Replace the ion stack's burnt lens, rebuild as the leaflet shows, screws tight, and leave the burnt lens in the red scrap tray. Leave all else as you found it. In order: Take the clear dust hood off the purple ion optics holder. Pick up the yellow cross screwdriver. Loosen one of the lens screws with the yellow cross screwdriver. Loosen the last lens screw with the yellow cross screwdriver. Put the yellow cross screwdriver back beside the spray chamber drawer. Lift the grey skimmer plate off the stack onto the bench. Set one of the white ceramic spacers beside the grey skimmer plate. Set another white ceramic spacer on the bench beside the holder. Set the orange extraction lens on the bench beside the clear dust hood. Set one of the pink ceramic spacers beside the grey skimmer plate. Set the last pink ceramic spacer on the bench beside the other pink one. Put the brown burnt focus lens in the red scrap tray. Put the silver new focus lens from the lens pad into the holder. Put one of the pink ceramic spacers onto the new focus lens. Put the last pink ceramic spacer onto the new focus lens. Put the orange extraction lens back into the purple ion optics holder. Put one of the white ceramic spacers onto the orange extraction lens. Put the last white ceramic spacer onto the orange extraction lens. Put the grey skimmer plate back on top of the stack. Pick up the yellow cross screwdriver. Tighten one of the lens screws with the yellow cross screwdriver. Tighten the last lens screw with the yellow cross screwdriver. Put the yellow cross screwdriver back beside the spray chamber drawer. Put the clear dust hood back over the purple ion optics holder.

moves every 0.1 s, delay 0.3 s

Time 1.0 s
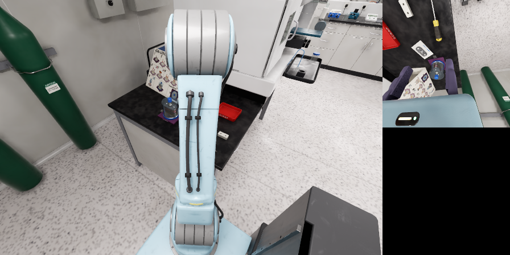C545 R504602390500600500441500419072e504521315

hold
B505500500
B518500500
B533500500
B542500500
B542501500
B533501500
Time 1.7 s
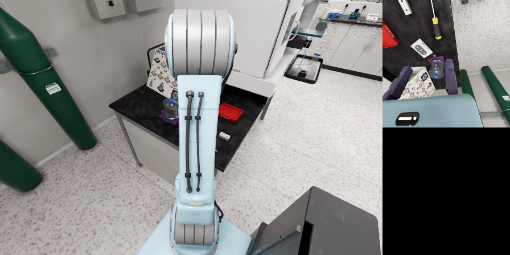C545 R504602390500600500441500419072e506521314

B517500500
hold
hold
hold
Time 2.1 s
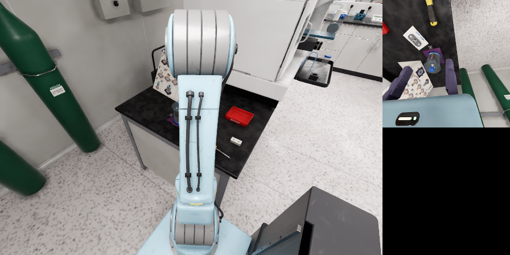C545 R504602390500600500441500419072e506521314

hold
hold
hold
R497505507500500500476
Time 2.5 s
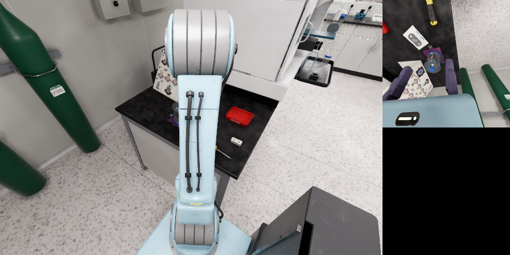C545 R504602390500600500441500419072e505521314

R493510516
R487517529
R483523537
R482526541
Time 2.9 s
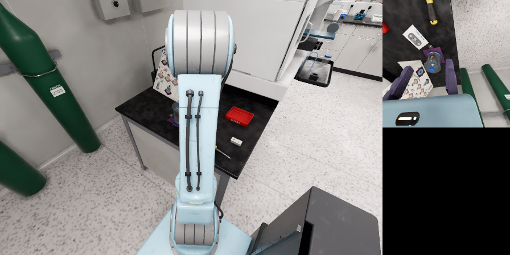C545 R503603392500600500441500419066e504521316

R481526542
R481526542
R481526542
R481527543501499500500
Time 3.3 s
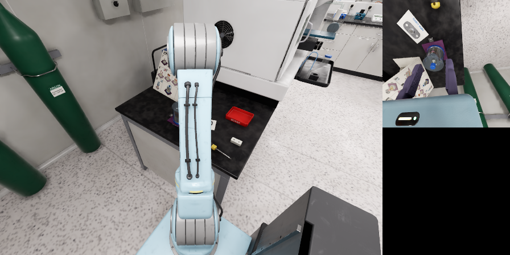C545 R496613408500600499441500419048e502529332

R481526543
R482525539
R486524532
R491521520
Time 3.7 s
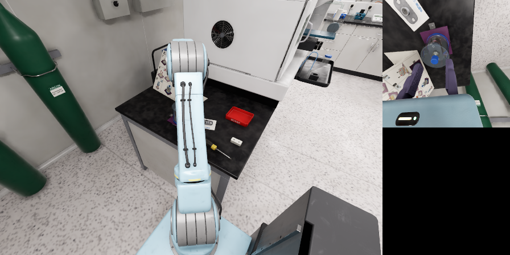C545 R488624427500600500442500418048e498542350

R497516507
R500509501
R500505500
R500503500
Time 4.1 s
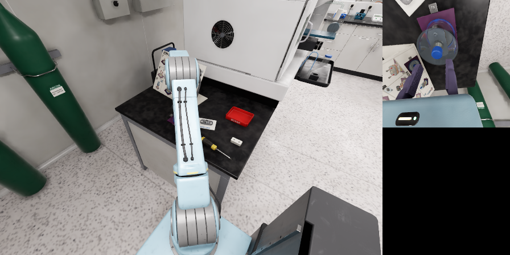C545 R483634438500600500442500418048e495556362

hold
hold
R500500500
hold
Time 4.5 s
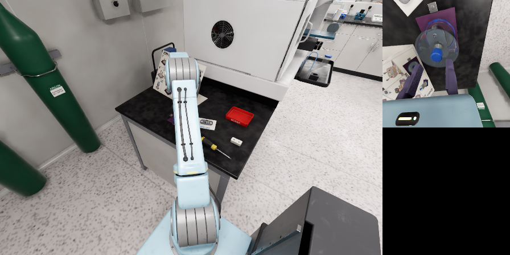C545 R483636438500600500442500418048e494557363

hold
R501507502
R501514504
R501520505
R502523504
R502517503
R501509502
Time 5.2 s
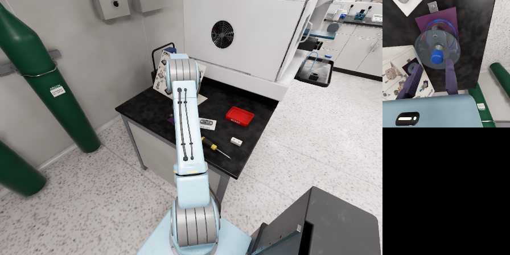C545 R483639439500600500442500418048e495559364

R500503501
hold
R500500500500500500460
R500500500500500500460
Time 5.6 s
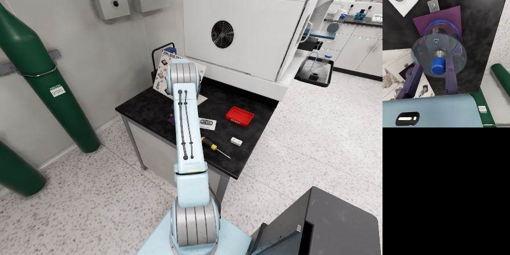C545 R484647441500600500442500418048e495563367

R500500500500500500460
R500500500500500500463
hold
hold
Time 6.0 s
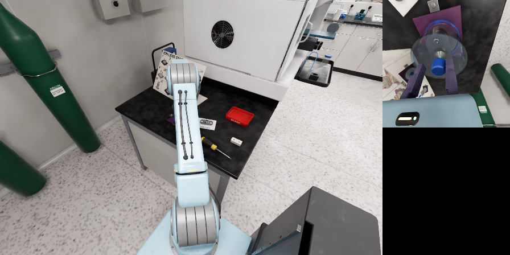C545 R484647441500600500442500418037e495563367

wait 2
R500497500
R500491500e501492501
R500482500e501483501
R501476500e501478500
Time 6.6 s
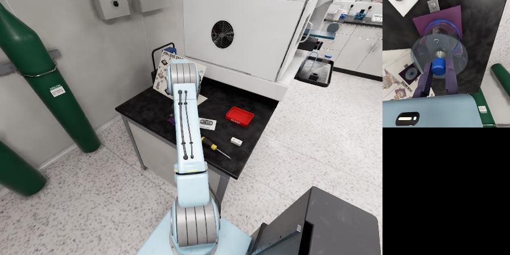C545 R484647441500600500442500418025e495563367

R500474500e500478499
R500475500e500479499
R500481500e500482500
R500487500e500484502
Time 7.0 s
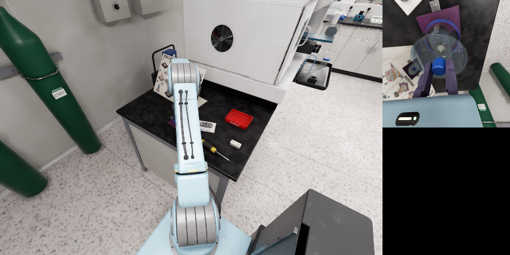C545 R484646441500600500442500418025e495564367

Re500490503
hold
hold
hold
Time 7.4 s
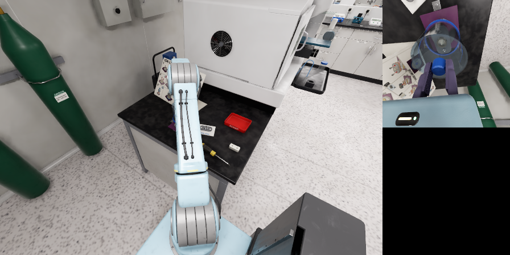C545 R484646441500600500442500418025e495563367

hold
R500491500
R500482500
R500469500
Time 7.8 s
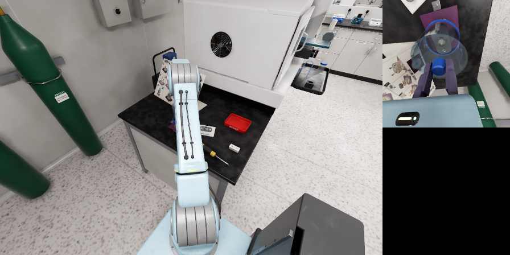C545 R484647441500600500442500418025e495563367

R496462501
R480470502
R464486504
R455502506
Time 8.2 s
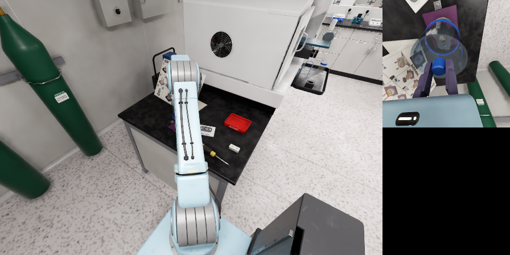C545 R484637441500600500442500418025e495560365

R454510506
R453513506
R454514506
R455516505
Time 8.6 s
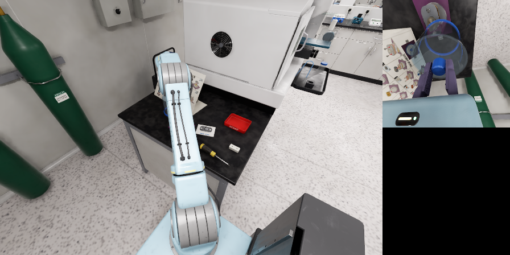C545 R468633443500600500442500418025e488562365

R457520505
R466530504
R478539503
R491541502
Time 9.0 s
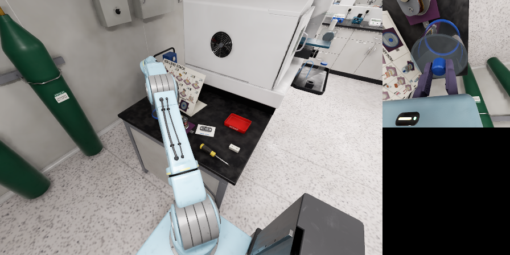C545 R449640445500600500442500418025e476573369

R497540500
R500530500
R501518499
R500508500
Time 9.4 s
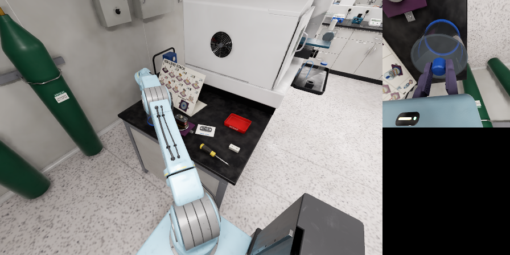C545 R440656447500600500442500418025e470587372

R500505500
R500503500
R500501500
hold
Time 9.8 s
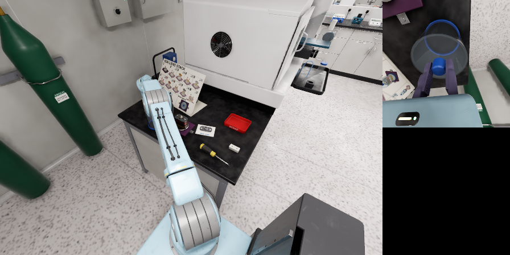C545 R440664447500600500442500418025e469591374

hold
R500501500500500500517
hold
hold
hold
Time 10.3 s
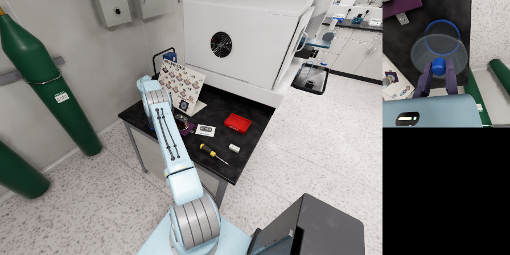C545 R440665447500600500442500418025e469591374

hold
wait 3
R500496499
R500491498500501500518
R503480497500504500500
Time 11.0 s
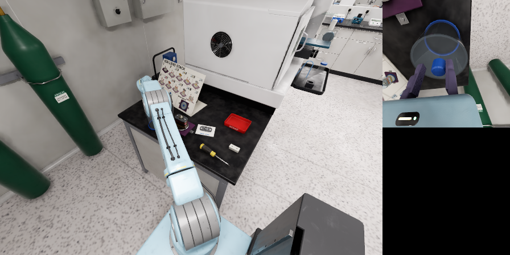C545 R440665447500600500442500418042e469591374

R508472495500509500500
R521481489500522500500
R533498483500534500500
R539507481499541500500
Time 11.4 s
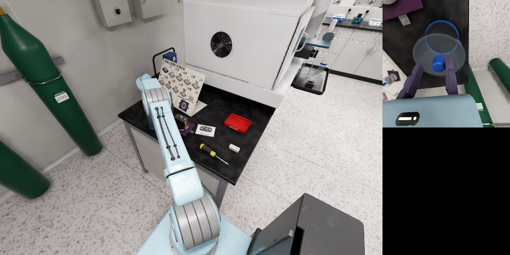C545 R441660446500600500440500420053e470587373

R541508480499543500500
R541508479500544500500
R541507479500543500500
R540507479500543500500
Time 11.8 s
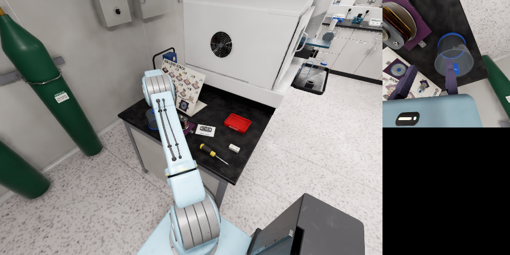C545 R453657439500600500411500454060e474573368

R541508480500543500500
R541508479499543500500
R539508480499542500500
R539508480499542499500
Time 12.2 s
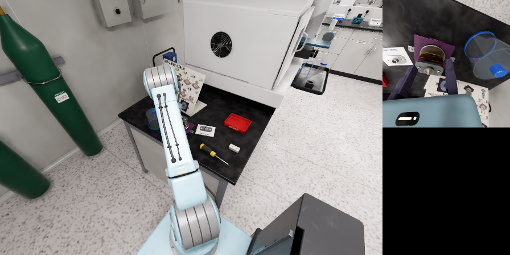C545 R471660430499600500402499518060e478563364

R539507480500541499500
R541508480500542500500
R540508480500542500500
R541508479500543500500
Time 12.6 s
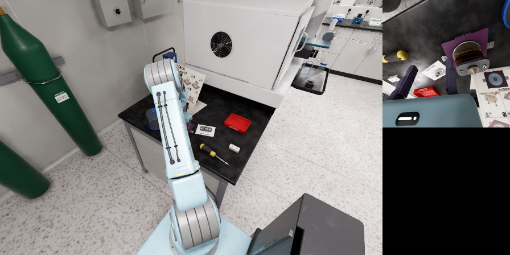C545 R488664421500600500433500574060e480558361

R540508479500543500500
R541508480499542500500
R540508480499542500500
R537510481500538500500
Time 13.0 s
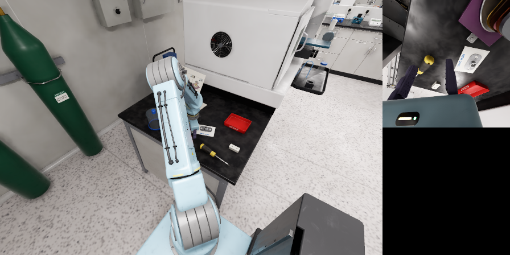C545 R506667412500600501492499600060e483557361

R531511484500532500500
R519512491500520500500
R507512496
R501509499500501500500
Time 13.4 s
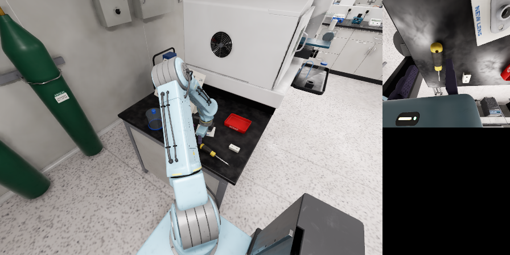C545 R523671403500600500552500586060e487559363

R500505500
R499503501
hold
R500501500
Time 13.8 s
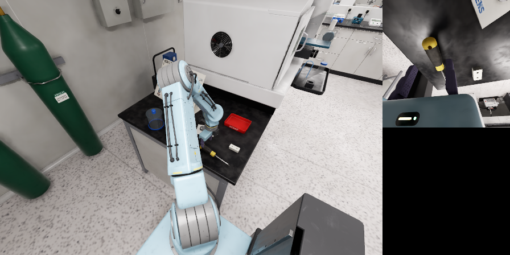C545 R528676400500600500566500575060e490562366

hold
hold
hold
R500505497500500500488
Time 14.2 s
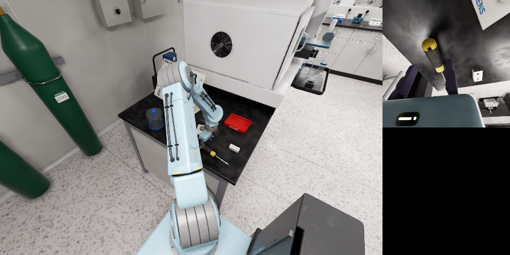C545 R528677401500600500566500575060e490563366

R499512494
R499520492
R499524491
R499523493
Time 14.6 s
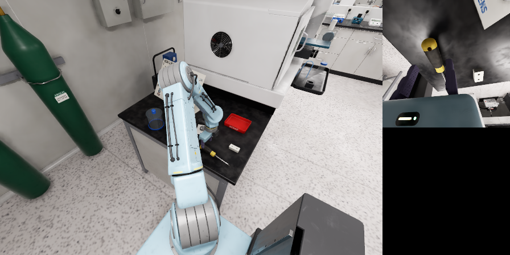C545 R528678400500600500566500575053e490563367

R498518497
R498513498
R498507497
R498503498
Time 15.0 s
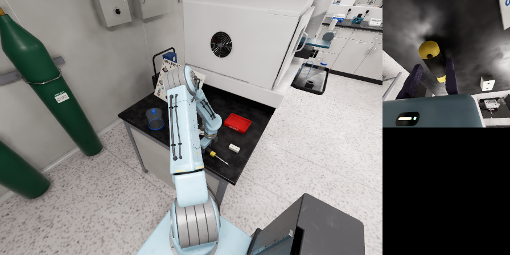C545 R527688397500600500566500575048e493568370

hold
hold
R500499500500500500460
R500499500500500500460
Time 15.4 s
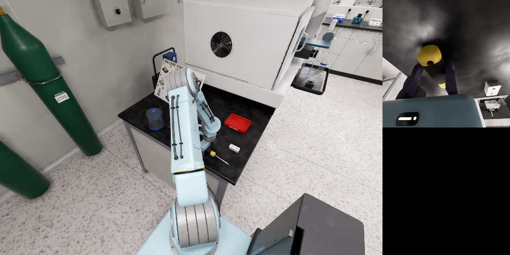C545 R527691396500600500566500575048e494570371

R500500500500500500460
R500500500500500500461
hold
R500500500
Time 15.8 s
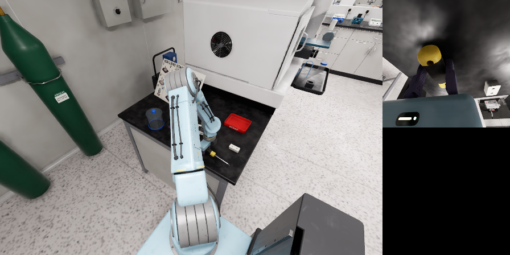C545 R527691396500600500566500575034e494570371

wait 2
R500492500
R499484499502500502500
R498479499506500507500
R499477501509500511500
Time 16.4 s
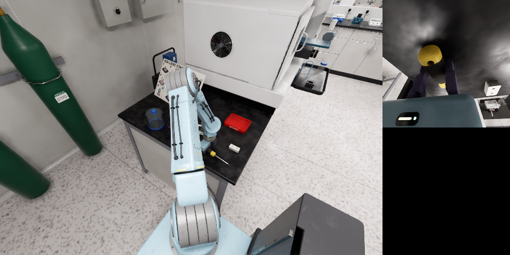C545 R527691396500600500566500575033e494570371

R500475501511500513500
R499475501511500514500e551474478
R499475501512500514500e548478477
R499476501512500514500
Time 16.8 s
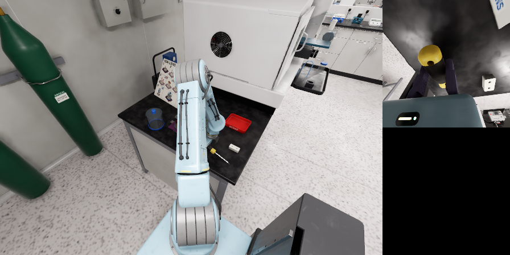C545 R526681396489599510566500575033e502560366

R499477501512499514500
R499478501512499514500
R499479501512500514500
R499479501512500515500
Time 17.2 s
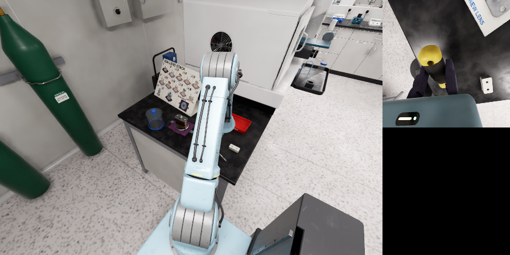C545 R525671396469591528566500575033e522551356

R500480501512500514500
R500481501512500514500
R499483501512500514500
R499485500512500514500
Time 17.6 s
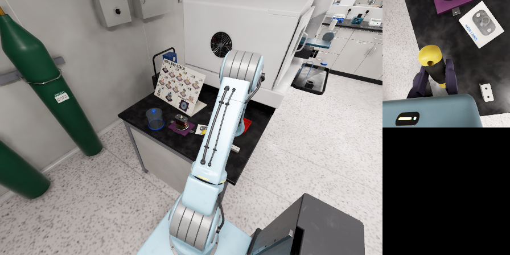C545 R525662397451576543566500575033e534547349

R499486500512500514500
R500487500512499514500e530513492
R500489501512499514500e531516493
R500491500512500514500e530519495
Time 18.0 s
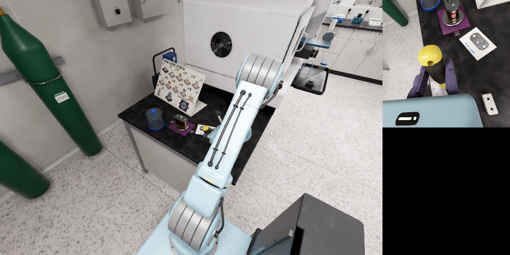C545 R524654397438555555566500575033e545549344

R499494500512500514500e530523496
R500497500512500514500e531528497
R500500500512500514500
R500501500512500514500
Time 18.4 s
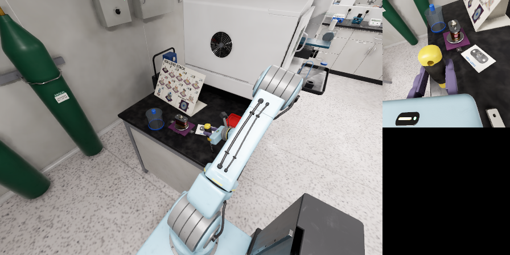C545 R524650398429531563566500575033e558555341

R500501500511500513500
R502502498510500512500
R509506492
R516510486500500500500
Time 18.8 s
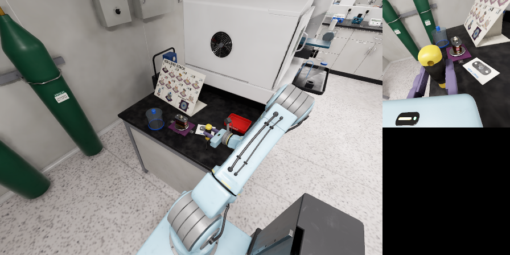C545 R524649398425504566566500575033e571568340

R519511483496499495500
R520513483493500492500
R520516483490500488500
R518514484489500486500e490478496
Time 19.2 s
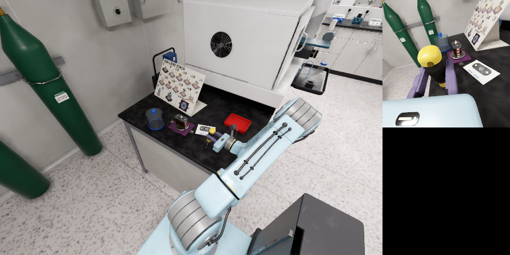C545 R529652394425494566566500575033e579578337

R515512486488500486500e486476499
R514512489487500485500e481475503
R511511491487500485500
R510511491487500485500
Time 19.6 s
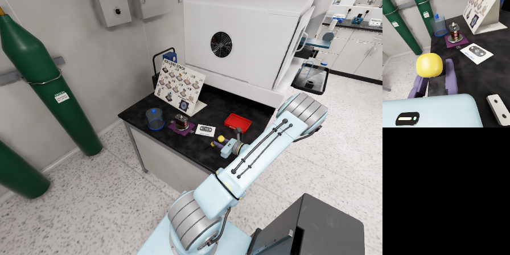C545 R537658386426516565566500575032e578572334

R509510492487500485500
R508509494488500486500
R506506495491500490500
R504504497494500493500
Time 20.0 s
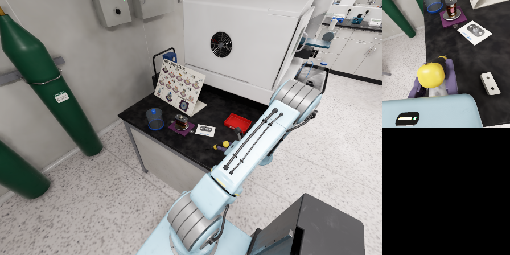C545 R542662382432542560566500575032e570562335

R502503498
R500501500498500498500
hold
R500501500
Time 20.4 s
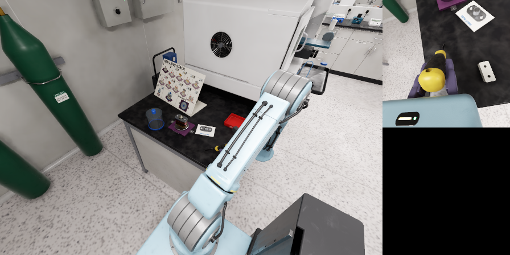C545 R544664380438557554566500575032e562557338

hold
hold
R500493500499500498500
R498484502498502497500
R489478513493508494500
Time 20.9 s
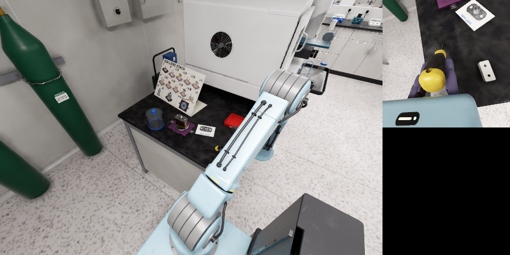C545 R544665380438558554566500575031e562556338

R481478524487514490500
R478480527484516488500e440466501
R480483525485517489500e447473497
R482485523486516490500
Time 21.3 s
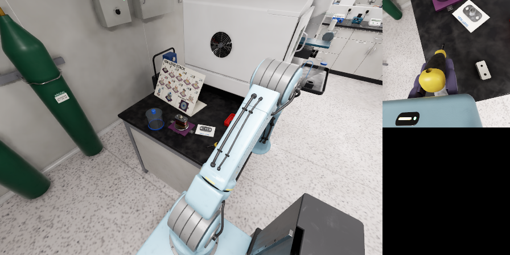C545 R541658384447566553572501569031e553549338

R482488521487513492500e451487503
R485489518489511494500e454493505
R487490515489511495500e455497506
R486490515489511495500e456499506
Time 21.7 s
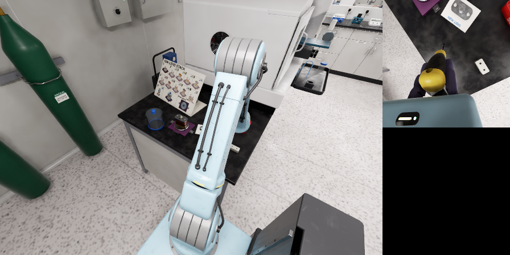C545 R533651394471584546586502550031e529537339

R485489517490511495500
R485489518490512496500
R483488518490513496500
R480486521491515496500
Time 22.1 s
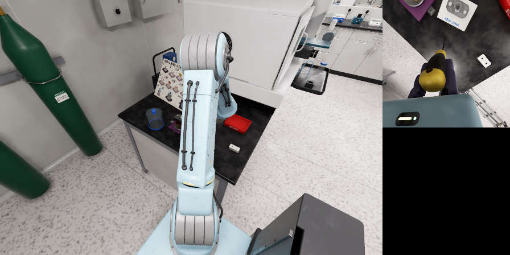C545 R527646401484592535593502536031e509535341

R476482526493519497500
R471479532495522498500
R469478534497523500500
R468478536499523500500
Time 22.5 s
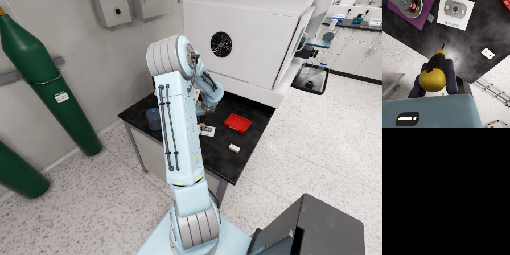C545 R519640410496597523599501515031e490539345

R469478535500522500500
R470480533501522500500
R473485530501520500500
R479494523500515500500
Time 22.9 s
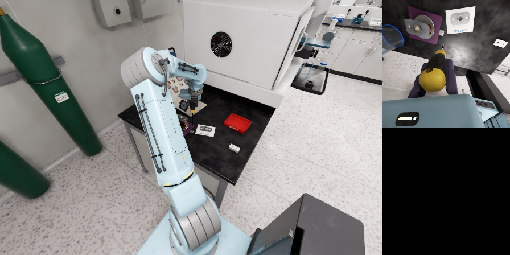C545 R506631425504598519598500481031e472547348

R489504513500508500500
R498510504
R501508500
R501505499
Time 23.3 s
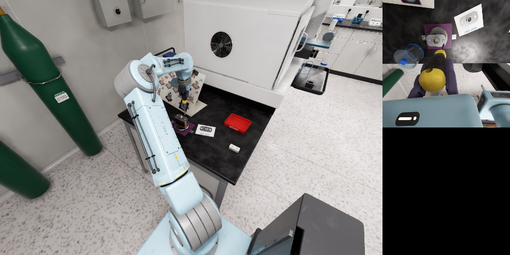C545 R496626437509598518590500456031e463557353

hold
hold
R500500500
hold
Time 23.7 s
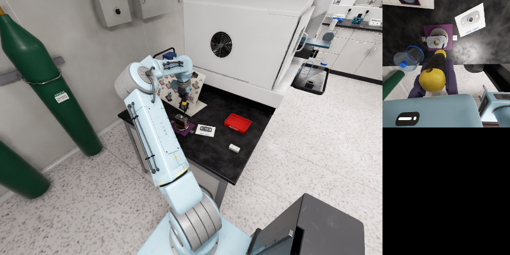C545 R496629437509598518590500456031e462560354

hold
R500505502
R500509504
R501509503
R500506501
R500504500
R500504500500498500500
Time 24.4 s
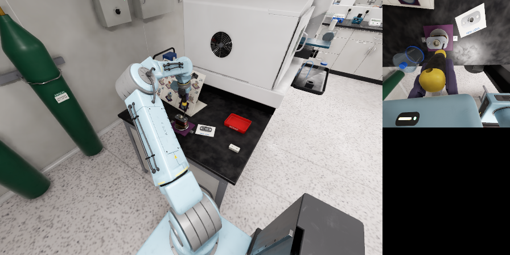C545 R496631438509598518590500456031e462561355

R500504502500488500500
R501503504500476500500
R501503506500463500500
R501503507500453500500
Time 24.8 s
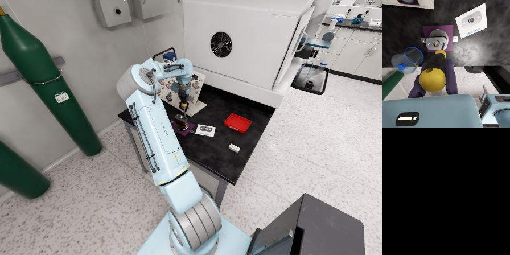C545 R496633438508598518590500457031e462562356

R500503508500448500500
R499503507500447500500
R498503507501448500500
R496503506501446500500
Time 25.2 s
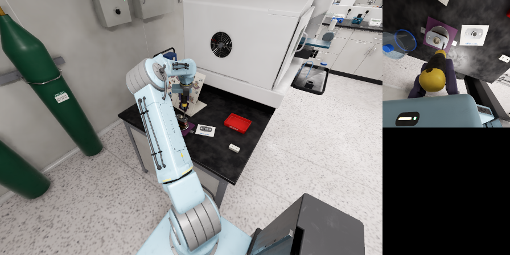C545 R496633440499598520600500506031e472557357

R495503506501444499500
R494503505501445499500
R494503503501446500500
R494503502501446500500
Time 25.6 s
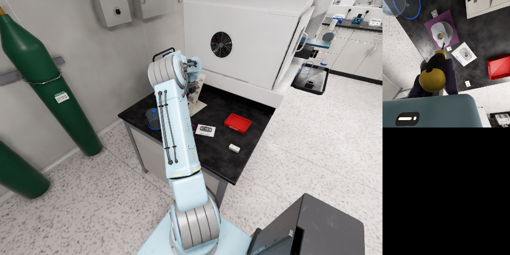C545 R495633443484598512565501576031e486557361

R494502500501446500500
R494502499502447500500
R494501497501448500500
R495501496501447500500
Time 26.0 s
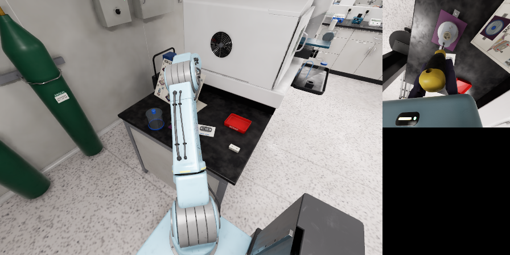C545 R492633444480598496488501599032e495563367

R496501495501446500500
R497501494501445500500
R498501494501445500500
R500501493501445500500
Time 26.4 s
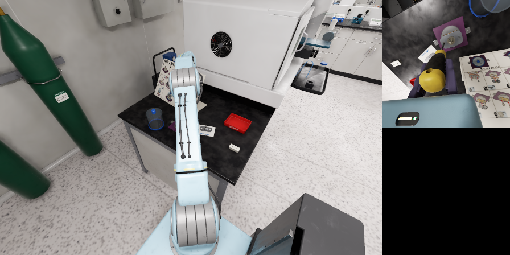C545 R489633442488598483421501561031e496569371

R502501493501443500500e501485492
R504501493501443500500
R505501495501443500500
R506501496501443499500
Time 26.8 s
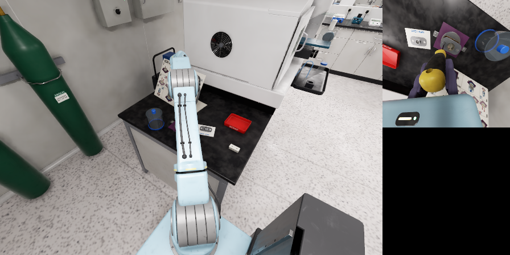C545 R488633439503598480402500483031e495568370

R507501497500444499500
R509501498500443499500
R509501500500443500500
R509501502500444500500e524487490
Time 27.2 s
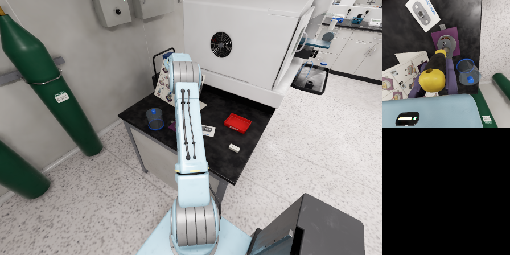C545 R490633437517598490450500414032e497560365

R508501503500443500500e527490491
R508500504500445500500e528494493
R506500505500449500500
R505500505500455500500
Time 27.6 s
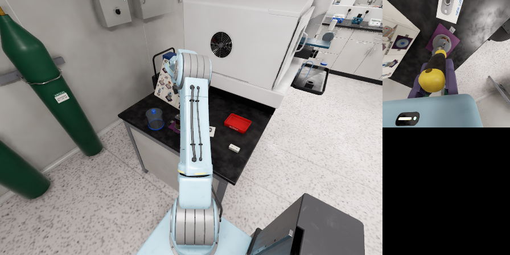C545 R493633436519598506533500406032e504553360

R504500504500465500500
R503500503500479499500
hold
hold
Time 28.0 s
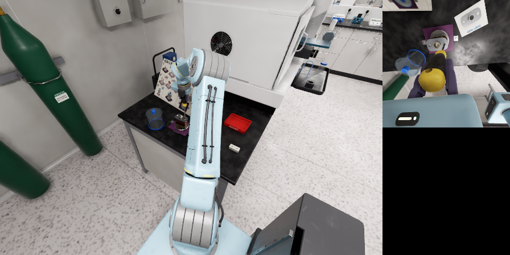C545 R495633438508598518590501456032e516551358

R501497500500504499500
R500494499500508499500
R499494498500516499500
R497497497500526500500
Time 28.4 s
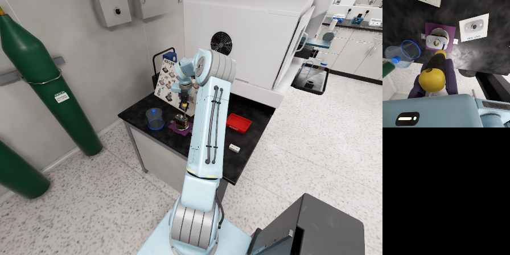C545 R496633439504598519596501474031e519552358

R496500496500538500500
R495500495500549500500
R493500495500555500500
R493500497500556500500e477510509
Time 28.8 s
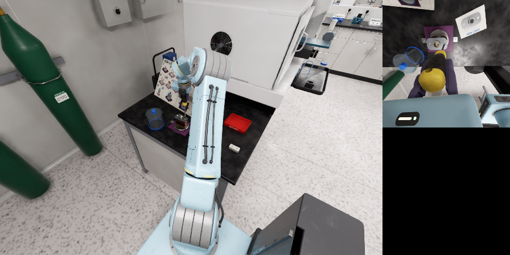C545 R496631438510598518587500451031e514550357

R492500499500557500500e480514512
R492500500500557500500
R492500501500557500500
R493500504500558500500
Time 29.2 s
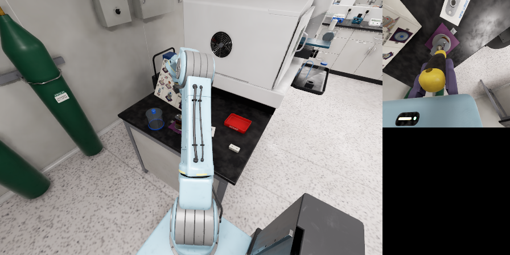C545 R493631436519598505526500404031e504552360

R494500505500556500500
R495501506500557500500
R496500507500556500500
R498500508499556500500
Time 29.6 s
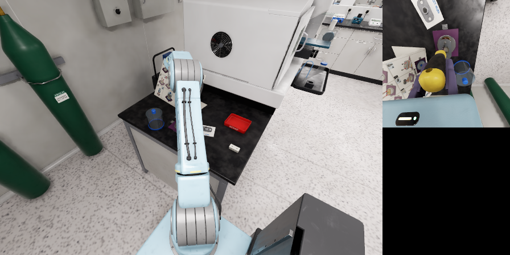C545 R490631437516598489443500418031e496560365

R500500507500555500500
R502500507500556500500
R503499507500554500500
R504500506500552501500
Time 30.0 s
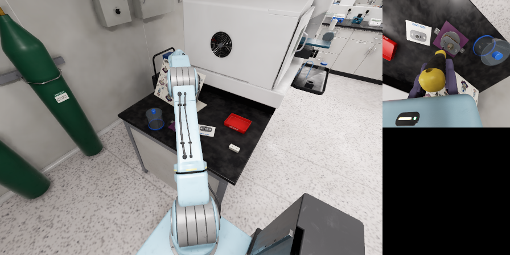C545 R488631440503598480401500489031e495568370

R505500505500552500500e506489494
R507499503500551500500e503486492
R507500503500552500500
R507500501500552500500
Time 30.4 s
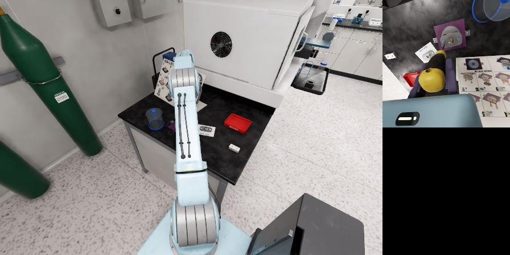C545 R489632443487598485425500566031e496568370

R506499500500548500500
R506499499500540500500
R504499499500529500500
R502499499500514500500
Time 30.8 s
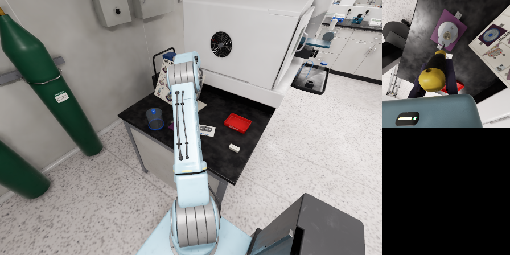C545 R492631444480598498493500600031e495562366

hold
hold
R498501499500500501500
R497502499
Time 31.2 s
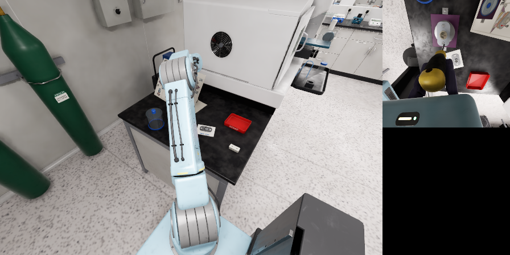C545 R494631444481598507537500593031e492558363

R498503499500500501500
R499504500
R500504500
R500504500500497500500
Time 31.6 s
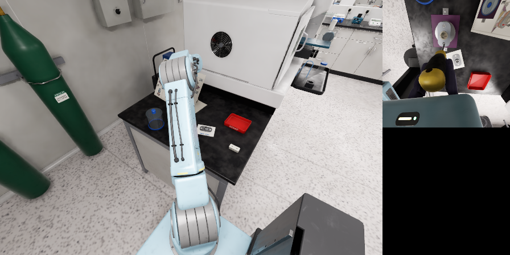C545 R494632443480598507537500593031e492557363

R499503501500487500500
R497503501500475500500
R495503501500462500500
R493503500501453500500
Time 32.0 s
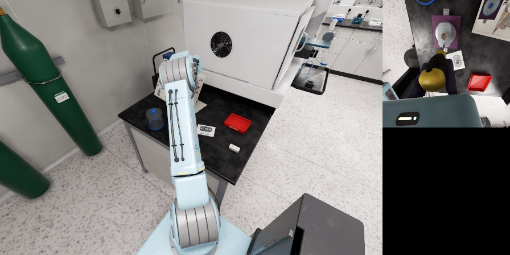C545 R493633443480598507536501593031e492558363

R493503499501449500500
R493503498501448501500
R494503497500446501500
R495503496500447501500
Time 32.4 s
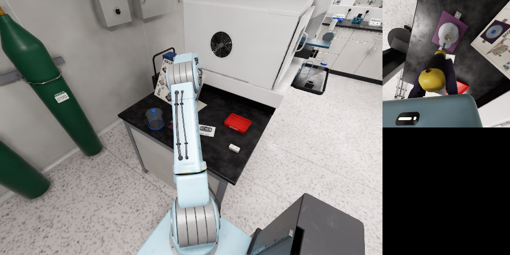C545 R491633443479598495483501599032e496563367

R496503495501447501500
R497503494501446501500
R498503493501443500500
R500503493501442500500
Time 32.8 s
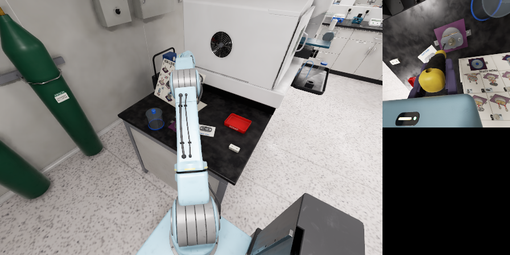C545 R489633442489598481418502557031e497570371

R502503493500441501500
R504503494500441501500
R505503495500442501500
R506503495500441501500e512478487
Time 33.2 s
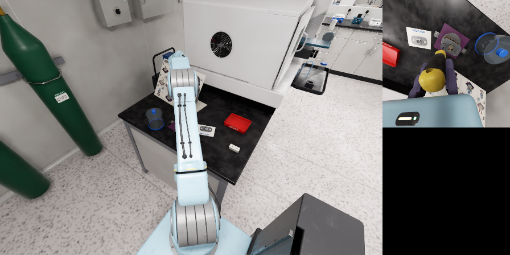C545 R488633439506598479402501478032e494568370

R507503497500441500500e517478487
R508503498500441500500
R509503500499442500500
R509503502499441500500
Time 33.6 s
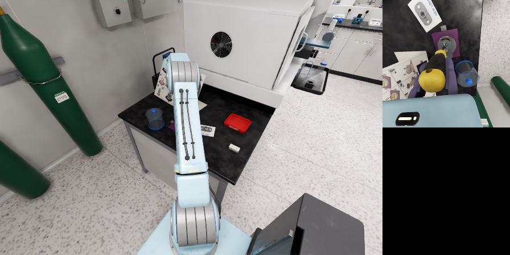C545 R490633436520598491454501411032e496559365

R508503503500443500500
R507503505500445500500
R506503506500448500500
R504503506500458500500
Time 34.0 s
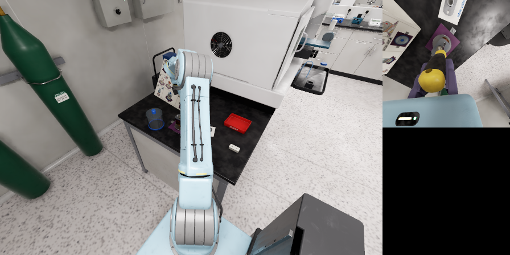C545 R493633436519598509539501408032e505552360

R503503504500469500500
R501503503500484499500
R501503501
hold
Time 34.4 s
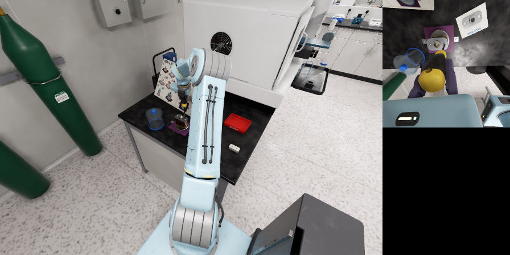C545 R495633438508598520592501460032e516550357

R501503501500500500500
hold
hold
R500498500500503500500
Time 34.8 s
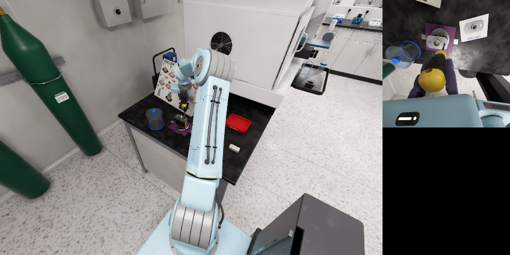C545 R495633438505598521596501473032e518551357

R500494499500507500500
R499494498500516500500e493497499
R498497497500525500500e488499500
R497500496500537500500
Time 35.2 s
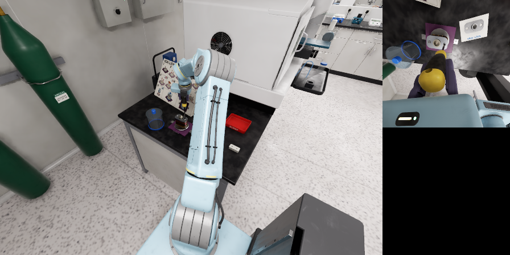C545 R495633438505598521596501472031e518551357

R495500495500548499500
R493499496500553499500
R493500497500556500500
R493500498500556500500
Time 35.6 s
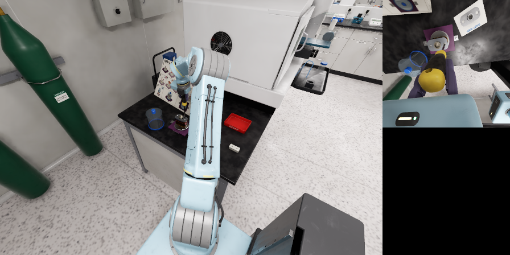C545 R495631437512598517579501438031e512550357

R492500499500556500500
R492500502500555500500e486519514
R493500503500556500500e489521515
R494500504500556500500e491521515
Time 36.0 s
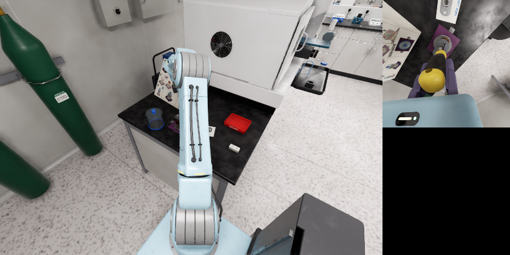C545 R492631435521598502507501400031e500553360

R494500505500555500500e494521515
R496500507500555500500
R498501508500555500500
R499500507500556500500
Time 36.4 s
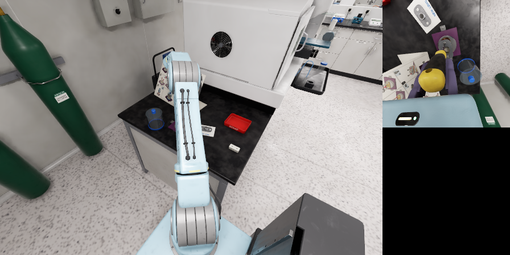C545 R489631437516598486430501428031e495562366

R501500507500556500500
R503499507500555500500
R504500507500554501500
R505500506500552501500
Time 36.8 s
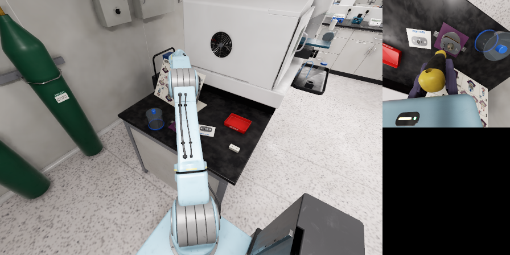C545 R488631440500598479400501504031e495569370

R506499504500550500500
R506499502500551500500
R507500501500553500500
R507499500500552500500
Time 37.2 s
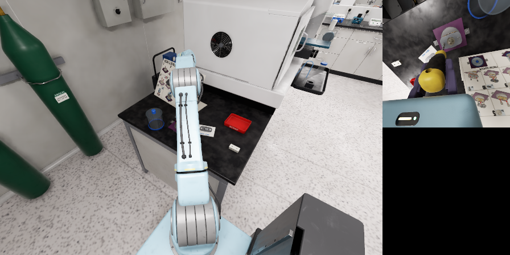C545 R489631443484598486434500576031e497568370

R507499499500552500500
R507499498500552500500
R506499496500554500500
R505499495500553500500
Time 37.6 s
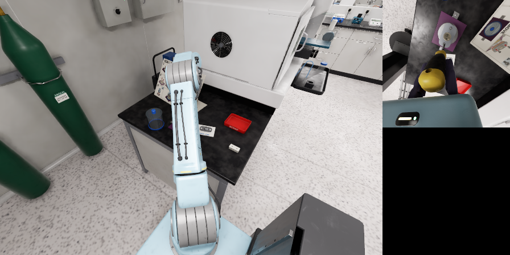C545 R492631443478598501508500600031e494560365

R504500494500552500500
R503500493500551500500e470498489
R501500492500552500500e467502490
R500499493500550499500e465508493
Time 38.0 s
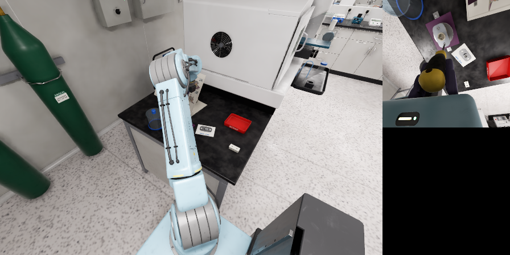C545 R495631442486598517578501563031e484554359

R499500495500541499500
R499500496500531500500
R499500497500518500500
hold
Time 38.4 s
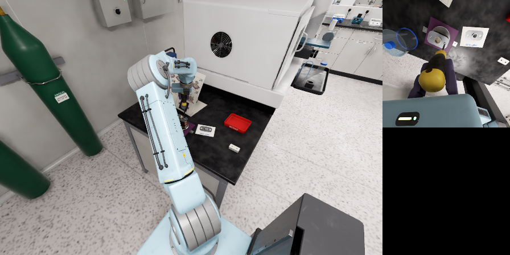C545 R496631439501598522600501492031e470555355

hold
hold
hold
R502501500500500501500
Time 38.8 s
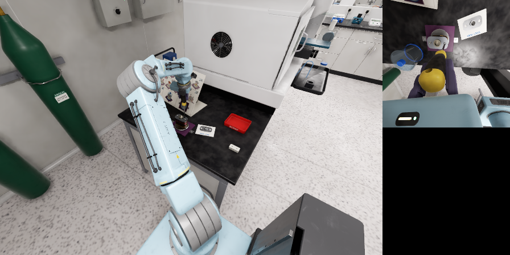C545 R495631438508598520593500463031e464558354

R503503501
R502504501
R500505501
R500505500
R501504500500498500500
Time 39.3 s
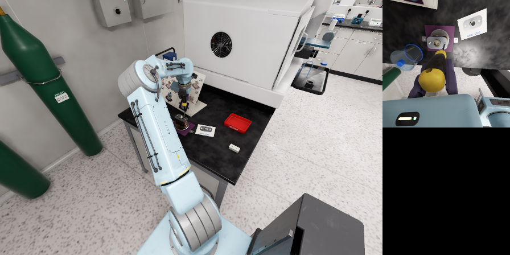C545 R496632438507598520593501463031e465558355

R501503501500488500500
R501504503500476500500
R501504506500463500500
R500504507499453499500
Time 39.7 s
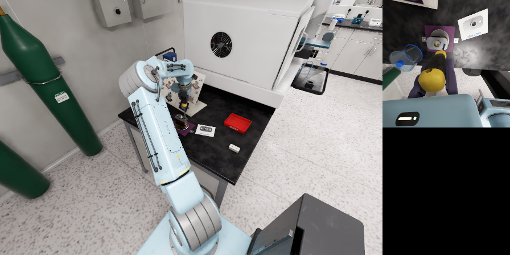C545 R496633438506598521593502464031e465559356

R499504508499448499500
R498504507500447500500
R497504506500445500500
R496504505500446499500
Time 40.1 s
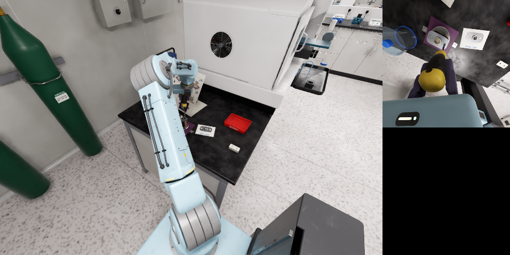C545 R496633440495598521599502515032e476555357

R494504505500446499500
R494504504500445499500
R493503502501446500500
R493503500501445500500
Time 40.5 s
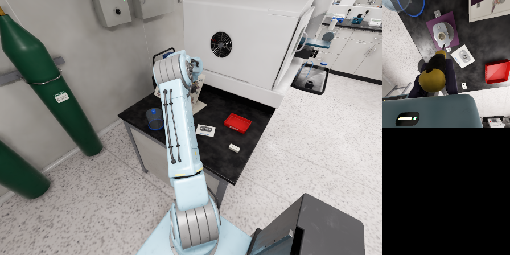C545 R495633443481598511558502581032e490556362

R493503499501447500500
R494504498501447500500
R494504496500446500500
R495504495500446500500
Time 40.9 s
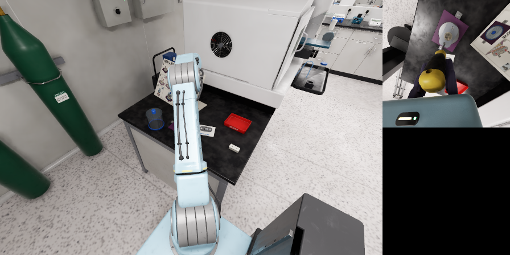C545 R492633443479598494480502598032e497564368

R497503494500445500500
R498504493500444500500
R500504492500444500500
R502504492500443500500
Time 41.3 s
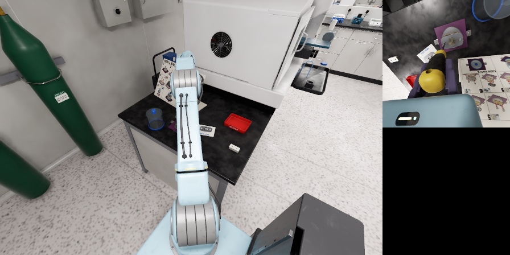C545 R489633442490598481416502554032e497570371

R503504493500444499500
R505504494500444499500e504482489
R506504495500443499500e508480488
R508504496500443499500e511480487
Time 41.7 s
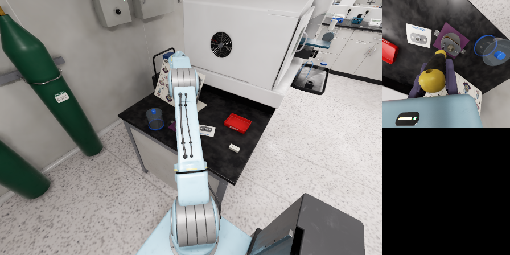C545 R488633439506598480404500472031e495568370

R509504497500444499500
R509503499500444499500
R509503501500442500500
R509503503500442500500
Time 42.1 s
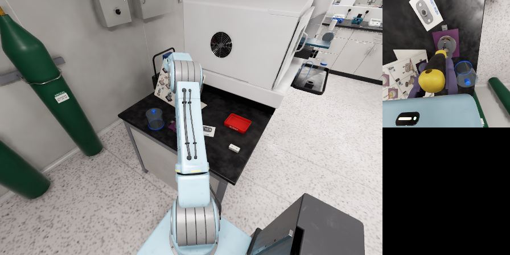C545 R490633436520598492457501410032e498559365

R508503504500444500500
R506503505500446500500
R505503505500448500500
R504503505500457500500
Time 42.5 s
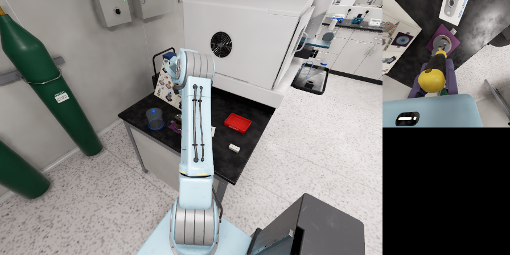C545 R494633436519598510540501408032e506552359

R503503504500468499500e522505502
R502503502500483499500e513504502
hold
hold
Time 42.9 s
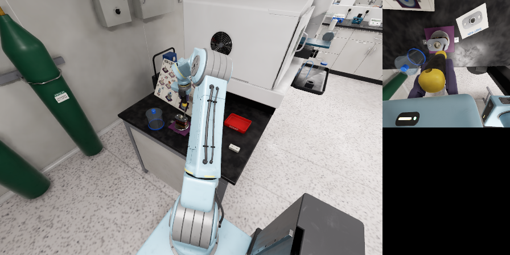C545 R496633438507598521591502459032e517550357

hold
R500499500499503499500
R500495499499507499500
R499494498500515499500
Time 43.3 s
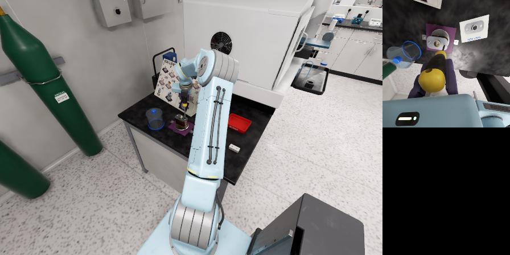C545 R496633439504598522596502473031e520551357

R498496497500525500500
R496499496500538500500
R495500495500549500500
R494500496500552500500
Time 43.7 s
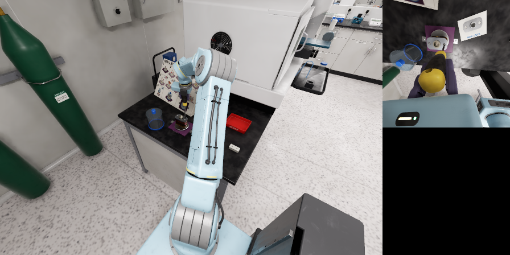C545 R496631438507598520592501462031e518550357

R493500497500555500500
R493500498500556499500
R492499499500556499500e481516512
R492500501500554500500
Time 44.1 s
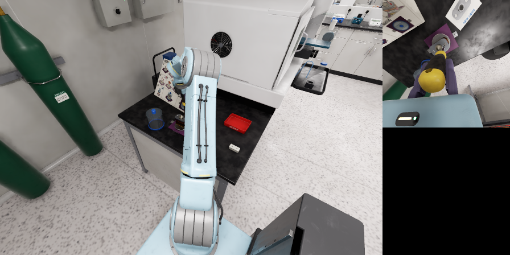C545 R494631436518598511548501412031e507551358

R494501503500555500500
R493500504500556500500
R494500506500554500500
R496500507500555500500
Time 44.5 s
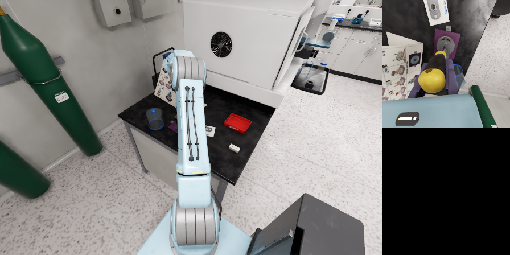C545 R491631436521598494466501406031e498557363

R498500507500556500500
R500500507500556500500
R501500507500556500500
R502500507500554500500
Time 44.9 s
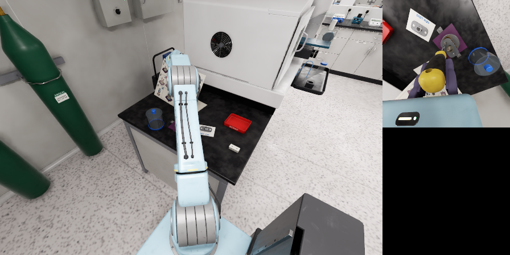C545 R489631438509598481407501463031e495566369

R503500506500554500500
R505500506500552500500
R506499505500551500500
R507499503501550500500e503482490
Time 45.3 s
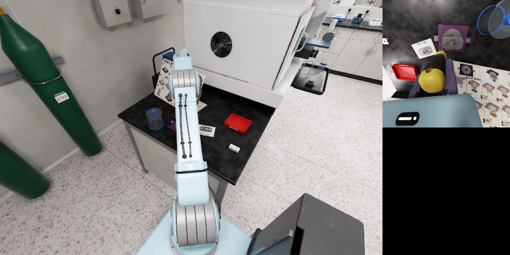C545 R489631441492598480410502544031e496570371

R507499501501552500500
R507499500500552500500
R506499499500552500500
R507500497500554500500
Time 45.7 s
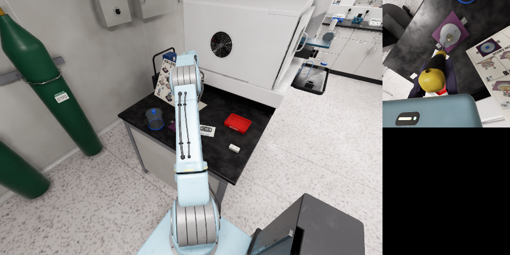C545 R491631444480598492468501595031e498564368

R507499496500553500500
R505499495500553500500
R504500494500553500500
R503499493500552500500
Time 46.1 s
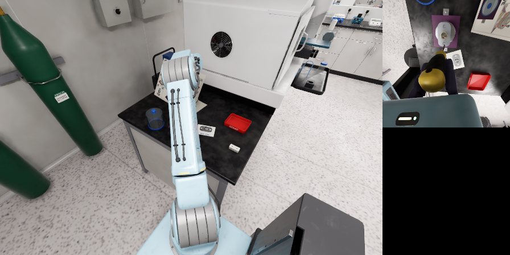C545 R494631443481598509546501589031e492556362

R502499493500552500500
R500500493500550499500
R499500494500540499500
R498500496500530500500
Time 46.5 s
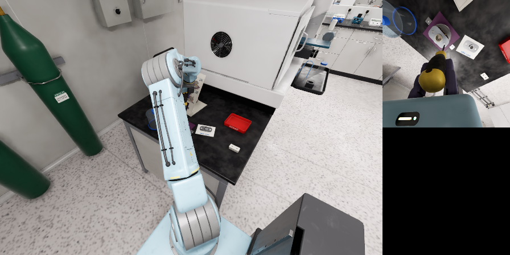C545 R496631441492598520596502529031e479553357

R499500498500516500500
hold
R500500500500501500500
hold
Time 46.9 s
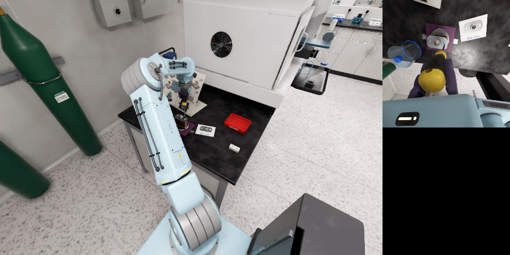C545 R496631438506598521595501468031e466557355

hold
R500501500501499499500
R501503500
R500504500
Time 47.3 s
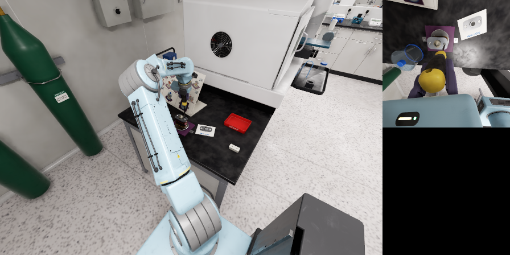C545 R496631438507598520593501463031e465558355

R501504500
R500504500
R500504500500499500500
R501503502500489500500
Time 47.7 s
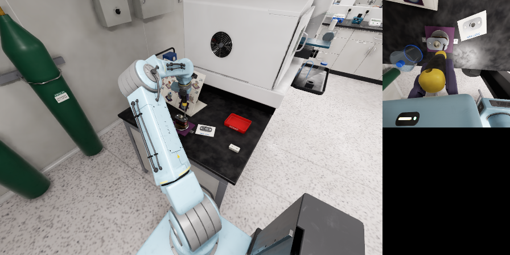C545 R496632438507597521593501464031e465558355

R501504504500476500500
R501504506500463500500
R500504507500453499500
R499504507500449499500
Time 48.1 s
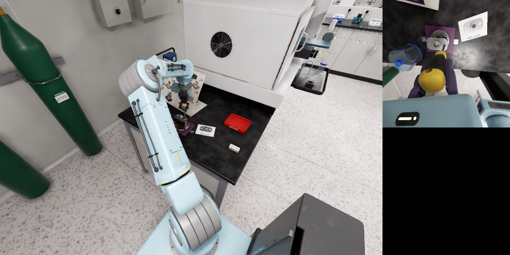C545 R496633439506597522595501470031e466557355

R498504507500448499500
R497504507500448499500
R496504506500448499500
R495504505500446499500
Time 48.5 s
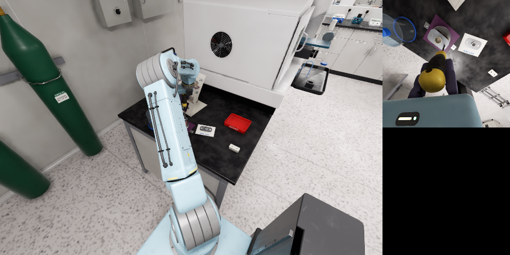C545 R496633441491597522594501533031e480554357

R494504504500446499500
R494504502501446500500
R493503500501445500500
R493504499501446500500
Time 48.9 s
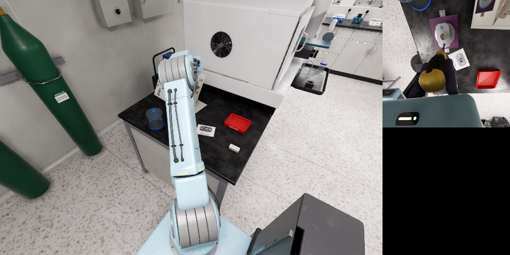C545 R494633443479597508542502591032e493557363

R493504498501447500500
R495504497501448500500
R496504495501447500500
R497504495500448500500
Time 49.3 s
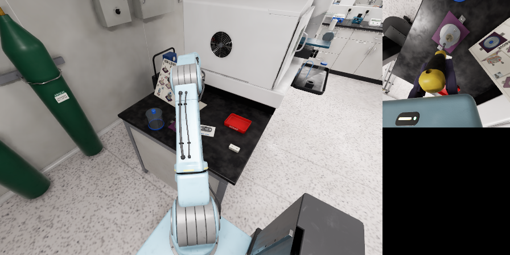C545 R491633443479597490463502593032e498566369

R498504494500448500500
R499504493500445500500
R501504492500444500500
R503504493500442499500e500484492
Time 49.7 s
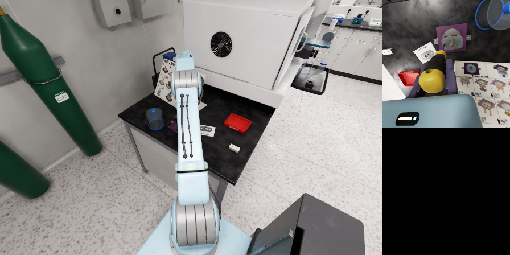C545 R489632442491597479408501540031e497571372

R505504493500442499500e503480489
R507504494500443499500
R508504496500443499500
R509504497500443499500
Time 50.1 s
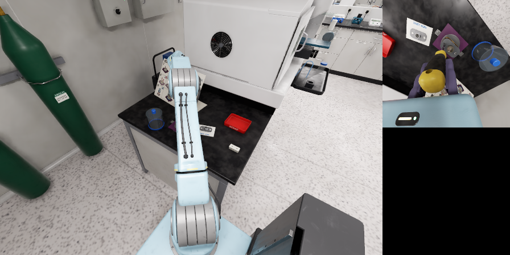C545 R489633438510597480409501459031e495567370

R509504499500443499500
R509504500500443499500
R509504502500443499500e525487490
R508504503500444500500
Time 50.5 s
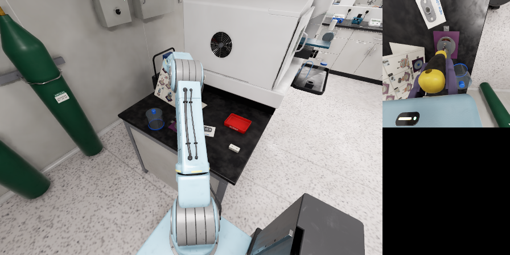C545 R491633436521598494471501404032e498558364

R508504505500444500500
R506504506500446500500
R505504506499453499500
R503504505499465499500
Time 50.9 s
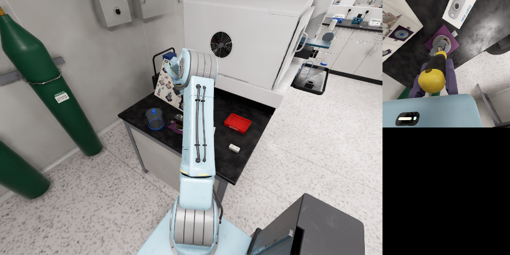C545 R494633437519597513553501415032e508551359

R502503503500480499500
hold
hold
hold
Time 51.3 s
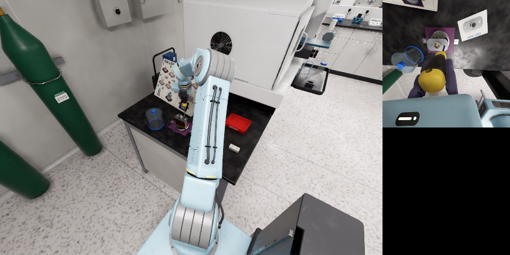C545 R496633439506597522594501467032e519551357

R501499500499503499500
R500495499499507499500
R499494498500516499500
R499496496500525499500
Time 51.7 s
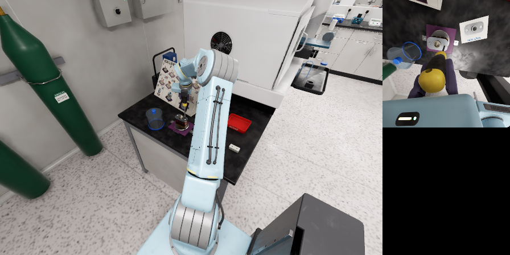C545 R496633439505597523596502473031e520551357

R497499496500537500500
R495500495500548500500e476502505
R493499495500554500500
R493500497500554500500
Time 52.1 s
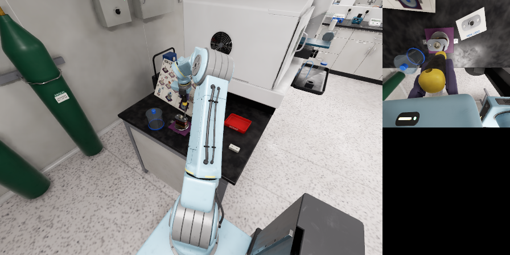C545 R496631438510597520587501451031e515550357

R492500498500555500500
R492500499500555499500
R493500501500556499500
R492500503500556500500
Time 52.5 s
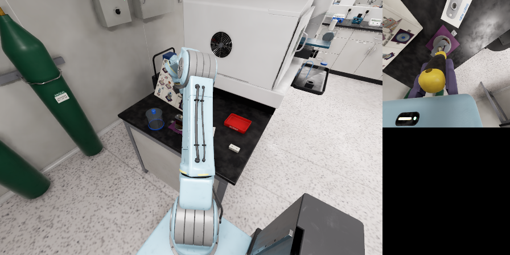C545 R494631436521597507528501404031e504552360

R494500504500555500500
R495500505500554500500
R496500507500555500500
R497500507500555500500e505519511
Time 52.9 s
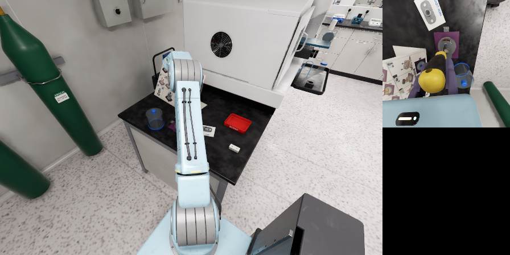C545 R490631436520597489446501416031e496560365

R499500507500554500500
R501500507500553501500
R502500507500553500500
R504500507500551500500
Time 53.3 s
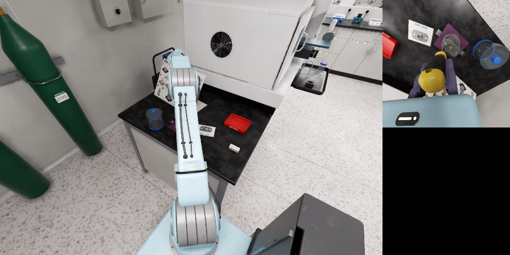C545 R488631439505597478401501483031e495569370

R504499505500549500500
R506499504500550500500
R506500503500551500500
R506500502500551500500
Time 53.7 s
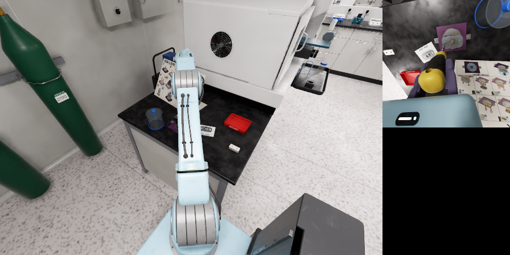C545 R489631442488597481419501559031e498570371

R507499501500551500500
R507499500500552500500
R507499498500552499500
R506499497500553499500
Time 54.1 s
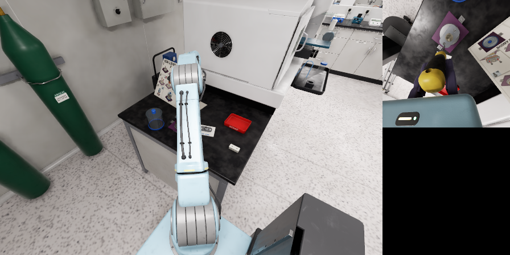C545 R492631444478597495482501598031e498563367

R506499495501552500500
R505500494500552500500
R503499494500551500500
R501500494500550500500
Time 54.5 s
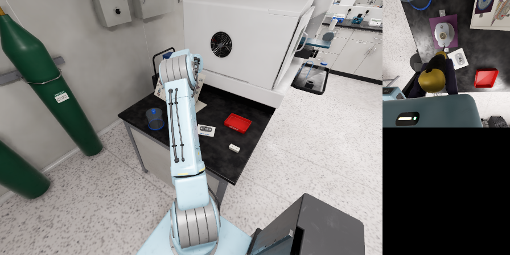C545 R495631443481597512558501582031e491555361

R501500493500550499500e466504491
R500499493500544499500
R499499495500536500500
R499500497500522500500
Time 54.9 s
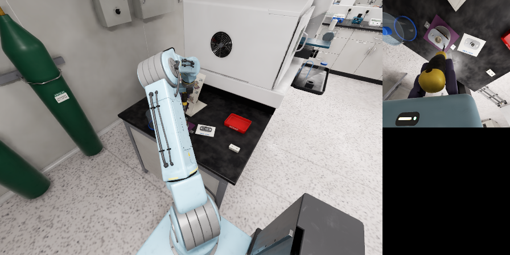C545 R496631441495597522599501517031e477553356

R500500499500509500500
hold
hold
R499501500
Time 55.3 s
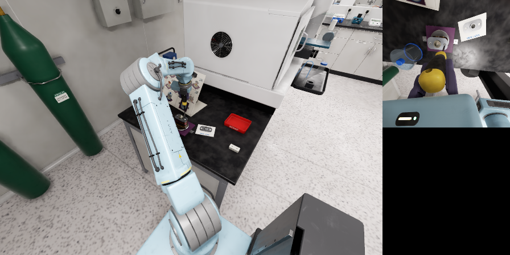C545 R496630438507597522594501465031e466556354

R500502500501500499500
R500503500
R500504500
R500505500
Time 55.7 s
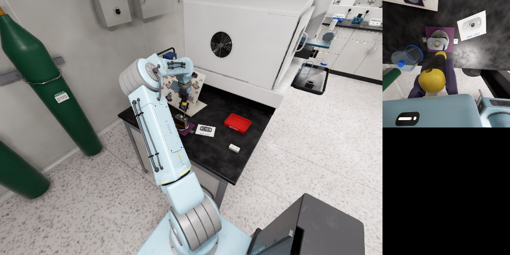C545 R496631438508597522593501463031e466557354

R500505500
R501504500500498500500
R501504502500488500500
R501504504500476499500
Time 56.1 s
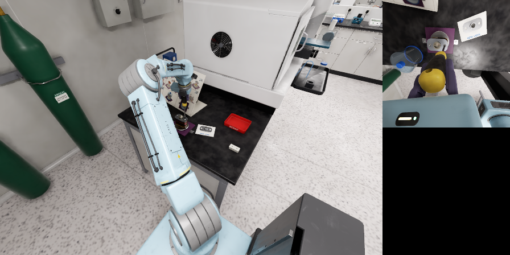C545 R496632438508597523593501463031e465557354

R501504506500463499500
R501504507500453500500
R500504507500448500500
R498504507500449499500
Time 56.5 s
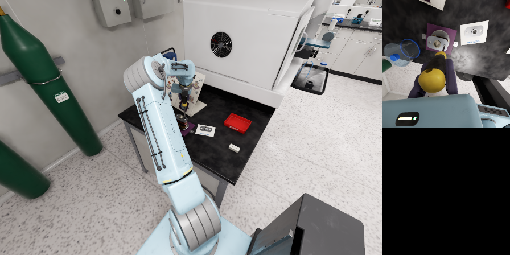C545 R496633440502597524599501487031e469555355

R497504506500448498500
R497504506500447499500
R496504505500446499500
R494504504501446499500
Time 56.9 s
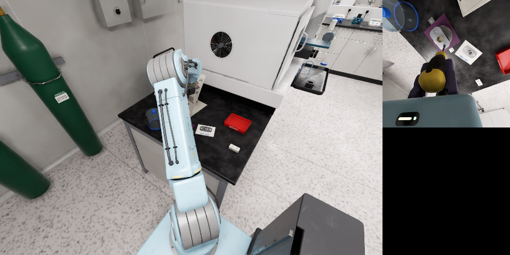C545 R495632442484597519580501559031e485553358

R494504502501447499500
R494504501501448500500
R494504500501447500500
R494504498501448500500
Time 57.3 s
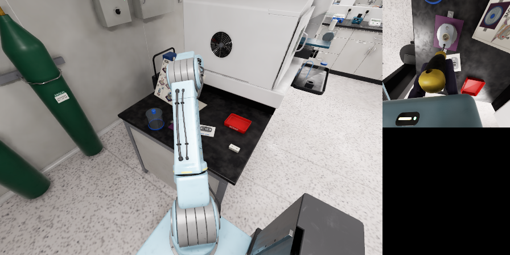C545 R493632444476597502513502599032e496559364

R494504497501449500500
R496504495501449500500
R497504494501449500500
R498504494501447500500
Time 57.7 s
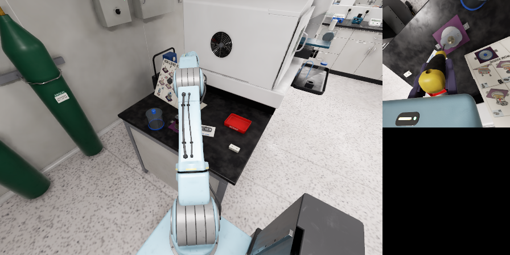C545 R490632443481597484439501580031e500568370

R499504494500446500500
R501504493500445500500
R503504493500443500500
R505504493500443499500e501481490
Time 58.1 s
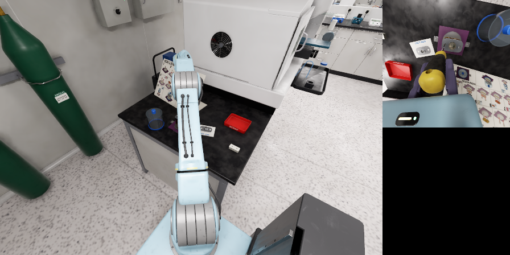C545 R488632440497597476401500514031e497572372

R506504494500442499500
R508504495500444499500
R509504497500443499500
R510504499500442499500
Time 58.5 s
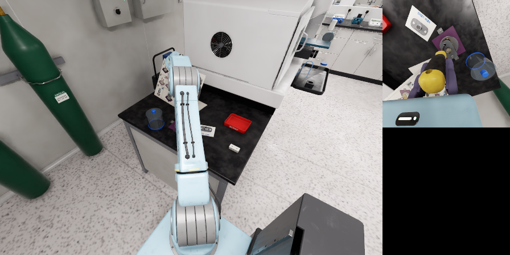C545 R489632437516597482423500436032e496566369

R510504500500443499500
R509504502500444499500e524485488
R509504503500442499500
R508504505500444500500
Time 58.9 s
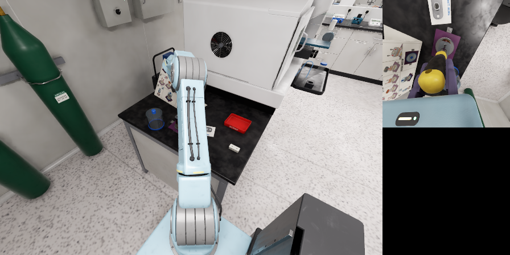C545 R492632436524597500498501400032e500556363

R506504506500445500500
R505504506499453499500
R504504505499463499500
R503504503500477499500
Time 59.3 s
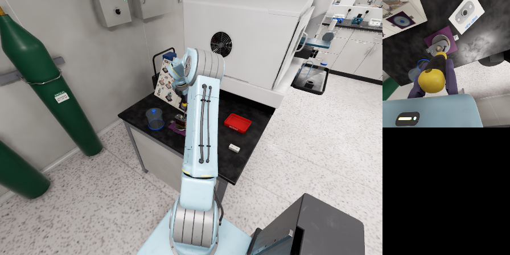C545 R495632437515597519574502432032e510550358

R502503501500491499500
hold
hold
hold
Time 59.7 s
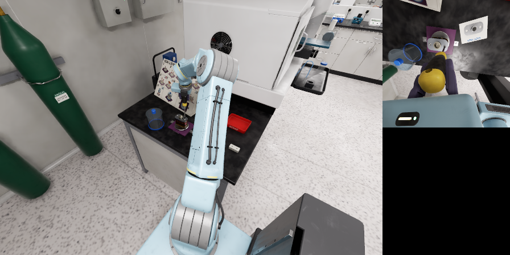C545 R496632439505597524596502472032e520551357

R501499500499503499500
R501495499499507499500
R500494498500515499500
R499496496500525499500
R496499496500538500500e480499503
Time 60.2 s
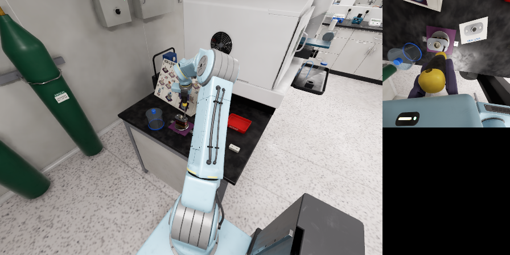C545 R496632439506597524596501471031e520551357

R495500495500548500500
R494500495500554500500
R493500496500554500500
R493500498500556500500
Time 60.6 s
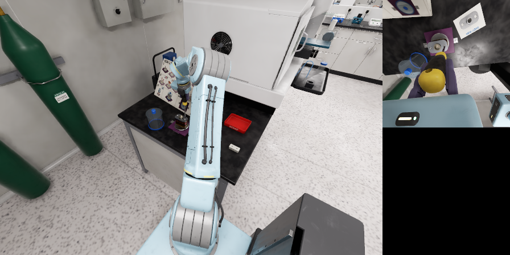C545 R496631437514597519579501438031e513550357

R492500500500556499500
R492500501500555499500
R492500502500555500500
R494500504500556500500e495525515
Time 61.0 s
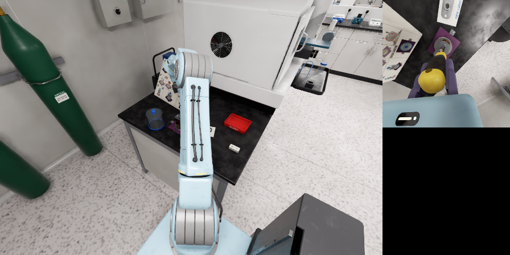C545 R493631436524597502507501400031e502554361

R495500506500555500500
R497500507500555500500
R497500507500555500500
R499501507500555500500
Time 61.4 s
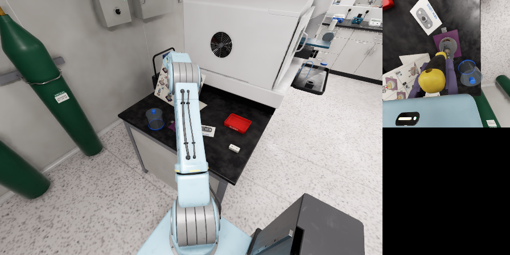C545 R490631437518597484431501428031e496563367

R501500507500552500500
R502499506500551500500
R503500506500551500500
R504500506501551500500
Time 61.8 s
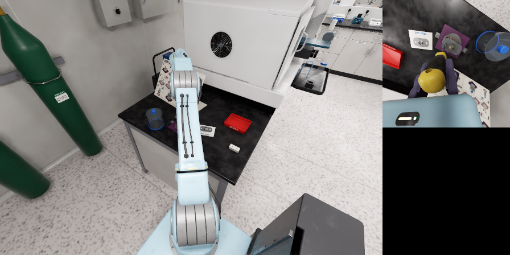C545 R489631440500597476400501504031e497572372

R505499505501551500500
R506499503500550500500
R507499502500551500500
R507499501500551500500
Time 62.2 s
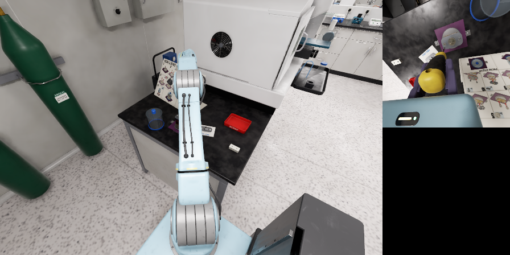C545 R490631443483597483432501573031e499569371

R506499499500551500500
R507500498500553500500
R507499497500554500500
R506499496500553500500e478485484
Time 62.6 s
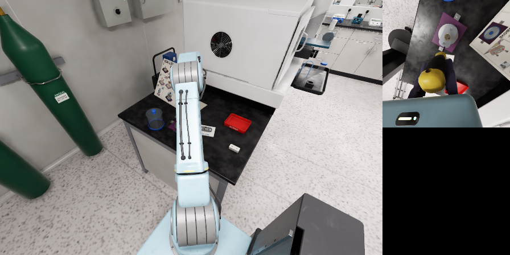C545 R492631444476597499501501600031e498561366

R504500494500552500500
R504499493500552500500
R502499493500552499500
R500500494500550499500
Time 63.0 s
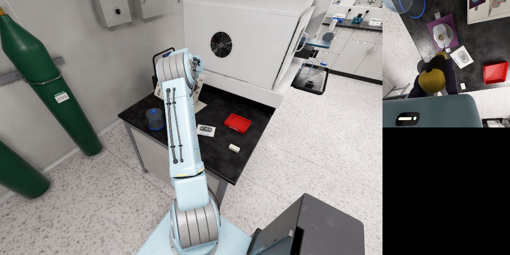C545 R495631443483597517572501569031e490553359

R499500494500543500500
R499500495500535500500
R499500497500523499500
R499500499500510499500
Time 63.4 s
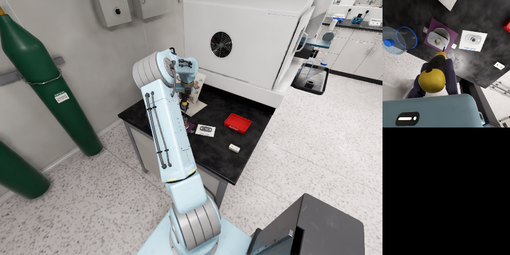C545 R497630440500597524600501498031e474553355

hold
hold
hold
R500502500501500500500
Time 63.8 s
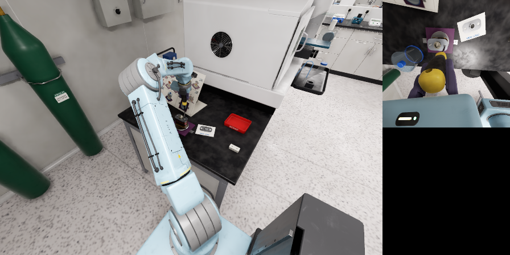C545 R496630438509597523593500463031e466556354

R500503500502500500500
R500504500
R500504500
R501505500
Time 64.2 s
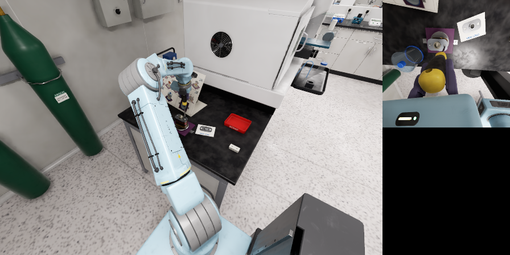C545 R496631438509597523593501463031e466556354

R500504500500498500500
R500503502500488499500
R501504504500476499500
R501504506500463500500
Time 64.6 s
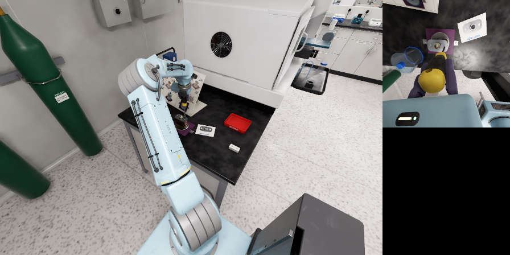C545 R496632439509597524593501463031e465557354

R501504507499455500500
R499504507499450499500
R498504506500449499500
R498504506500449499500
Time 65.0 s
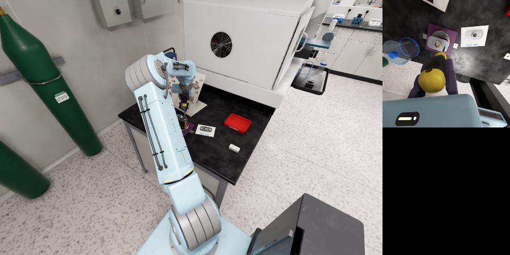C545 R496632440500596526600501495031e473553355

R497504506500447499500
R496504505500446499500
R494504503501445499500
R494504502501445499500
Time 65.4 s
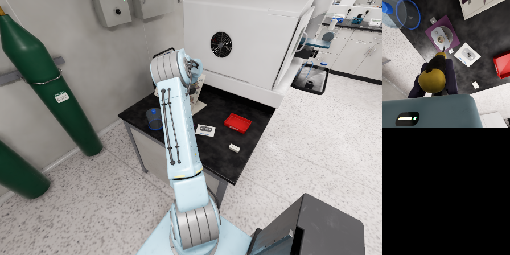C545 R495632443482596519576501565032e489553359

R493504501501446499500
R494504500501448500500
R494504498501449500500
R495504497501450500500
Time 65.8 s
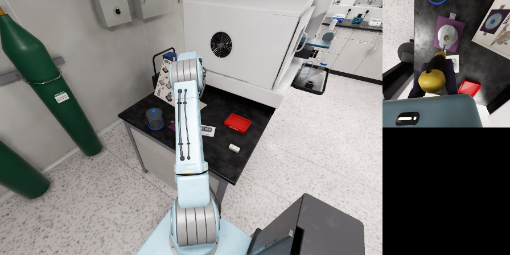C545 R492632444474596500505502600032e499561366

R495504496501450500500
R496504495501449500500
R498504494501448500500
R499504493500446500500
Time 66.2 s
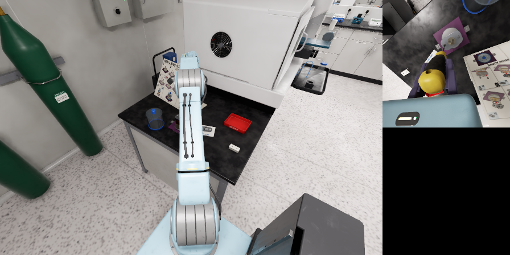C545 R490632443481596482435501576031e500570372

R501504494500446500500
R502504493500444500500e497487493
R504504493500443500500e501480490
R506504494500444500500
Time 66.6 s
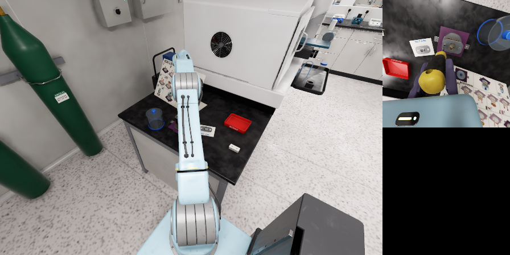C545 R488632440498597474400500508031e497573373

R507504496500444499500
R509504497500443499500
R510504498500442499500
R510504500500443499500
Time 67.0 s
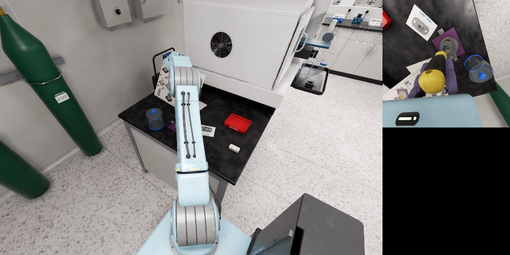C545 R489633437517597482428500431031e496565369

R509504502500444499500e523483487
R509504503500443499500e528486488
R508504504500444500500e529490490
R507504506500444500500e531495493
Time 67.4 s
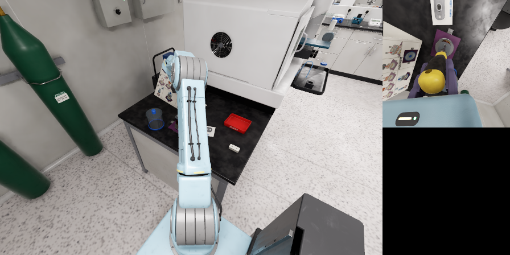C545 R492633436525597501504500400032e501555362

R505504506500450499500e530500496
R504504505500461499500
R503504504500474499500
R502504502500487499500
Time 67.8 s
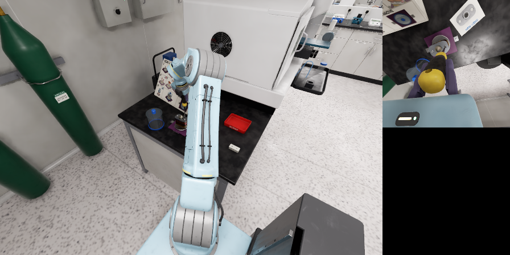C545 R495633438515597520578501437032e513550358

hold
hold
hold
R501499500499503499500
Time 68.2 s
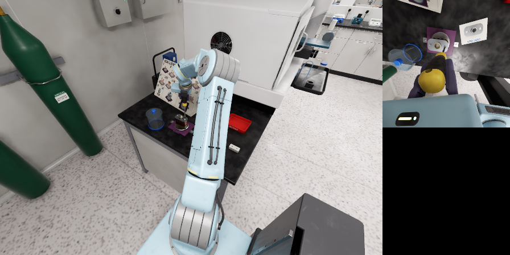C545 R496633439506596526596501473031e521551357

R501495499499508499500
R500494498500516500500
R499496497500525500500
R496499496500538499500
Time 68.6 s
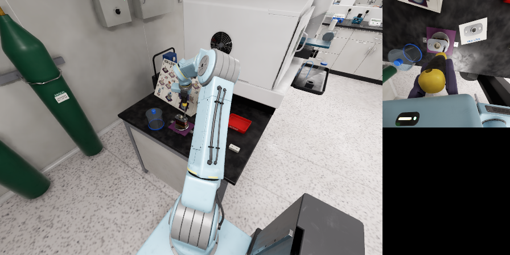C545 R496632439507597525595501470031e521551356

R494500495500550499500
R493499495500555500500
R494500496500555500500
R493500498500557500500e478517514
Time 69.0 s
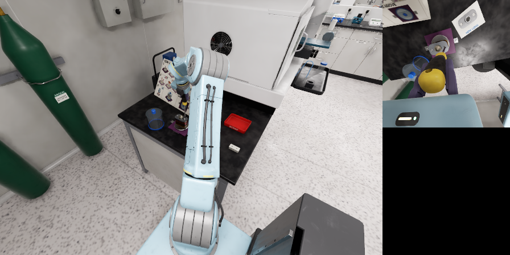C545 R495631437518597519571500430031e513550357

R492500500500555500500e483520515
R493500501500556500500e484523516
R492500502500556500500e487525516
R493500504500555500500e491526516
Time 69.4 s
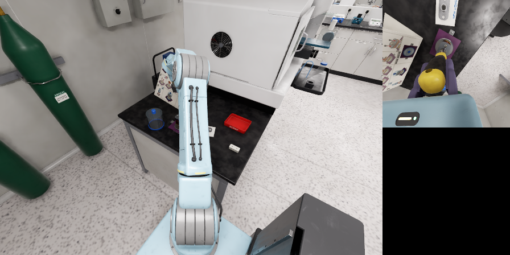C545 R493631436526597499496501400031e501554361

R495500506500555500500e495525515
R496501506500555500500e500523514
R497501506500556500500e504519512
R500500507500553500500
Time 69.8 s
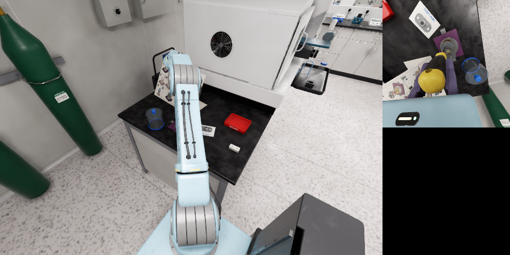C545 R490630437517597481422501437031e496564368

R501499508500553500500
R502500507500550501500
R503500506500548501500
R505499505500548500500
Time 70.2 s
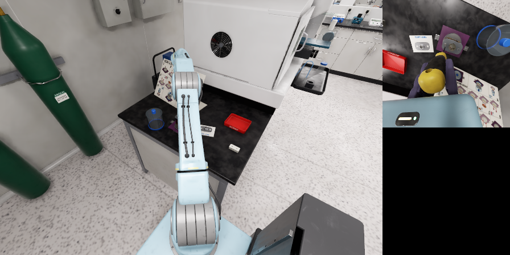C545 R489631440497597475401501516031e497572372

R505499504500549500500
R505499503500549500500
R506499502500549500500
R507500502500551500500
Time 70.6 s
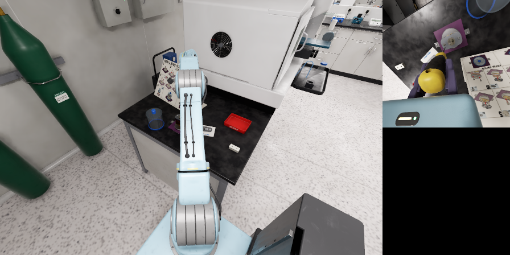C545 R490631443480597484439500579031e501570371

R507499500500552500500
R507499498500552500500
R506499497500552500500
R506499496500552500500
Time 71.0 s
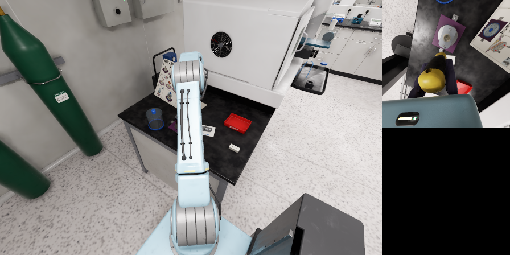C545 R493631444474597502510500600031e500561366

R505499495500550499500
R504500494500550499500e470493487
R502500494500550500500
R501499493500549500500
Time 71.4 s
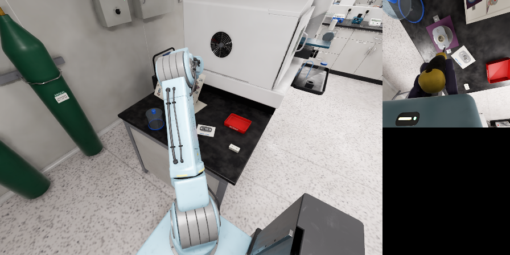C545 R496630443483597520577501564031e491553359

R500499493500545500500
R499500494500538500500
R499501497500526499500
R499500499500513499500e485508500
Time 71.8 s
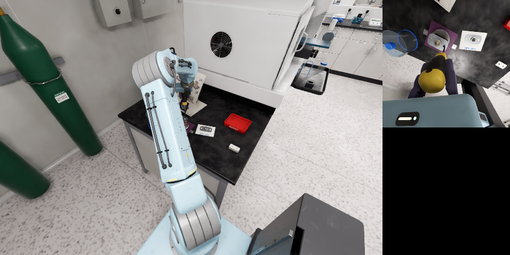C545 R497630440501597526600501495031e476552354

hold
hold
hold
hold
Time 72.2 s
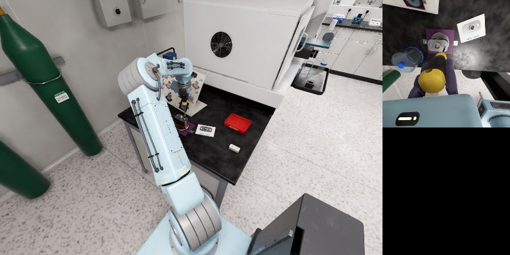C545 R496630439510597524593500463031e466556353

hold
R501500500
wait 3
R500502500501500500500
R499503500
R499504500501500500500
R500505500
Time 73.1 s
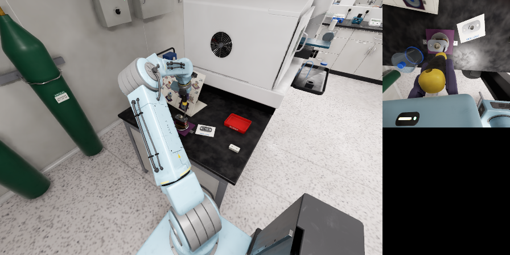C545 R496630439510597524593500463031e466556353

R500505500
R500504500500498500500
R500504502500488500500
R501504504500476500500
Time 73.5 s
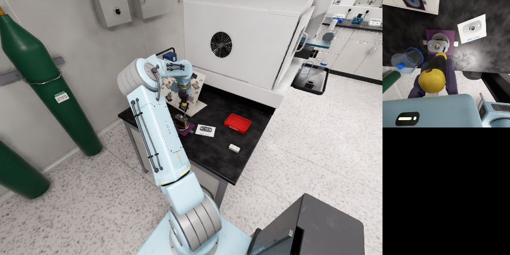C545 R496632439509596525593501463031e465556354

R501504505499464500500
R500504507499455500500
R499504507500450500500
R498504507500449499500
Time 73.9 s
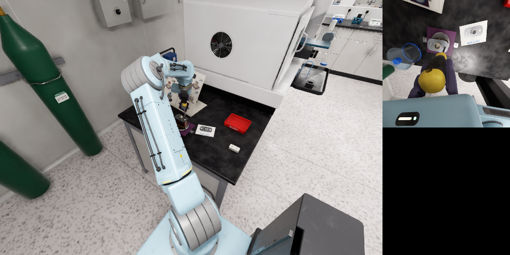C545 R496632440505596527598501480031e470554354

R497504506500449499500
R496504506500446499500
R496504504500446499500
R495504503501446499500
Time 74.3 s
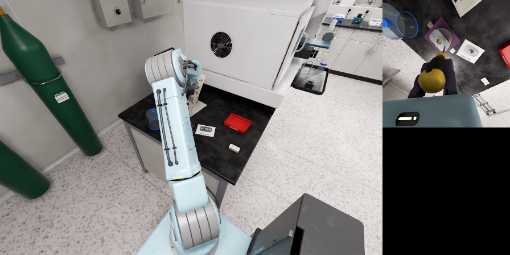C545 R495632442485596524587501549031e486552358

R494504502501446499500
R494504501501448499500
R494504500501449499500
R494504498501450500500
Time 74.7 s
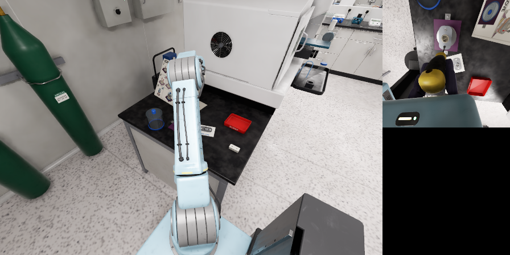C545 R493632444473596505524501597032e498558364

R495504497501450500500
R496504496501450500500
R496504495501450500500
R497504495501450500500
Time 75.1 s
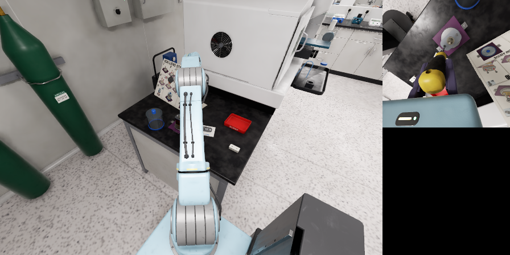C545 R490632443476596485450501587031e501569371

R499504494501448500500
R501504494501447500500
R502504493501444500500
R504504494500443499500
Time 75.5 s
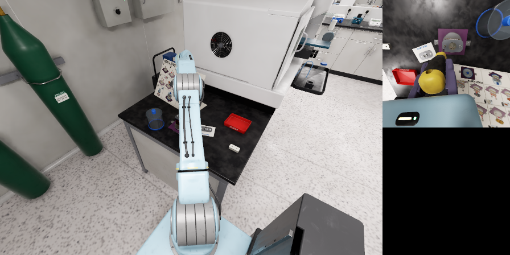C545 R488632441492596473404500529031e498575374

R506504494500442499500e502477487
R507504495500442499500
R509504497500443499500
R509504499500443499500
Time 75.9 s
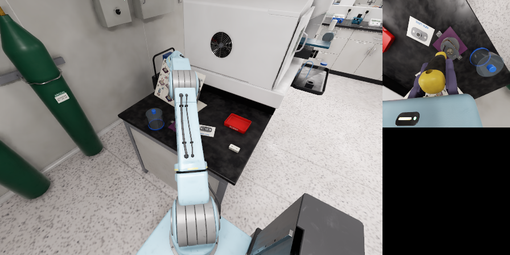C545 R489632438513596477413500450031e495569371

R510504500500443499500
R509504501501444499500
R509504503500443499500e527484488
R508504505500443500500
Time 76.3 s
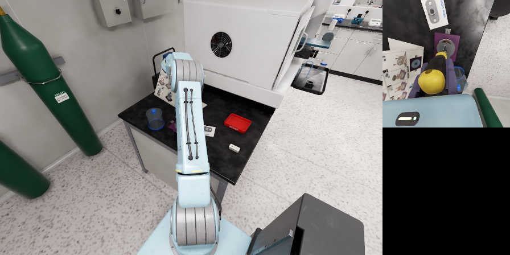C545 R492632436526596495482500402032e498558364

R507504506500444500500
R505504506500449500500
R503504505500460499500
R503504504500472499500
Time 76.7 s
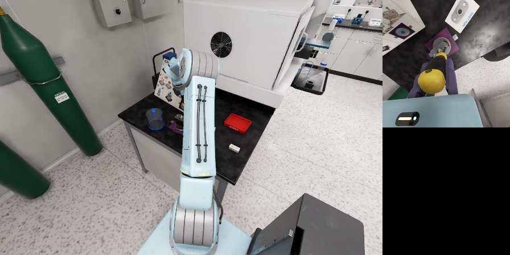C545 R495633437521596517561501421032e509551358

R502504502499486499500
hold
hold
R501499499500503499500
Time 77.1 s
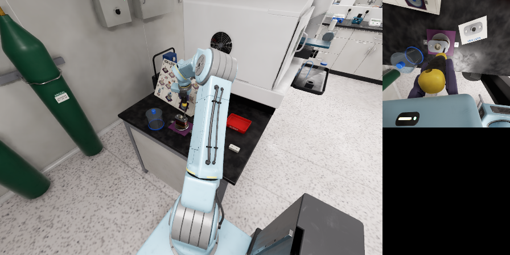C545 R496633439507596527595501470032e519550356

R500495499500507499500
R499493498500515499500
R499494497500525499500
R497495496500537500500e479499502
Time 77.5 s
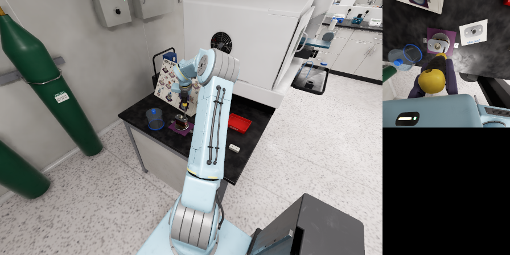C545 R496633439507596527596501472031e520550356

R496495494500547500500
R494495495501552500500
R492494496501554500500
R491494498500553500500
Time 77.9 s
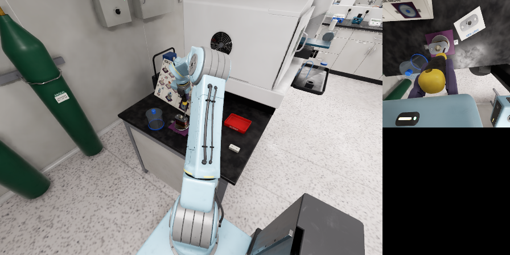C545 R496630438516596522579501439031e513549356

R491495500500553501500
R489496502501553501500
R489497503500553500500
R489499505500552500500e491529519
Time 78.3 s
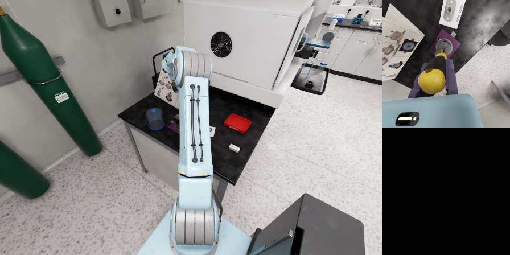C545 R493628436527596504511501401031e501552360

R490501507500552501500e496530518
R492501509500552501500
R490500510500552501500
R491500510501552501500
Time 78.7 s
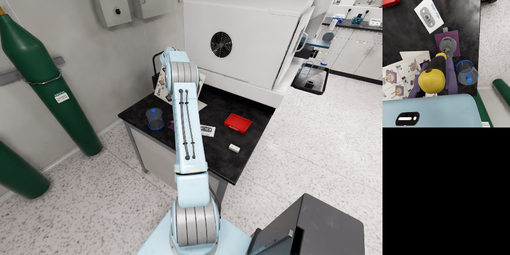C545 R488626437522596485436502423031e494563367

R494500510501551501500
R495500510500550502500
R495501510500549502500e500504502
R497500509500547501500e495495497
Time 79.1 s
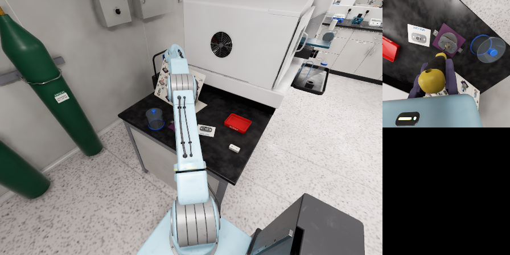C545 R484626442503597475400501492031e493576373

R497499509501546501500e496485493
R500500508501545501500e499479490
R501499506501546502500e497476489
R501499505500547502500
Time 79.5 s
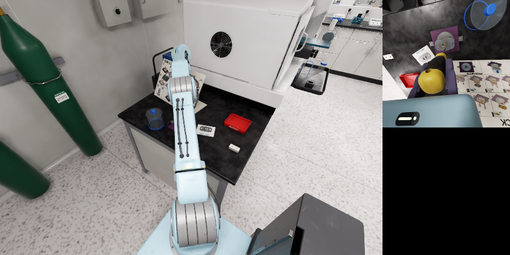C545 R482626446484597480422499562031e494578375

R501499504500549501500
R502501503500551501500
R502502501501551502500
R503503499501553502500
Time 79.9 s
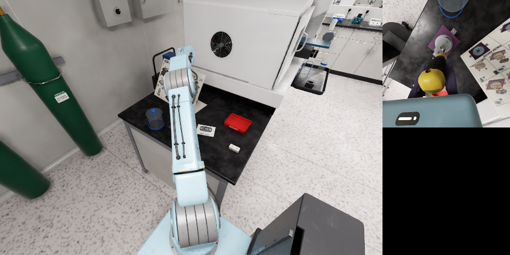C545 R482626449473596497479497598031e492568370

R503504497500552502500
R503504496500551502500
R502504495500550502500
R501504493500551502500
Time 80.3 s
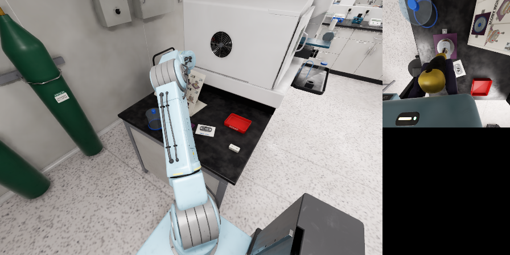C545 R483627450476596518554498584031e483559362

R500505493500549501500
R500505493500549501500
R499504493500542501500
R499503495500531501500
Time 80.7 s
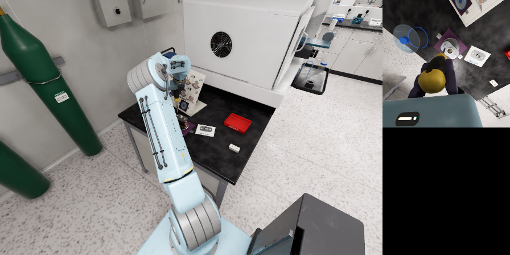C545 R484629448492595530597501523031e469558357

R500502497500519501500
R500501499500508500500
hold
R499500500500500500500
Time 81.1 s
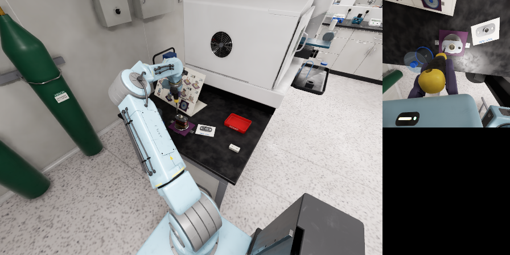C545 R484630445509595530593503462031e455565354

hold
hold
R500502501501500500500
R500505503e494509502
R500506502501500500500e492511502
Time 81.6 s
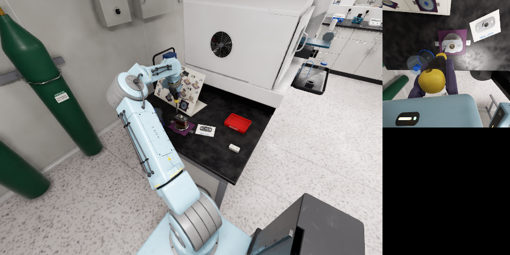C545 R484631445511595529589503455031e453567354

R500506501e494508501
R500504500
R500504500500498500500
R500504502500488499500
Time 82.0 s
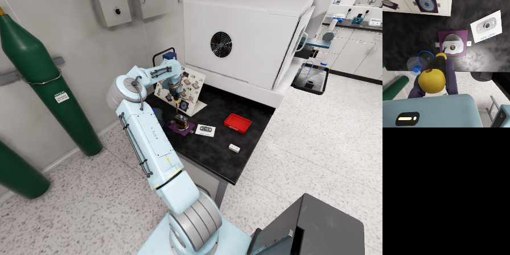C545 R484633445511595530589503455031e451570355

R500504504500476499500
R501504506500464499500
R500504507499456498500
R499504507499452498500
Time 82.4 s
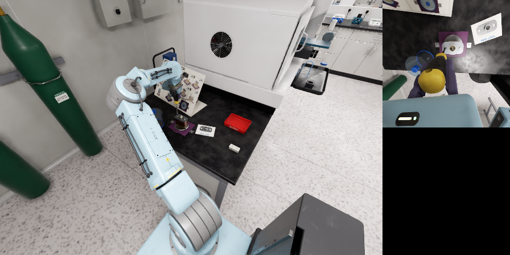C545 R484633446510594532593503462031e452570355

R498503506500451497500
R497503506500450497500
R496503506500449497500
R496503505500448497500
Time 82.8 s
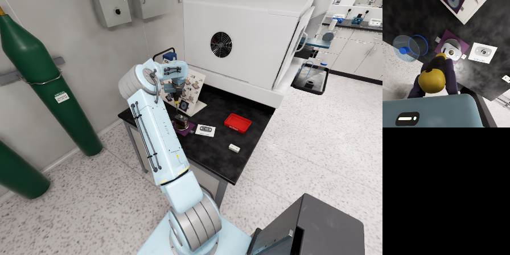C545 R484633449492594532597500523031e465561358

R495503504501445497500
R494502503501443497500
R494502501501444497500
R493502500502447497500
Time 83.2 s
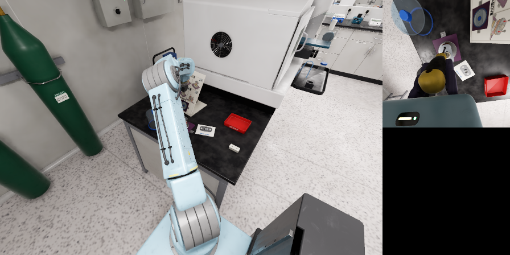C545 R482633450475595519555498583032e481562364

R494502499502450497500
R495502498502452498500
R496502497502455499500
R497502497501456498500
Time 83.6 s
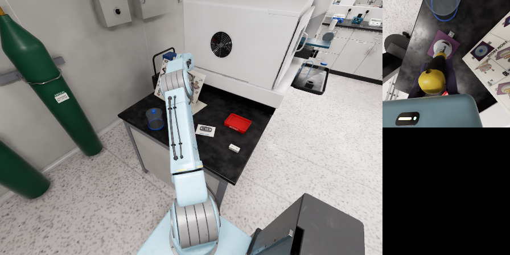C545 R479633451472596496476497597032e490573372

R497502496501457498500
R498502496501457498500
R499502495501456498500
R500502495501455498500
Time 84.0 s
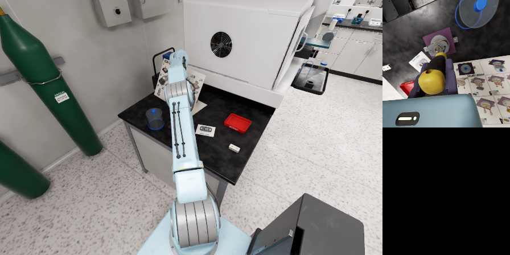C545 R477633449483597481419498559032e491587378

R502502495501449498500
R503502495501444497500
R505502495500443497500
R506502495500444496500
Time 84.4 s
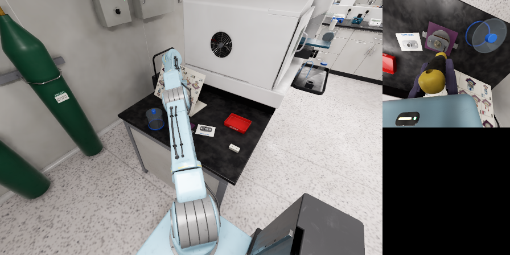C545 R476634446500597476400500498031e487590378

R507502496500444496500
R508502497500443497500
R509502500500443497500e514465482
R509502502501444497500
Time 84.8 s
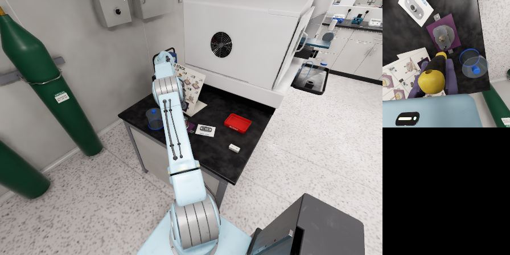C545 R478634444521597487436503424032e481575371

R508502503501443497500
R507501505500443497500
R506501506500444497500
R505501507500447498500
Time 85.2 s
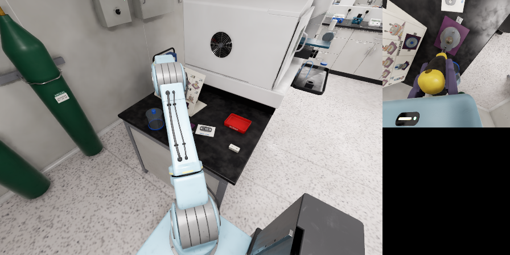C545 R481634443528596510516505401032e485560364

R504501506500457498500
R503501505500469499500
R502501503500484499500
hold
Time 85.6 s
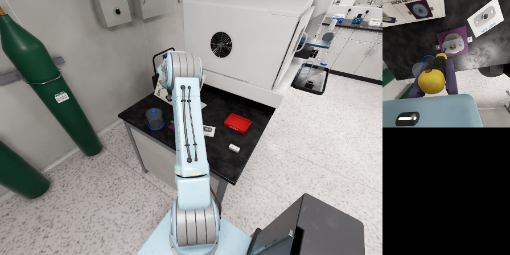C545 R483634445515594529585504447032e497552359

hold
hold
R502498501499504500500
R502494500499509500500
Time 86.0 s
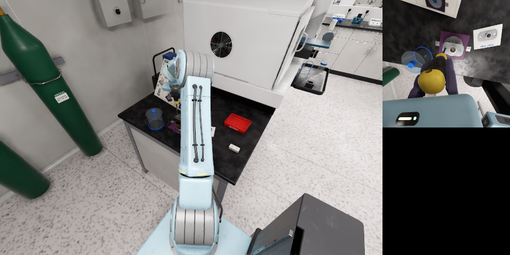C545 R484634446506594533597502474032e504552359

R501494499500517501500
R499496497500527501500
R497500496500540502500
R495500495500551502500
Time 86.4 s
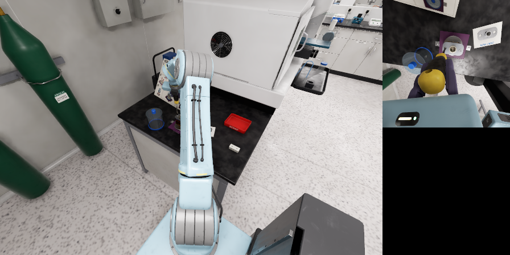C545 R484633446508595532595502469031e503551359

R494499495500557502500
R492499496500558502500
R492500498500557503500
R492500499500557503500
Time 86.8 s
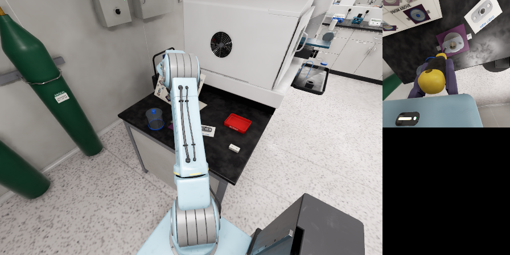C545 R483632444521595523563505423031e492553360

R492500501499557503500
R492500502499556503500
R494500504499557503500
R495500505500557503500
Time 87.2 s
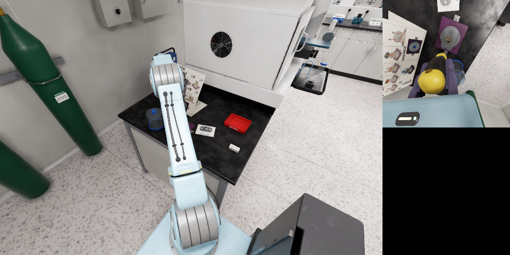C545 R480632443528596500480506402031e482564366

R496500507500557503500
R498500507499556503500
R500501507499550503500
R501501506499544503500e514510503
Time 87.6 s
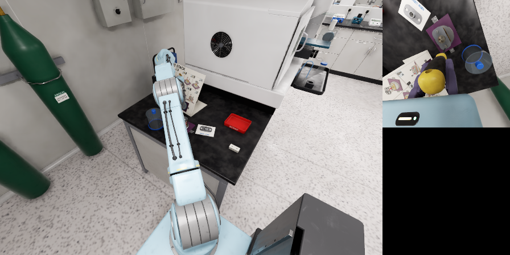C545 R477632445514597481413503451031e482581374

R501499505500540503500e505481496
R503498505500541502500
R504499505500540502500
R504499505500541502500
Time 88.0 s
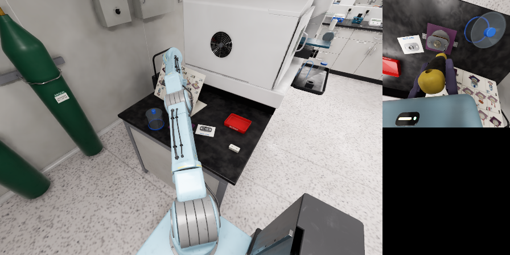C545 R476632448493597477403499524031e489595380

R504499504500544502500
R506499504500547502500
R507499502500550502500
R507499501500552502500
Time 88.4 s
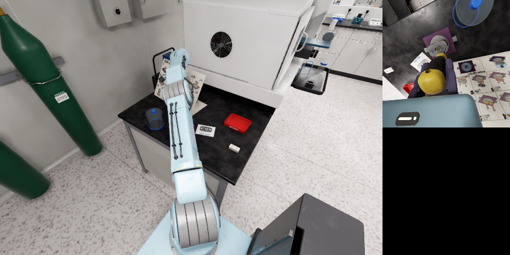C545 R477632450478596485434497575031e490582376

R506498500500545502500
R505499500500535502500
R503500500500520501500
hold
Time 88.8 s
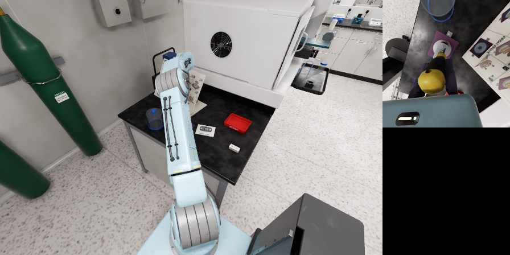C545 R480632451471596505503496600031e485569369

R500499500500501500500
hold
hold
R499501499
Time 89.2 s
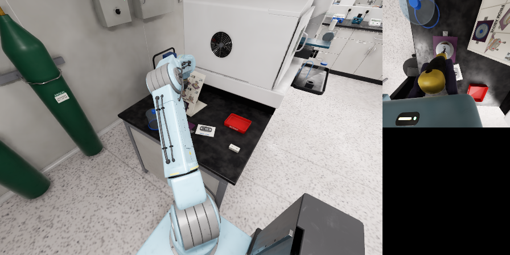C545 R481631451473595515537496593031e481564365

R497503498
R497504498
R499504499
R500505500499500501500
R500505500499499500500
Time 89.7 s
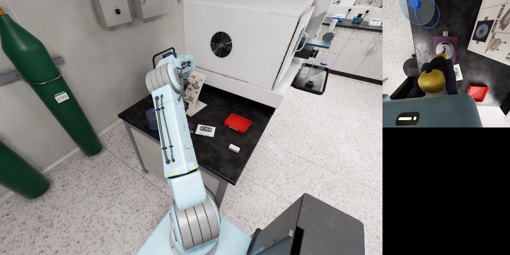C545 R481632451473595515537496593031e481564365

R499503500500490499500
R497504500500478499500
R495504500500464498500
R493504499500451497500
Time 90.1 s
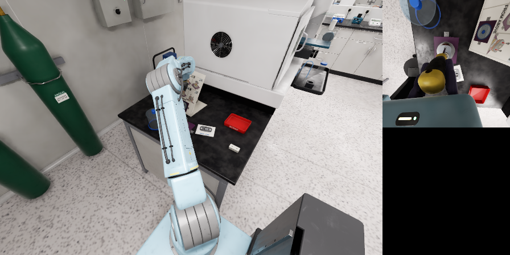C545 R480633450472595514536497593031e481565366

R493504498501448497500
R494504498501450498500
R494504497501451499500
R495504496500453499500
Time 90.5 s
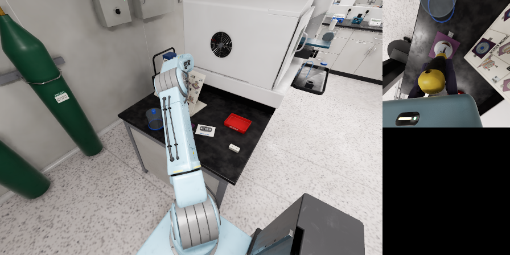C545 R478633450472596499485497599032e486571371

R496504495501454498500
R497504495501455498500
R498504495500455499500
R499504496500453499500
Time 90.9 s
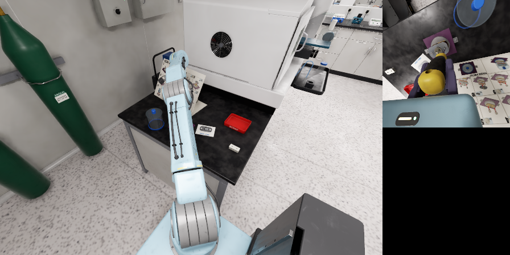C545 R476633448482597481423498564032e489584377

R500504495501449498500
R501504494501444498500
R503504494500441498500
R505504495500441497500
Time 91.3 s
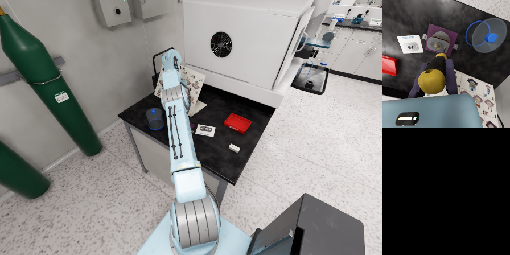C545 R476634446500597475400501502031e486590378

R506504496500442497500
R507504497499442497500
R508503499499442497500
R509503501499442497500
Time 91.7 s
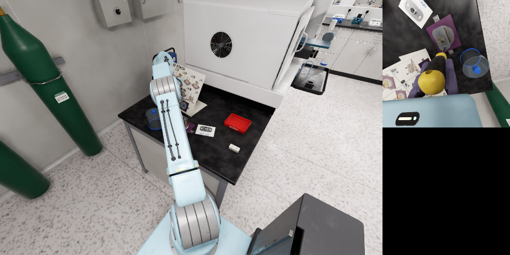C545 R477634443522597487433505426032e479574371

R508503503499442497500
R507503505500443497500
R506503506500444498500
R505503506500446498500
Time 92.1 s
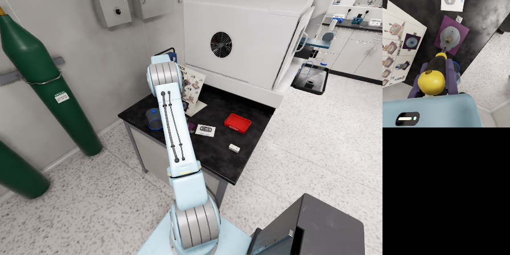C545 R480634443528595510515506401032e482559363

R503503506500455498500
R502503505500468498500
R501503504500483499500
hold
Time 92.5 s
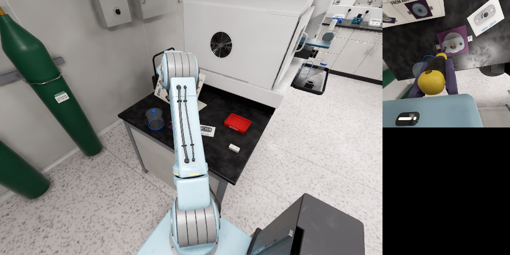C545 R483634445515594530584504446032e495551359

hold
hold
R500499500500503500500
R500495500500508501500
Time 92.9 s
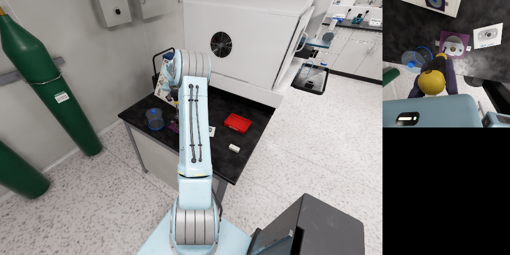C545 R483634446506594533596503474032e501551359

R499494499500516501500
R498496497500526501500
R497499495500539502500
R496500494500549502500
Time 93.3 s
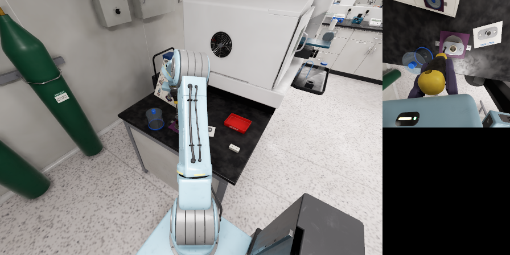C545 R483633445508594532595503469032e501550358

R494500495500555502500
R493500496500556503500
R493500497500556503500
R492500499499555502500
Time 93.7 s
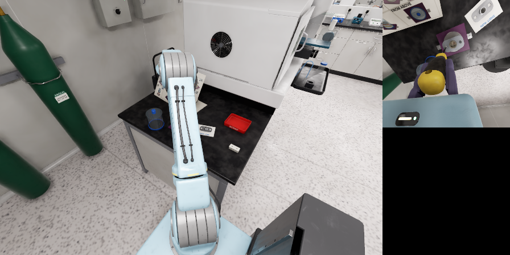C545 R482632444521595524564505423032e490552359

R492500501499556502500
R492500502499556503500
R494500503500556503500
R494500505500556503500
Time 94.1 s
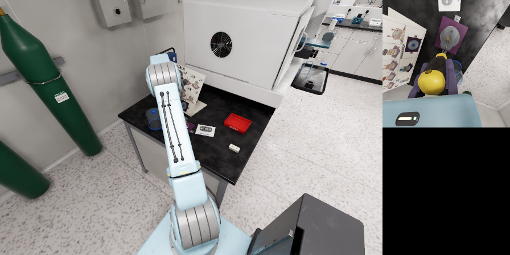C545 R479632442528596502486506401031e480563364

R496500506499556503500
R498500507499554503500
R500501507500551503500
R500501506500546503500
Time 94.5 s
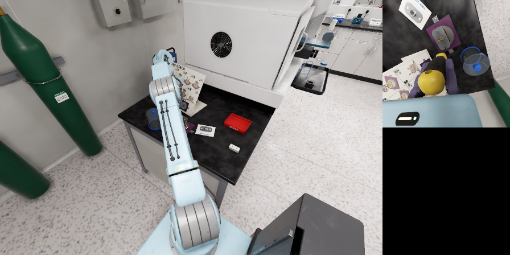C545 R476632444516597481416504446031e480580373

R501499505500544503500
R503499506500542502500
R503498505500541502500
R503499505500541502500
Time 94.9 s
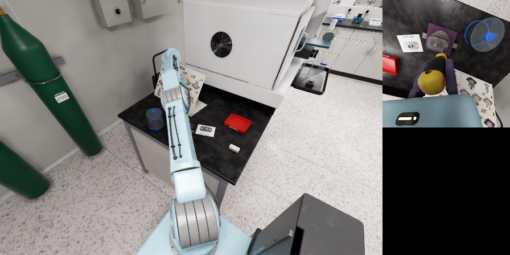C545 R475632447495597476402500519031e487592379

R505499505500543502500
R505499504500545502500
R506499502500547502500
R506499501500550502500
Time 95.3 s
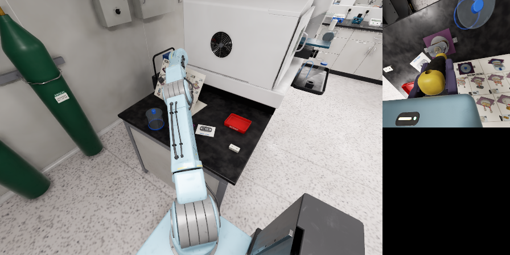C545 R476632449479596484432497573031e489582376

R507499501500553503500
R507499499500554503500
R508499498499555503500
R507499496499554502500
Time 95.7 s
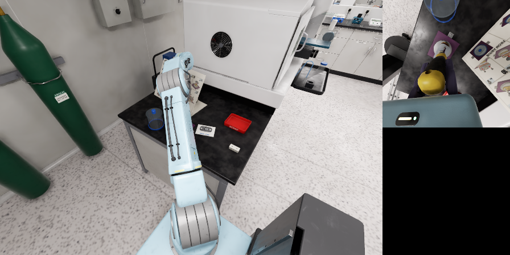C545 R479632450471596503498496600031e486568369

R505500495500551502500
R503500494500550502500
R503500494500550502500
R501501494500550502500
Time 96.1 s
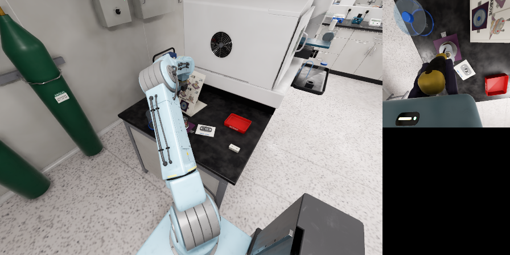C545 R482632450478595524572498570031e475561361

R500500493500545502500
R499500494500536501500
R500500497499524500500
R499501499499511500500
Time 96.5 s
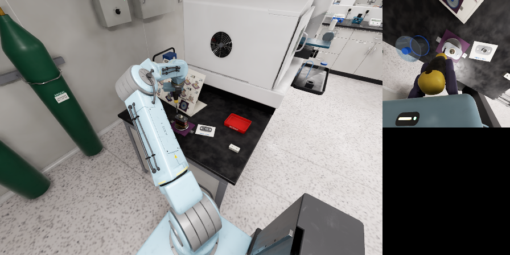C545 R484632447498594534600502501031e459563355

hold
hold
hold
R502502501500500501500
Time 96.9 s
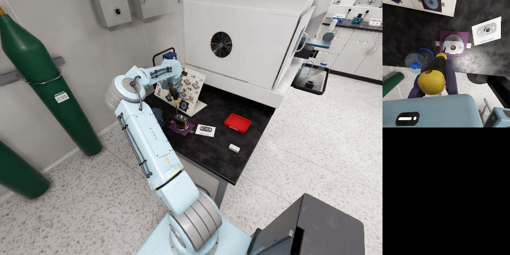C545 R483632445510594532593503464031e451569354

R503503502
R503504502499500501500
R501505501
R501505500
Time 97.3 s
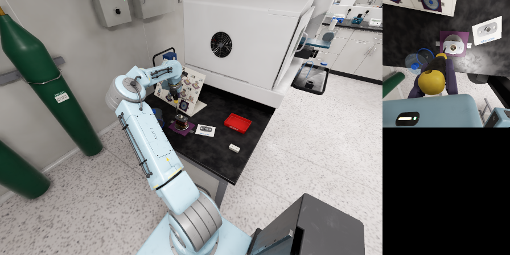C545 R484632446509594532593503464031e451569354

R500504500500498500500
R500504502500488499500
R500504504500476499500
R500504505500464498500
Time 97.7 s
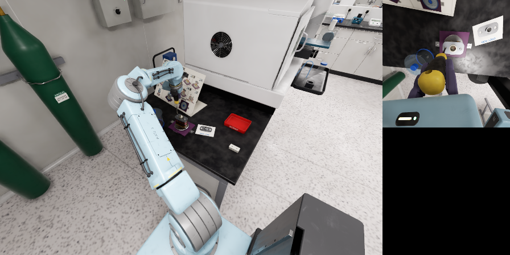C545 R484634446508595531593504464031e452570356

R499504506500456498500
R498504507499452497500
R497504507499448497500
R497504506500448497500
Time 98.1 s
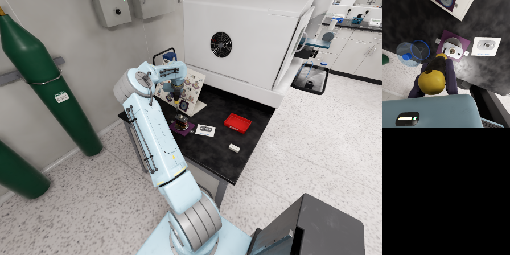C545 R484633448497594533600502504032e459565357

R496504505500447497500
R494504504500446497500
R494504503501445497500
R493504501501444497500
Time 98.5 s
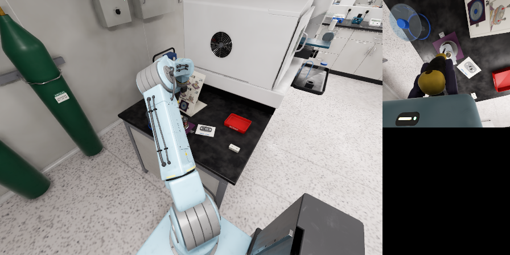C545 R482633450478595522569499573032e475562362

R493504500501445497500
R494504499501448498500
R494504497502450498500
R495504497502453498500
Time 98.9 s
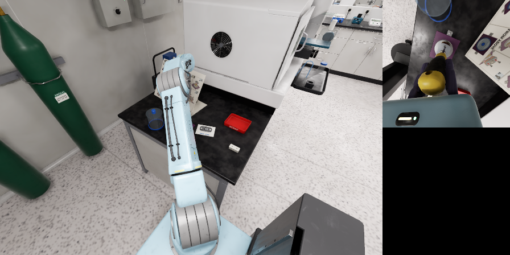C545 R479633451472596500493498600032e487569370

R496504496501453498500
R498504496500454498500
R498504495501454498500
R499504495501454497500
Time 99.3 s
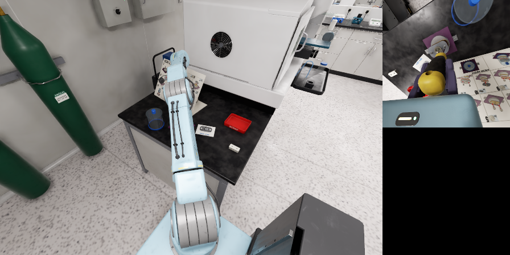C545 R477633449481597483428498569032e490582376

R500505495501453497500
R502505495501449497500
R504505494501445497500
R505505495500444496500
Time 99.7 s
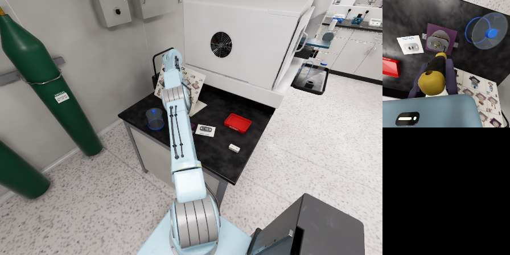C545 R476633447499597477400500508031e488591378

R507504496500443496500
R508504497500443496500
R509504497500443496500
R509504499501444496500
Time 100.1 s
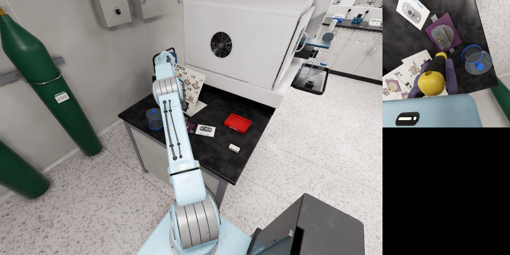C545 R477634444519597485426504433032e481578373

R508504501501443497500
R508504503500442497500
R507503505500444497500
R506503506500444497500
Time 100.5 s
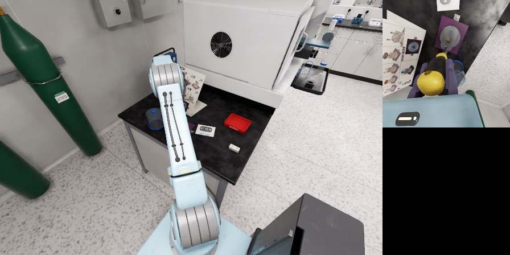C545 R481634443527596507503507400032e482563365

R505503506500446497500
R504503506500454498500
R502503505500466499500
R501503503500480499500
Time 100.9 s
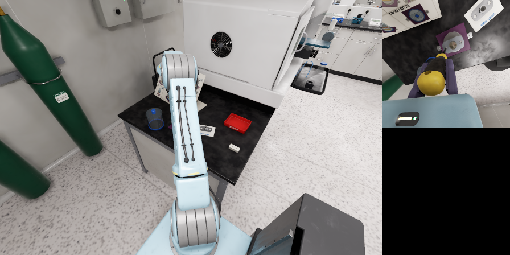C545 R483634445517595527576505435032e493553360

hold
hold
R500499500499503500500
R500495499499507500500
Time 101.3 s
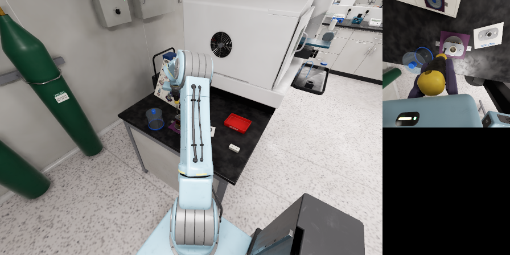C545 R484634446505594532596504473032e503552359

R499494498500516500500
R498496497500526501500
R497500496500539502500
R496501494500549502500
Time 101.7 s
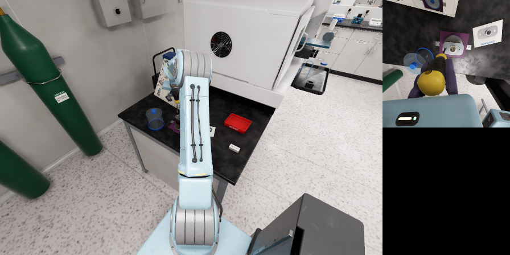C545 R484633446508595531594504466032e503551359

R494500494500553502500
R493499496500556502500
R493500498499556502500
R492500499499555503500
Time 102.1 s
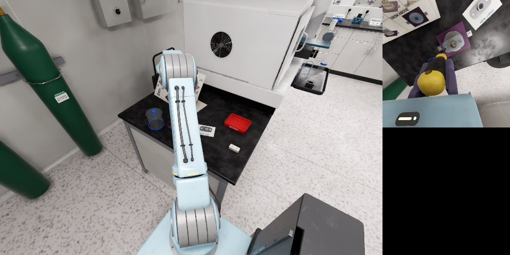C545 R483632444522595521556506417032e492553359

R492500500500555503500
R493500502500555502500
R494500503499555502500
R494500505499556503500
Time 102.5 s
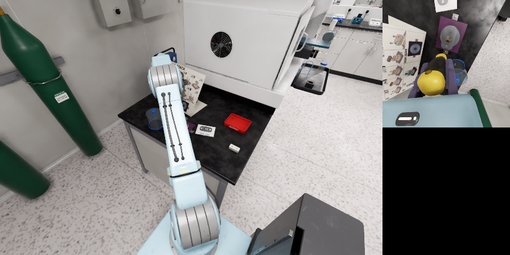C545 R480632443526596499474506404031e481563365

R496500506500555503500
R497501507500555503500
R499501506500551503500
R501500506499546503500
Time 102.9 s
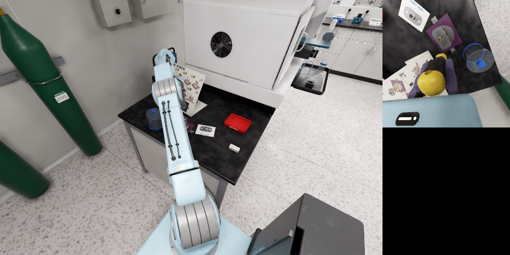C545 R477632445514597481411504455031e481580373

R502499506500544503500
R503501506500542503500
R503498504500540502500
R504499505500541502500
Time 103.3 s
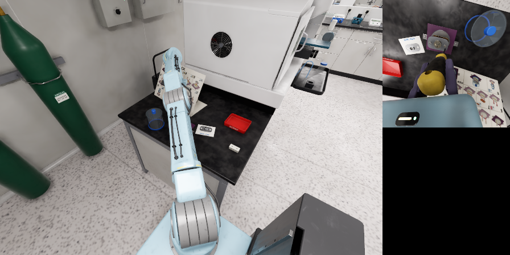C545 R476632448494597477404500528031e488593379

R505500505500543502500
R505498503500546502500
R506498503500548502500
R507499503500550502500
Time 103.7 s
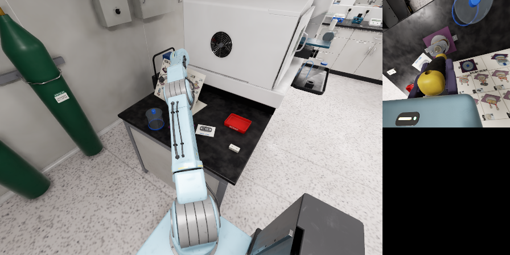C545 R477632450478597486438497579031e490583376

R507499501500552502500
R507499499499555503500
R507499497500554503500
R507500496500554502500
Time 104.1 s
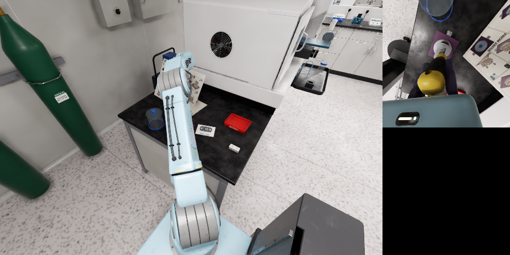C545 R480632451472596506508497600031e488569370

R505500495500552502500
R504500495500551502500
R502500494499549502500
R501500493499548502500
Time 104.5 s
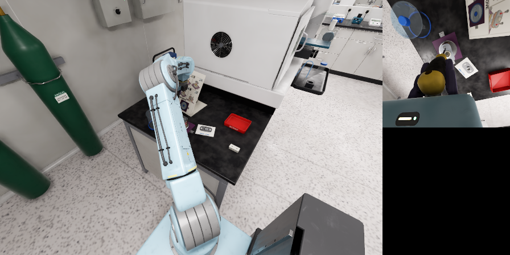C545 R483632450481595525578499562031e477561362

R500500494500545502500
R499500495500537501500
R499500496500524501500
R499501498500511500500
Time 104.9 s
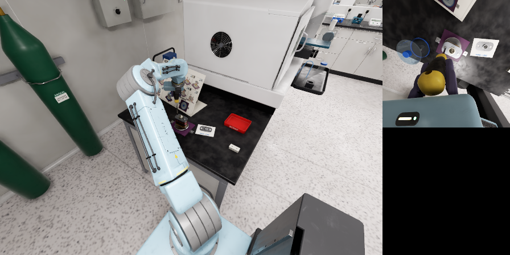C545 R485631447500595532600503493031e462563356

R500500499
R500500500500500500500
hold
R500501500
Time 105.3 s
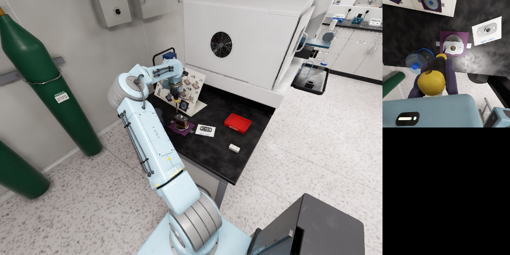C545 R484631446509595531593504464031e453568355

R501503500501500499500
R502505500
R501504500
R501504500
R500505500
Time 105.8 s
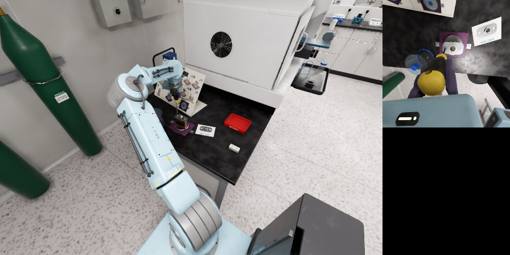C545 R484632446509594532593503464031e453568355

R500505501500495499500
R500504503500484499500
R501504505499471498500
R500504506499461498500
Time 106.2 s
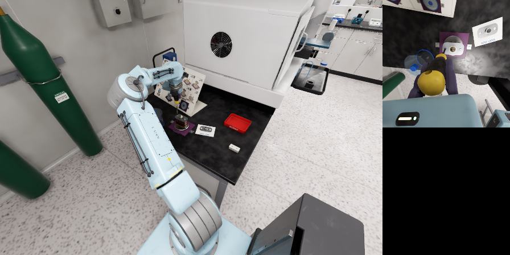C545 R485634446508594533593504465031e453568355

R499504506500454497500
R498504506500452497500
R497504506499451497500
R496504506499449496500
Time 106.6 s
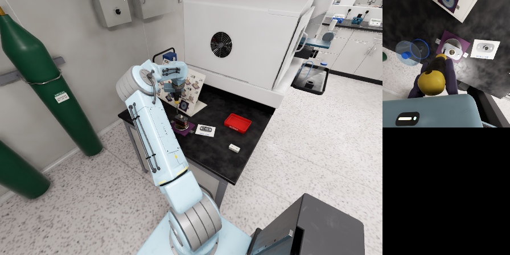C545 R484633448495594534599502510031e461563357

R495504505500447496500
R495504503501446496500
R494504502501444497500
R493504501501446497500
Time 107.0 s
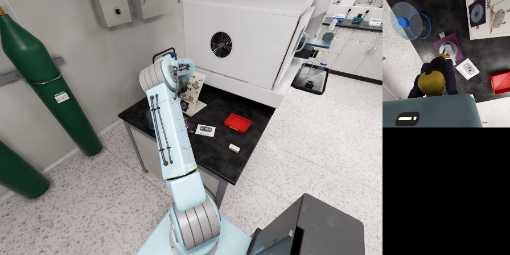C545 R482633450476595522565499576032e477561362

R493504500501447497500
R493504498501449497500
R495504497501452498500
R496504497501454498500
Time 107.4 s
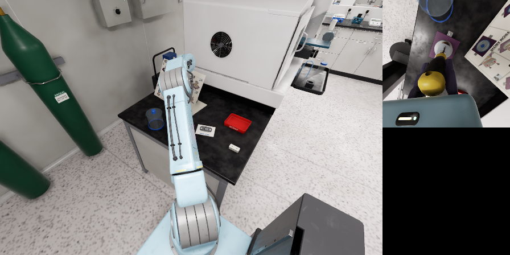C545 R479633451471596500490497599032e489569370

R497504496501454498500
R497504495501456498500
R498505495500457498500
R499505495500455497500
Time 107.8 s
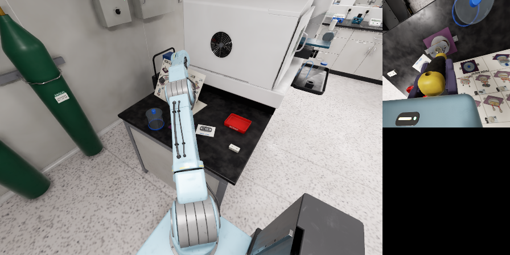C545 R477633449481597482427498568032e491582376

R501505495500455497500
R502505494500451497500
R504505494500446496500
R506505494500443496500
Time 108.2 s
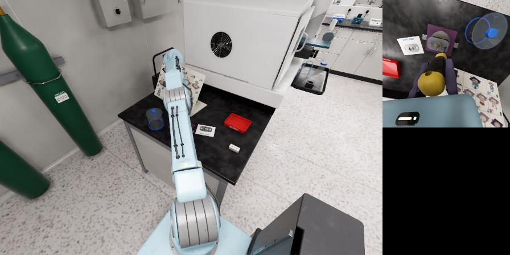C545 R476633447498597476400500508032e488592379

R507505495500443496500
R509505496500442496500
R509504498501443496500
R509504500500444496500
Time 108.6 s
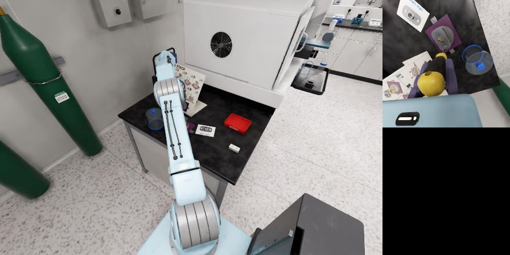C545 R478634444518597484424503435032e482580374

R509504502500442496500
R508504503500443497500
R507504504500444497500
R506504506500444497500
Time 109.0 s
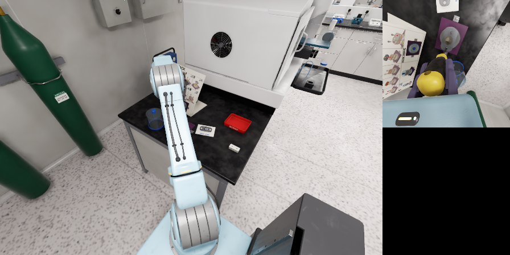C545 R481634443528596506501506400032e483563365

R505504506500444498500
R504504506500452498500
R502504505500465498500
R501503503499480498500
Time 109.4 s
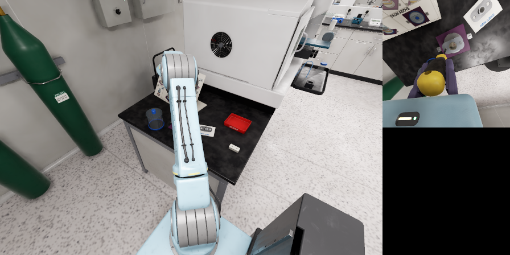C545 R484634445518594528575505435032e493553360

R501504501499492499500
hold
hold
R500499500499503499500
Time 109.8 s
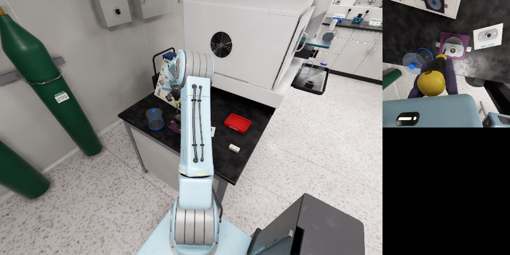C545 R485634447506594533596504473032e504551359

R500495499499508499500
R500494497499516500500
R499497496500525501500
R497500496500539502500
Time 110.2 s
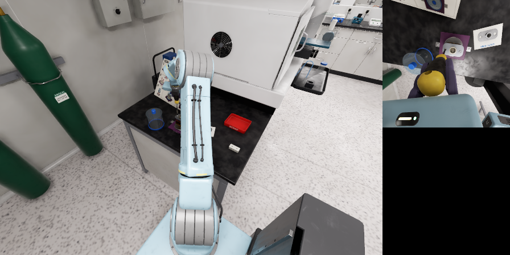C545 R485633446507594533595504470031e504551359

R495500495500550502500
R494499494500555502500
R494500495500555502500
R493500497500555502500
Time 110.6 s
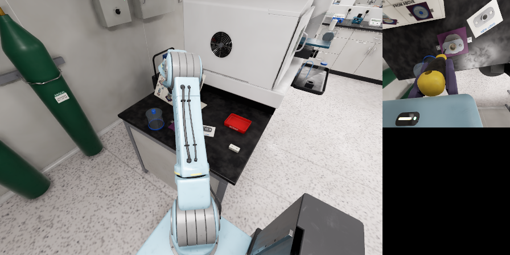C545 R484632445519595526571505430031e496552359

R492500499499555503500
R492500500499556503500
R493501502500556503500
R493500503500556502500
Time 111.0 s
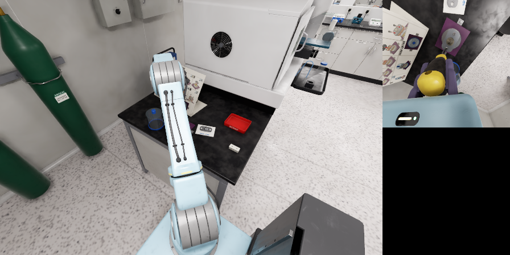C545 R481632443529596505496506400031e483560363

R494500504499556503500
R495501506499555503500
R497500507500554503500
R499500506500550503500
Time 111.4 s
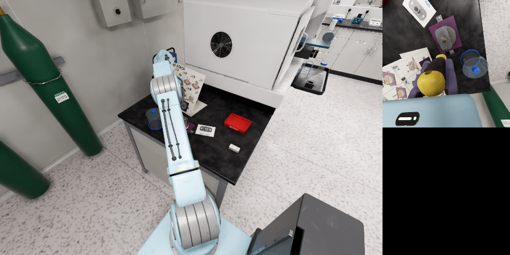C545 R478632444519597483422504438031e480575371

R501500505499543503500
R502500506499541502500e514501501
R502500506500539502500e508479495
R502498505501538502500
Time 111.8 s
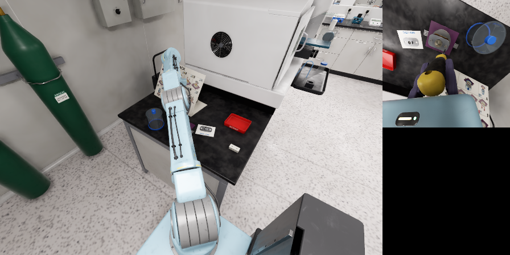C545 R476632447498597476401501511031e487592378

R503499504500539502500
R504499505500542502500
R505499504500544502500
R505499503500547502500
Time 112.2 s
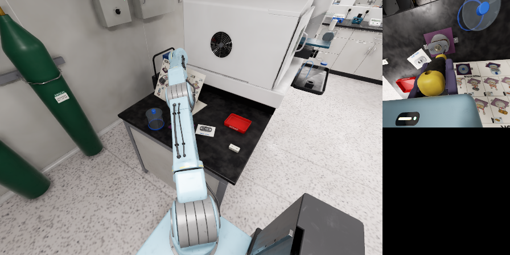C545 R477632449482597482424498565031e491587378

R506499503500549502500
R507499501500552502500
R508499500500555503500
R507498498500554503500e474479481
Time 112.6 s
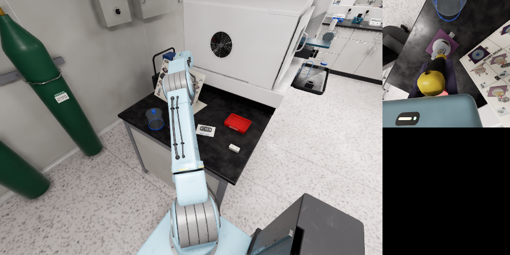C545 R479632451471596498482496598031e491573372

R507499497499553502500
R505500496500552502500
R505500495500552502500
R503500494500551502500
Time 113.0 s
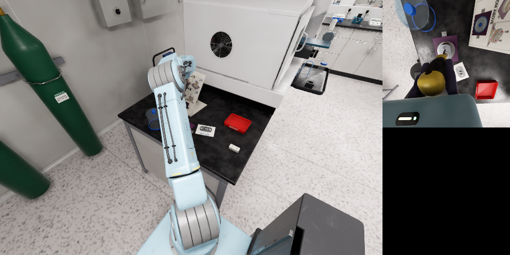C545 R482631451475595521559498581031e483561364

R502500494500549502500
R501501493500547502500
R500500494500538501500
R499500496500529501500
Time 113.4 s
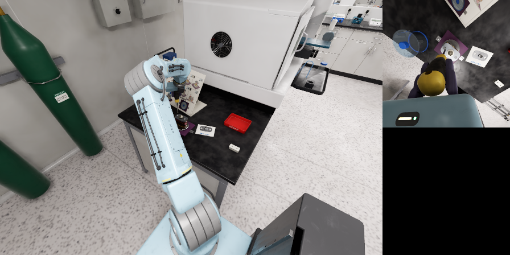C545 R485631448494594533599501516031e468560357

R499500498500515500500
hold
hold
R499502500500500500500
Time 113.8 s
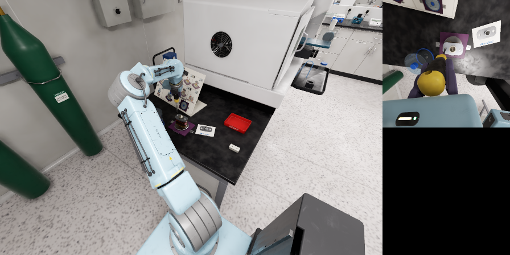C545 R485631446509594533594504465031e455566354

R499504501501500500500
R499505501
R499504500
R500504500
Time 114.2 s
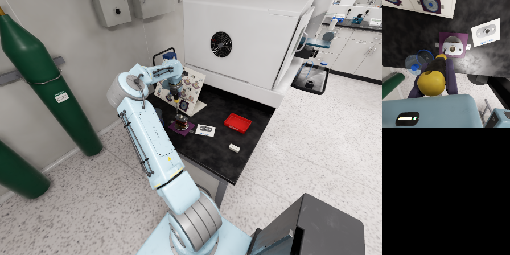C545 R484632446510594533593503464031e453567354

R500505500500498500500
R500505502500489499500
R500504503500477499500
R500504505499465499500
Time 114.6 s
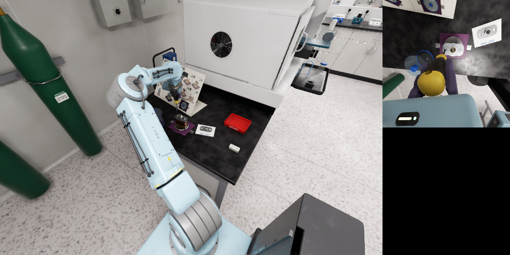C545 R484633446510594534593503464031e453568355

R499504507499456498500
R498504507499452497500
R497504506500451497500
R497504505500450497500
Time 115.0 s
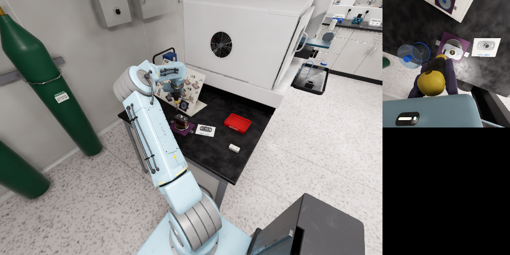C545 R484633448498593536600501503031e460563356

R496504505500448497500
R495504504500446497500
R494504503501444497500
R493504502501444497500
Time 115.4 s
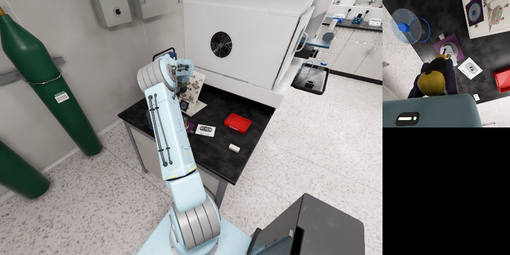C545 R482633450477594526572498569032e476559361

R493504500502446497500
R494504499502448497500
R495504498502452498500
R496504497501452498500
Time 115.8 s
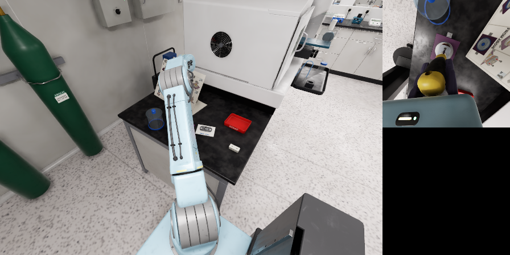C545 R479633451469595502497497600032e489568369

R497504496501455498500
R498504496501459499500
R499505496501460499500
R499505496501461498500
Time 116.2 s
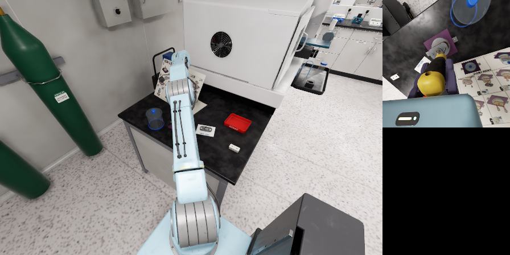C545 R477633449478596482431498573032e492582376

R500505496501459498500
R501505496500458498500
R502505496500454497500
R504505495500447497500
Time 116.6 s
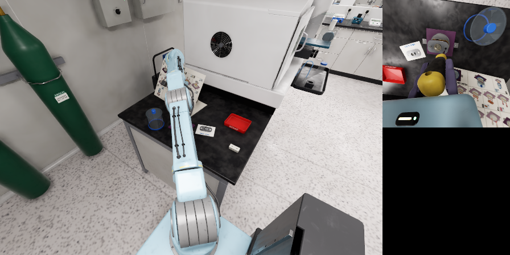C545 R476633447493597475402499522031e490593379

R506505495500444497500e489455483
R507505496500443497500e495455481
R508505497500443497500e500458480
R509504498500443496500
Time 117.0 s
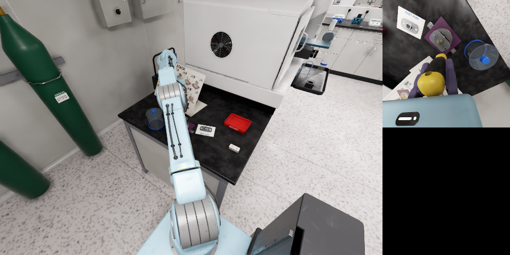C545 R477633445515597478413502452032e483586377

R509504500500444496500
R509504502500444497500
R509504503500443497500
R508504505500443497500
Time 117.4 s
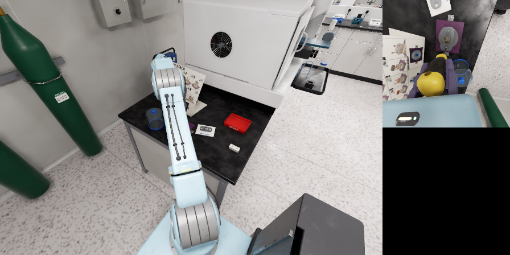C545 R480634443529596499480505402032e483567368

R506504506500443497500
R505504507500445497500
R504504506500453498500
R503504505500465498500
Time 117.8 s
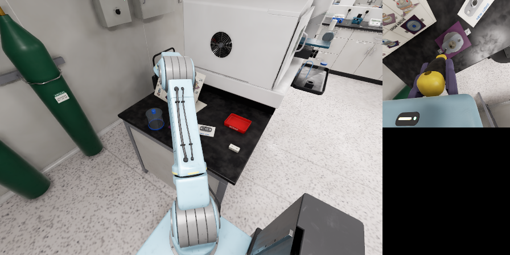C545 R483634445524594523560505420032e491555361

R502504504500479498500
R501504502
hold
hold
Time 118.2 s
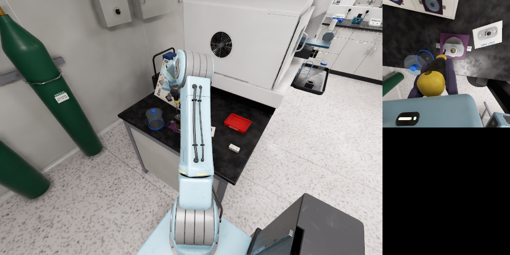C545 R484633447508594535595503470032e504551359

R501499500499503500500
R501495499499507500500
R500494498500516500500
R499496497500526501500
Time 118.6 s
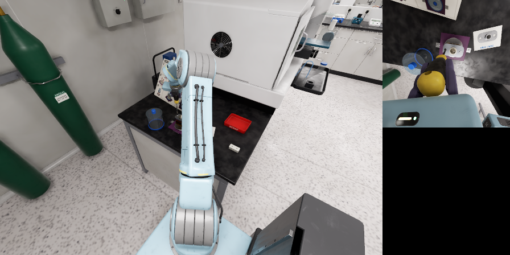C545 R484633447507594535596503473031e505552359

R497500495500539502500e476504503
R496501494500550502500
R495500494500555502500
R494500495499555502500
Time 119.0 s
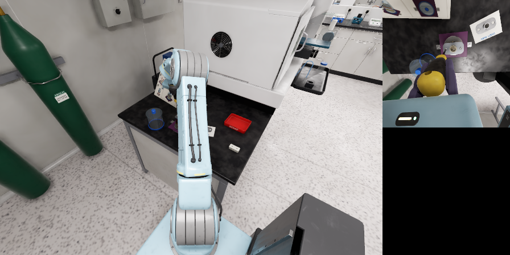C545 R484632446515594530583504445031e500551359

R493500497499555502500
R492500498500557502500
R492500500500556503500
R492500501500556503500
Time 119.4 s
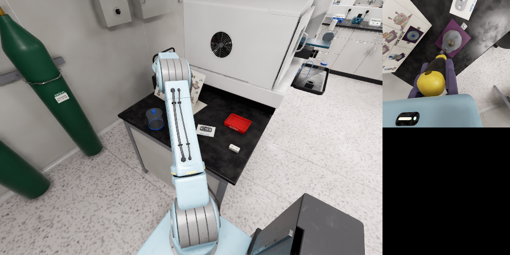C545 R482632443529595510517505402031e488557362

R493500503499555503500
R493500504499553503500
R496501504499545502500
R498501504499538502500
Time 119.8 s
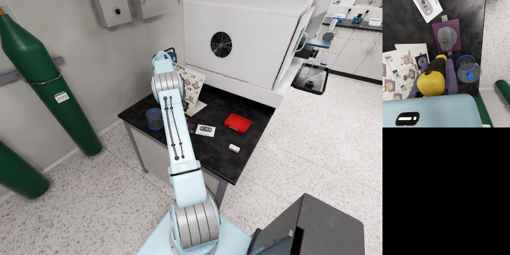C545 R478632443524596486436505423031e482572370

R499500504500534502500
R498501504500535503500
R499500504500539503500e514511504
R501500506499541502500e513502501
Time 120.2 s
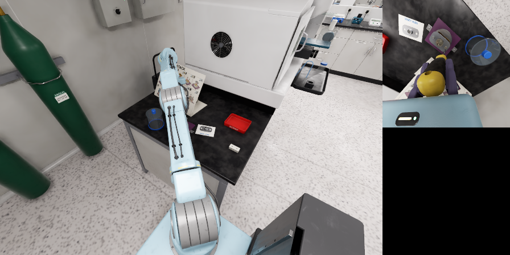C545 R476632445507597475402502479031e485590378

R503499506499534501500e510492498
R502499504500526501500e505478496
R501499503500523502500e503473493
R501498503500523501500
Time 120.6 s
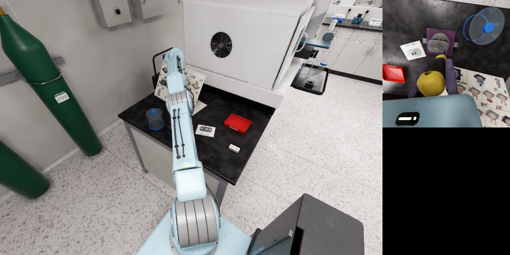C545 R476632448490596476406499535031e490597380

R502499504500525501500
R503500504500532501500
R504499503500537502500
R505499503500541502500
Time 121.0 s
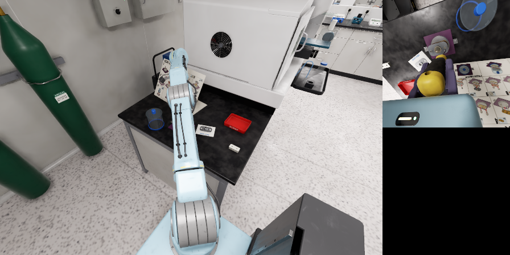C545 R477632449480596481425497566031e492588378

R506499503500546502500
R506498502500548502500
R506499501500550502500
R507499500500552502500
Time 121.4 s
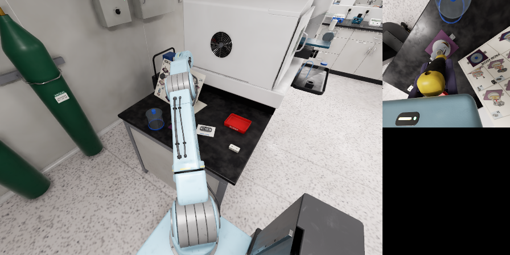C545 R478632451470595496474496597031e493574373

R507499498500553502500
R507499497500553502500
R505500495500551502500
R504500495500549502500
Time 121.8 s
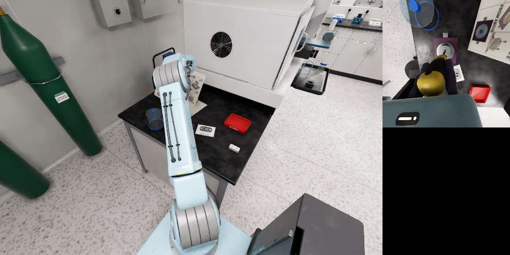C545 R481632451473594519549497587031e487562365

R503500494500549502500
R502501494499547502500
R501500494500543502500
R499500495500536501500
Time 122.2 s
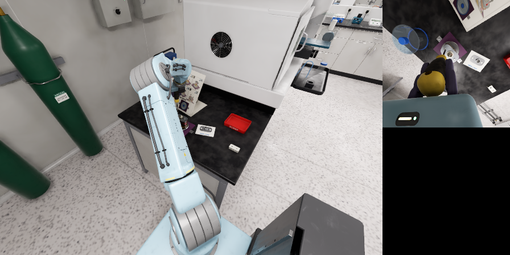C545 R484631449490594534596500529031e473557358

R499500496500527501500
R499501498500513500500
hold
R500500500500500500500
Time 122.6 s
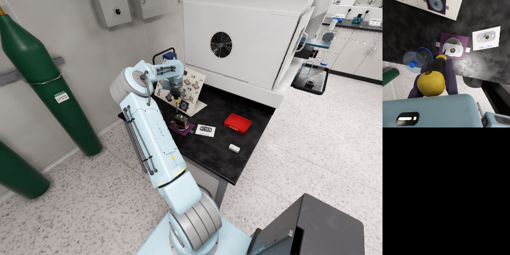C545 R484631447508594534595503470031e457563354

R500500500
hold
R501502500
R501504500501500500500
R501505500
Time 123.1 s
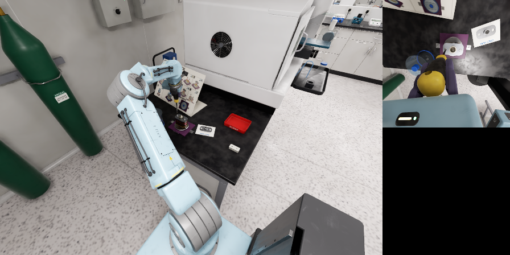C545 R484632446510594534593503463031e454565354

R500504500
R500505500
R501504501500496500500
R500504502500485499500
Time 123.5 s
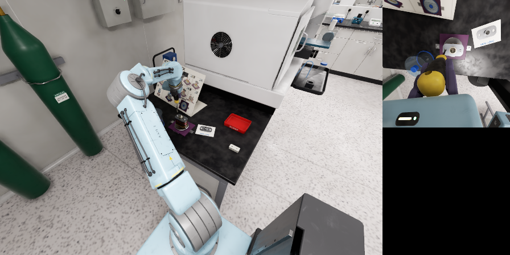C545 R485633446510593534593503463031e454565354

R500504504499472498500
R500504506499461498500
R499504507499455497500
R498504506500452497500
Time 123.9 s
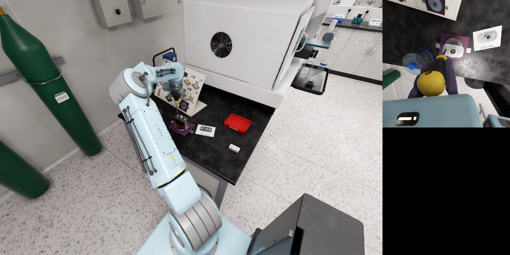C545 R485633447505593536597503478031e456564355

R497504506500451497500
R496504505500449496500
R495504505500447496500
R494504503500445496500
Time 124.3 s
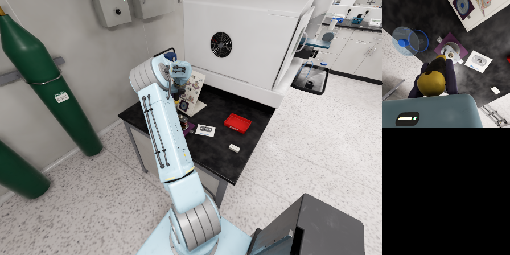C545 R483633450484593533590500543031e472557358

R494504502501446497500
R494504501501447497500
R494504500501449497500
R494504498501450497500
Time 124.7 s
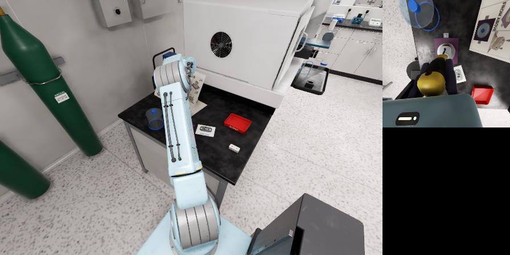C545 R481633451469594513532497595032e487562365

R495504497502453498500
R496504496501456498500
R497505496501458498500
R497505496500462498500
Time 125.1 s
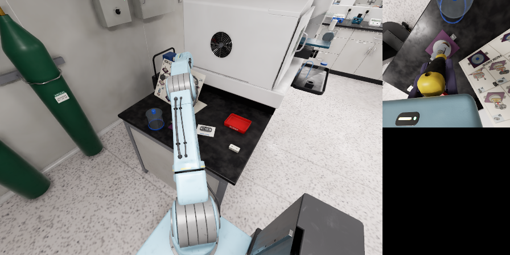C545 R478633450472595490457497590032e493575373

R498505496500464498500
R499505496500464498500e494533506
R501505495500464498500e493520503
R501505496500463499500e491503498
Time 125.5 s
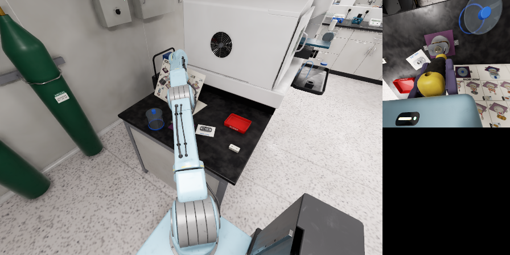C545 R477633448485596477413498550032e492589379

R502505496500459498500
R503505495500452497500
R505505495500447496500
R507505495500446496500
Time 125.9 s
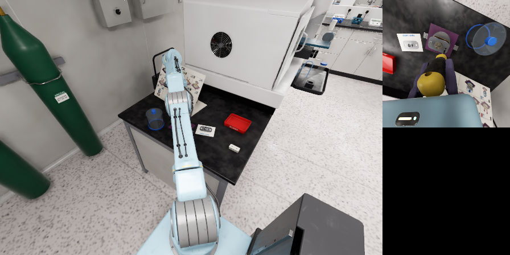C545 R476633446501596473400500497032e489596380

R508505496500443496500
R509505498500442496500e506459481
R510505500500444496500e513464483
R510505502500443496500e517467483
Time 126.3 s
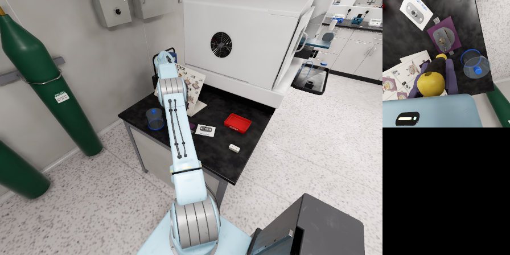C545 R478634444522596484432504426032e484579374

R509505503501443497500
R508504504500443497500
R507504506500444497500
R505504507500442497500
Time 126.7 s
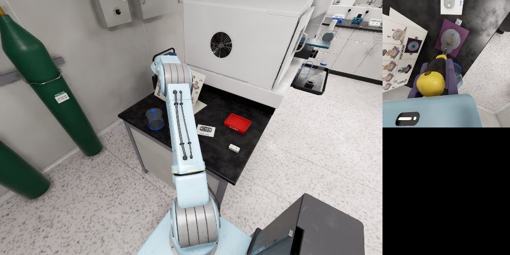C545 R482634443531595509511506401032e489562366

R504504507500447497500
R503504506500458497500
R502504504500472498500
R502504502499486499500
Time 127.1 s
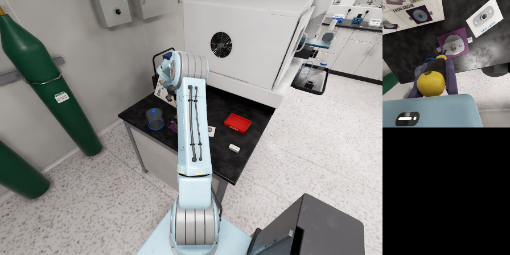C545 R484634446517594531582505442032e500553361

hold
hold
R500500499500503499500
R500495499499505499500
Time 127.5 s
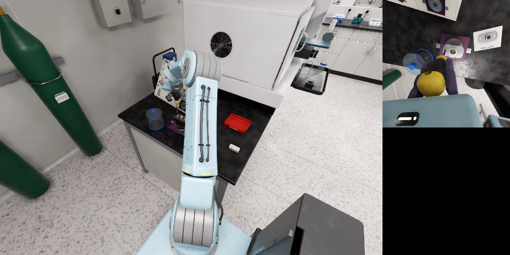C545 R485634447506593536596504473031e509553360

R500487500
R502481499500503500500
R506478494499512502500
R510479489496523505500
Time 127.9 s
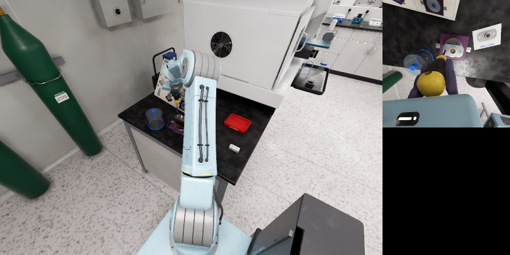C545 R485632446508593534595503469031e508552359

R513489485495533507500e500494494
R516501482494539508500
R517507480493542508500
R516507480493541508500
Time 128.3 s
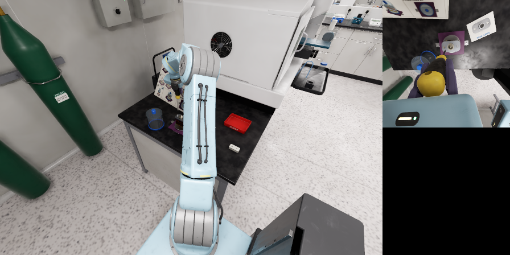C545 R488624443511595529585506447031e507549356

R515507480494540508500
R517507480496542509500
R516506481498541509500
R515506482500542509500
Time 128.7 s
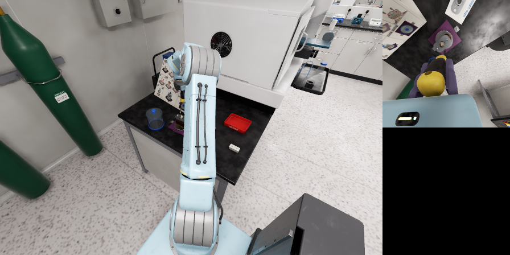C545 R495626435512599511536506407031e508547355

R514507483502541509500
R515506483504541510500
R516506484506541509500
R516506484506541508500
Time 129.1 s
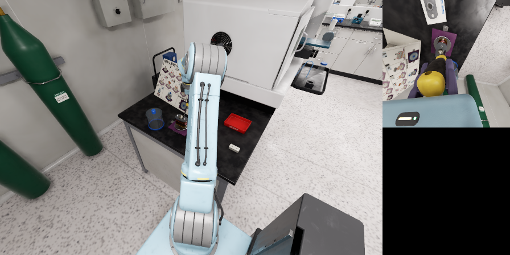C545 R501629426503600505473505404031e511544352

R515506484506541508500
R517506484505542507500
R517506483504542505500
R517506483504542504500
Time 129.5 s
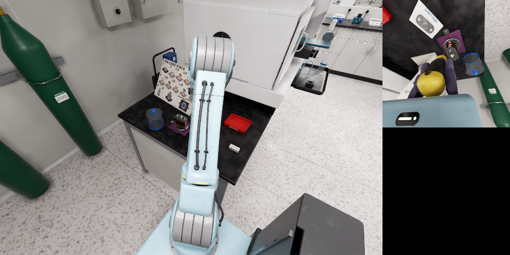C545 R508632419495599514421505438031e513538345

R518506482503543502500
R519506482501542501500
R518507482500543500500
R518507481500543500500
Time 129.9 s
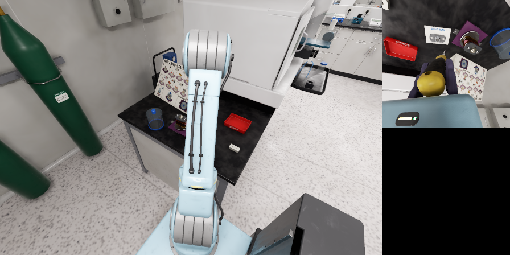C545 R516635412500597523400500498031e510533338

R518507481499542500500
R519507481499543499500
R518507481500543499500
R517507480500543500500e484507508
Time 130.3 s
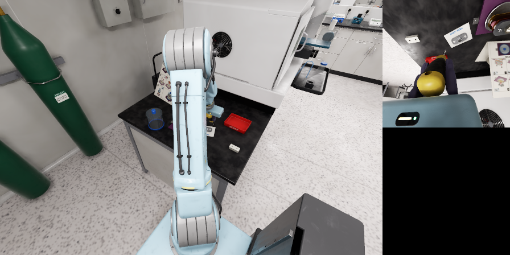C545 R524638403513597520419499559031e500532337

R518507480500543500500e487509509
R518507481500543500500
R516506481500542500500
R517506480499542500500
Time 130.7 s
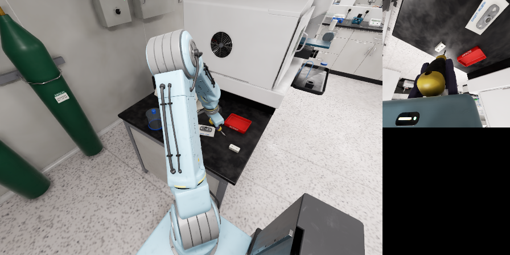C545 R532641395522597507472499596031e491535340

R516509480499542500500
R515513482500540500500
R510527488500527500500
R504540494500512500500
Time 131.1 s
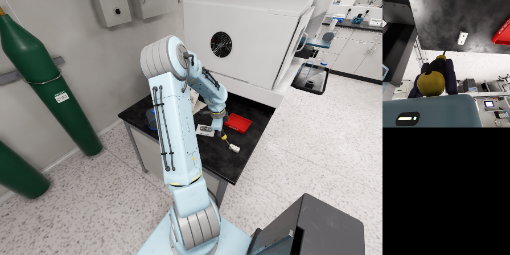C545 R539644386522597491536500593031e486540345

R497541502501504501500
R491535508502501502500
R484528513503500503500
R479527517504500505500
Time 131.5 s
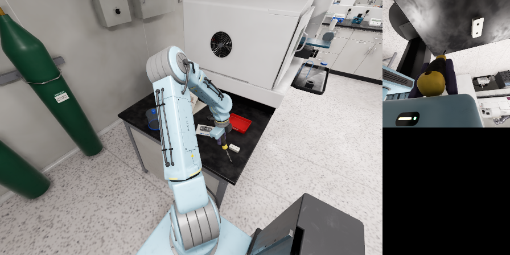C545 R542657382518597485566500575031e487548354

R478529518505499506500
R481530517506499507500
R483532515506500507500
R485532513505500506500
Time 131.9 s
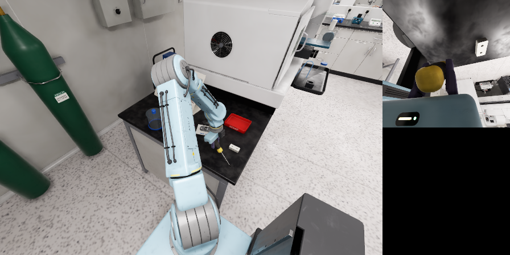C545 R535670388513598489566500575032e487556361

R489529509504500505500
R492525507505500505500e525510509
R496517504504500504500e525505505
R498512502503499503500e518504504
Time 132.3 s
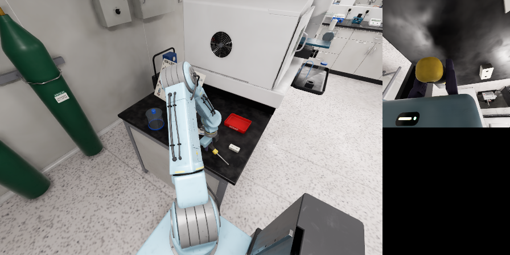C545 R528684394505600495566500575032e492563367

R498507502e511503502
R499503501e507501501
hold
hold
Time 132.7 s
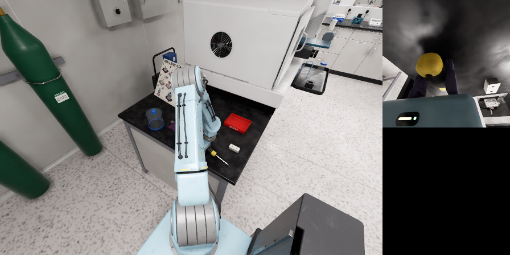C545 R527691395501600499566500575032e499567370

R500500500500500501500
hold
hold
R500501500501500500517
hold
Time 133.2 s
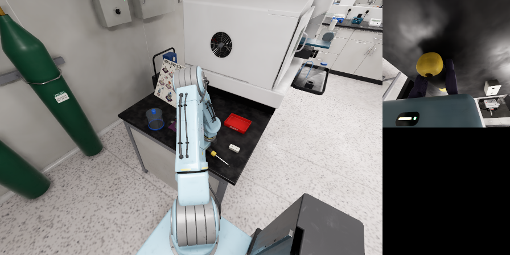C545 R527691396501600499566500575031e501568370

hold
hold
hold
hold
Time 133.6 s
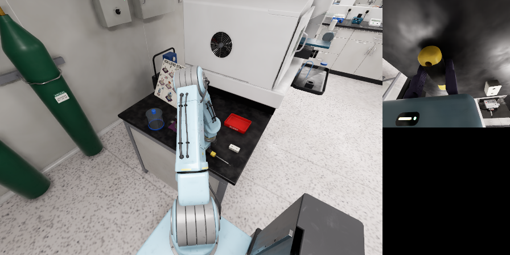C545 R527692396501600500566500575044e501568370

R501495502
R502489503500499500518
R499477504500495500500
R494469506500489500500
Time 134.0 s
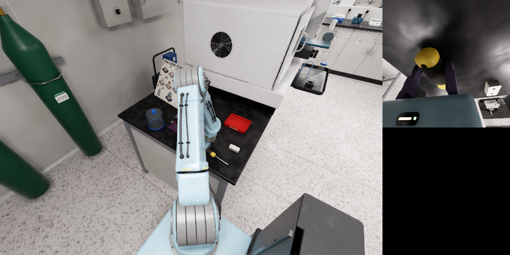C545 R527692396500600500566500575048e501567370

R488474511500476500500
R482484516500463500500
R480490518499459500500
R479491518500459500500
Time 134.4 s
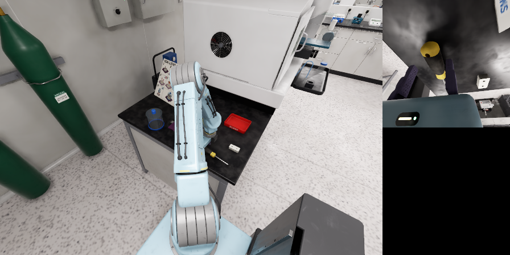C545 R526682398500600500559500580066e498561366

R479491519500458500500
R480490519500457500500
R479490518500457500500
R479491518500459500500
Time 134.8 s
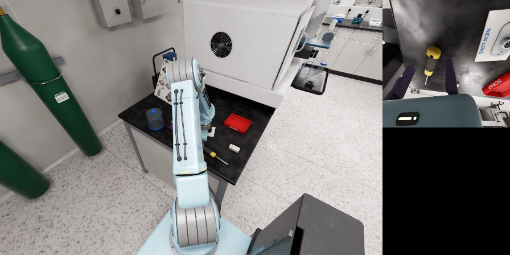C545 R518677405500600500505500600066e497558364

R479491519500458500500
R479491518500458500500
R479490518500458500500
R479490518500458500500
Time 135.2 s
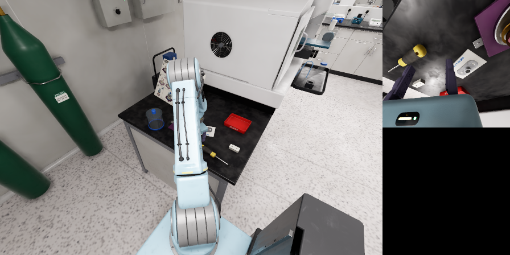C545 R509672413500600500443500582066e497558364

R479491519500458500500
R480491518500458500500
R479490518500457500500
R479490518501458501500
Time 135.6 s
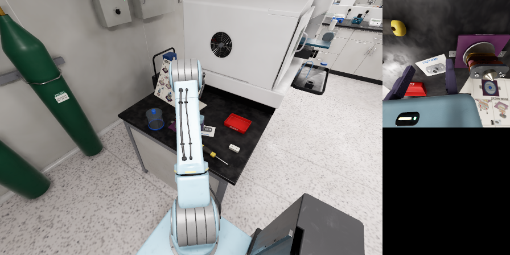C545 R499668421500600500405500532066e498559364

R479491519500458501500
R480491518500459500500
R481494517500462500500
R485498513500469500500
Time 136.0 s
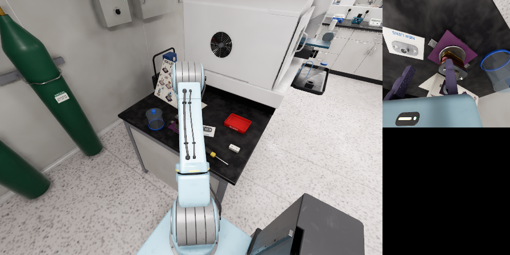C545 R490664429500600500405500468066e499562367

R491505508501481500500
R496509503e504508504
R499509500e504506503
R501505500e502503502
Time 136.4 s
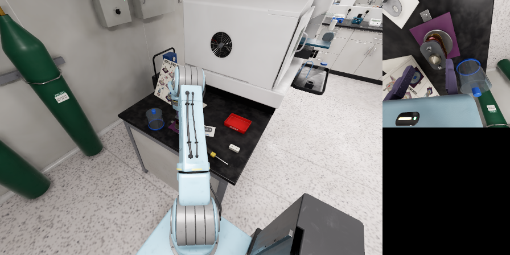C545 R483661436500600499437500423066e499567370

R500503499e500501501
Re500501501
hold
hold
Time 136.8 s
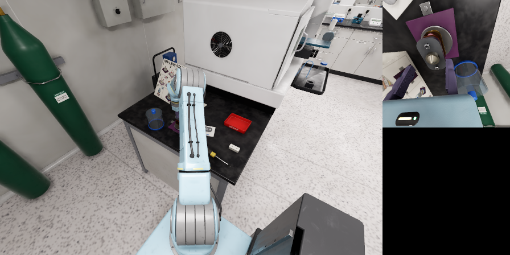C545 R482664437500600500442500419066e500569371

R501505502
R502510503
R502515502
R502516502
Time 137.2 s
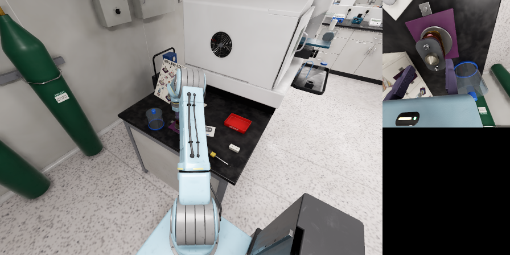C545 R482665437500600500441500419066e500569371

R501513502
R501507502
R501502501
hold
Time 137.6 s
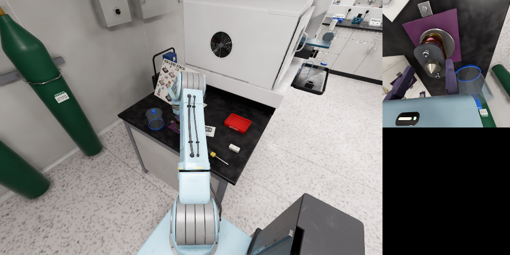C545 R483671438500600500441500419066e501573373

R500500500500500500460
R500500500500500500460
R500500500500500500460
R500500500500500500460
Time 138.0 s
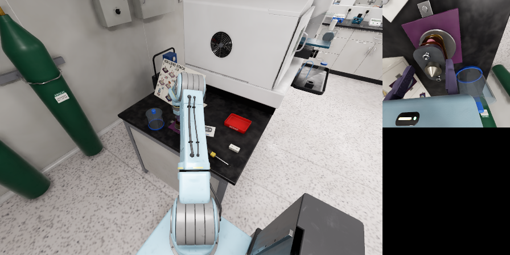C545 R483672438500600500441500419066e501575374

R500500500500500500490
R500500500500500500490
R500500500500500500490
hold
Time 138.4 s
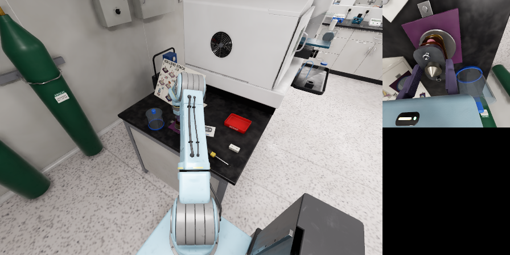C545 R483672438500600500441500419048e501575374

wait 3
R500498500
R500495500
R500494501
R500495501500500500500
R500497500
R500497500
hold
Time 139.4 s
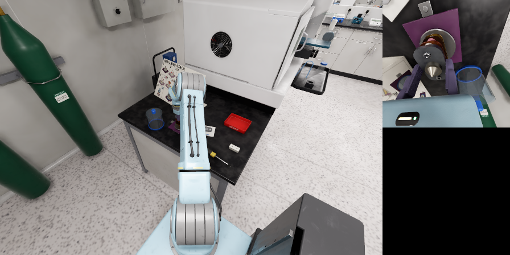C545 R483671438500600500441500419048e501574373

hold
hold
R500492500
R501485497
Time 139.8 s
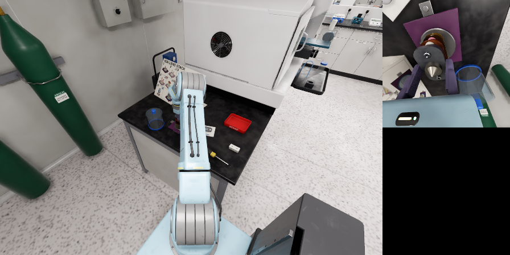C545 R483670438500600500441500419048e501574373

R509485485
R518491473
R523498465
R525504461
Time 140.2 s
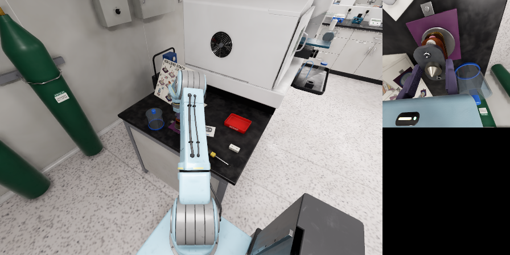C545 R483666437500600500442500419048e501572372

R525507460500499500500
R525510461
R521520467
R515532476
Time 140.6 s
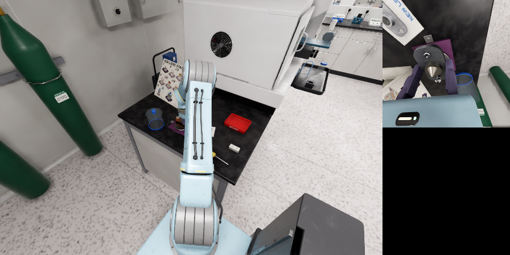C545 R493667422500600500442500419048e507560365

R508541486
R503541495
R500531499
R500521500
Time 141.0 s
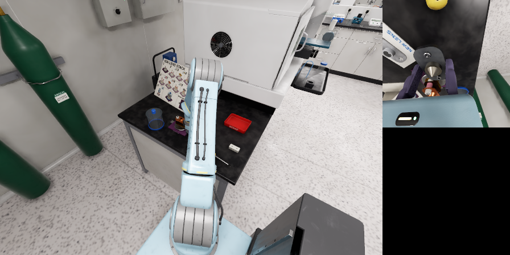C545 R501678409500600500442500418048e512558364

R500510501
R500506500
hold
R500501500
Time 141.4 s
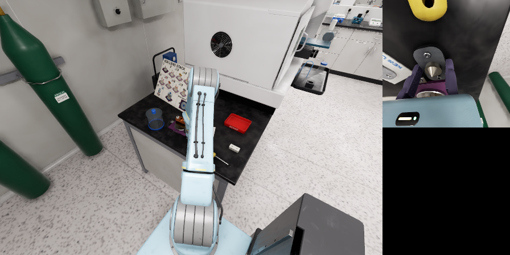C545 R502690408500600500442500418048e511567370

hold
hold
R500501500500500500510
hold
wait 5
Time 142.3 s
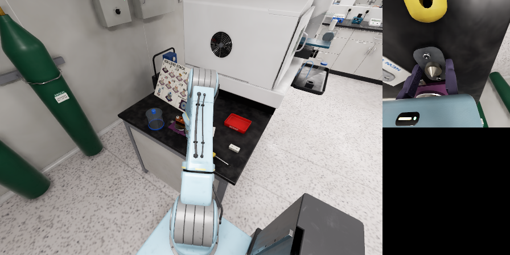C545 R502691408500600500442500419048e511569371

hold
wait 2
R500495499
R499489499500500500478
R498475501
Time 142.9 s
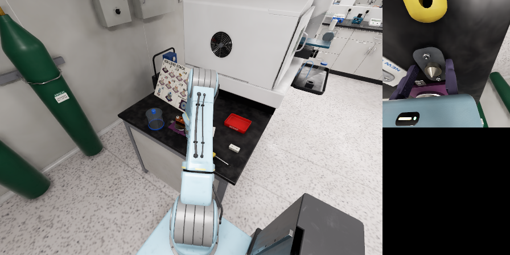C545 R502692408500600500442500418058e511569371

R497463506
R492462520
R486470534
R482476541
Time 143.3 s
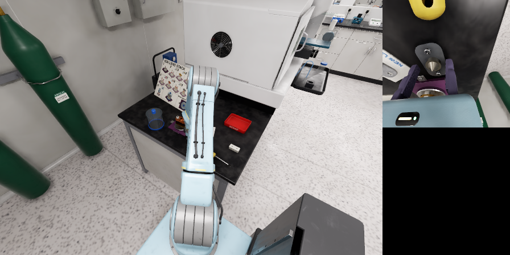C545 R501686408500600500442500418050e511565368

R482476543
R483479541
R485485536
R491497521
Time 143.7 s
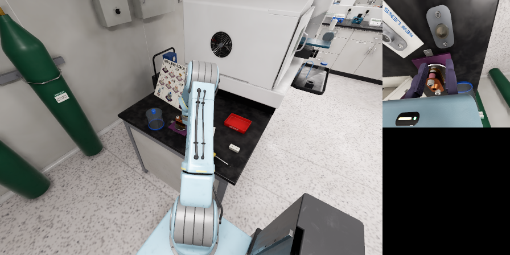C545 R496672421500600500442500418036e509562366

R497508508
R500509502
R500506500
R500503500
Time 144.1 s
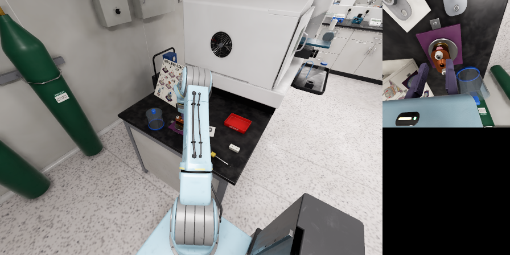C545 R490666435500600500442500418036e505568370

R500502500
hold
hold
hold
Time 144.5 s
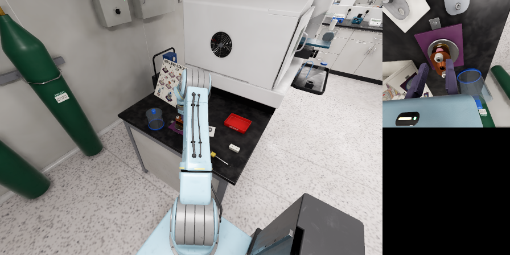C545 R490669436500600500442500418036e505570372

R501507501
R502514503
R502515504
R502510503
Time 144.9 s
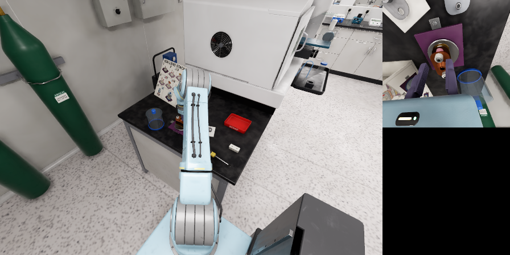C545 R490669436500600500442500418036e505570372

hold
hold
R500500500500500500464
hold
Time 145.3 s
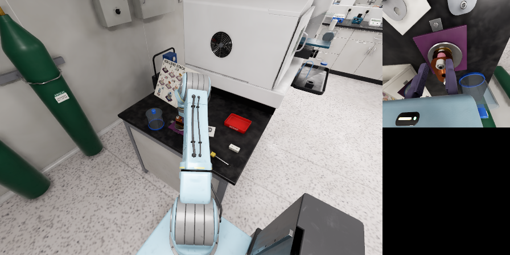C545 R491675437500600500442500418036e505574374

hold
hold
hold
hold
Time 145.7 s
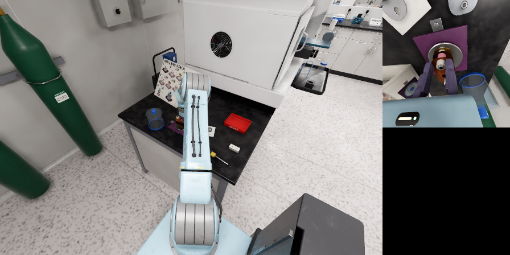C545 R491675437500600500442500418020e505574374

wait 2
R500492499
R502485498
R511483490
R521489481
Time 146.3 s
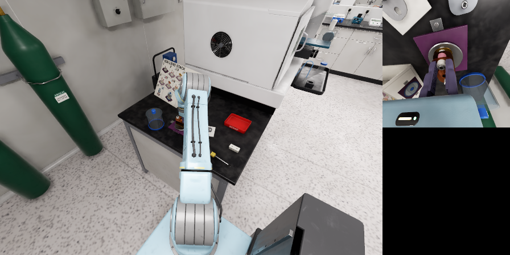C545 R491675437500600500442500418017e505574374

R529499476
R533508471
R535513470
R536513469
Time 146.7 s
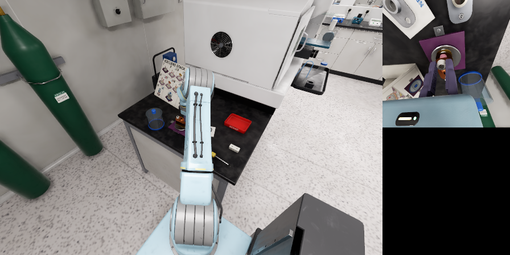C545 R496669433500600500442500418017e508567370

R536514469
R533517471
R524527479
R514535488
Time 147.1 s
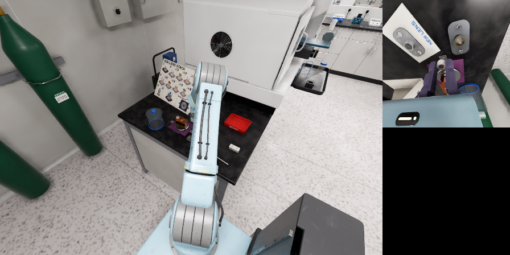C545 R510674420500600500442500418017e518562366

R505532495
R502522498
R500512500
R500506500
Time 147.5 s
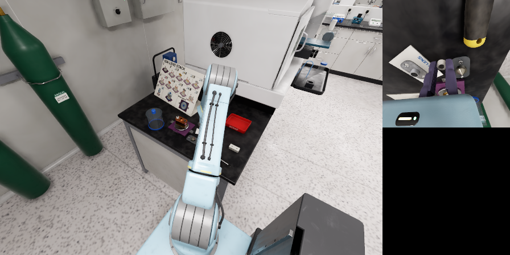C545 R521684410500600500442500418017e525565366

R500503500
R500502500
hold
hold
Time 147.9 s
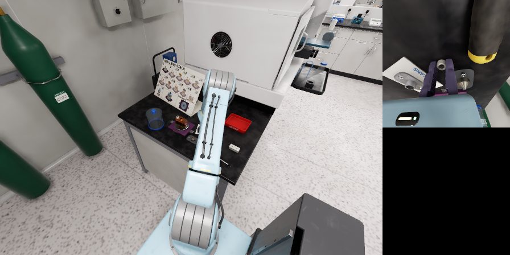C545 R522691410500600500442500418017e525570369

R499501500500500500511
hold
hold
hold
hold
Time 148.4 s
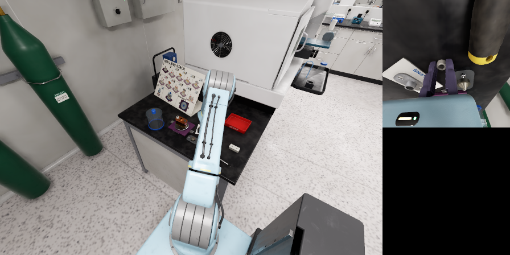C545 R521691410500600500442500418021e525570369

hold
R500496500
R499489499500500500508
R495476502e501483490
R490466507
R480469517
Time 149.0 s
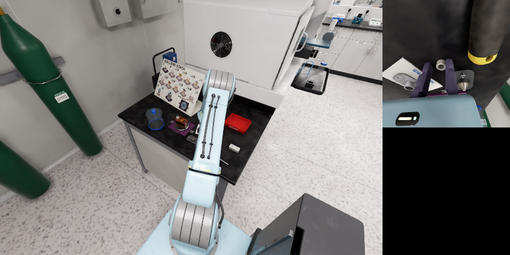C545 R521691410500600500442500418028e525570369

R467479526
R460484531
R460485531
R460485532
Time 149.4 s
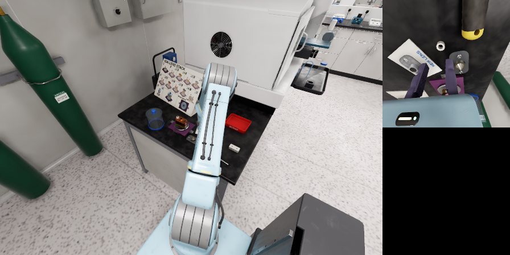C545 R516679413500600500442500419036e522563365

R461486531
R460485532
R461486530
R464488529
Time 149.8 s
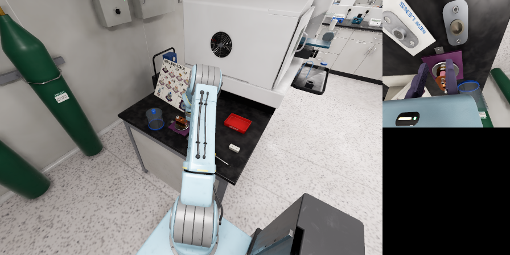C545 R500672427500600500442500418036e511566369

R469492525
R481501515
R493509505
R500509501
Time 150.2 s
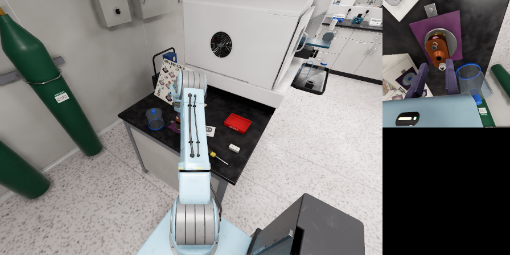C545 R483666440500600500442500418036e500573373

R501506501
R500503500
R500502500
hold
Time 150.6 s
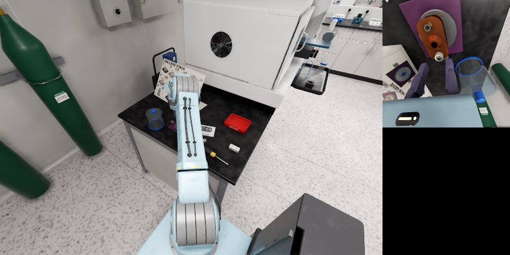C545 R478668444500600500442500418036e496578375

hold
hold
R501507501
R502514503
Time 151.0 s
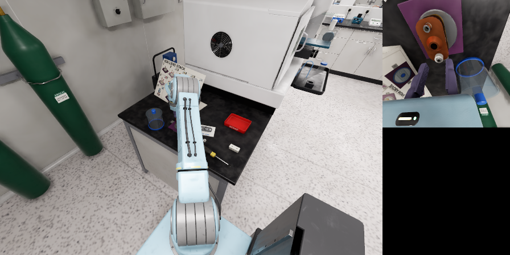C545 R478669444500600500442500418036e496579375

R502515504
R502509503
R501504501
hold
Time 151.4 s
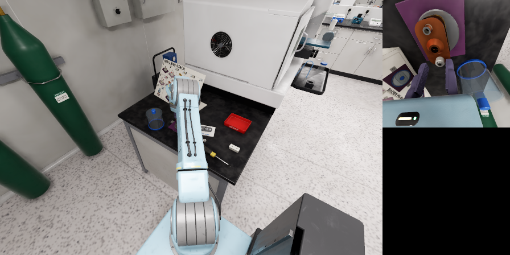C545 R478673445500600500442500418036e496581376

R500500500
R500500500500500500464
hold
hold
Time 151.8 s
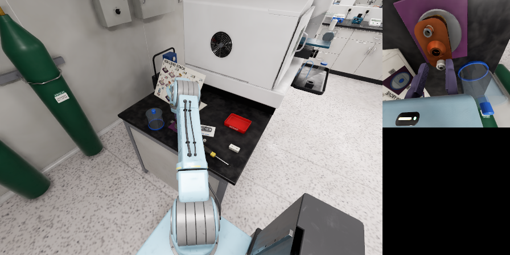C545 R479675446500600500442500418036e497583377

hold
hold
hold
R500500500
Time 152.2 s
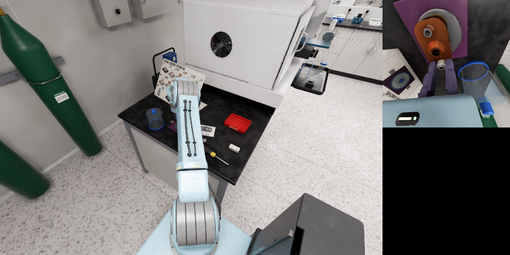C545 R479675446500600500442500418017e497583377

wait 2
R500492500
R500484498
R498479489
R495482479
R494499469
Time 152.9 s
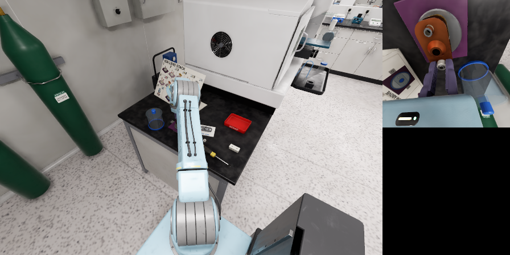C545 R479674446500600500442500418017e497583377

R492518461
R492526459
R492527460
R493531466
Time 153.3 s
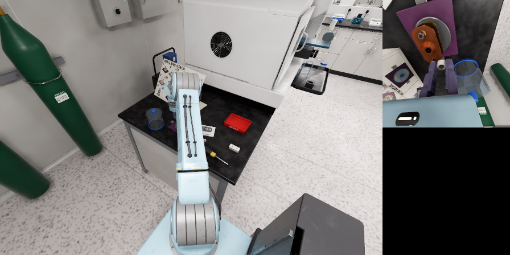C545 R477668437500600500442500418017e497572372

R494535474e495510505
R497530486
R499521496
R500513500
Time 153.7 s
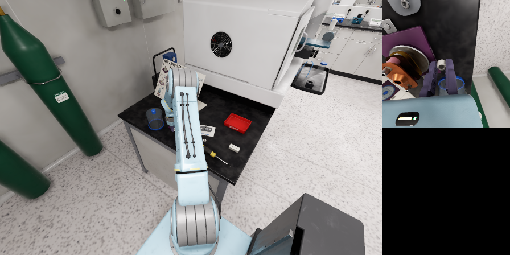C545 R474680421500600500442500418017e494569370

R500508500
R500503500
R500501500
R500501500
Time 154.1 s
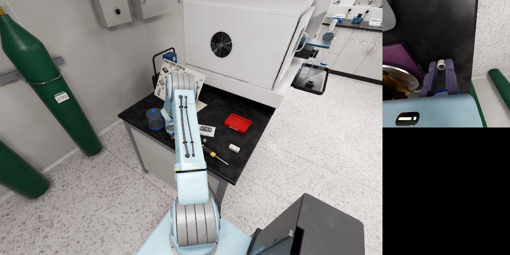C545 R473691417500600500442500418017e493574373

hold
hold
R500502500
hold
R500503500
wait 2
R500502500500500500511
R500501500
hold
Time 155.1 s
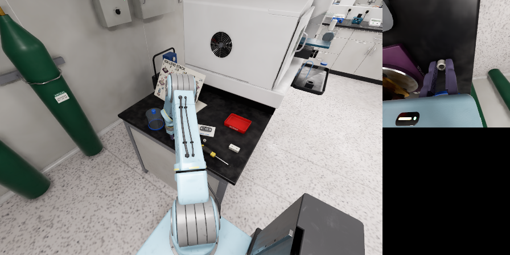C545 R473691417500600500442500418017e492575373

hold
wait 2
R500496499
R499489499
R499475499
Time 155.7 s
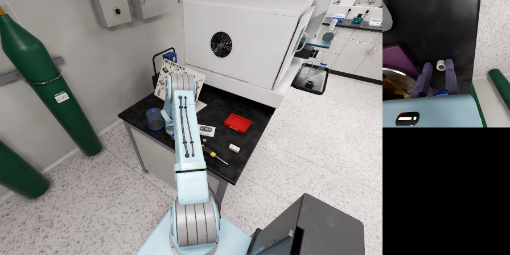C545 R473692417500600500442500418028e492575373

R500462501500500500534
R503455507
R506456514
R513465527
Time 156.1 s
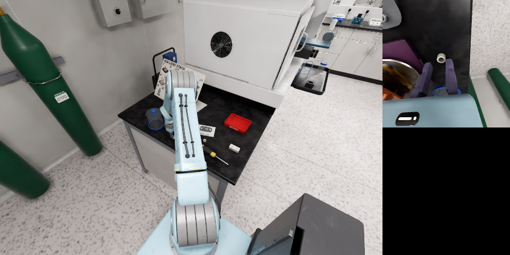C545 R473684416500600500442500418028e493571371

R517476538
R518487540
R515495535
R509504521
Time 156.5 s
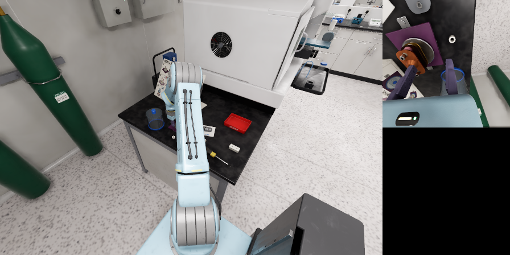C545 R477667425500600500442500418062e497562367

R504510508
R501509500
R500505500
hold
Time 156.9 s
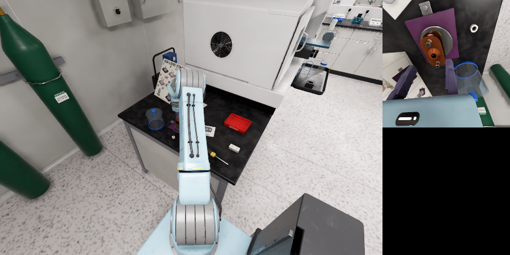C545 R482666437500600500442500418062e500570371

R499501500
R500501500
hold
hold
hold
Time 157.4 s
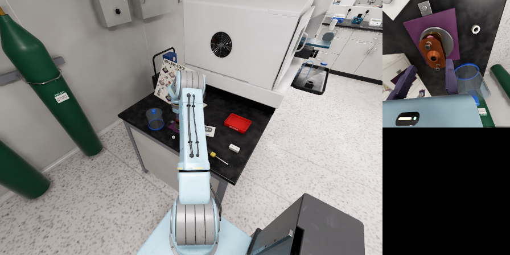C545 R482668438500600500442500418062e500572372

R501505501
R501511502
R501516502
R501516502
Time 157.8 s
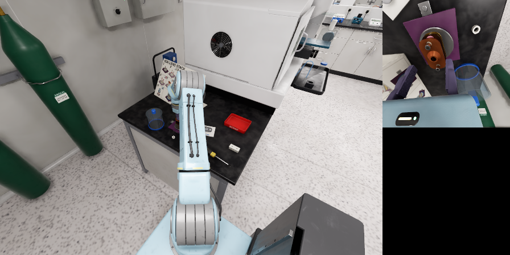C545 R482668438500600500442500418062e500572372

R502511502
R502506502
R501502501
hold
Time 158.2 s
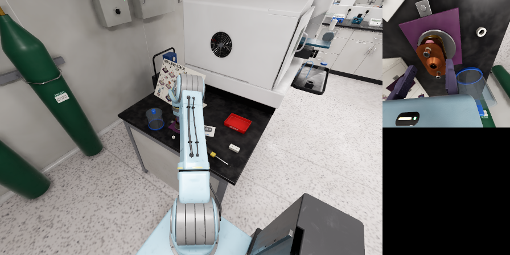C545 R483675438500600500442500418062e500576374

R500501500500500500460
R500500500500500500460
R500500500500500500460
R500500500500500500460
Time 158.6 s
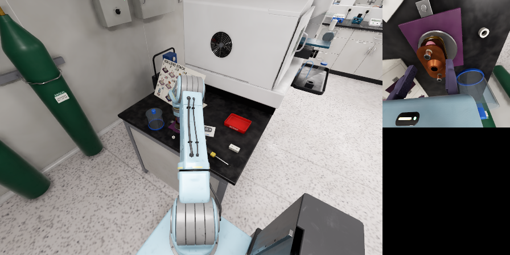C545 R483676439500600500442500418062e500577375

R500500500500500500490
R500500500500500500490
R500500500500500500490
hold
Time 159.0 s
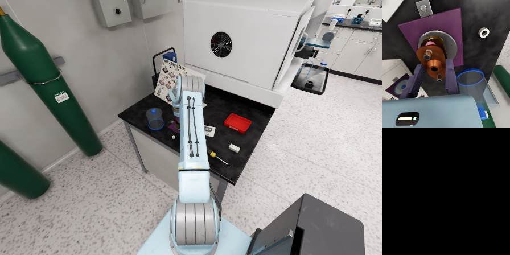C545 R483676439500600500442500418043e500577375

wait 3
R500493500
R500484499
R498471498
R493466496
R482484489
R472509482
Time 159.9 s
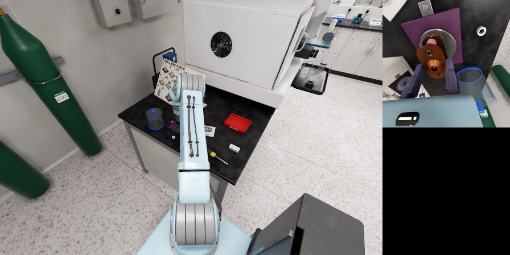C545 R483671439500600500442500418043e500575374

R467525479
R468528479
R469529479
R469529480
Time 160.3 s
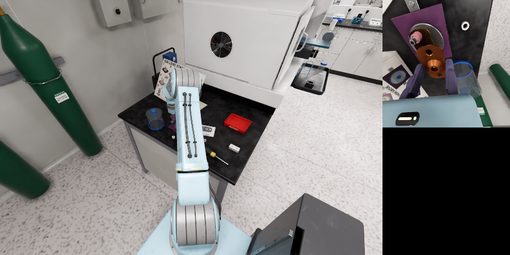C545 R474668433500600500442500418043e496569371

R472530482
R478530485
R487524492
R496517497
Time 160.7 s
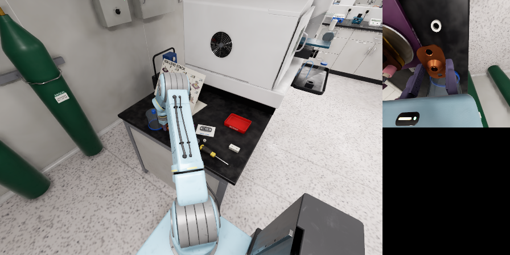C545 R460681424500600500442500418043e487573371

R500510500
R500507500
R500503500
hold
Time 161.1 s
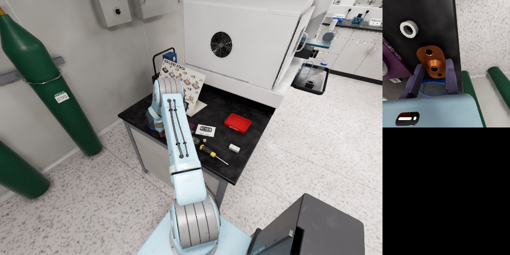C545 R456691421500600500442500418043e481579373

hold
R500501500500500500511
hold
hold
hold
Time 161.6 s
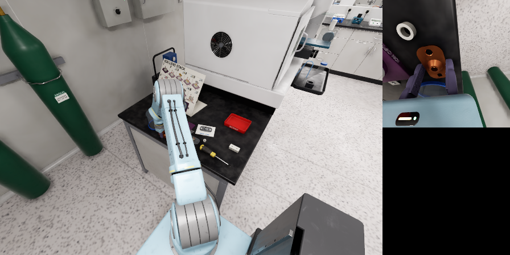C545 R456692421500600500442500418043e481580373

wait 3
R500496499
R501490499500500500482
R506477502
R515466506e518478494
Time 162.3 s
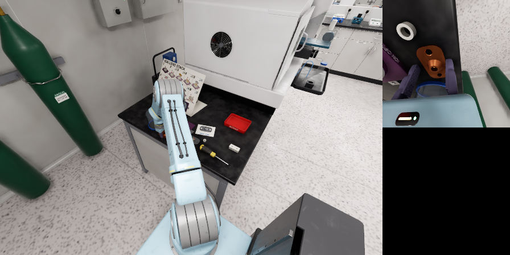C545 R456692421500600500442500419055e481580373

R526464512
R535468516
R540470518
R540469517
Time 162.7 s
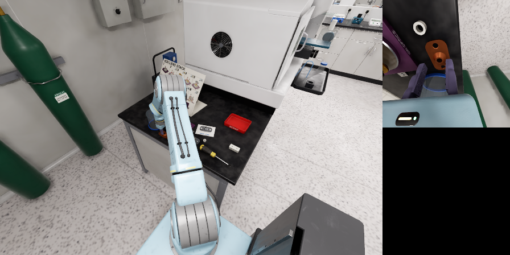C545 R459682422500600500442500419037e485573371

R540469517
R538473517
R531491514
R524508510
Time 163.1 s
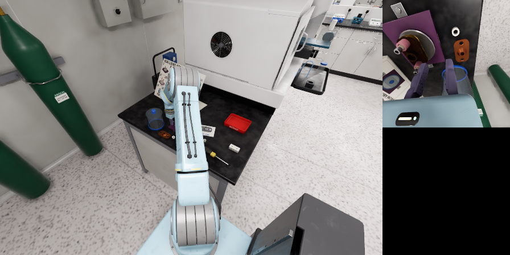C545 R475669429500600500442500419037e497567369

R512517505
R504516502
R500510500
R500506500
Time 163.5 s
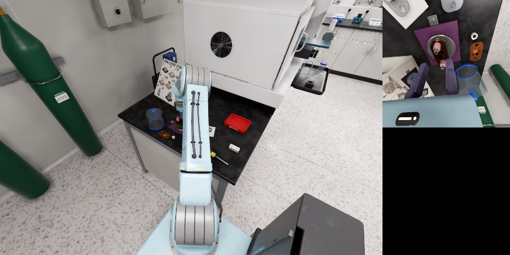C545 R489664435500600500442500418037e505567370

R500503500
hold
hold
R500508501
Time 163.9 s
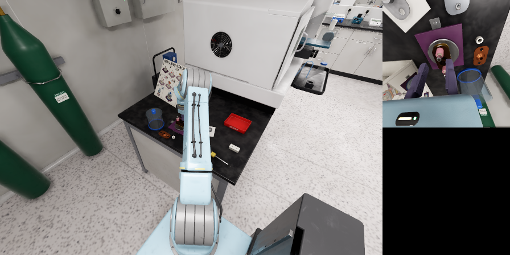C545 R490669436500600500442500418037e505570371

R501516502
R501522502
R501523502
R501517502
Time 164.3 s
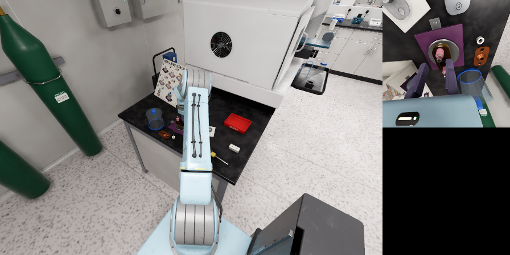C545 R490670436500600500442500418037e505571372

R501509502
R501503501
hold
hold
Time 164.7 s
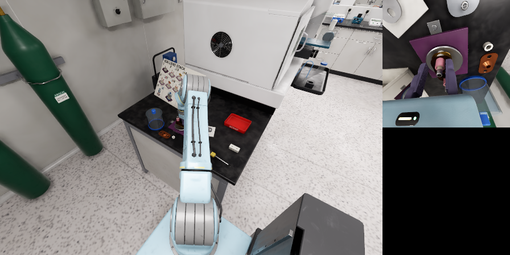C545 R491679437500600500442500418037e505577375

R500500500500500500464
hold
hold
hold
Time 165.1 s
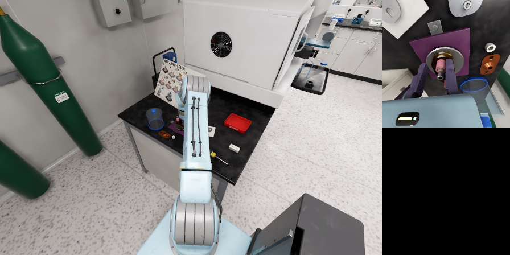C545 R491680437500600500442500418037e505578375

hold
hold
hold
hold
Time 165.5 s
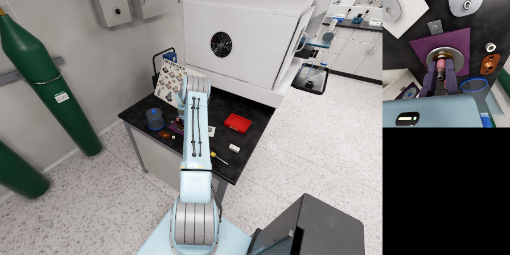C545 R491680437500600500442500418017e505578375

R500491500
R500481499
R498468496
R496464490
R489483475
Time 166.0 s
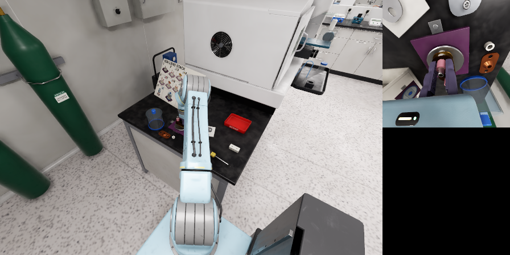C545 R491677437500600500442500418017e505577375

R485509464
R483526461
R483528462
R486532466
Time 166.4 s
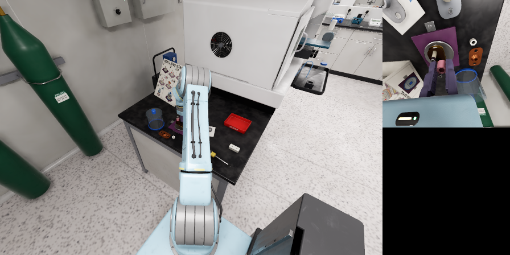C545 R488668430500600500442500418017e505566370

R489536473
R494532485
R499524495
R500514500
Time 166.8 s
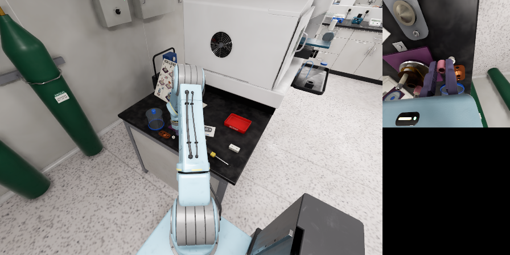C545 R481682414500600500442500419017e499565368

R500507500
R500503500
R500502500
hold
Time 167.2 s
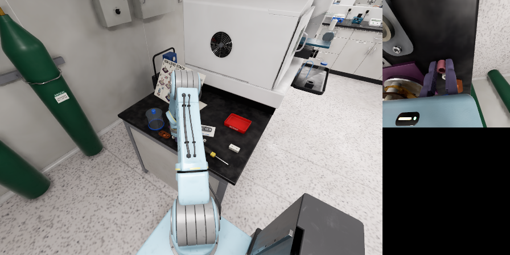C545 R480691412500600500442500419017e496571371

hold
R500501501500500500511
hold
hold
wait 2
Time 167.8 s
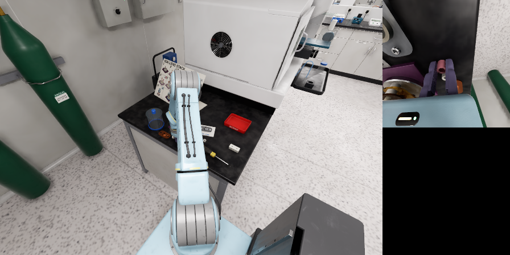C545 R480691412500600500442500419018e496571372

hold
R499497499
R499492498500500500508
R499480500
R499469505
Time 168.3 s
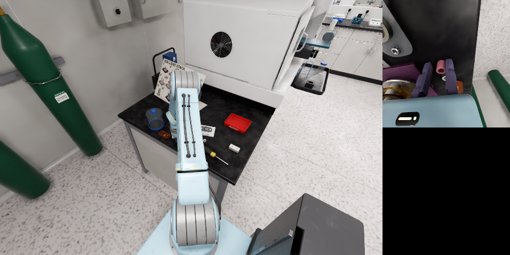C545 R480692412500600500442500419028e496571372

R499465517
R498466529
R498467536
R497467537
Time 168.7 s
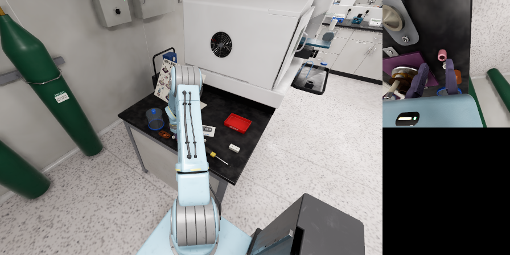C545 R480682413500600500442500419036e497566369

R498469536
R498470538
R497478538
R497490535
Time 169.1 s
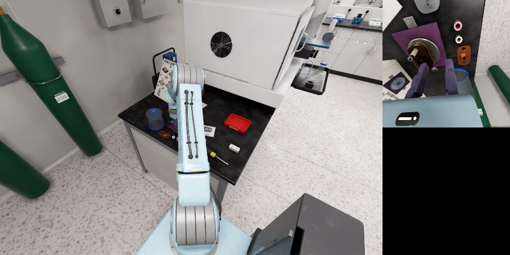C545 R479667428500600500442500419036e498564368

R499510521
R500524507
R500523501e502514506
R500515500e503509504
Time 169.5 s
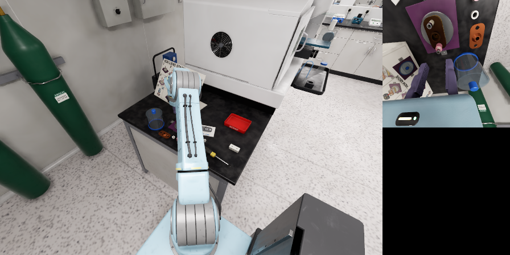C545 R478660444500600500442500418036e497572372

R500507500
R500504500
R500503500
hold
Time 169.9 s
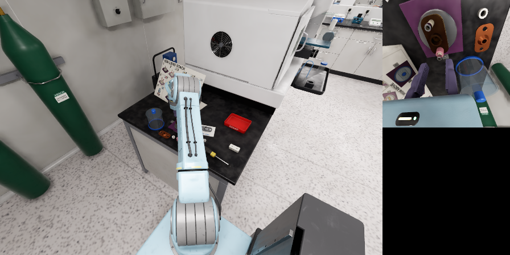C545 R478668444500600500442500418036e497578375

hold
R500508501
R501515502
R501521502
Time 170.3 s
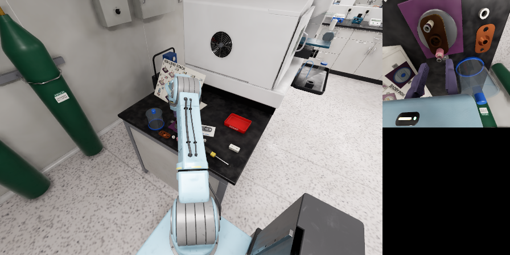C545 R478669444500600500442500418036e497579375

R501523502
R501518502
R502510502
hold
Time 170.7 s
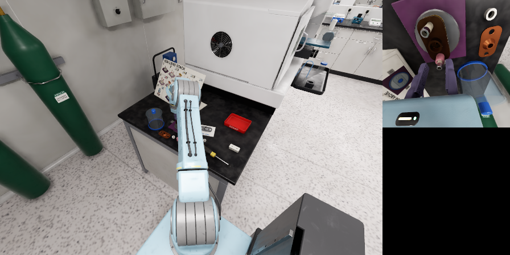C545 R478676445500600500442500418036e497583377

hold
R500500500500501500464
hold
hold
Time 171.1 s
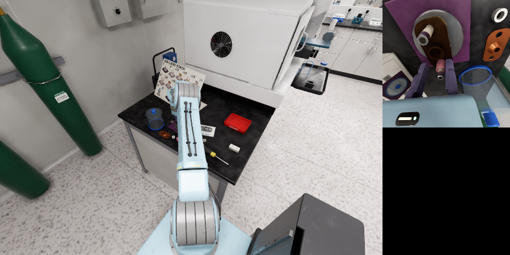C545 R479680446500600500442500418036e497587378

hold
hold
hold
hold
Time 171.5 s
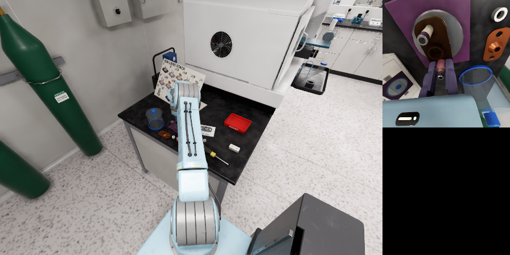C545 R479680446500600500441500419017e497587378

hold
R500491500
R500481499
R501467495
R501462488
R501479472
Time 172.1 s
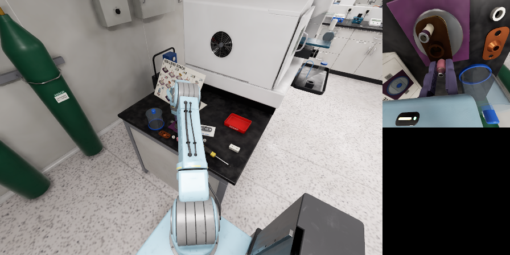C545 R479677446500600500441500419017e497586378

R503505459
R505521453
R505522452
R504523453
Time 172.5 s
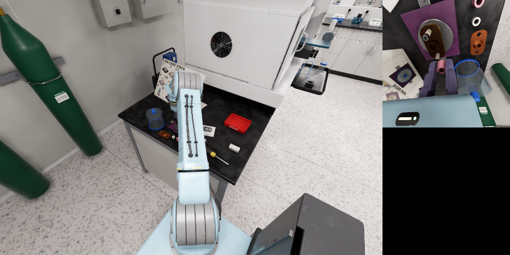C545 R479667438500600500441500419017e498573373

R505525453
R505525455
R504525459
R502524475
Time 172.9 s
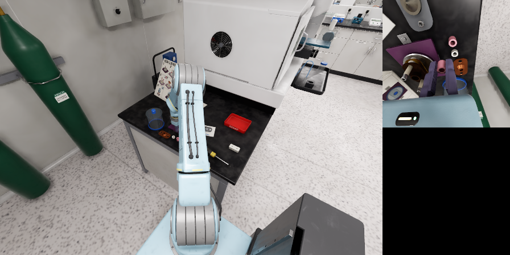C545 R481677417500600500441500419017e499564368

R500521491
R500516498
R500508500500499500500
R500503500
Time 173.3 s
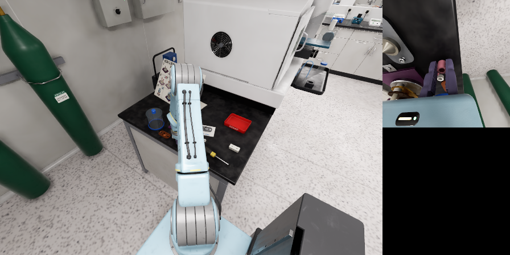C545 R483688403500600500441500419017e497564368

R500502500
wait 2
R500502500500500500511
R500501500
hold
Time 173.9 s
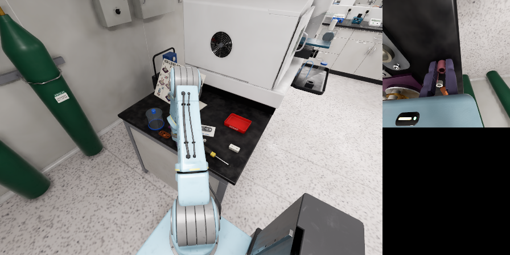C545 R483691403500600500442500419017e496567370

hold
hold
hold
hold
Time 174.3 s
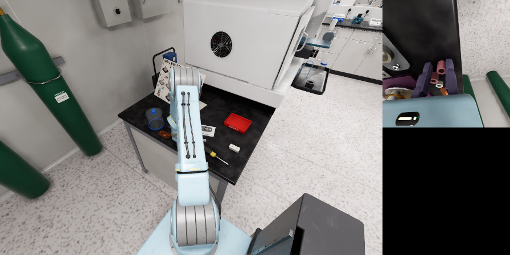C545 R483691402500600500442500419028e496567369

R499496499
R499491499500500500534
R499479502
R500467508
R500464520
R500467531
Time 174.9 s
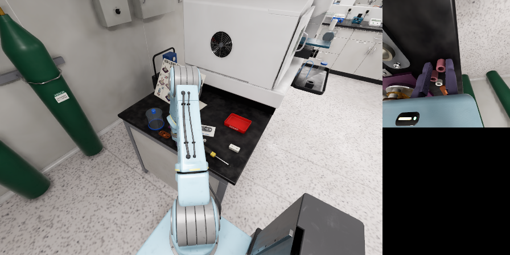C545 R482689402500600500442500419031e496565369

R500470538
R499470539
R499470539
R499472538
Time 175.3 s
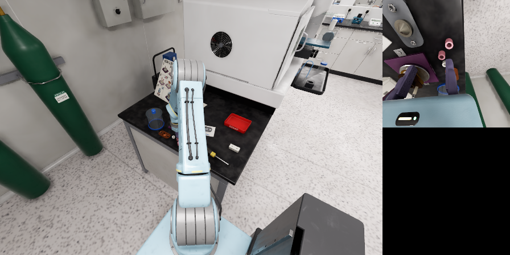C545 R482675410500600500442500419062e500559365

R499479538
R499490536
R500511522
R500525509
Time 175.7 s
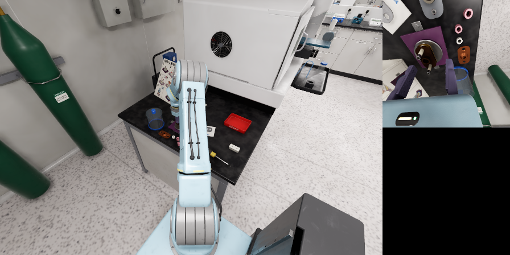C545 R482662427500600500442500419062e501561366

R500524501e502514508
R500515500e503508505
R501508500
R500505500
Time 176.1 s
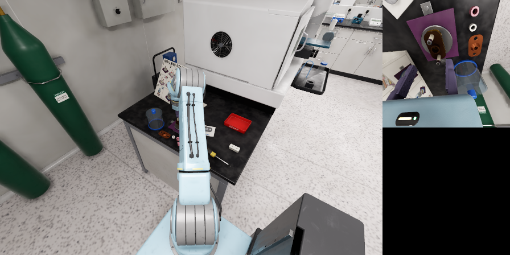C545 R482664437500600500442500418062e500570371

hold
R500501500
hold
hold
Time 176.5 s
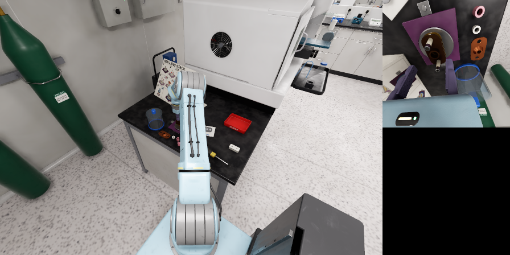C545 R482669438500600500442500419062e501573373

hold
R500507500
R501516501
R501523502
R502525502
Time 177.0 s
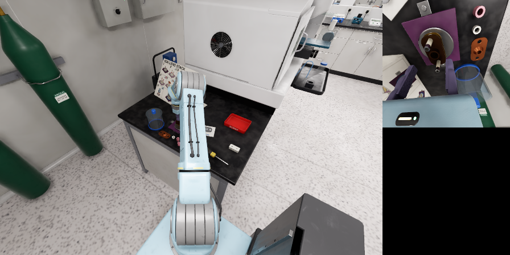C545 R482670438500600500442500419062e501573373

R502519502
R502511502
hold
R500501500
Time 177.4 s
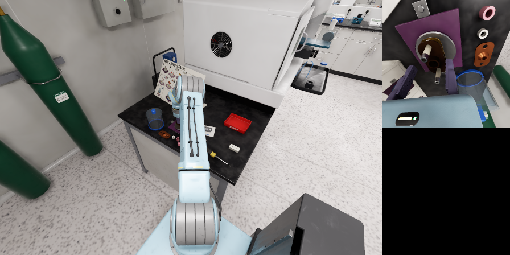C545 R482678438500600500442500418062e500579375

R500500500500500500460
R500500500500500500460
R500500500500500500460
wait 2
R500500500500500500460
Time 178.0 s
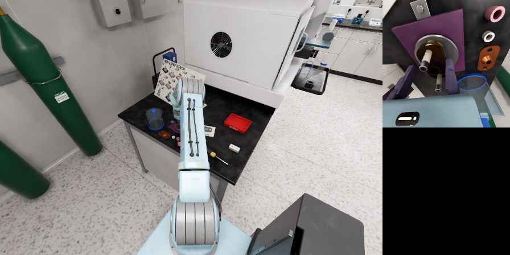C545 R483681439500600500442500418062e501581376

R500500500500500500460
R500500500500500500490
R500500500500500500490
R500500500500500500490
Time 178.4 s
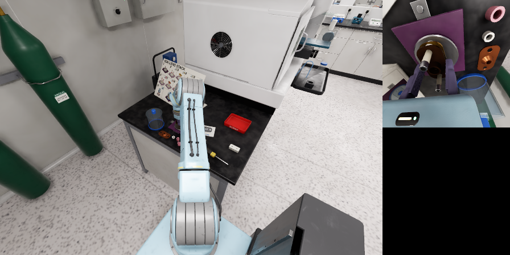C545 R483681439500600500442500418044e501581376

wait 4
R499492500
R500482500
R503468500
R510462500
R528474501
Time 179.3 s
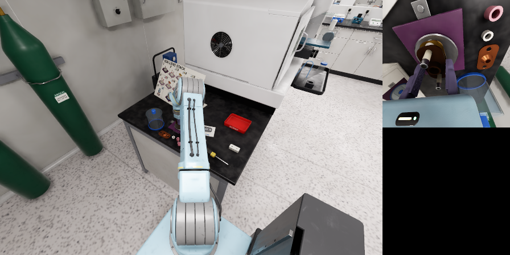C545 R483679439500600500442500419044e501580376

R543493502
R550503503
R550503502
R551503502
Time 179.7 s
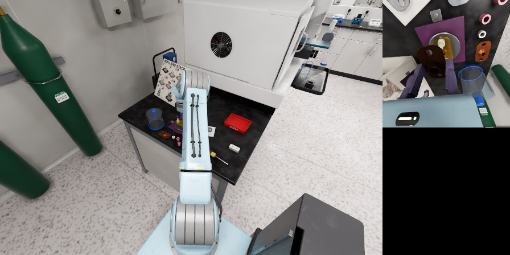C545 R491667439500600500442500418044e504572373

R550504503
R550504502
R551504502
R551504502
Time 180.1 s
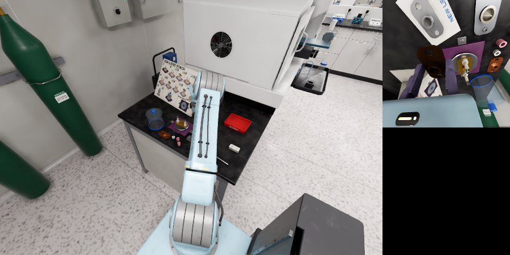C545 R513669440500600500442500418044e517573372

R550504502
R549503502
R549503502
R551503502
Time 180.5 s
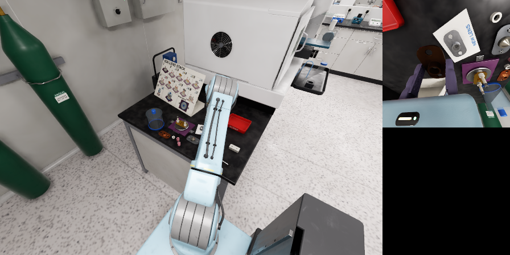C545 R535671441499600500442500418044e529577371

R550504502
R550504502
R547505502
R538511501500501499500
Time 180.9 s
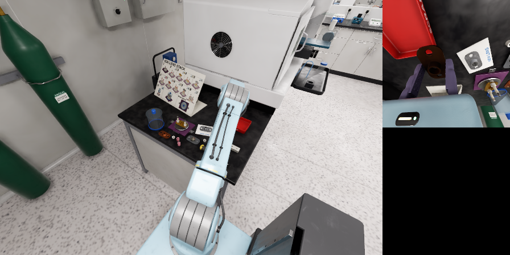C545 R557672442500600500442500418044e540584370

R526518501
R513518501
R504513500
R500508500
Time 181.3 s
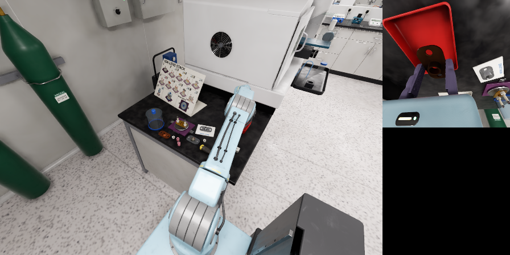C545 R575676442500600500442500419044e548596370

R500504501
R500502501
hold
hold
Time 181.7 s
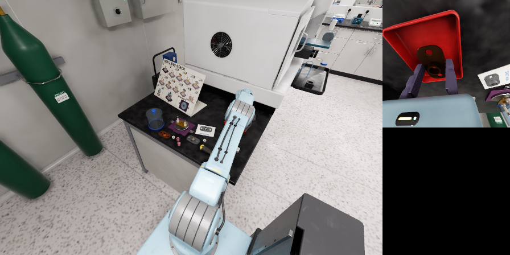C545 R577681442500600500441500419044e550602371

R498508499
R497516498
R497520498
R498516499
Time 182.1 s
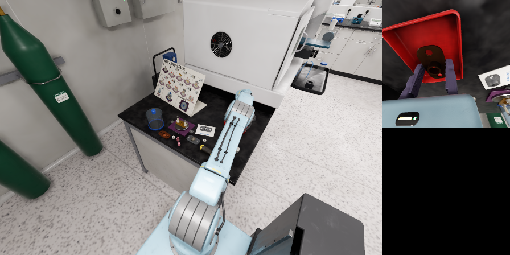C545 R577682442500600500442500419044e550603371

R499512499
R499507500
R500503500
R500501500
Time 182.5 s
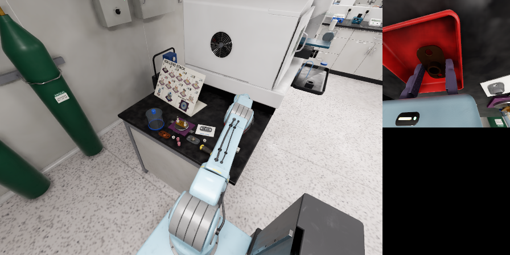C545 R576690442500600500441500419044e550607371

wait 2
R500500500
R500499500500499500510
hold
R501499500500500500500
hold
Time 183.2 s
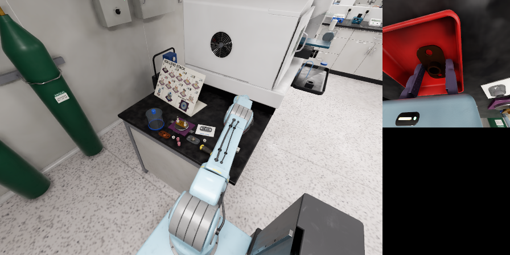C545 R576691442500600500442500419044e550608371

hold
hold
R499496500
R498490499
R497477498
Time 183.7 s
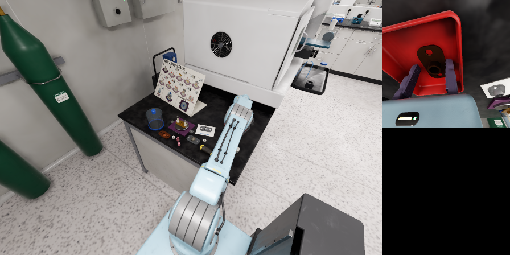C545 R576691442500600500442500419054e550608371

R493468498500499500508e501470494
R477475495500495500500
R460489491500492500500
R451497490500490500500
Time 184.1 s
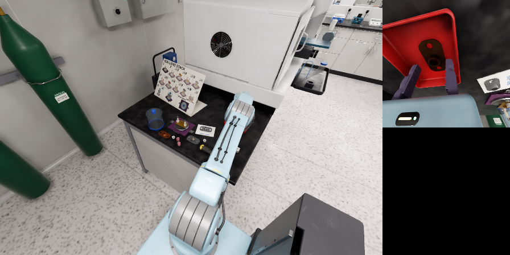C545 R575684441500600500442500418054e549602371

R452499489500490500500
R450500489499490501500
R450500489499490500500
R452501490500490500500
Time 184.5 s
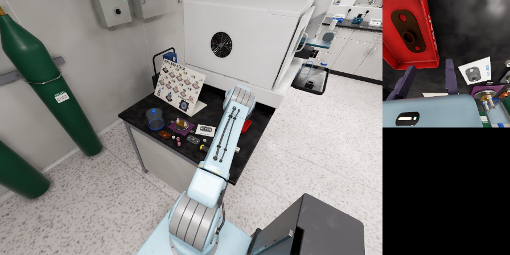C545 R558679437500600500453501412062e546587369

R453501489500490500500
R458503490500492500500
R466506493500494500500
R481509496500496501500
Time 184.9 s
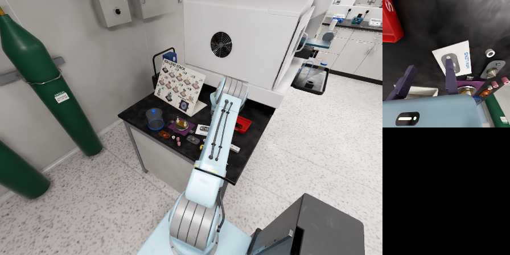C545 R537679433500600500467500406062e536578369

R493510498
R500509499
R500505500
R500502501
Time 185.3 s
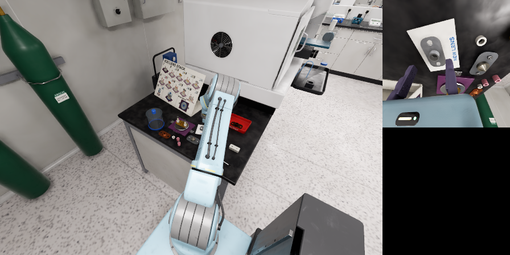C545 R525682430500600500474500403062e530575370

hold
hold
hold
R500505502
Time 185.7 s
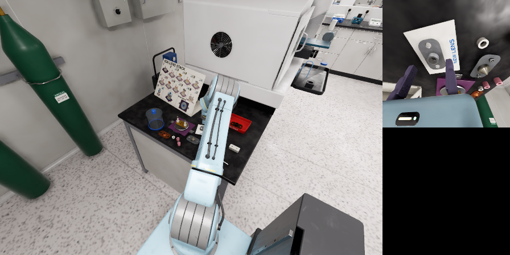C545 R525684430500600500474500403062e530577371

R500510503
R500515503
R501516503
R501512503
R501506502
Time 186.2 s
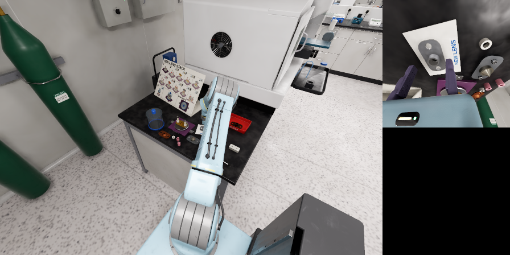C545 R525686431500600500474500403062e530579372

R500502502
hold
hold
R500501500500500500460
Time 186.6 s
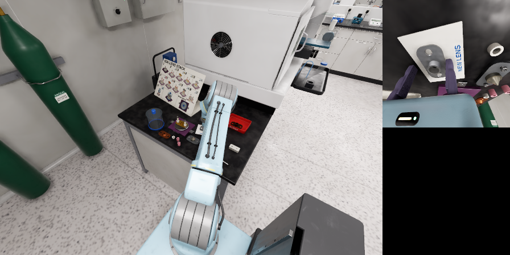C545 R525691432500600500474500403062e530583374

R500501500500500500460
R500501500500500500460
R500501500500500500460
R500501500500500500490
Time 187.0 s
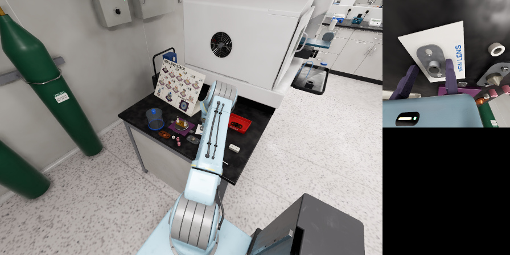C545 R525691432500600500474500403053e530583374

R500501500500500500490
R500501500500500500490
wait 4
R500492500
R499482500
R492468501500502500500
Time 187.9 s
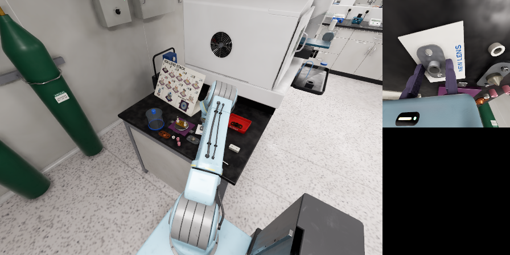C545 R525691432500600500474500403043e530583374

R482460503500505500500
R468463505500508500500
R459473506500510500500
R453476508500511500500
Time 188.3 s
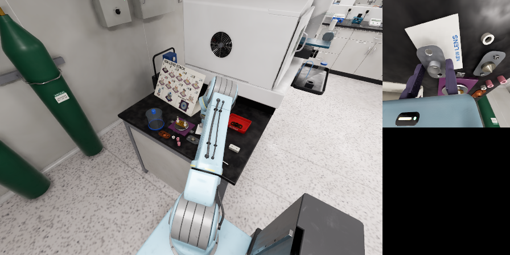C545 R522681432500600500472500404043e529578372

R452477507499511500500
R453477507500511500500
R454479508500511500500
R460487507500510500500
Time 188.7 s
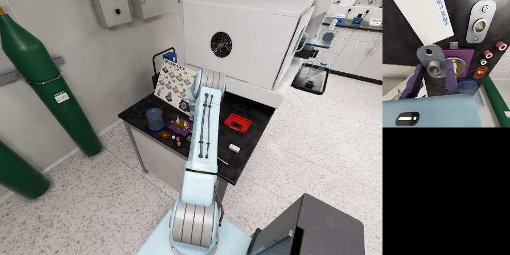C545 R505669435500600500458500409043e517570370

R467498505500508500500
R482508502500504500500e491509505
R494512501
R501510500
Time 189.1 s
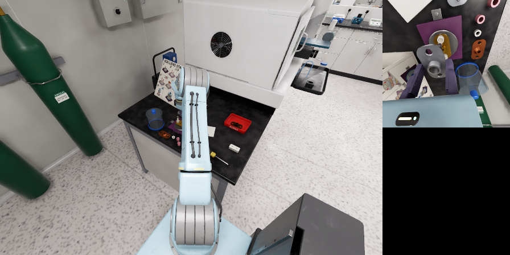C545 R486662438500600500444500417043e503568371

R500505500
hold
R500502500
hold
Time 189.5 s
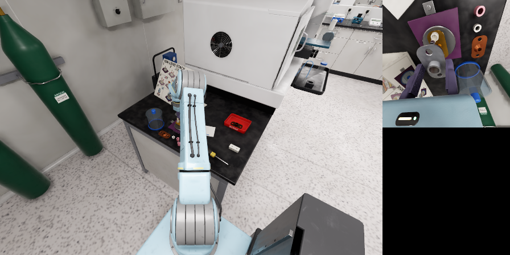C545 R483666439500600500442500419043e501571372

hold
hold
R500505500
R500510500
R500512500
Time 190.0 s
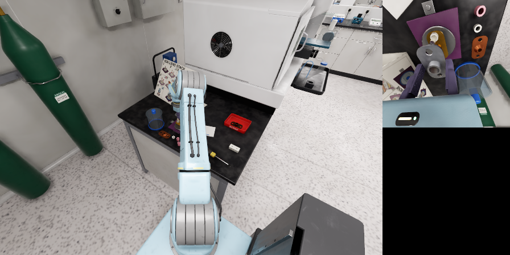C545 R483667439500600500442500418043e501572372

R500510500
R500507501
R500505500
R500503500
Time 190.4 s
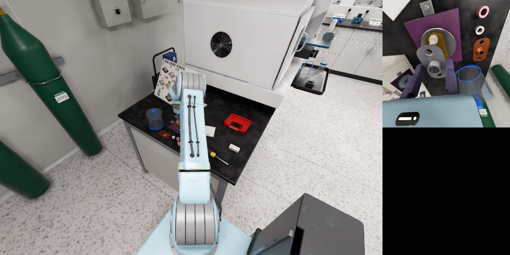C545 R483671439500600500442500418043e501574373

R500502500
R500501500
hold
hold
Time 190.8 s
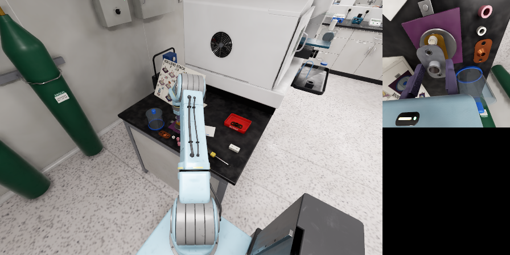C545 R483673439500600500442500418043e501575374

R500507500
R500513500
R500517500
R500516500
R500512500
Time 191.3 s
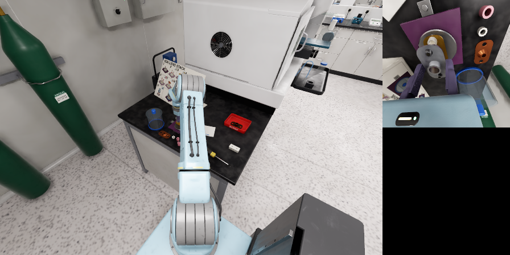C545 R483675439500600500442500418043e501576375

R500506500
R500502500
hold
R500502500
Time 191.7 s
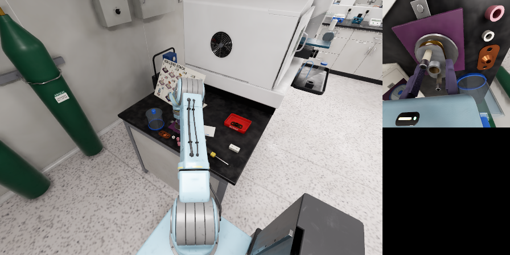C545 R483681439500600500442500418043e500581376

hold
hold
R500501500500500500511
hold
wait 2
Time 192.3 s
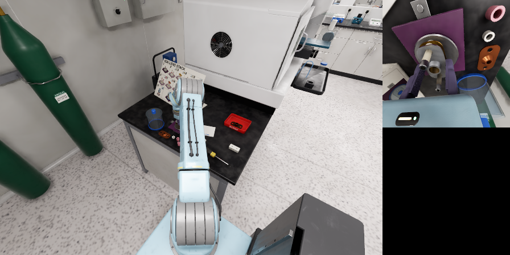C545 R483681439500600500442500418043e500581376

hold
hold
R500496499
R499489498
R499475499
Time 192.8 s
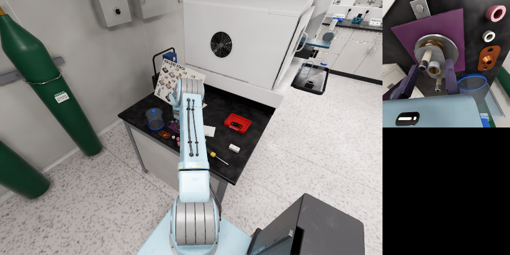C545 R483681439500600500442500418054e500581376

R499465497500500500482
R500471483
R499485467
R498502458
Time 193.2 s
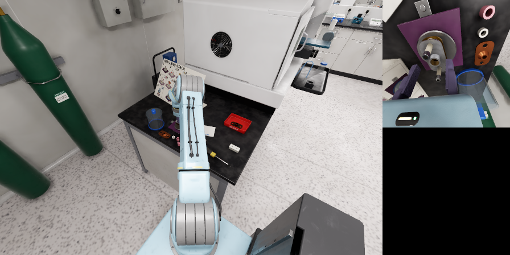C545 R483674438500600500442500418054e500577375

R498513455
R498519453
R499519454
R499520458
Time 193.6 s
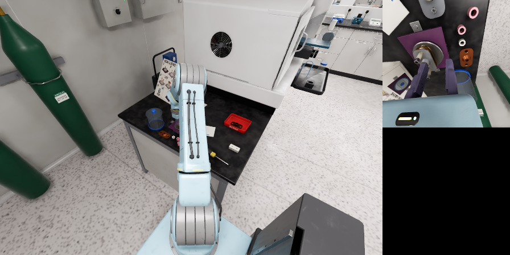C545 R482670424500600500442501419036e500564368

R498518467
R499517480
R500514493
R500510499
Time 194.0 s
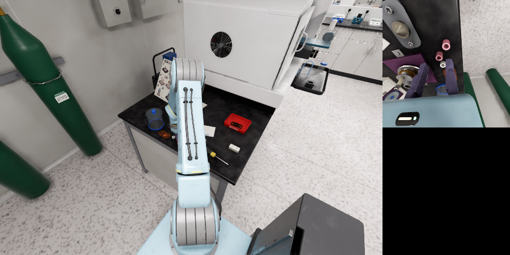C545 R481678405500600500442500419036e498558364

R499505500
R500502500
hold
hold
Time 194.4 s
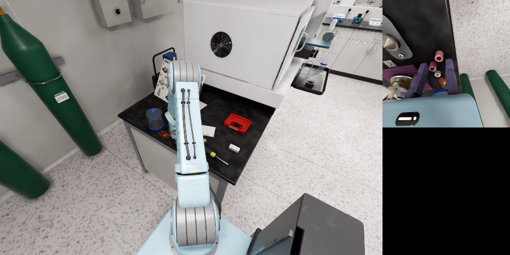C545 R481683401500600500442500419036e496560365

hold
R501505501
R502511502
R502515503
R502516503
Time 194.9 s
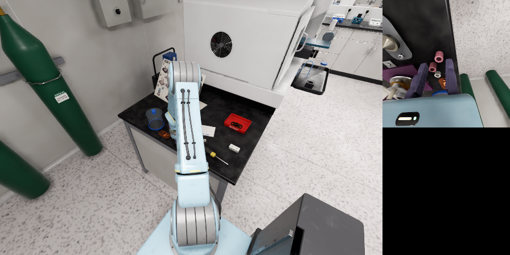C545 R481684401500600500442500419036e496561366

R501512502
R501507502
hold
hold
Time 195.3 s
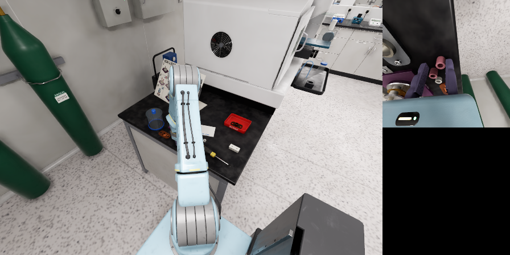C545 R482690402500600500442500419036e496566369

R500500500500500500464
hold
hold
hold
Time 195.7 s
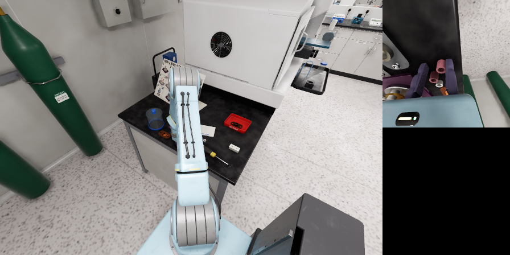C545 R482691403500600500442500419036e496567370

hold
hold
hold
hold
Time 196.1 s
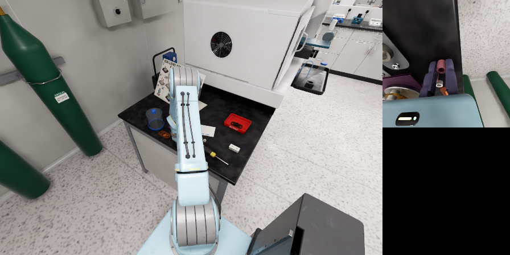C545 R482691403500600500442500419017e496567370

R500492500
R500484503
R499478516
R497475531
R497476539
R497476542
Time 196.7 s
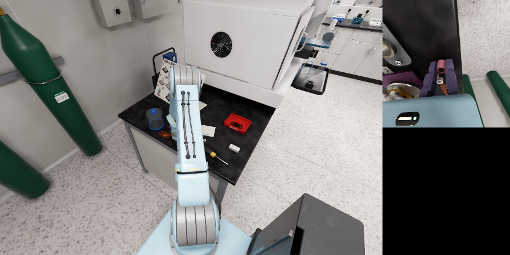C545 R482688403500600500442500419017e496565368

R496478543
R496478542
R496477543
R496478543
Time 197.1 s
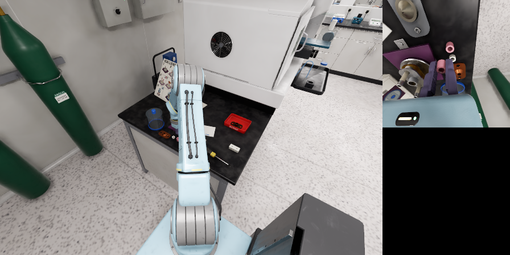C545 R481677419500600500442500418017e499565369

R497485536
R498491529
R499500516
R500507505
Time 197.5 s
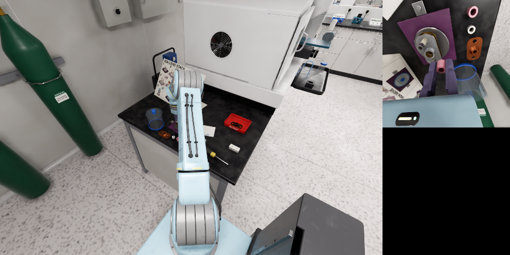C545 R479668438500600500442500418017e498572372

R500507501
R500504500
R500502500
hold
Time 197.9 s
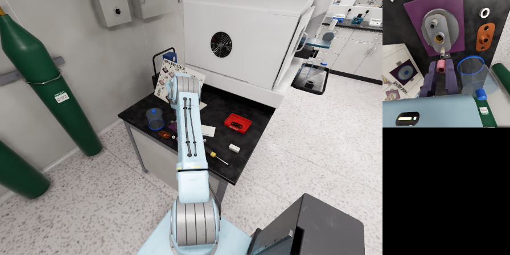C545 R479667446500600500442500418017e497579375

hold
hold
R500505500
R500510501
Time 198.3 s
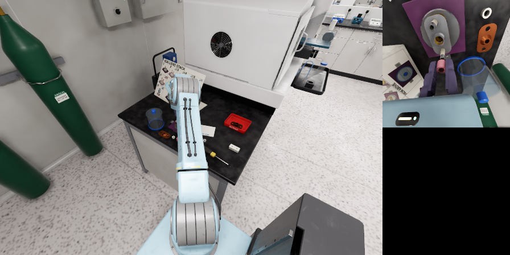C545 R479668446500600500442500418017e497580376

R500511501
R500508500
R500505500
R500503500
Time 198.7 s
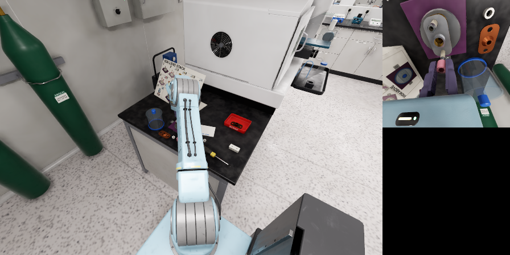C545 R479671446500600500442500418017e497581376

hold
hold
R500506500
R500513500
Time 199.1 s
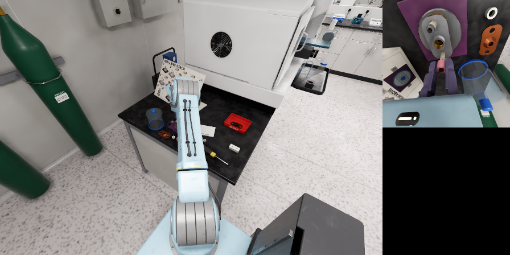C545 R479673446500600500442500418017e496583377

R500516500
R500515500
R500510500
R500506500
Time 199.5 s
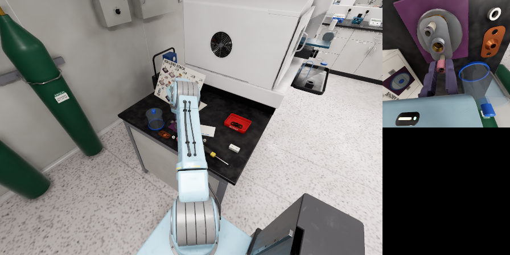C545 R479676446500600500442500418017e496584377

R500503500
R500502500
hold
hold
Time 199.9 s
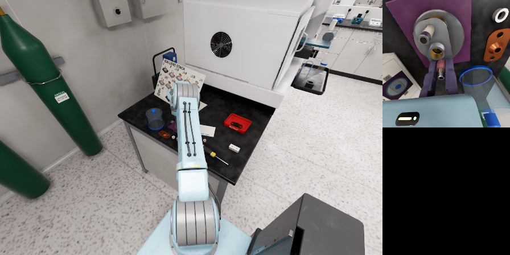C545 R479680446500600500442500418017e496587378

R500502500500500500511
R500501500
hold
hold
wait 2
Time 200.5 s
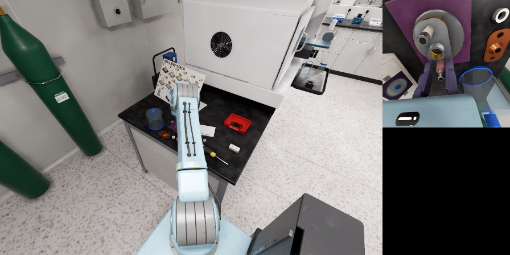C545 R479680446500600500442500418028e496587378

R499496499
R499490498
R499476498e504484495
R500466496500500500508
R501475480
R500491462
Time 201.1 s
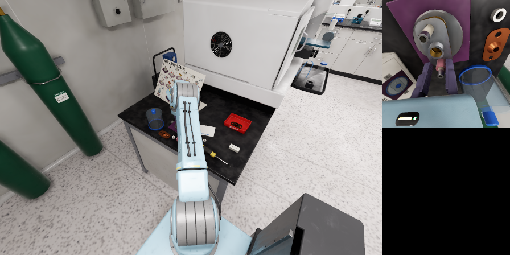C545 R479678446500600500442500418028e496586378

R501501453
R501505451
R501508450
R500510452
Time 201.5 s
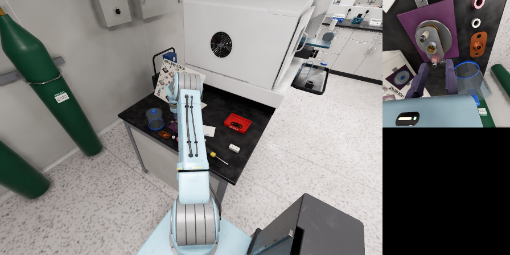C545 R479669437500600500442500418036e498572372

R500519466
R500529482
R501528493
R500518498
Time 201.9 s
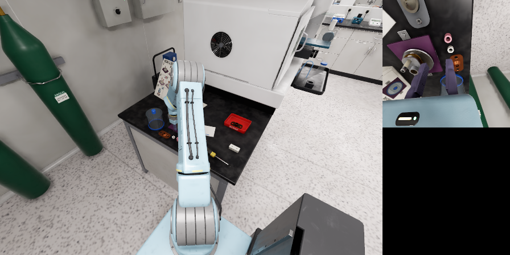C545 R479672415500600501442501419036e498560365

R500508500
R500505500
R500503500
hold
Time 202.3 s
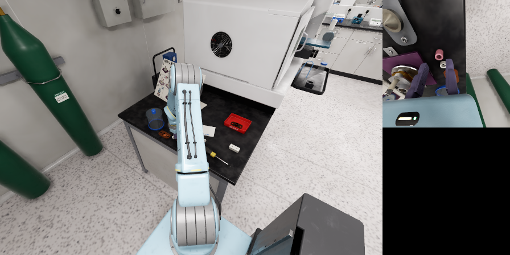C545 R479682410500600500442500419036e497564368

hold
R501505502
R502511503
R502515503
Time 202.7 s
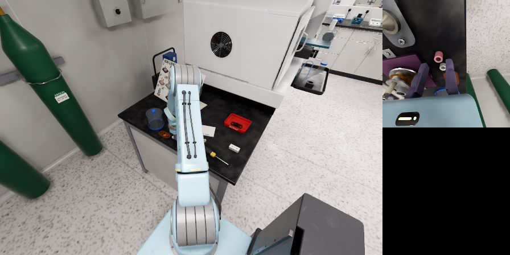C545 R479684410500600500442500419036e496565368

R502517502
R501512502
R501507502
hold
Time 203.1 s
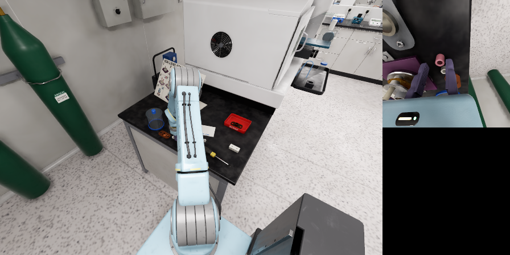C545 R480688411500600500442500419036e496568370

hold
R500500500500500500464
hold
hold
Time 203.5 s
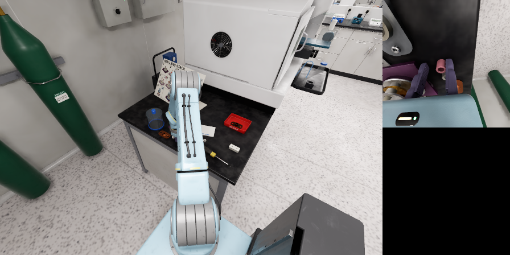C545 R480691412500600500442500419036e496571372

hold
hold
hold
hold
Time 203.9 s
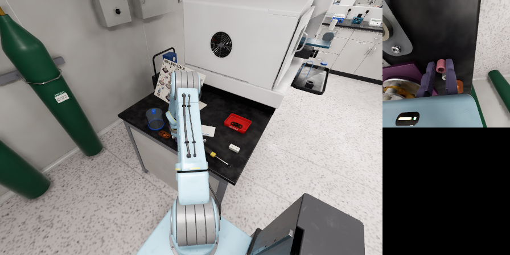C545 R480691412500600500442500419017e496571372

hold
R500492500
R501483502
R506473512
R511468524
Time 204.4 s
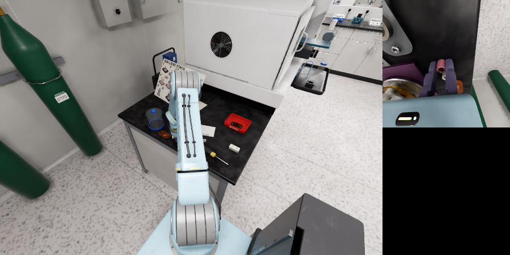C545 R480691412500600500442500419017e496571372

R514465531
R513466532
R514466534
R514468533
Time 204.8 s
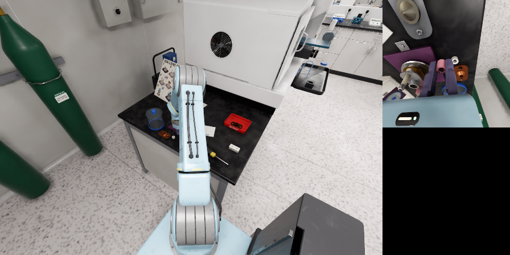C545 R483679419500600500442500419017e500566369

R512482527
R509496520
R505507512
R502510504
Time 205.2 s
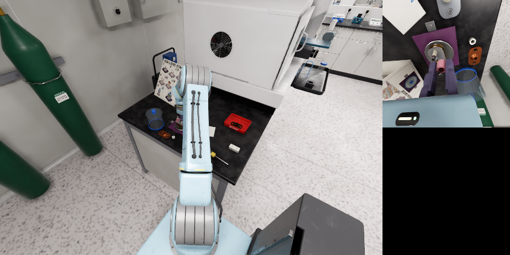C545 R489665433500600500442500418017e505565369

R500508500
R500505500
hold
R500501500
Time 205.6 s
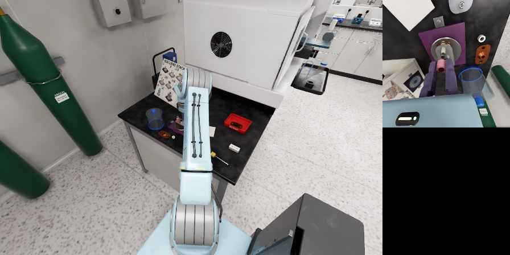C545 R491667437500600500442500418017e506570371

hold
hold
R499505499
R499510499
R499511500
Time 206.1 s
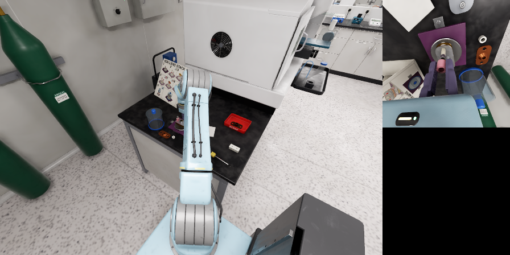C545 R491668437500600500442500418017e506571372

R500508500
R500505500
hold
hold
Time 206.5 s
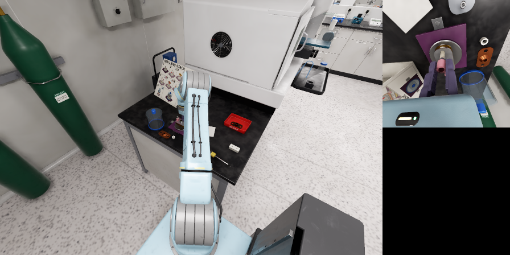C545 R491672437500600500442500418017e505573373

hold
R500506500
R500512500
R500516500
R500515500
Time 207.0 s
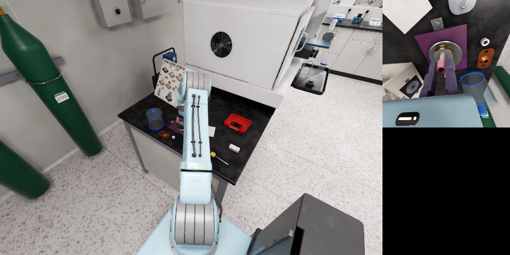C545 R491673437500600500442500418017e505573373

R500511500
R500506500
hold
R500502500
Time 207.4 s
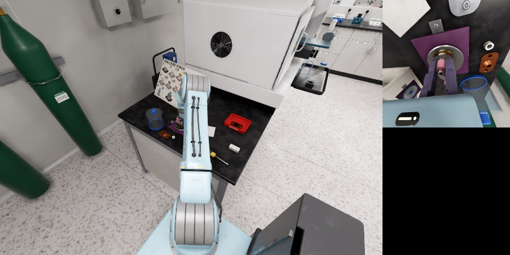C545 R491679437500600500442500419017e505577375

hold
hold
R500502500500500500511
R500501500
hold
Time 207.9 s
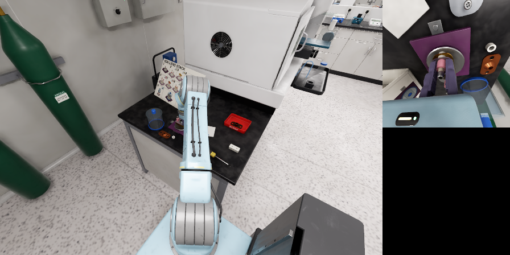C545 R491680437500600500442500418017e505578375

hold
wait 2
R499496499
R499491498
R499478498
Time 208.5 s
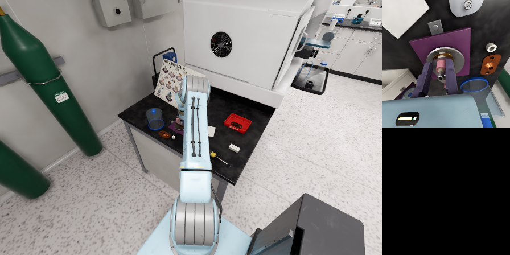C545 R491680437500600500442500418028e505578375

R497468498500500500534
R483472492
R467485485e486484491
R458494481
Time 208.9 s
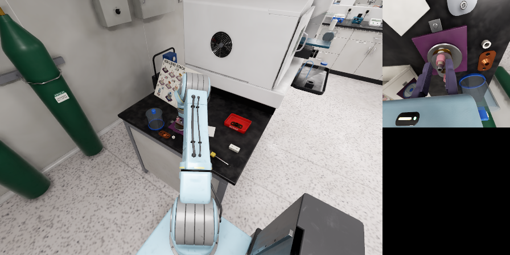C545 R490673437500600500442501419028e505575374

R457500479
R456502479
R456504479
R461511481
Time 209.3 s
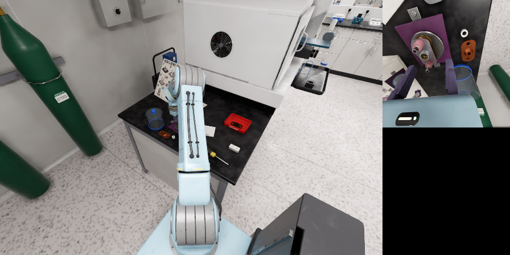C545 R476667430500600501442501418062e499567370

R467521485
R479529490
R492531496
R500523500
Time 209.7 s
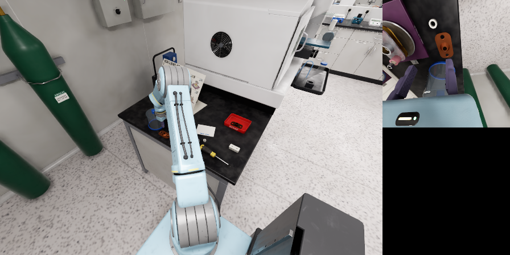C545 R458671422500600500442501419062e487565367

R500514500
R500507500
R500504500
R500502500
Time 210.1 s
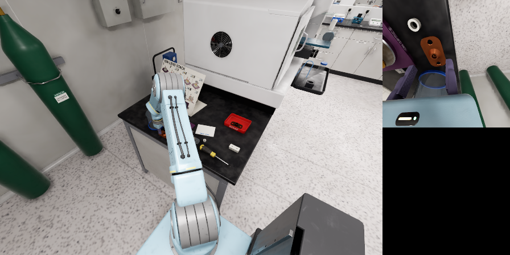C545 R455682420500600500442500419062e482572370

R500501500
hold
hold
hold
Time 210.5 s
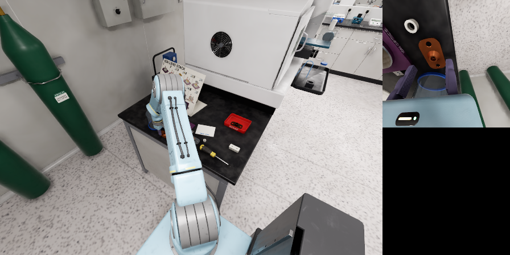C545 R455684420500600500442500419062e482574371

R501505501
R502511502
R502516502
R501517502
R501512503
R501507502
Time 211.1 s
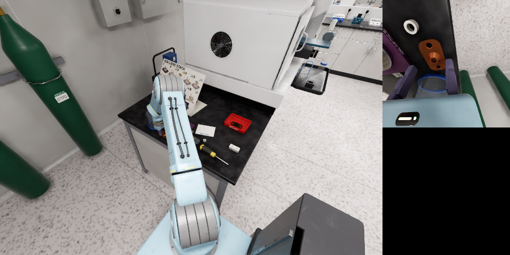C545 R455686420500600500442500418062e482576372

R501502501
hold
R500500500500500500460
R500500500500500500460
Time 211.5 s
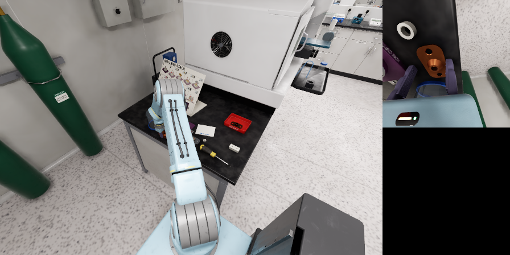C545 R456692421500600500442500418062e482580373

R500500500500500500460
R500500500500500500460
R500500500500500500490
R500500500500500500490
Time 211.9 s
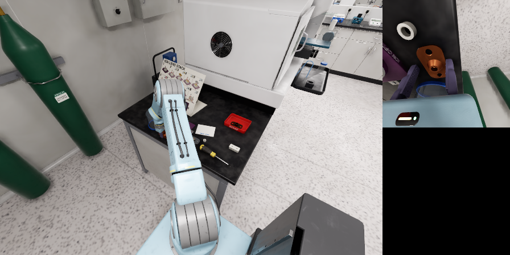C545 R456692421500600500442500418051e482580374

R500500500500500500490
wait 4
R501491500
R503481502
R514471509
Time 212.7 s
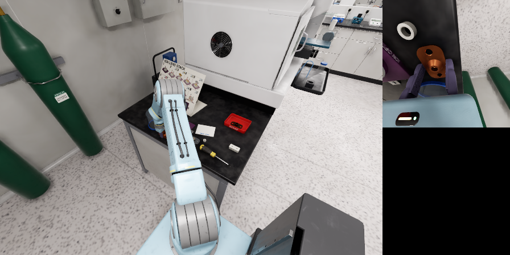C545 R456692421500600500442500418043e482580374

R525467516
R532464521
R533465522
R533466522
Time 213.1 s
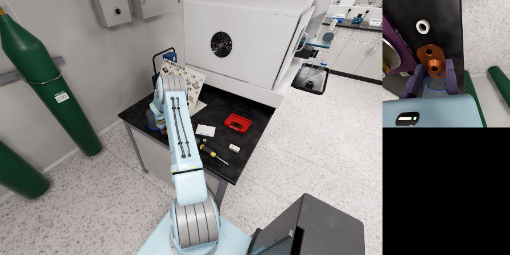C545 R460682424500600500442501418043e485575372

R534466522
R530477519
R525488517
R515502510
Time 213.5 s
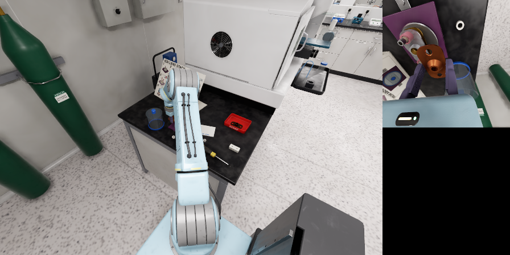C545 R474667433500600500442500419043e495569371

R505510503
R500510500
R499506500
hold
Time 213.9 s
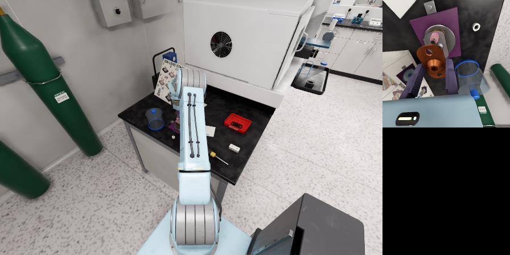C545 R483664439500600500442500418043e501570371

R500501500
hold
hold
hold
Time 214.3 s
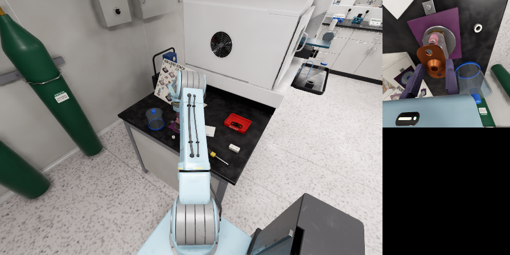C545 R483666439500600500442500418043e501572372

R499506500
R499511500
R499512500500501500500
R500509500
R500507500
R500505500
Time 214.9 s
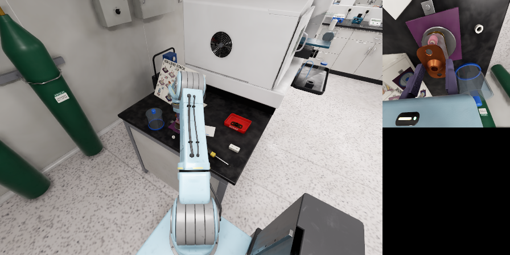C545 R483669439500600500442500418043e500573373

R500503500
R501502500
hold
hold
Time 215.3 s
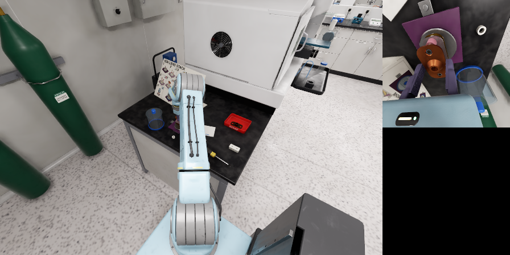C545 R483672439500600500441500419043e500575374

hold
R500504500
R500507500
R500507500
R500504500
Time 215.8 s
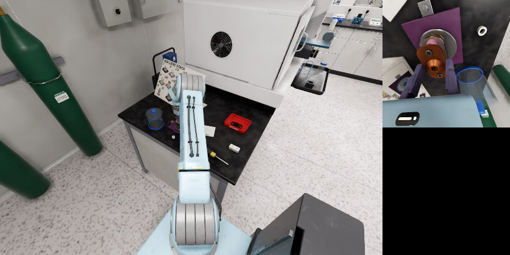C545 R483673439500600500441500419043e500576374

R500502500
R500502500
hold
hold
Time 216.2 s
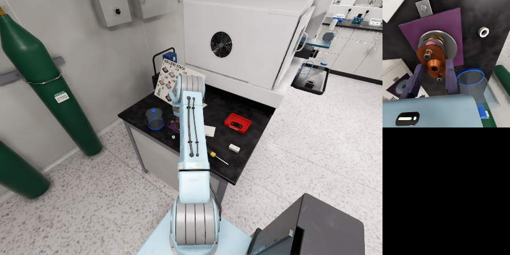C545 R483676439500600500441500419043e500577375

R500502500499500500511
R500501500
hold
hold
hold
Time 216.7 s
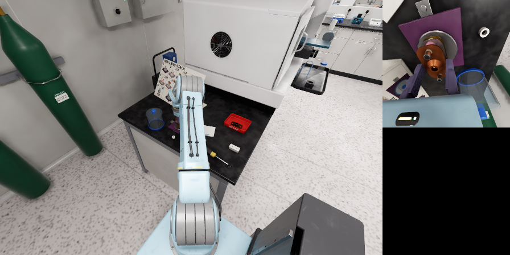C545 R483676439500600500441500419046e500578375

hold
R500496499
R499491497500500500482
R496483492
R492478486
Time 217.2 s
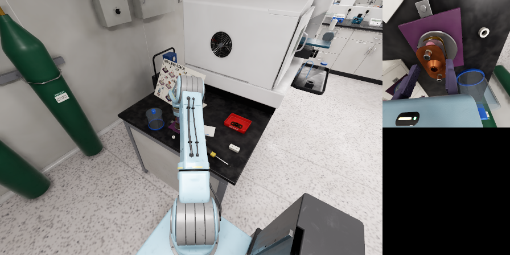C545 R483676439500600500441500419055e500578375

R487487473e499474487
R482501462e495476487
R480512458500499500500
R481517461
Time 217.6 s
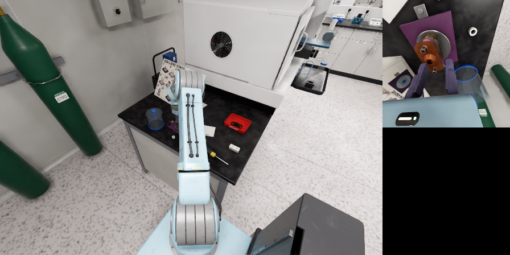C545 R480669434500600500441500419037e499571372

R488523475
R494528487
R498524496
R500514499
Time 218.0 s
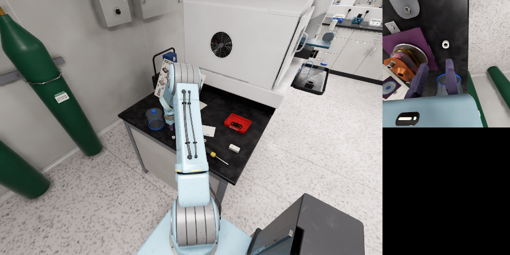C545 R473674417500600500442500419036e496563367

R500508500
R500504501
R500502500
R500501500
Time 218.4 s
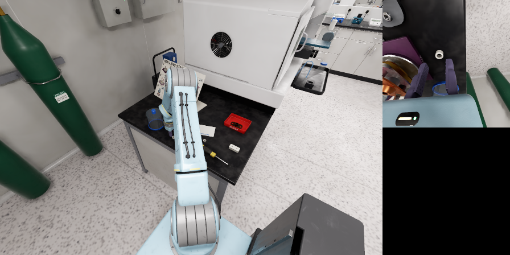C545 R472683415500600500442500419036e493568370

hold
hold
hold
R501505501
R501511502
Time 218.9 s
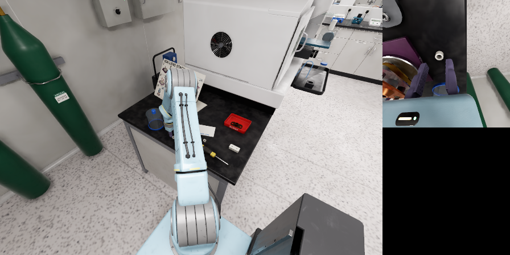C545 R472684416500600500442500419037e493569370

R502516502
R501516502
R501512502
R501507502
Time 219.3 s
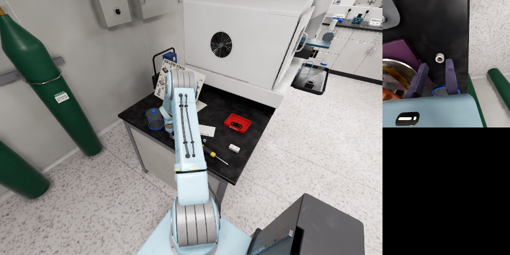C545 R472687416500600500442500419037e493571371

hold
hold
R500500500500500500464
hold
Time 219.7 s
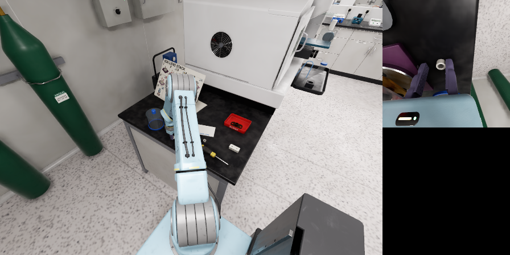C545 R473692417500600500442500419037e493575373

hold
hold
hold
hold
hold
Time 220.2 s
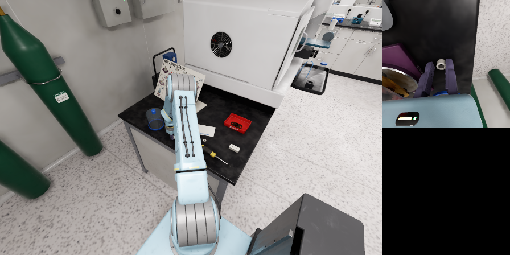C545 R473691417500600500442500419018e493575373

hold
R500492500
R501482503
R504473514
R506468527
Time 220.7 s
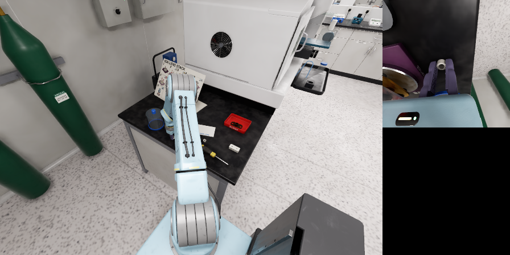C545 R473691417500600500442500419017e493575373

R508466535
R508465537
R508466537
R508468537
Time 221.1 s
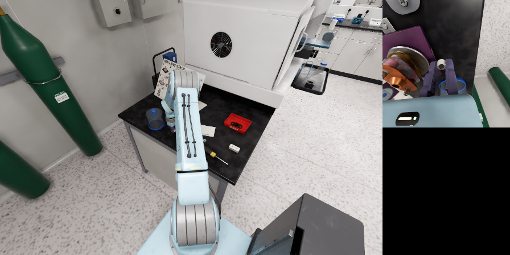C545 R474679425500600500442500419017e495571371

R507481531
R506495524
R503505514
R501510505
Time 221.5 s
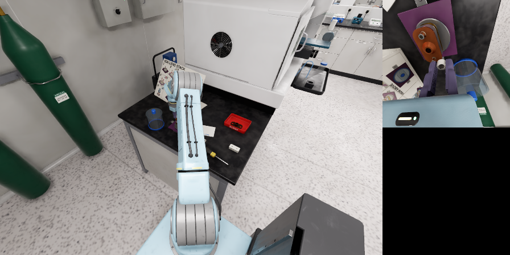C545 R478665441500600500442500418017e498573373

R499509500
R500506500
R500502500
R500501500
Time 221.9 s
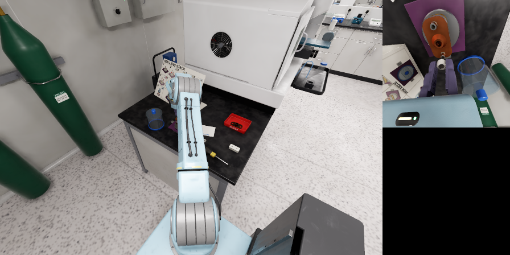C545 R479667446500600500442500418017e498579376

hold
hold
R499505500
R498510501
R499511501
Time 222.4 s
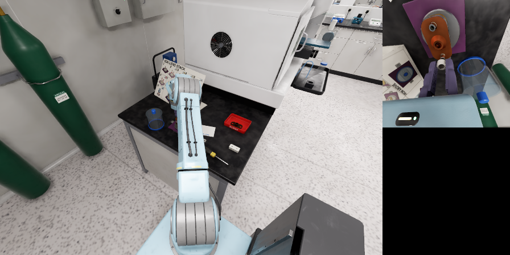C545 R479668446500600500442500418017e497580376

R500508500
R500504500
R500502500
R500501500
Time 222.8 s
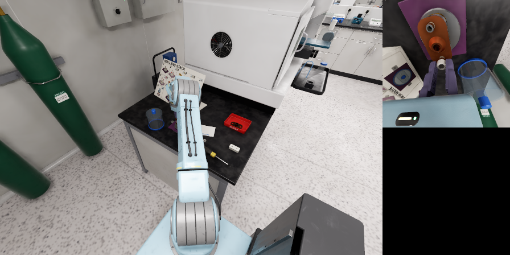C545 R479672446500600500442500418017e497582377

hold
hold
R500503500
R500506500
R500507500
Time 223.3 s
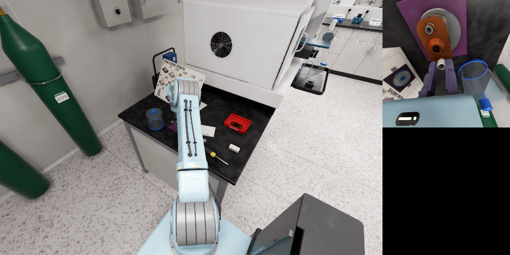C545 R479673446500600500442500418017e497583377

R500505500
hold
hold
R500501500500500500511
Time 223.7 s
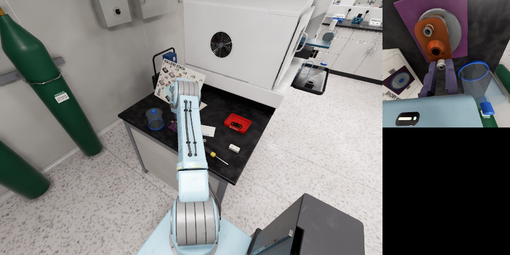C545 R479675446500600500442500418017e497584377

hold
hold
hold
hold
hold
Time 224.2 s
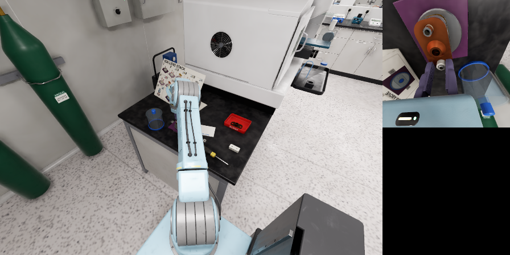C545 R478675446500600500442500418028e497584377

R500495499
R500490497500500500508
R507484492
R516482486
R528489477
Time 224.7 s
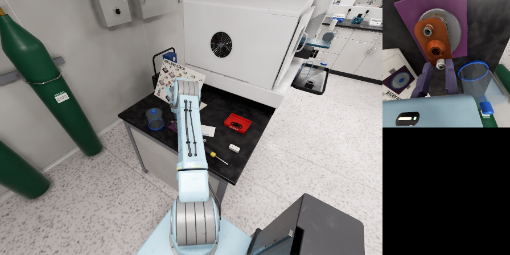C545 R479674446500600500442500418029e497584377

R535501469
R539507467
R539507467
R539508466e530482487
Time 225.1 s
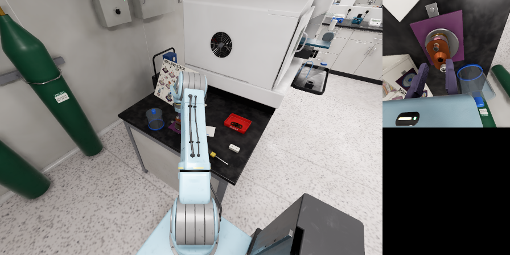C545 R487669438500600500442500418036e502573373

R538508466e529485487
R538507467
R537508468
R532515473
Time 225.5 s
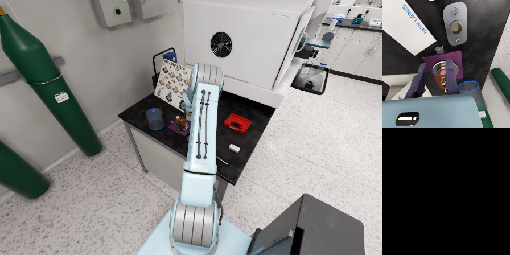C545 R504672423500600500442500419036e514564367

R523521481
R512520490
R503515496
R500510499
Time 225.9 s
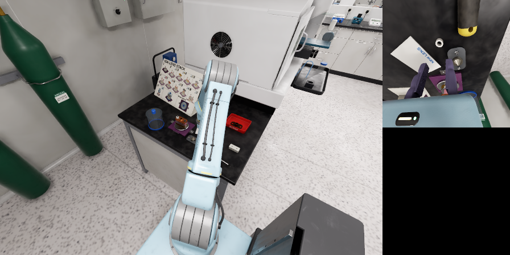C545 R519677410500600500442500419036e524560363

R500505501
R500503501
hold
hold
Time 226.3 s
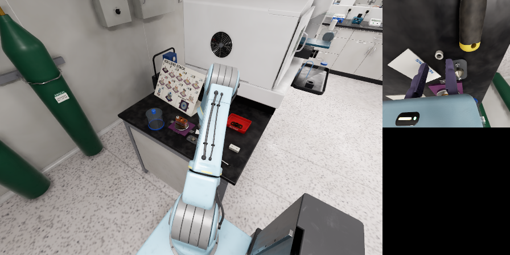C545 R521683408500600500442500419036e526563365

hold
R501505500
R501511501
R501515502
R501516502
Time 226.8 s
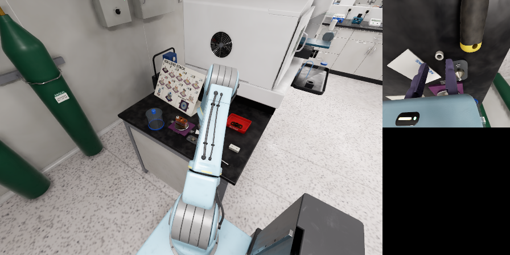C545 R520684409500600500442500419036e525564365

R501512502
R501506502
R501502501
hold
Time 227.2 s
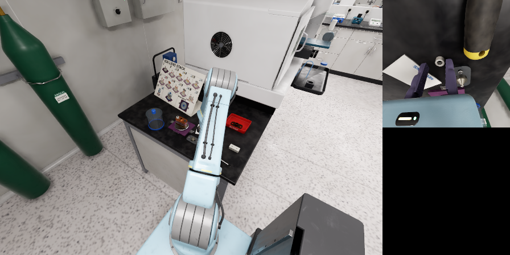C545 R521690409500600500442500419036e526569368

hold
R500500500500500500464
hold
hold
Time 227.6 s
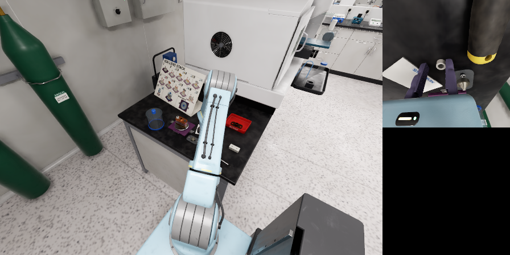C545 R521691410500600500442500419036e526570369

hold
hold
hold
hold
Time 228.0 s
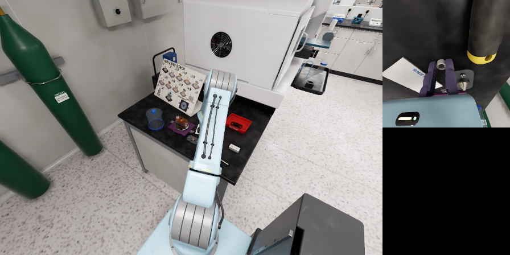C545 R521691410500600500442500419018e526570369

hold
R500492500
R499484501
R492475507
R483470515
R475472522
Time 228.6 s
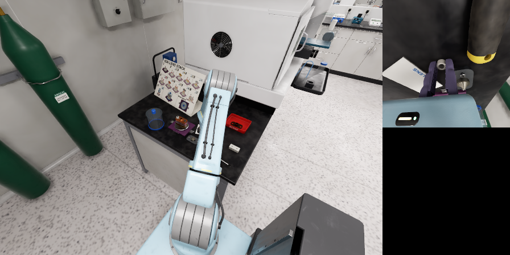C545 R521690410500600500442500419017e526569368

R470477527
R467480530
R466480530
R467479529
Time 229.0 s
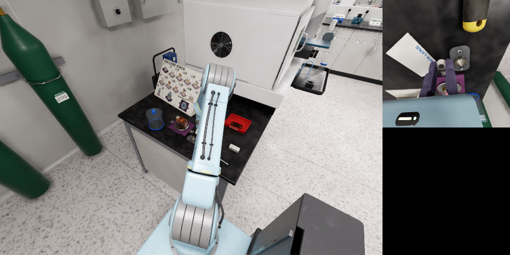C545 R515678416500600500442500419017e522563366

R468480528
R473486525
R479493520
R488502511
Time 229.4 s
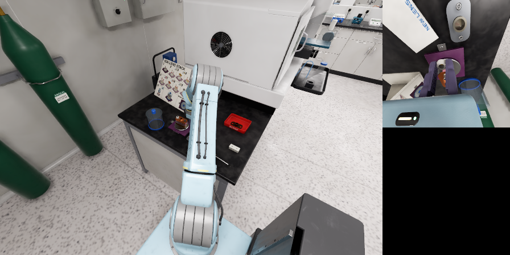C545 R500669429500600500442500418017e512565368

R496507504
R500507500
R500504500
R500502500
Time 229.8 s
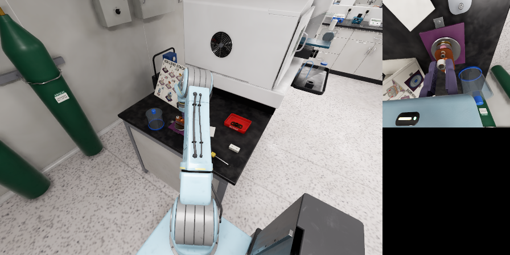C545 R491666437500600500442500418017e506569371

hold
hold
hold
R500505500
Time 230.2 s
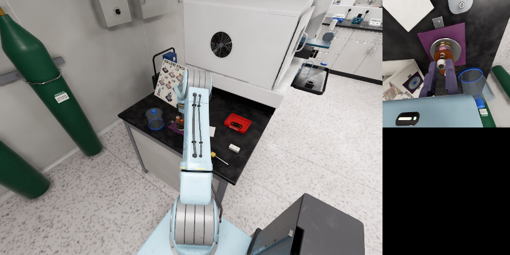C545 R491668437500600500442500418017e506571372

R500510500
R500511500
R500508500
R500505500
R500503500
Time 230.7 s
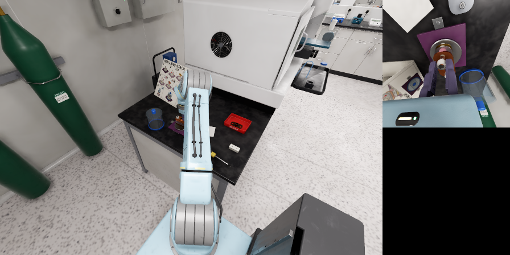C545 R491670437500600500442500418017e506572372

hold
hold
R500503500
R500506500
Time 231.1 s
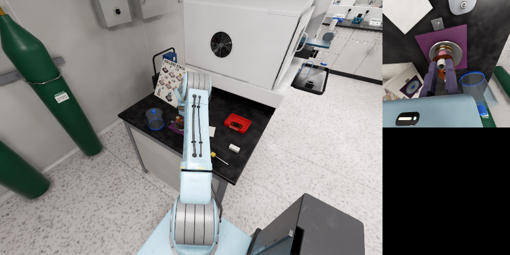C545 R491673437500600500442500418017e506574373

R500506500
R500504500
R500503500
hold
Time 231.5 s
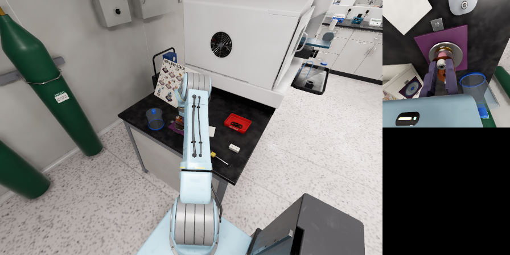C545 R491674437500600500442500419017e506574374

hold
R500501500500500500511
hold
hold
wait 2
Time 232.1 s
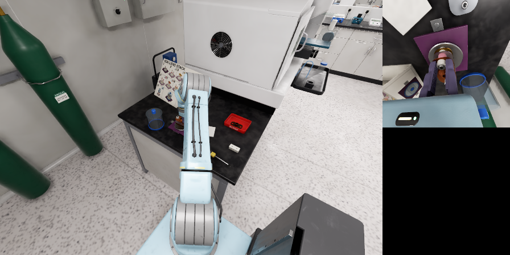C545 R491675437500600500442500419018e505575374

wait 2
R499496500
R499491497500500500538
R502485489
R507483480
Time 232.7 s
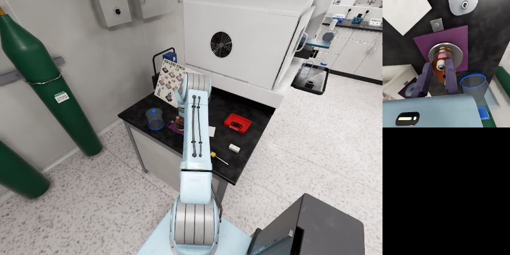C545 R491675437500600500442500419028e506575374

R511493468
R514507459
R516513454
R515514455
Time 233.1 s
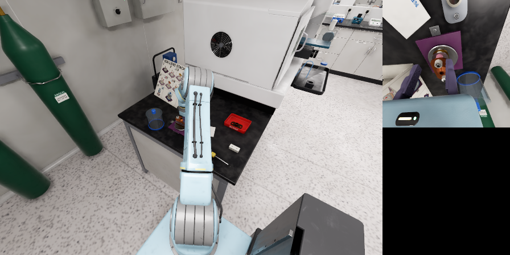C545 R493669431500600500442500419059e507568370

R511519464
R508524476
R505522488
R502515496
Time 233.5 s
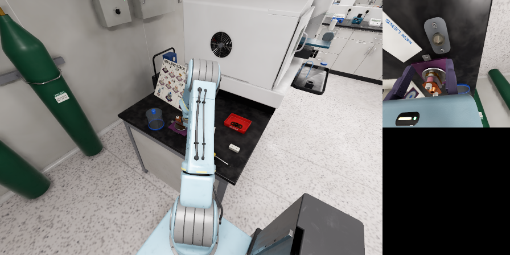C545 R499675412500600500442500419066e510559365

R500509499
R500505500
R500502500
hold
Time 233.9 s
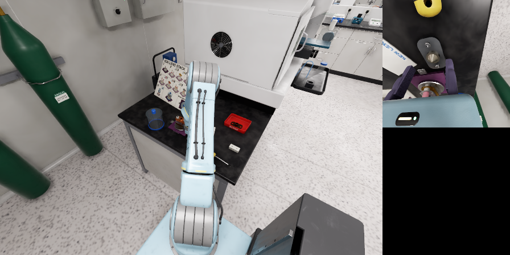C545 R501683407500600500442500419066e511562366

hold
hold
R501505502
R501511503
R501516502
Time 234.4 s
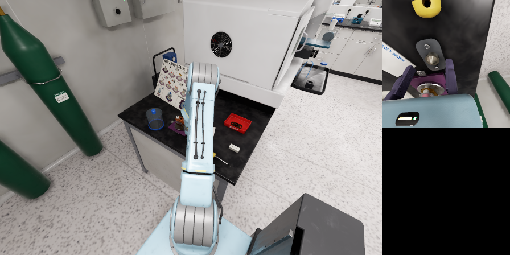C545 R501684407500600500442500419066e511563367

R501517501
R501512502
R501506502
R501502501
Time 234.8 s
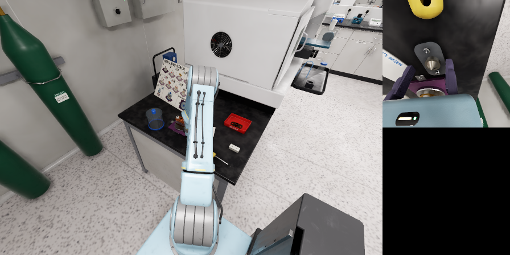C545 R501689408500600500442500419066e511566369

hold
hold
R500500500500500500460
R500500500500500500460
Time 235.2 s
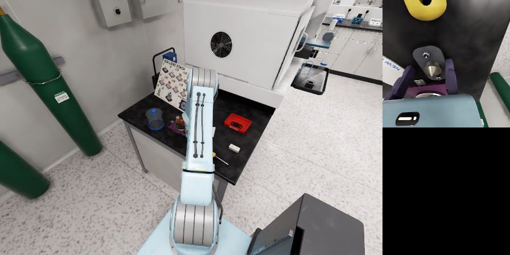C545 R501691408500600500442500419066e511569371

R500500500500500500460
R500500500500500500460
R500500500500500500490
R500500500500500500490
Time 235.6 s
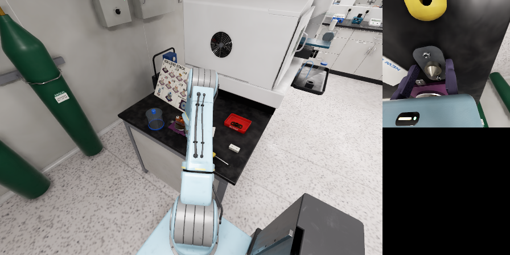C545 R501691408500600500442500419050e511569371

R500500500500500500490
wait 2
R500492500
R500482500
R500468501
R498457504
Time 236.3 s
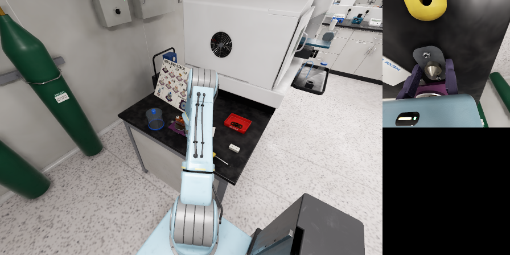C545 R501691408500600500442500419048e511569371

R493456512e504477484
R486461522e499487491
R480473532
R476482538
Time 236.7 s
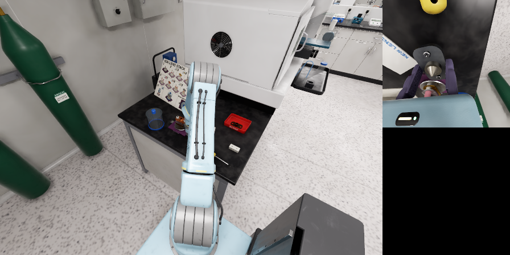C545 R501679409500600500442500419048e512560365

R474487541
R475488540
R478491535
R483497527
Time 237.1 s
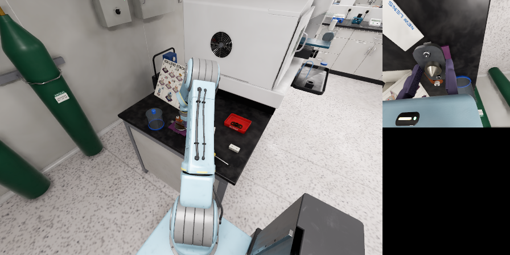C545 R493666422500600500442500419048e509559365

R490503516
R497508506
R500507501
R500504500
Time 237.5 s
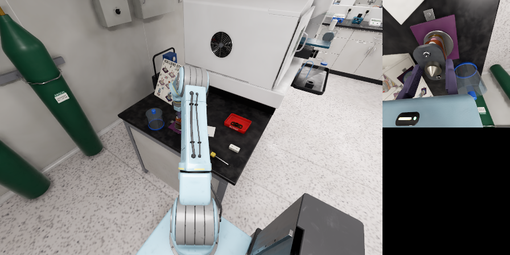C545 R484663437500600499442500418048e502569371

hold
hold
R500500500
hold
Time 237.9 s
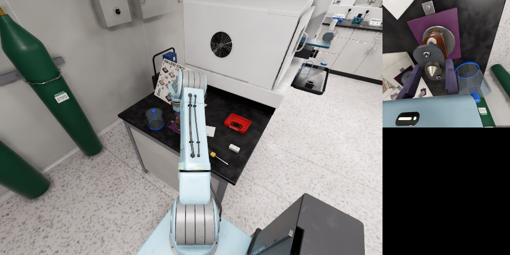C545 R483666439500600500442500419048e501572372

hold
hold
R500504500
R500510500
R500512500
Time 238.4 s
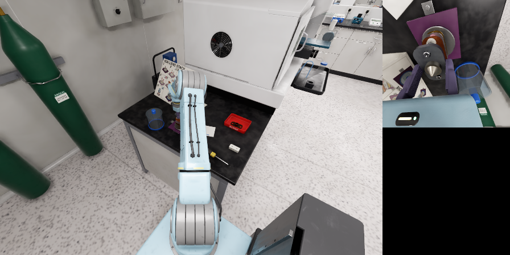C545 R483666438500600500442500418048e501572372

R500509499
R500506500
R500505500
R500503500
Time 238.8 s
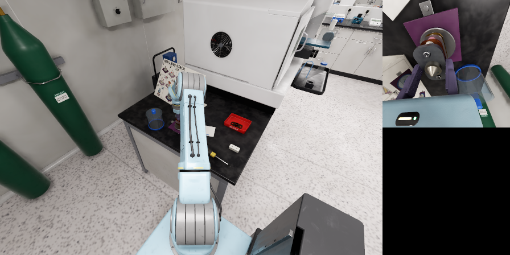C545 R483671438500600500442500418048e501574373

R500502500
hold
hold
R500501500500500500510
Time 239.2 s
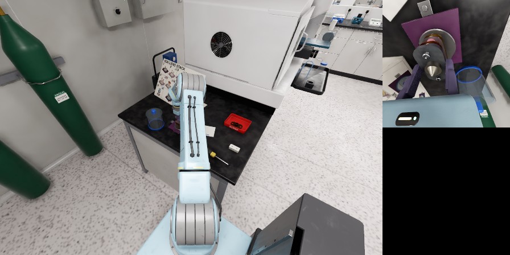C545 R483672439500600500442500419048e501575374

hold
hold
hold
hold
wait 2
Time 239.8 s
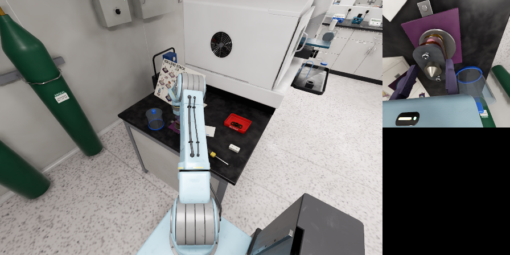C545 R483673438500600500442500419058e501575374

R500496499
R499491498500500500503
R500478498500502500500
R503468497500507500500
R511474492500521500500
R518490486500536500500
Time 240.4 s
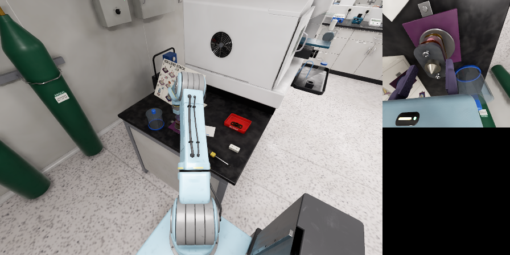C545 R482670438500600500442500419061e501574373

R520501484500542500500
R520504483500542500500
R521505483500542500500
R522505483500543500500
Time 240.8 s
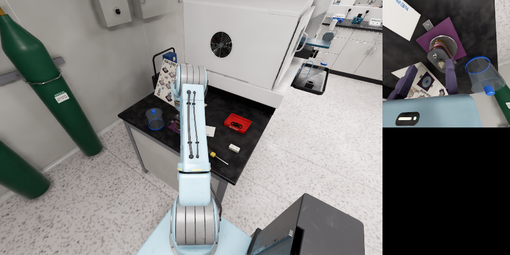C545 R488662433500600500415500447061e501565368

R521505483500542500500
R521506483500542500500
R521506483500542500500
R521505483500543500500e500494496
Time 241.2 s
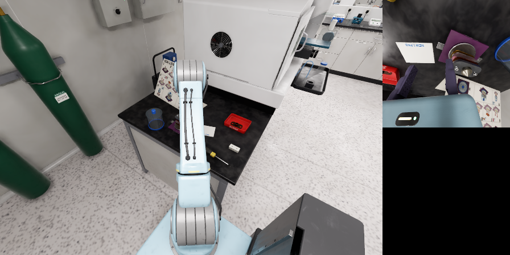C545 R497664426500600500400500510061e500559365

R521505483500543500500
R522506483499543500500
R520505483499542500500
R521505483500543500500
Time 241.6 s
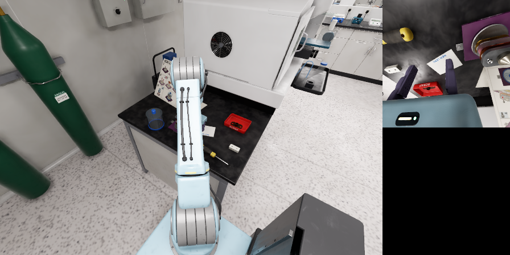C545 R506666418500600501427500568061e499556363

R521505483500542500500
R521506483500542500500
R522506483500543500500
R521505483500542500500
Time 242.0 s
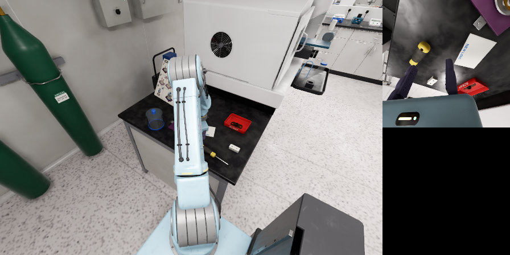C545 R516668411500600500483500599061e498555362

R519507484500539500500
R516509487500532500500
R510511493500519500500
R504512497500507500500
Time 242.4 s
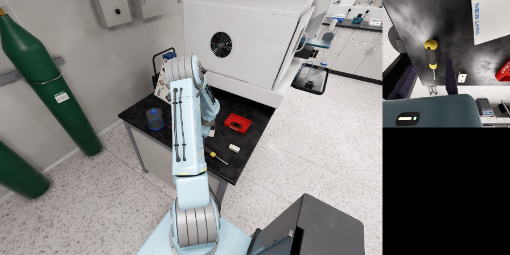C545 R525671403500600500546500589061e497555362

R500509499
R499505500
R499502500
R500501500
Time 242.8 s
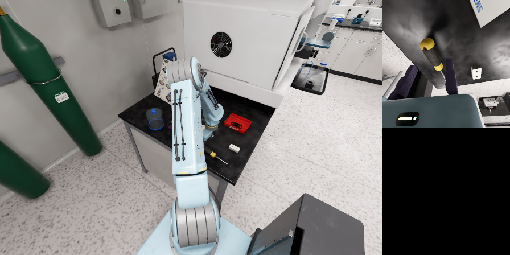C545 R528676400500600500566500575061e497558364

hold
hold
R499506497500499500487
R498513493
R498520489500498500500
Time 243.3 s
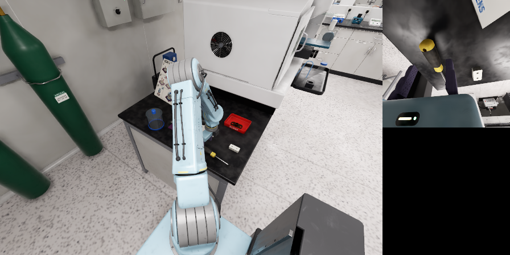C545 R528677400500600500566500575061e497559365

R498524488500497500500
R498524491
R498520495
R498514497
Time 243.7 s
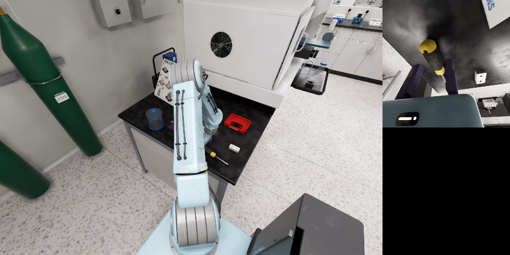C545 R528682398500600500564500576048e499561366

R498508497
hold
hold
hold
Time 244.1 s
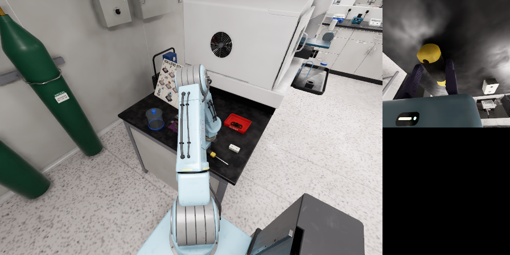C545 R527690395500600500563500577048e503566369

R500500500500500500460
R500500500500500500460
R500500500500500500460
R500500500500500500460
hold
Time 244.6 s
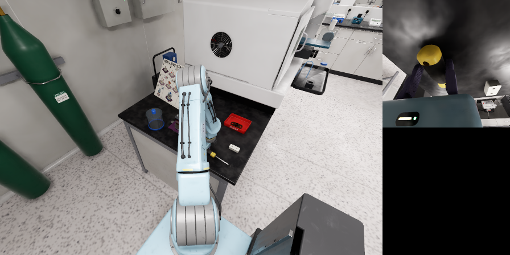C545 R526691394500600500563500577048e503566369

hold
hold
hold
R499492500500500501500
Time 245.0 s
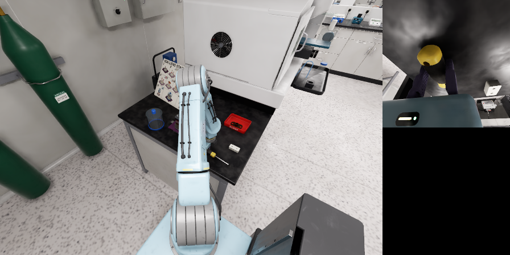C545 R526691394500600500563500577033e503566369

R499483500502500503500
R499477500506500507500
R499476500509500511500
R500475501511500514500e561476473
R499475501511500515500e564481469
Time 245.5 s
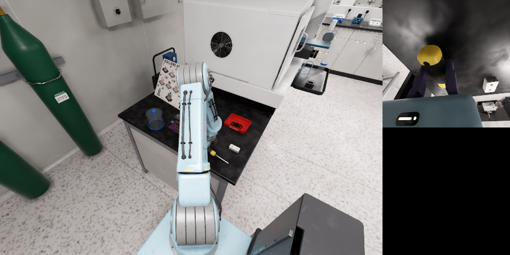C545 R526686395497600503563500577033e504563368

R499475501512500515500e561486468
R499475501512500515500e557491467
R499475501512500515500
R499477501512500516500
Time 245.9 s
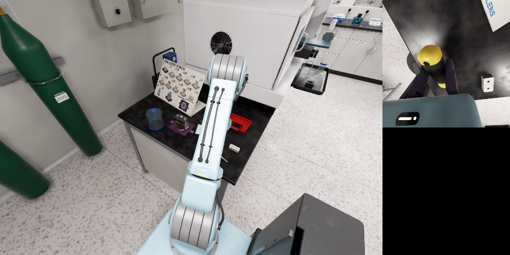C545 R525676395477596518563500577033e527553356

R499478501512500515500
R499479501512500515500
R499480501512500515500
R500480501512500515500
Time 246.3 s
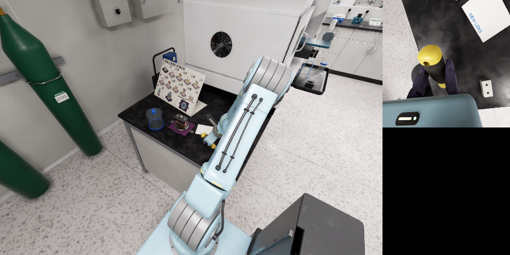C545 R525665395458584535564500577033e550550342

R500483501512500515500
R499485501512500515500
R499486500512499515500
R499487500512499515500
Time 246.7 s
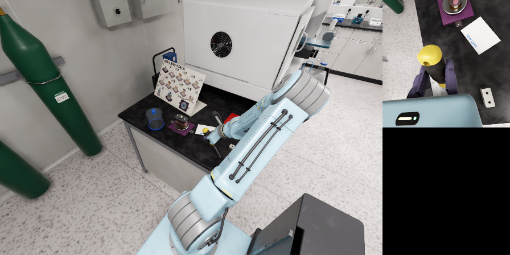C545 R525657396442565548564500577033e566554330

R500489500512500515500e531532483
R500492500511500514500e530536484
R500495500511500514500e528540487
R500499500512500514500e525544490
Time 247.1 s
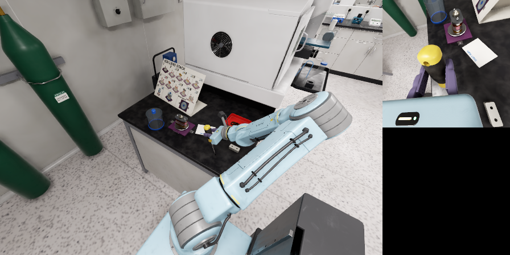C545 R524651396429541558563500578033e580564322

R501501500512500515500
R500502499511500514500
R502503498510500512500
R506505495508500509500
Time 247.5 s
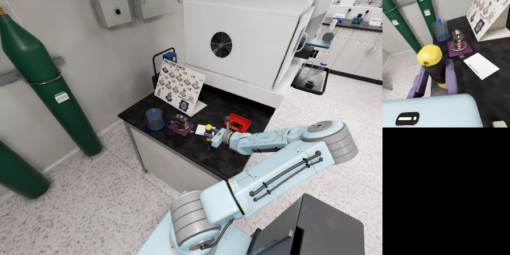C545 R524649396423514563563500577033e592581316

R512508490503500504500
R518510485498500498500
R521512483494500492500e496472493
R521515482490499489500e490461500
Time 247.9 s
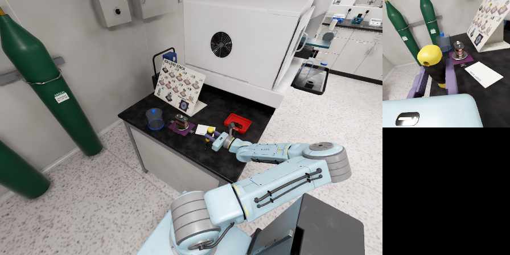C545 R526651394423493563563500577033e598599312

R519516485488499486500
R516513487488500485500
R514511489488500485500
R512511491488500485500
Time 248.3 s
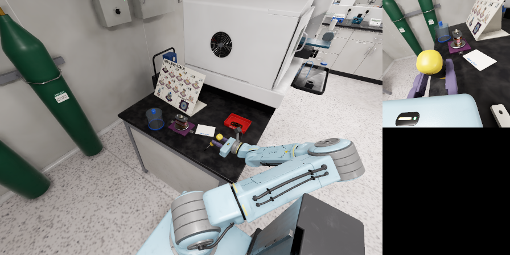C545 R535656387423508563563500578032e598590309

R510510492488500484500
R509510492487500484500
R508510493487500484500
R507509494488500485500
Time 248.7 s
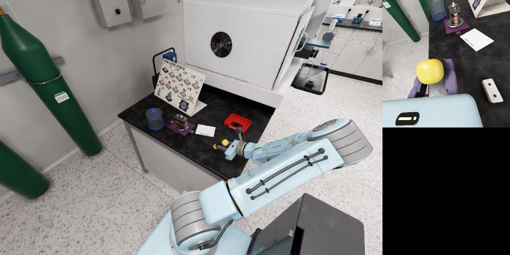C545 R541661382427534559563500578032e591575311

R505505496491500489500
R504503498494500493500
R503502499497500496500
hold
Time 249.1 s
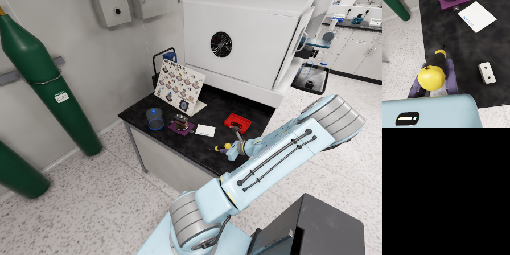C545 R544664379437558551563500578032e581562317

R501501500499500498500
R500501500
hold
hold
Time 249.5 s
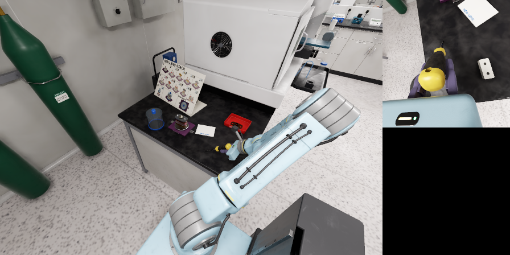C545 R545665379439562549563500578032e578559319

R500492500
R499484501499498498500
R492481505499485495500
R486483510499472491500
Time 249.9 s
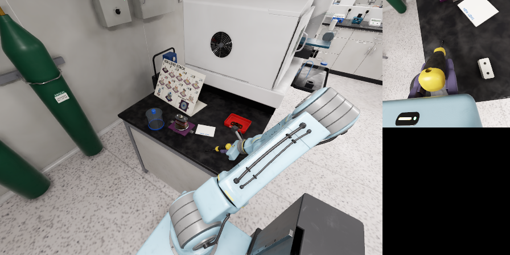C545 R545665379440563549563500578031e578559319

R483486513498465488500
R481488513498461486500e464491532
R482489513498459486500
R484489514499459486500
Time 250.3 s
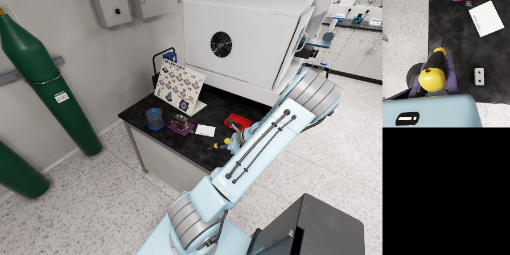C545 R541657382436570530539496592031e568551324

R483488516501458486500
R483489516504458487500
R484489516507459488500
R485488518509460490500
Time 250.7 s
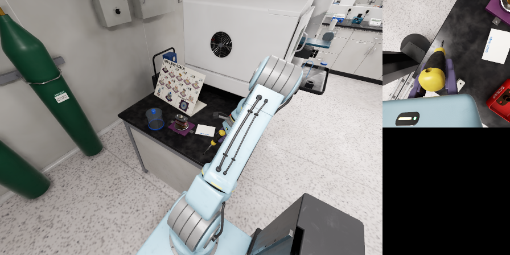C545 R534652387446584491477496597031e552548338

R484488520510459491500e478495508
R485489519511459491500e480495505
R484488519511459493500
R483487520510459494500
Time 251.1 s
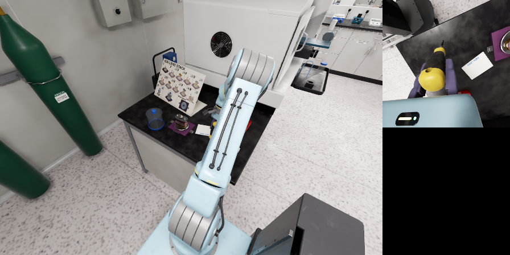C545 R527647395472593475425495565031e539547345

R484487521508459496500
R482486521506457498500
R482487520503457499500
R482487520501457499500e493504507
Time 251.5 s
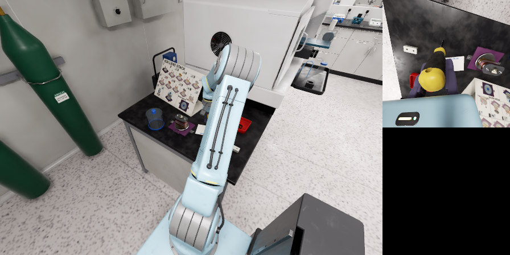C545 R521642404497598481400498508031e530544347

R483487520501458500500e495505507
R482487520500458500500e494505507
R481487520500458500500
R482487521500457500500
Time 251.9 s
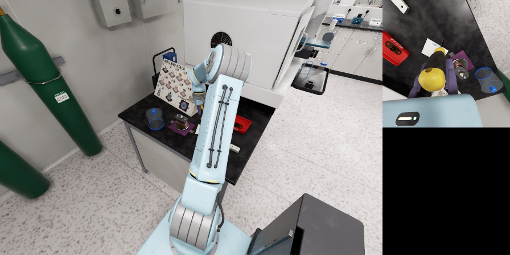C545 R513636413509599487416500445031e526545350

R482487520500457500500
R482487520500458500500
R481486521500457500500
R481486521500457500500e498508507
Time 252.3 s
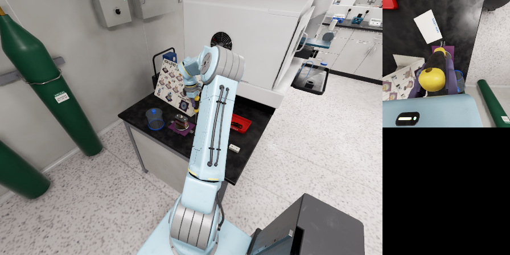C545 R505630422515599495467500406031e522548353

R482491519500460501500
R485497517500465501500
R490504511500478500500
R496509504501492500500
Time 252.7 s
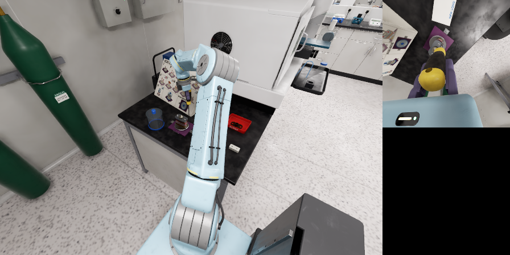C545 R497624431515599504530500405031e520550356

R499509500
R500506499500500500500
R500503500
hold
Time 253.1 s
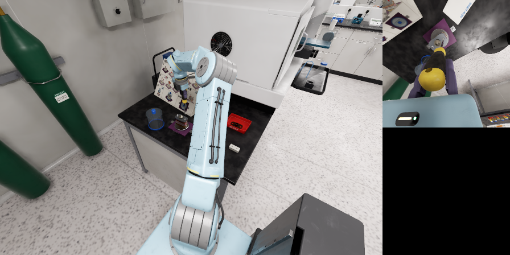C545 R493626435513599509555500416031e519553359

R500500500
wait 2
R500506501500500501500
R501512502
R501511502
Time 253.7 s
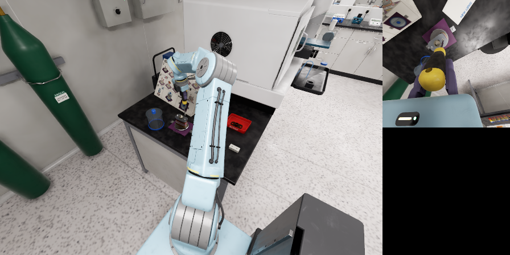C545 R493628435513599508555500416031e520554359

R500506501
R500504500
R500504500500502500500
R499504500500511500500
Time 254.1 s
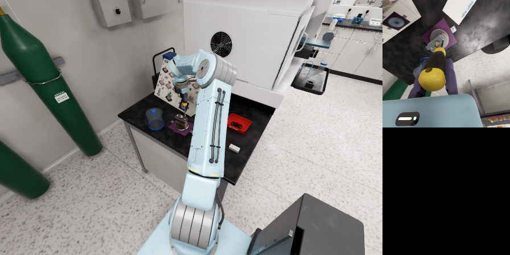C545 R493631435512599508555500416031e520556361

R497505500500523500500
R495505500500538500500e488506507
R493505500500550500500e485508508
R493505502500554500500e483510509
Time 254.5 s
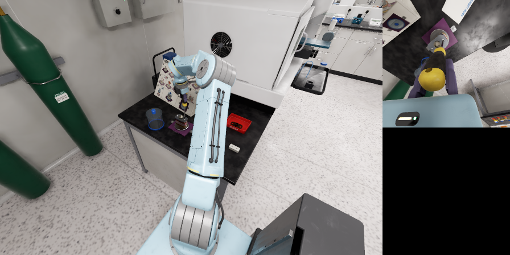C545 R493632435512599507548501413031e519556361

R493505503500554500500e484512510
R494505505500555500500e487513510
R495504506500555500500
R496504506500554500500
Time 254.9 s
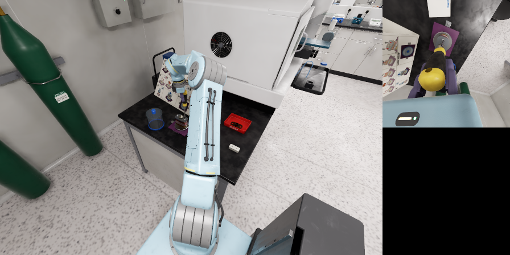C545 R490632435514599498484500401031e513559364

R497504507500555500500
R499504507500555500500
R500504508500555500500
R502504507500554500500e504506503
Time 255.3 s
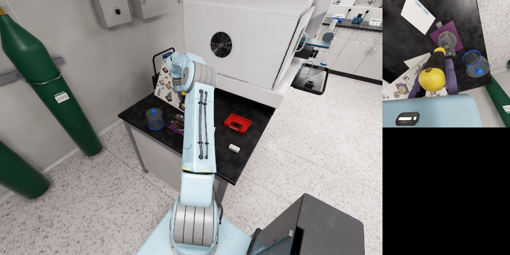C545 R488632438508599488417500445031e507564368

R503504507500552500500
R505504506500552501500
R506504505500553500500
R506504504500552500500
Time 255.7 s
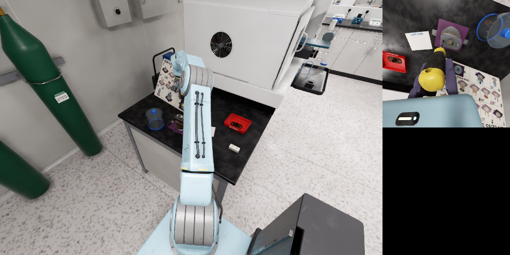C545 R488632441497599486403501523031e507567370

R507504503500551500500
R507504501499550500500e502488493
R507504500499549500500e500488492
R507504498499551500500e495486490
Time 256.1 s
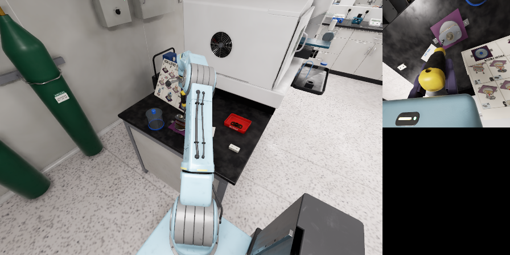C545 R490632443488599493447500585031e508564368

R506504497500550500500e491485490
R506504496499549500500
R505504495499549500500
R504504494499549499500
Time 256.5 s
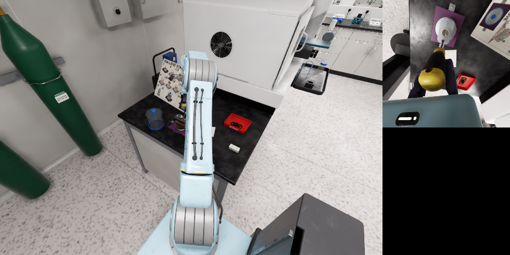C545 R493632443485599503520500598031e507558364

R502504493499549499500
R501505492499549500500
R500505492499551500500e475497494
R498505492499552500500
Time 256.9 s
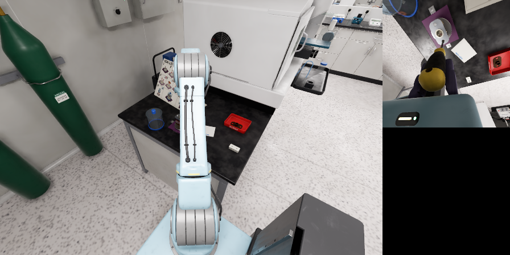C545 R495632441491599512581500559031e500552360

R498505493499543500500e466505498
R498505495499529500500e460512500
R497505496498521500500e458517501
R497504498499512500500e471513502
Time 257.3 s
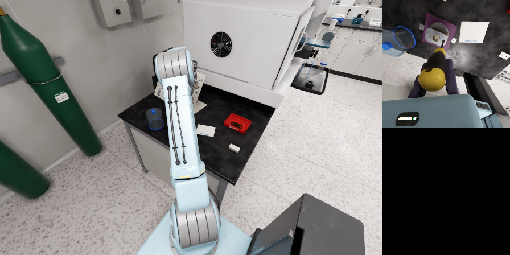C545 R496632438502599515599500487031e489550356

R498504499499505500500
hold
hold
R500499500499497500500
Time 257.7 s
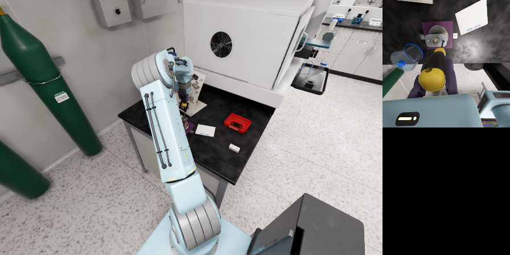C545 R495632437506599514590500456031e474554356

R500495500499492500500e501500500
R501494501499484500500e503499500
R502497503500475500500
R503499506500463501500
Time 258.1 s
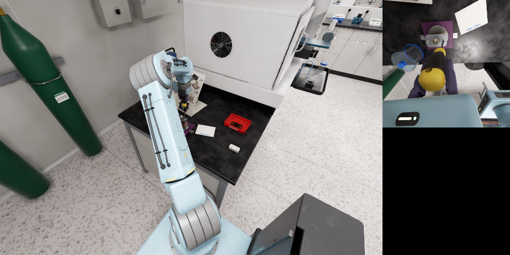C545 R495632437507599514590500456031e474554355

R502500507499453501500
R500499507500448500500
R498500507500447500500
R497500506500449500500
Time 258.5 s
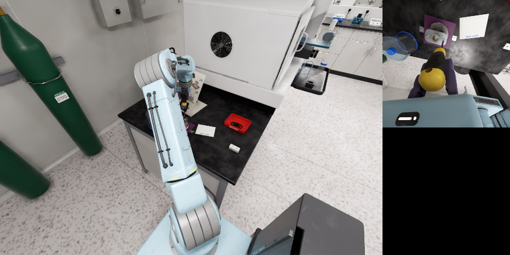C545 R496631438501599514600500492031e479553356

R497500506500449500500
R495500506500448500500
R494500505499447500500
R494500503499448500500
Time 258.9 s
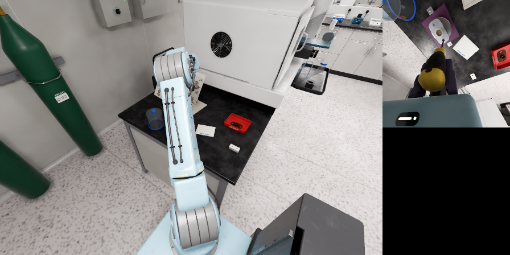C545 R495631441491599511576500565031e490553359

R493500501500448501500
R493500500500448501500
R493500499500449500500
R493500498500448500500e505511507
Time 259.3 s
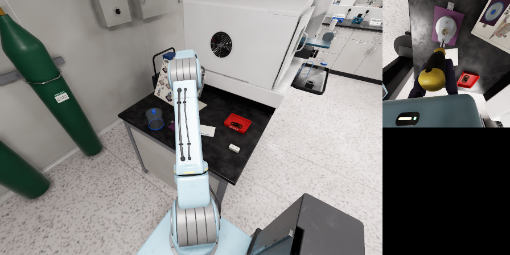C545 R493631443486599501507500600031e498558364

R494500496500448500500e503508505
R495500494500447500500e500505503
R495500493500445500500
R497500493500444500500
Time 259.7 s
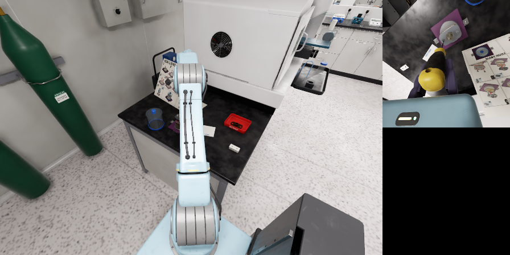C545 R490630443489599490434500575031e501564368

R499500492500444500500
R500500492500444500500
R502499493501443500500
R504499493501444500500
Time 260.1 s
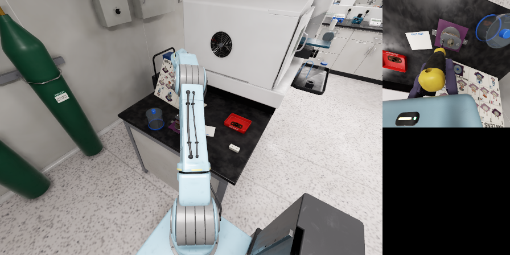C545 R488630440500599485400500502031e500564368

R504499494500451500500e510487492
R504499496500462500500e510491494
R502500499500479500500e506495496
R501500499500492500500
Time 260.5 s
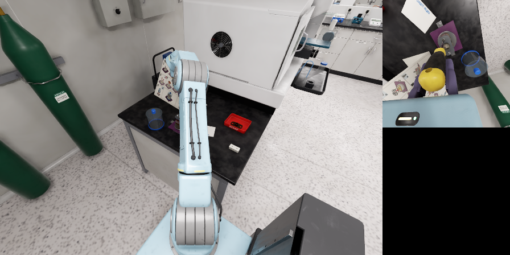C545 R489630437510599491433500426031e502559365

hold
R500500500
hold
hold
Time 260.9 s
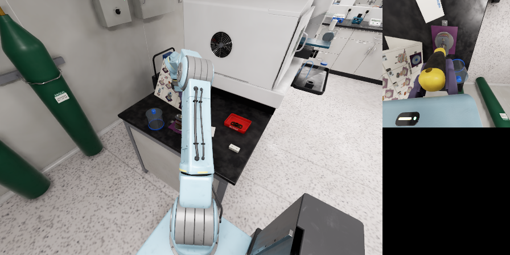C545 R490631436513599495464500407031e505557363

R501500500500500499500
R501501501
R501503501
R501504500
R500505500
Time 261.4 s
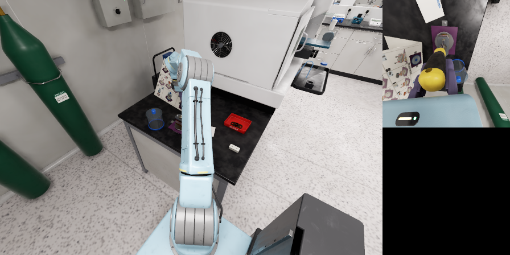C545 R490631436514599495464500407031e505557363

R499505500500502500500
R499504501500512499500
R498503502500525500500
R497503504500541500500
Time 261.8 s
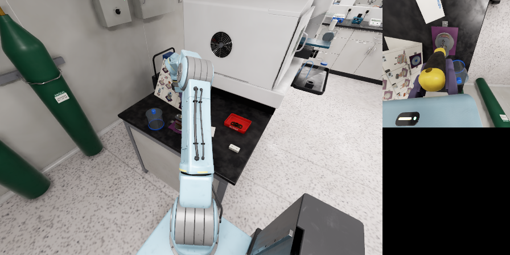C545 R490632436514599495464500407031e505558364

R496503506500552500500
R497504508500557499500
R498504508500559499500
R500504508500558499500e501511507
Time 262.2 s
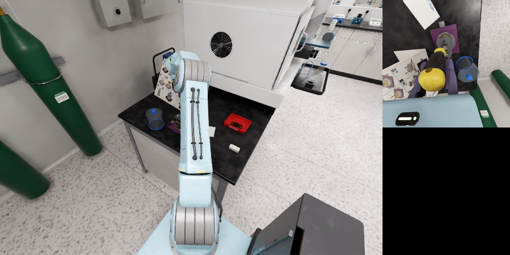C545 R489632437511599490433500425031e502560366

R502504508500556500500
R504504508500555500500
R505504507500555500500
R506504505500553499500
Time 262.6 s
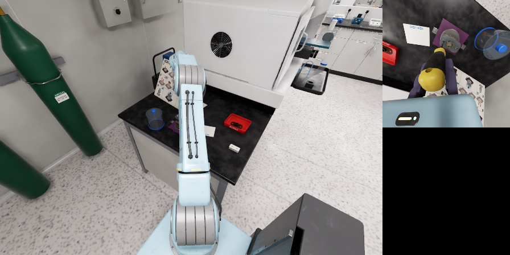C545 R488632440500599485400500501031e500565369

R507504504500553499500
R507504503500552499500
R507504502499553499500
R507504500499554499500
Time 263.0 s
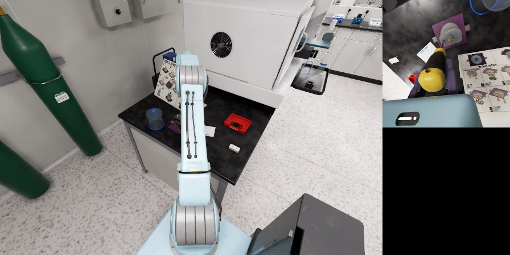C545 R490632443488599490433500574031e501565369

R507504498500554500500
R507504496500553500500
R506504495499553500500e484489489
R504504495499553499500e480492490
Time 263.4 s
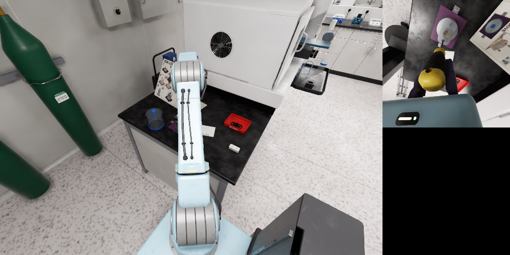C545 R493632444485599501505500600031e499559365

R503504493499553499500
R502504493499552500500
R500504492499552500500
R499504492499553500500
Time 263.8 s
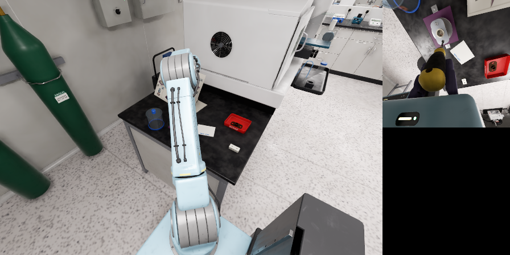C545 R495632442490599512575500566031e492553360

R497504493499548500500
R497505495499539500500e463517500
R497504497499525500500e468517501
R497504498500511499500e482511501
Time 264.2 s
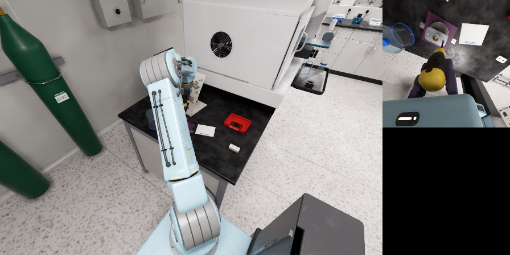C545 R496632438501599516600501493031e479553357

hold
hold
R499504500499501500500
hold
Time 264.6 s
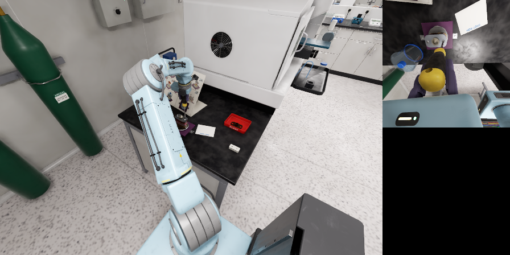C545 R496632437507599514589500455031e467558356

hold
R500499501499497500500
R500495501499492500500e501500500
R501494502500484500500e503498501
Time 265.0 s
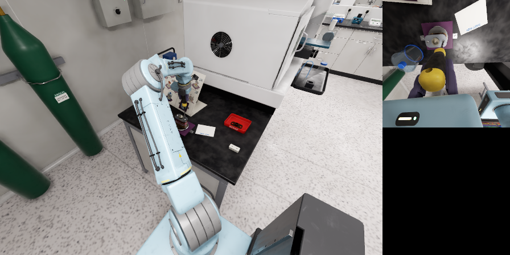C545 R495632437507599514589500454031e467558356

R501497503500474501500e511494501
R502500505500462501500
R503500507500451500500
R500499508500447500500
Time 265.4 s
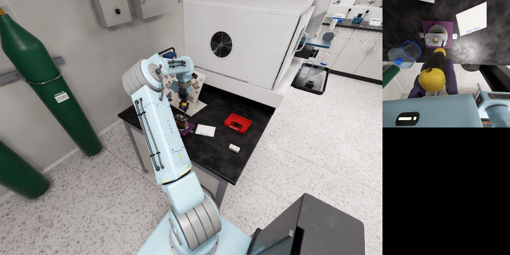C545 R496631437505599514594500467031e468558356

R499499508500445500500
R497499507500446501500
R495499506500446501500
R495500505500446500500
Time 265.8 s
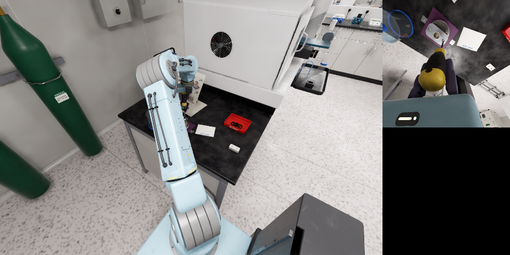C545 R496631440495599514594500534031e479555358

R494500504500446500500
R493500502500446500500
R493500501500446500500
R492500499500446500500
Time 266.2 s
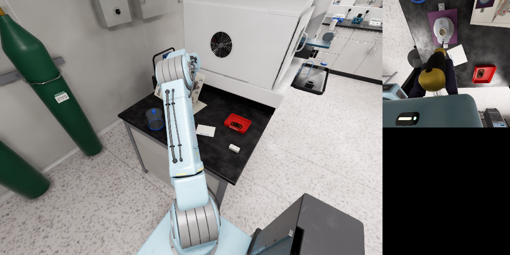C545 R494631443486599506539500592031e491557362

R493500498500446500500
R494500497500446499500
R494500495500447499500
R495500494500446500500
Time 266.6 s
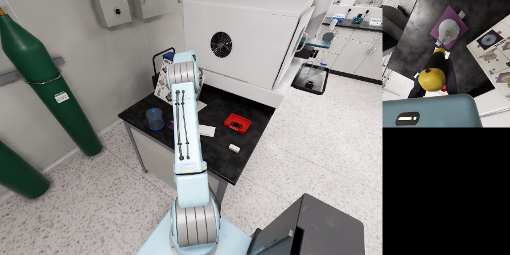C545 R491631443486599494459500591031e496563367

R497499493500444500500
R498499492500443500500
R499499492500443500500
R502500492500443500500e506488493
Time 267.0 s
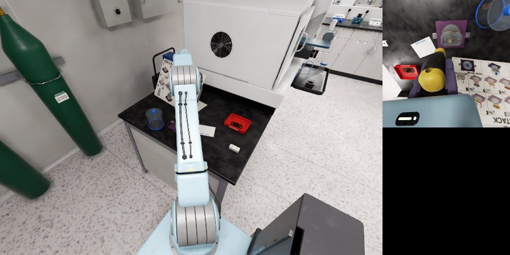C545 R489631441495599486405500532031e496565369

R504500493500443500500e509486491
R504499494500447500500e508485490
R503499496500459499500e507488492
R503499497500472500500
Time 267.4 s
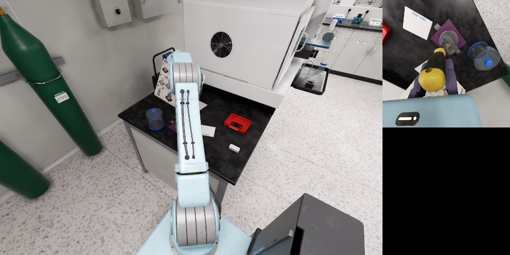C545 R489631438508599487414500449031e497561366

R502499499500487500500
hold
R499501500
hold
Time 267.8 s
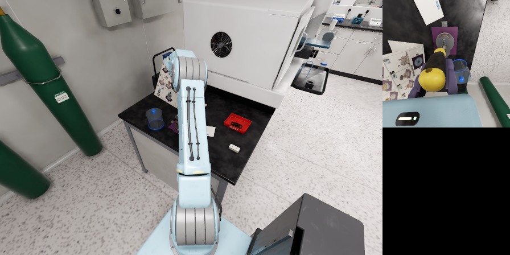C545 R490630436514599494462500408031e500556363

R500501500
R500504500500500500500
R500507500
R500507500
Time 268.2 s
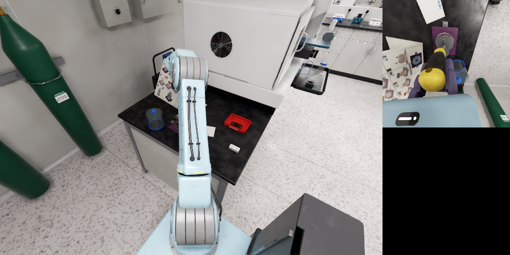C545 R490630436514599495464500407031e500556363

R500504500500505500500
R499503501500516500500
R497503503500529500500
R496503505500544500500
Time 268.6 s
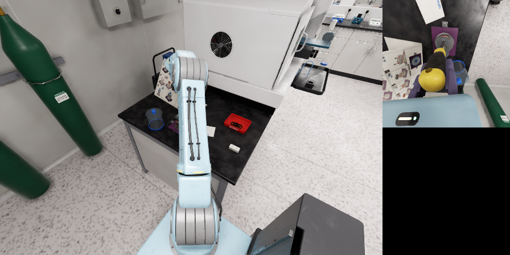C545 R490632436514599494464500407031e500557363

R496504507500555500500
R497504508500557500500
R499504508500558499500
R500504508500559499500
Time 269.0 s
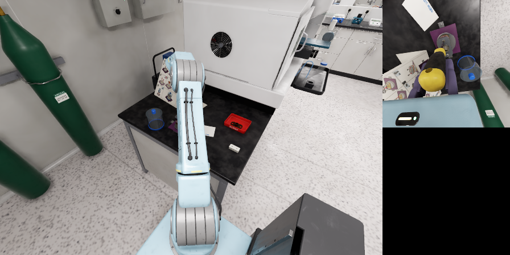C545 R489632437510599489429500430031e498560366

R502504508500558500500
R504504507500556500500
R505504506500555500500
R506504505500556500500
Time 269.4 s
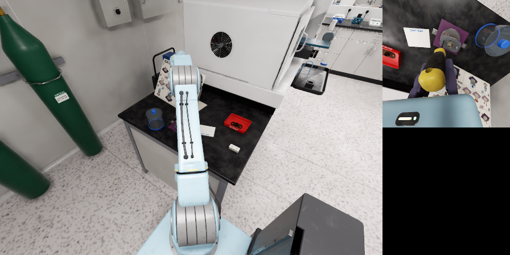C545 R488632440498599485400500510031e496566369

R507504504499555499500
R507504502499554499500e496490493
R507504500500553499500
R508504499500555500500
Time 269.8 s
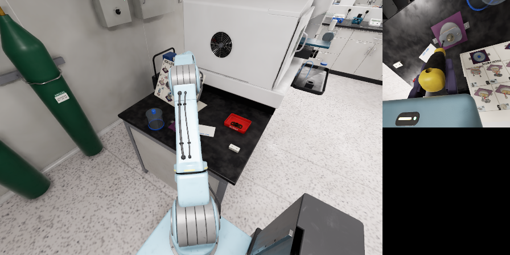C545 R490632443487599491441499580031e496564368

R507504498499555500500
R506504496499555500500
R505504494499555499500
R503504493499555499500
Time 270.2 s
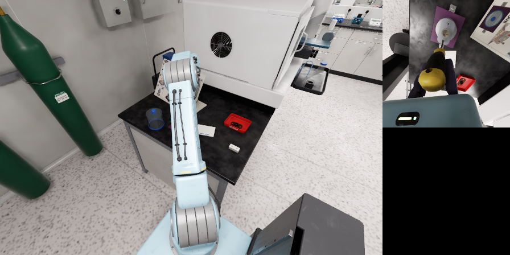C545 R493632443484599504518499598031e493559364

R502504493499553500500
R501504492499553500500
R499504492499554500500
R497504493499550499500
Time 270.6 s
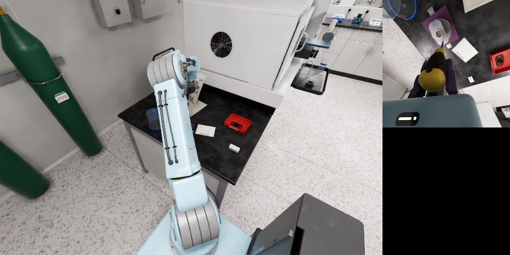C545 R496632441491599514584500554031e483555360

R497504494499540499500
R497504496500529500500
R498504498500515500500
hold
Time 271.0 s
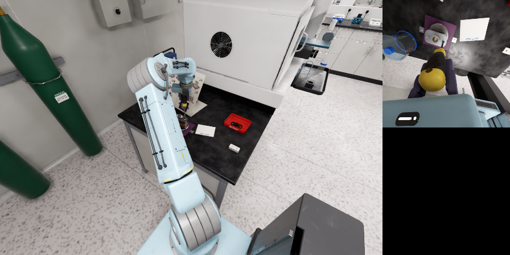C545 R496632438503599516598500479031e469558357

hold
R500499500499497500500
R500495501499493500500
R501494502500484500500
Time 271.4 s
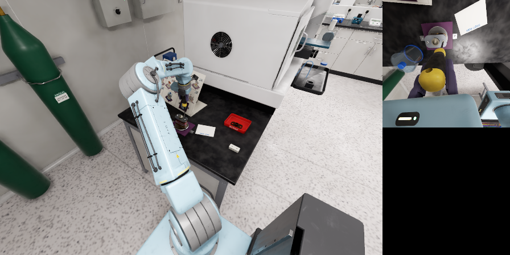C545 R495632437507599514589500454031e464560356

R502496503500474501500
R502499505500462501500
R501500507500453500500
R500499507500449500500
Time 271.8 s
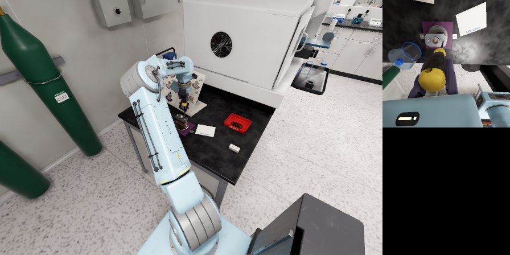C545 R496631437506599515594500466031e466559356

R499499507500447500500
R498499507500446501500
R496500506499448500500
R495501506500447500500
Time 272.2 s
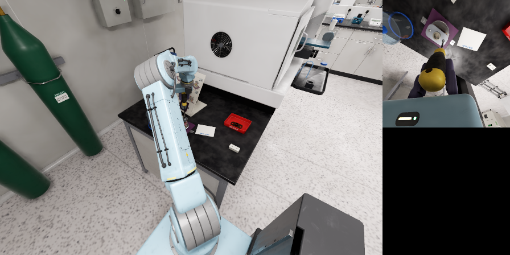C545 R496631440496599515595500531031e478555358

R493500504500447500500
R494499502500448500500
R493500501500448500500
R493501500499447500500
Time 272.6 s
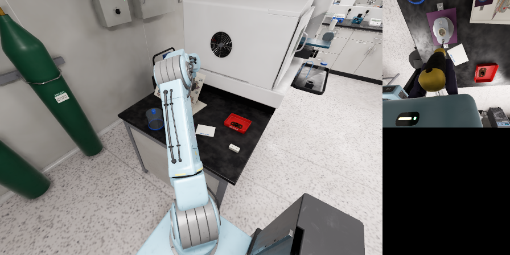C545 R494631443486599507543500590031e490557362

R493500498499448500500
R493500497500447500500
R494500496500447500500
R495500495500447500500
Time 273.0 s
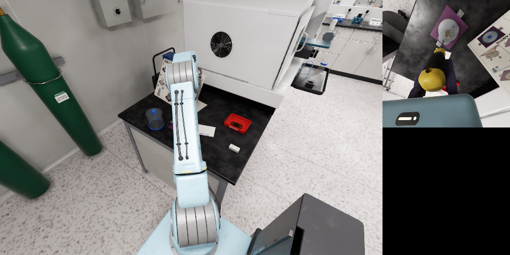C545 R491631443486599495465500594031e495562367

R496500494500445500500
R498499492500445500500
R499499492500444500500
R501499492500444500500
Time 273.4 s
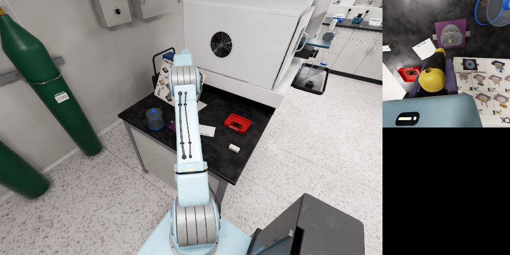C545 R489631441494599486408500539031e496566369

R502500493500444500500
R504500494500445500500
R506500494500445500500e512484490
R506499495500445500500e516484489
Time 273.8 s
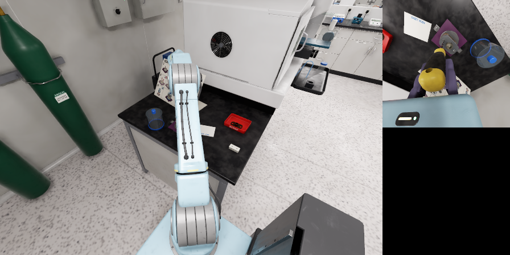C545 R488631438507599486410500457031e496562367

R507499497500445500500
R507499499500445500500
R508499500500444501500
R508499501500445501500
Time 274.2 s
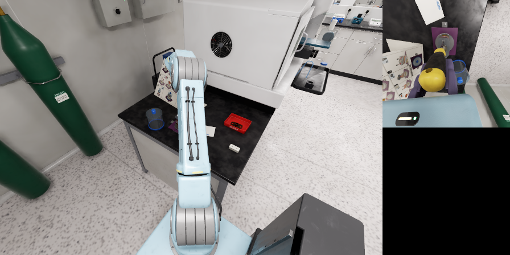C545 R490631436515599495472500404031e500556362

R507500503500446500500
R506500504500451500500
R504500504500460500500
R503500503500472500500
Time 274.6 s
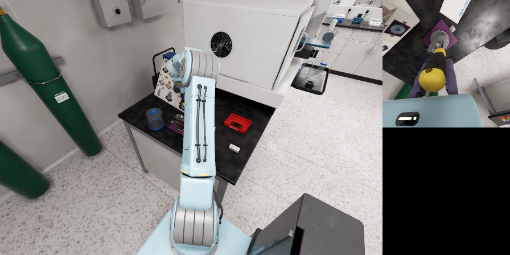C545 R494631435513599508553500415031e509551359

R501499502500486501500
hold
hold
R500500500
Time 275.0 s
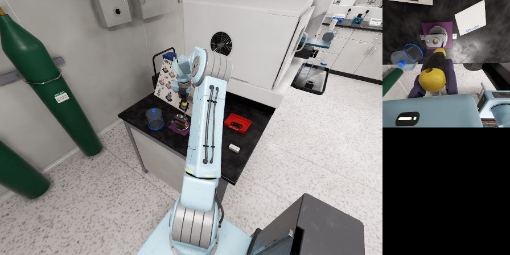C545 R495631437507599514592499461031e516551358

R500501500
R500504500501500499500
R500506500
R500505500
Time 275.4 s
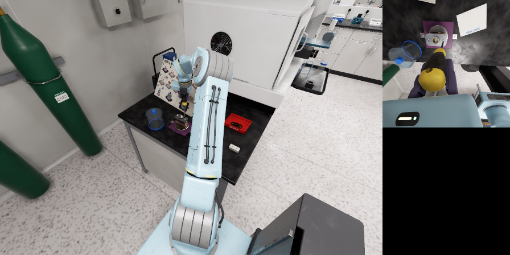C545 R496631437505599514593500464031e517551358

R500504500500504500500
R499503499500514500500
R497502498500527500500e489500502
R495503497500540499500
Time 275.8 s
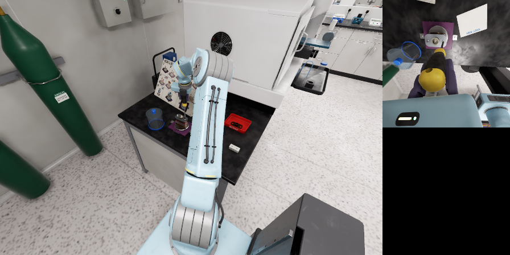C545 R495633437506599515593500464031e517552358

R494503496500550500500
R493503497500554500500
R492503498500556500500
R491503500500558500500
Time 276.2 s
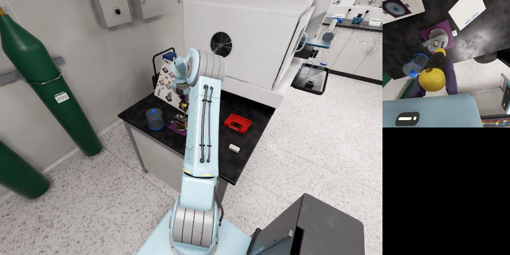C545 R494633436512599510566499425031e512552359

R492503501501556500500
R492503503501557500500e487515511
R493503505500557500500
R494503507500557500500
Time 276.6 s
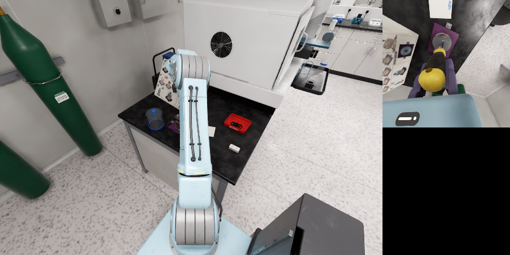C545 R491633435516599497488499401031e502555362

R495503507501557500500
R497503508501558500500
R499503509501556500500
R501503509500556500500
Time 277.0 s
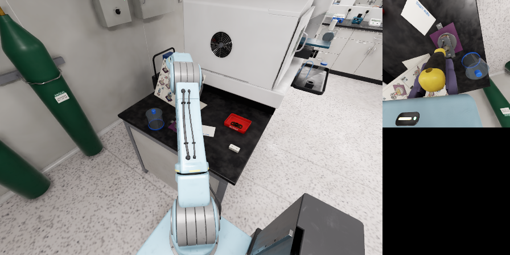C545 R488633438509599486418499443031e497561366

R502503508500557500500
R503503507501555500500
R504503506500555499500
R505504505500553499500
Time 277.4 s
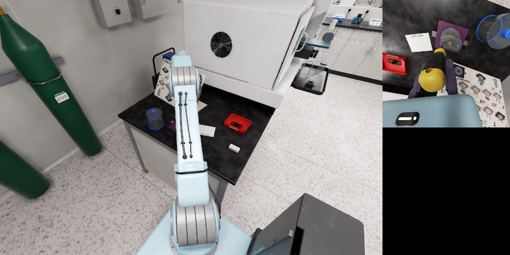C545 R488633441495599484403499524031e496566369

R507504504500554500500
R507504502500554500500
R507504501499554500500e492488491
R506504499499554499500e489488490
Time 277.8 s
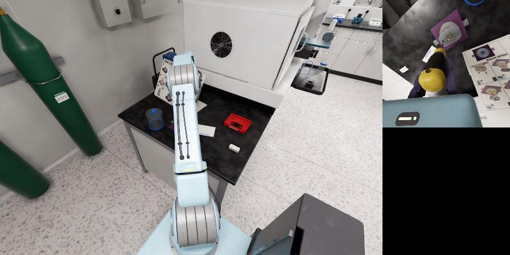C545 R490633443486599493452499588032e495565368

R507504497500555500500e483488489
R506504495500554500500e478490489
R505504494499554500500
R503504494499554500500
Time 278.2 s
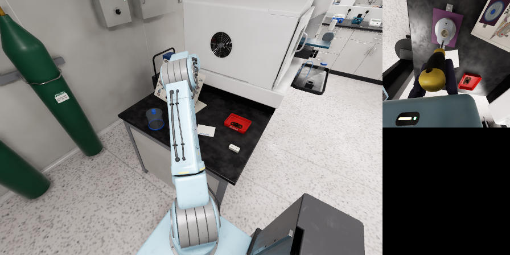C545 R494633443485599505530500595032e492559364

R502504493499555499500
R500504492499555499500
R499504492499554500500
R498504493499549500500
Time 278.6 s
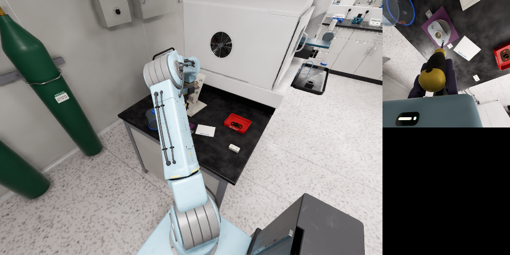C545 R496633441493599515590500544031e482556360

R497504494499539500500
R497504496500526500500
R498504498500513500500
hold
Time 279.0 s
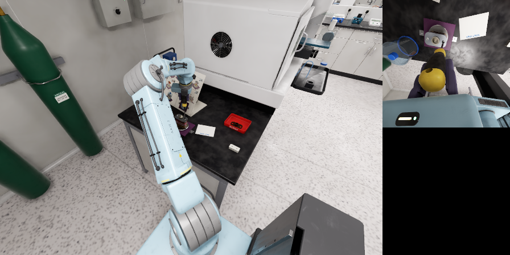C545 R496633438505599516596500471031e468559357

hold
R499499500499497500500
R500495501499493500500
R501494502499485500500
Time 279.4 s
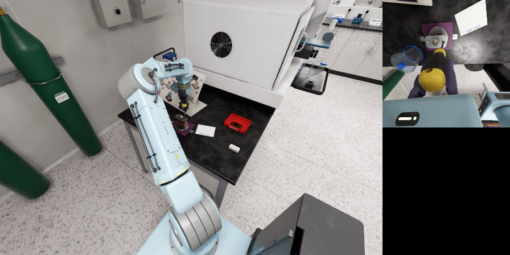C545 R495633437508599515589500455031e463561356

R502496503500475501500
R501499505500462501500
R502499507500452500500
R500499508500448500500
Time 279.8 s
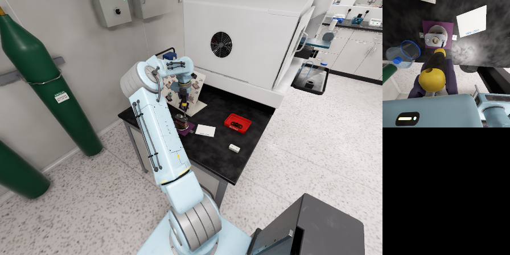C545 R496631438505599515596499471031e465560356

R499500507500447501500
R497500507500447501500
R496499506500447500500
R495500505500447500500
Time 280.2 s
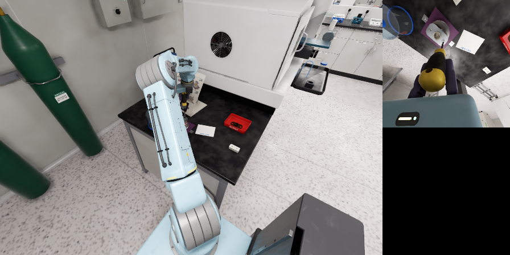C545 R496631440494599515591499541031e477556358

R494500504500447500500
R494500503500447500500
R492500501500448500500
R492500499500448500500
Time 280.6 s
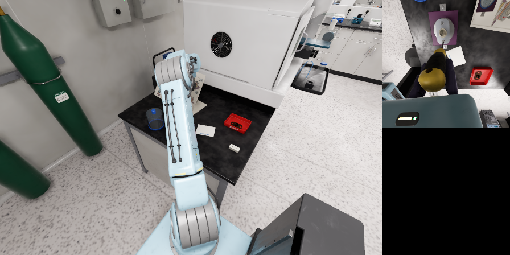C545 R494631443485599506533499594031e489557362

R493500498499447500500
R494500497500447500500
R494500496500447500500
R495499494500446500500
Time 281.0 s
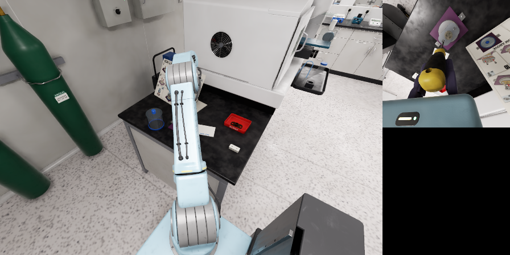C545 R491631443485599493456499590031e495562367

R496500493500445500500
R498500492500445500500
R499499492500444500500e502492495
R500499493500444500500e504489493
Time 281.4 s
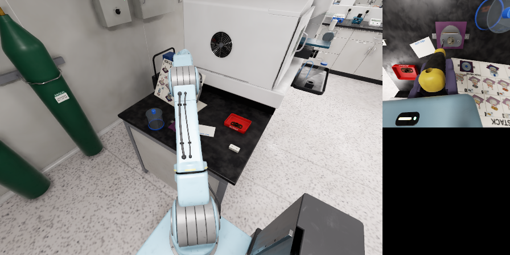C545 R488631441495599485404499530031e496566369

R503500493500444500500
R504500493500444500500
R505499494501445500500
R506499496501445500500
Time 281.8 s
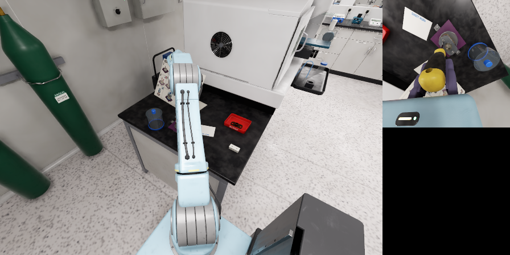C545 R488631438508599486415499448031e496563367

R508499497500446500500
R508499499500445500500
R508499500500445500500
R507499502500445500500e525493493
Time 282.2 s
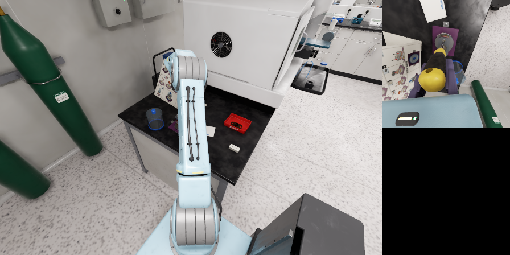C545 R491631436516599497483500402031e500556362

R507500503500447500500
R507500504500451500500
R504499504500460500500
R502500503500472501500
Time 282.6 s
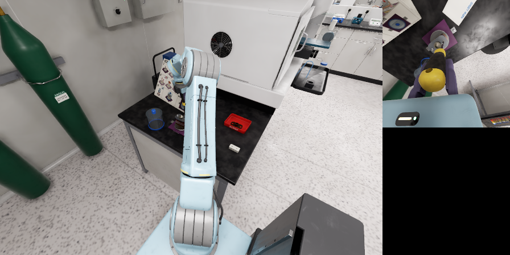C545 R494631436513599510562499421031e508551359

R501500502500487501500
R501500500500496500500
R500499500
hold
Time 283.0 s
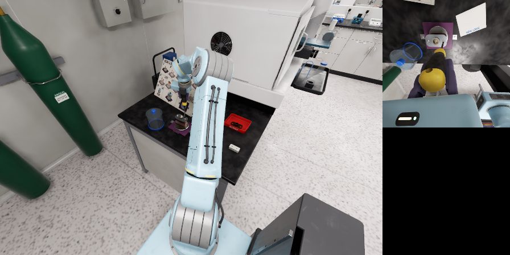C545 R495631437506599515593500463031e517551358

R500501500
R500504500
R500507500
R501507500501500500500
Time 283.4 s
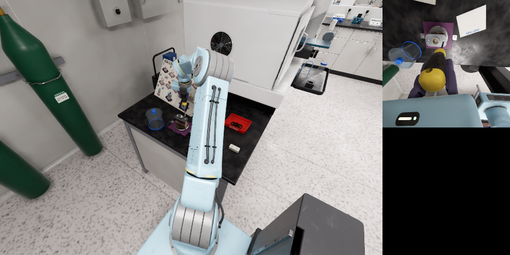C545 R496631437506599515593500465031e517551358

R500505499501504500500
R499502498500514500500
R497502498499527499500
R496502496499541499500
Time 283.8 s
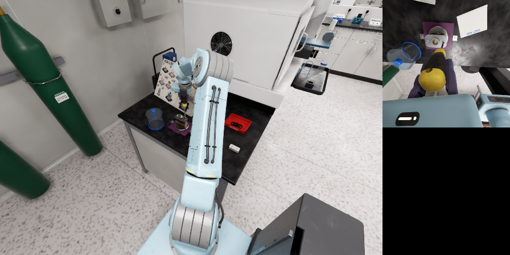C545 R496633437506599516593500464031e517552358

R495503495500549500500
R493503496500555500500e478506506
R492503498500557500500
R492503500500557500500
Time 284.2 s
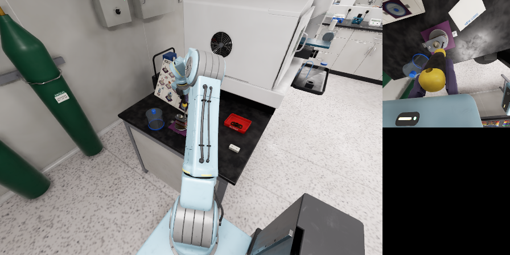C545 R494633436513599511567500425031e511551359

R492503502500556500500
R492503503500556500500
R493503505501558500500
R494503506501557500500
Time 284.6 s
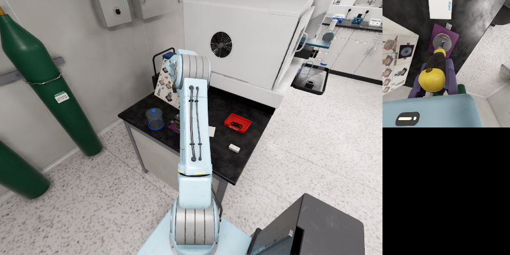C545 R491633435516599497489499401031e502555362

R495503507500556500500
R497503508500557500500
R499503509500558500500
R500503509501557499500
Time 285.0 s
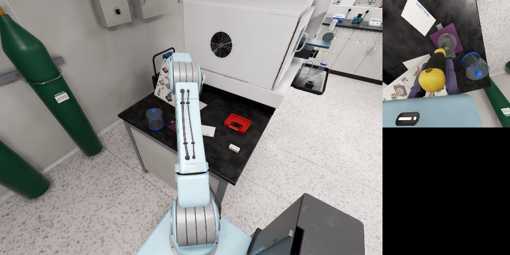C545 R489633437509599486418499443031e496561366

R502503508501557499500e504503503
R504503507500555499500
R505503506500554500500
R506503505500555499500
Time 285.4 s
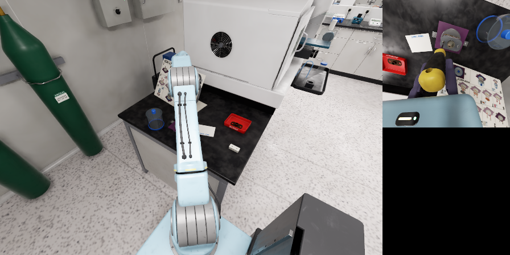C545 R488633441495599484403500525031e495567369

R507503504500554499500
R507503502500554500500
R507503501500554499500
R507504499499554499500
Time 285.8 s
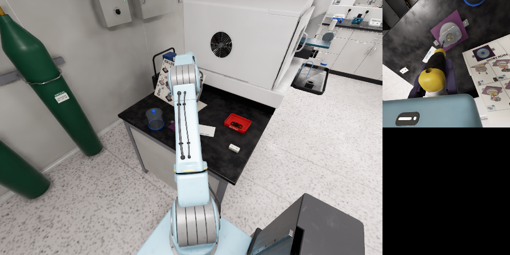C545 R491633443485599493452499588031e496565368

R507504498499554500500
R507504496499554500500
R505504494499553499500
R504504493499554499500
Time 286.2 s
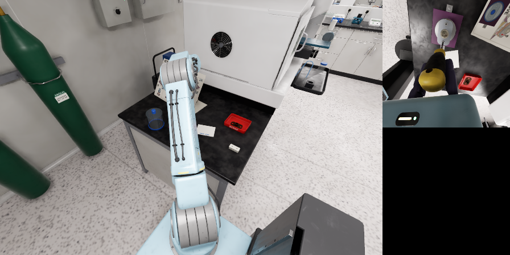C545 R494633443484598506531500595032e492559364

R502504493499554499500
R501504492499554500500
R499504492499554499500
R498504493499549499500
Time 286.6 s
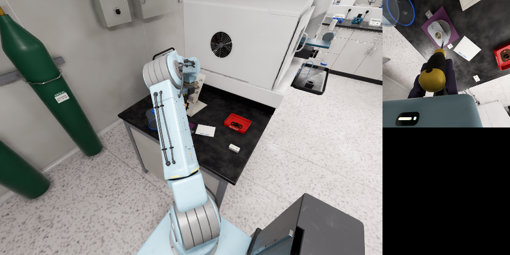C545 R496633441492598516590500544031e481556360

R497504494499540499500
R498504496500526500500
R498503498500512500500
hold
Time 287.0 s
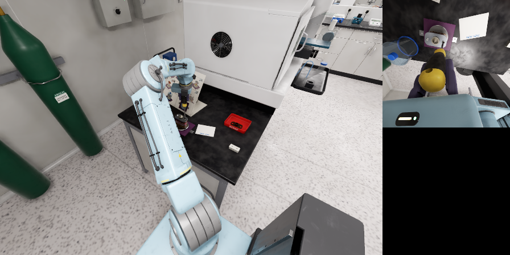C545 R496633438505599516595500470031e467559357

hold
R500499501499497500500
R500495501499493500500
R501494502500485500500
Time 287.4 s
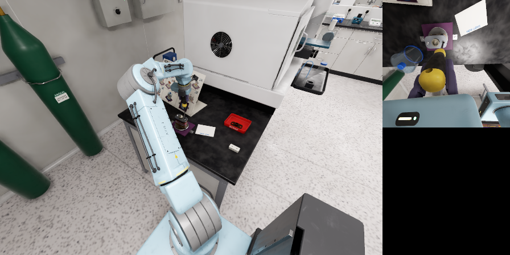C545 R496633437508598516589500455031e462562356

R502497503500475500500
R502500505500462500500e528486503
R501499507500452501500
R500498507500448501500
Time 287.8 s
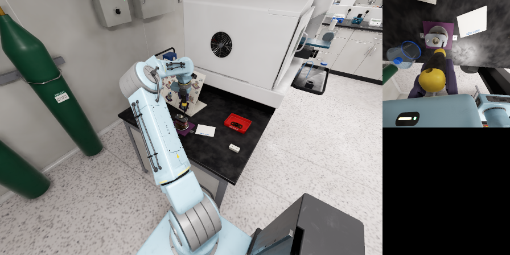C545 R496631438505599516596500471031e465560356

R498499507500447500500
R497500507500447500500
R496500506499447500500
R495500505499447500500
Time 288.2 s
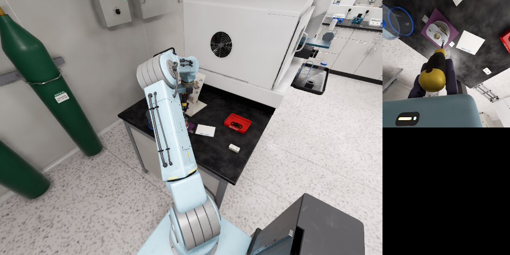C545 R496631440493599516591500541031e478555358

R494500504500447500500
R493499502500447501500
R493500501500448500500
R493500500500448500500
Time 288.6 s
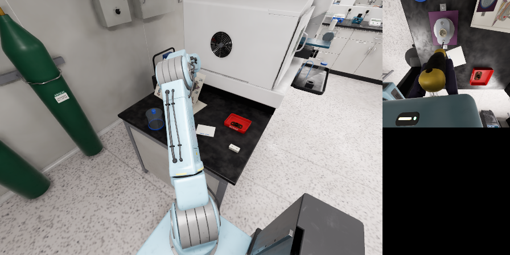C545 R494631443485599506533500594031e489557362

R493500498500448500500
R493500497500446500500
R494500495500447500500
R495500494500446500500
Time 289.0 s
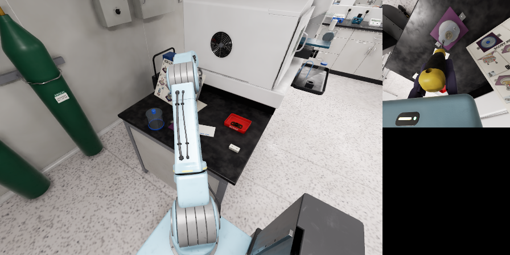C545 R491631443485599493456500590031e496563367

R497500493500445500500
R498500493500444500500
R499500492500445500500
R501499492500445500500
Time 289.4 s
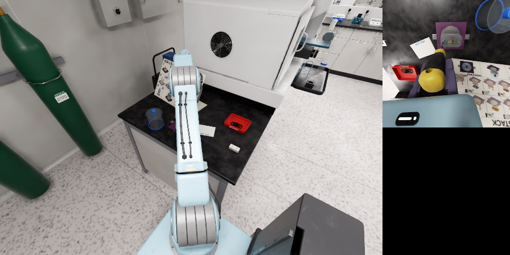C545 R489631441495599484404499530031e496566369

R503499493500444500500
R504499494500444500500
R505499495501444500500e511482489
R506499495501444500500e515482488
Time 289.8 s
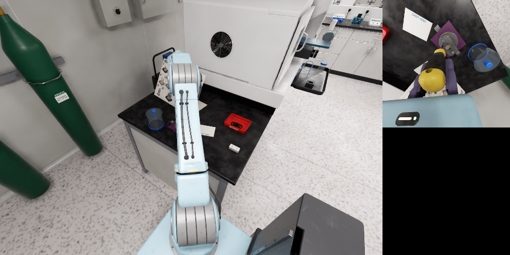C545 R488631438508599485414499448031e496563367

R508500497500445500500e516485489
R508500499500444500500e518486490
R508499501500445500500e521489491
R508499502500445500500
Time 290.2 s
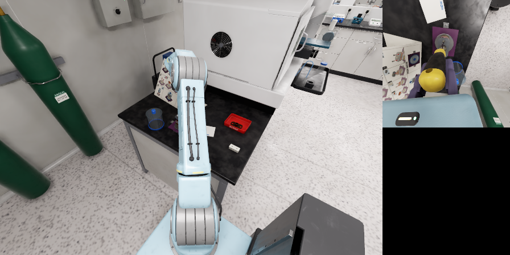C545 R491631435516599497482500402031e500556363

R507500503500445500500
R505499504500449501500
R504499504500460501500
R503500503500473500500
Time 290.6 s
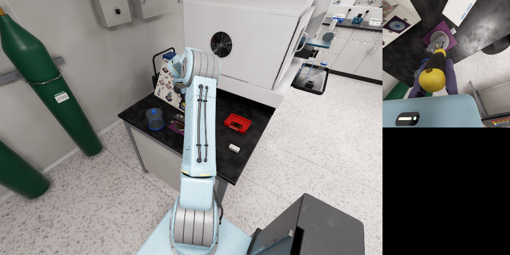C545 R494631436514599510561499421031e508551359

R501500501500486500500
hold
hold
R500503500
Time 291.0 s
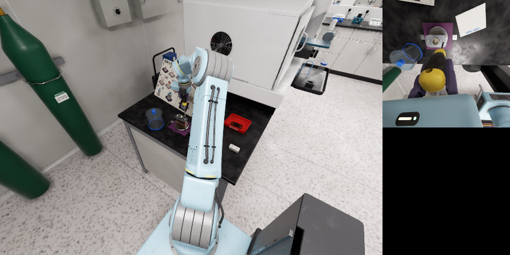C545 R496631437506599515593500463031e516551357

R500507500
R500507500
R500505500500502499500
R499503499500512499500
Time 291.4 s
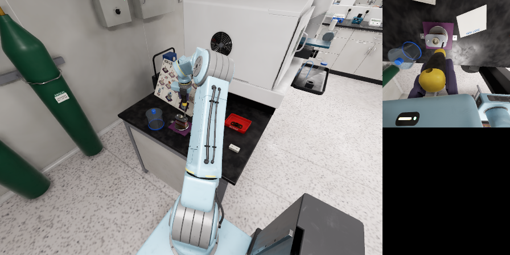C545 R496632437506599515593500464031e517551358

R498503498500524500500
R496503496500538500500
R495503496500550500500
R493503497500555500500e477506506
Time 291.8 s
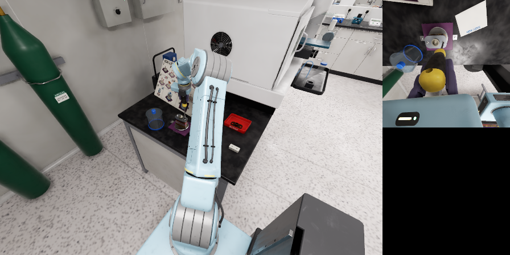C545 R495633437508599515588500453031e516552358

R492503498500556500500e479509508
R492503499500556500500e480511509
R492503501500555500500e481513510
R492503503500556500500e484516511
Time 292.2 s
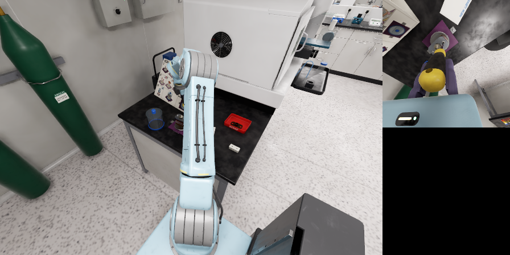C545 R493633435516599505534500406031e507552360

R493503504500556500500e487517511
R494503505500556500500e490517511
R495503506500555500500e494516510
R496504507500555499500e496515509
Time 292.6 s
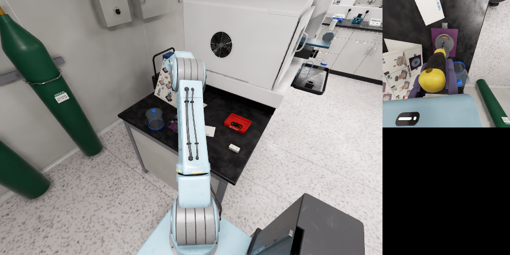C545 R490633436515599491454499411031e499558364

R498504508500555500500e499514508
R500504508500556500500e501511506
R501504508500556500500
R503504507500555500500
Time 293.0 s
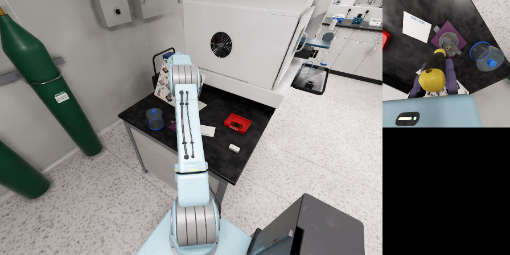C545 R488633439504598483403500474031e496564368

R504504507500556500500
R505504506500556500500
R506504504500556499500
R507504503500556499500
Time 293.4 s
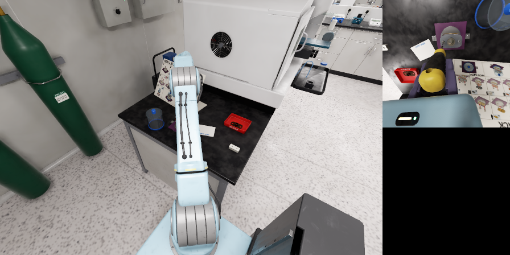C545 R489633442490598486416499554031e496567370

R507504501499553500500
R506504500499544500500
R504504499500534500500
R503504499500524500500
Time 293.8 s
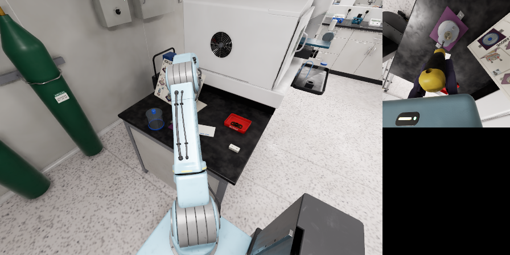C545 R492633444483599498483499598032e495562367

R502504500499518500500
R501504500499512500500
R501504499500508500500
hold
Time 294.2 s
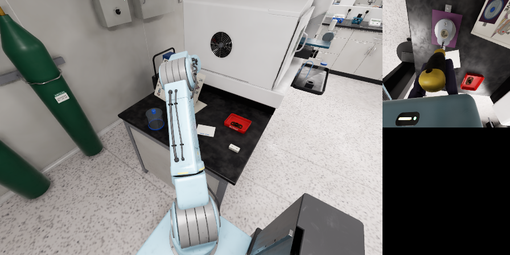C545 R494633443483598506528499596031e491559364

hold
hold
R501504499500512499500
R502504499500524499500
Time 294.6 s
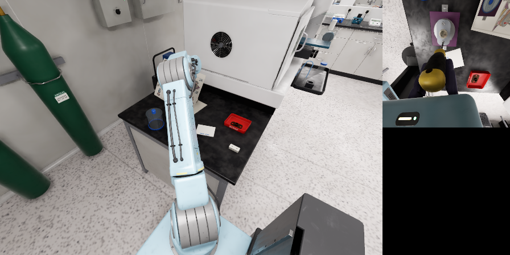C545 R494633443484598507536499593031e490558363

R502504498500527500500
R503504498500527500500
R502504498500523500500
R501504498499518500500
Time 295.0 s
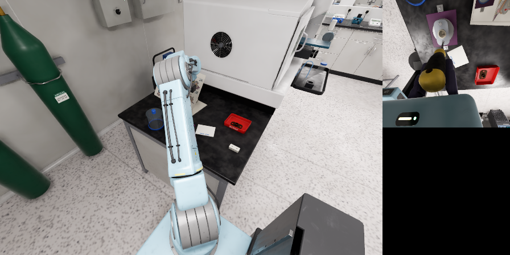C545 R495633443486598510556499583031e488557362

R500504499499513500500
R500504499500509499500
R500504500500505499500
hold
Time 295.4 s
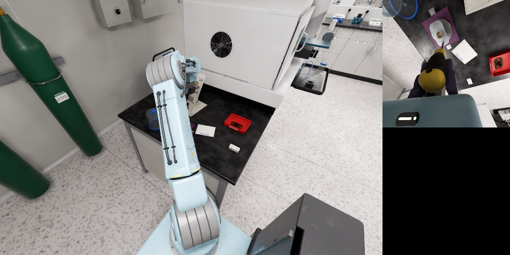C545 R496633442489598514577500563031e484556360

hold
R500504500
R500504500500504500500
R501504499500514500500
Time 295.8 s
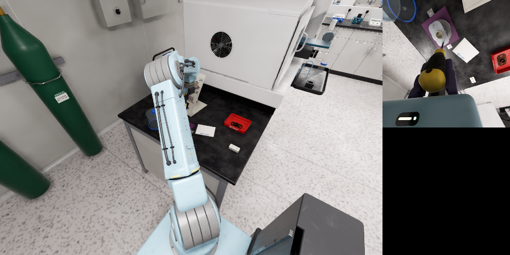C545 R495633441490598514580500560031e482556360

R501504497500524500500
R501504496500529499500
R500504496499529499500
R500504498499518499500
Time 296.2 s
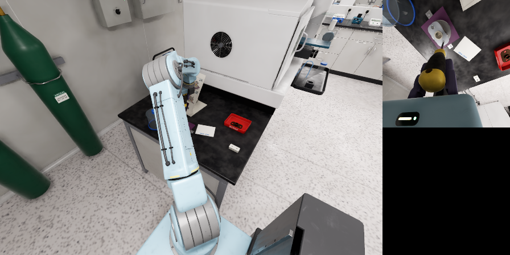C545 R496633441491598515587500549031e481556360

R500504500500508500500
hold
hold
R500504499500509499500
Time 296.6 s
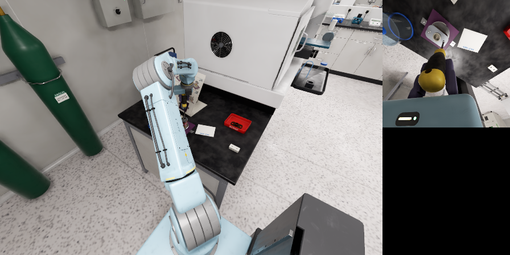C545 R496633440497599517598500521032e475556358

R500504498500516499500
R500504498500518499500e490503499
R500504498499517500500
R500504499500512500500
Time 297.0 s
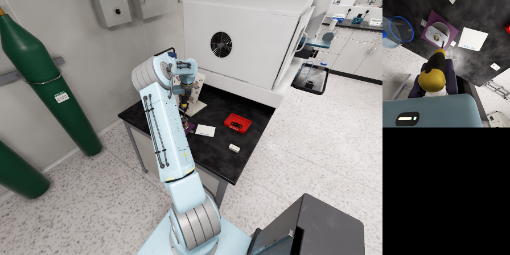C545 R496633439498598517599500514032e474556358

hold
hold
hold
R501504499499508499500
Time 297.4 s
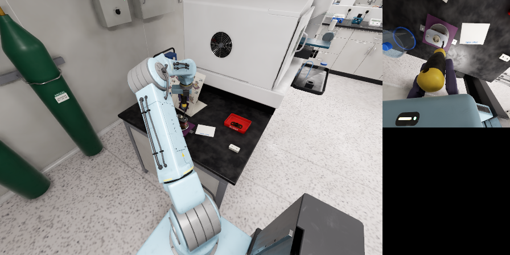C545 R496634439500598518600500497033e471557357

R500504498499513499500
R500504498499515499500
R500504498500515499500
R500503499500510499500
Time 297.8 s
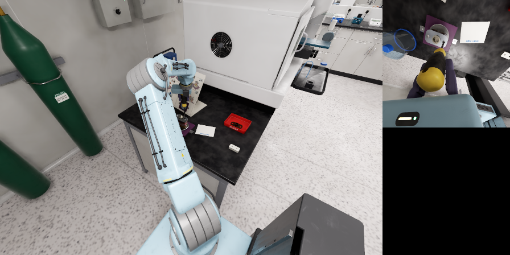C545 R496634439501598517600500491033e470557357

hold
hold
hold
R501498501499498499500
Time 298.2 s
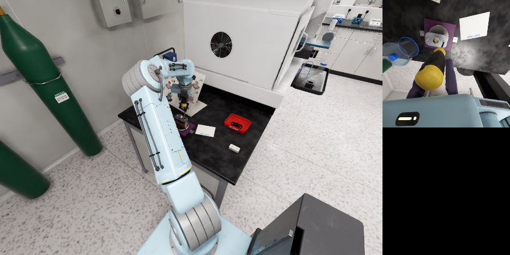C545 R496634438504598517597500476033e467559356

R501494501499494499500
R502493502500486500500
R501496503500476500500
R500500506500463500500
R499500507500453500500
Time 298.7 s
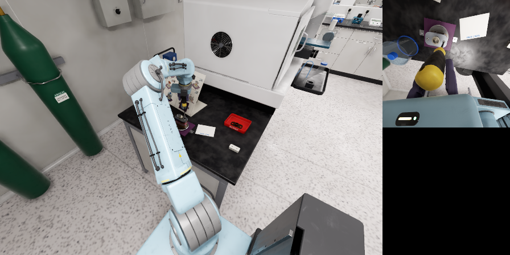C545 R496633438504599516598499480033e468559356

R499499506500449501500
R497499507500447501500
R496499506500447500500
R495500505500448500500
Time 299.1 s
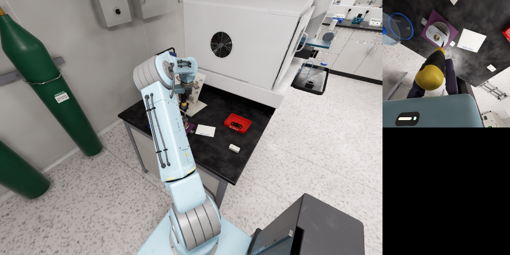C545 R496632440496599516595499532033e477555358

R493500504499448500500
R493500503499447500500
R493500500500447500500
R494500499500448501500
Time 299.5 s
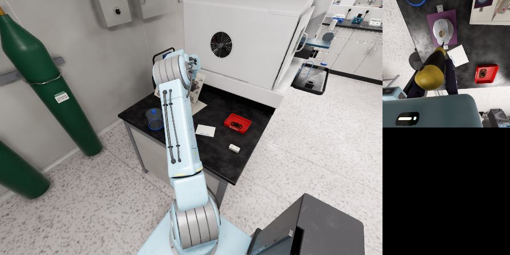C545 R494632443485599508543499590033e489557362

R493500498500449500500
R493500497500449500500
R494499495500447500500
R496500495500449500500
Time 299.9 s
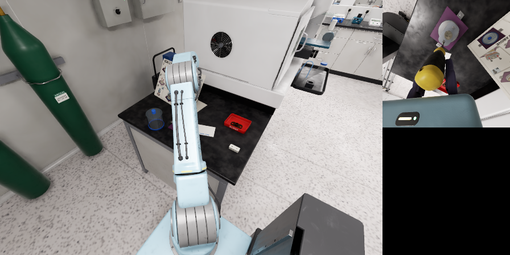C545 R491632443484599494465500594033e495563367

R496500496500458500500
R497500496500470500500
R499500497500484500500
hold
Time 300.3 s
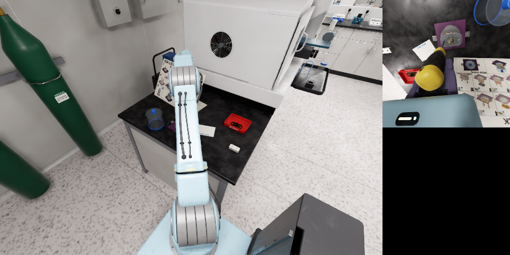C545 R489632441492599485409499542033e496566369

hold
hold
R501501501498500500500
R501503502497500500500
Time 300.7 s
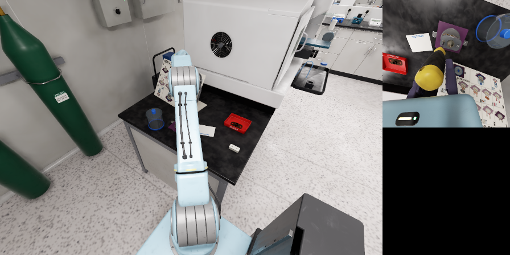C545 R488632440497599483401499515033e496566369

R501505503
R501504501499500500500
R500504500
R500504500500501499500
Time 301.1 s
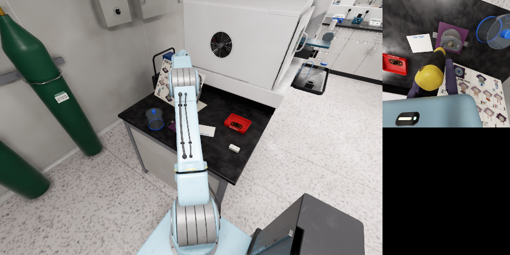C545 R488632441497598481401500515033e496569370

R500503500500507500500
R501503501500514500500
R503503503500522500500
R503503504500527500500
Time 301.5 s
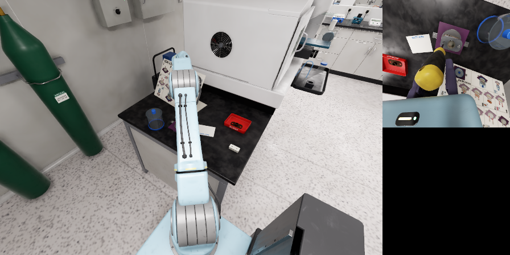C545 R488634441497598480401500515033e495570371

R503502503500525501500
R502502502500520501500
R501502501500517500500
R501502501500515500500
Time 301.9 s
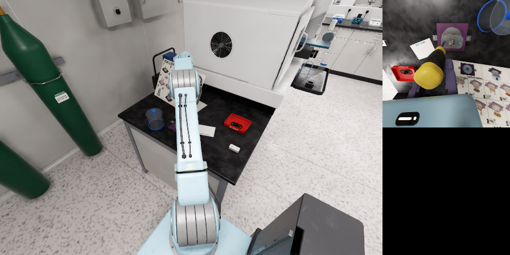C545 R489634442492598482410501543032e496570371

R501502501500512501500
R501502501500508501500
R501502501500504500500
hold
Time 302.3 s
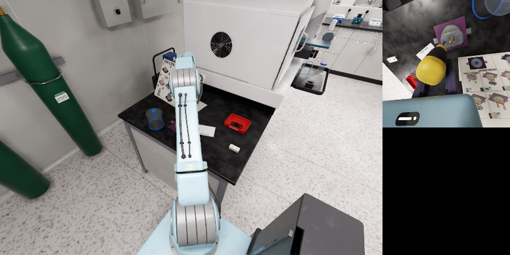C545 R490634443487598485424501565026e497569371

hold
R501502501500510500500
R503502502500521500500
R504502501501532500500
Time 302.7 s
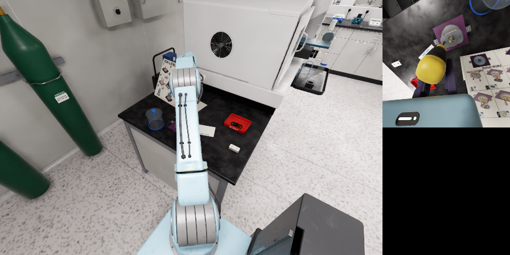C545 R490634443486598485429501570026e497568371

R506500500501536500500e502485491
R504499500500524501500
hold
hold
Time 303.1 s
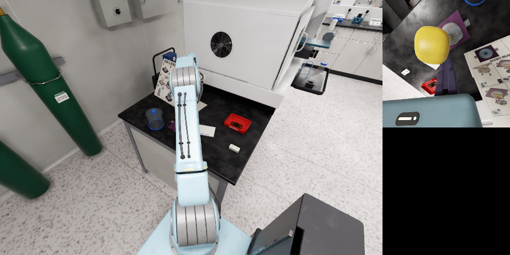C545 R492635443483598490452501588000e497566369

hold
hold
hold
R499500500
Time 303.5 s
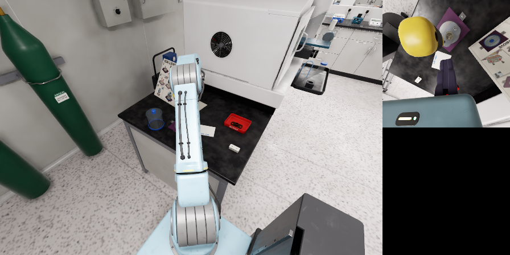C545 R493634443480598494471500596000e498564368

R499500501500500500540
R499500503500500500540
R499500504500500500540
R499500505500500500539
R499500504
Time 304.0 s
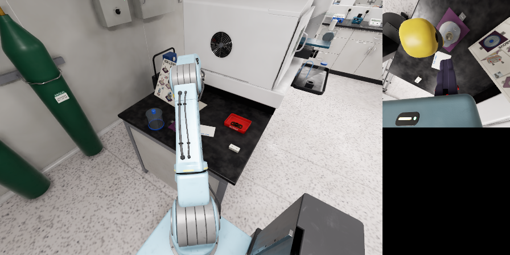C545 R492634443480598494471500596000e498564368

R499500502
hold
R497500500501501498500
R494500498501502496500
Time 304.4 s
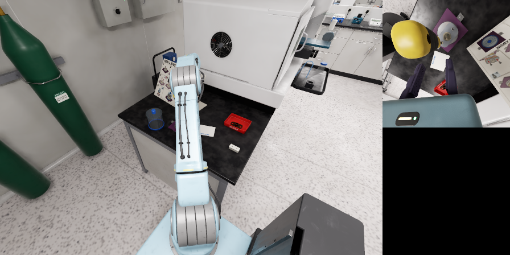C545 R492634445480598494471500596048e498566369

R490500497502502493500
R489500496503503491500
R488499496503504490500
R488499496503503490500
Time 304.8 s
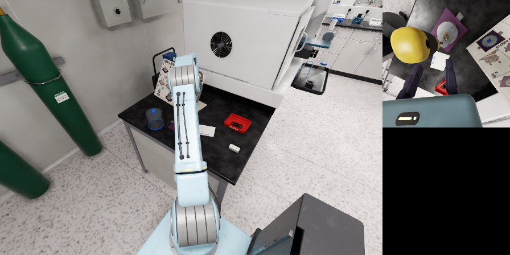C545 R490634445483598495472500596048e495565369

R487499496503503490500
R488499496502503491500
R492499497501502494500
R496500499501501497500
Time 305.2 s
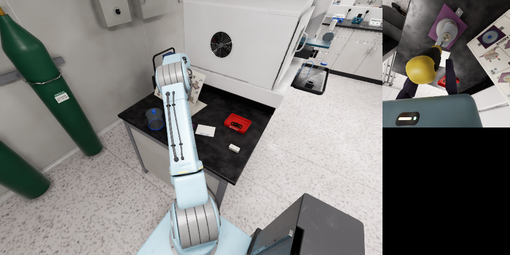C545 R486634443497600499477500597048e487562365

R499500499501501498500
hold
R499501500
hold
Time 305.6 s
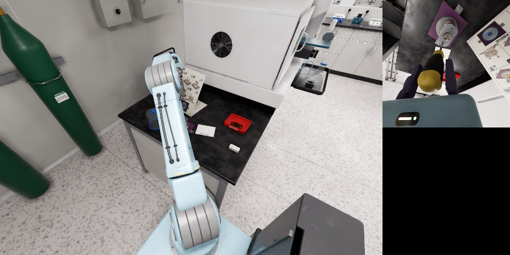C545 R482634442506600502480500598048e480561363

hold
hold
R501500499500500500490
R501501498
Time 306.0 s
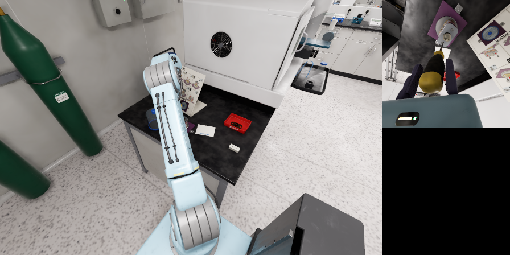C545 R482634442507600502481499598048e480561363

R501501497
hold
R500500499
R500500499500500500462
hold
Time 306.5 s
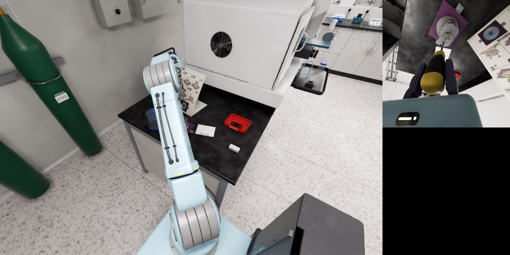C545 R482634441507600502481499598038e479560362

hold
hold
hold
hold
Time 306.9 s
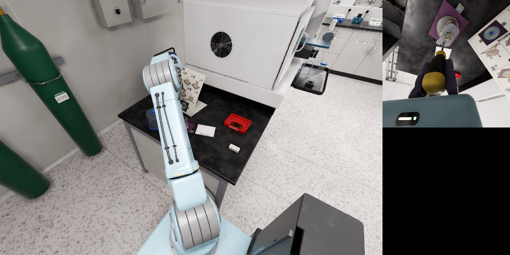C545 R482634441507600502481499598030e479560362

R500497500
R500495500
R502494501499499502500
R506496501499499505500
R511498502498498508500
R512497502498498509500
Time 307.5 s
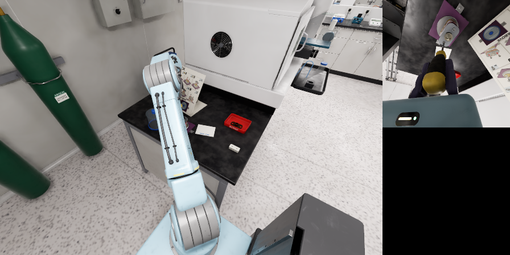C545 R482633441507600502481499598029e480560362

R512497503497498509500
R511498503497498509500
R509499502499498507500
R506500501499499504500
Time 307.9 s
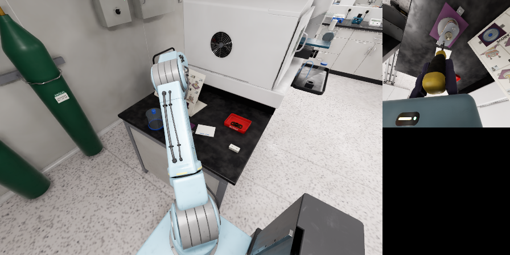C545 R486632442497600500478500598029e486560363

R502499500499499502500
R501500501
hold
hold
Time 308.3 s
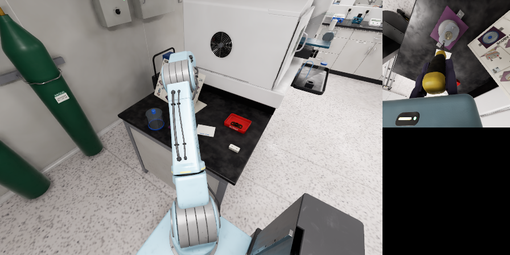C545 R490631443487599497476500597029e493561365

R500503500
R499506500
R499506500
R500505500500502500500
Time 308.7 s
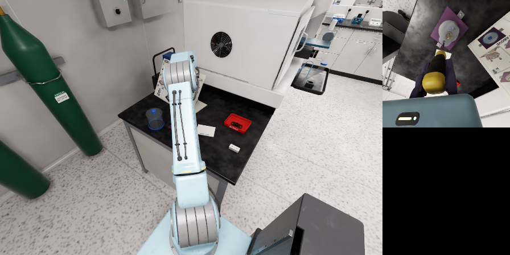C545 R490631443486599496475500597029e493561366

R501503501500508500500
R502504501500515500500
R502504501500518500500
R502504501500517500500
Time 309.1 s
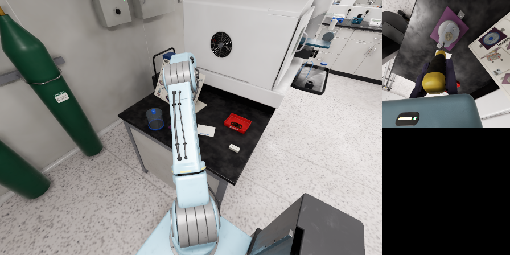C545 R490633443486599497476500597029e493562366

R501504501500511500500
hold
R501503501500502500500
hold
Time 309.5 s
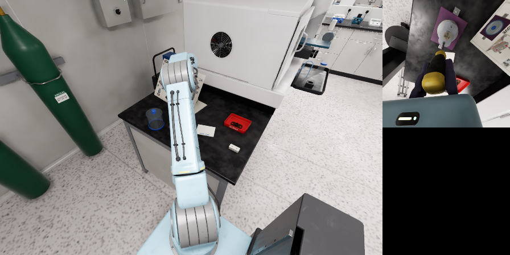C545 R490633443485599499499500600029e492561366

hold
R501503500501506500500
R501503500501511500500
R501503501500512500500
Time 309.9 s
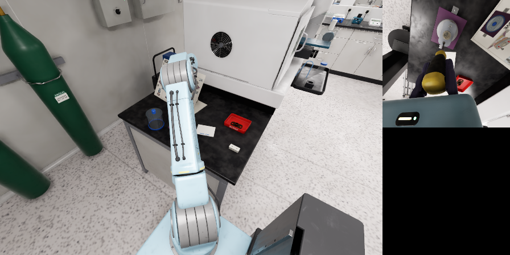C545 R491633443485599500502501600029e491561365

R501503501500512500500
R501503501500509500500
hold
hold
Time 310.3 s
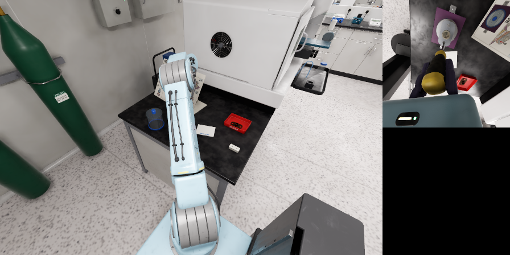C545 R491633443486599501512500599029e491560365

R500498500501500500500
R499494500501496500500
R498491500501487500500
R497490499500477500500
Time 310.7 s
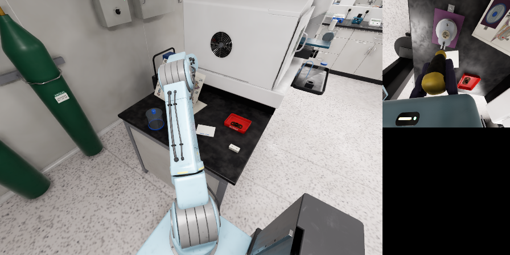C545 R491633443486599502518501598029e490560365

R495491497500465500500
R494490497500455500500
R493489496500450500500
R492490496500449500500
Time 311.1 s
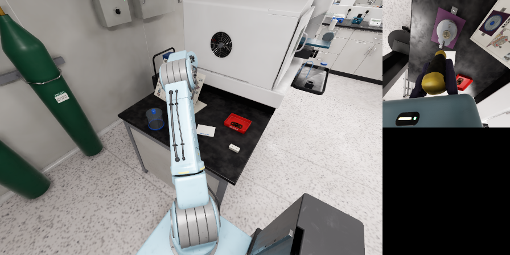C545 R490630443486599500498500600029e492560365

R491494496501450500500
R491498497501449499500
R491501498501449499500
R491501499500449499500
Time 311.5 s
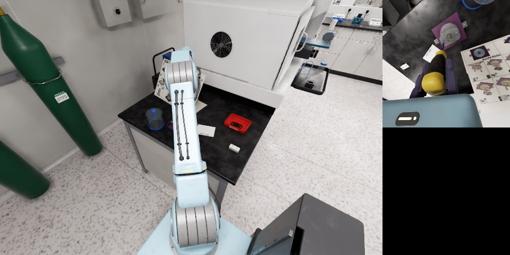C545 R488626441489599491433499574029e494561366

R492499500501449499500
R492500500501449499500
R493500500501449499500
R495500502501450498500
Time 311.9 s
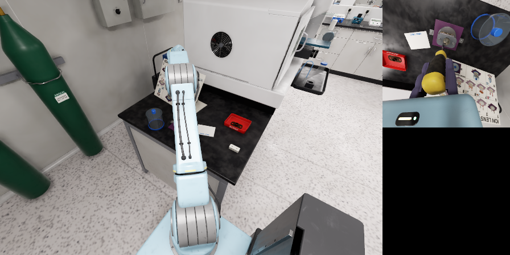C545 R484626441499599487400500505029e493563367

R498500503501448498500
R499502503501450498500e508492496
R501503502501449499500
R503504503501449499500
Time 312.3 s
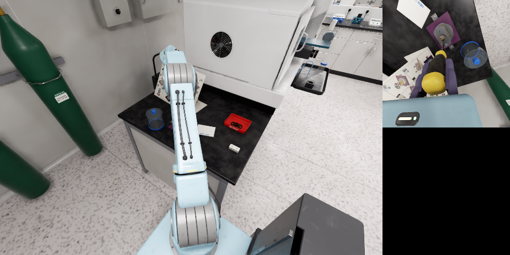C545 R481626441510599492425502434029e492562366

R505505503501450498500
R505505503501451498500
R505503503501460498500
R503501502501473499500
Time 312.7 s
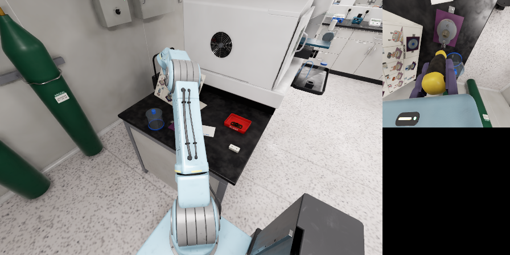C545 R481627442514599503493504400029e496559364

R502501501500485500500
hold
hold
hold
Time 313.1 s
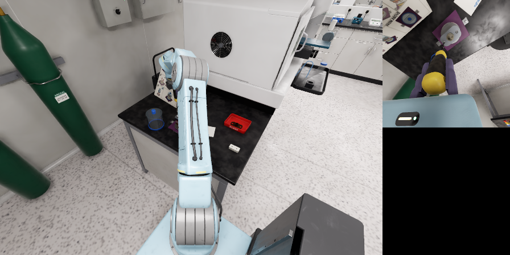C545 R483629443512598512550504414029e501556363

R500504500
R500508501501500499500
R500508501
R500505500
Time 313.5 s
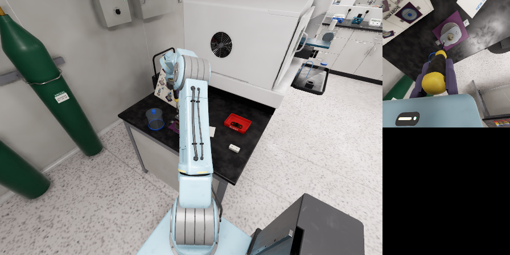C545 R483629443511599513554504416029e502556363

R501504499
R501506500500502500500
R499506499499511500500
R498506498499523501500
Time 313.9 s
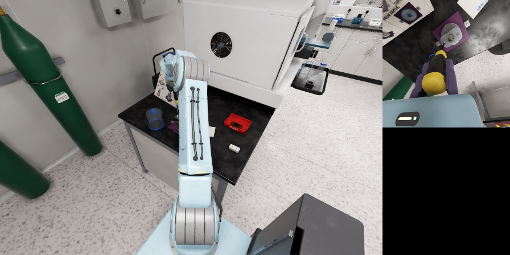C545 R483632444512598514555505416029e502557363

R496507497499538502500
R494507497499550502500
R492507498499553502500
R492507499499555503500
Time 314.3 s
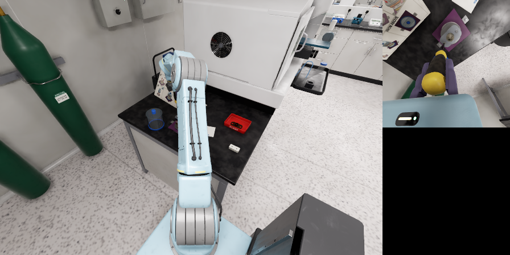C545 R483632443513599511532506406029e500557364

R493507501499554503500e491518510
R493507503499555503500
R493507504499556503500
R494507505499555503500
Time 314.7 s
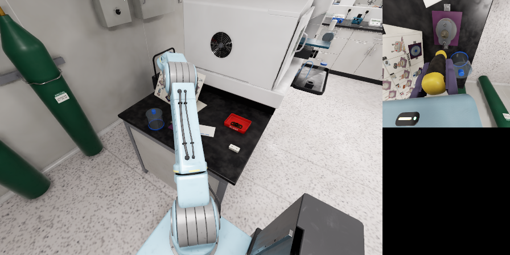C545 R480632442513599499455505411029e493561366

R495507506499554503500
R496507507499555503500
R498507508499556503500
R499507508499555503500
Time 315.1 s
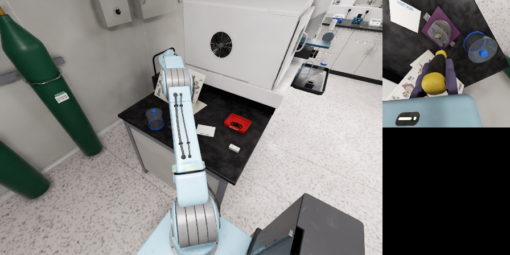C545 R477632444504599491404501472029e490568370

R501507508500553503500
R502507508500553503500
R503507507499552503500
R504507506499552502500
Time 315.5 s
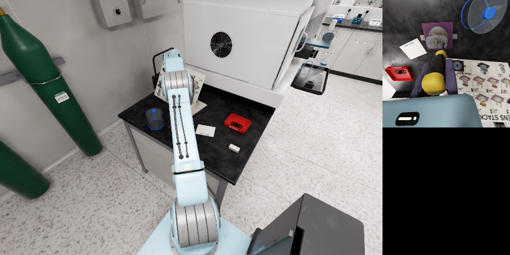C545 R476631447492599492415497552029e490571371

R505507505500552502500
R506507503500551502500
R506505502500552503500
R507505500500553503500e490488491
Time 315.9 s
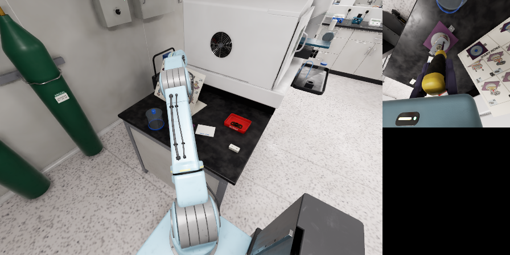C545 R478631450485599501476495597029e489568370

R507505499500553503500
R507505498500555503500
R505505496499555502500
R504505495499554502500
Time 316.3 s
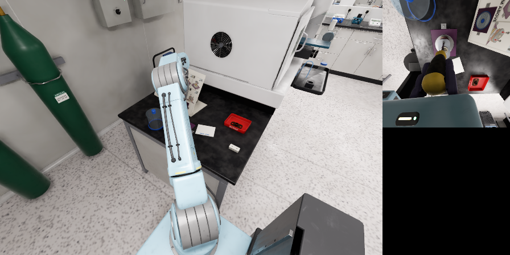C545 R481632450486598513551496586029e485563366

R504504494499553502500
R503505493499554502500
R501504493499548502500
R500504494500537501500e473515498
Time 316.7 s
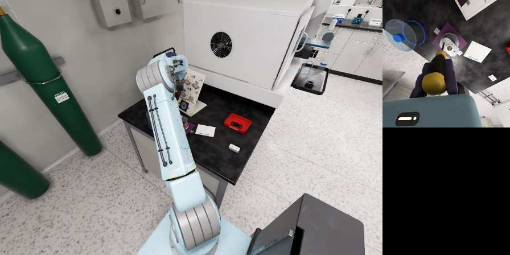C545 R484632448496598520598500522029e475560361

R499504497499524500500e479515499
Re490509500
R500504500500503499500
R500504500500501500500
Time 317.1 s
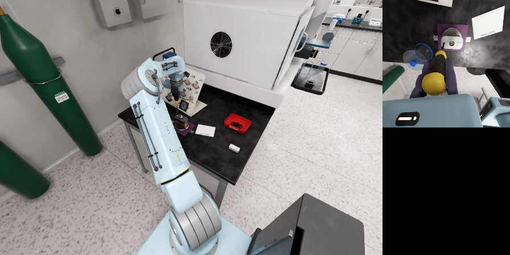C545 R484632446505598519591504460029e464564359

R500504500
R500503500
R500499500500497500500
R500495501499492499500e499501500
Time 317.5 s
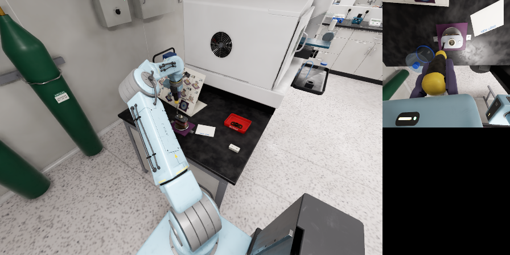C545 R484632446506598519589503455029e461566359

R500494502500484499500e501500501
R500497504500474499500
R500499506500462498500
R499499507500451498500
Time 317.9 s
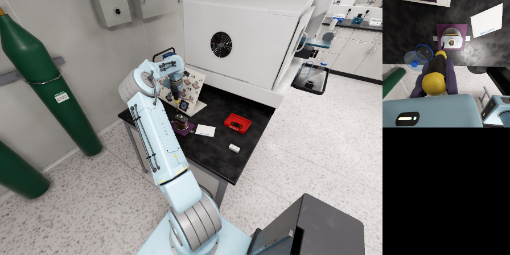C545 R484631446505598519593502463029e461566359

R496499506500447498500
R496499506500445498500
R495499505500445498500
R494499503500446498500
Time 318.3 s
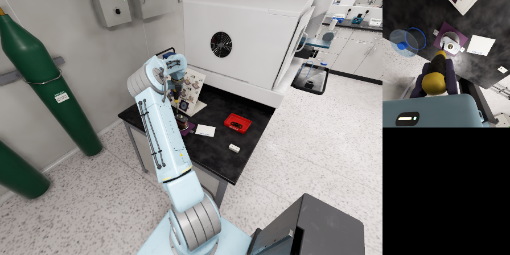C545 R484631448496598519597499523029e468563360

R493499502500446498500
R493500501500446497500
R493500499500446497500
R493500498500447498500
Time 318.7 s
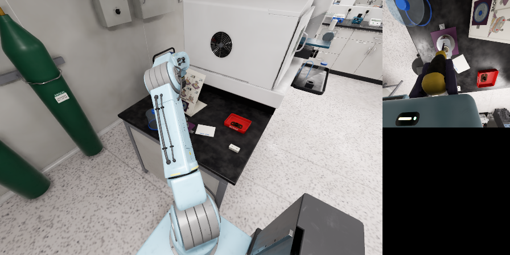C545 R481630450486598512549496587029e480563364

R494500496500448498500
R495501495500448498500
R495500494500448497500
R497500494500449497500
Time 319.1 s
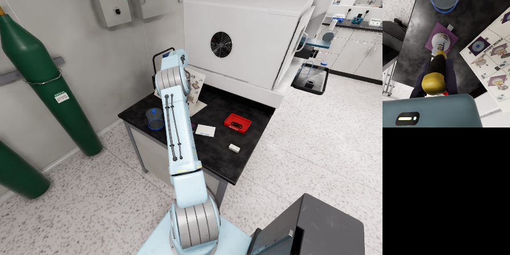C545 R478630449485599500471495595029e486567368

R498500494500447498500
R500500493501447498500
R501500492501446497500
R502499492501444497500
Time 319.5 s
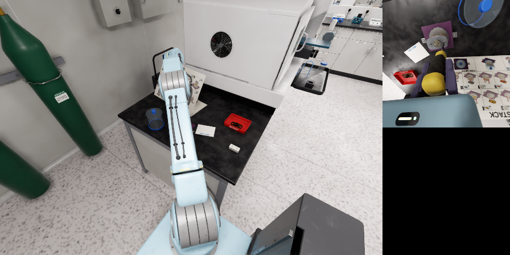C545 R476630447492599491412498547029e488571371

R503500494500444497500
R506500495500444497500
R507499496500444497500
R506499497501454498500
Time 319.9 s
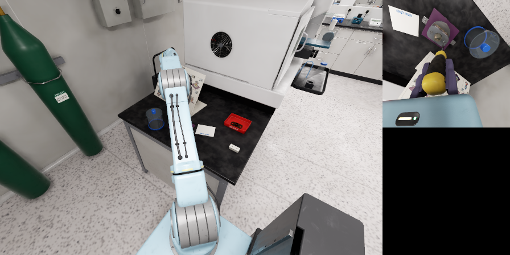C545 R477631444504599491406501466029e487568369

R504500499501467499500
R502500500500481499500
R501500500500494499500
R500500500
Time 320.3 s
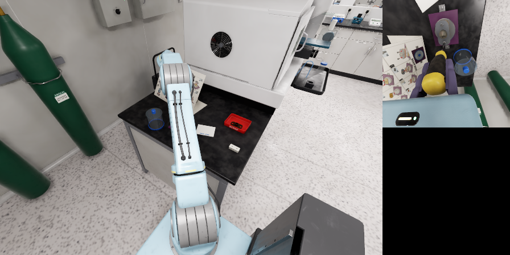C545 R480631442513599498454504411029e489563366

hold
R500500500
R500503500
R500507500
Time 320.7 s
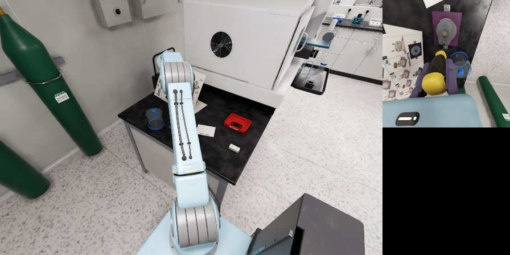C545 R480631442514599499464505407029e490561365

R500508500
R500506500500501500500
R499504500500511501500
R498504501499524501500
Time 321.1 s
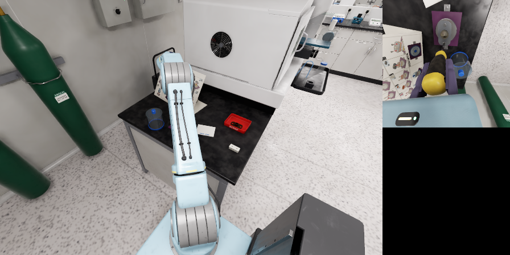C545 R480632442514599499464505407029e490561365

R495504502499539502500
R494504503499551502500
R494504504500556502500
R495504506500559502500
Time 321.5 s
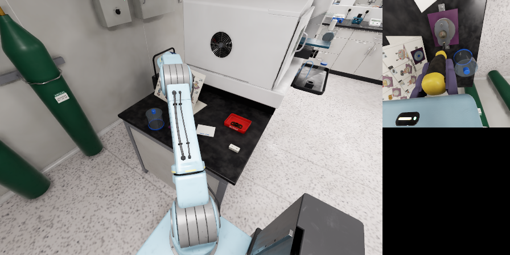C545 R479633442511599496442503419029e489563367

R497504507499557503500
R498504508499557503500
R499504508500555502500
R500504508500554502500
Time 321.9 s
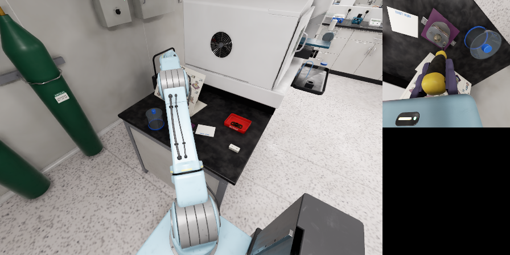C545 R477633444501599490401500489029e487569370

R503504508499554502500
R504504507499554502500
R505504506500553502500
R506505504500553502500e496488493
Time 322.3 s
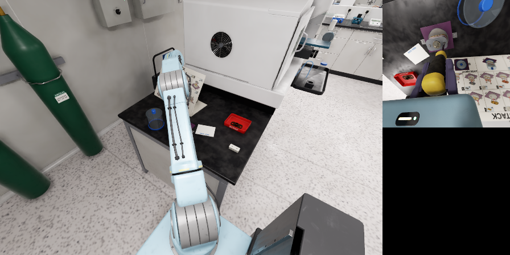C545 R476632448489599493424496564029e487571371

R507505503499552502500
R507505502499553502500
R507505501499554502500
R507505499499554502500
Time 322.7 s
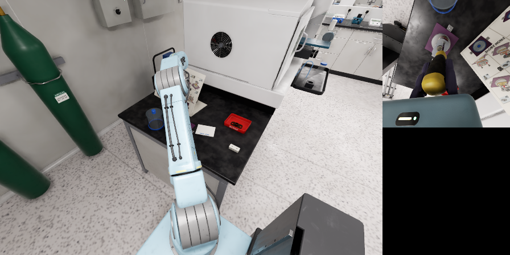C545 R479632450484599504493495600029e486567369

R507505498499555502500
R506505496499555502500
R505505495499555501500
R504505494499554501500
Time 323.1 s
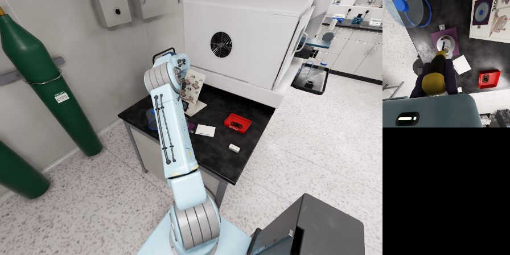C545 R482632450487598515567497575029e480563364

R502506493499553501500
R501505493499548501500
R500505494499538501500
R500505496499526501500
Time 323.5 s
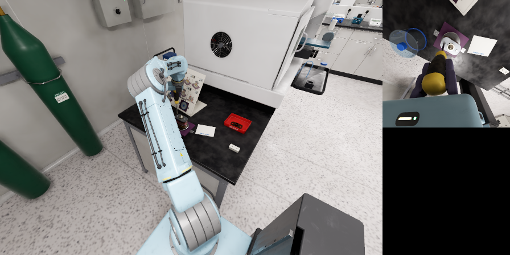C545 R484633448498598521600501503029e468563361

R500505498499512500500
hold
hold
hold
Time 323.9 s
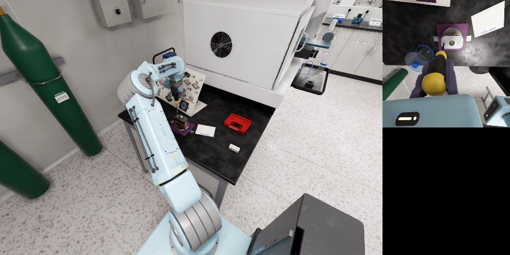C545 R484633446505598519590504456029e460568359

R500500501499497499500
R500495501499493499500
R500494502499484499500
R500496503500474499500
R499499505500462498500
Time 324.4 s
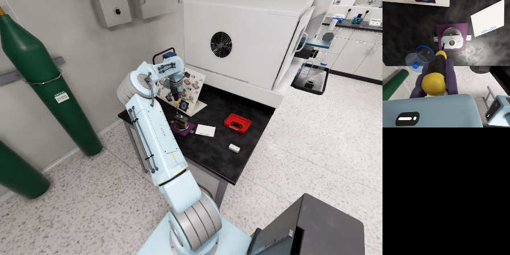C545 R484633446506598519590503456029e459568359

R498499506500452498500
R497498507500447498500
R496499506500446498500
R495499505500445498500
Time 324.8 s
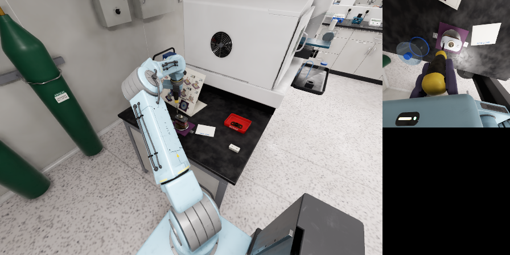C545 R484631447501598520600500494029e465564359

R494499503500447498500
R493500502500447498500
R493500501500445498500
R493500499500446498500
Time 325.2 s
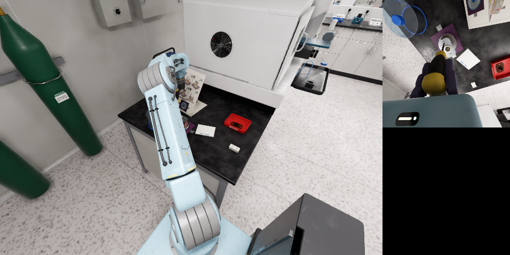C545 R482631449489598516572497569029e477562363

R494500498501448498500
R494500496501448497500
R495500495500448497500
R495500495500449497500
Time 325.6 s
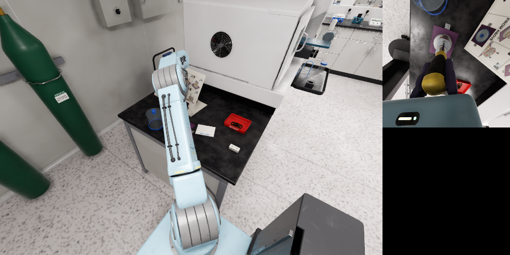C545 R479631450484599504499495600029e485566367

R497501494500448497500
R498500493500448498500
R500499493500447498500
R501500493500446497500
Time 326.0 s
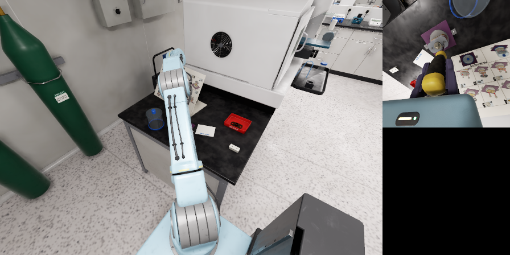C545 R477631448489599494429496570029e488570370

R502500493500444497500
R504500494501444497500
R506500495501444497500
R506499495500444497500
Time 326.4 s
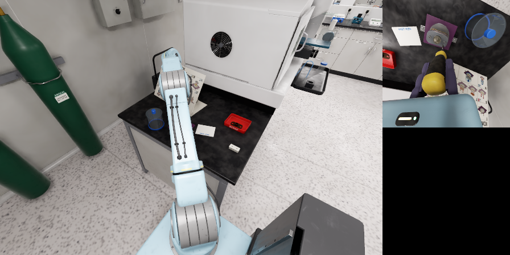C545 R477631445500599489400500497029e487570370

R505499497500454498500
R505499499500467499500
R503500500500482499500
hold
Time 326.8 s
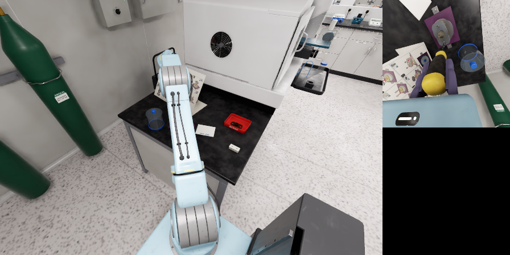C545 R479631442512599495437503423029e488564367

R500500500501499500500
hold
hold
R499504500
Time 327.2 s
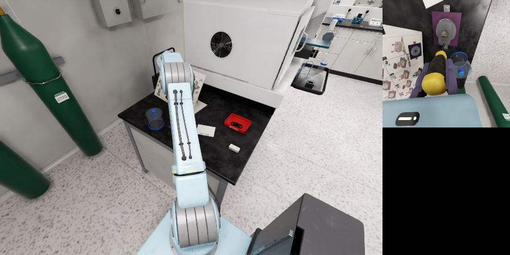C545 R480631442514599499464504407029e490561365

R499507500
R500507500
R500505500500502500500
R499503501500512500500
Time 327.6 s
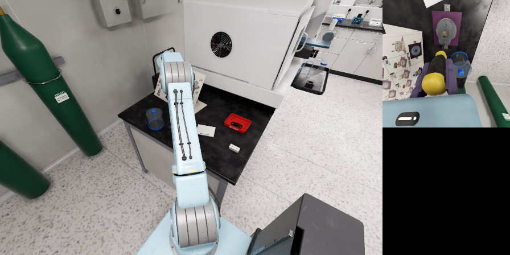C545 R480631442514599500464505407029e490561365

R497503501499525501500
R495503502499541502500
R494503503500552502500
R494503505500558502500
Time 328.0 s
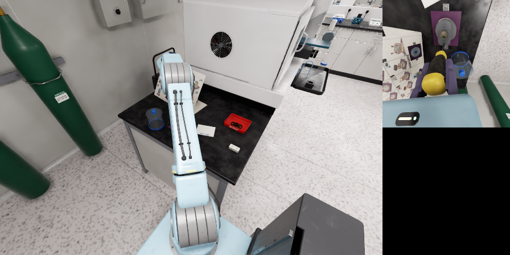C545 R480633442513599499458505409029e490562366

R495503506500557502500
R497503507499557502500
R498503508499557503500
R500504508500556503500
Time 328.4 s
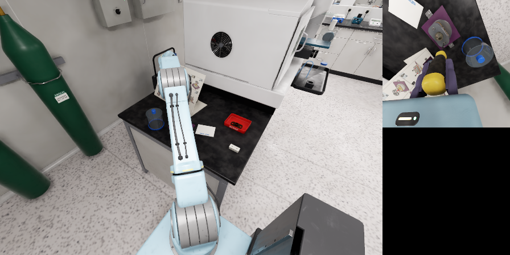C545 R477633444506599491408501460029e487568369

R501504507500554502500
R502504507499553502500e502497499
R504504507499554502500
R505504506499554503500
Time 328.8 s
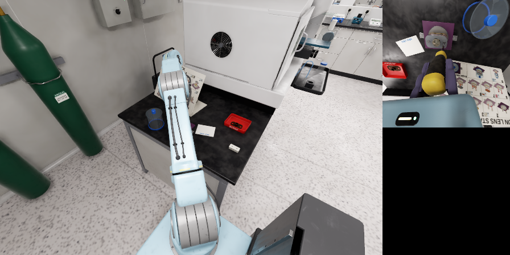C545 R476633447493599491409497541029e487572371

R506504505499553502500
R506504503499553502500
R507504501500553502500
R507504500500553502500
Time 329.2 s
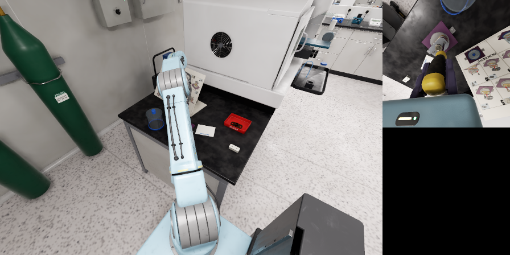C545 R478633449485599500466495594029e487569370

R507504499499555502500
R506505498499555502500
R505505496499554502500
R505505495499553502500
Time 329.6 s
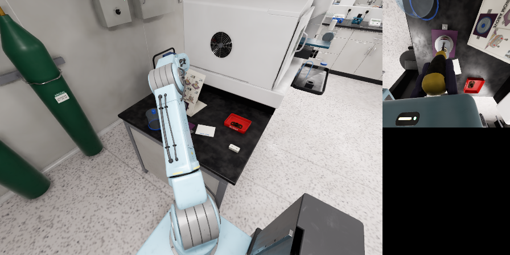C545 R481633450485598512543495590029e481564365

R504505494499553502500
R502505493499552502500
R500505494499547502500
R499505495499537501500
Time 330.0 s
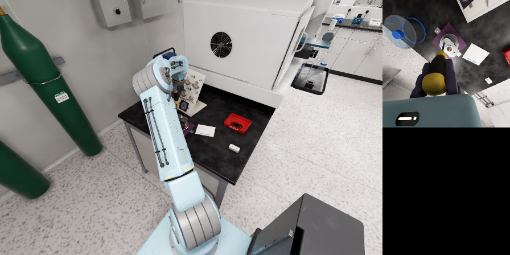C545 R483633449494598520596500529029e471563361

R499505497499523500500
R499504498499511500500
hold
R500504500
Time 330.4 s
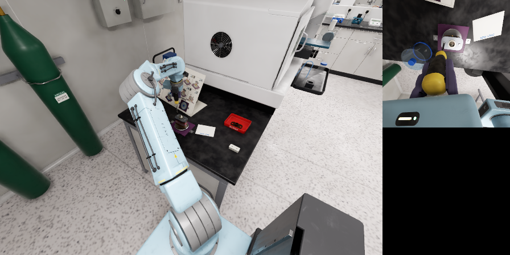C545 R484633446505598520593503463029e460567359

hold
R500501500499498500500
R500496500500495500500
R500494501500488499500
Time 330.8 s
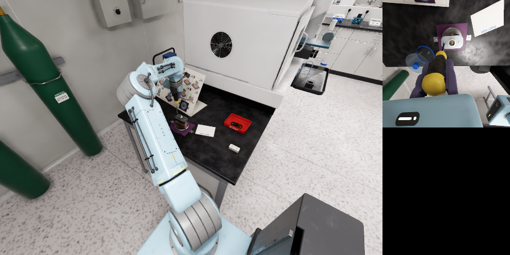C545 R484633446506598519589503455029e459569359

R500495503499479499500
R499498505500467499500
R499500506500456499500
R498499506500449498500
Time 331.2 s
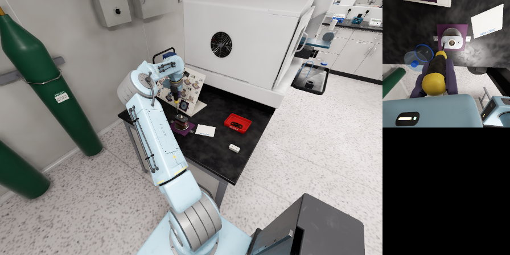C545 R484632446505598520593502463029e460567359

R497499507500447498500
R495499505500448498500
R494499503500448498500
R493499502500448498500
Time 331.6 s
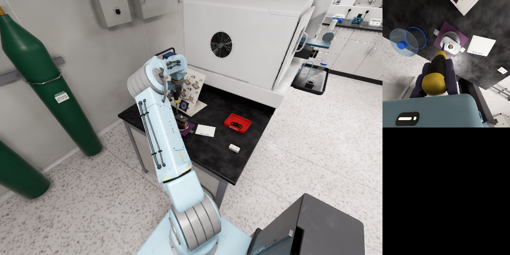C545 R483631448496598519597499525029e470563361

R493500502500447498500
R493500500500446498500
R494500499500447498500
R494500497501448497500
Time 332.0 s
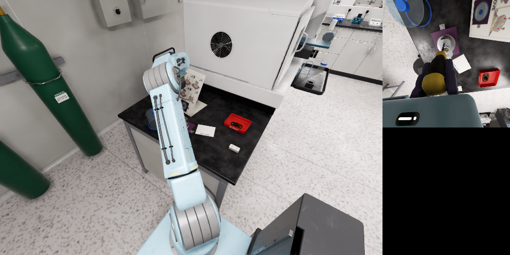C545 R481631450486598512551496586029e480563364

R494501496501446497500
R495500495500447497500
R497500494500448498500
R498500493500447498500
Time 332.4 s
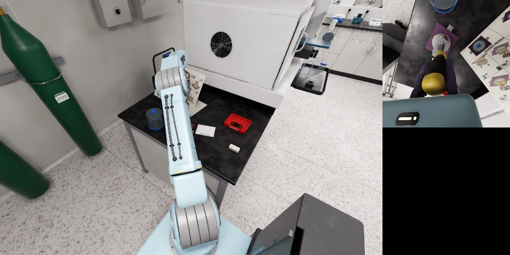C545 R478631449485599500473495596029e486568369

R499500493500446497500
R499500493500447497500
R501500493500446497500
R503500493501445497500
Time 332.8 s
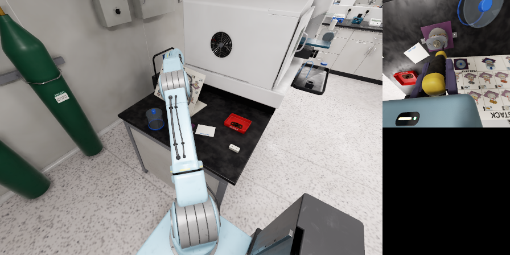C545 R477631447492599491412497547029e488571371

R505500494501445498500
R506500495500445498500
R507499497500444497500
R507499498501444497500
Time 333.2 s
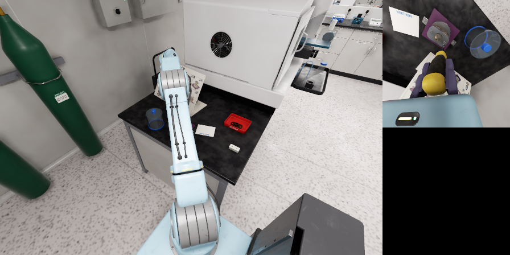C545 R477631444505599490406501467029e487569369

R508499500501444497500
R508499501500445497500
R507500503500444497500
R506499504500444498500
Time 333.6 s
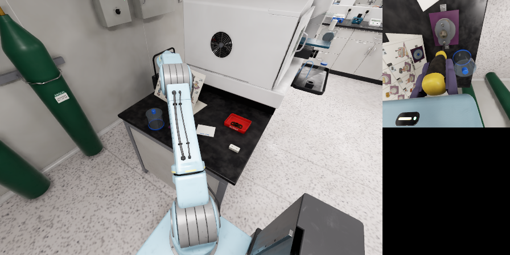C545 R480632442514599499462504408029e490562366

R505499505500446498500
R504499506500447498500
R503500506500455498500
R502500505501465499500
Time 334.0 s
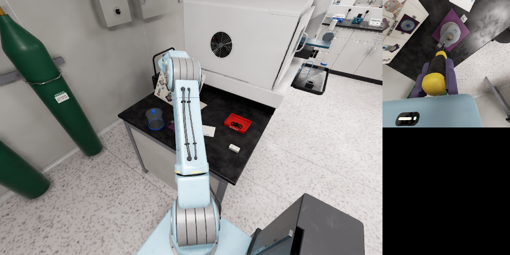C545 R483631443514598511544504410029e497557363

R500500503500479500500
R500499501500491500500
R500500500
hold
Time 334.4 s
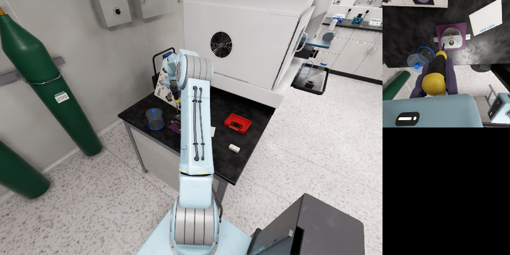C545 R484631446506598519590503457029e505556362

R500500500500501500500
R500502500
R500505500
R500506500
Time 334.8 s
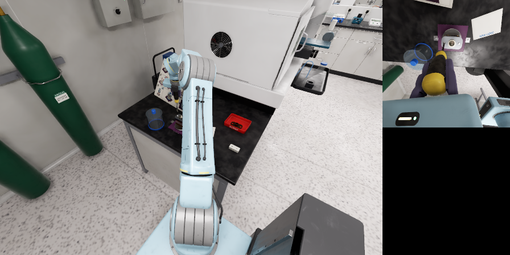C545 R484631446505598519594503465029e506556362

R500505500
R500503499500508500500
R500503497500520501500
R499503496499534501500
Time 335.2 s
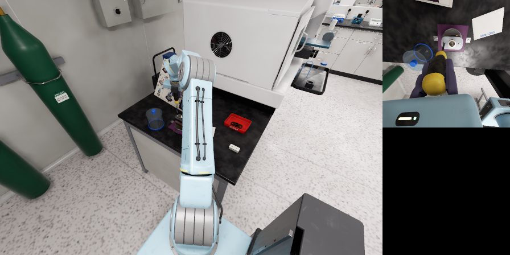C545 R484633446505598519593503464029e506556363

R497503494499546502500
R496503494500553502500e480504502
R494503494500557502500
R493503496500557503500
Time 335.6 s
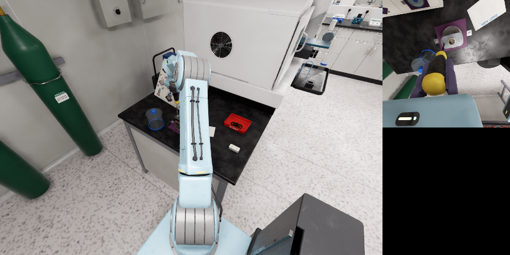C545 R484633445509598516574504433029e502556363

R492503497500558503500
R492503499500556502500
R492503500500556502500
R492503502500556503500
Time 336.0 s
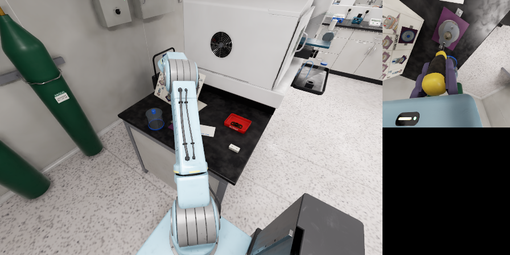C545 R481633442515599505499505400029e494559364

R493503504500557503500
R493503505500557503500
R494503506500557502500
R496503507500556503500
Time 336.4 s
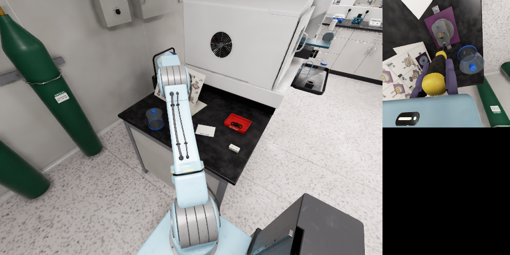C545 R478633443509599493424503435029e487565367

R498503508500555503500
R499503508500554503500
R501503508499553502500
R502503508500554502500
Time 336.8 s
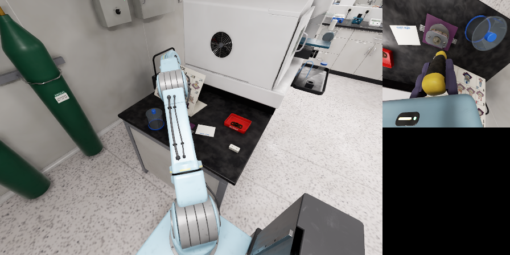C545 R476633445497599490401499514029e486571370

R504503507500555502500
R505503506500554502500
R506503505499553502500
R507503504499555503500
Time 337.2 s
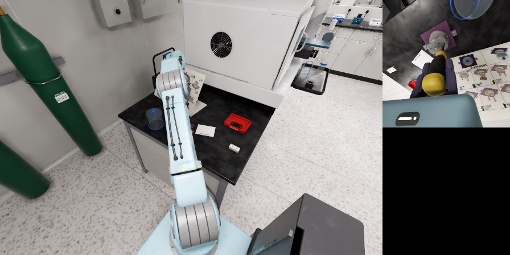C545 R477633448487599496442496581029e486571371

R507503502499555502500
R507503500499554502500
R507503498499554502500
R507504497499555502500
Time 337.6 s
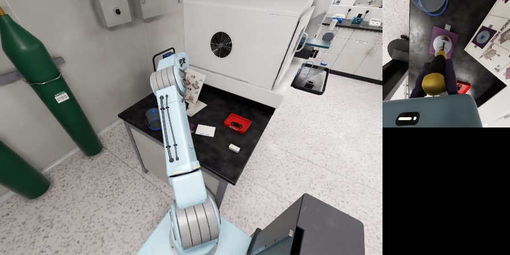C545 R479633450484598508519495598029e483567368

R506504496499554502500
R505504494499554502500
R503504493499555502500
R502504493499554502500
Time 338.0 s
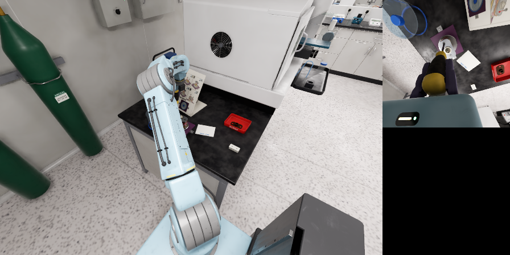C545 R482633450490598518584498555029e475564363

R500504494499545501500
R500504495499535501500
R500503497499521501500
R499503498
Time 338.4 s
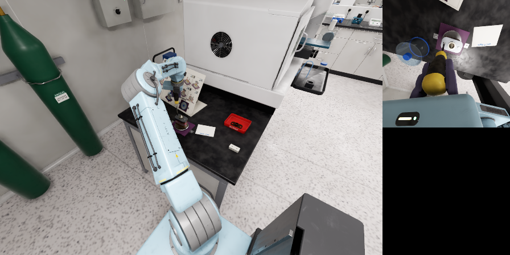C545 R484633447502598520598502479029e463567360

R499503499
hold
hold
R500499500499498500500
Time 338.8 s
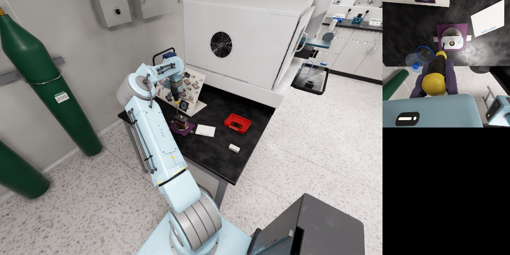C545 R484633446506598519589503455029e458570359

R500495500499495499500
R500494501499486499500
R500496503500477499500
R499499506500465499500
R497499506500454499500
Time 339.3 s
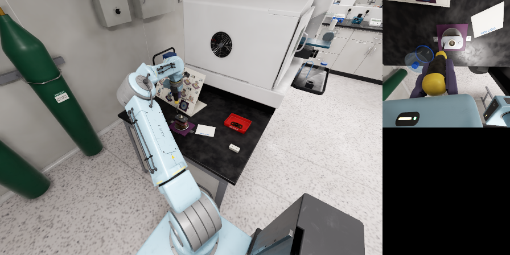C545 R484632446506598519591502459029e458569359

R497499506500448498500
R496499506500448498500
R494499505500448498500
R494499504500447498500
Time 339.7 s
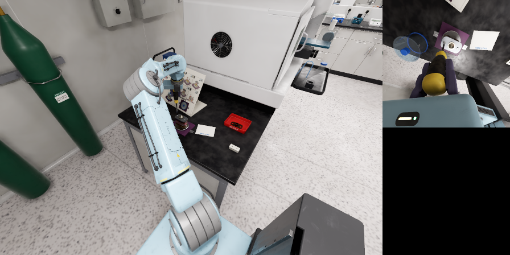C545 R484632448498598520600500509029e466565360

R493499502500448498500
R493500501500447498500
R493500499500446498500
R494500498500448498500
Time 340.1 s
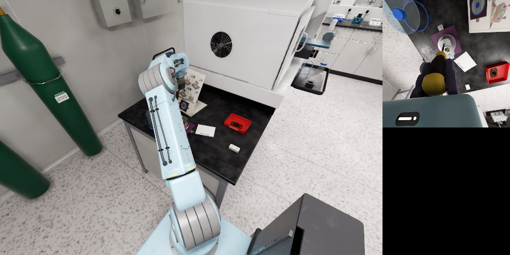C545 R481631450488598514564497577029e477564364

R494501496500447498500
R494501495501446497500
R495500494501446497500
R496500494500447497500
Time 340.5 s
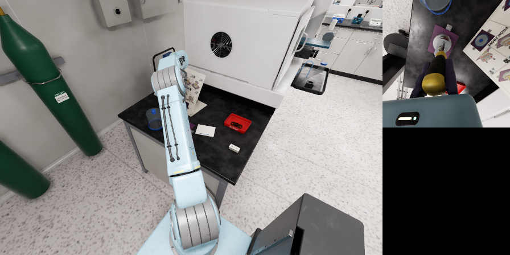C545 R478631450484599502489496599029e484568368

R498500493500448498500
R500500492500446498500
R502500492500444497500
R503500493500444497500
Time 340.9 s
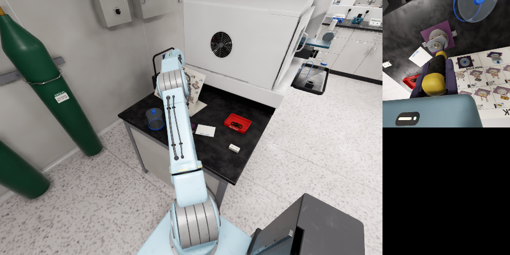C545 R476631447491599492420497560029e486571371

R504500494501445497500
R506500495501444497500
R506500496500444497500
R506499497500445497500
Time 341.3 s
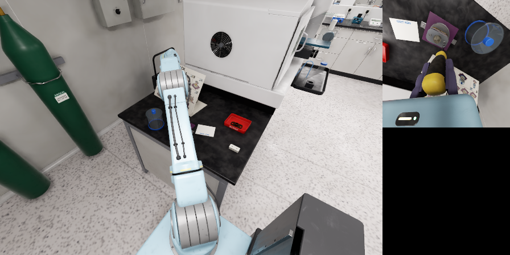C545 R477632444502599489402500482029e486570370

R507499499501446498500
R508499500501445498500
R508500502500445497500
R507499504500445497500e521490495
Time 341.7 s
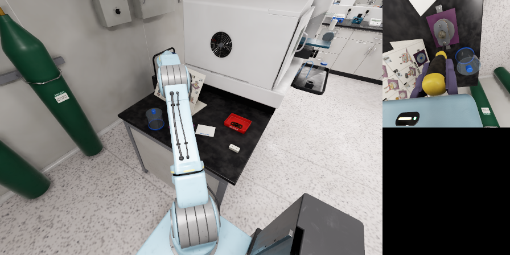C545 R479632442513599497449504414029e488563366

R506499505500444498500
R506499506501446498500
R503499506501448498500
R502500505500459498500
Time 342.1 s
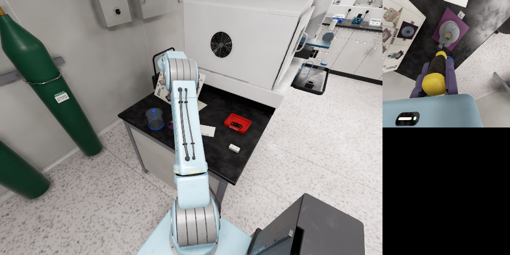C545 R482632443515599509531504405029e495557363

R502500504500470499500
R500500502500483500500
R500500501
hold
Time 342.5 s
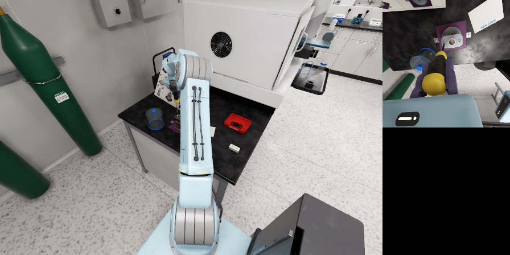C545 R484631445507598518587503451029e504556362

hold
R500502500
R500505500
R500507500500500499500
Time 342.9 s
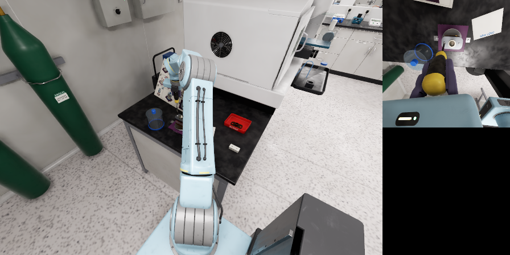C545 R484632446504598519593503465029e506556363

R500505500500502499500
R500503498500512500500
R500503497500524501500
R498503495500538501500
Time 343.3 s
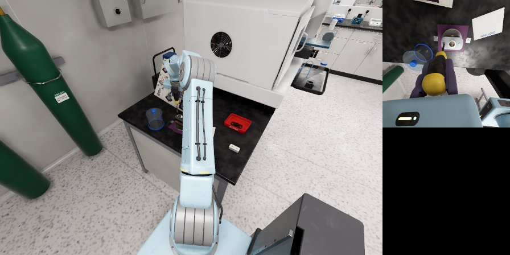C545 R484633446504598519593503464029e506557363

R497503494499549502500
R495503494500554502500
R494503494500556502500
R493503496500557502500
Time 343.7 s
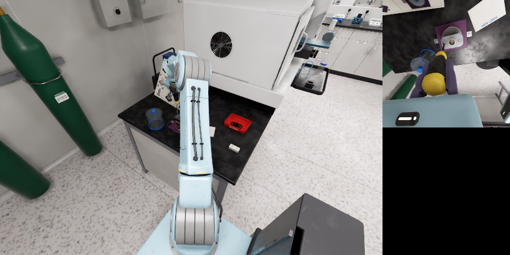C545 R484633445509598517576504435029e501556363

R493503497500558503500
R492503499500556503500
R491503501500556502500
R491503503500558502500
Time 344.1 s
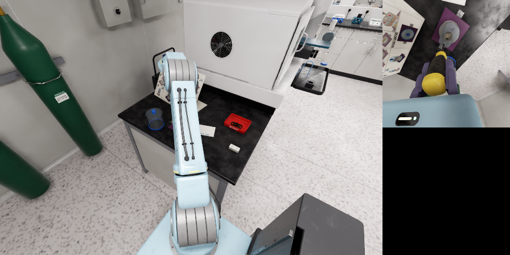C545 R482633442515599505503505400029e492559364

R492503504500558503500e497517510
R494503505500556503500
R495503507500557503500
R497503507500555503500
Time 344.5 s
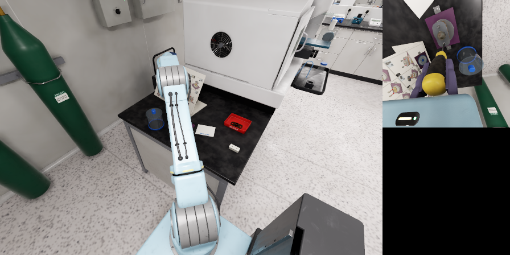C545 R478633443511599493427503432029e486566368

R498503508500556503500
R500503508500554503500
R501503508500554502500
R503503508500554502500
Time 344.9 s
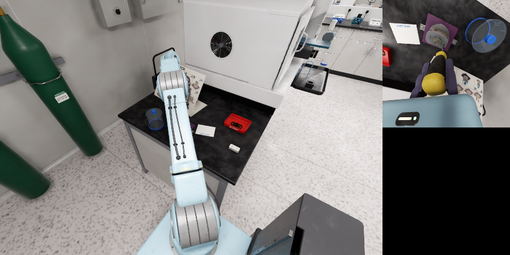C545 R476633445498599489400499510029e486571371

R504503507499555502500
R505503506499554502500
R506503504500555502500
R507504503500554502500
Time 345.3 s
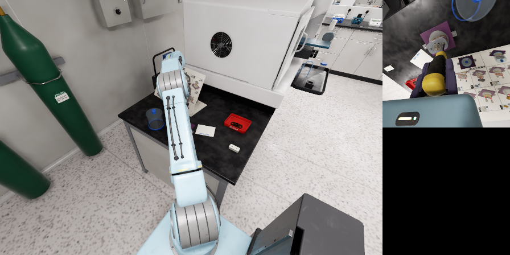C545 R476633448487599495438496578029e486571371

R507504502499554502500
R508504500499555502500
R507504498499555502500
R507504497499554502500
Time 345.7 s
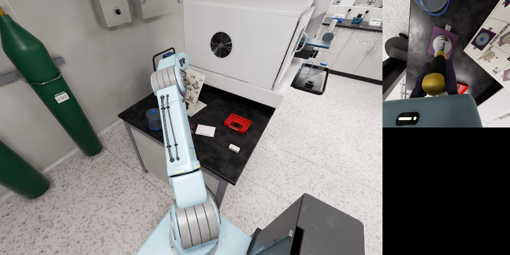C545 R479633450484598507514495599029e483566367

R506504495499554502500
R505504494499555502500
R503504493499555502500
R502504493499552502500
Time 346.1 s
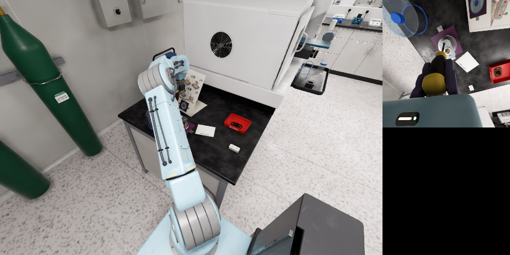C545 R482633450490598518581498558029e474564363

R500504493499543501500
R499504495499529501500
R499504497499516501500
hold
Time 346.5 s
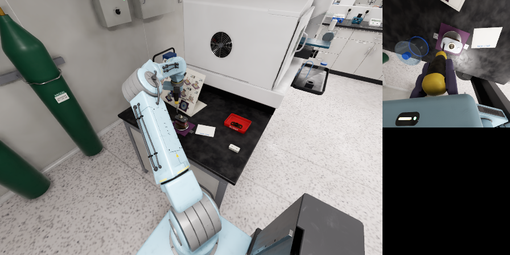C545 R484633447502598521598502481029e462567360

hold
R499499500499497500500
R499495501499493499500
R500494502499484499500
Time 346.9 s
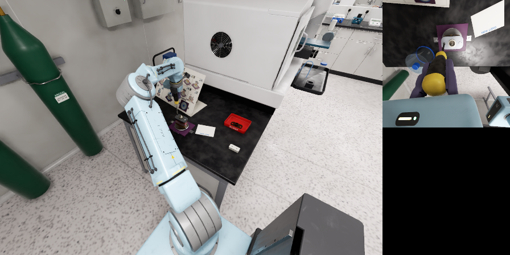C545 R484633446506598520589503455029e458570359

R500496503500475499500
R500499505500462499500
R498499507500452499500
R497499507500449498500
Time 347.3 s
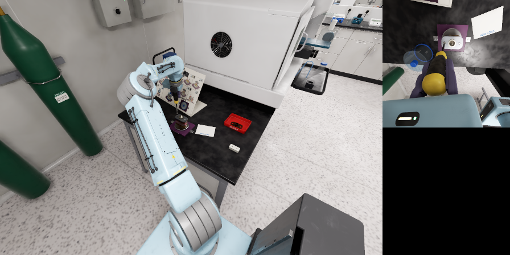C545 R484632446505598520594502466029e460568359

R495499506500448498500
R493499504500447498500
R494499503500447498500
R493499502500446498500
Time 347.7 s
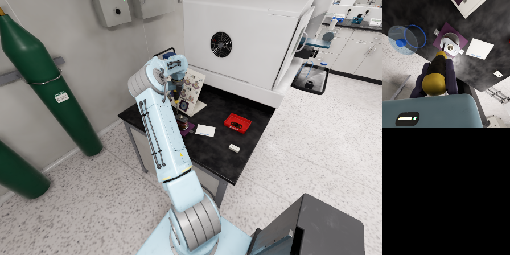C545 R483632449495598519595499531029e470564361

R493500501500448498500
R493500499500447498500
R493500497501447497500
R494501496501446497500
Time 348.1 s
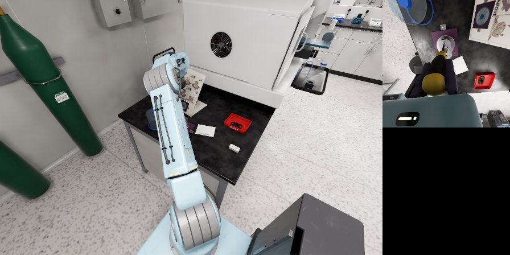C545 R480632450485598511543496590029e480565365

R495500495500447498500
R496500494500447498500
R497501493500447497500
R498500492500447497500
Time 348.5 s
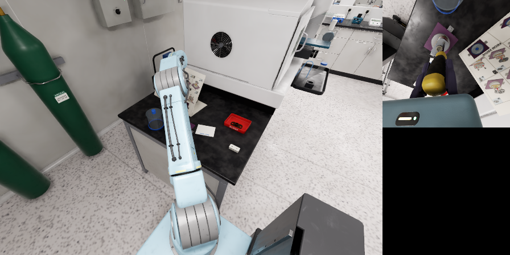C545 R477632449485599500465495594029e486569369

R500500493500445497500
R502500493501445497500
R503500493501445497500
R504500493500444497500
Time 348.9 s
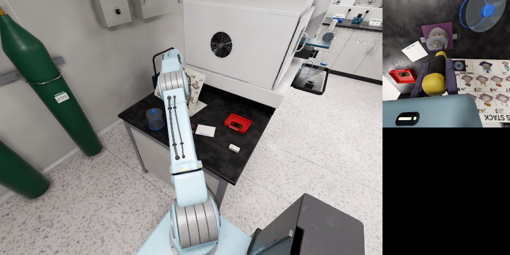C545 R476632446493599490408498539029e487572371

R506500495500444497500
R507499496500444497500
R507499497500445498500
R507500500501445498500
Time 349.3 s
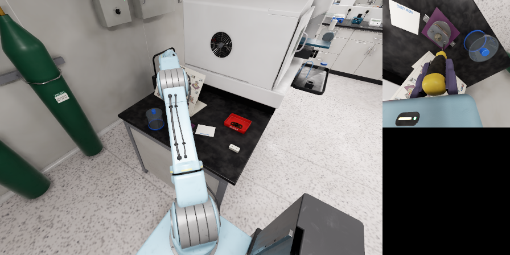C545 R477632443506599491409502458029e486568369

R508500501501445497500
R507499502500445497500
R507499504500445498500
R506500506500445498500
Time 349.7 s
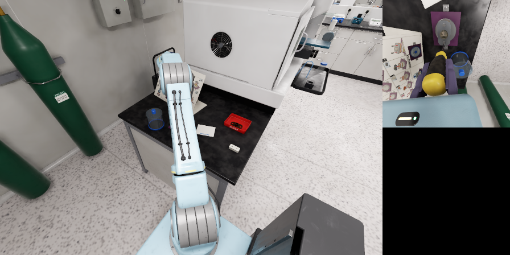C545 R480632442514599500472504404029e490561365

R505499506501446498500
R503499506501451498500
R502499505500460498500e521501501
R501500504500472499500
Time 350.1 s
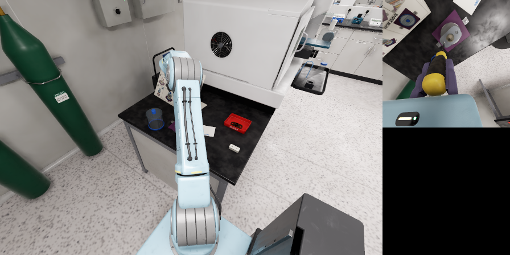C545 R483632444513598513553504416029e497556363

R500500502500487500500
R500500501500496500500
hold
hold
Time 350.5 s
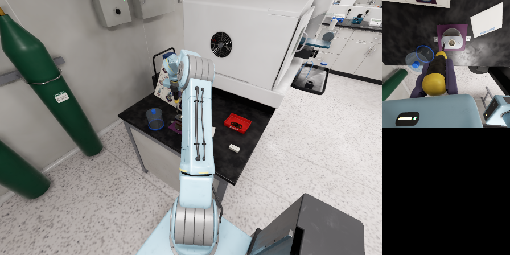C545 R484632446506598519592503461029e506556363

R500502500
R500505500
R500506500
R500504499500502500500
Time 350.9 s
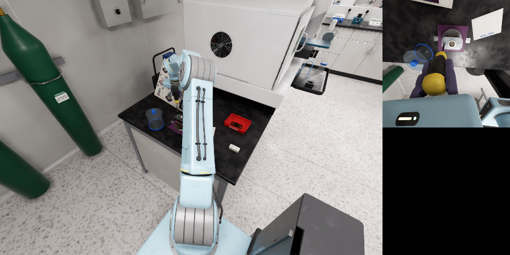C545 R484632446505598519593502464029e506556363

R500502498500511500500
R499502497500523501500
R498503495500538502500
R497503493500550502500
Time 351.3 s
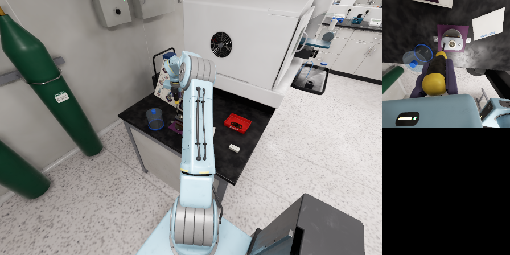C545 R484634446505598520593503463029e506557363

R495503494499555502500
R494503495499556503500
R493503495500556503500
R492503496500555502500
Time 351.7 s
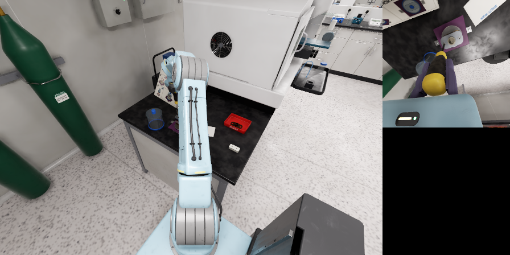C545 R484634444511598515562505422029e499556363

R491503499500556502500
R491503501500555502500
R492503502500555503500
R493503503500555503500
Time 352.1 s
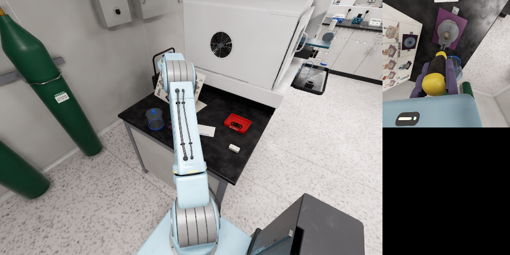C545 R481634442515599502483505402029e491560365

R493503505500556503500
R494503506500555502500
R495502507500556503500
R497502508500556503500
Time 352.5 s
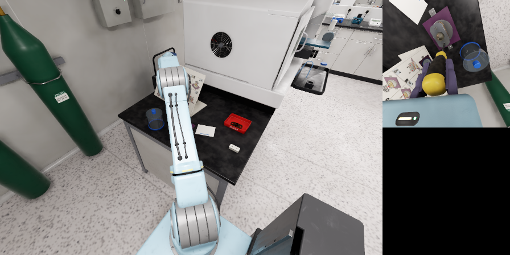C545 R478634443508599492416502446029e486567368

R499503509500554503500
R500503508500554502500
R502503508500553502500
R503503507499552502500
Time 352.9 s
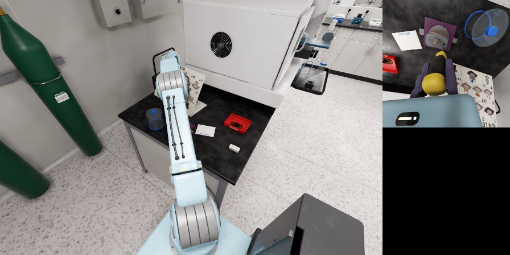C545 R476634445496599489403498525029e486572371

R505503507499553503500
R506503505500553502500
R505503503500546502500
R504503502499536501500
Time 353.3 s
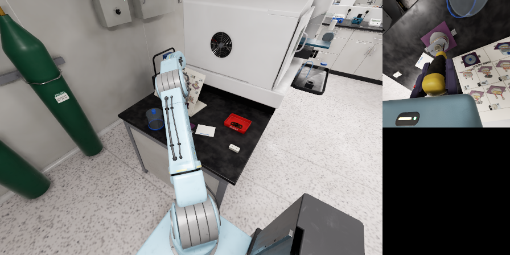C545 R477634449486599497450496587029e485571370

R503503502499525501500
R502503501499519501500
R502503500500514500500
R501503500500509500500
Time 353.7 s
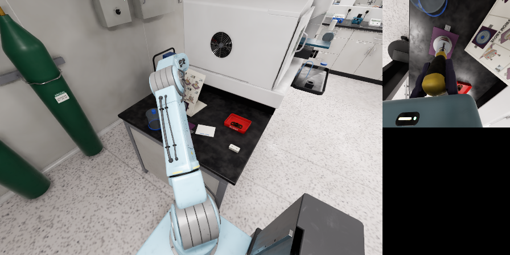C545 R479633450483598507515495599029e482567367

R500503500500505500500
hold
hold
R501504500499508500500
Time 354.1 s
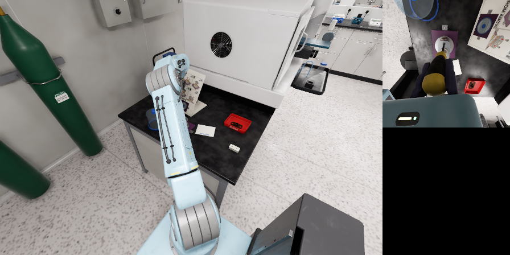C545 R480633450484598511536496593029e480566366

R502504500499516501500e497499498
R503504499500525501500e493497496
R504504499500531501500
R503504499499529501500
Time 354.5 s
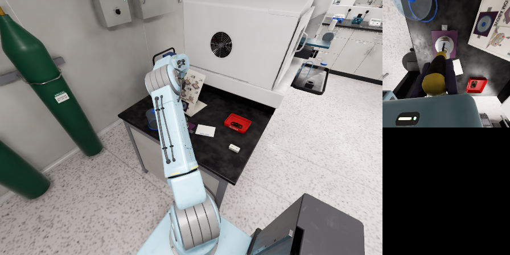C545 R480633450485598511541496591029e479566366

R502504499499522501500
R502504498499518500500
R501504498500516500500
R501504499500512500500
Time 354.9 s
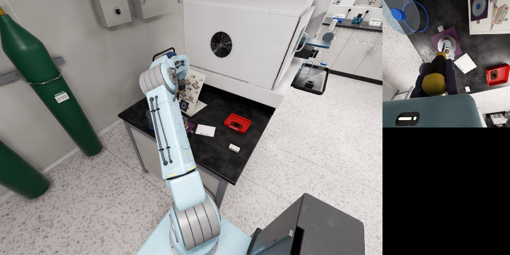C545 R482633450488598517573497568029e476564364

R500504500499508500500
R500504500499505500500
hold
hold
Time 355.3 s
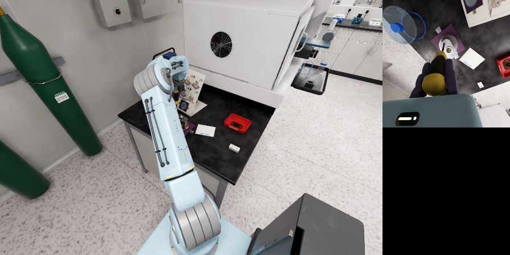C545 R482633450491598519586498551029e472564363

hold
R500504499500507500500
R501504499500515501500
R502504498499523501500
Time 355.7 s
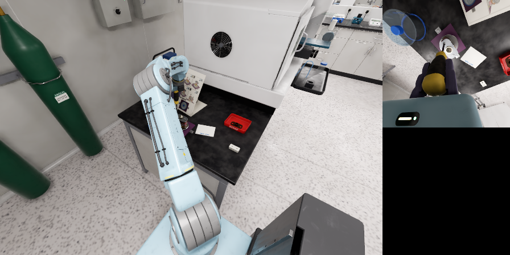C545 R483633449492598519588498548029e472564362

R502504497499528501500
R501504497500526501500
R501504498500521501500
R501504498499518501500
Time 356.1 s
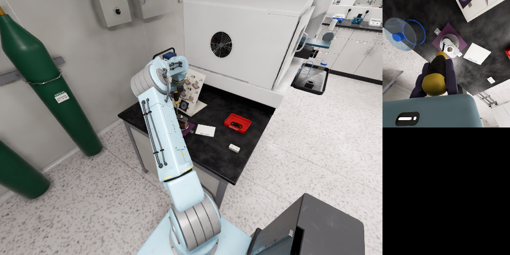C545 R483633449494598520595500531029e470564362

R500504498499517500500
R500504498500514500500
R500504499500510500500
hold
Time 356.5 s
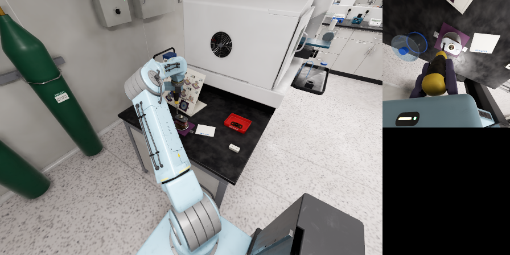C545 R484633448498598521600502501029e465566360

hold
R500500500500500500500
R500495501500498499500
R499487501499498499500
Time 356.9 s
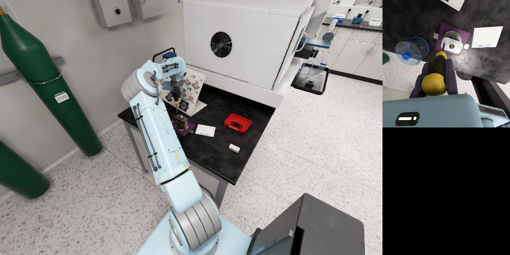C545 R484633447501598521599502489029e463567360

R501478499500498500500
R506473493499497500500
R513472485496494499500
R522488475493490497500
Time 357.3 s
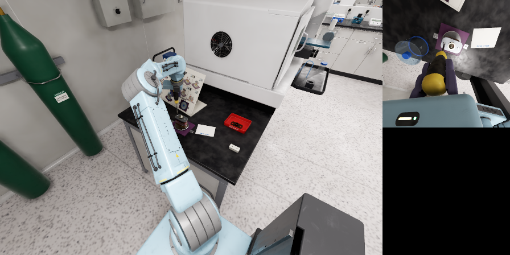C545 R484631447501598520600501491029e464566360

R529510468492488496500
R531520465491487496500
R532520464490486496500
R533521463490485496500
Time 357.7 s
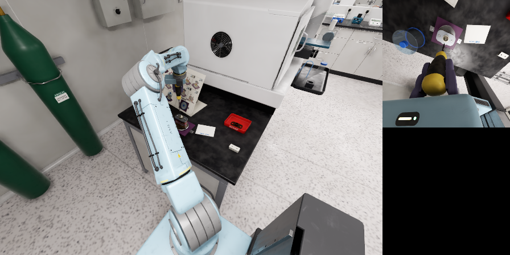C545 R489622441501599515600499501029e467558356

R533521463490485496500
R533520463490486496500
R533520464491486496500
R532520464491486496500
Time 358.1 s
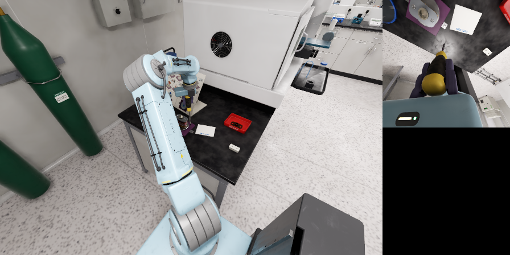C545 R503631425505600503597494522029e470553353

R533520464490486496500
R534520463490486496500
R533520464491486496500
R532520465491486496500e512500505
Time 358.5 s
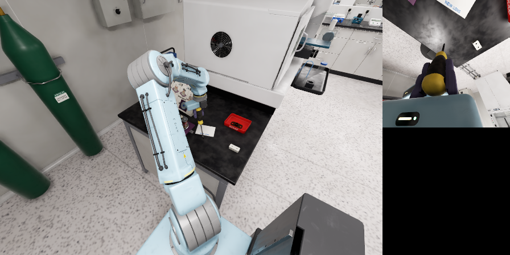C545 R517640409512599491590493543029e474550353

R533520465490485496500
R532521466491486496500
R526522471493489497500
R511526487497493500500
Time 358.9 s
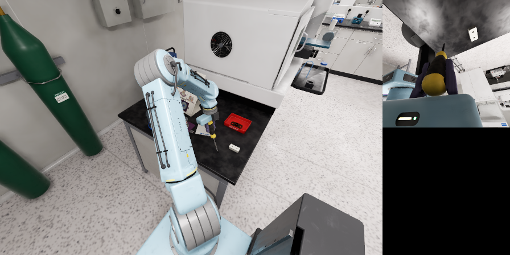C545 R532649393521596481578496563029e479550354

R495529504501498503500
R483529514505500506500
R479528518507500508500
R479529518508500509500
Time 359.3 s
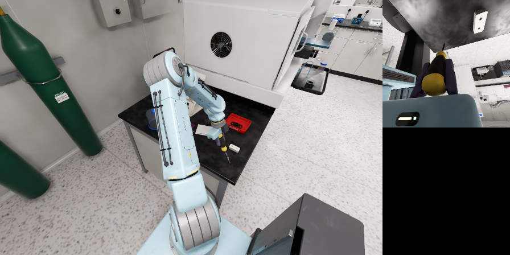C545 R542659382528593476566500575029e483554358

R480531517509500510500
R482533515509500511500
R485534513509500511500
R489530510508500509500
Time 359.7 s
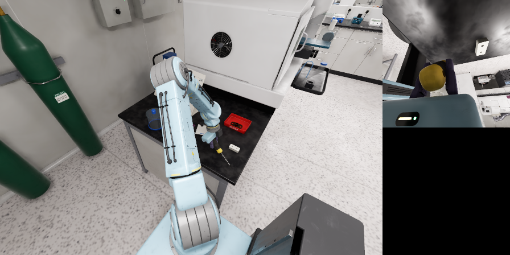C545 R534671389519597483566500575029e486559363

R492524507507500507500
R495518504505500506500
R497513503504501505500
R499507502
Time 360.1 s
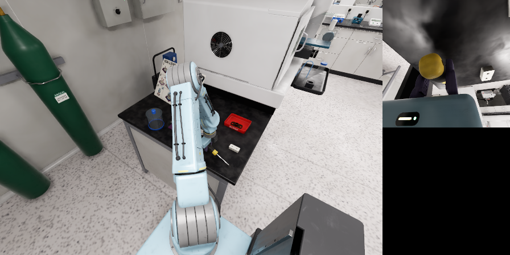C545 R528685394507600494566500575029e497564367

R499503501
R499501500501500501500
hold
hold
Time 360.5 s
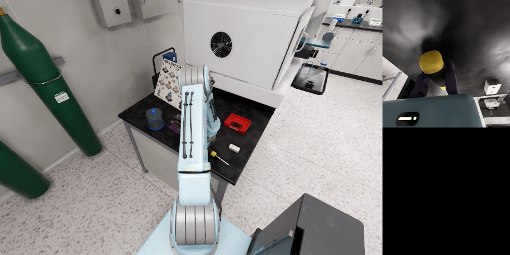C545 R526691395501600499566500575029e505566369

R500501500500500501519
hold
hold
R500499500501500500500
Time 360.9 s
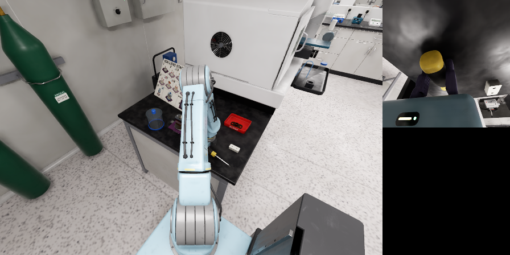C545 R526691395501600500566500575029e506566369

hold
R500500500
hold
hold
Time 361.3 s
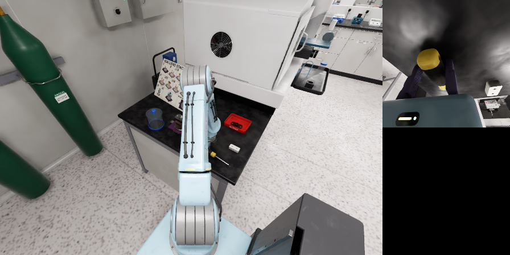C545 R526691395500600500566500575048e506566369

hold
R501495502
R502489503500499500500
R497477505500495500500e494484490
R489467507500488500500
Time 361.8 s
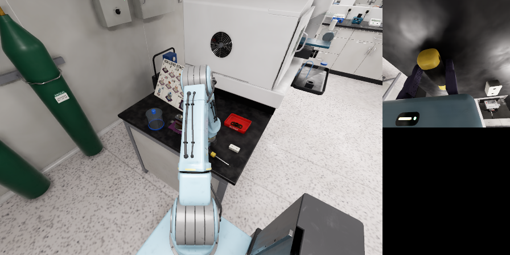C545 R526691395500600500566500575048e507566369

R476470513500476500500
R465479519500464500500
R460484522500458500500
R459484522500457500500
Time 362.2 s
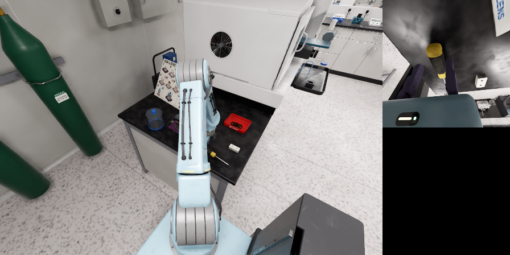C545 R523680398500600501555500584048e504559365

R460484522500457499500
R459484522500457499500
R459484522500458500500
R460484522500458500500
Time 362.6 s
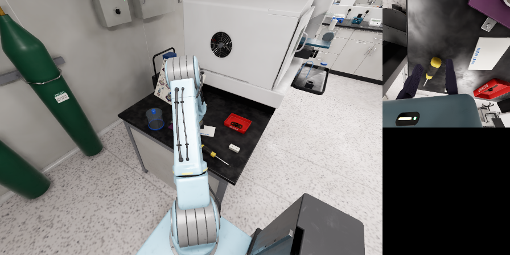C545 R506672408500600500494500600048e496555362

R460484522500457500500
R460484522500458500500e498505504
R459483523500457500500
R460484522500458500500
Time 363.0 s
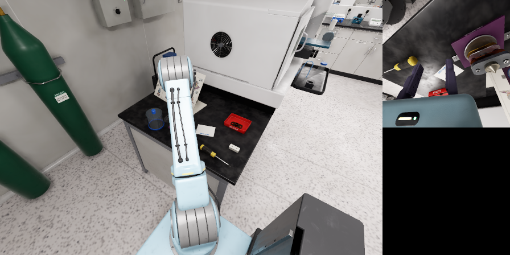C545 R488665418500600500435500576048e490555361

R458484521500457501500
R458484522500456501500
R460484522500457500500
R459484522500457500500
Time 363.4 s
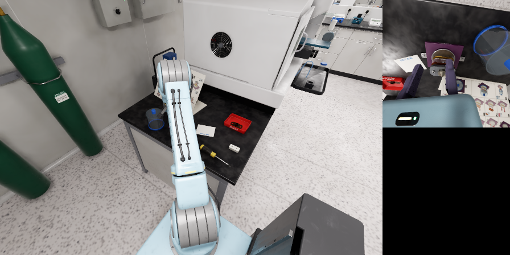C545 R470658427500600500402500520048e488559363

R459484522500457500500
R461486521501459500500
R466496518501464501500
R475507514500473500500
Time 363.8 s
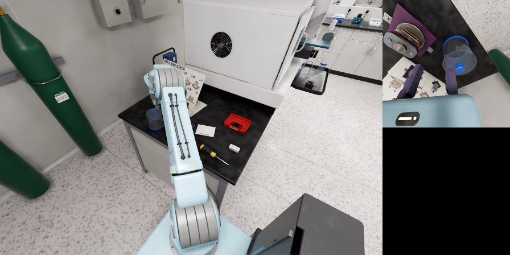C545 R453651437500600499410500456048e483567368

R486513508500485500500
R495513502
R501509500500499501500
R501506501
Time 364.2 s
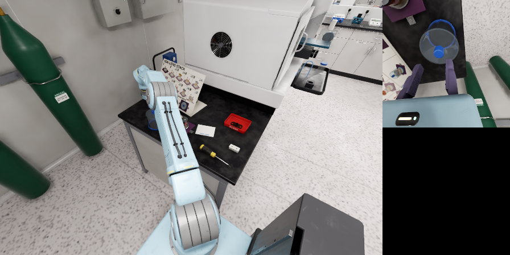C545 R439650444501600500441500419048e475582372

R500503500
hold
R500500500
hold
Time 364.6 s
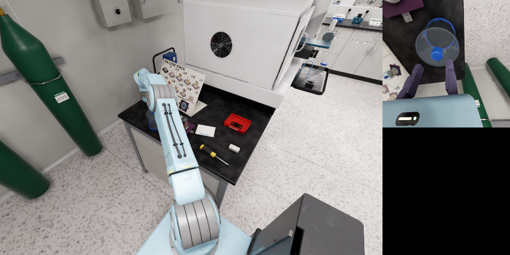C545 R439654445500600500443499418048e474585373

hold
R501507502
R502515503
R502521503
R502523503
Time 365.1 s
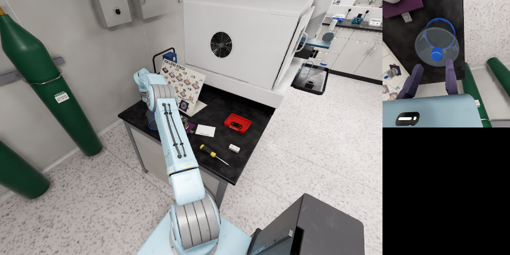C545 R439654445500600500443500418048e474585373

R502517503
R502510503
R501503501
hold
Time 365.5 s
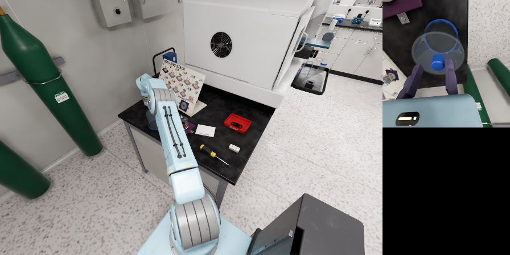C545 R440663446500600500443499418048e474590375

R500500500
R500500500500500500460
R500500500500500500460
R500500500500500500460
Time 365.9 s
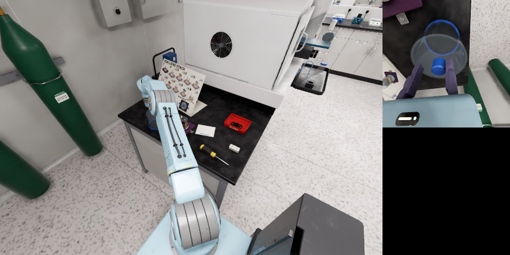C545 R440665446500600500443500418048e474592376

R500500500500500500467
hold
hold
hold
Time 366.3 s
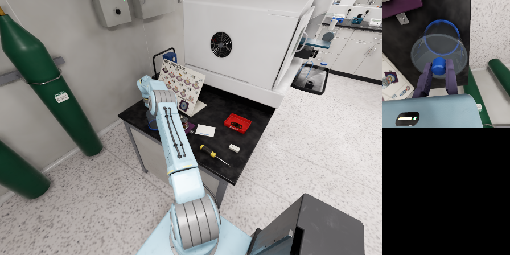C545 R440665447500600500443500418026e474592376

hold
R500492500
R500481500
R501466500
R504456500
R514454498
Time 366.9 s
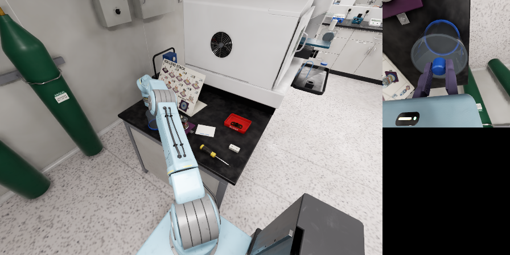C545 R440663446500600499442499418025e474592375

R526459496
R538469495
R545477495e533468492
R547481494e535471492
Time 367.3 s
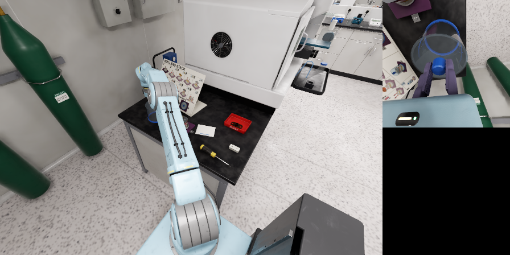C545 R444645446500600500443500418025e476582373

R547482494
R546482494
R546485494
R539494495
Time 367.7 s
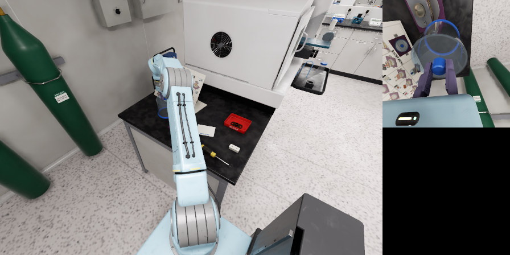C545 R464635443499600500443500418025e489568369

R528505496
R514511498
R505510499
R500507500
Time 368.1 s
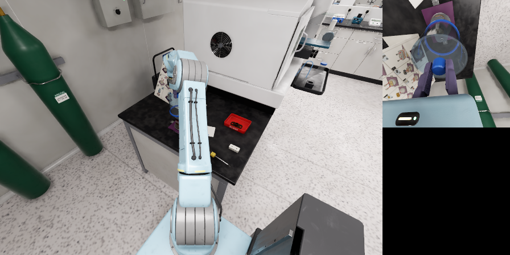C545 R482631441499600500442499418025e501559365

R500504500
R500502500
R500501500
hold
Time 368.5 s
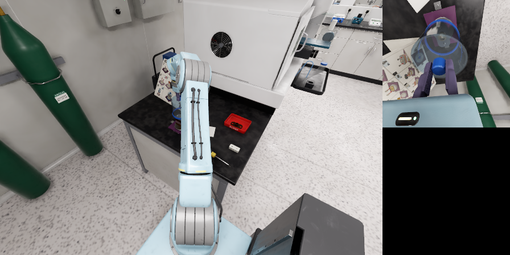C545 R484635440500600500443499418025e503560365

hold
hold
R500506501
R500514501
R500526500
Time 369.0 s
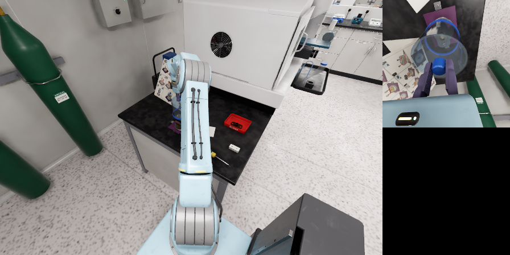C545 R484636440500600500442499418025e503560365

R500534500
R500538500
R500536500
R500526500
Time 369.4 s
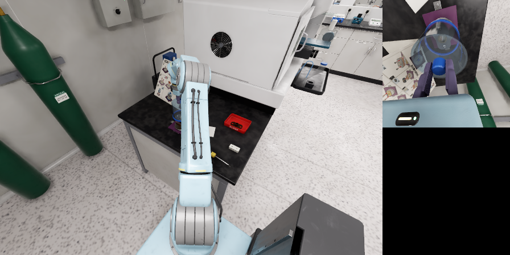C545 R484642441500600500443500418025e503562367

R500517500
R500511500
R500510499
R500507500
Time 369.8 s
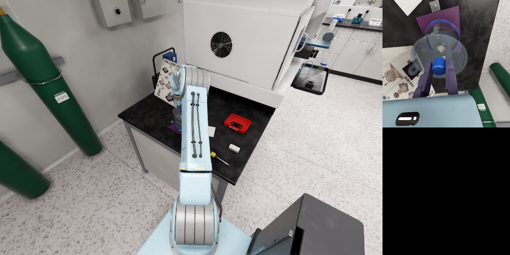C545 R484657441500600500442499418025e503569371

R500505500
R500503500
R500502500
hold
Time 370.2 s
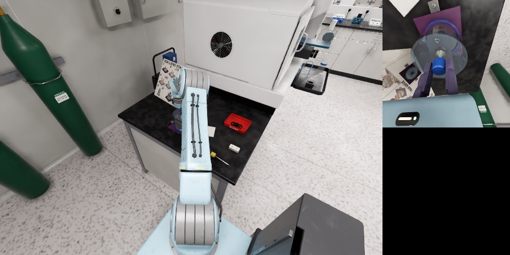C545 R484662441500600500442499418025e503571372

hold
R500502500500500500517
R500501500
R499498499
R499492498
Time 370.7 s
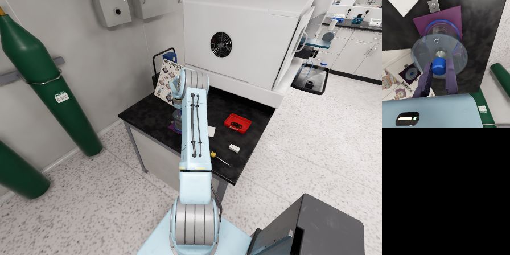C545 R484662441500600500442500418025e503572372

R499481498
R500471498500500500530
R502465490e505476486
R503466480e508469480
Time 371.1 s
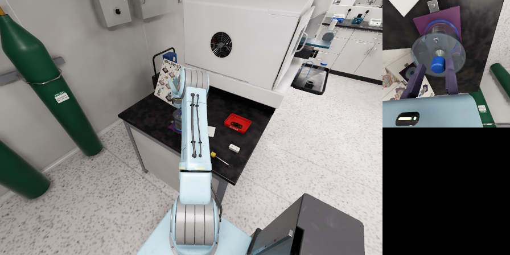C545 R484660440500600500442500418042e503571372

R505472470
R505482466
R504489472
R502494483
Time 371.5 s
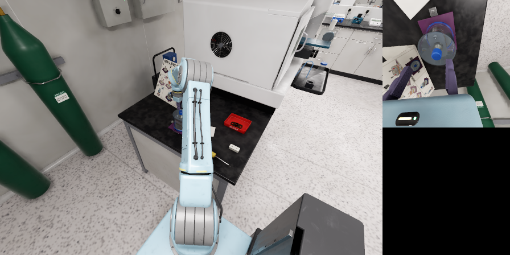C545 R485645434500600500442500418072e505560366

R501498492
R501499497
hold
R500500500
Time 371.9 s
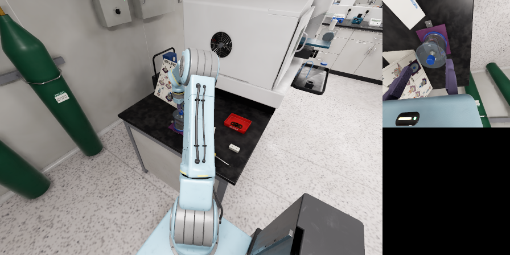C545 R486641424500600500442500418072e507549357

hold
hold
hold
hold
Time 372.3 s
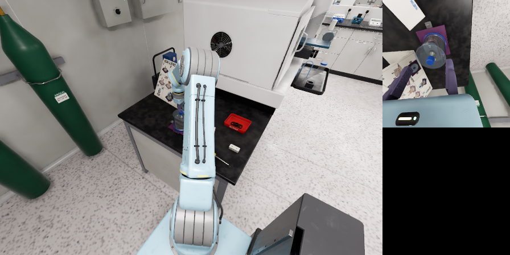C545 R486641423500600500442500418072e507549356

hold
hold
hold
hold
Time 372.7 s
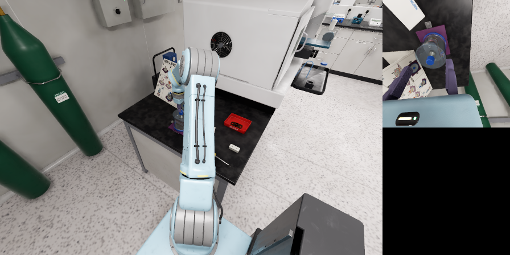C545 R486641423500600500442500418072e507549356

done
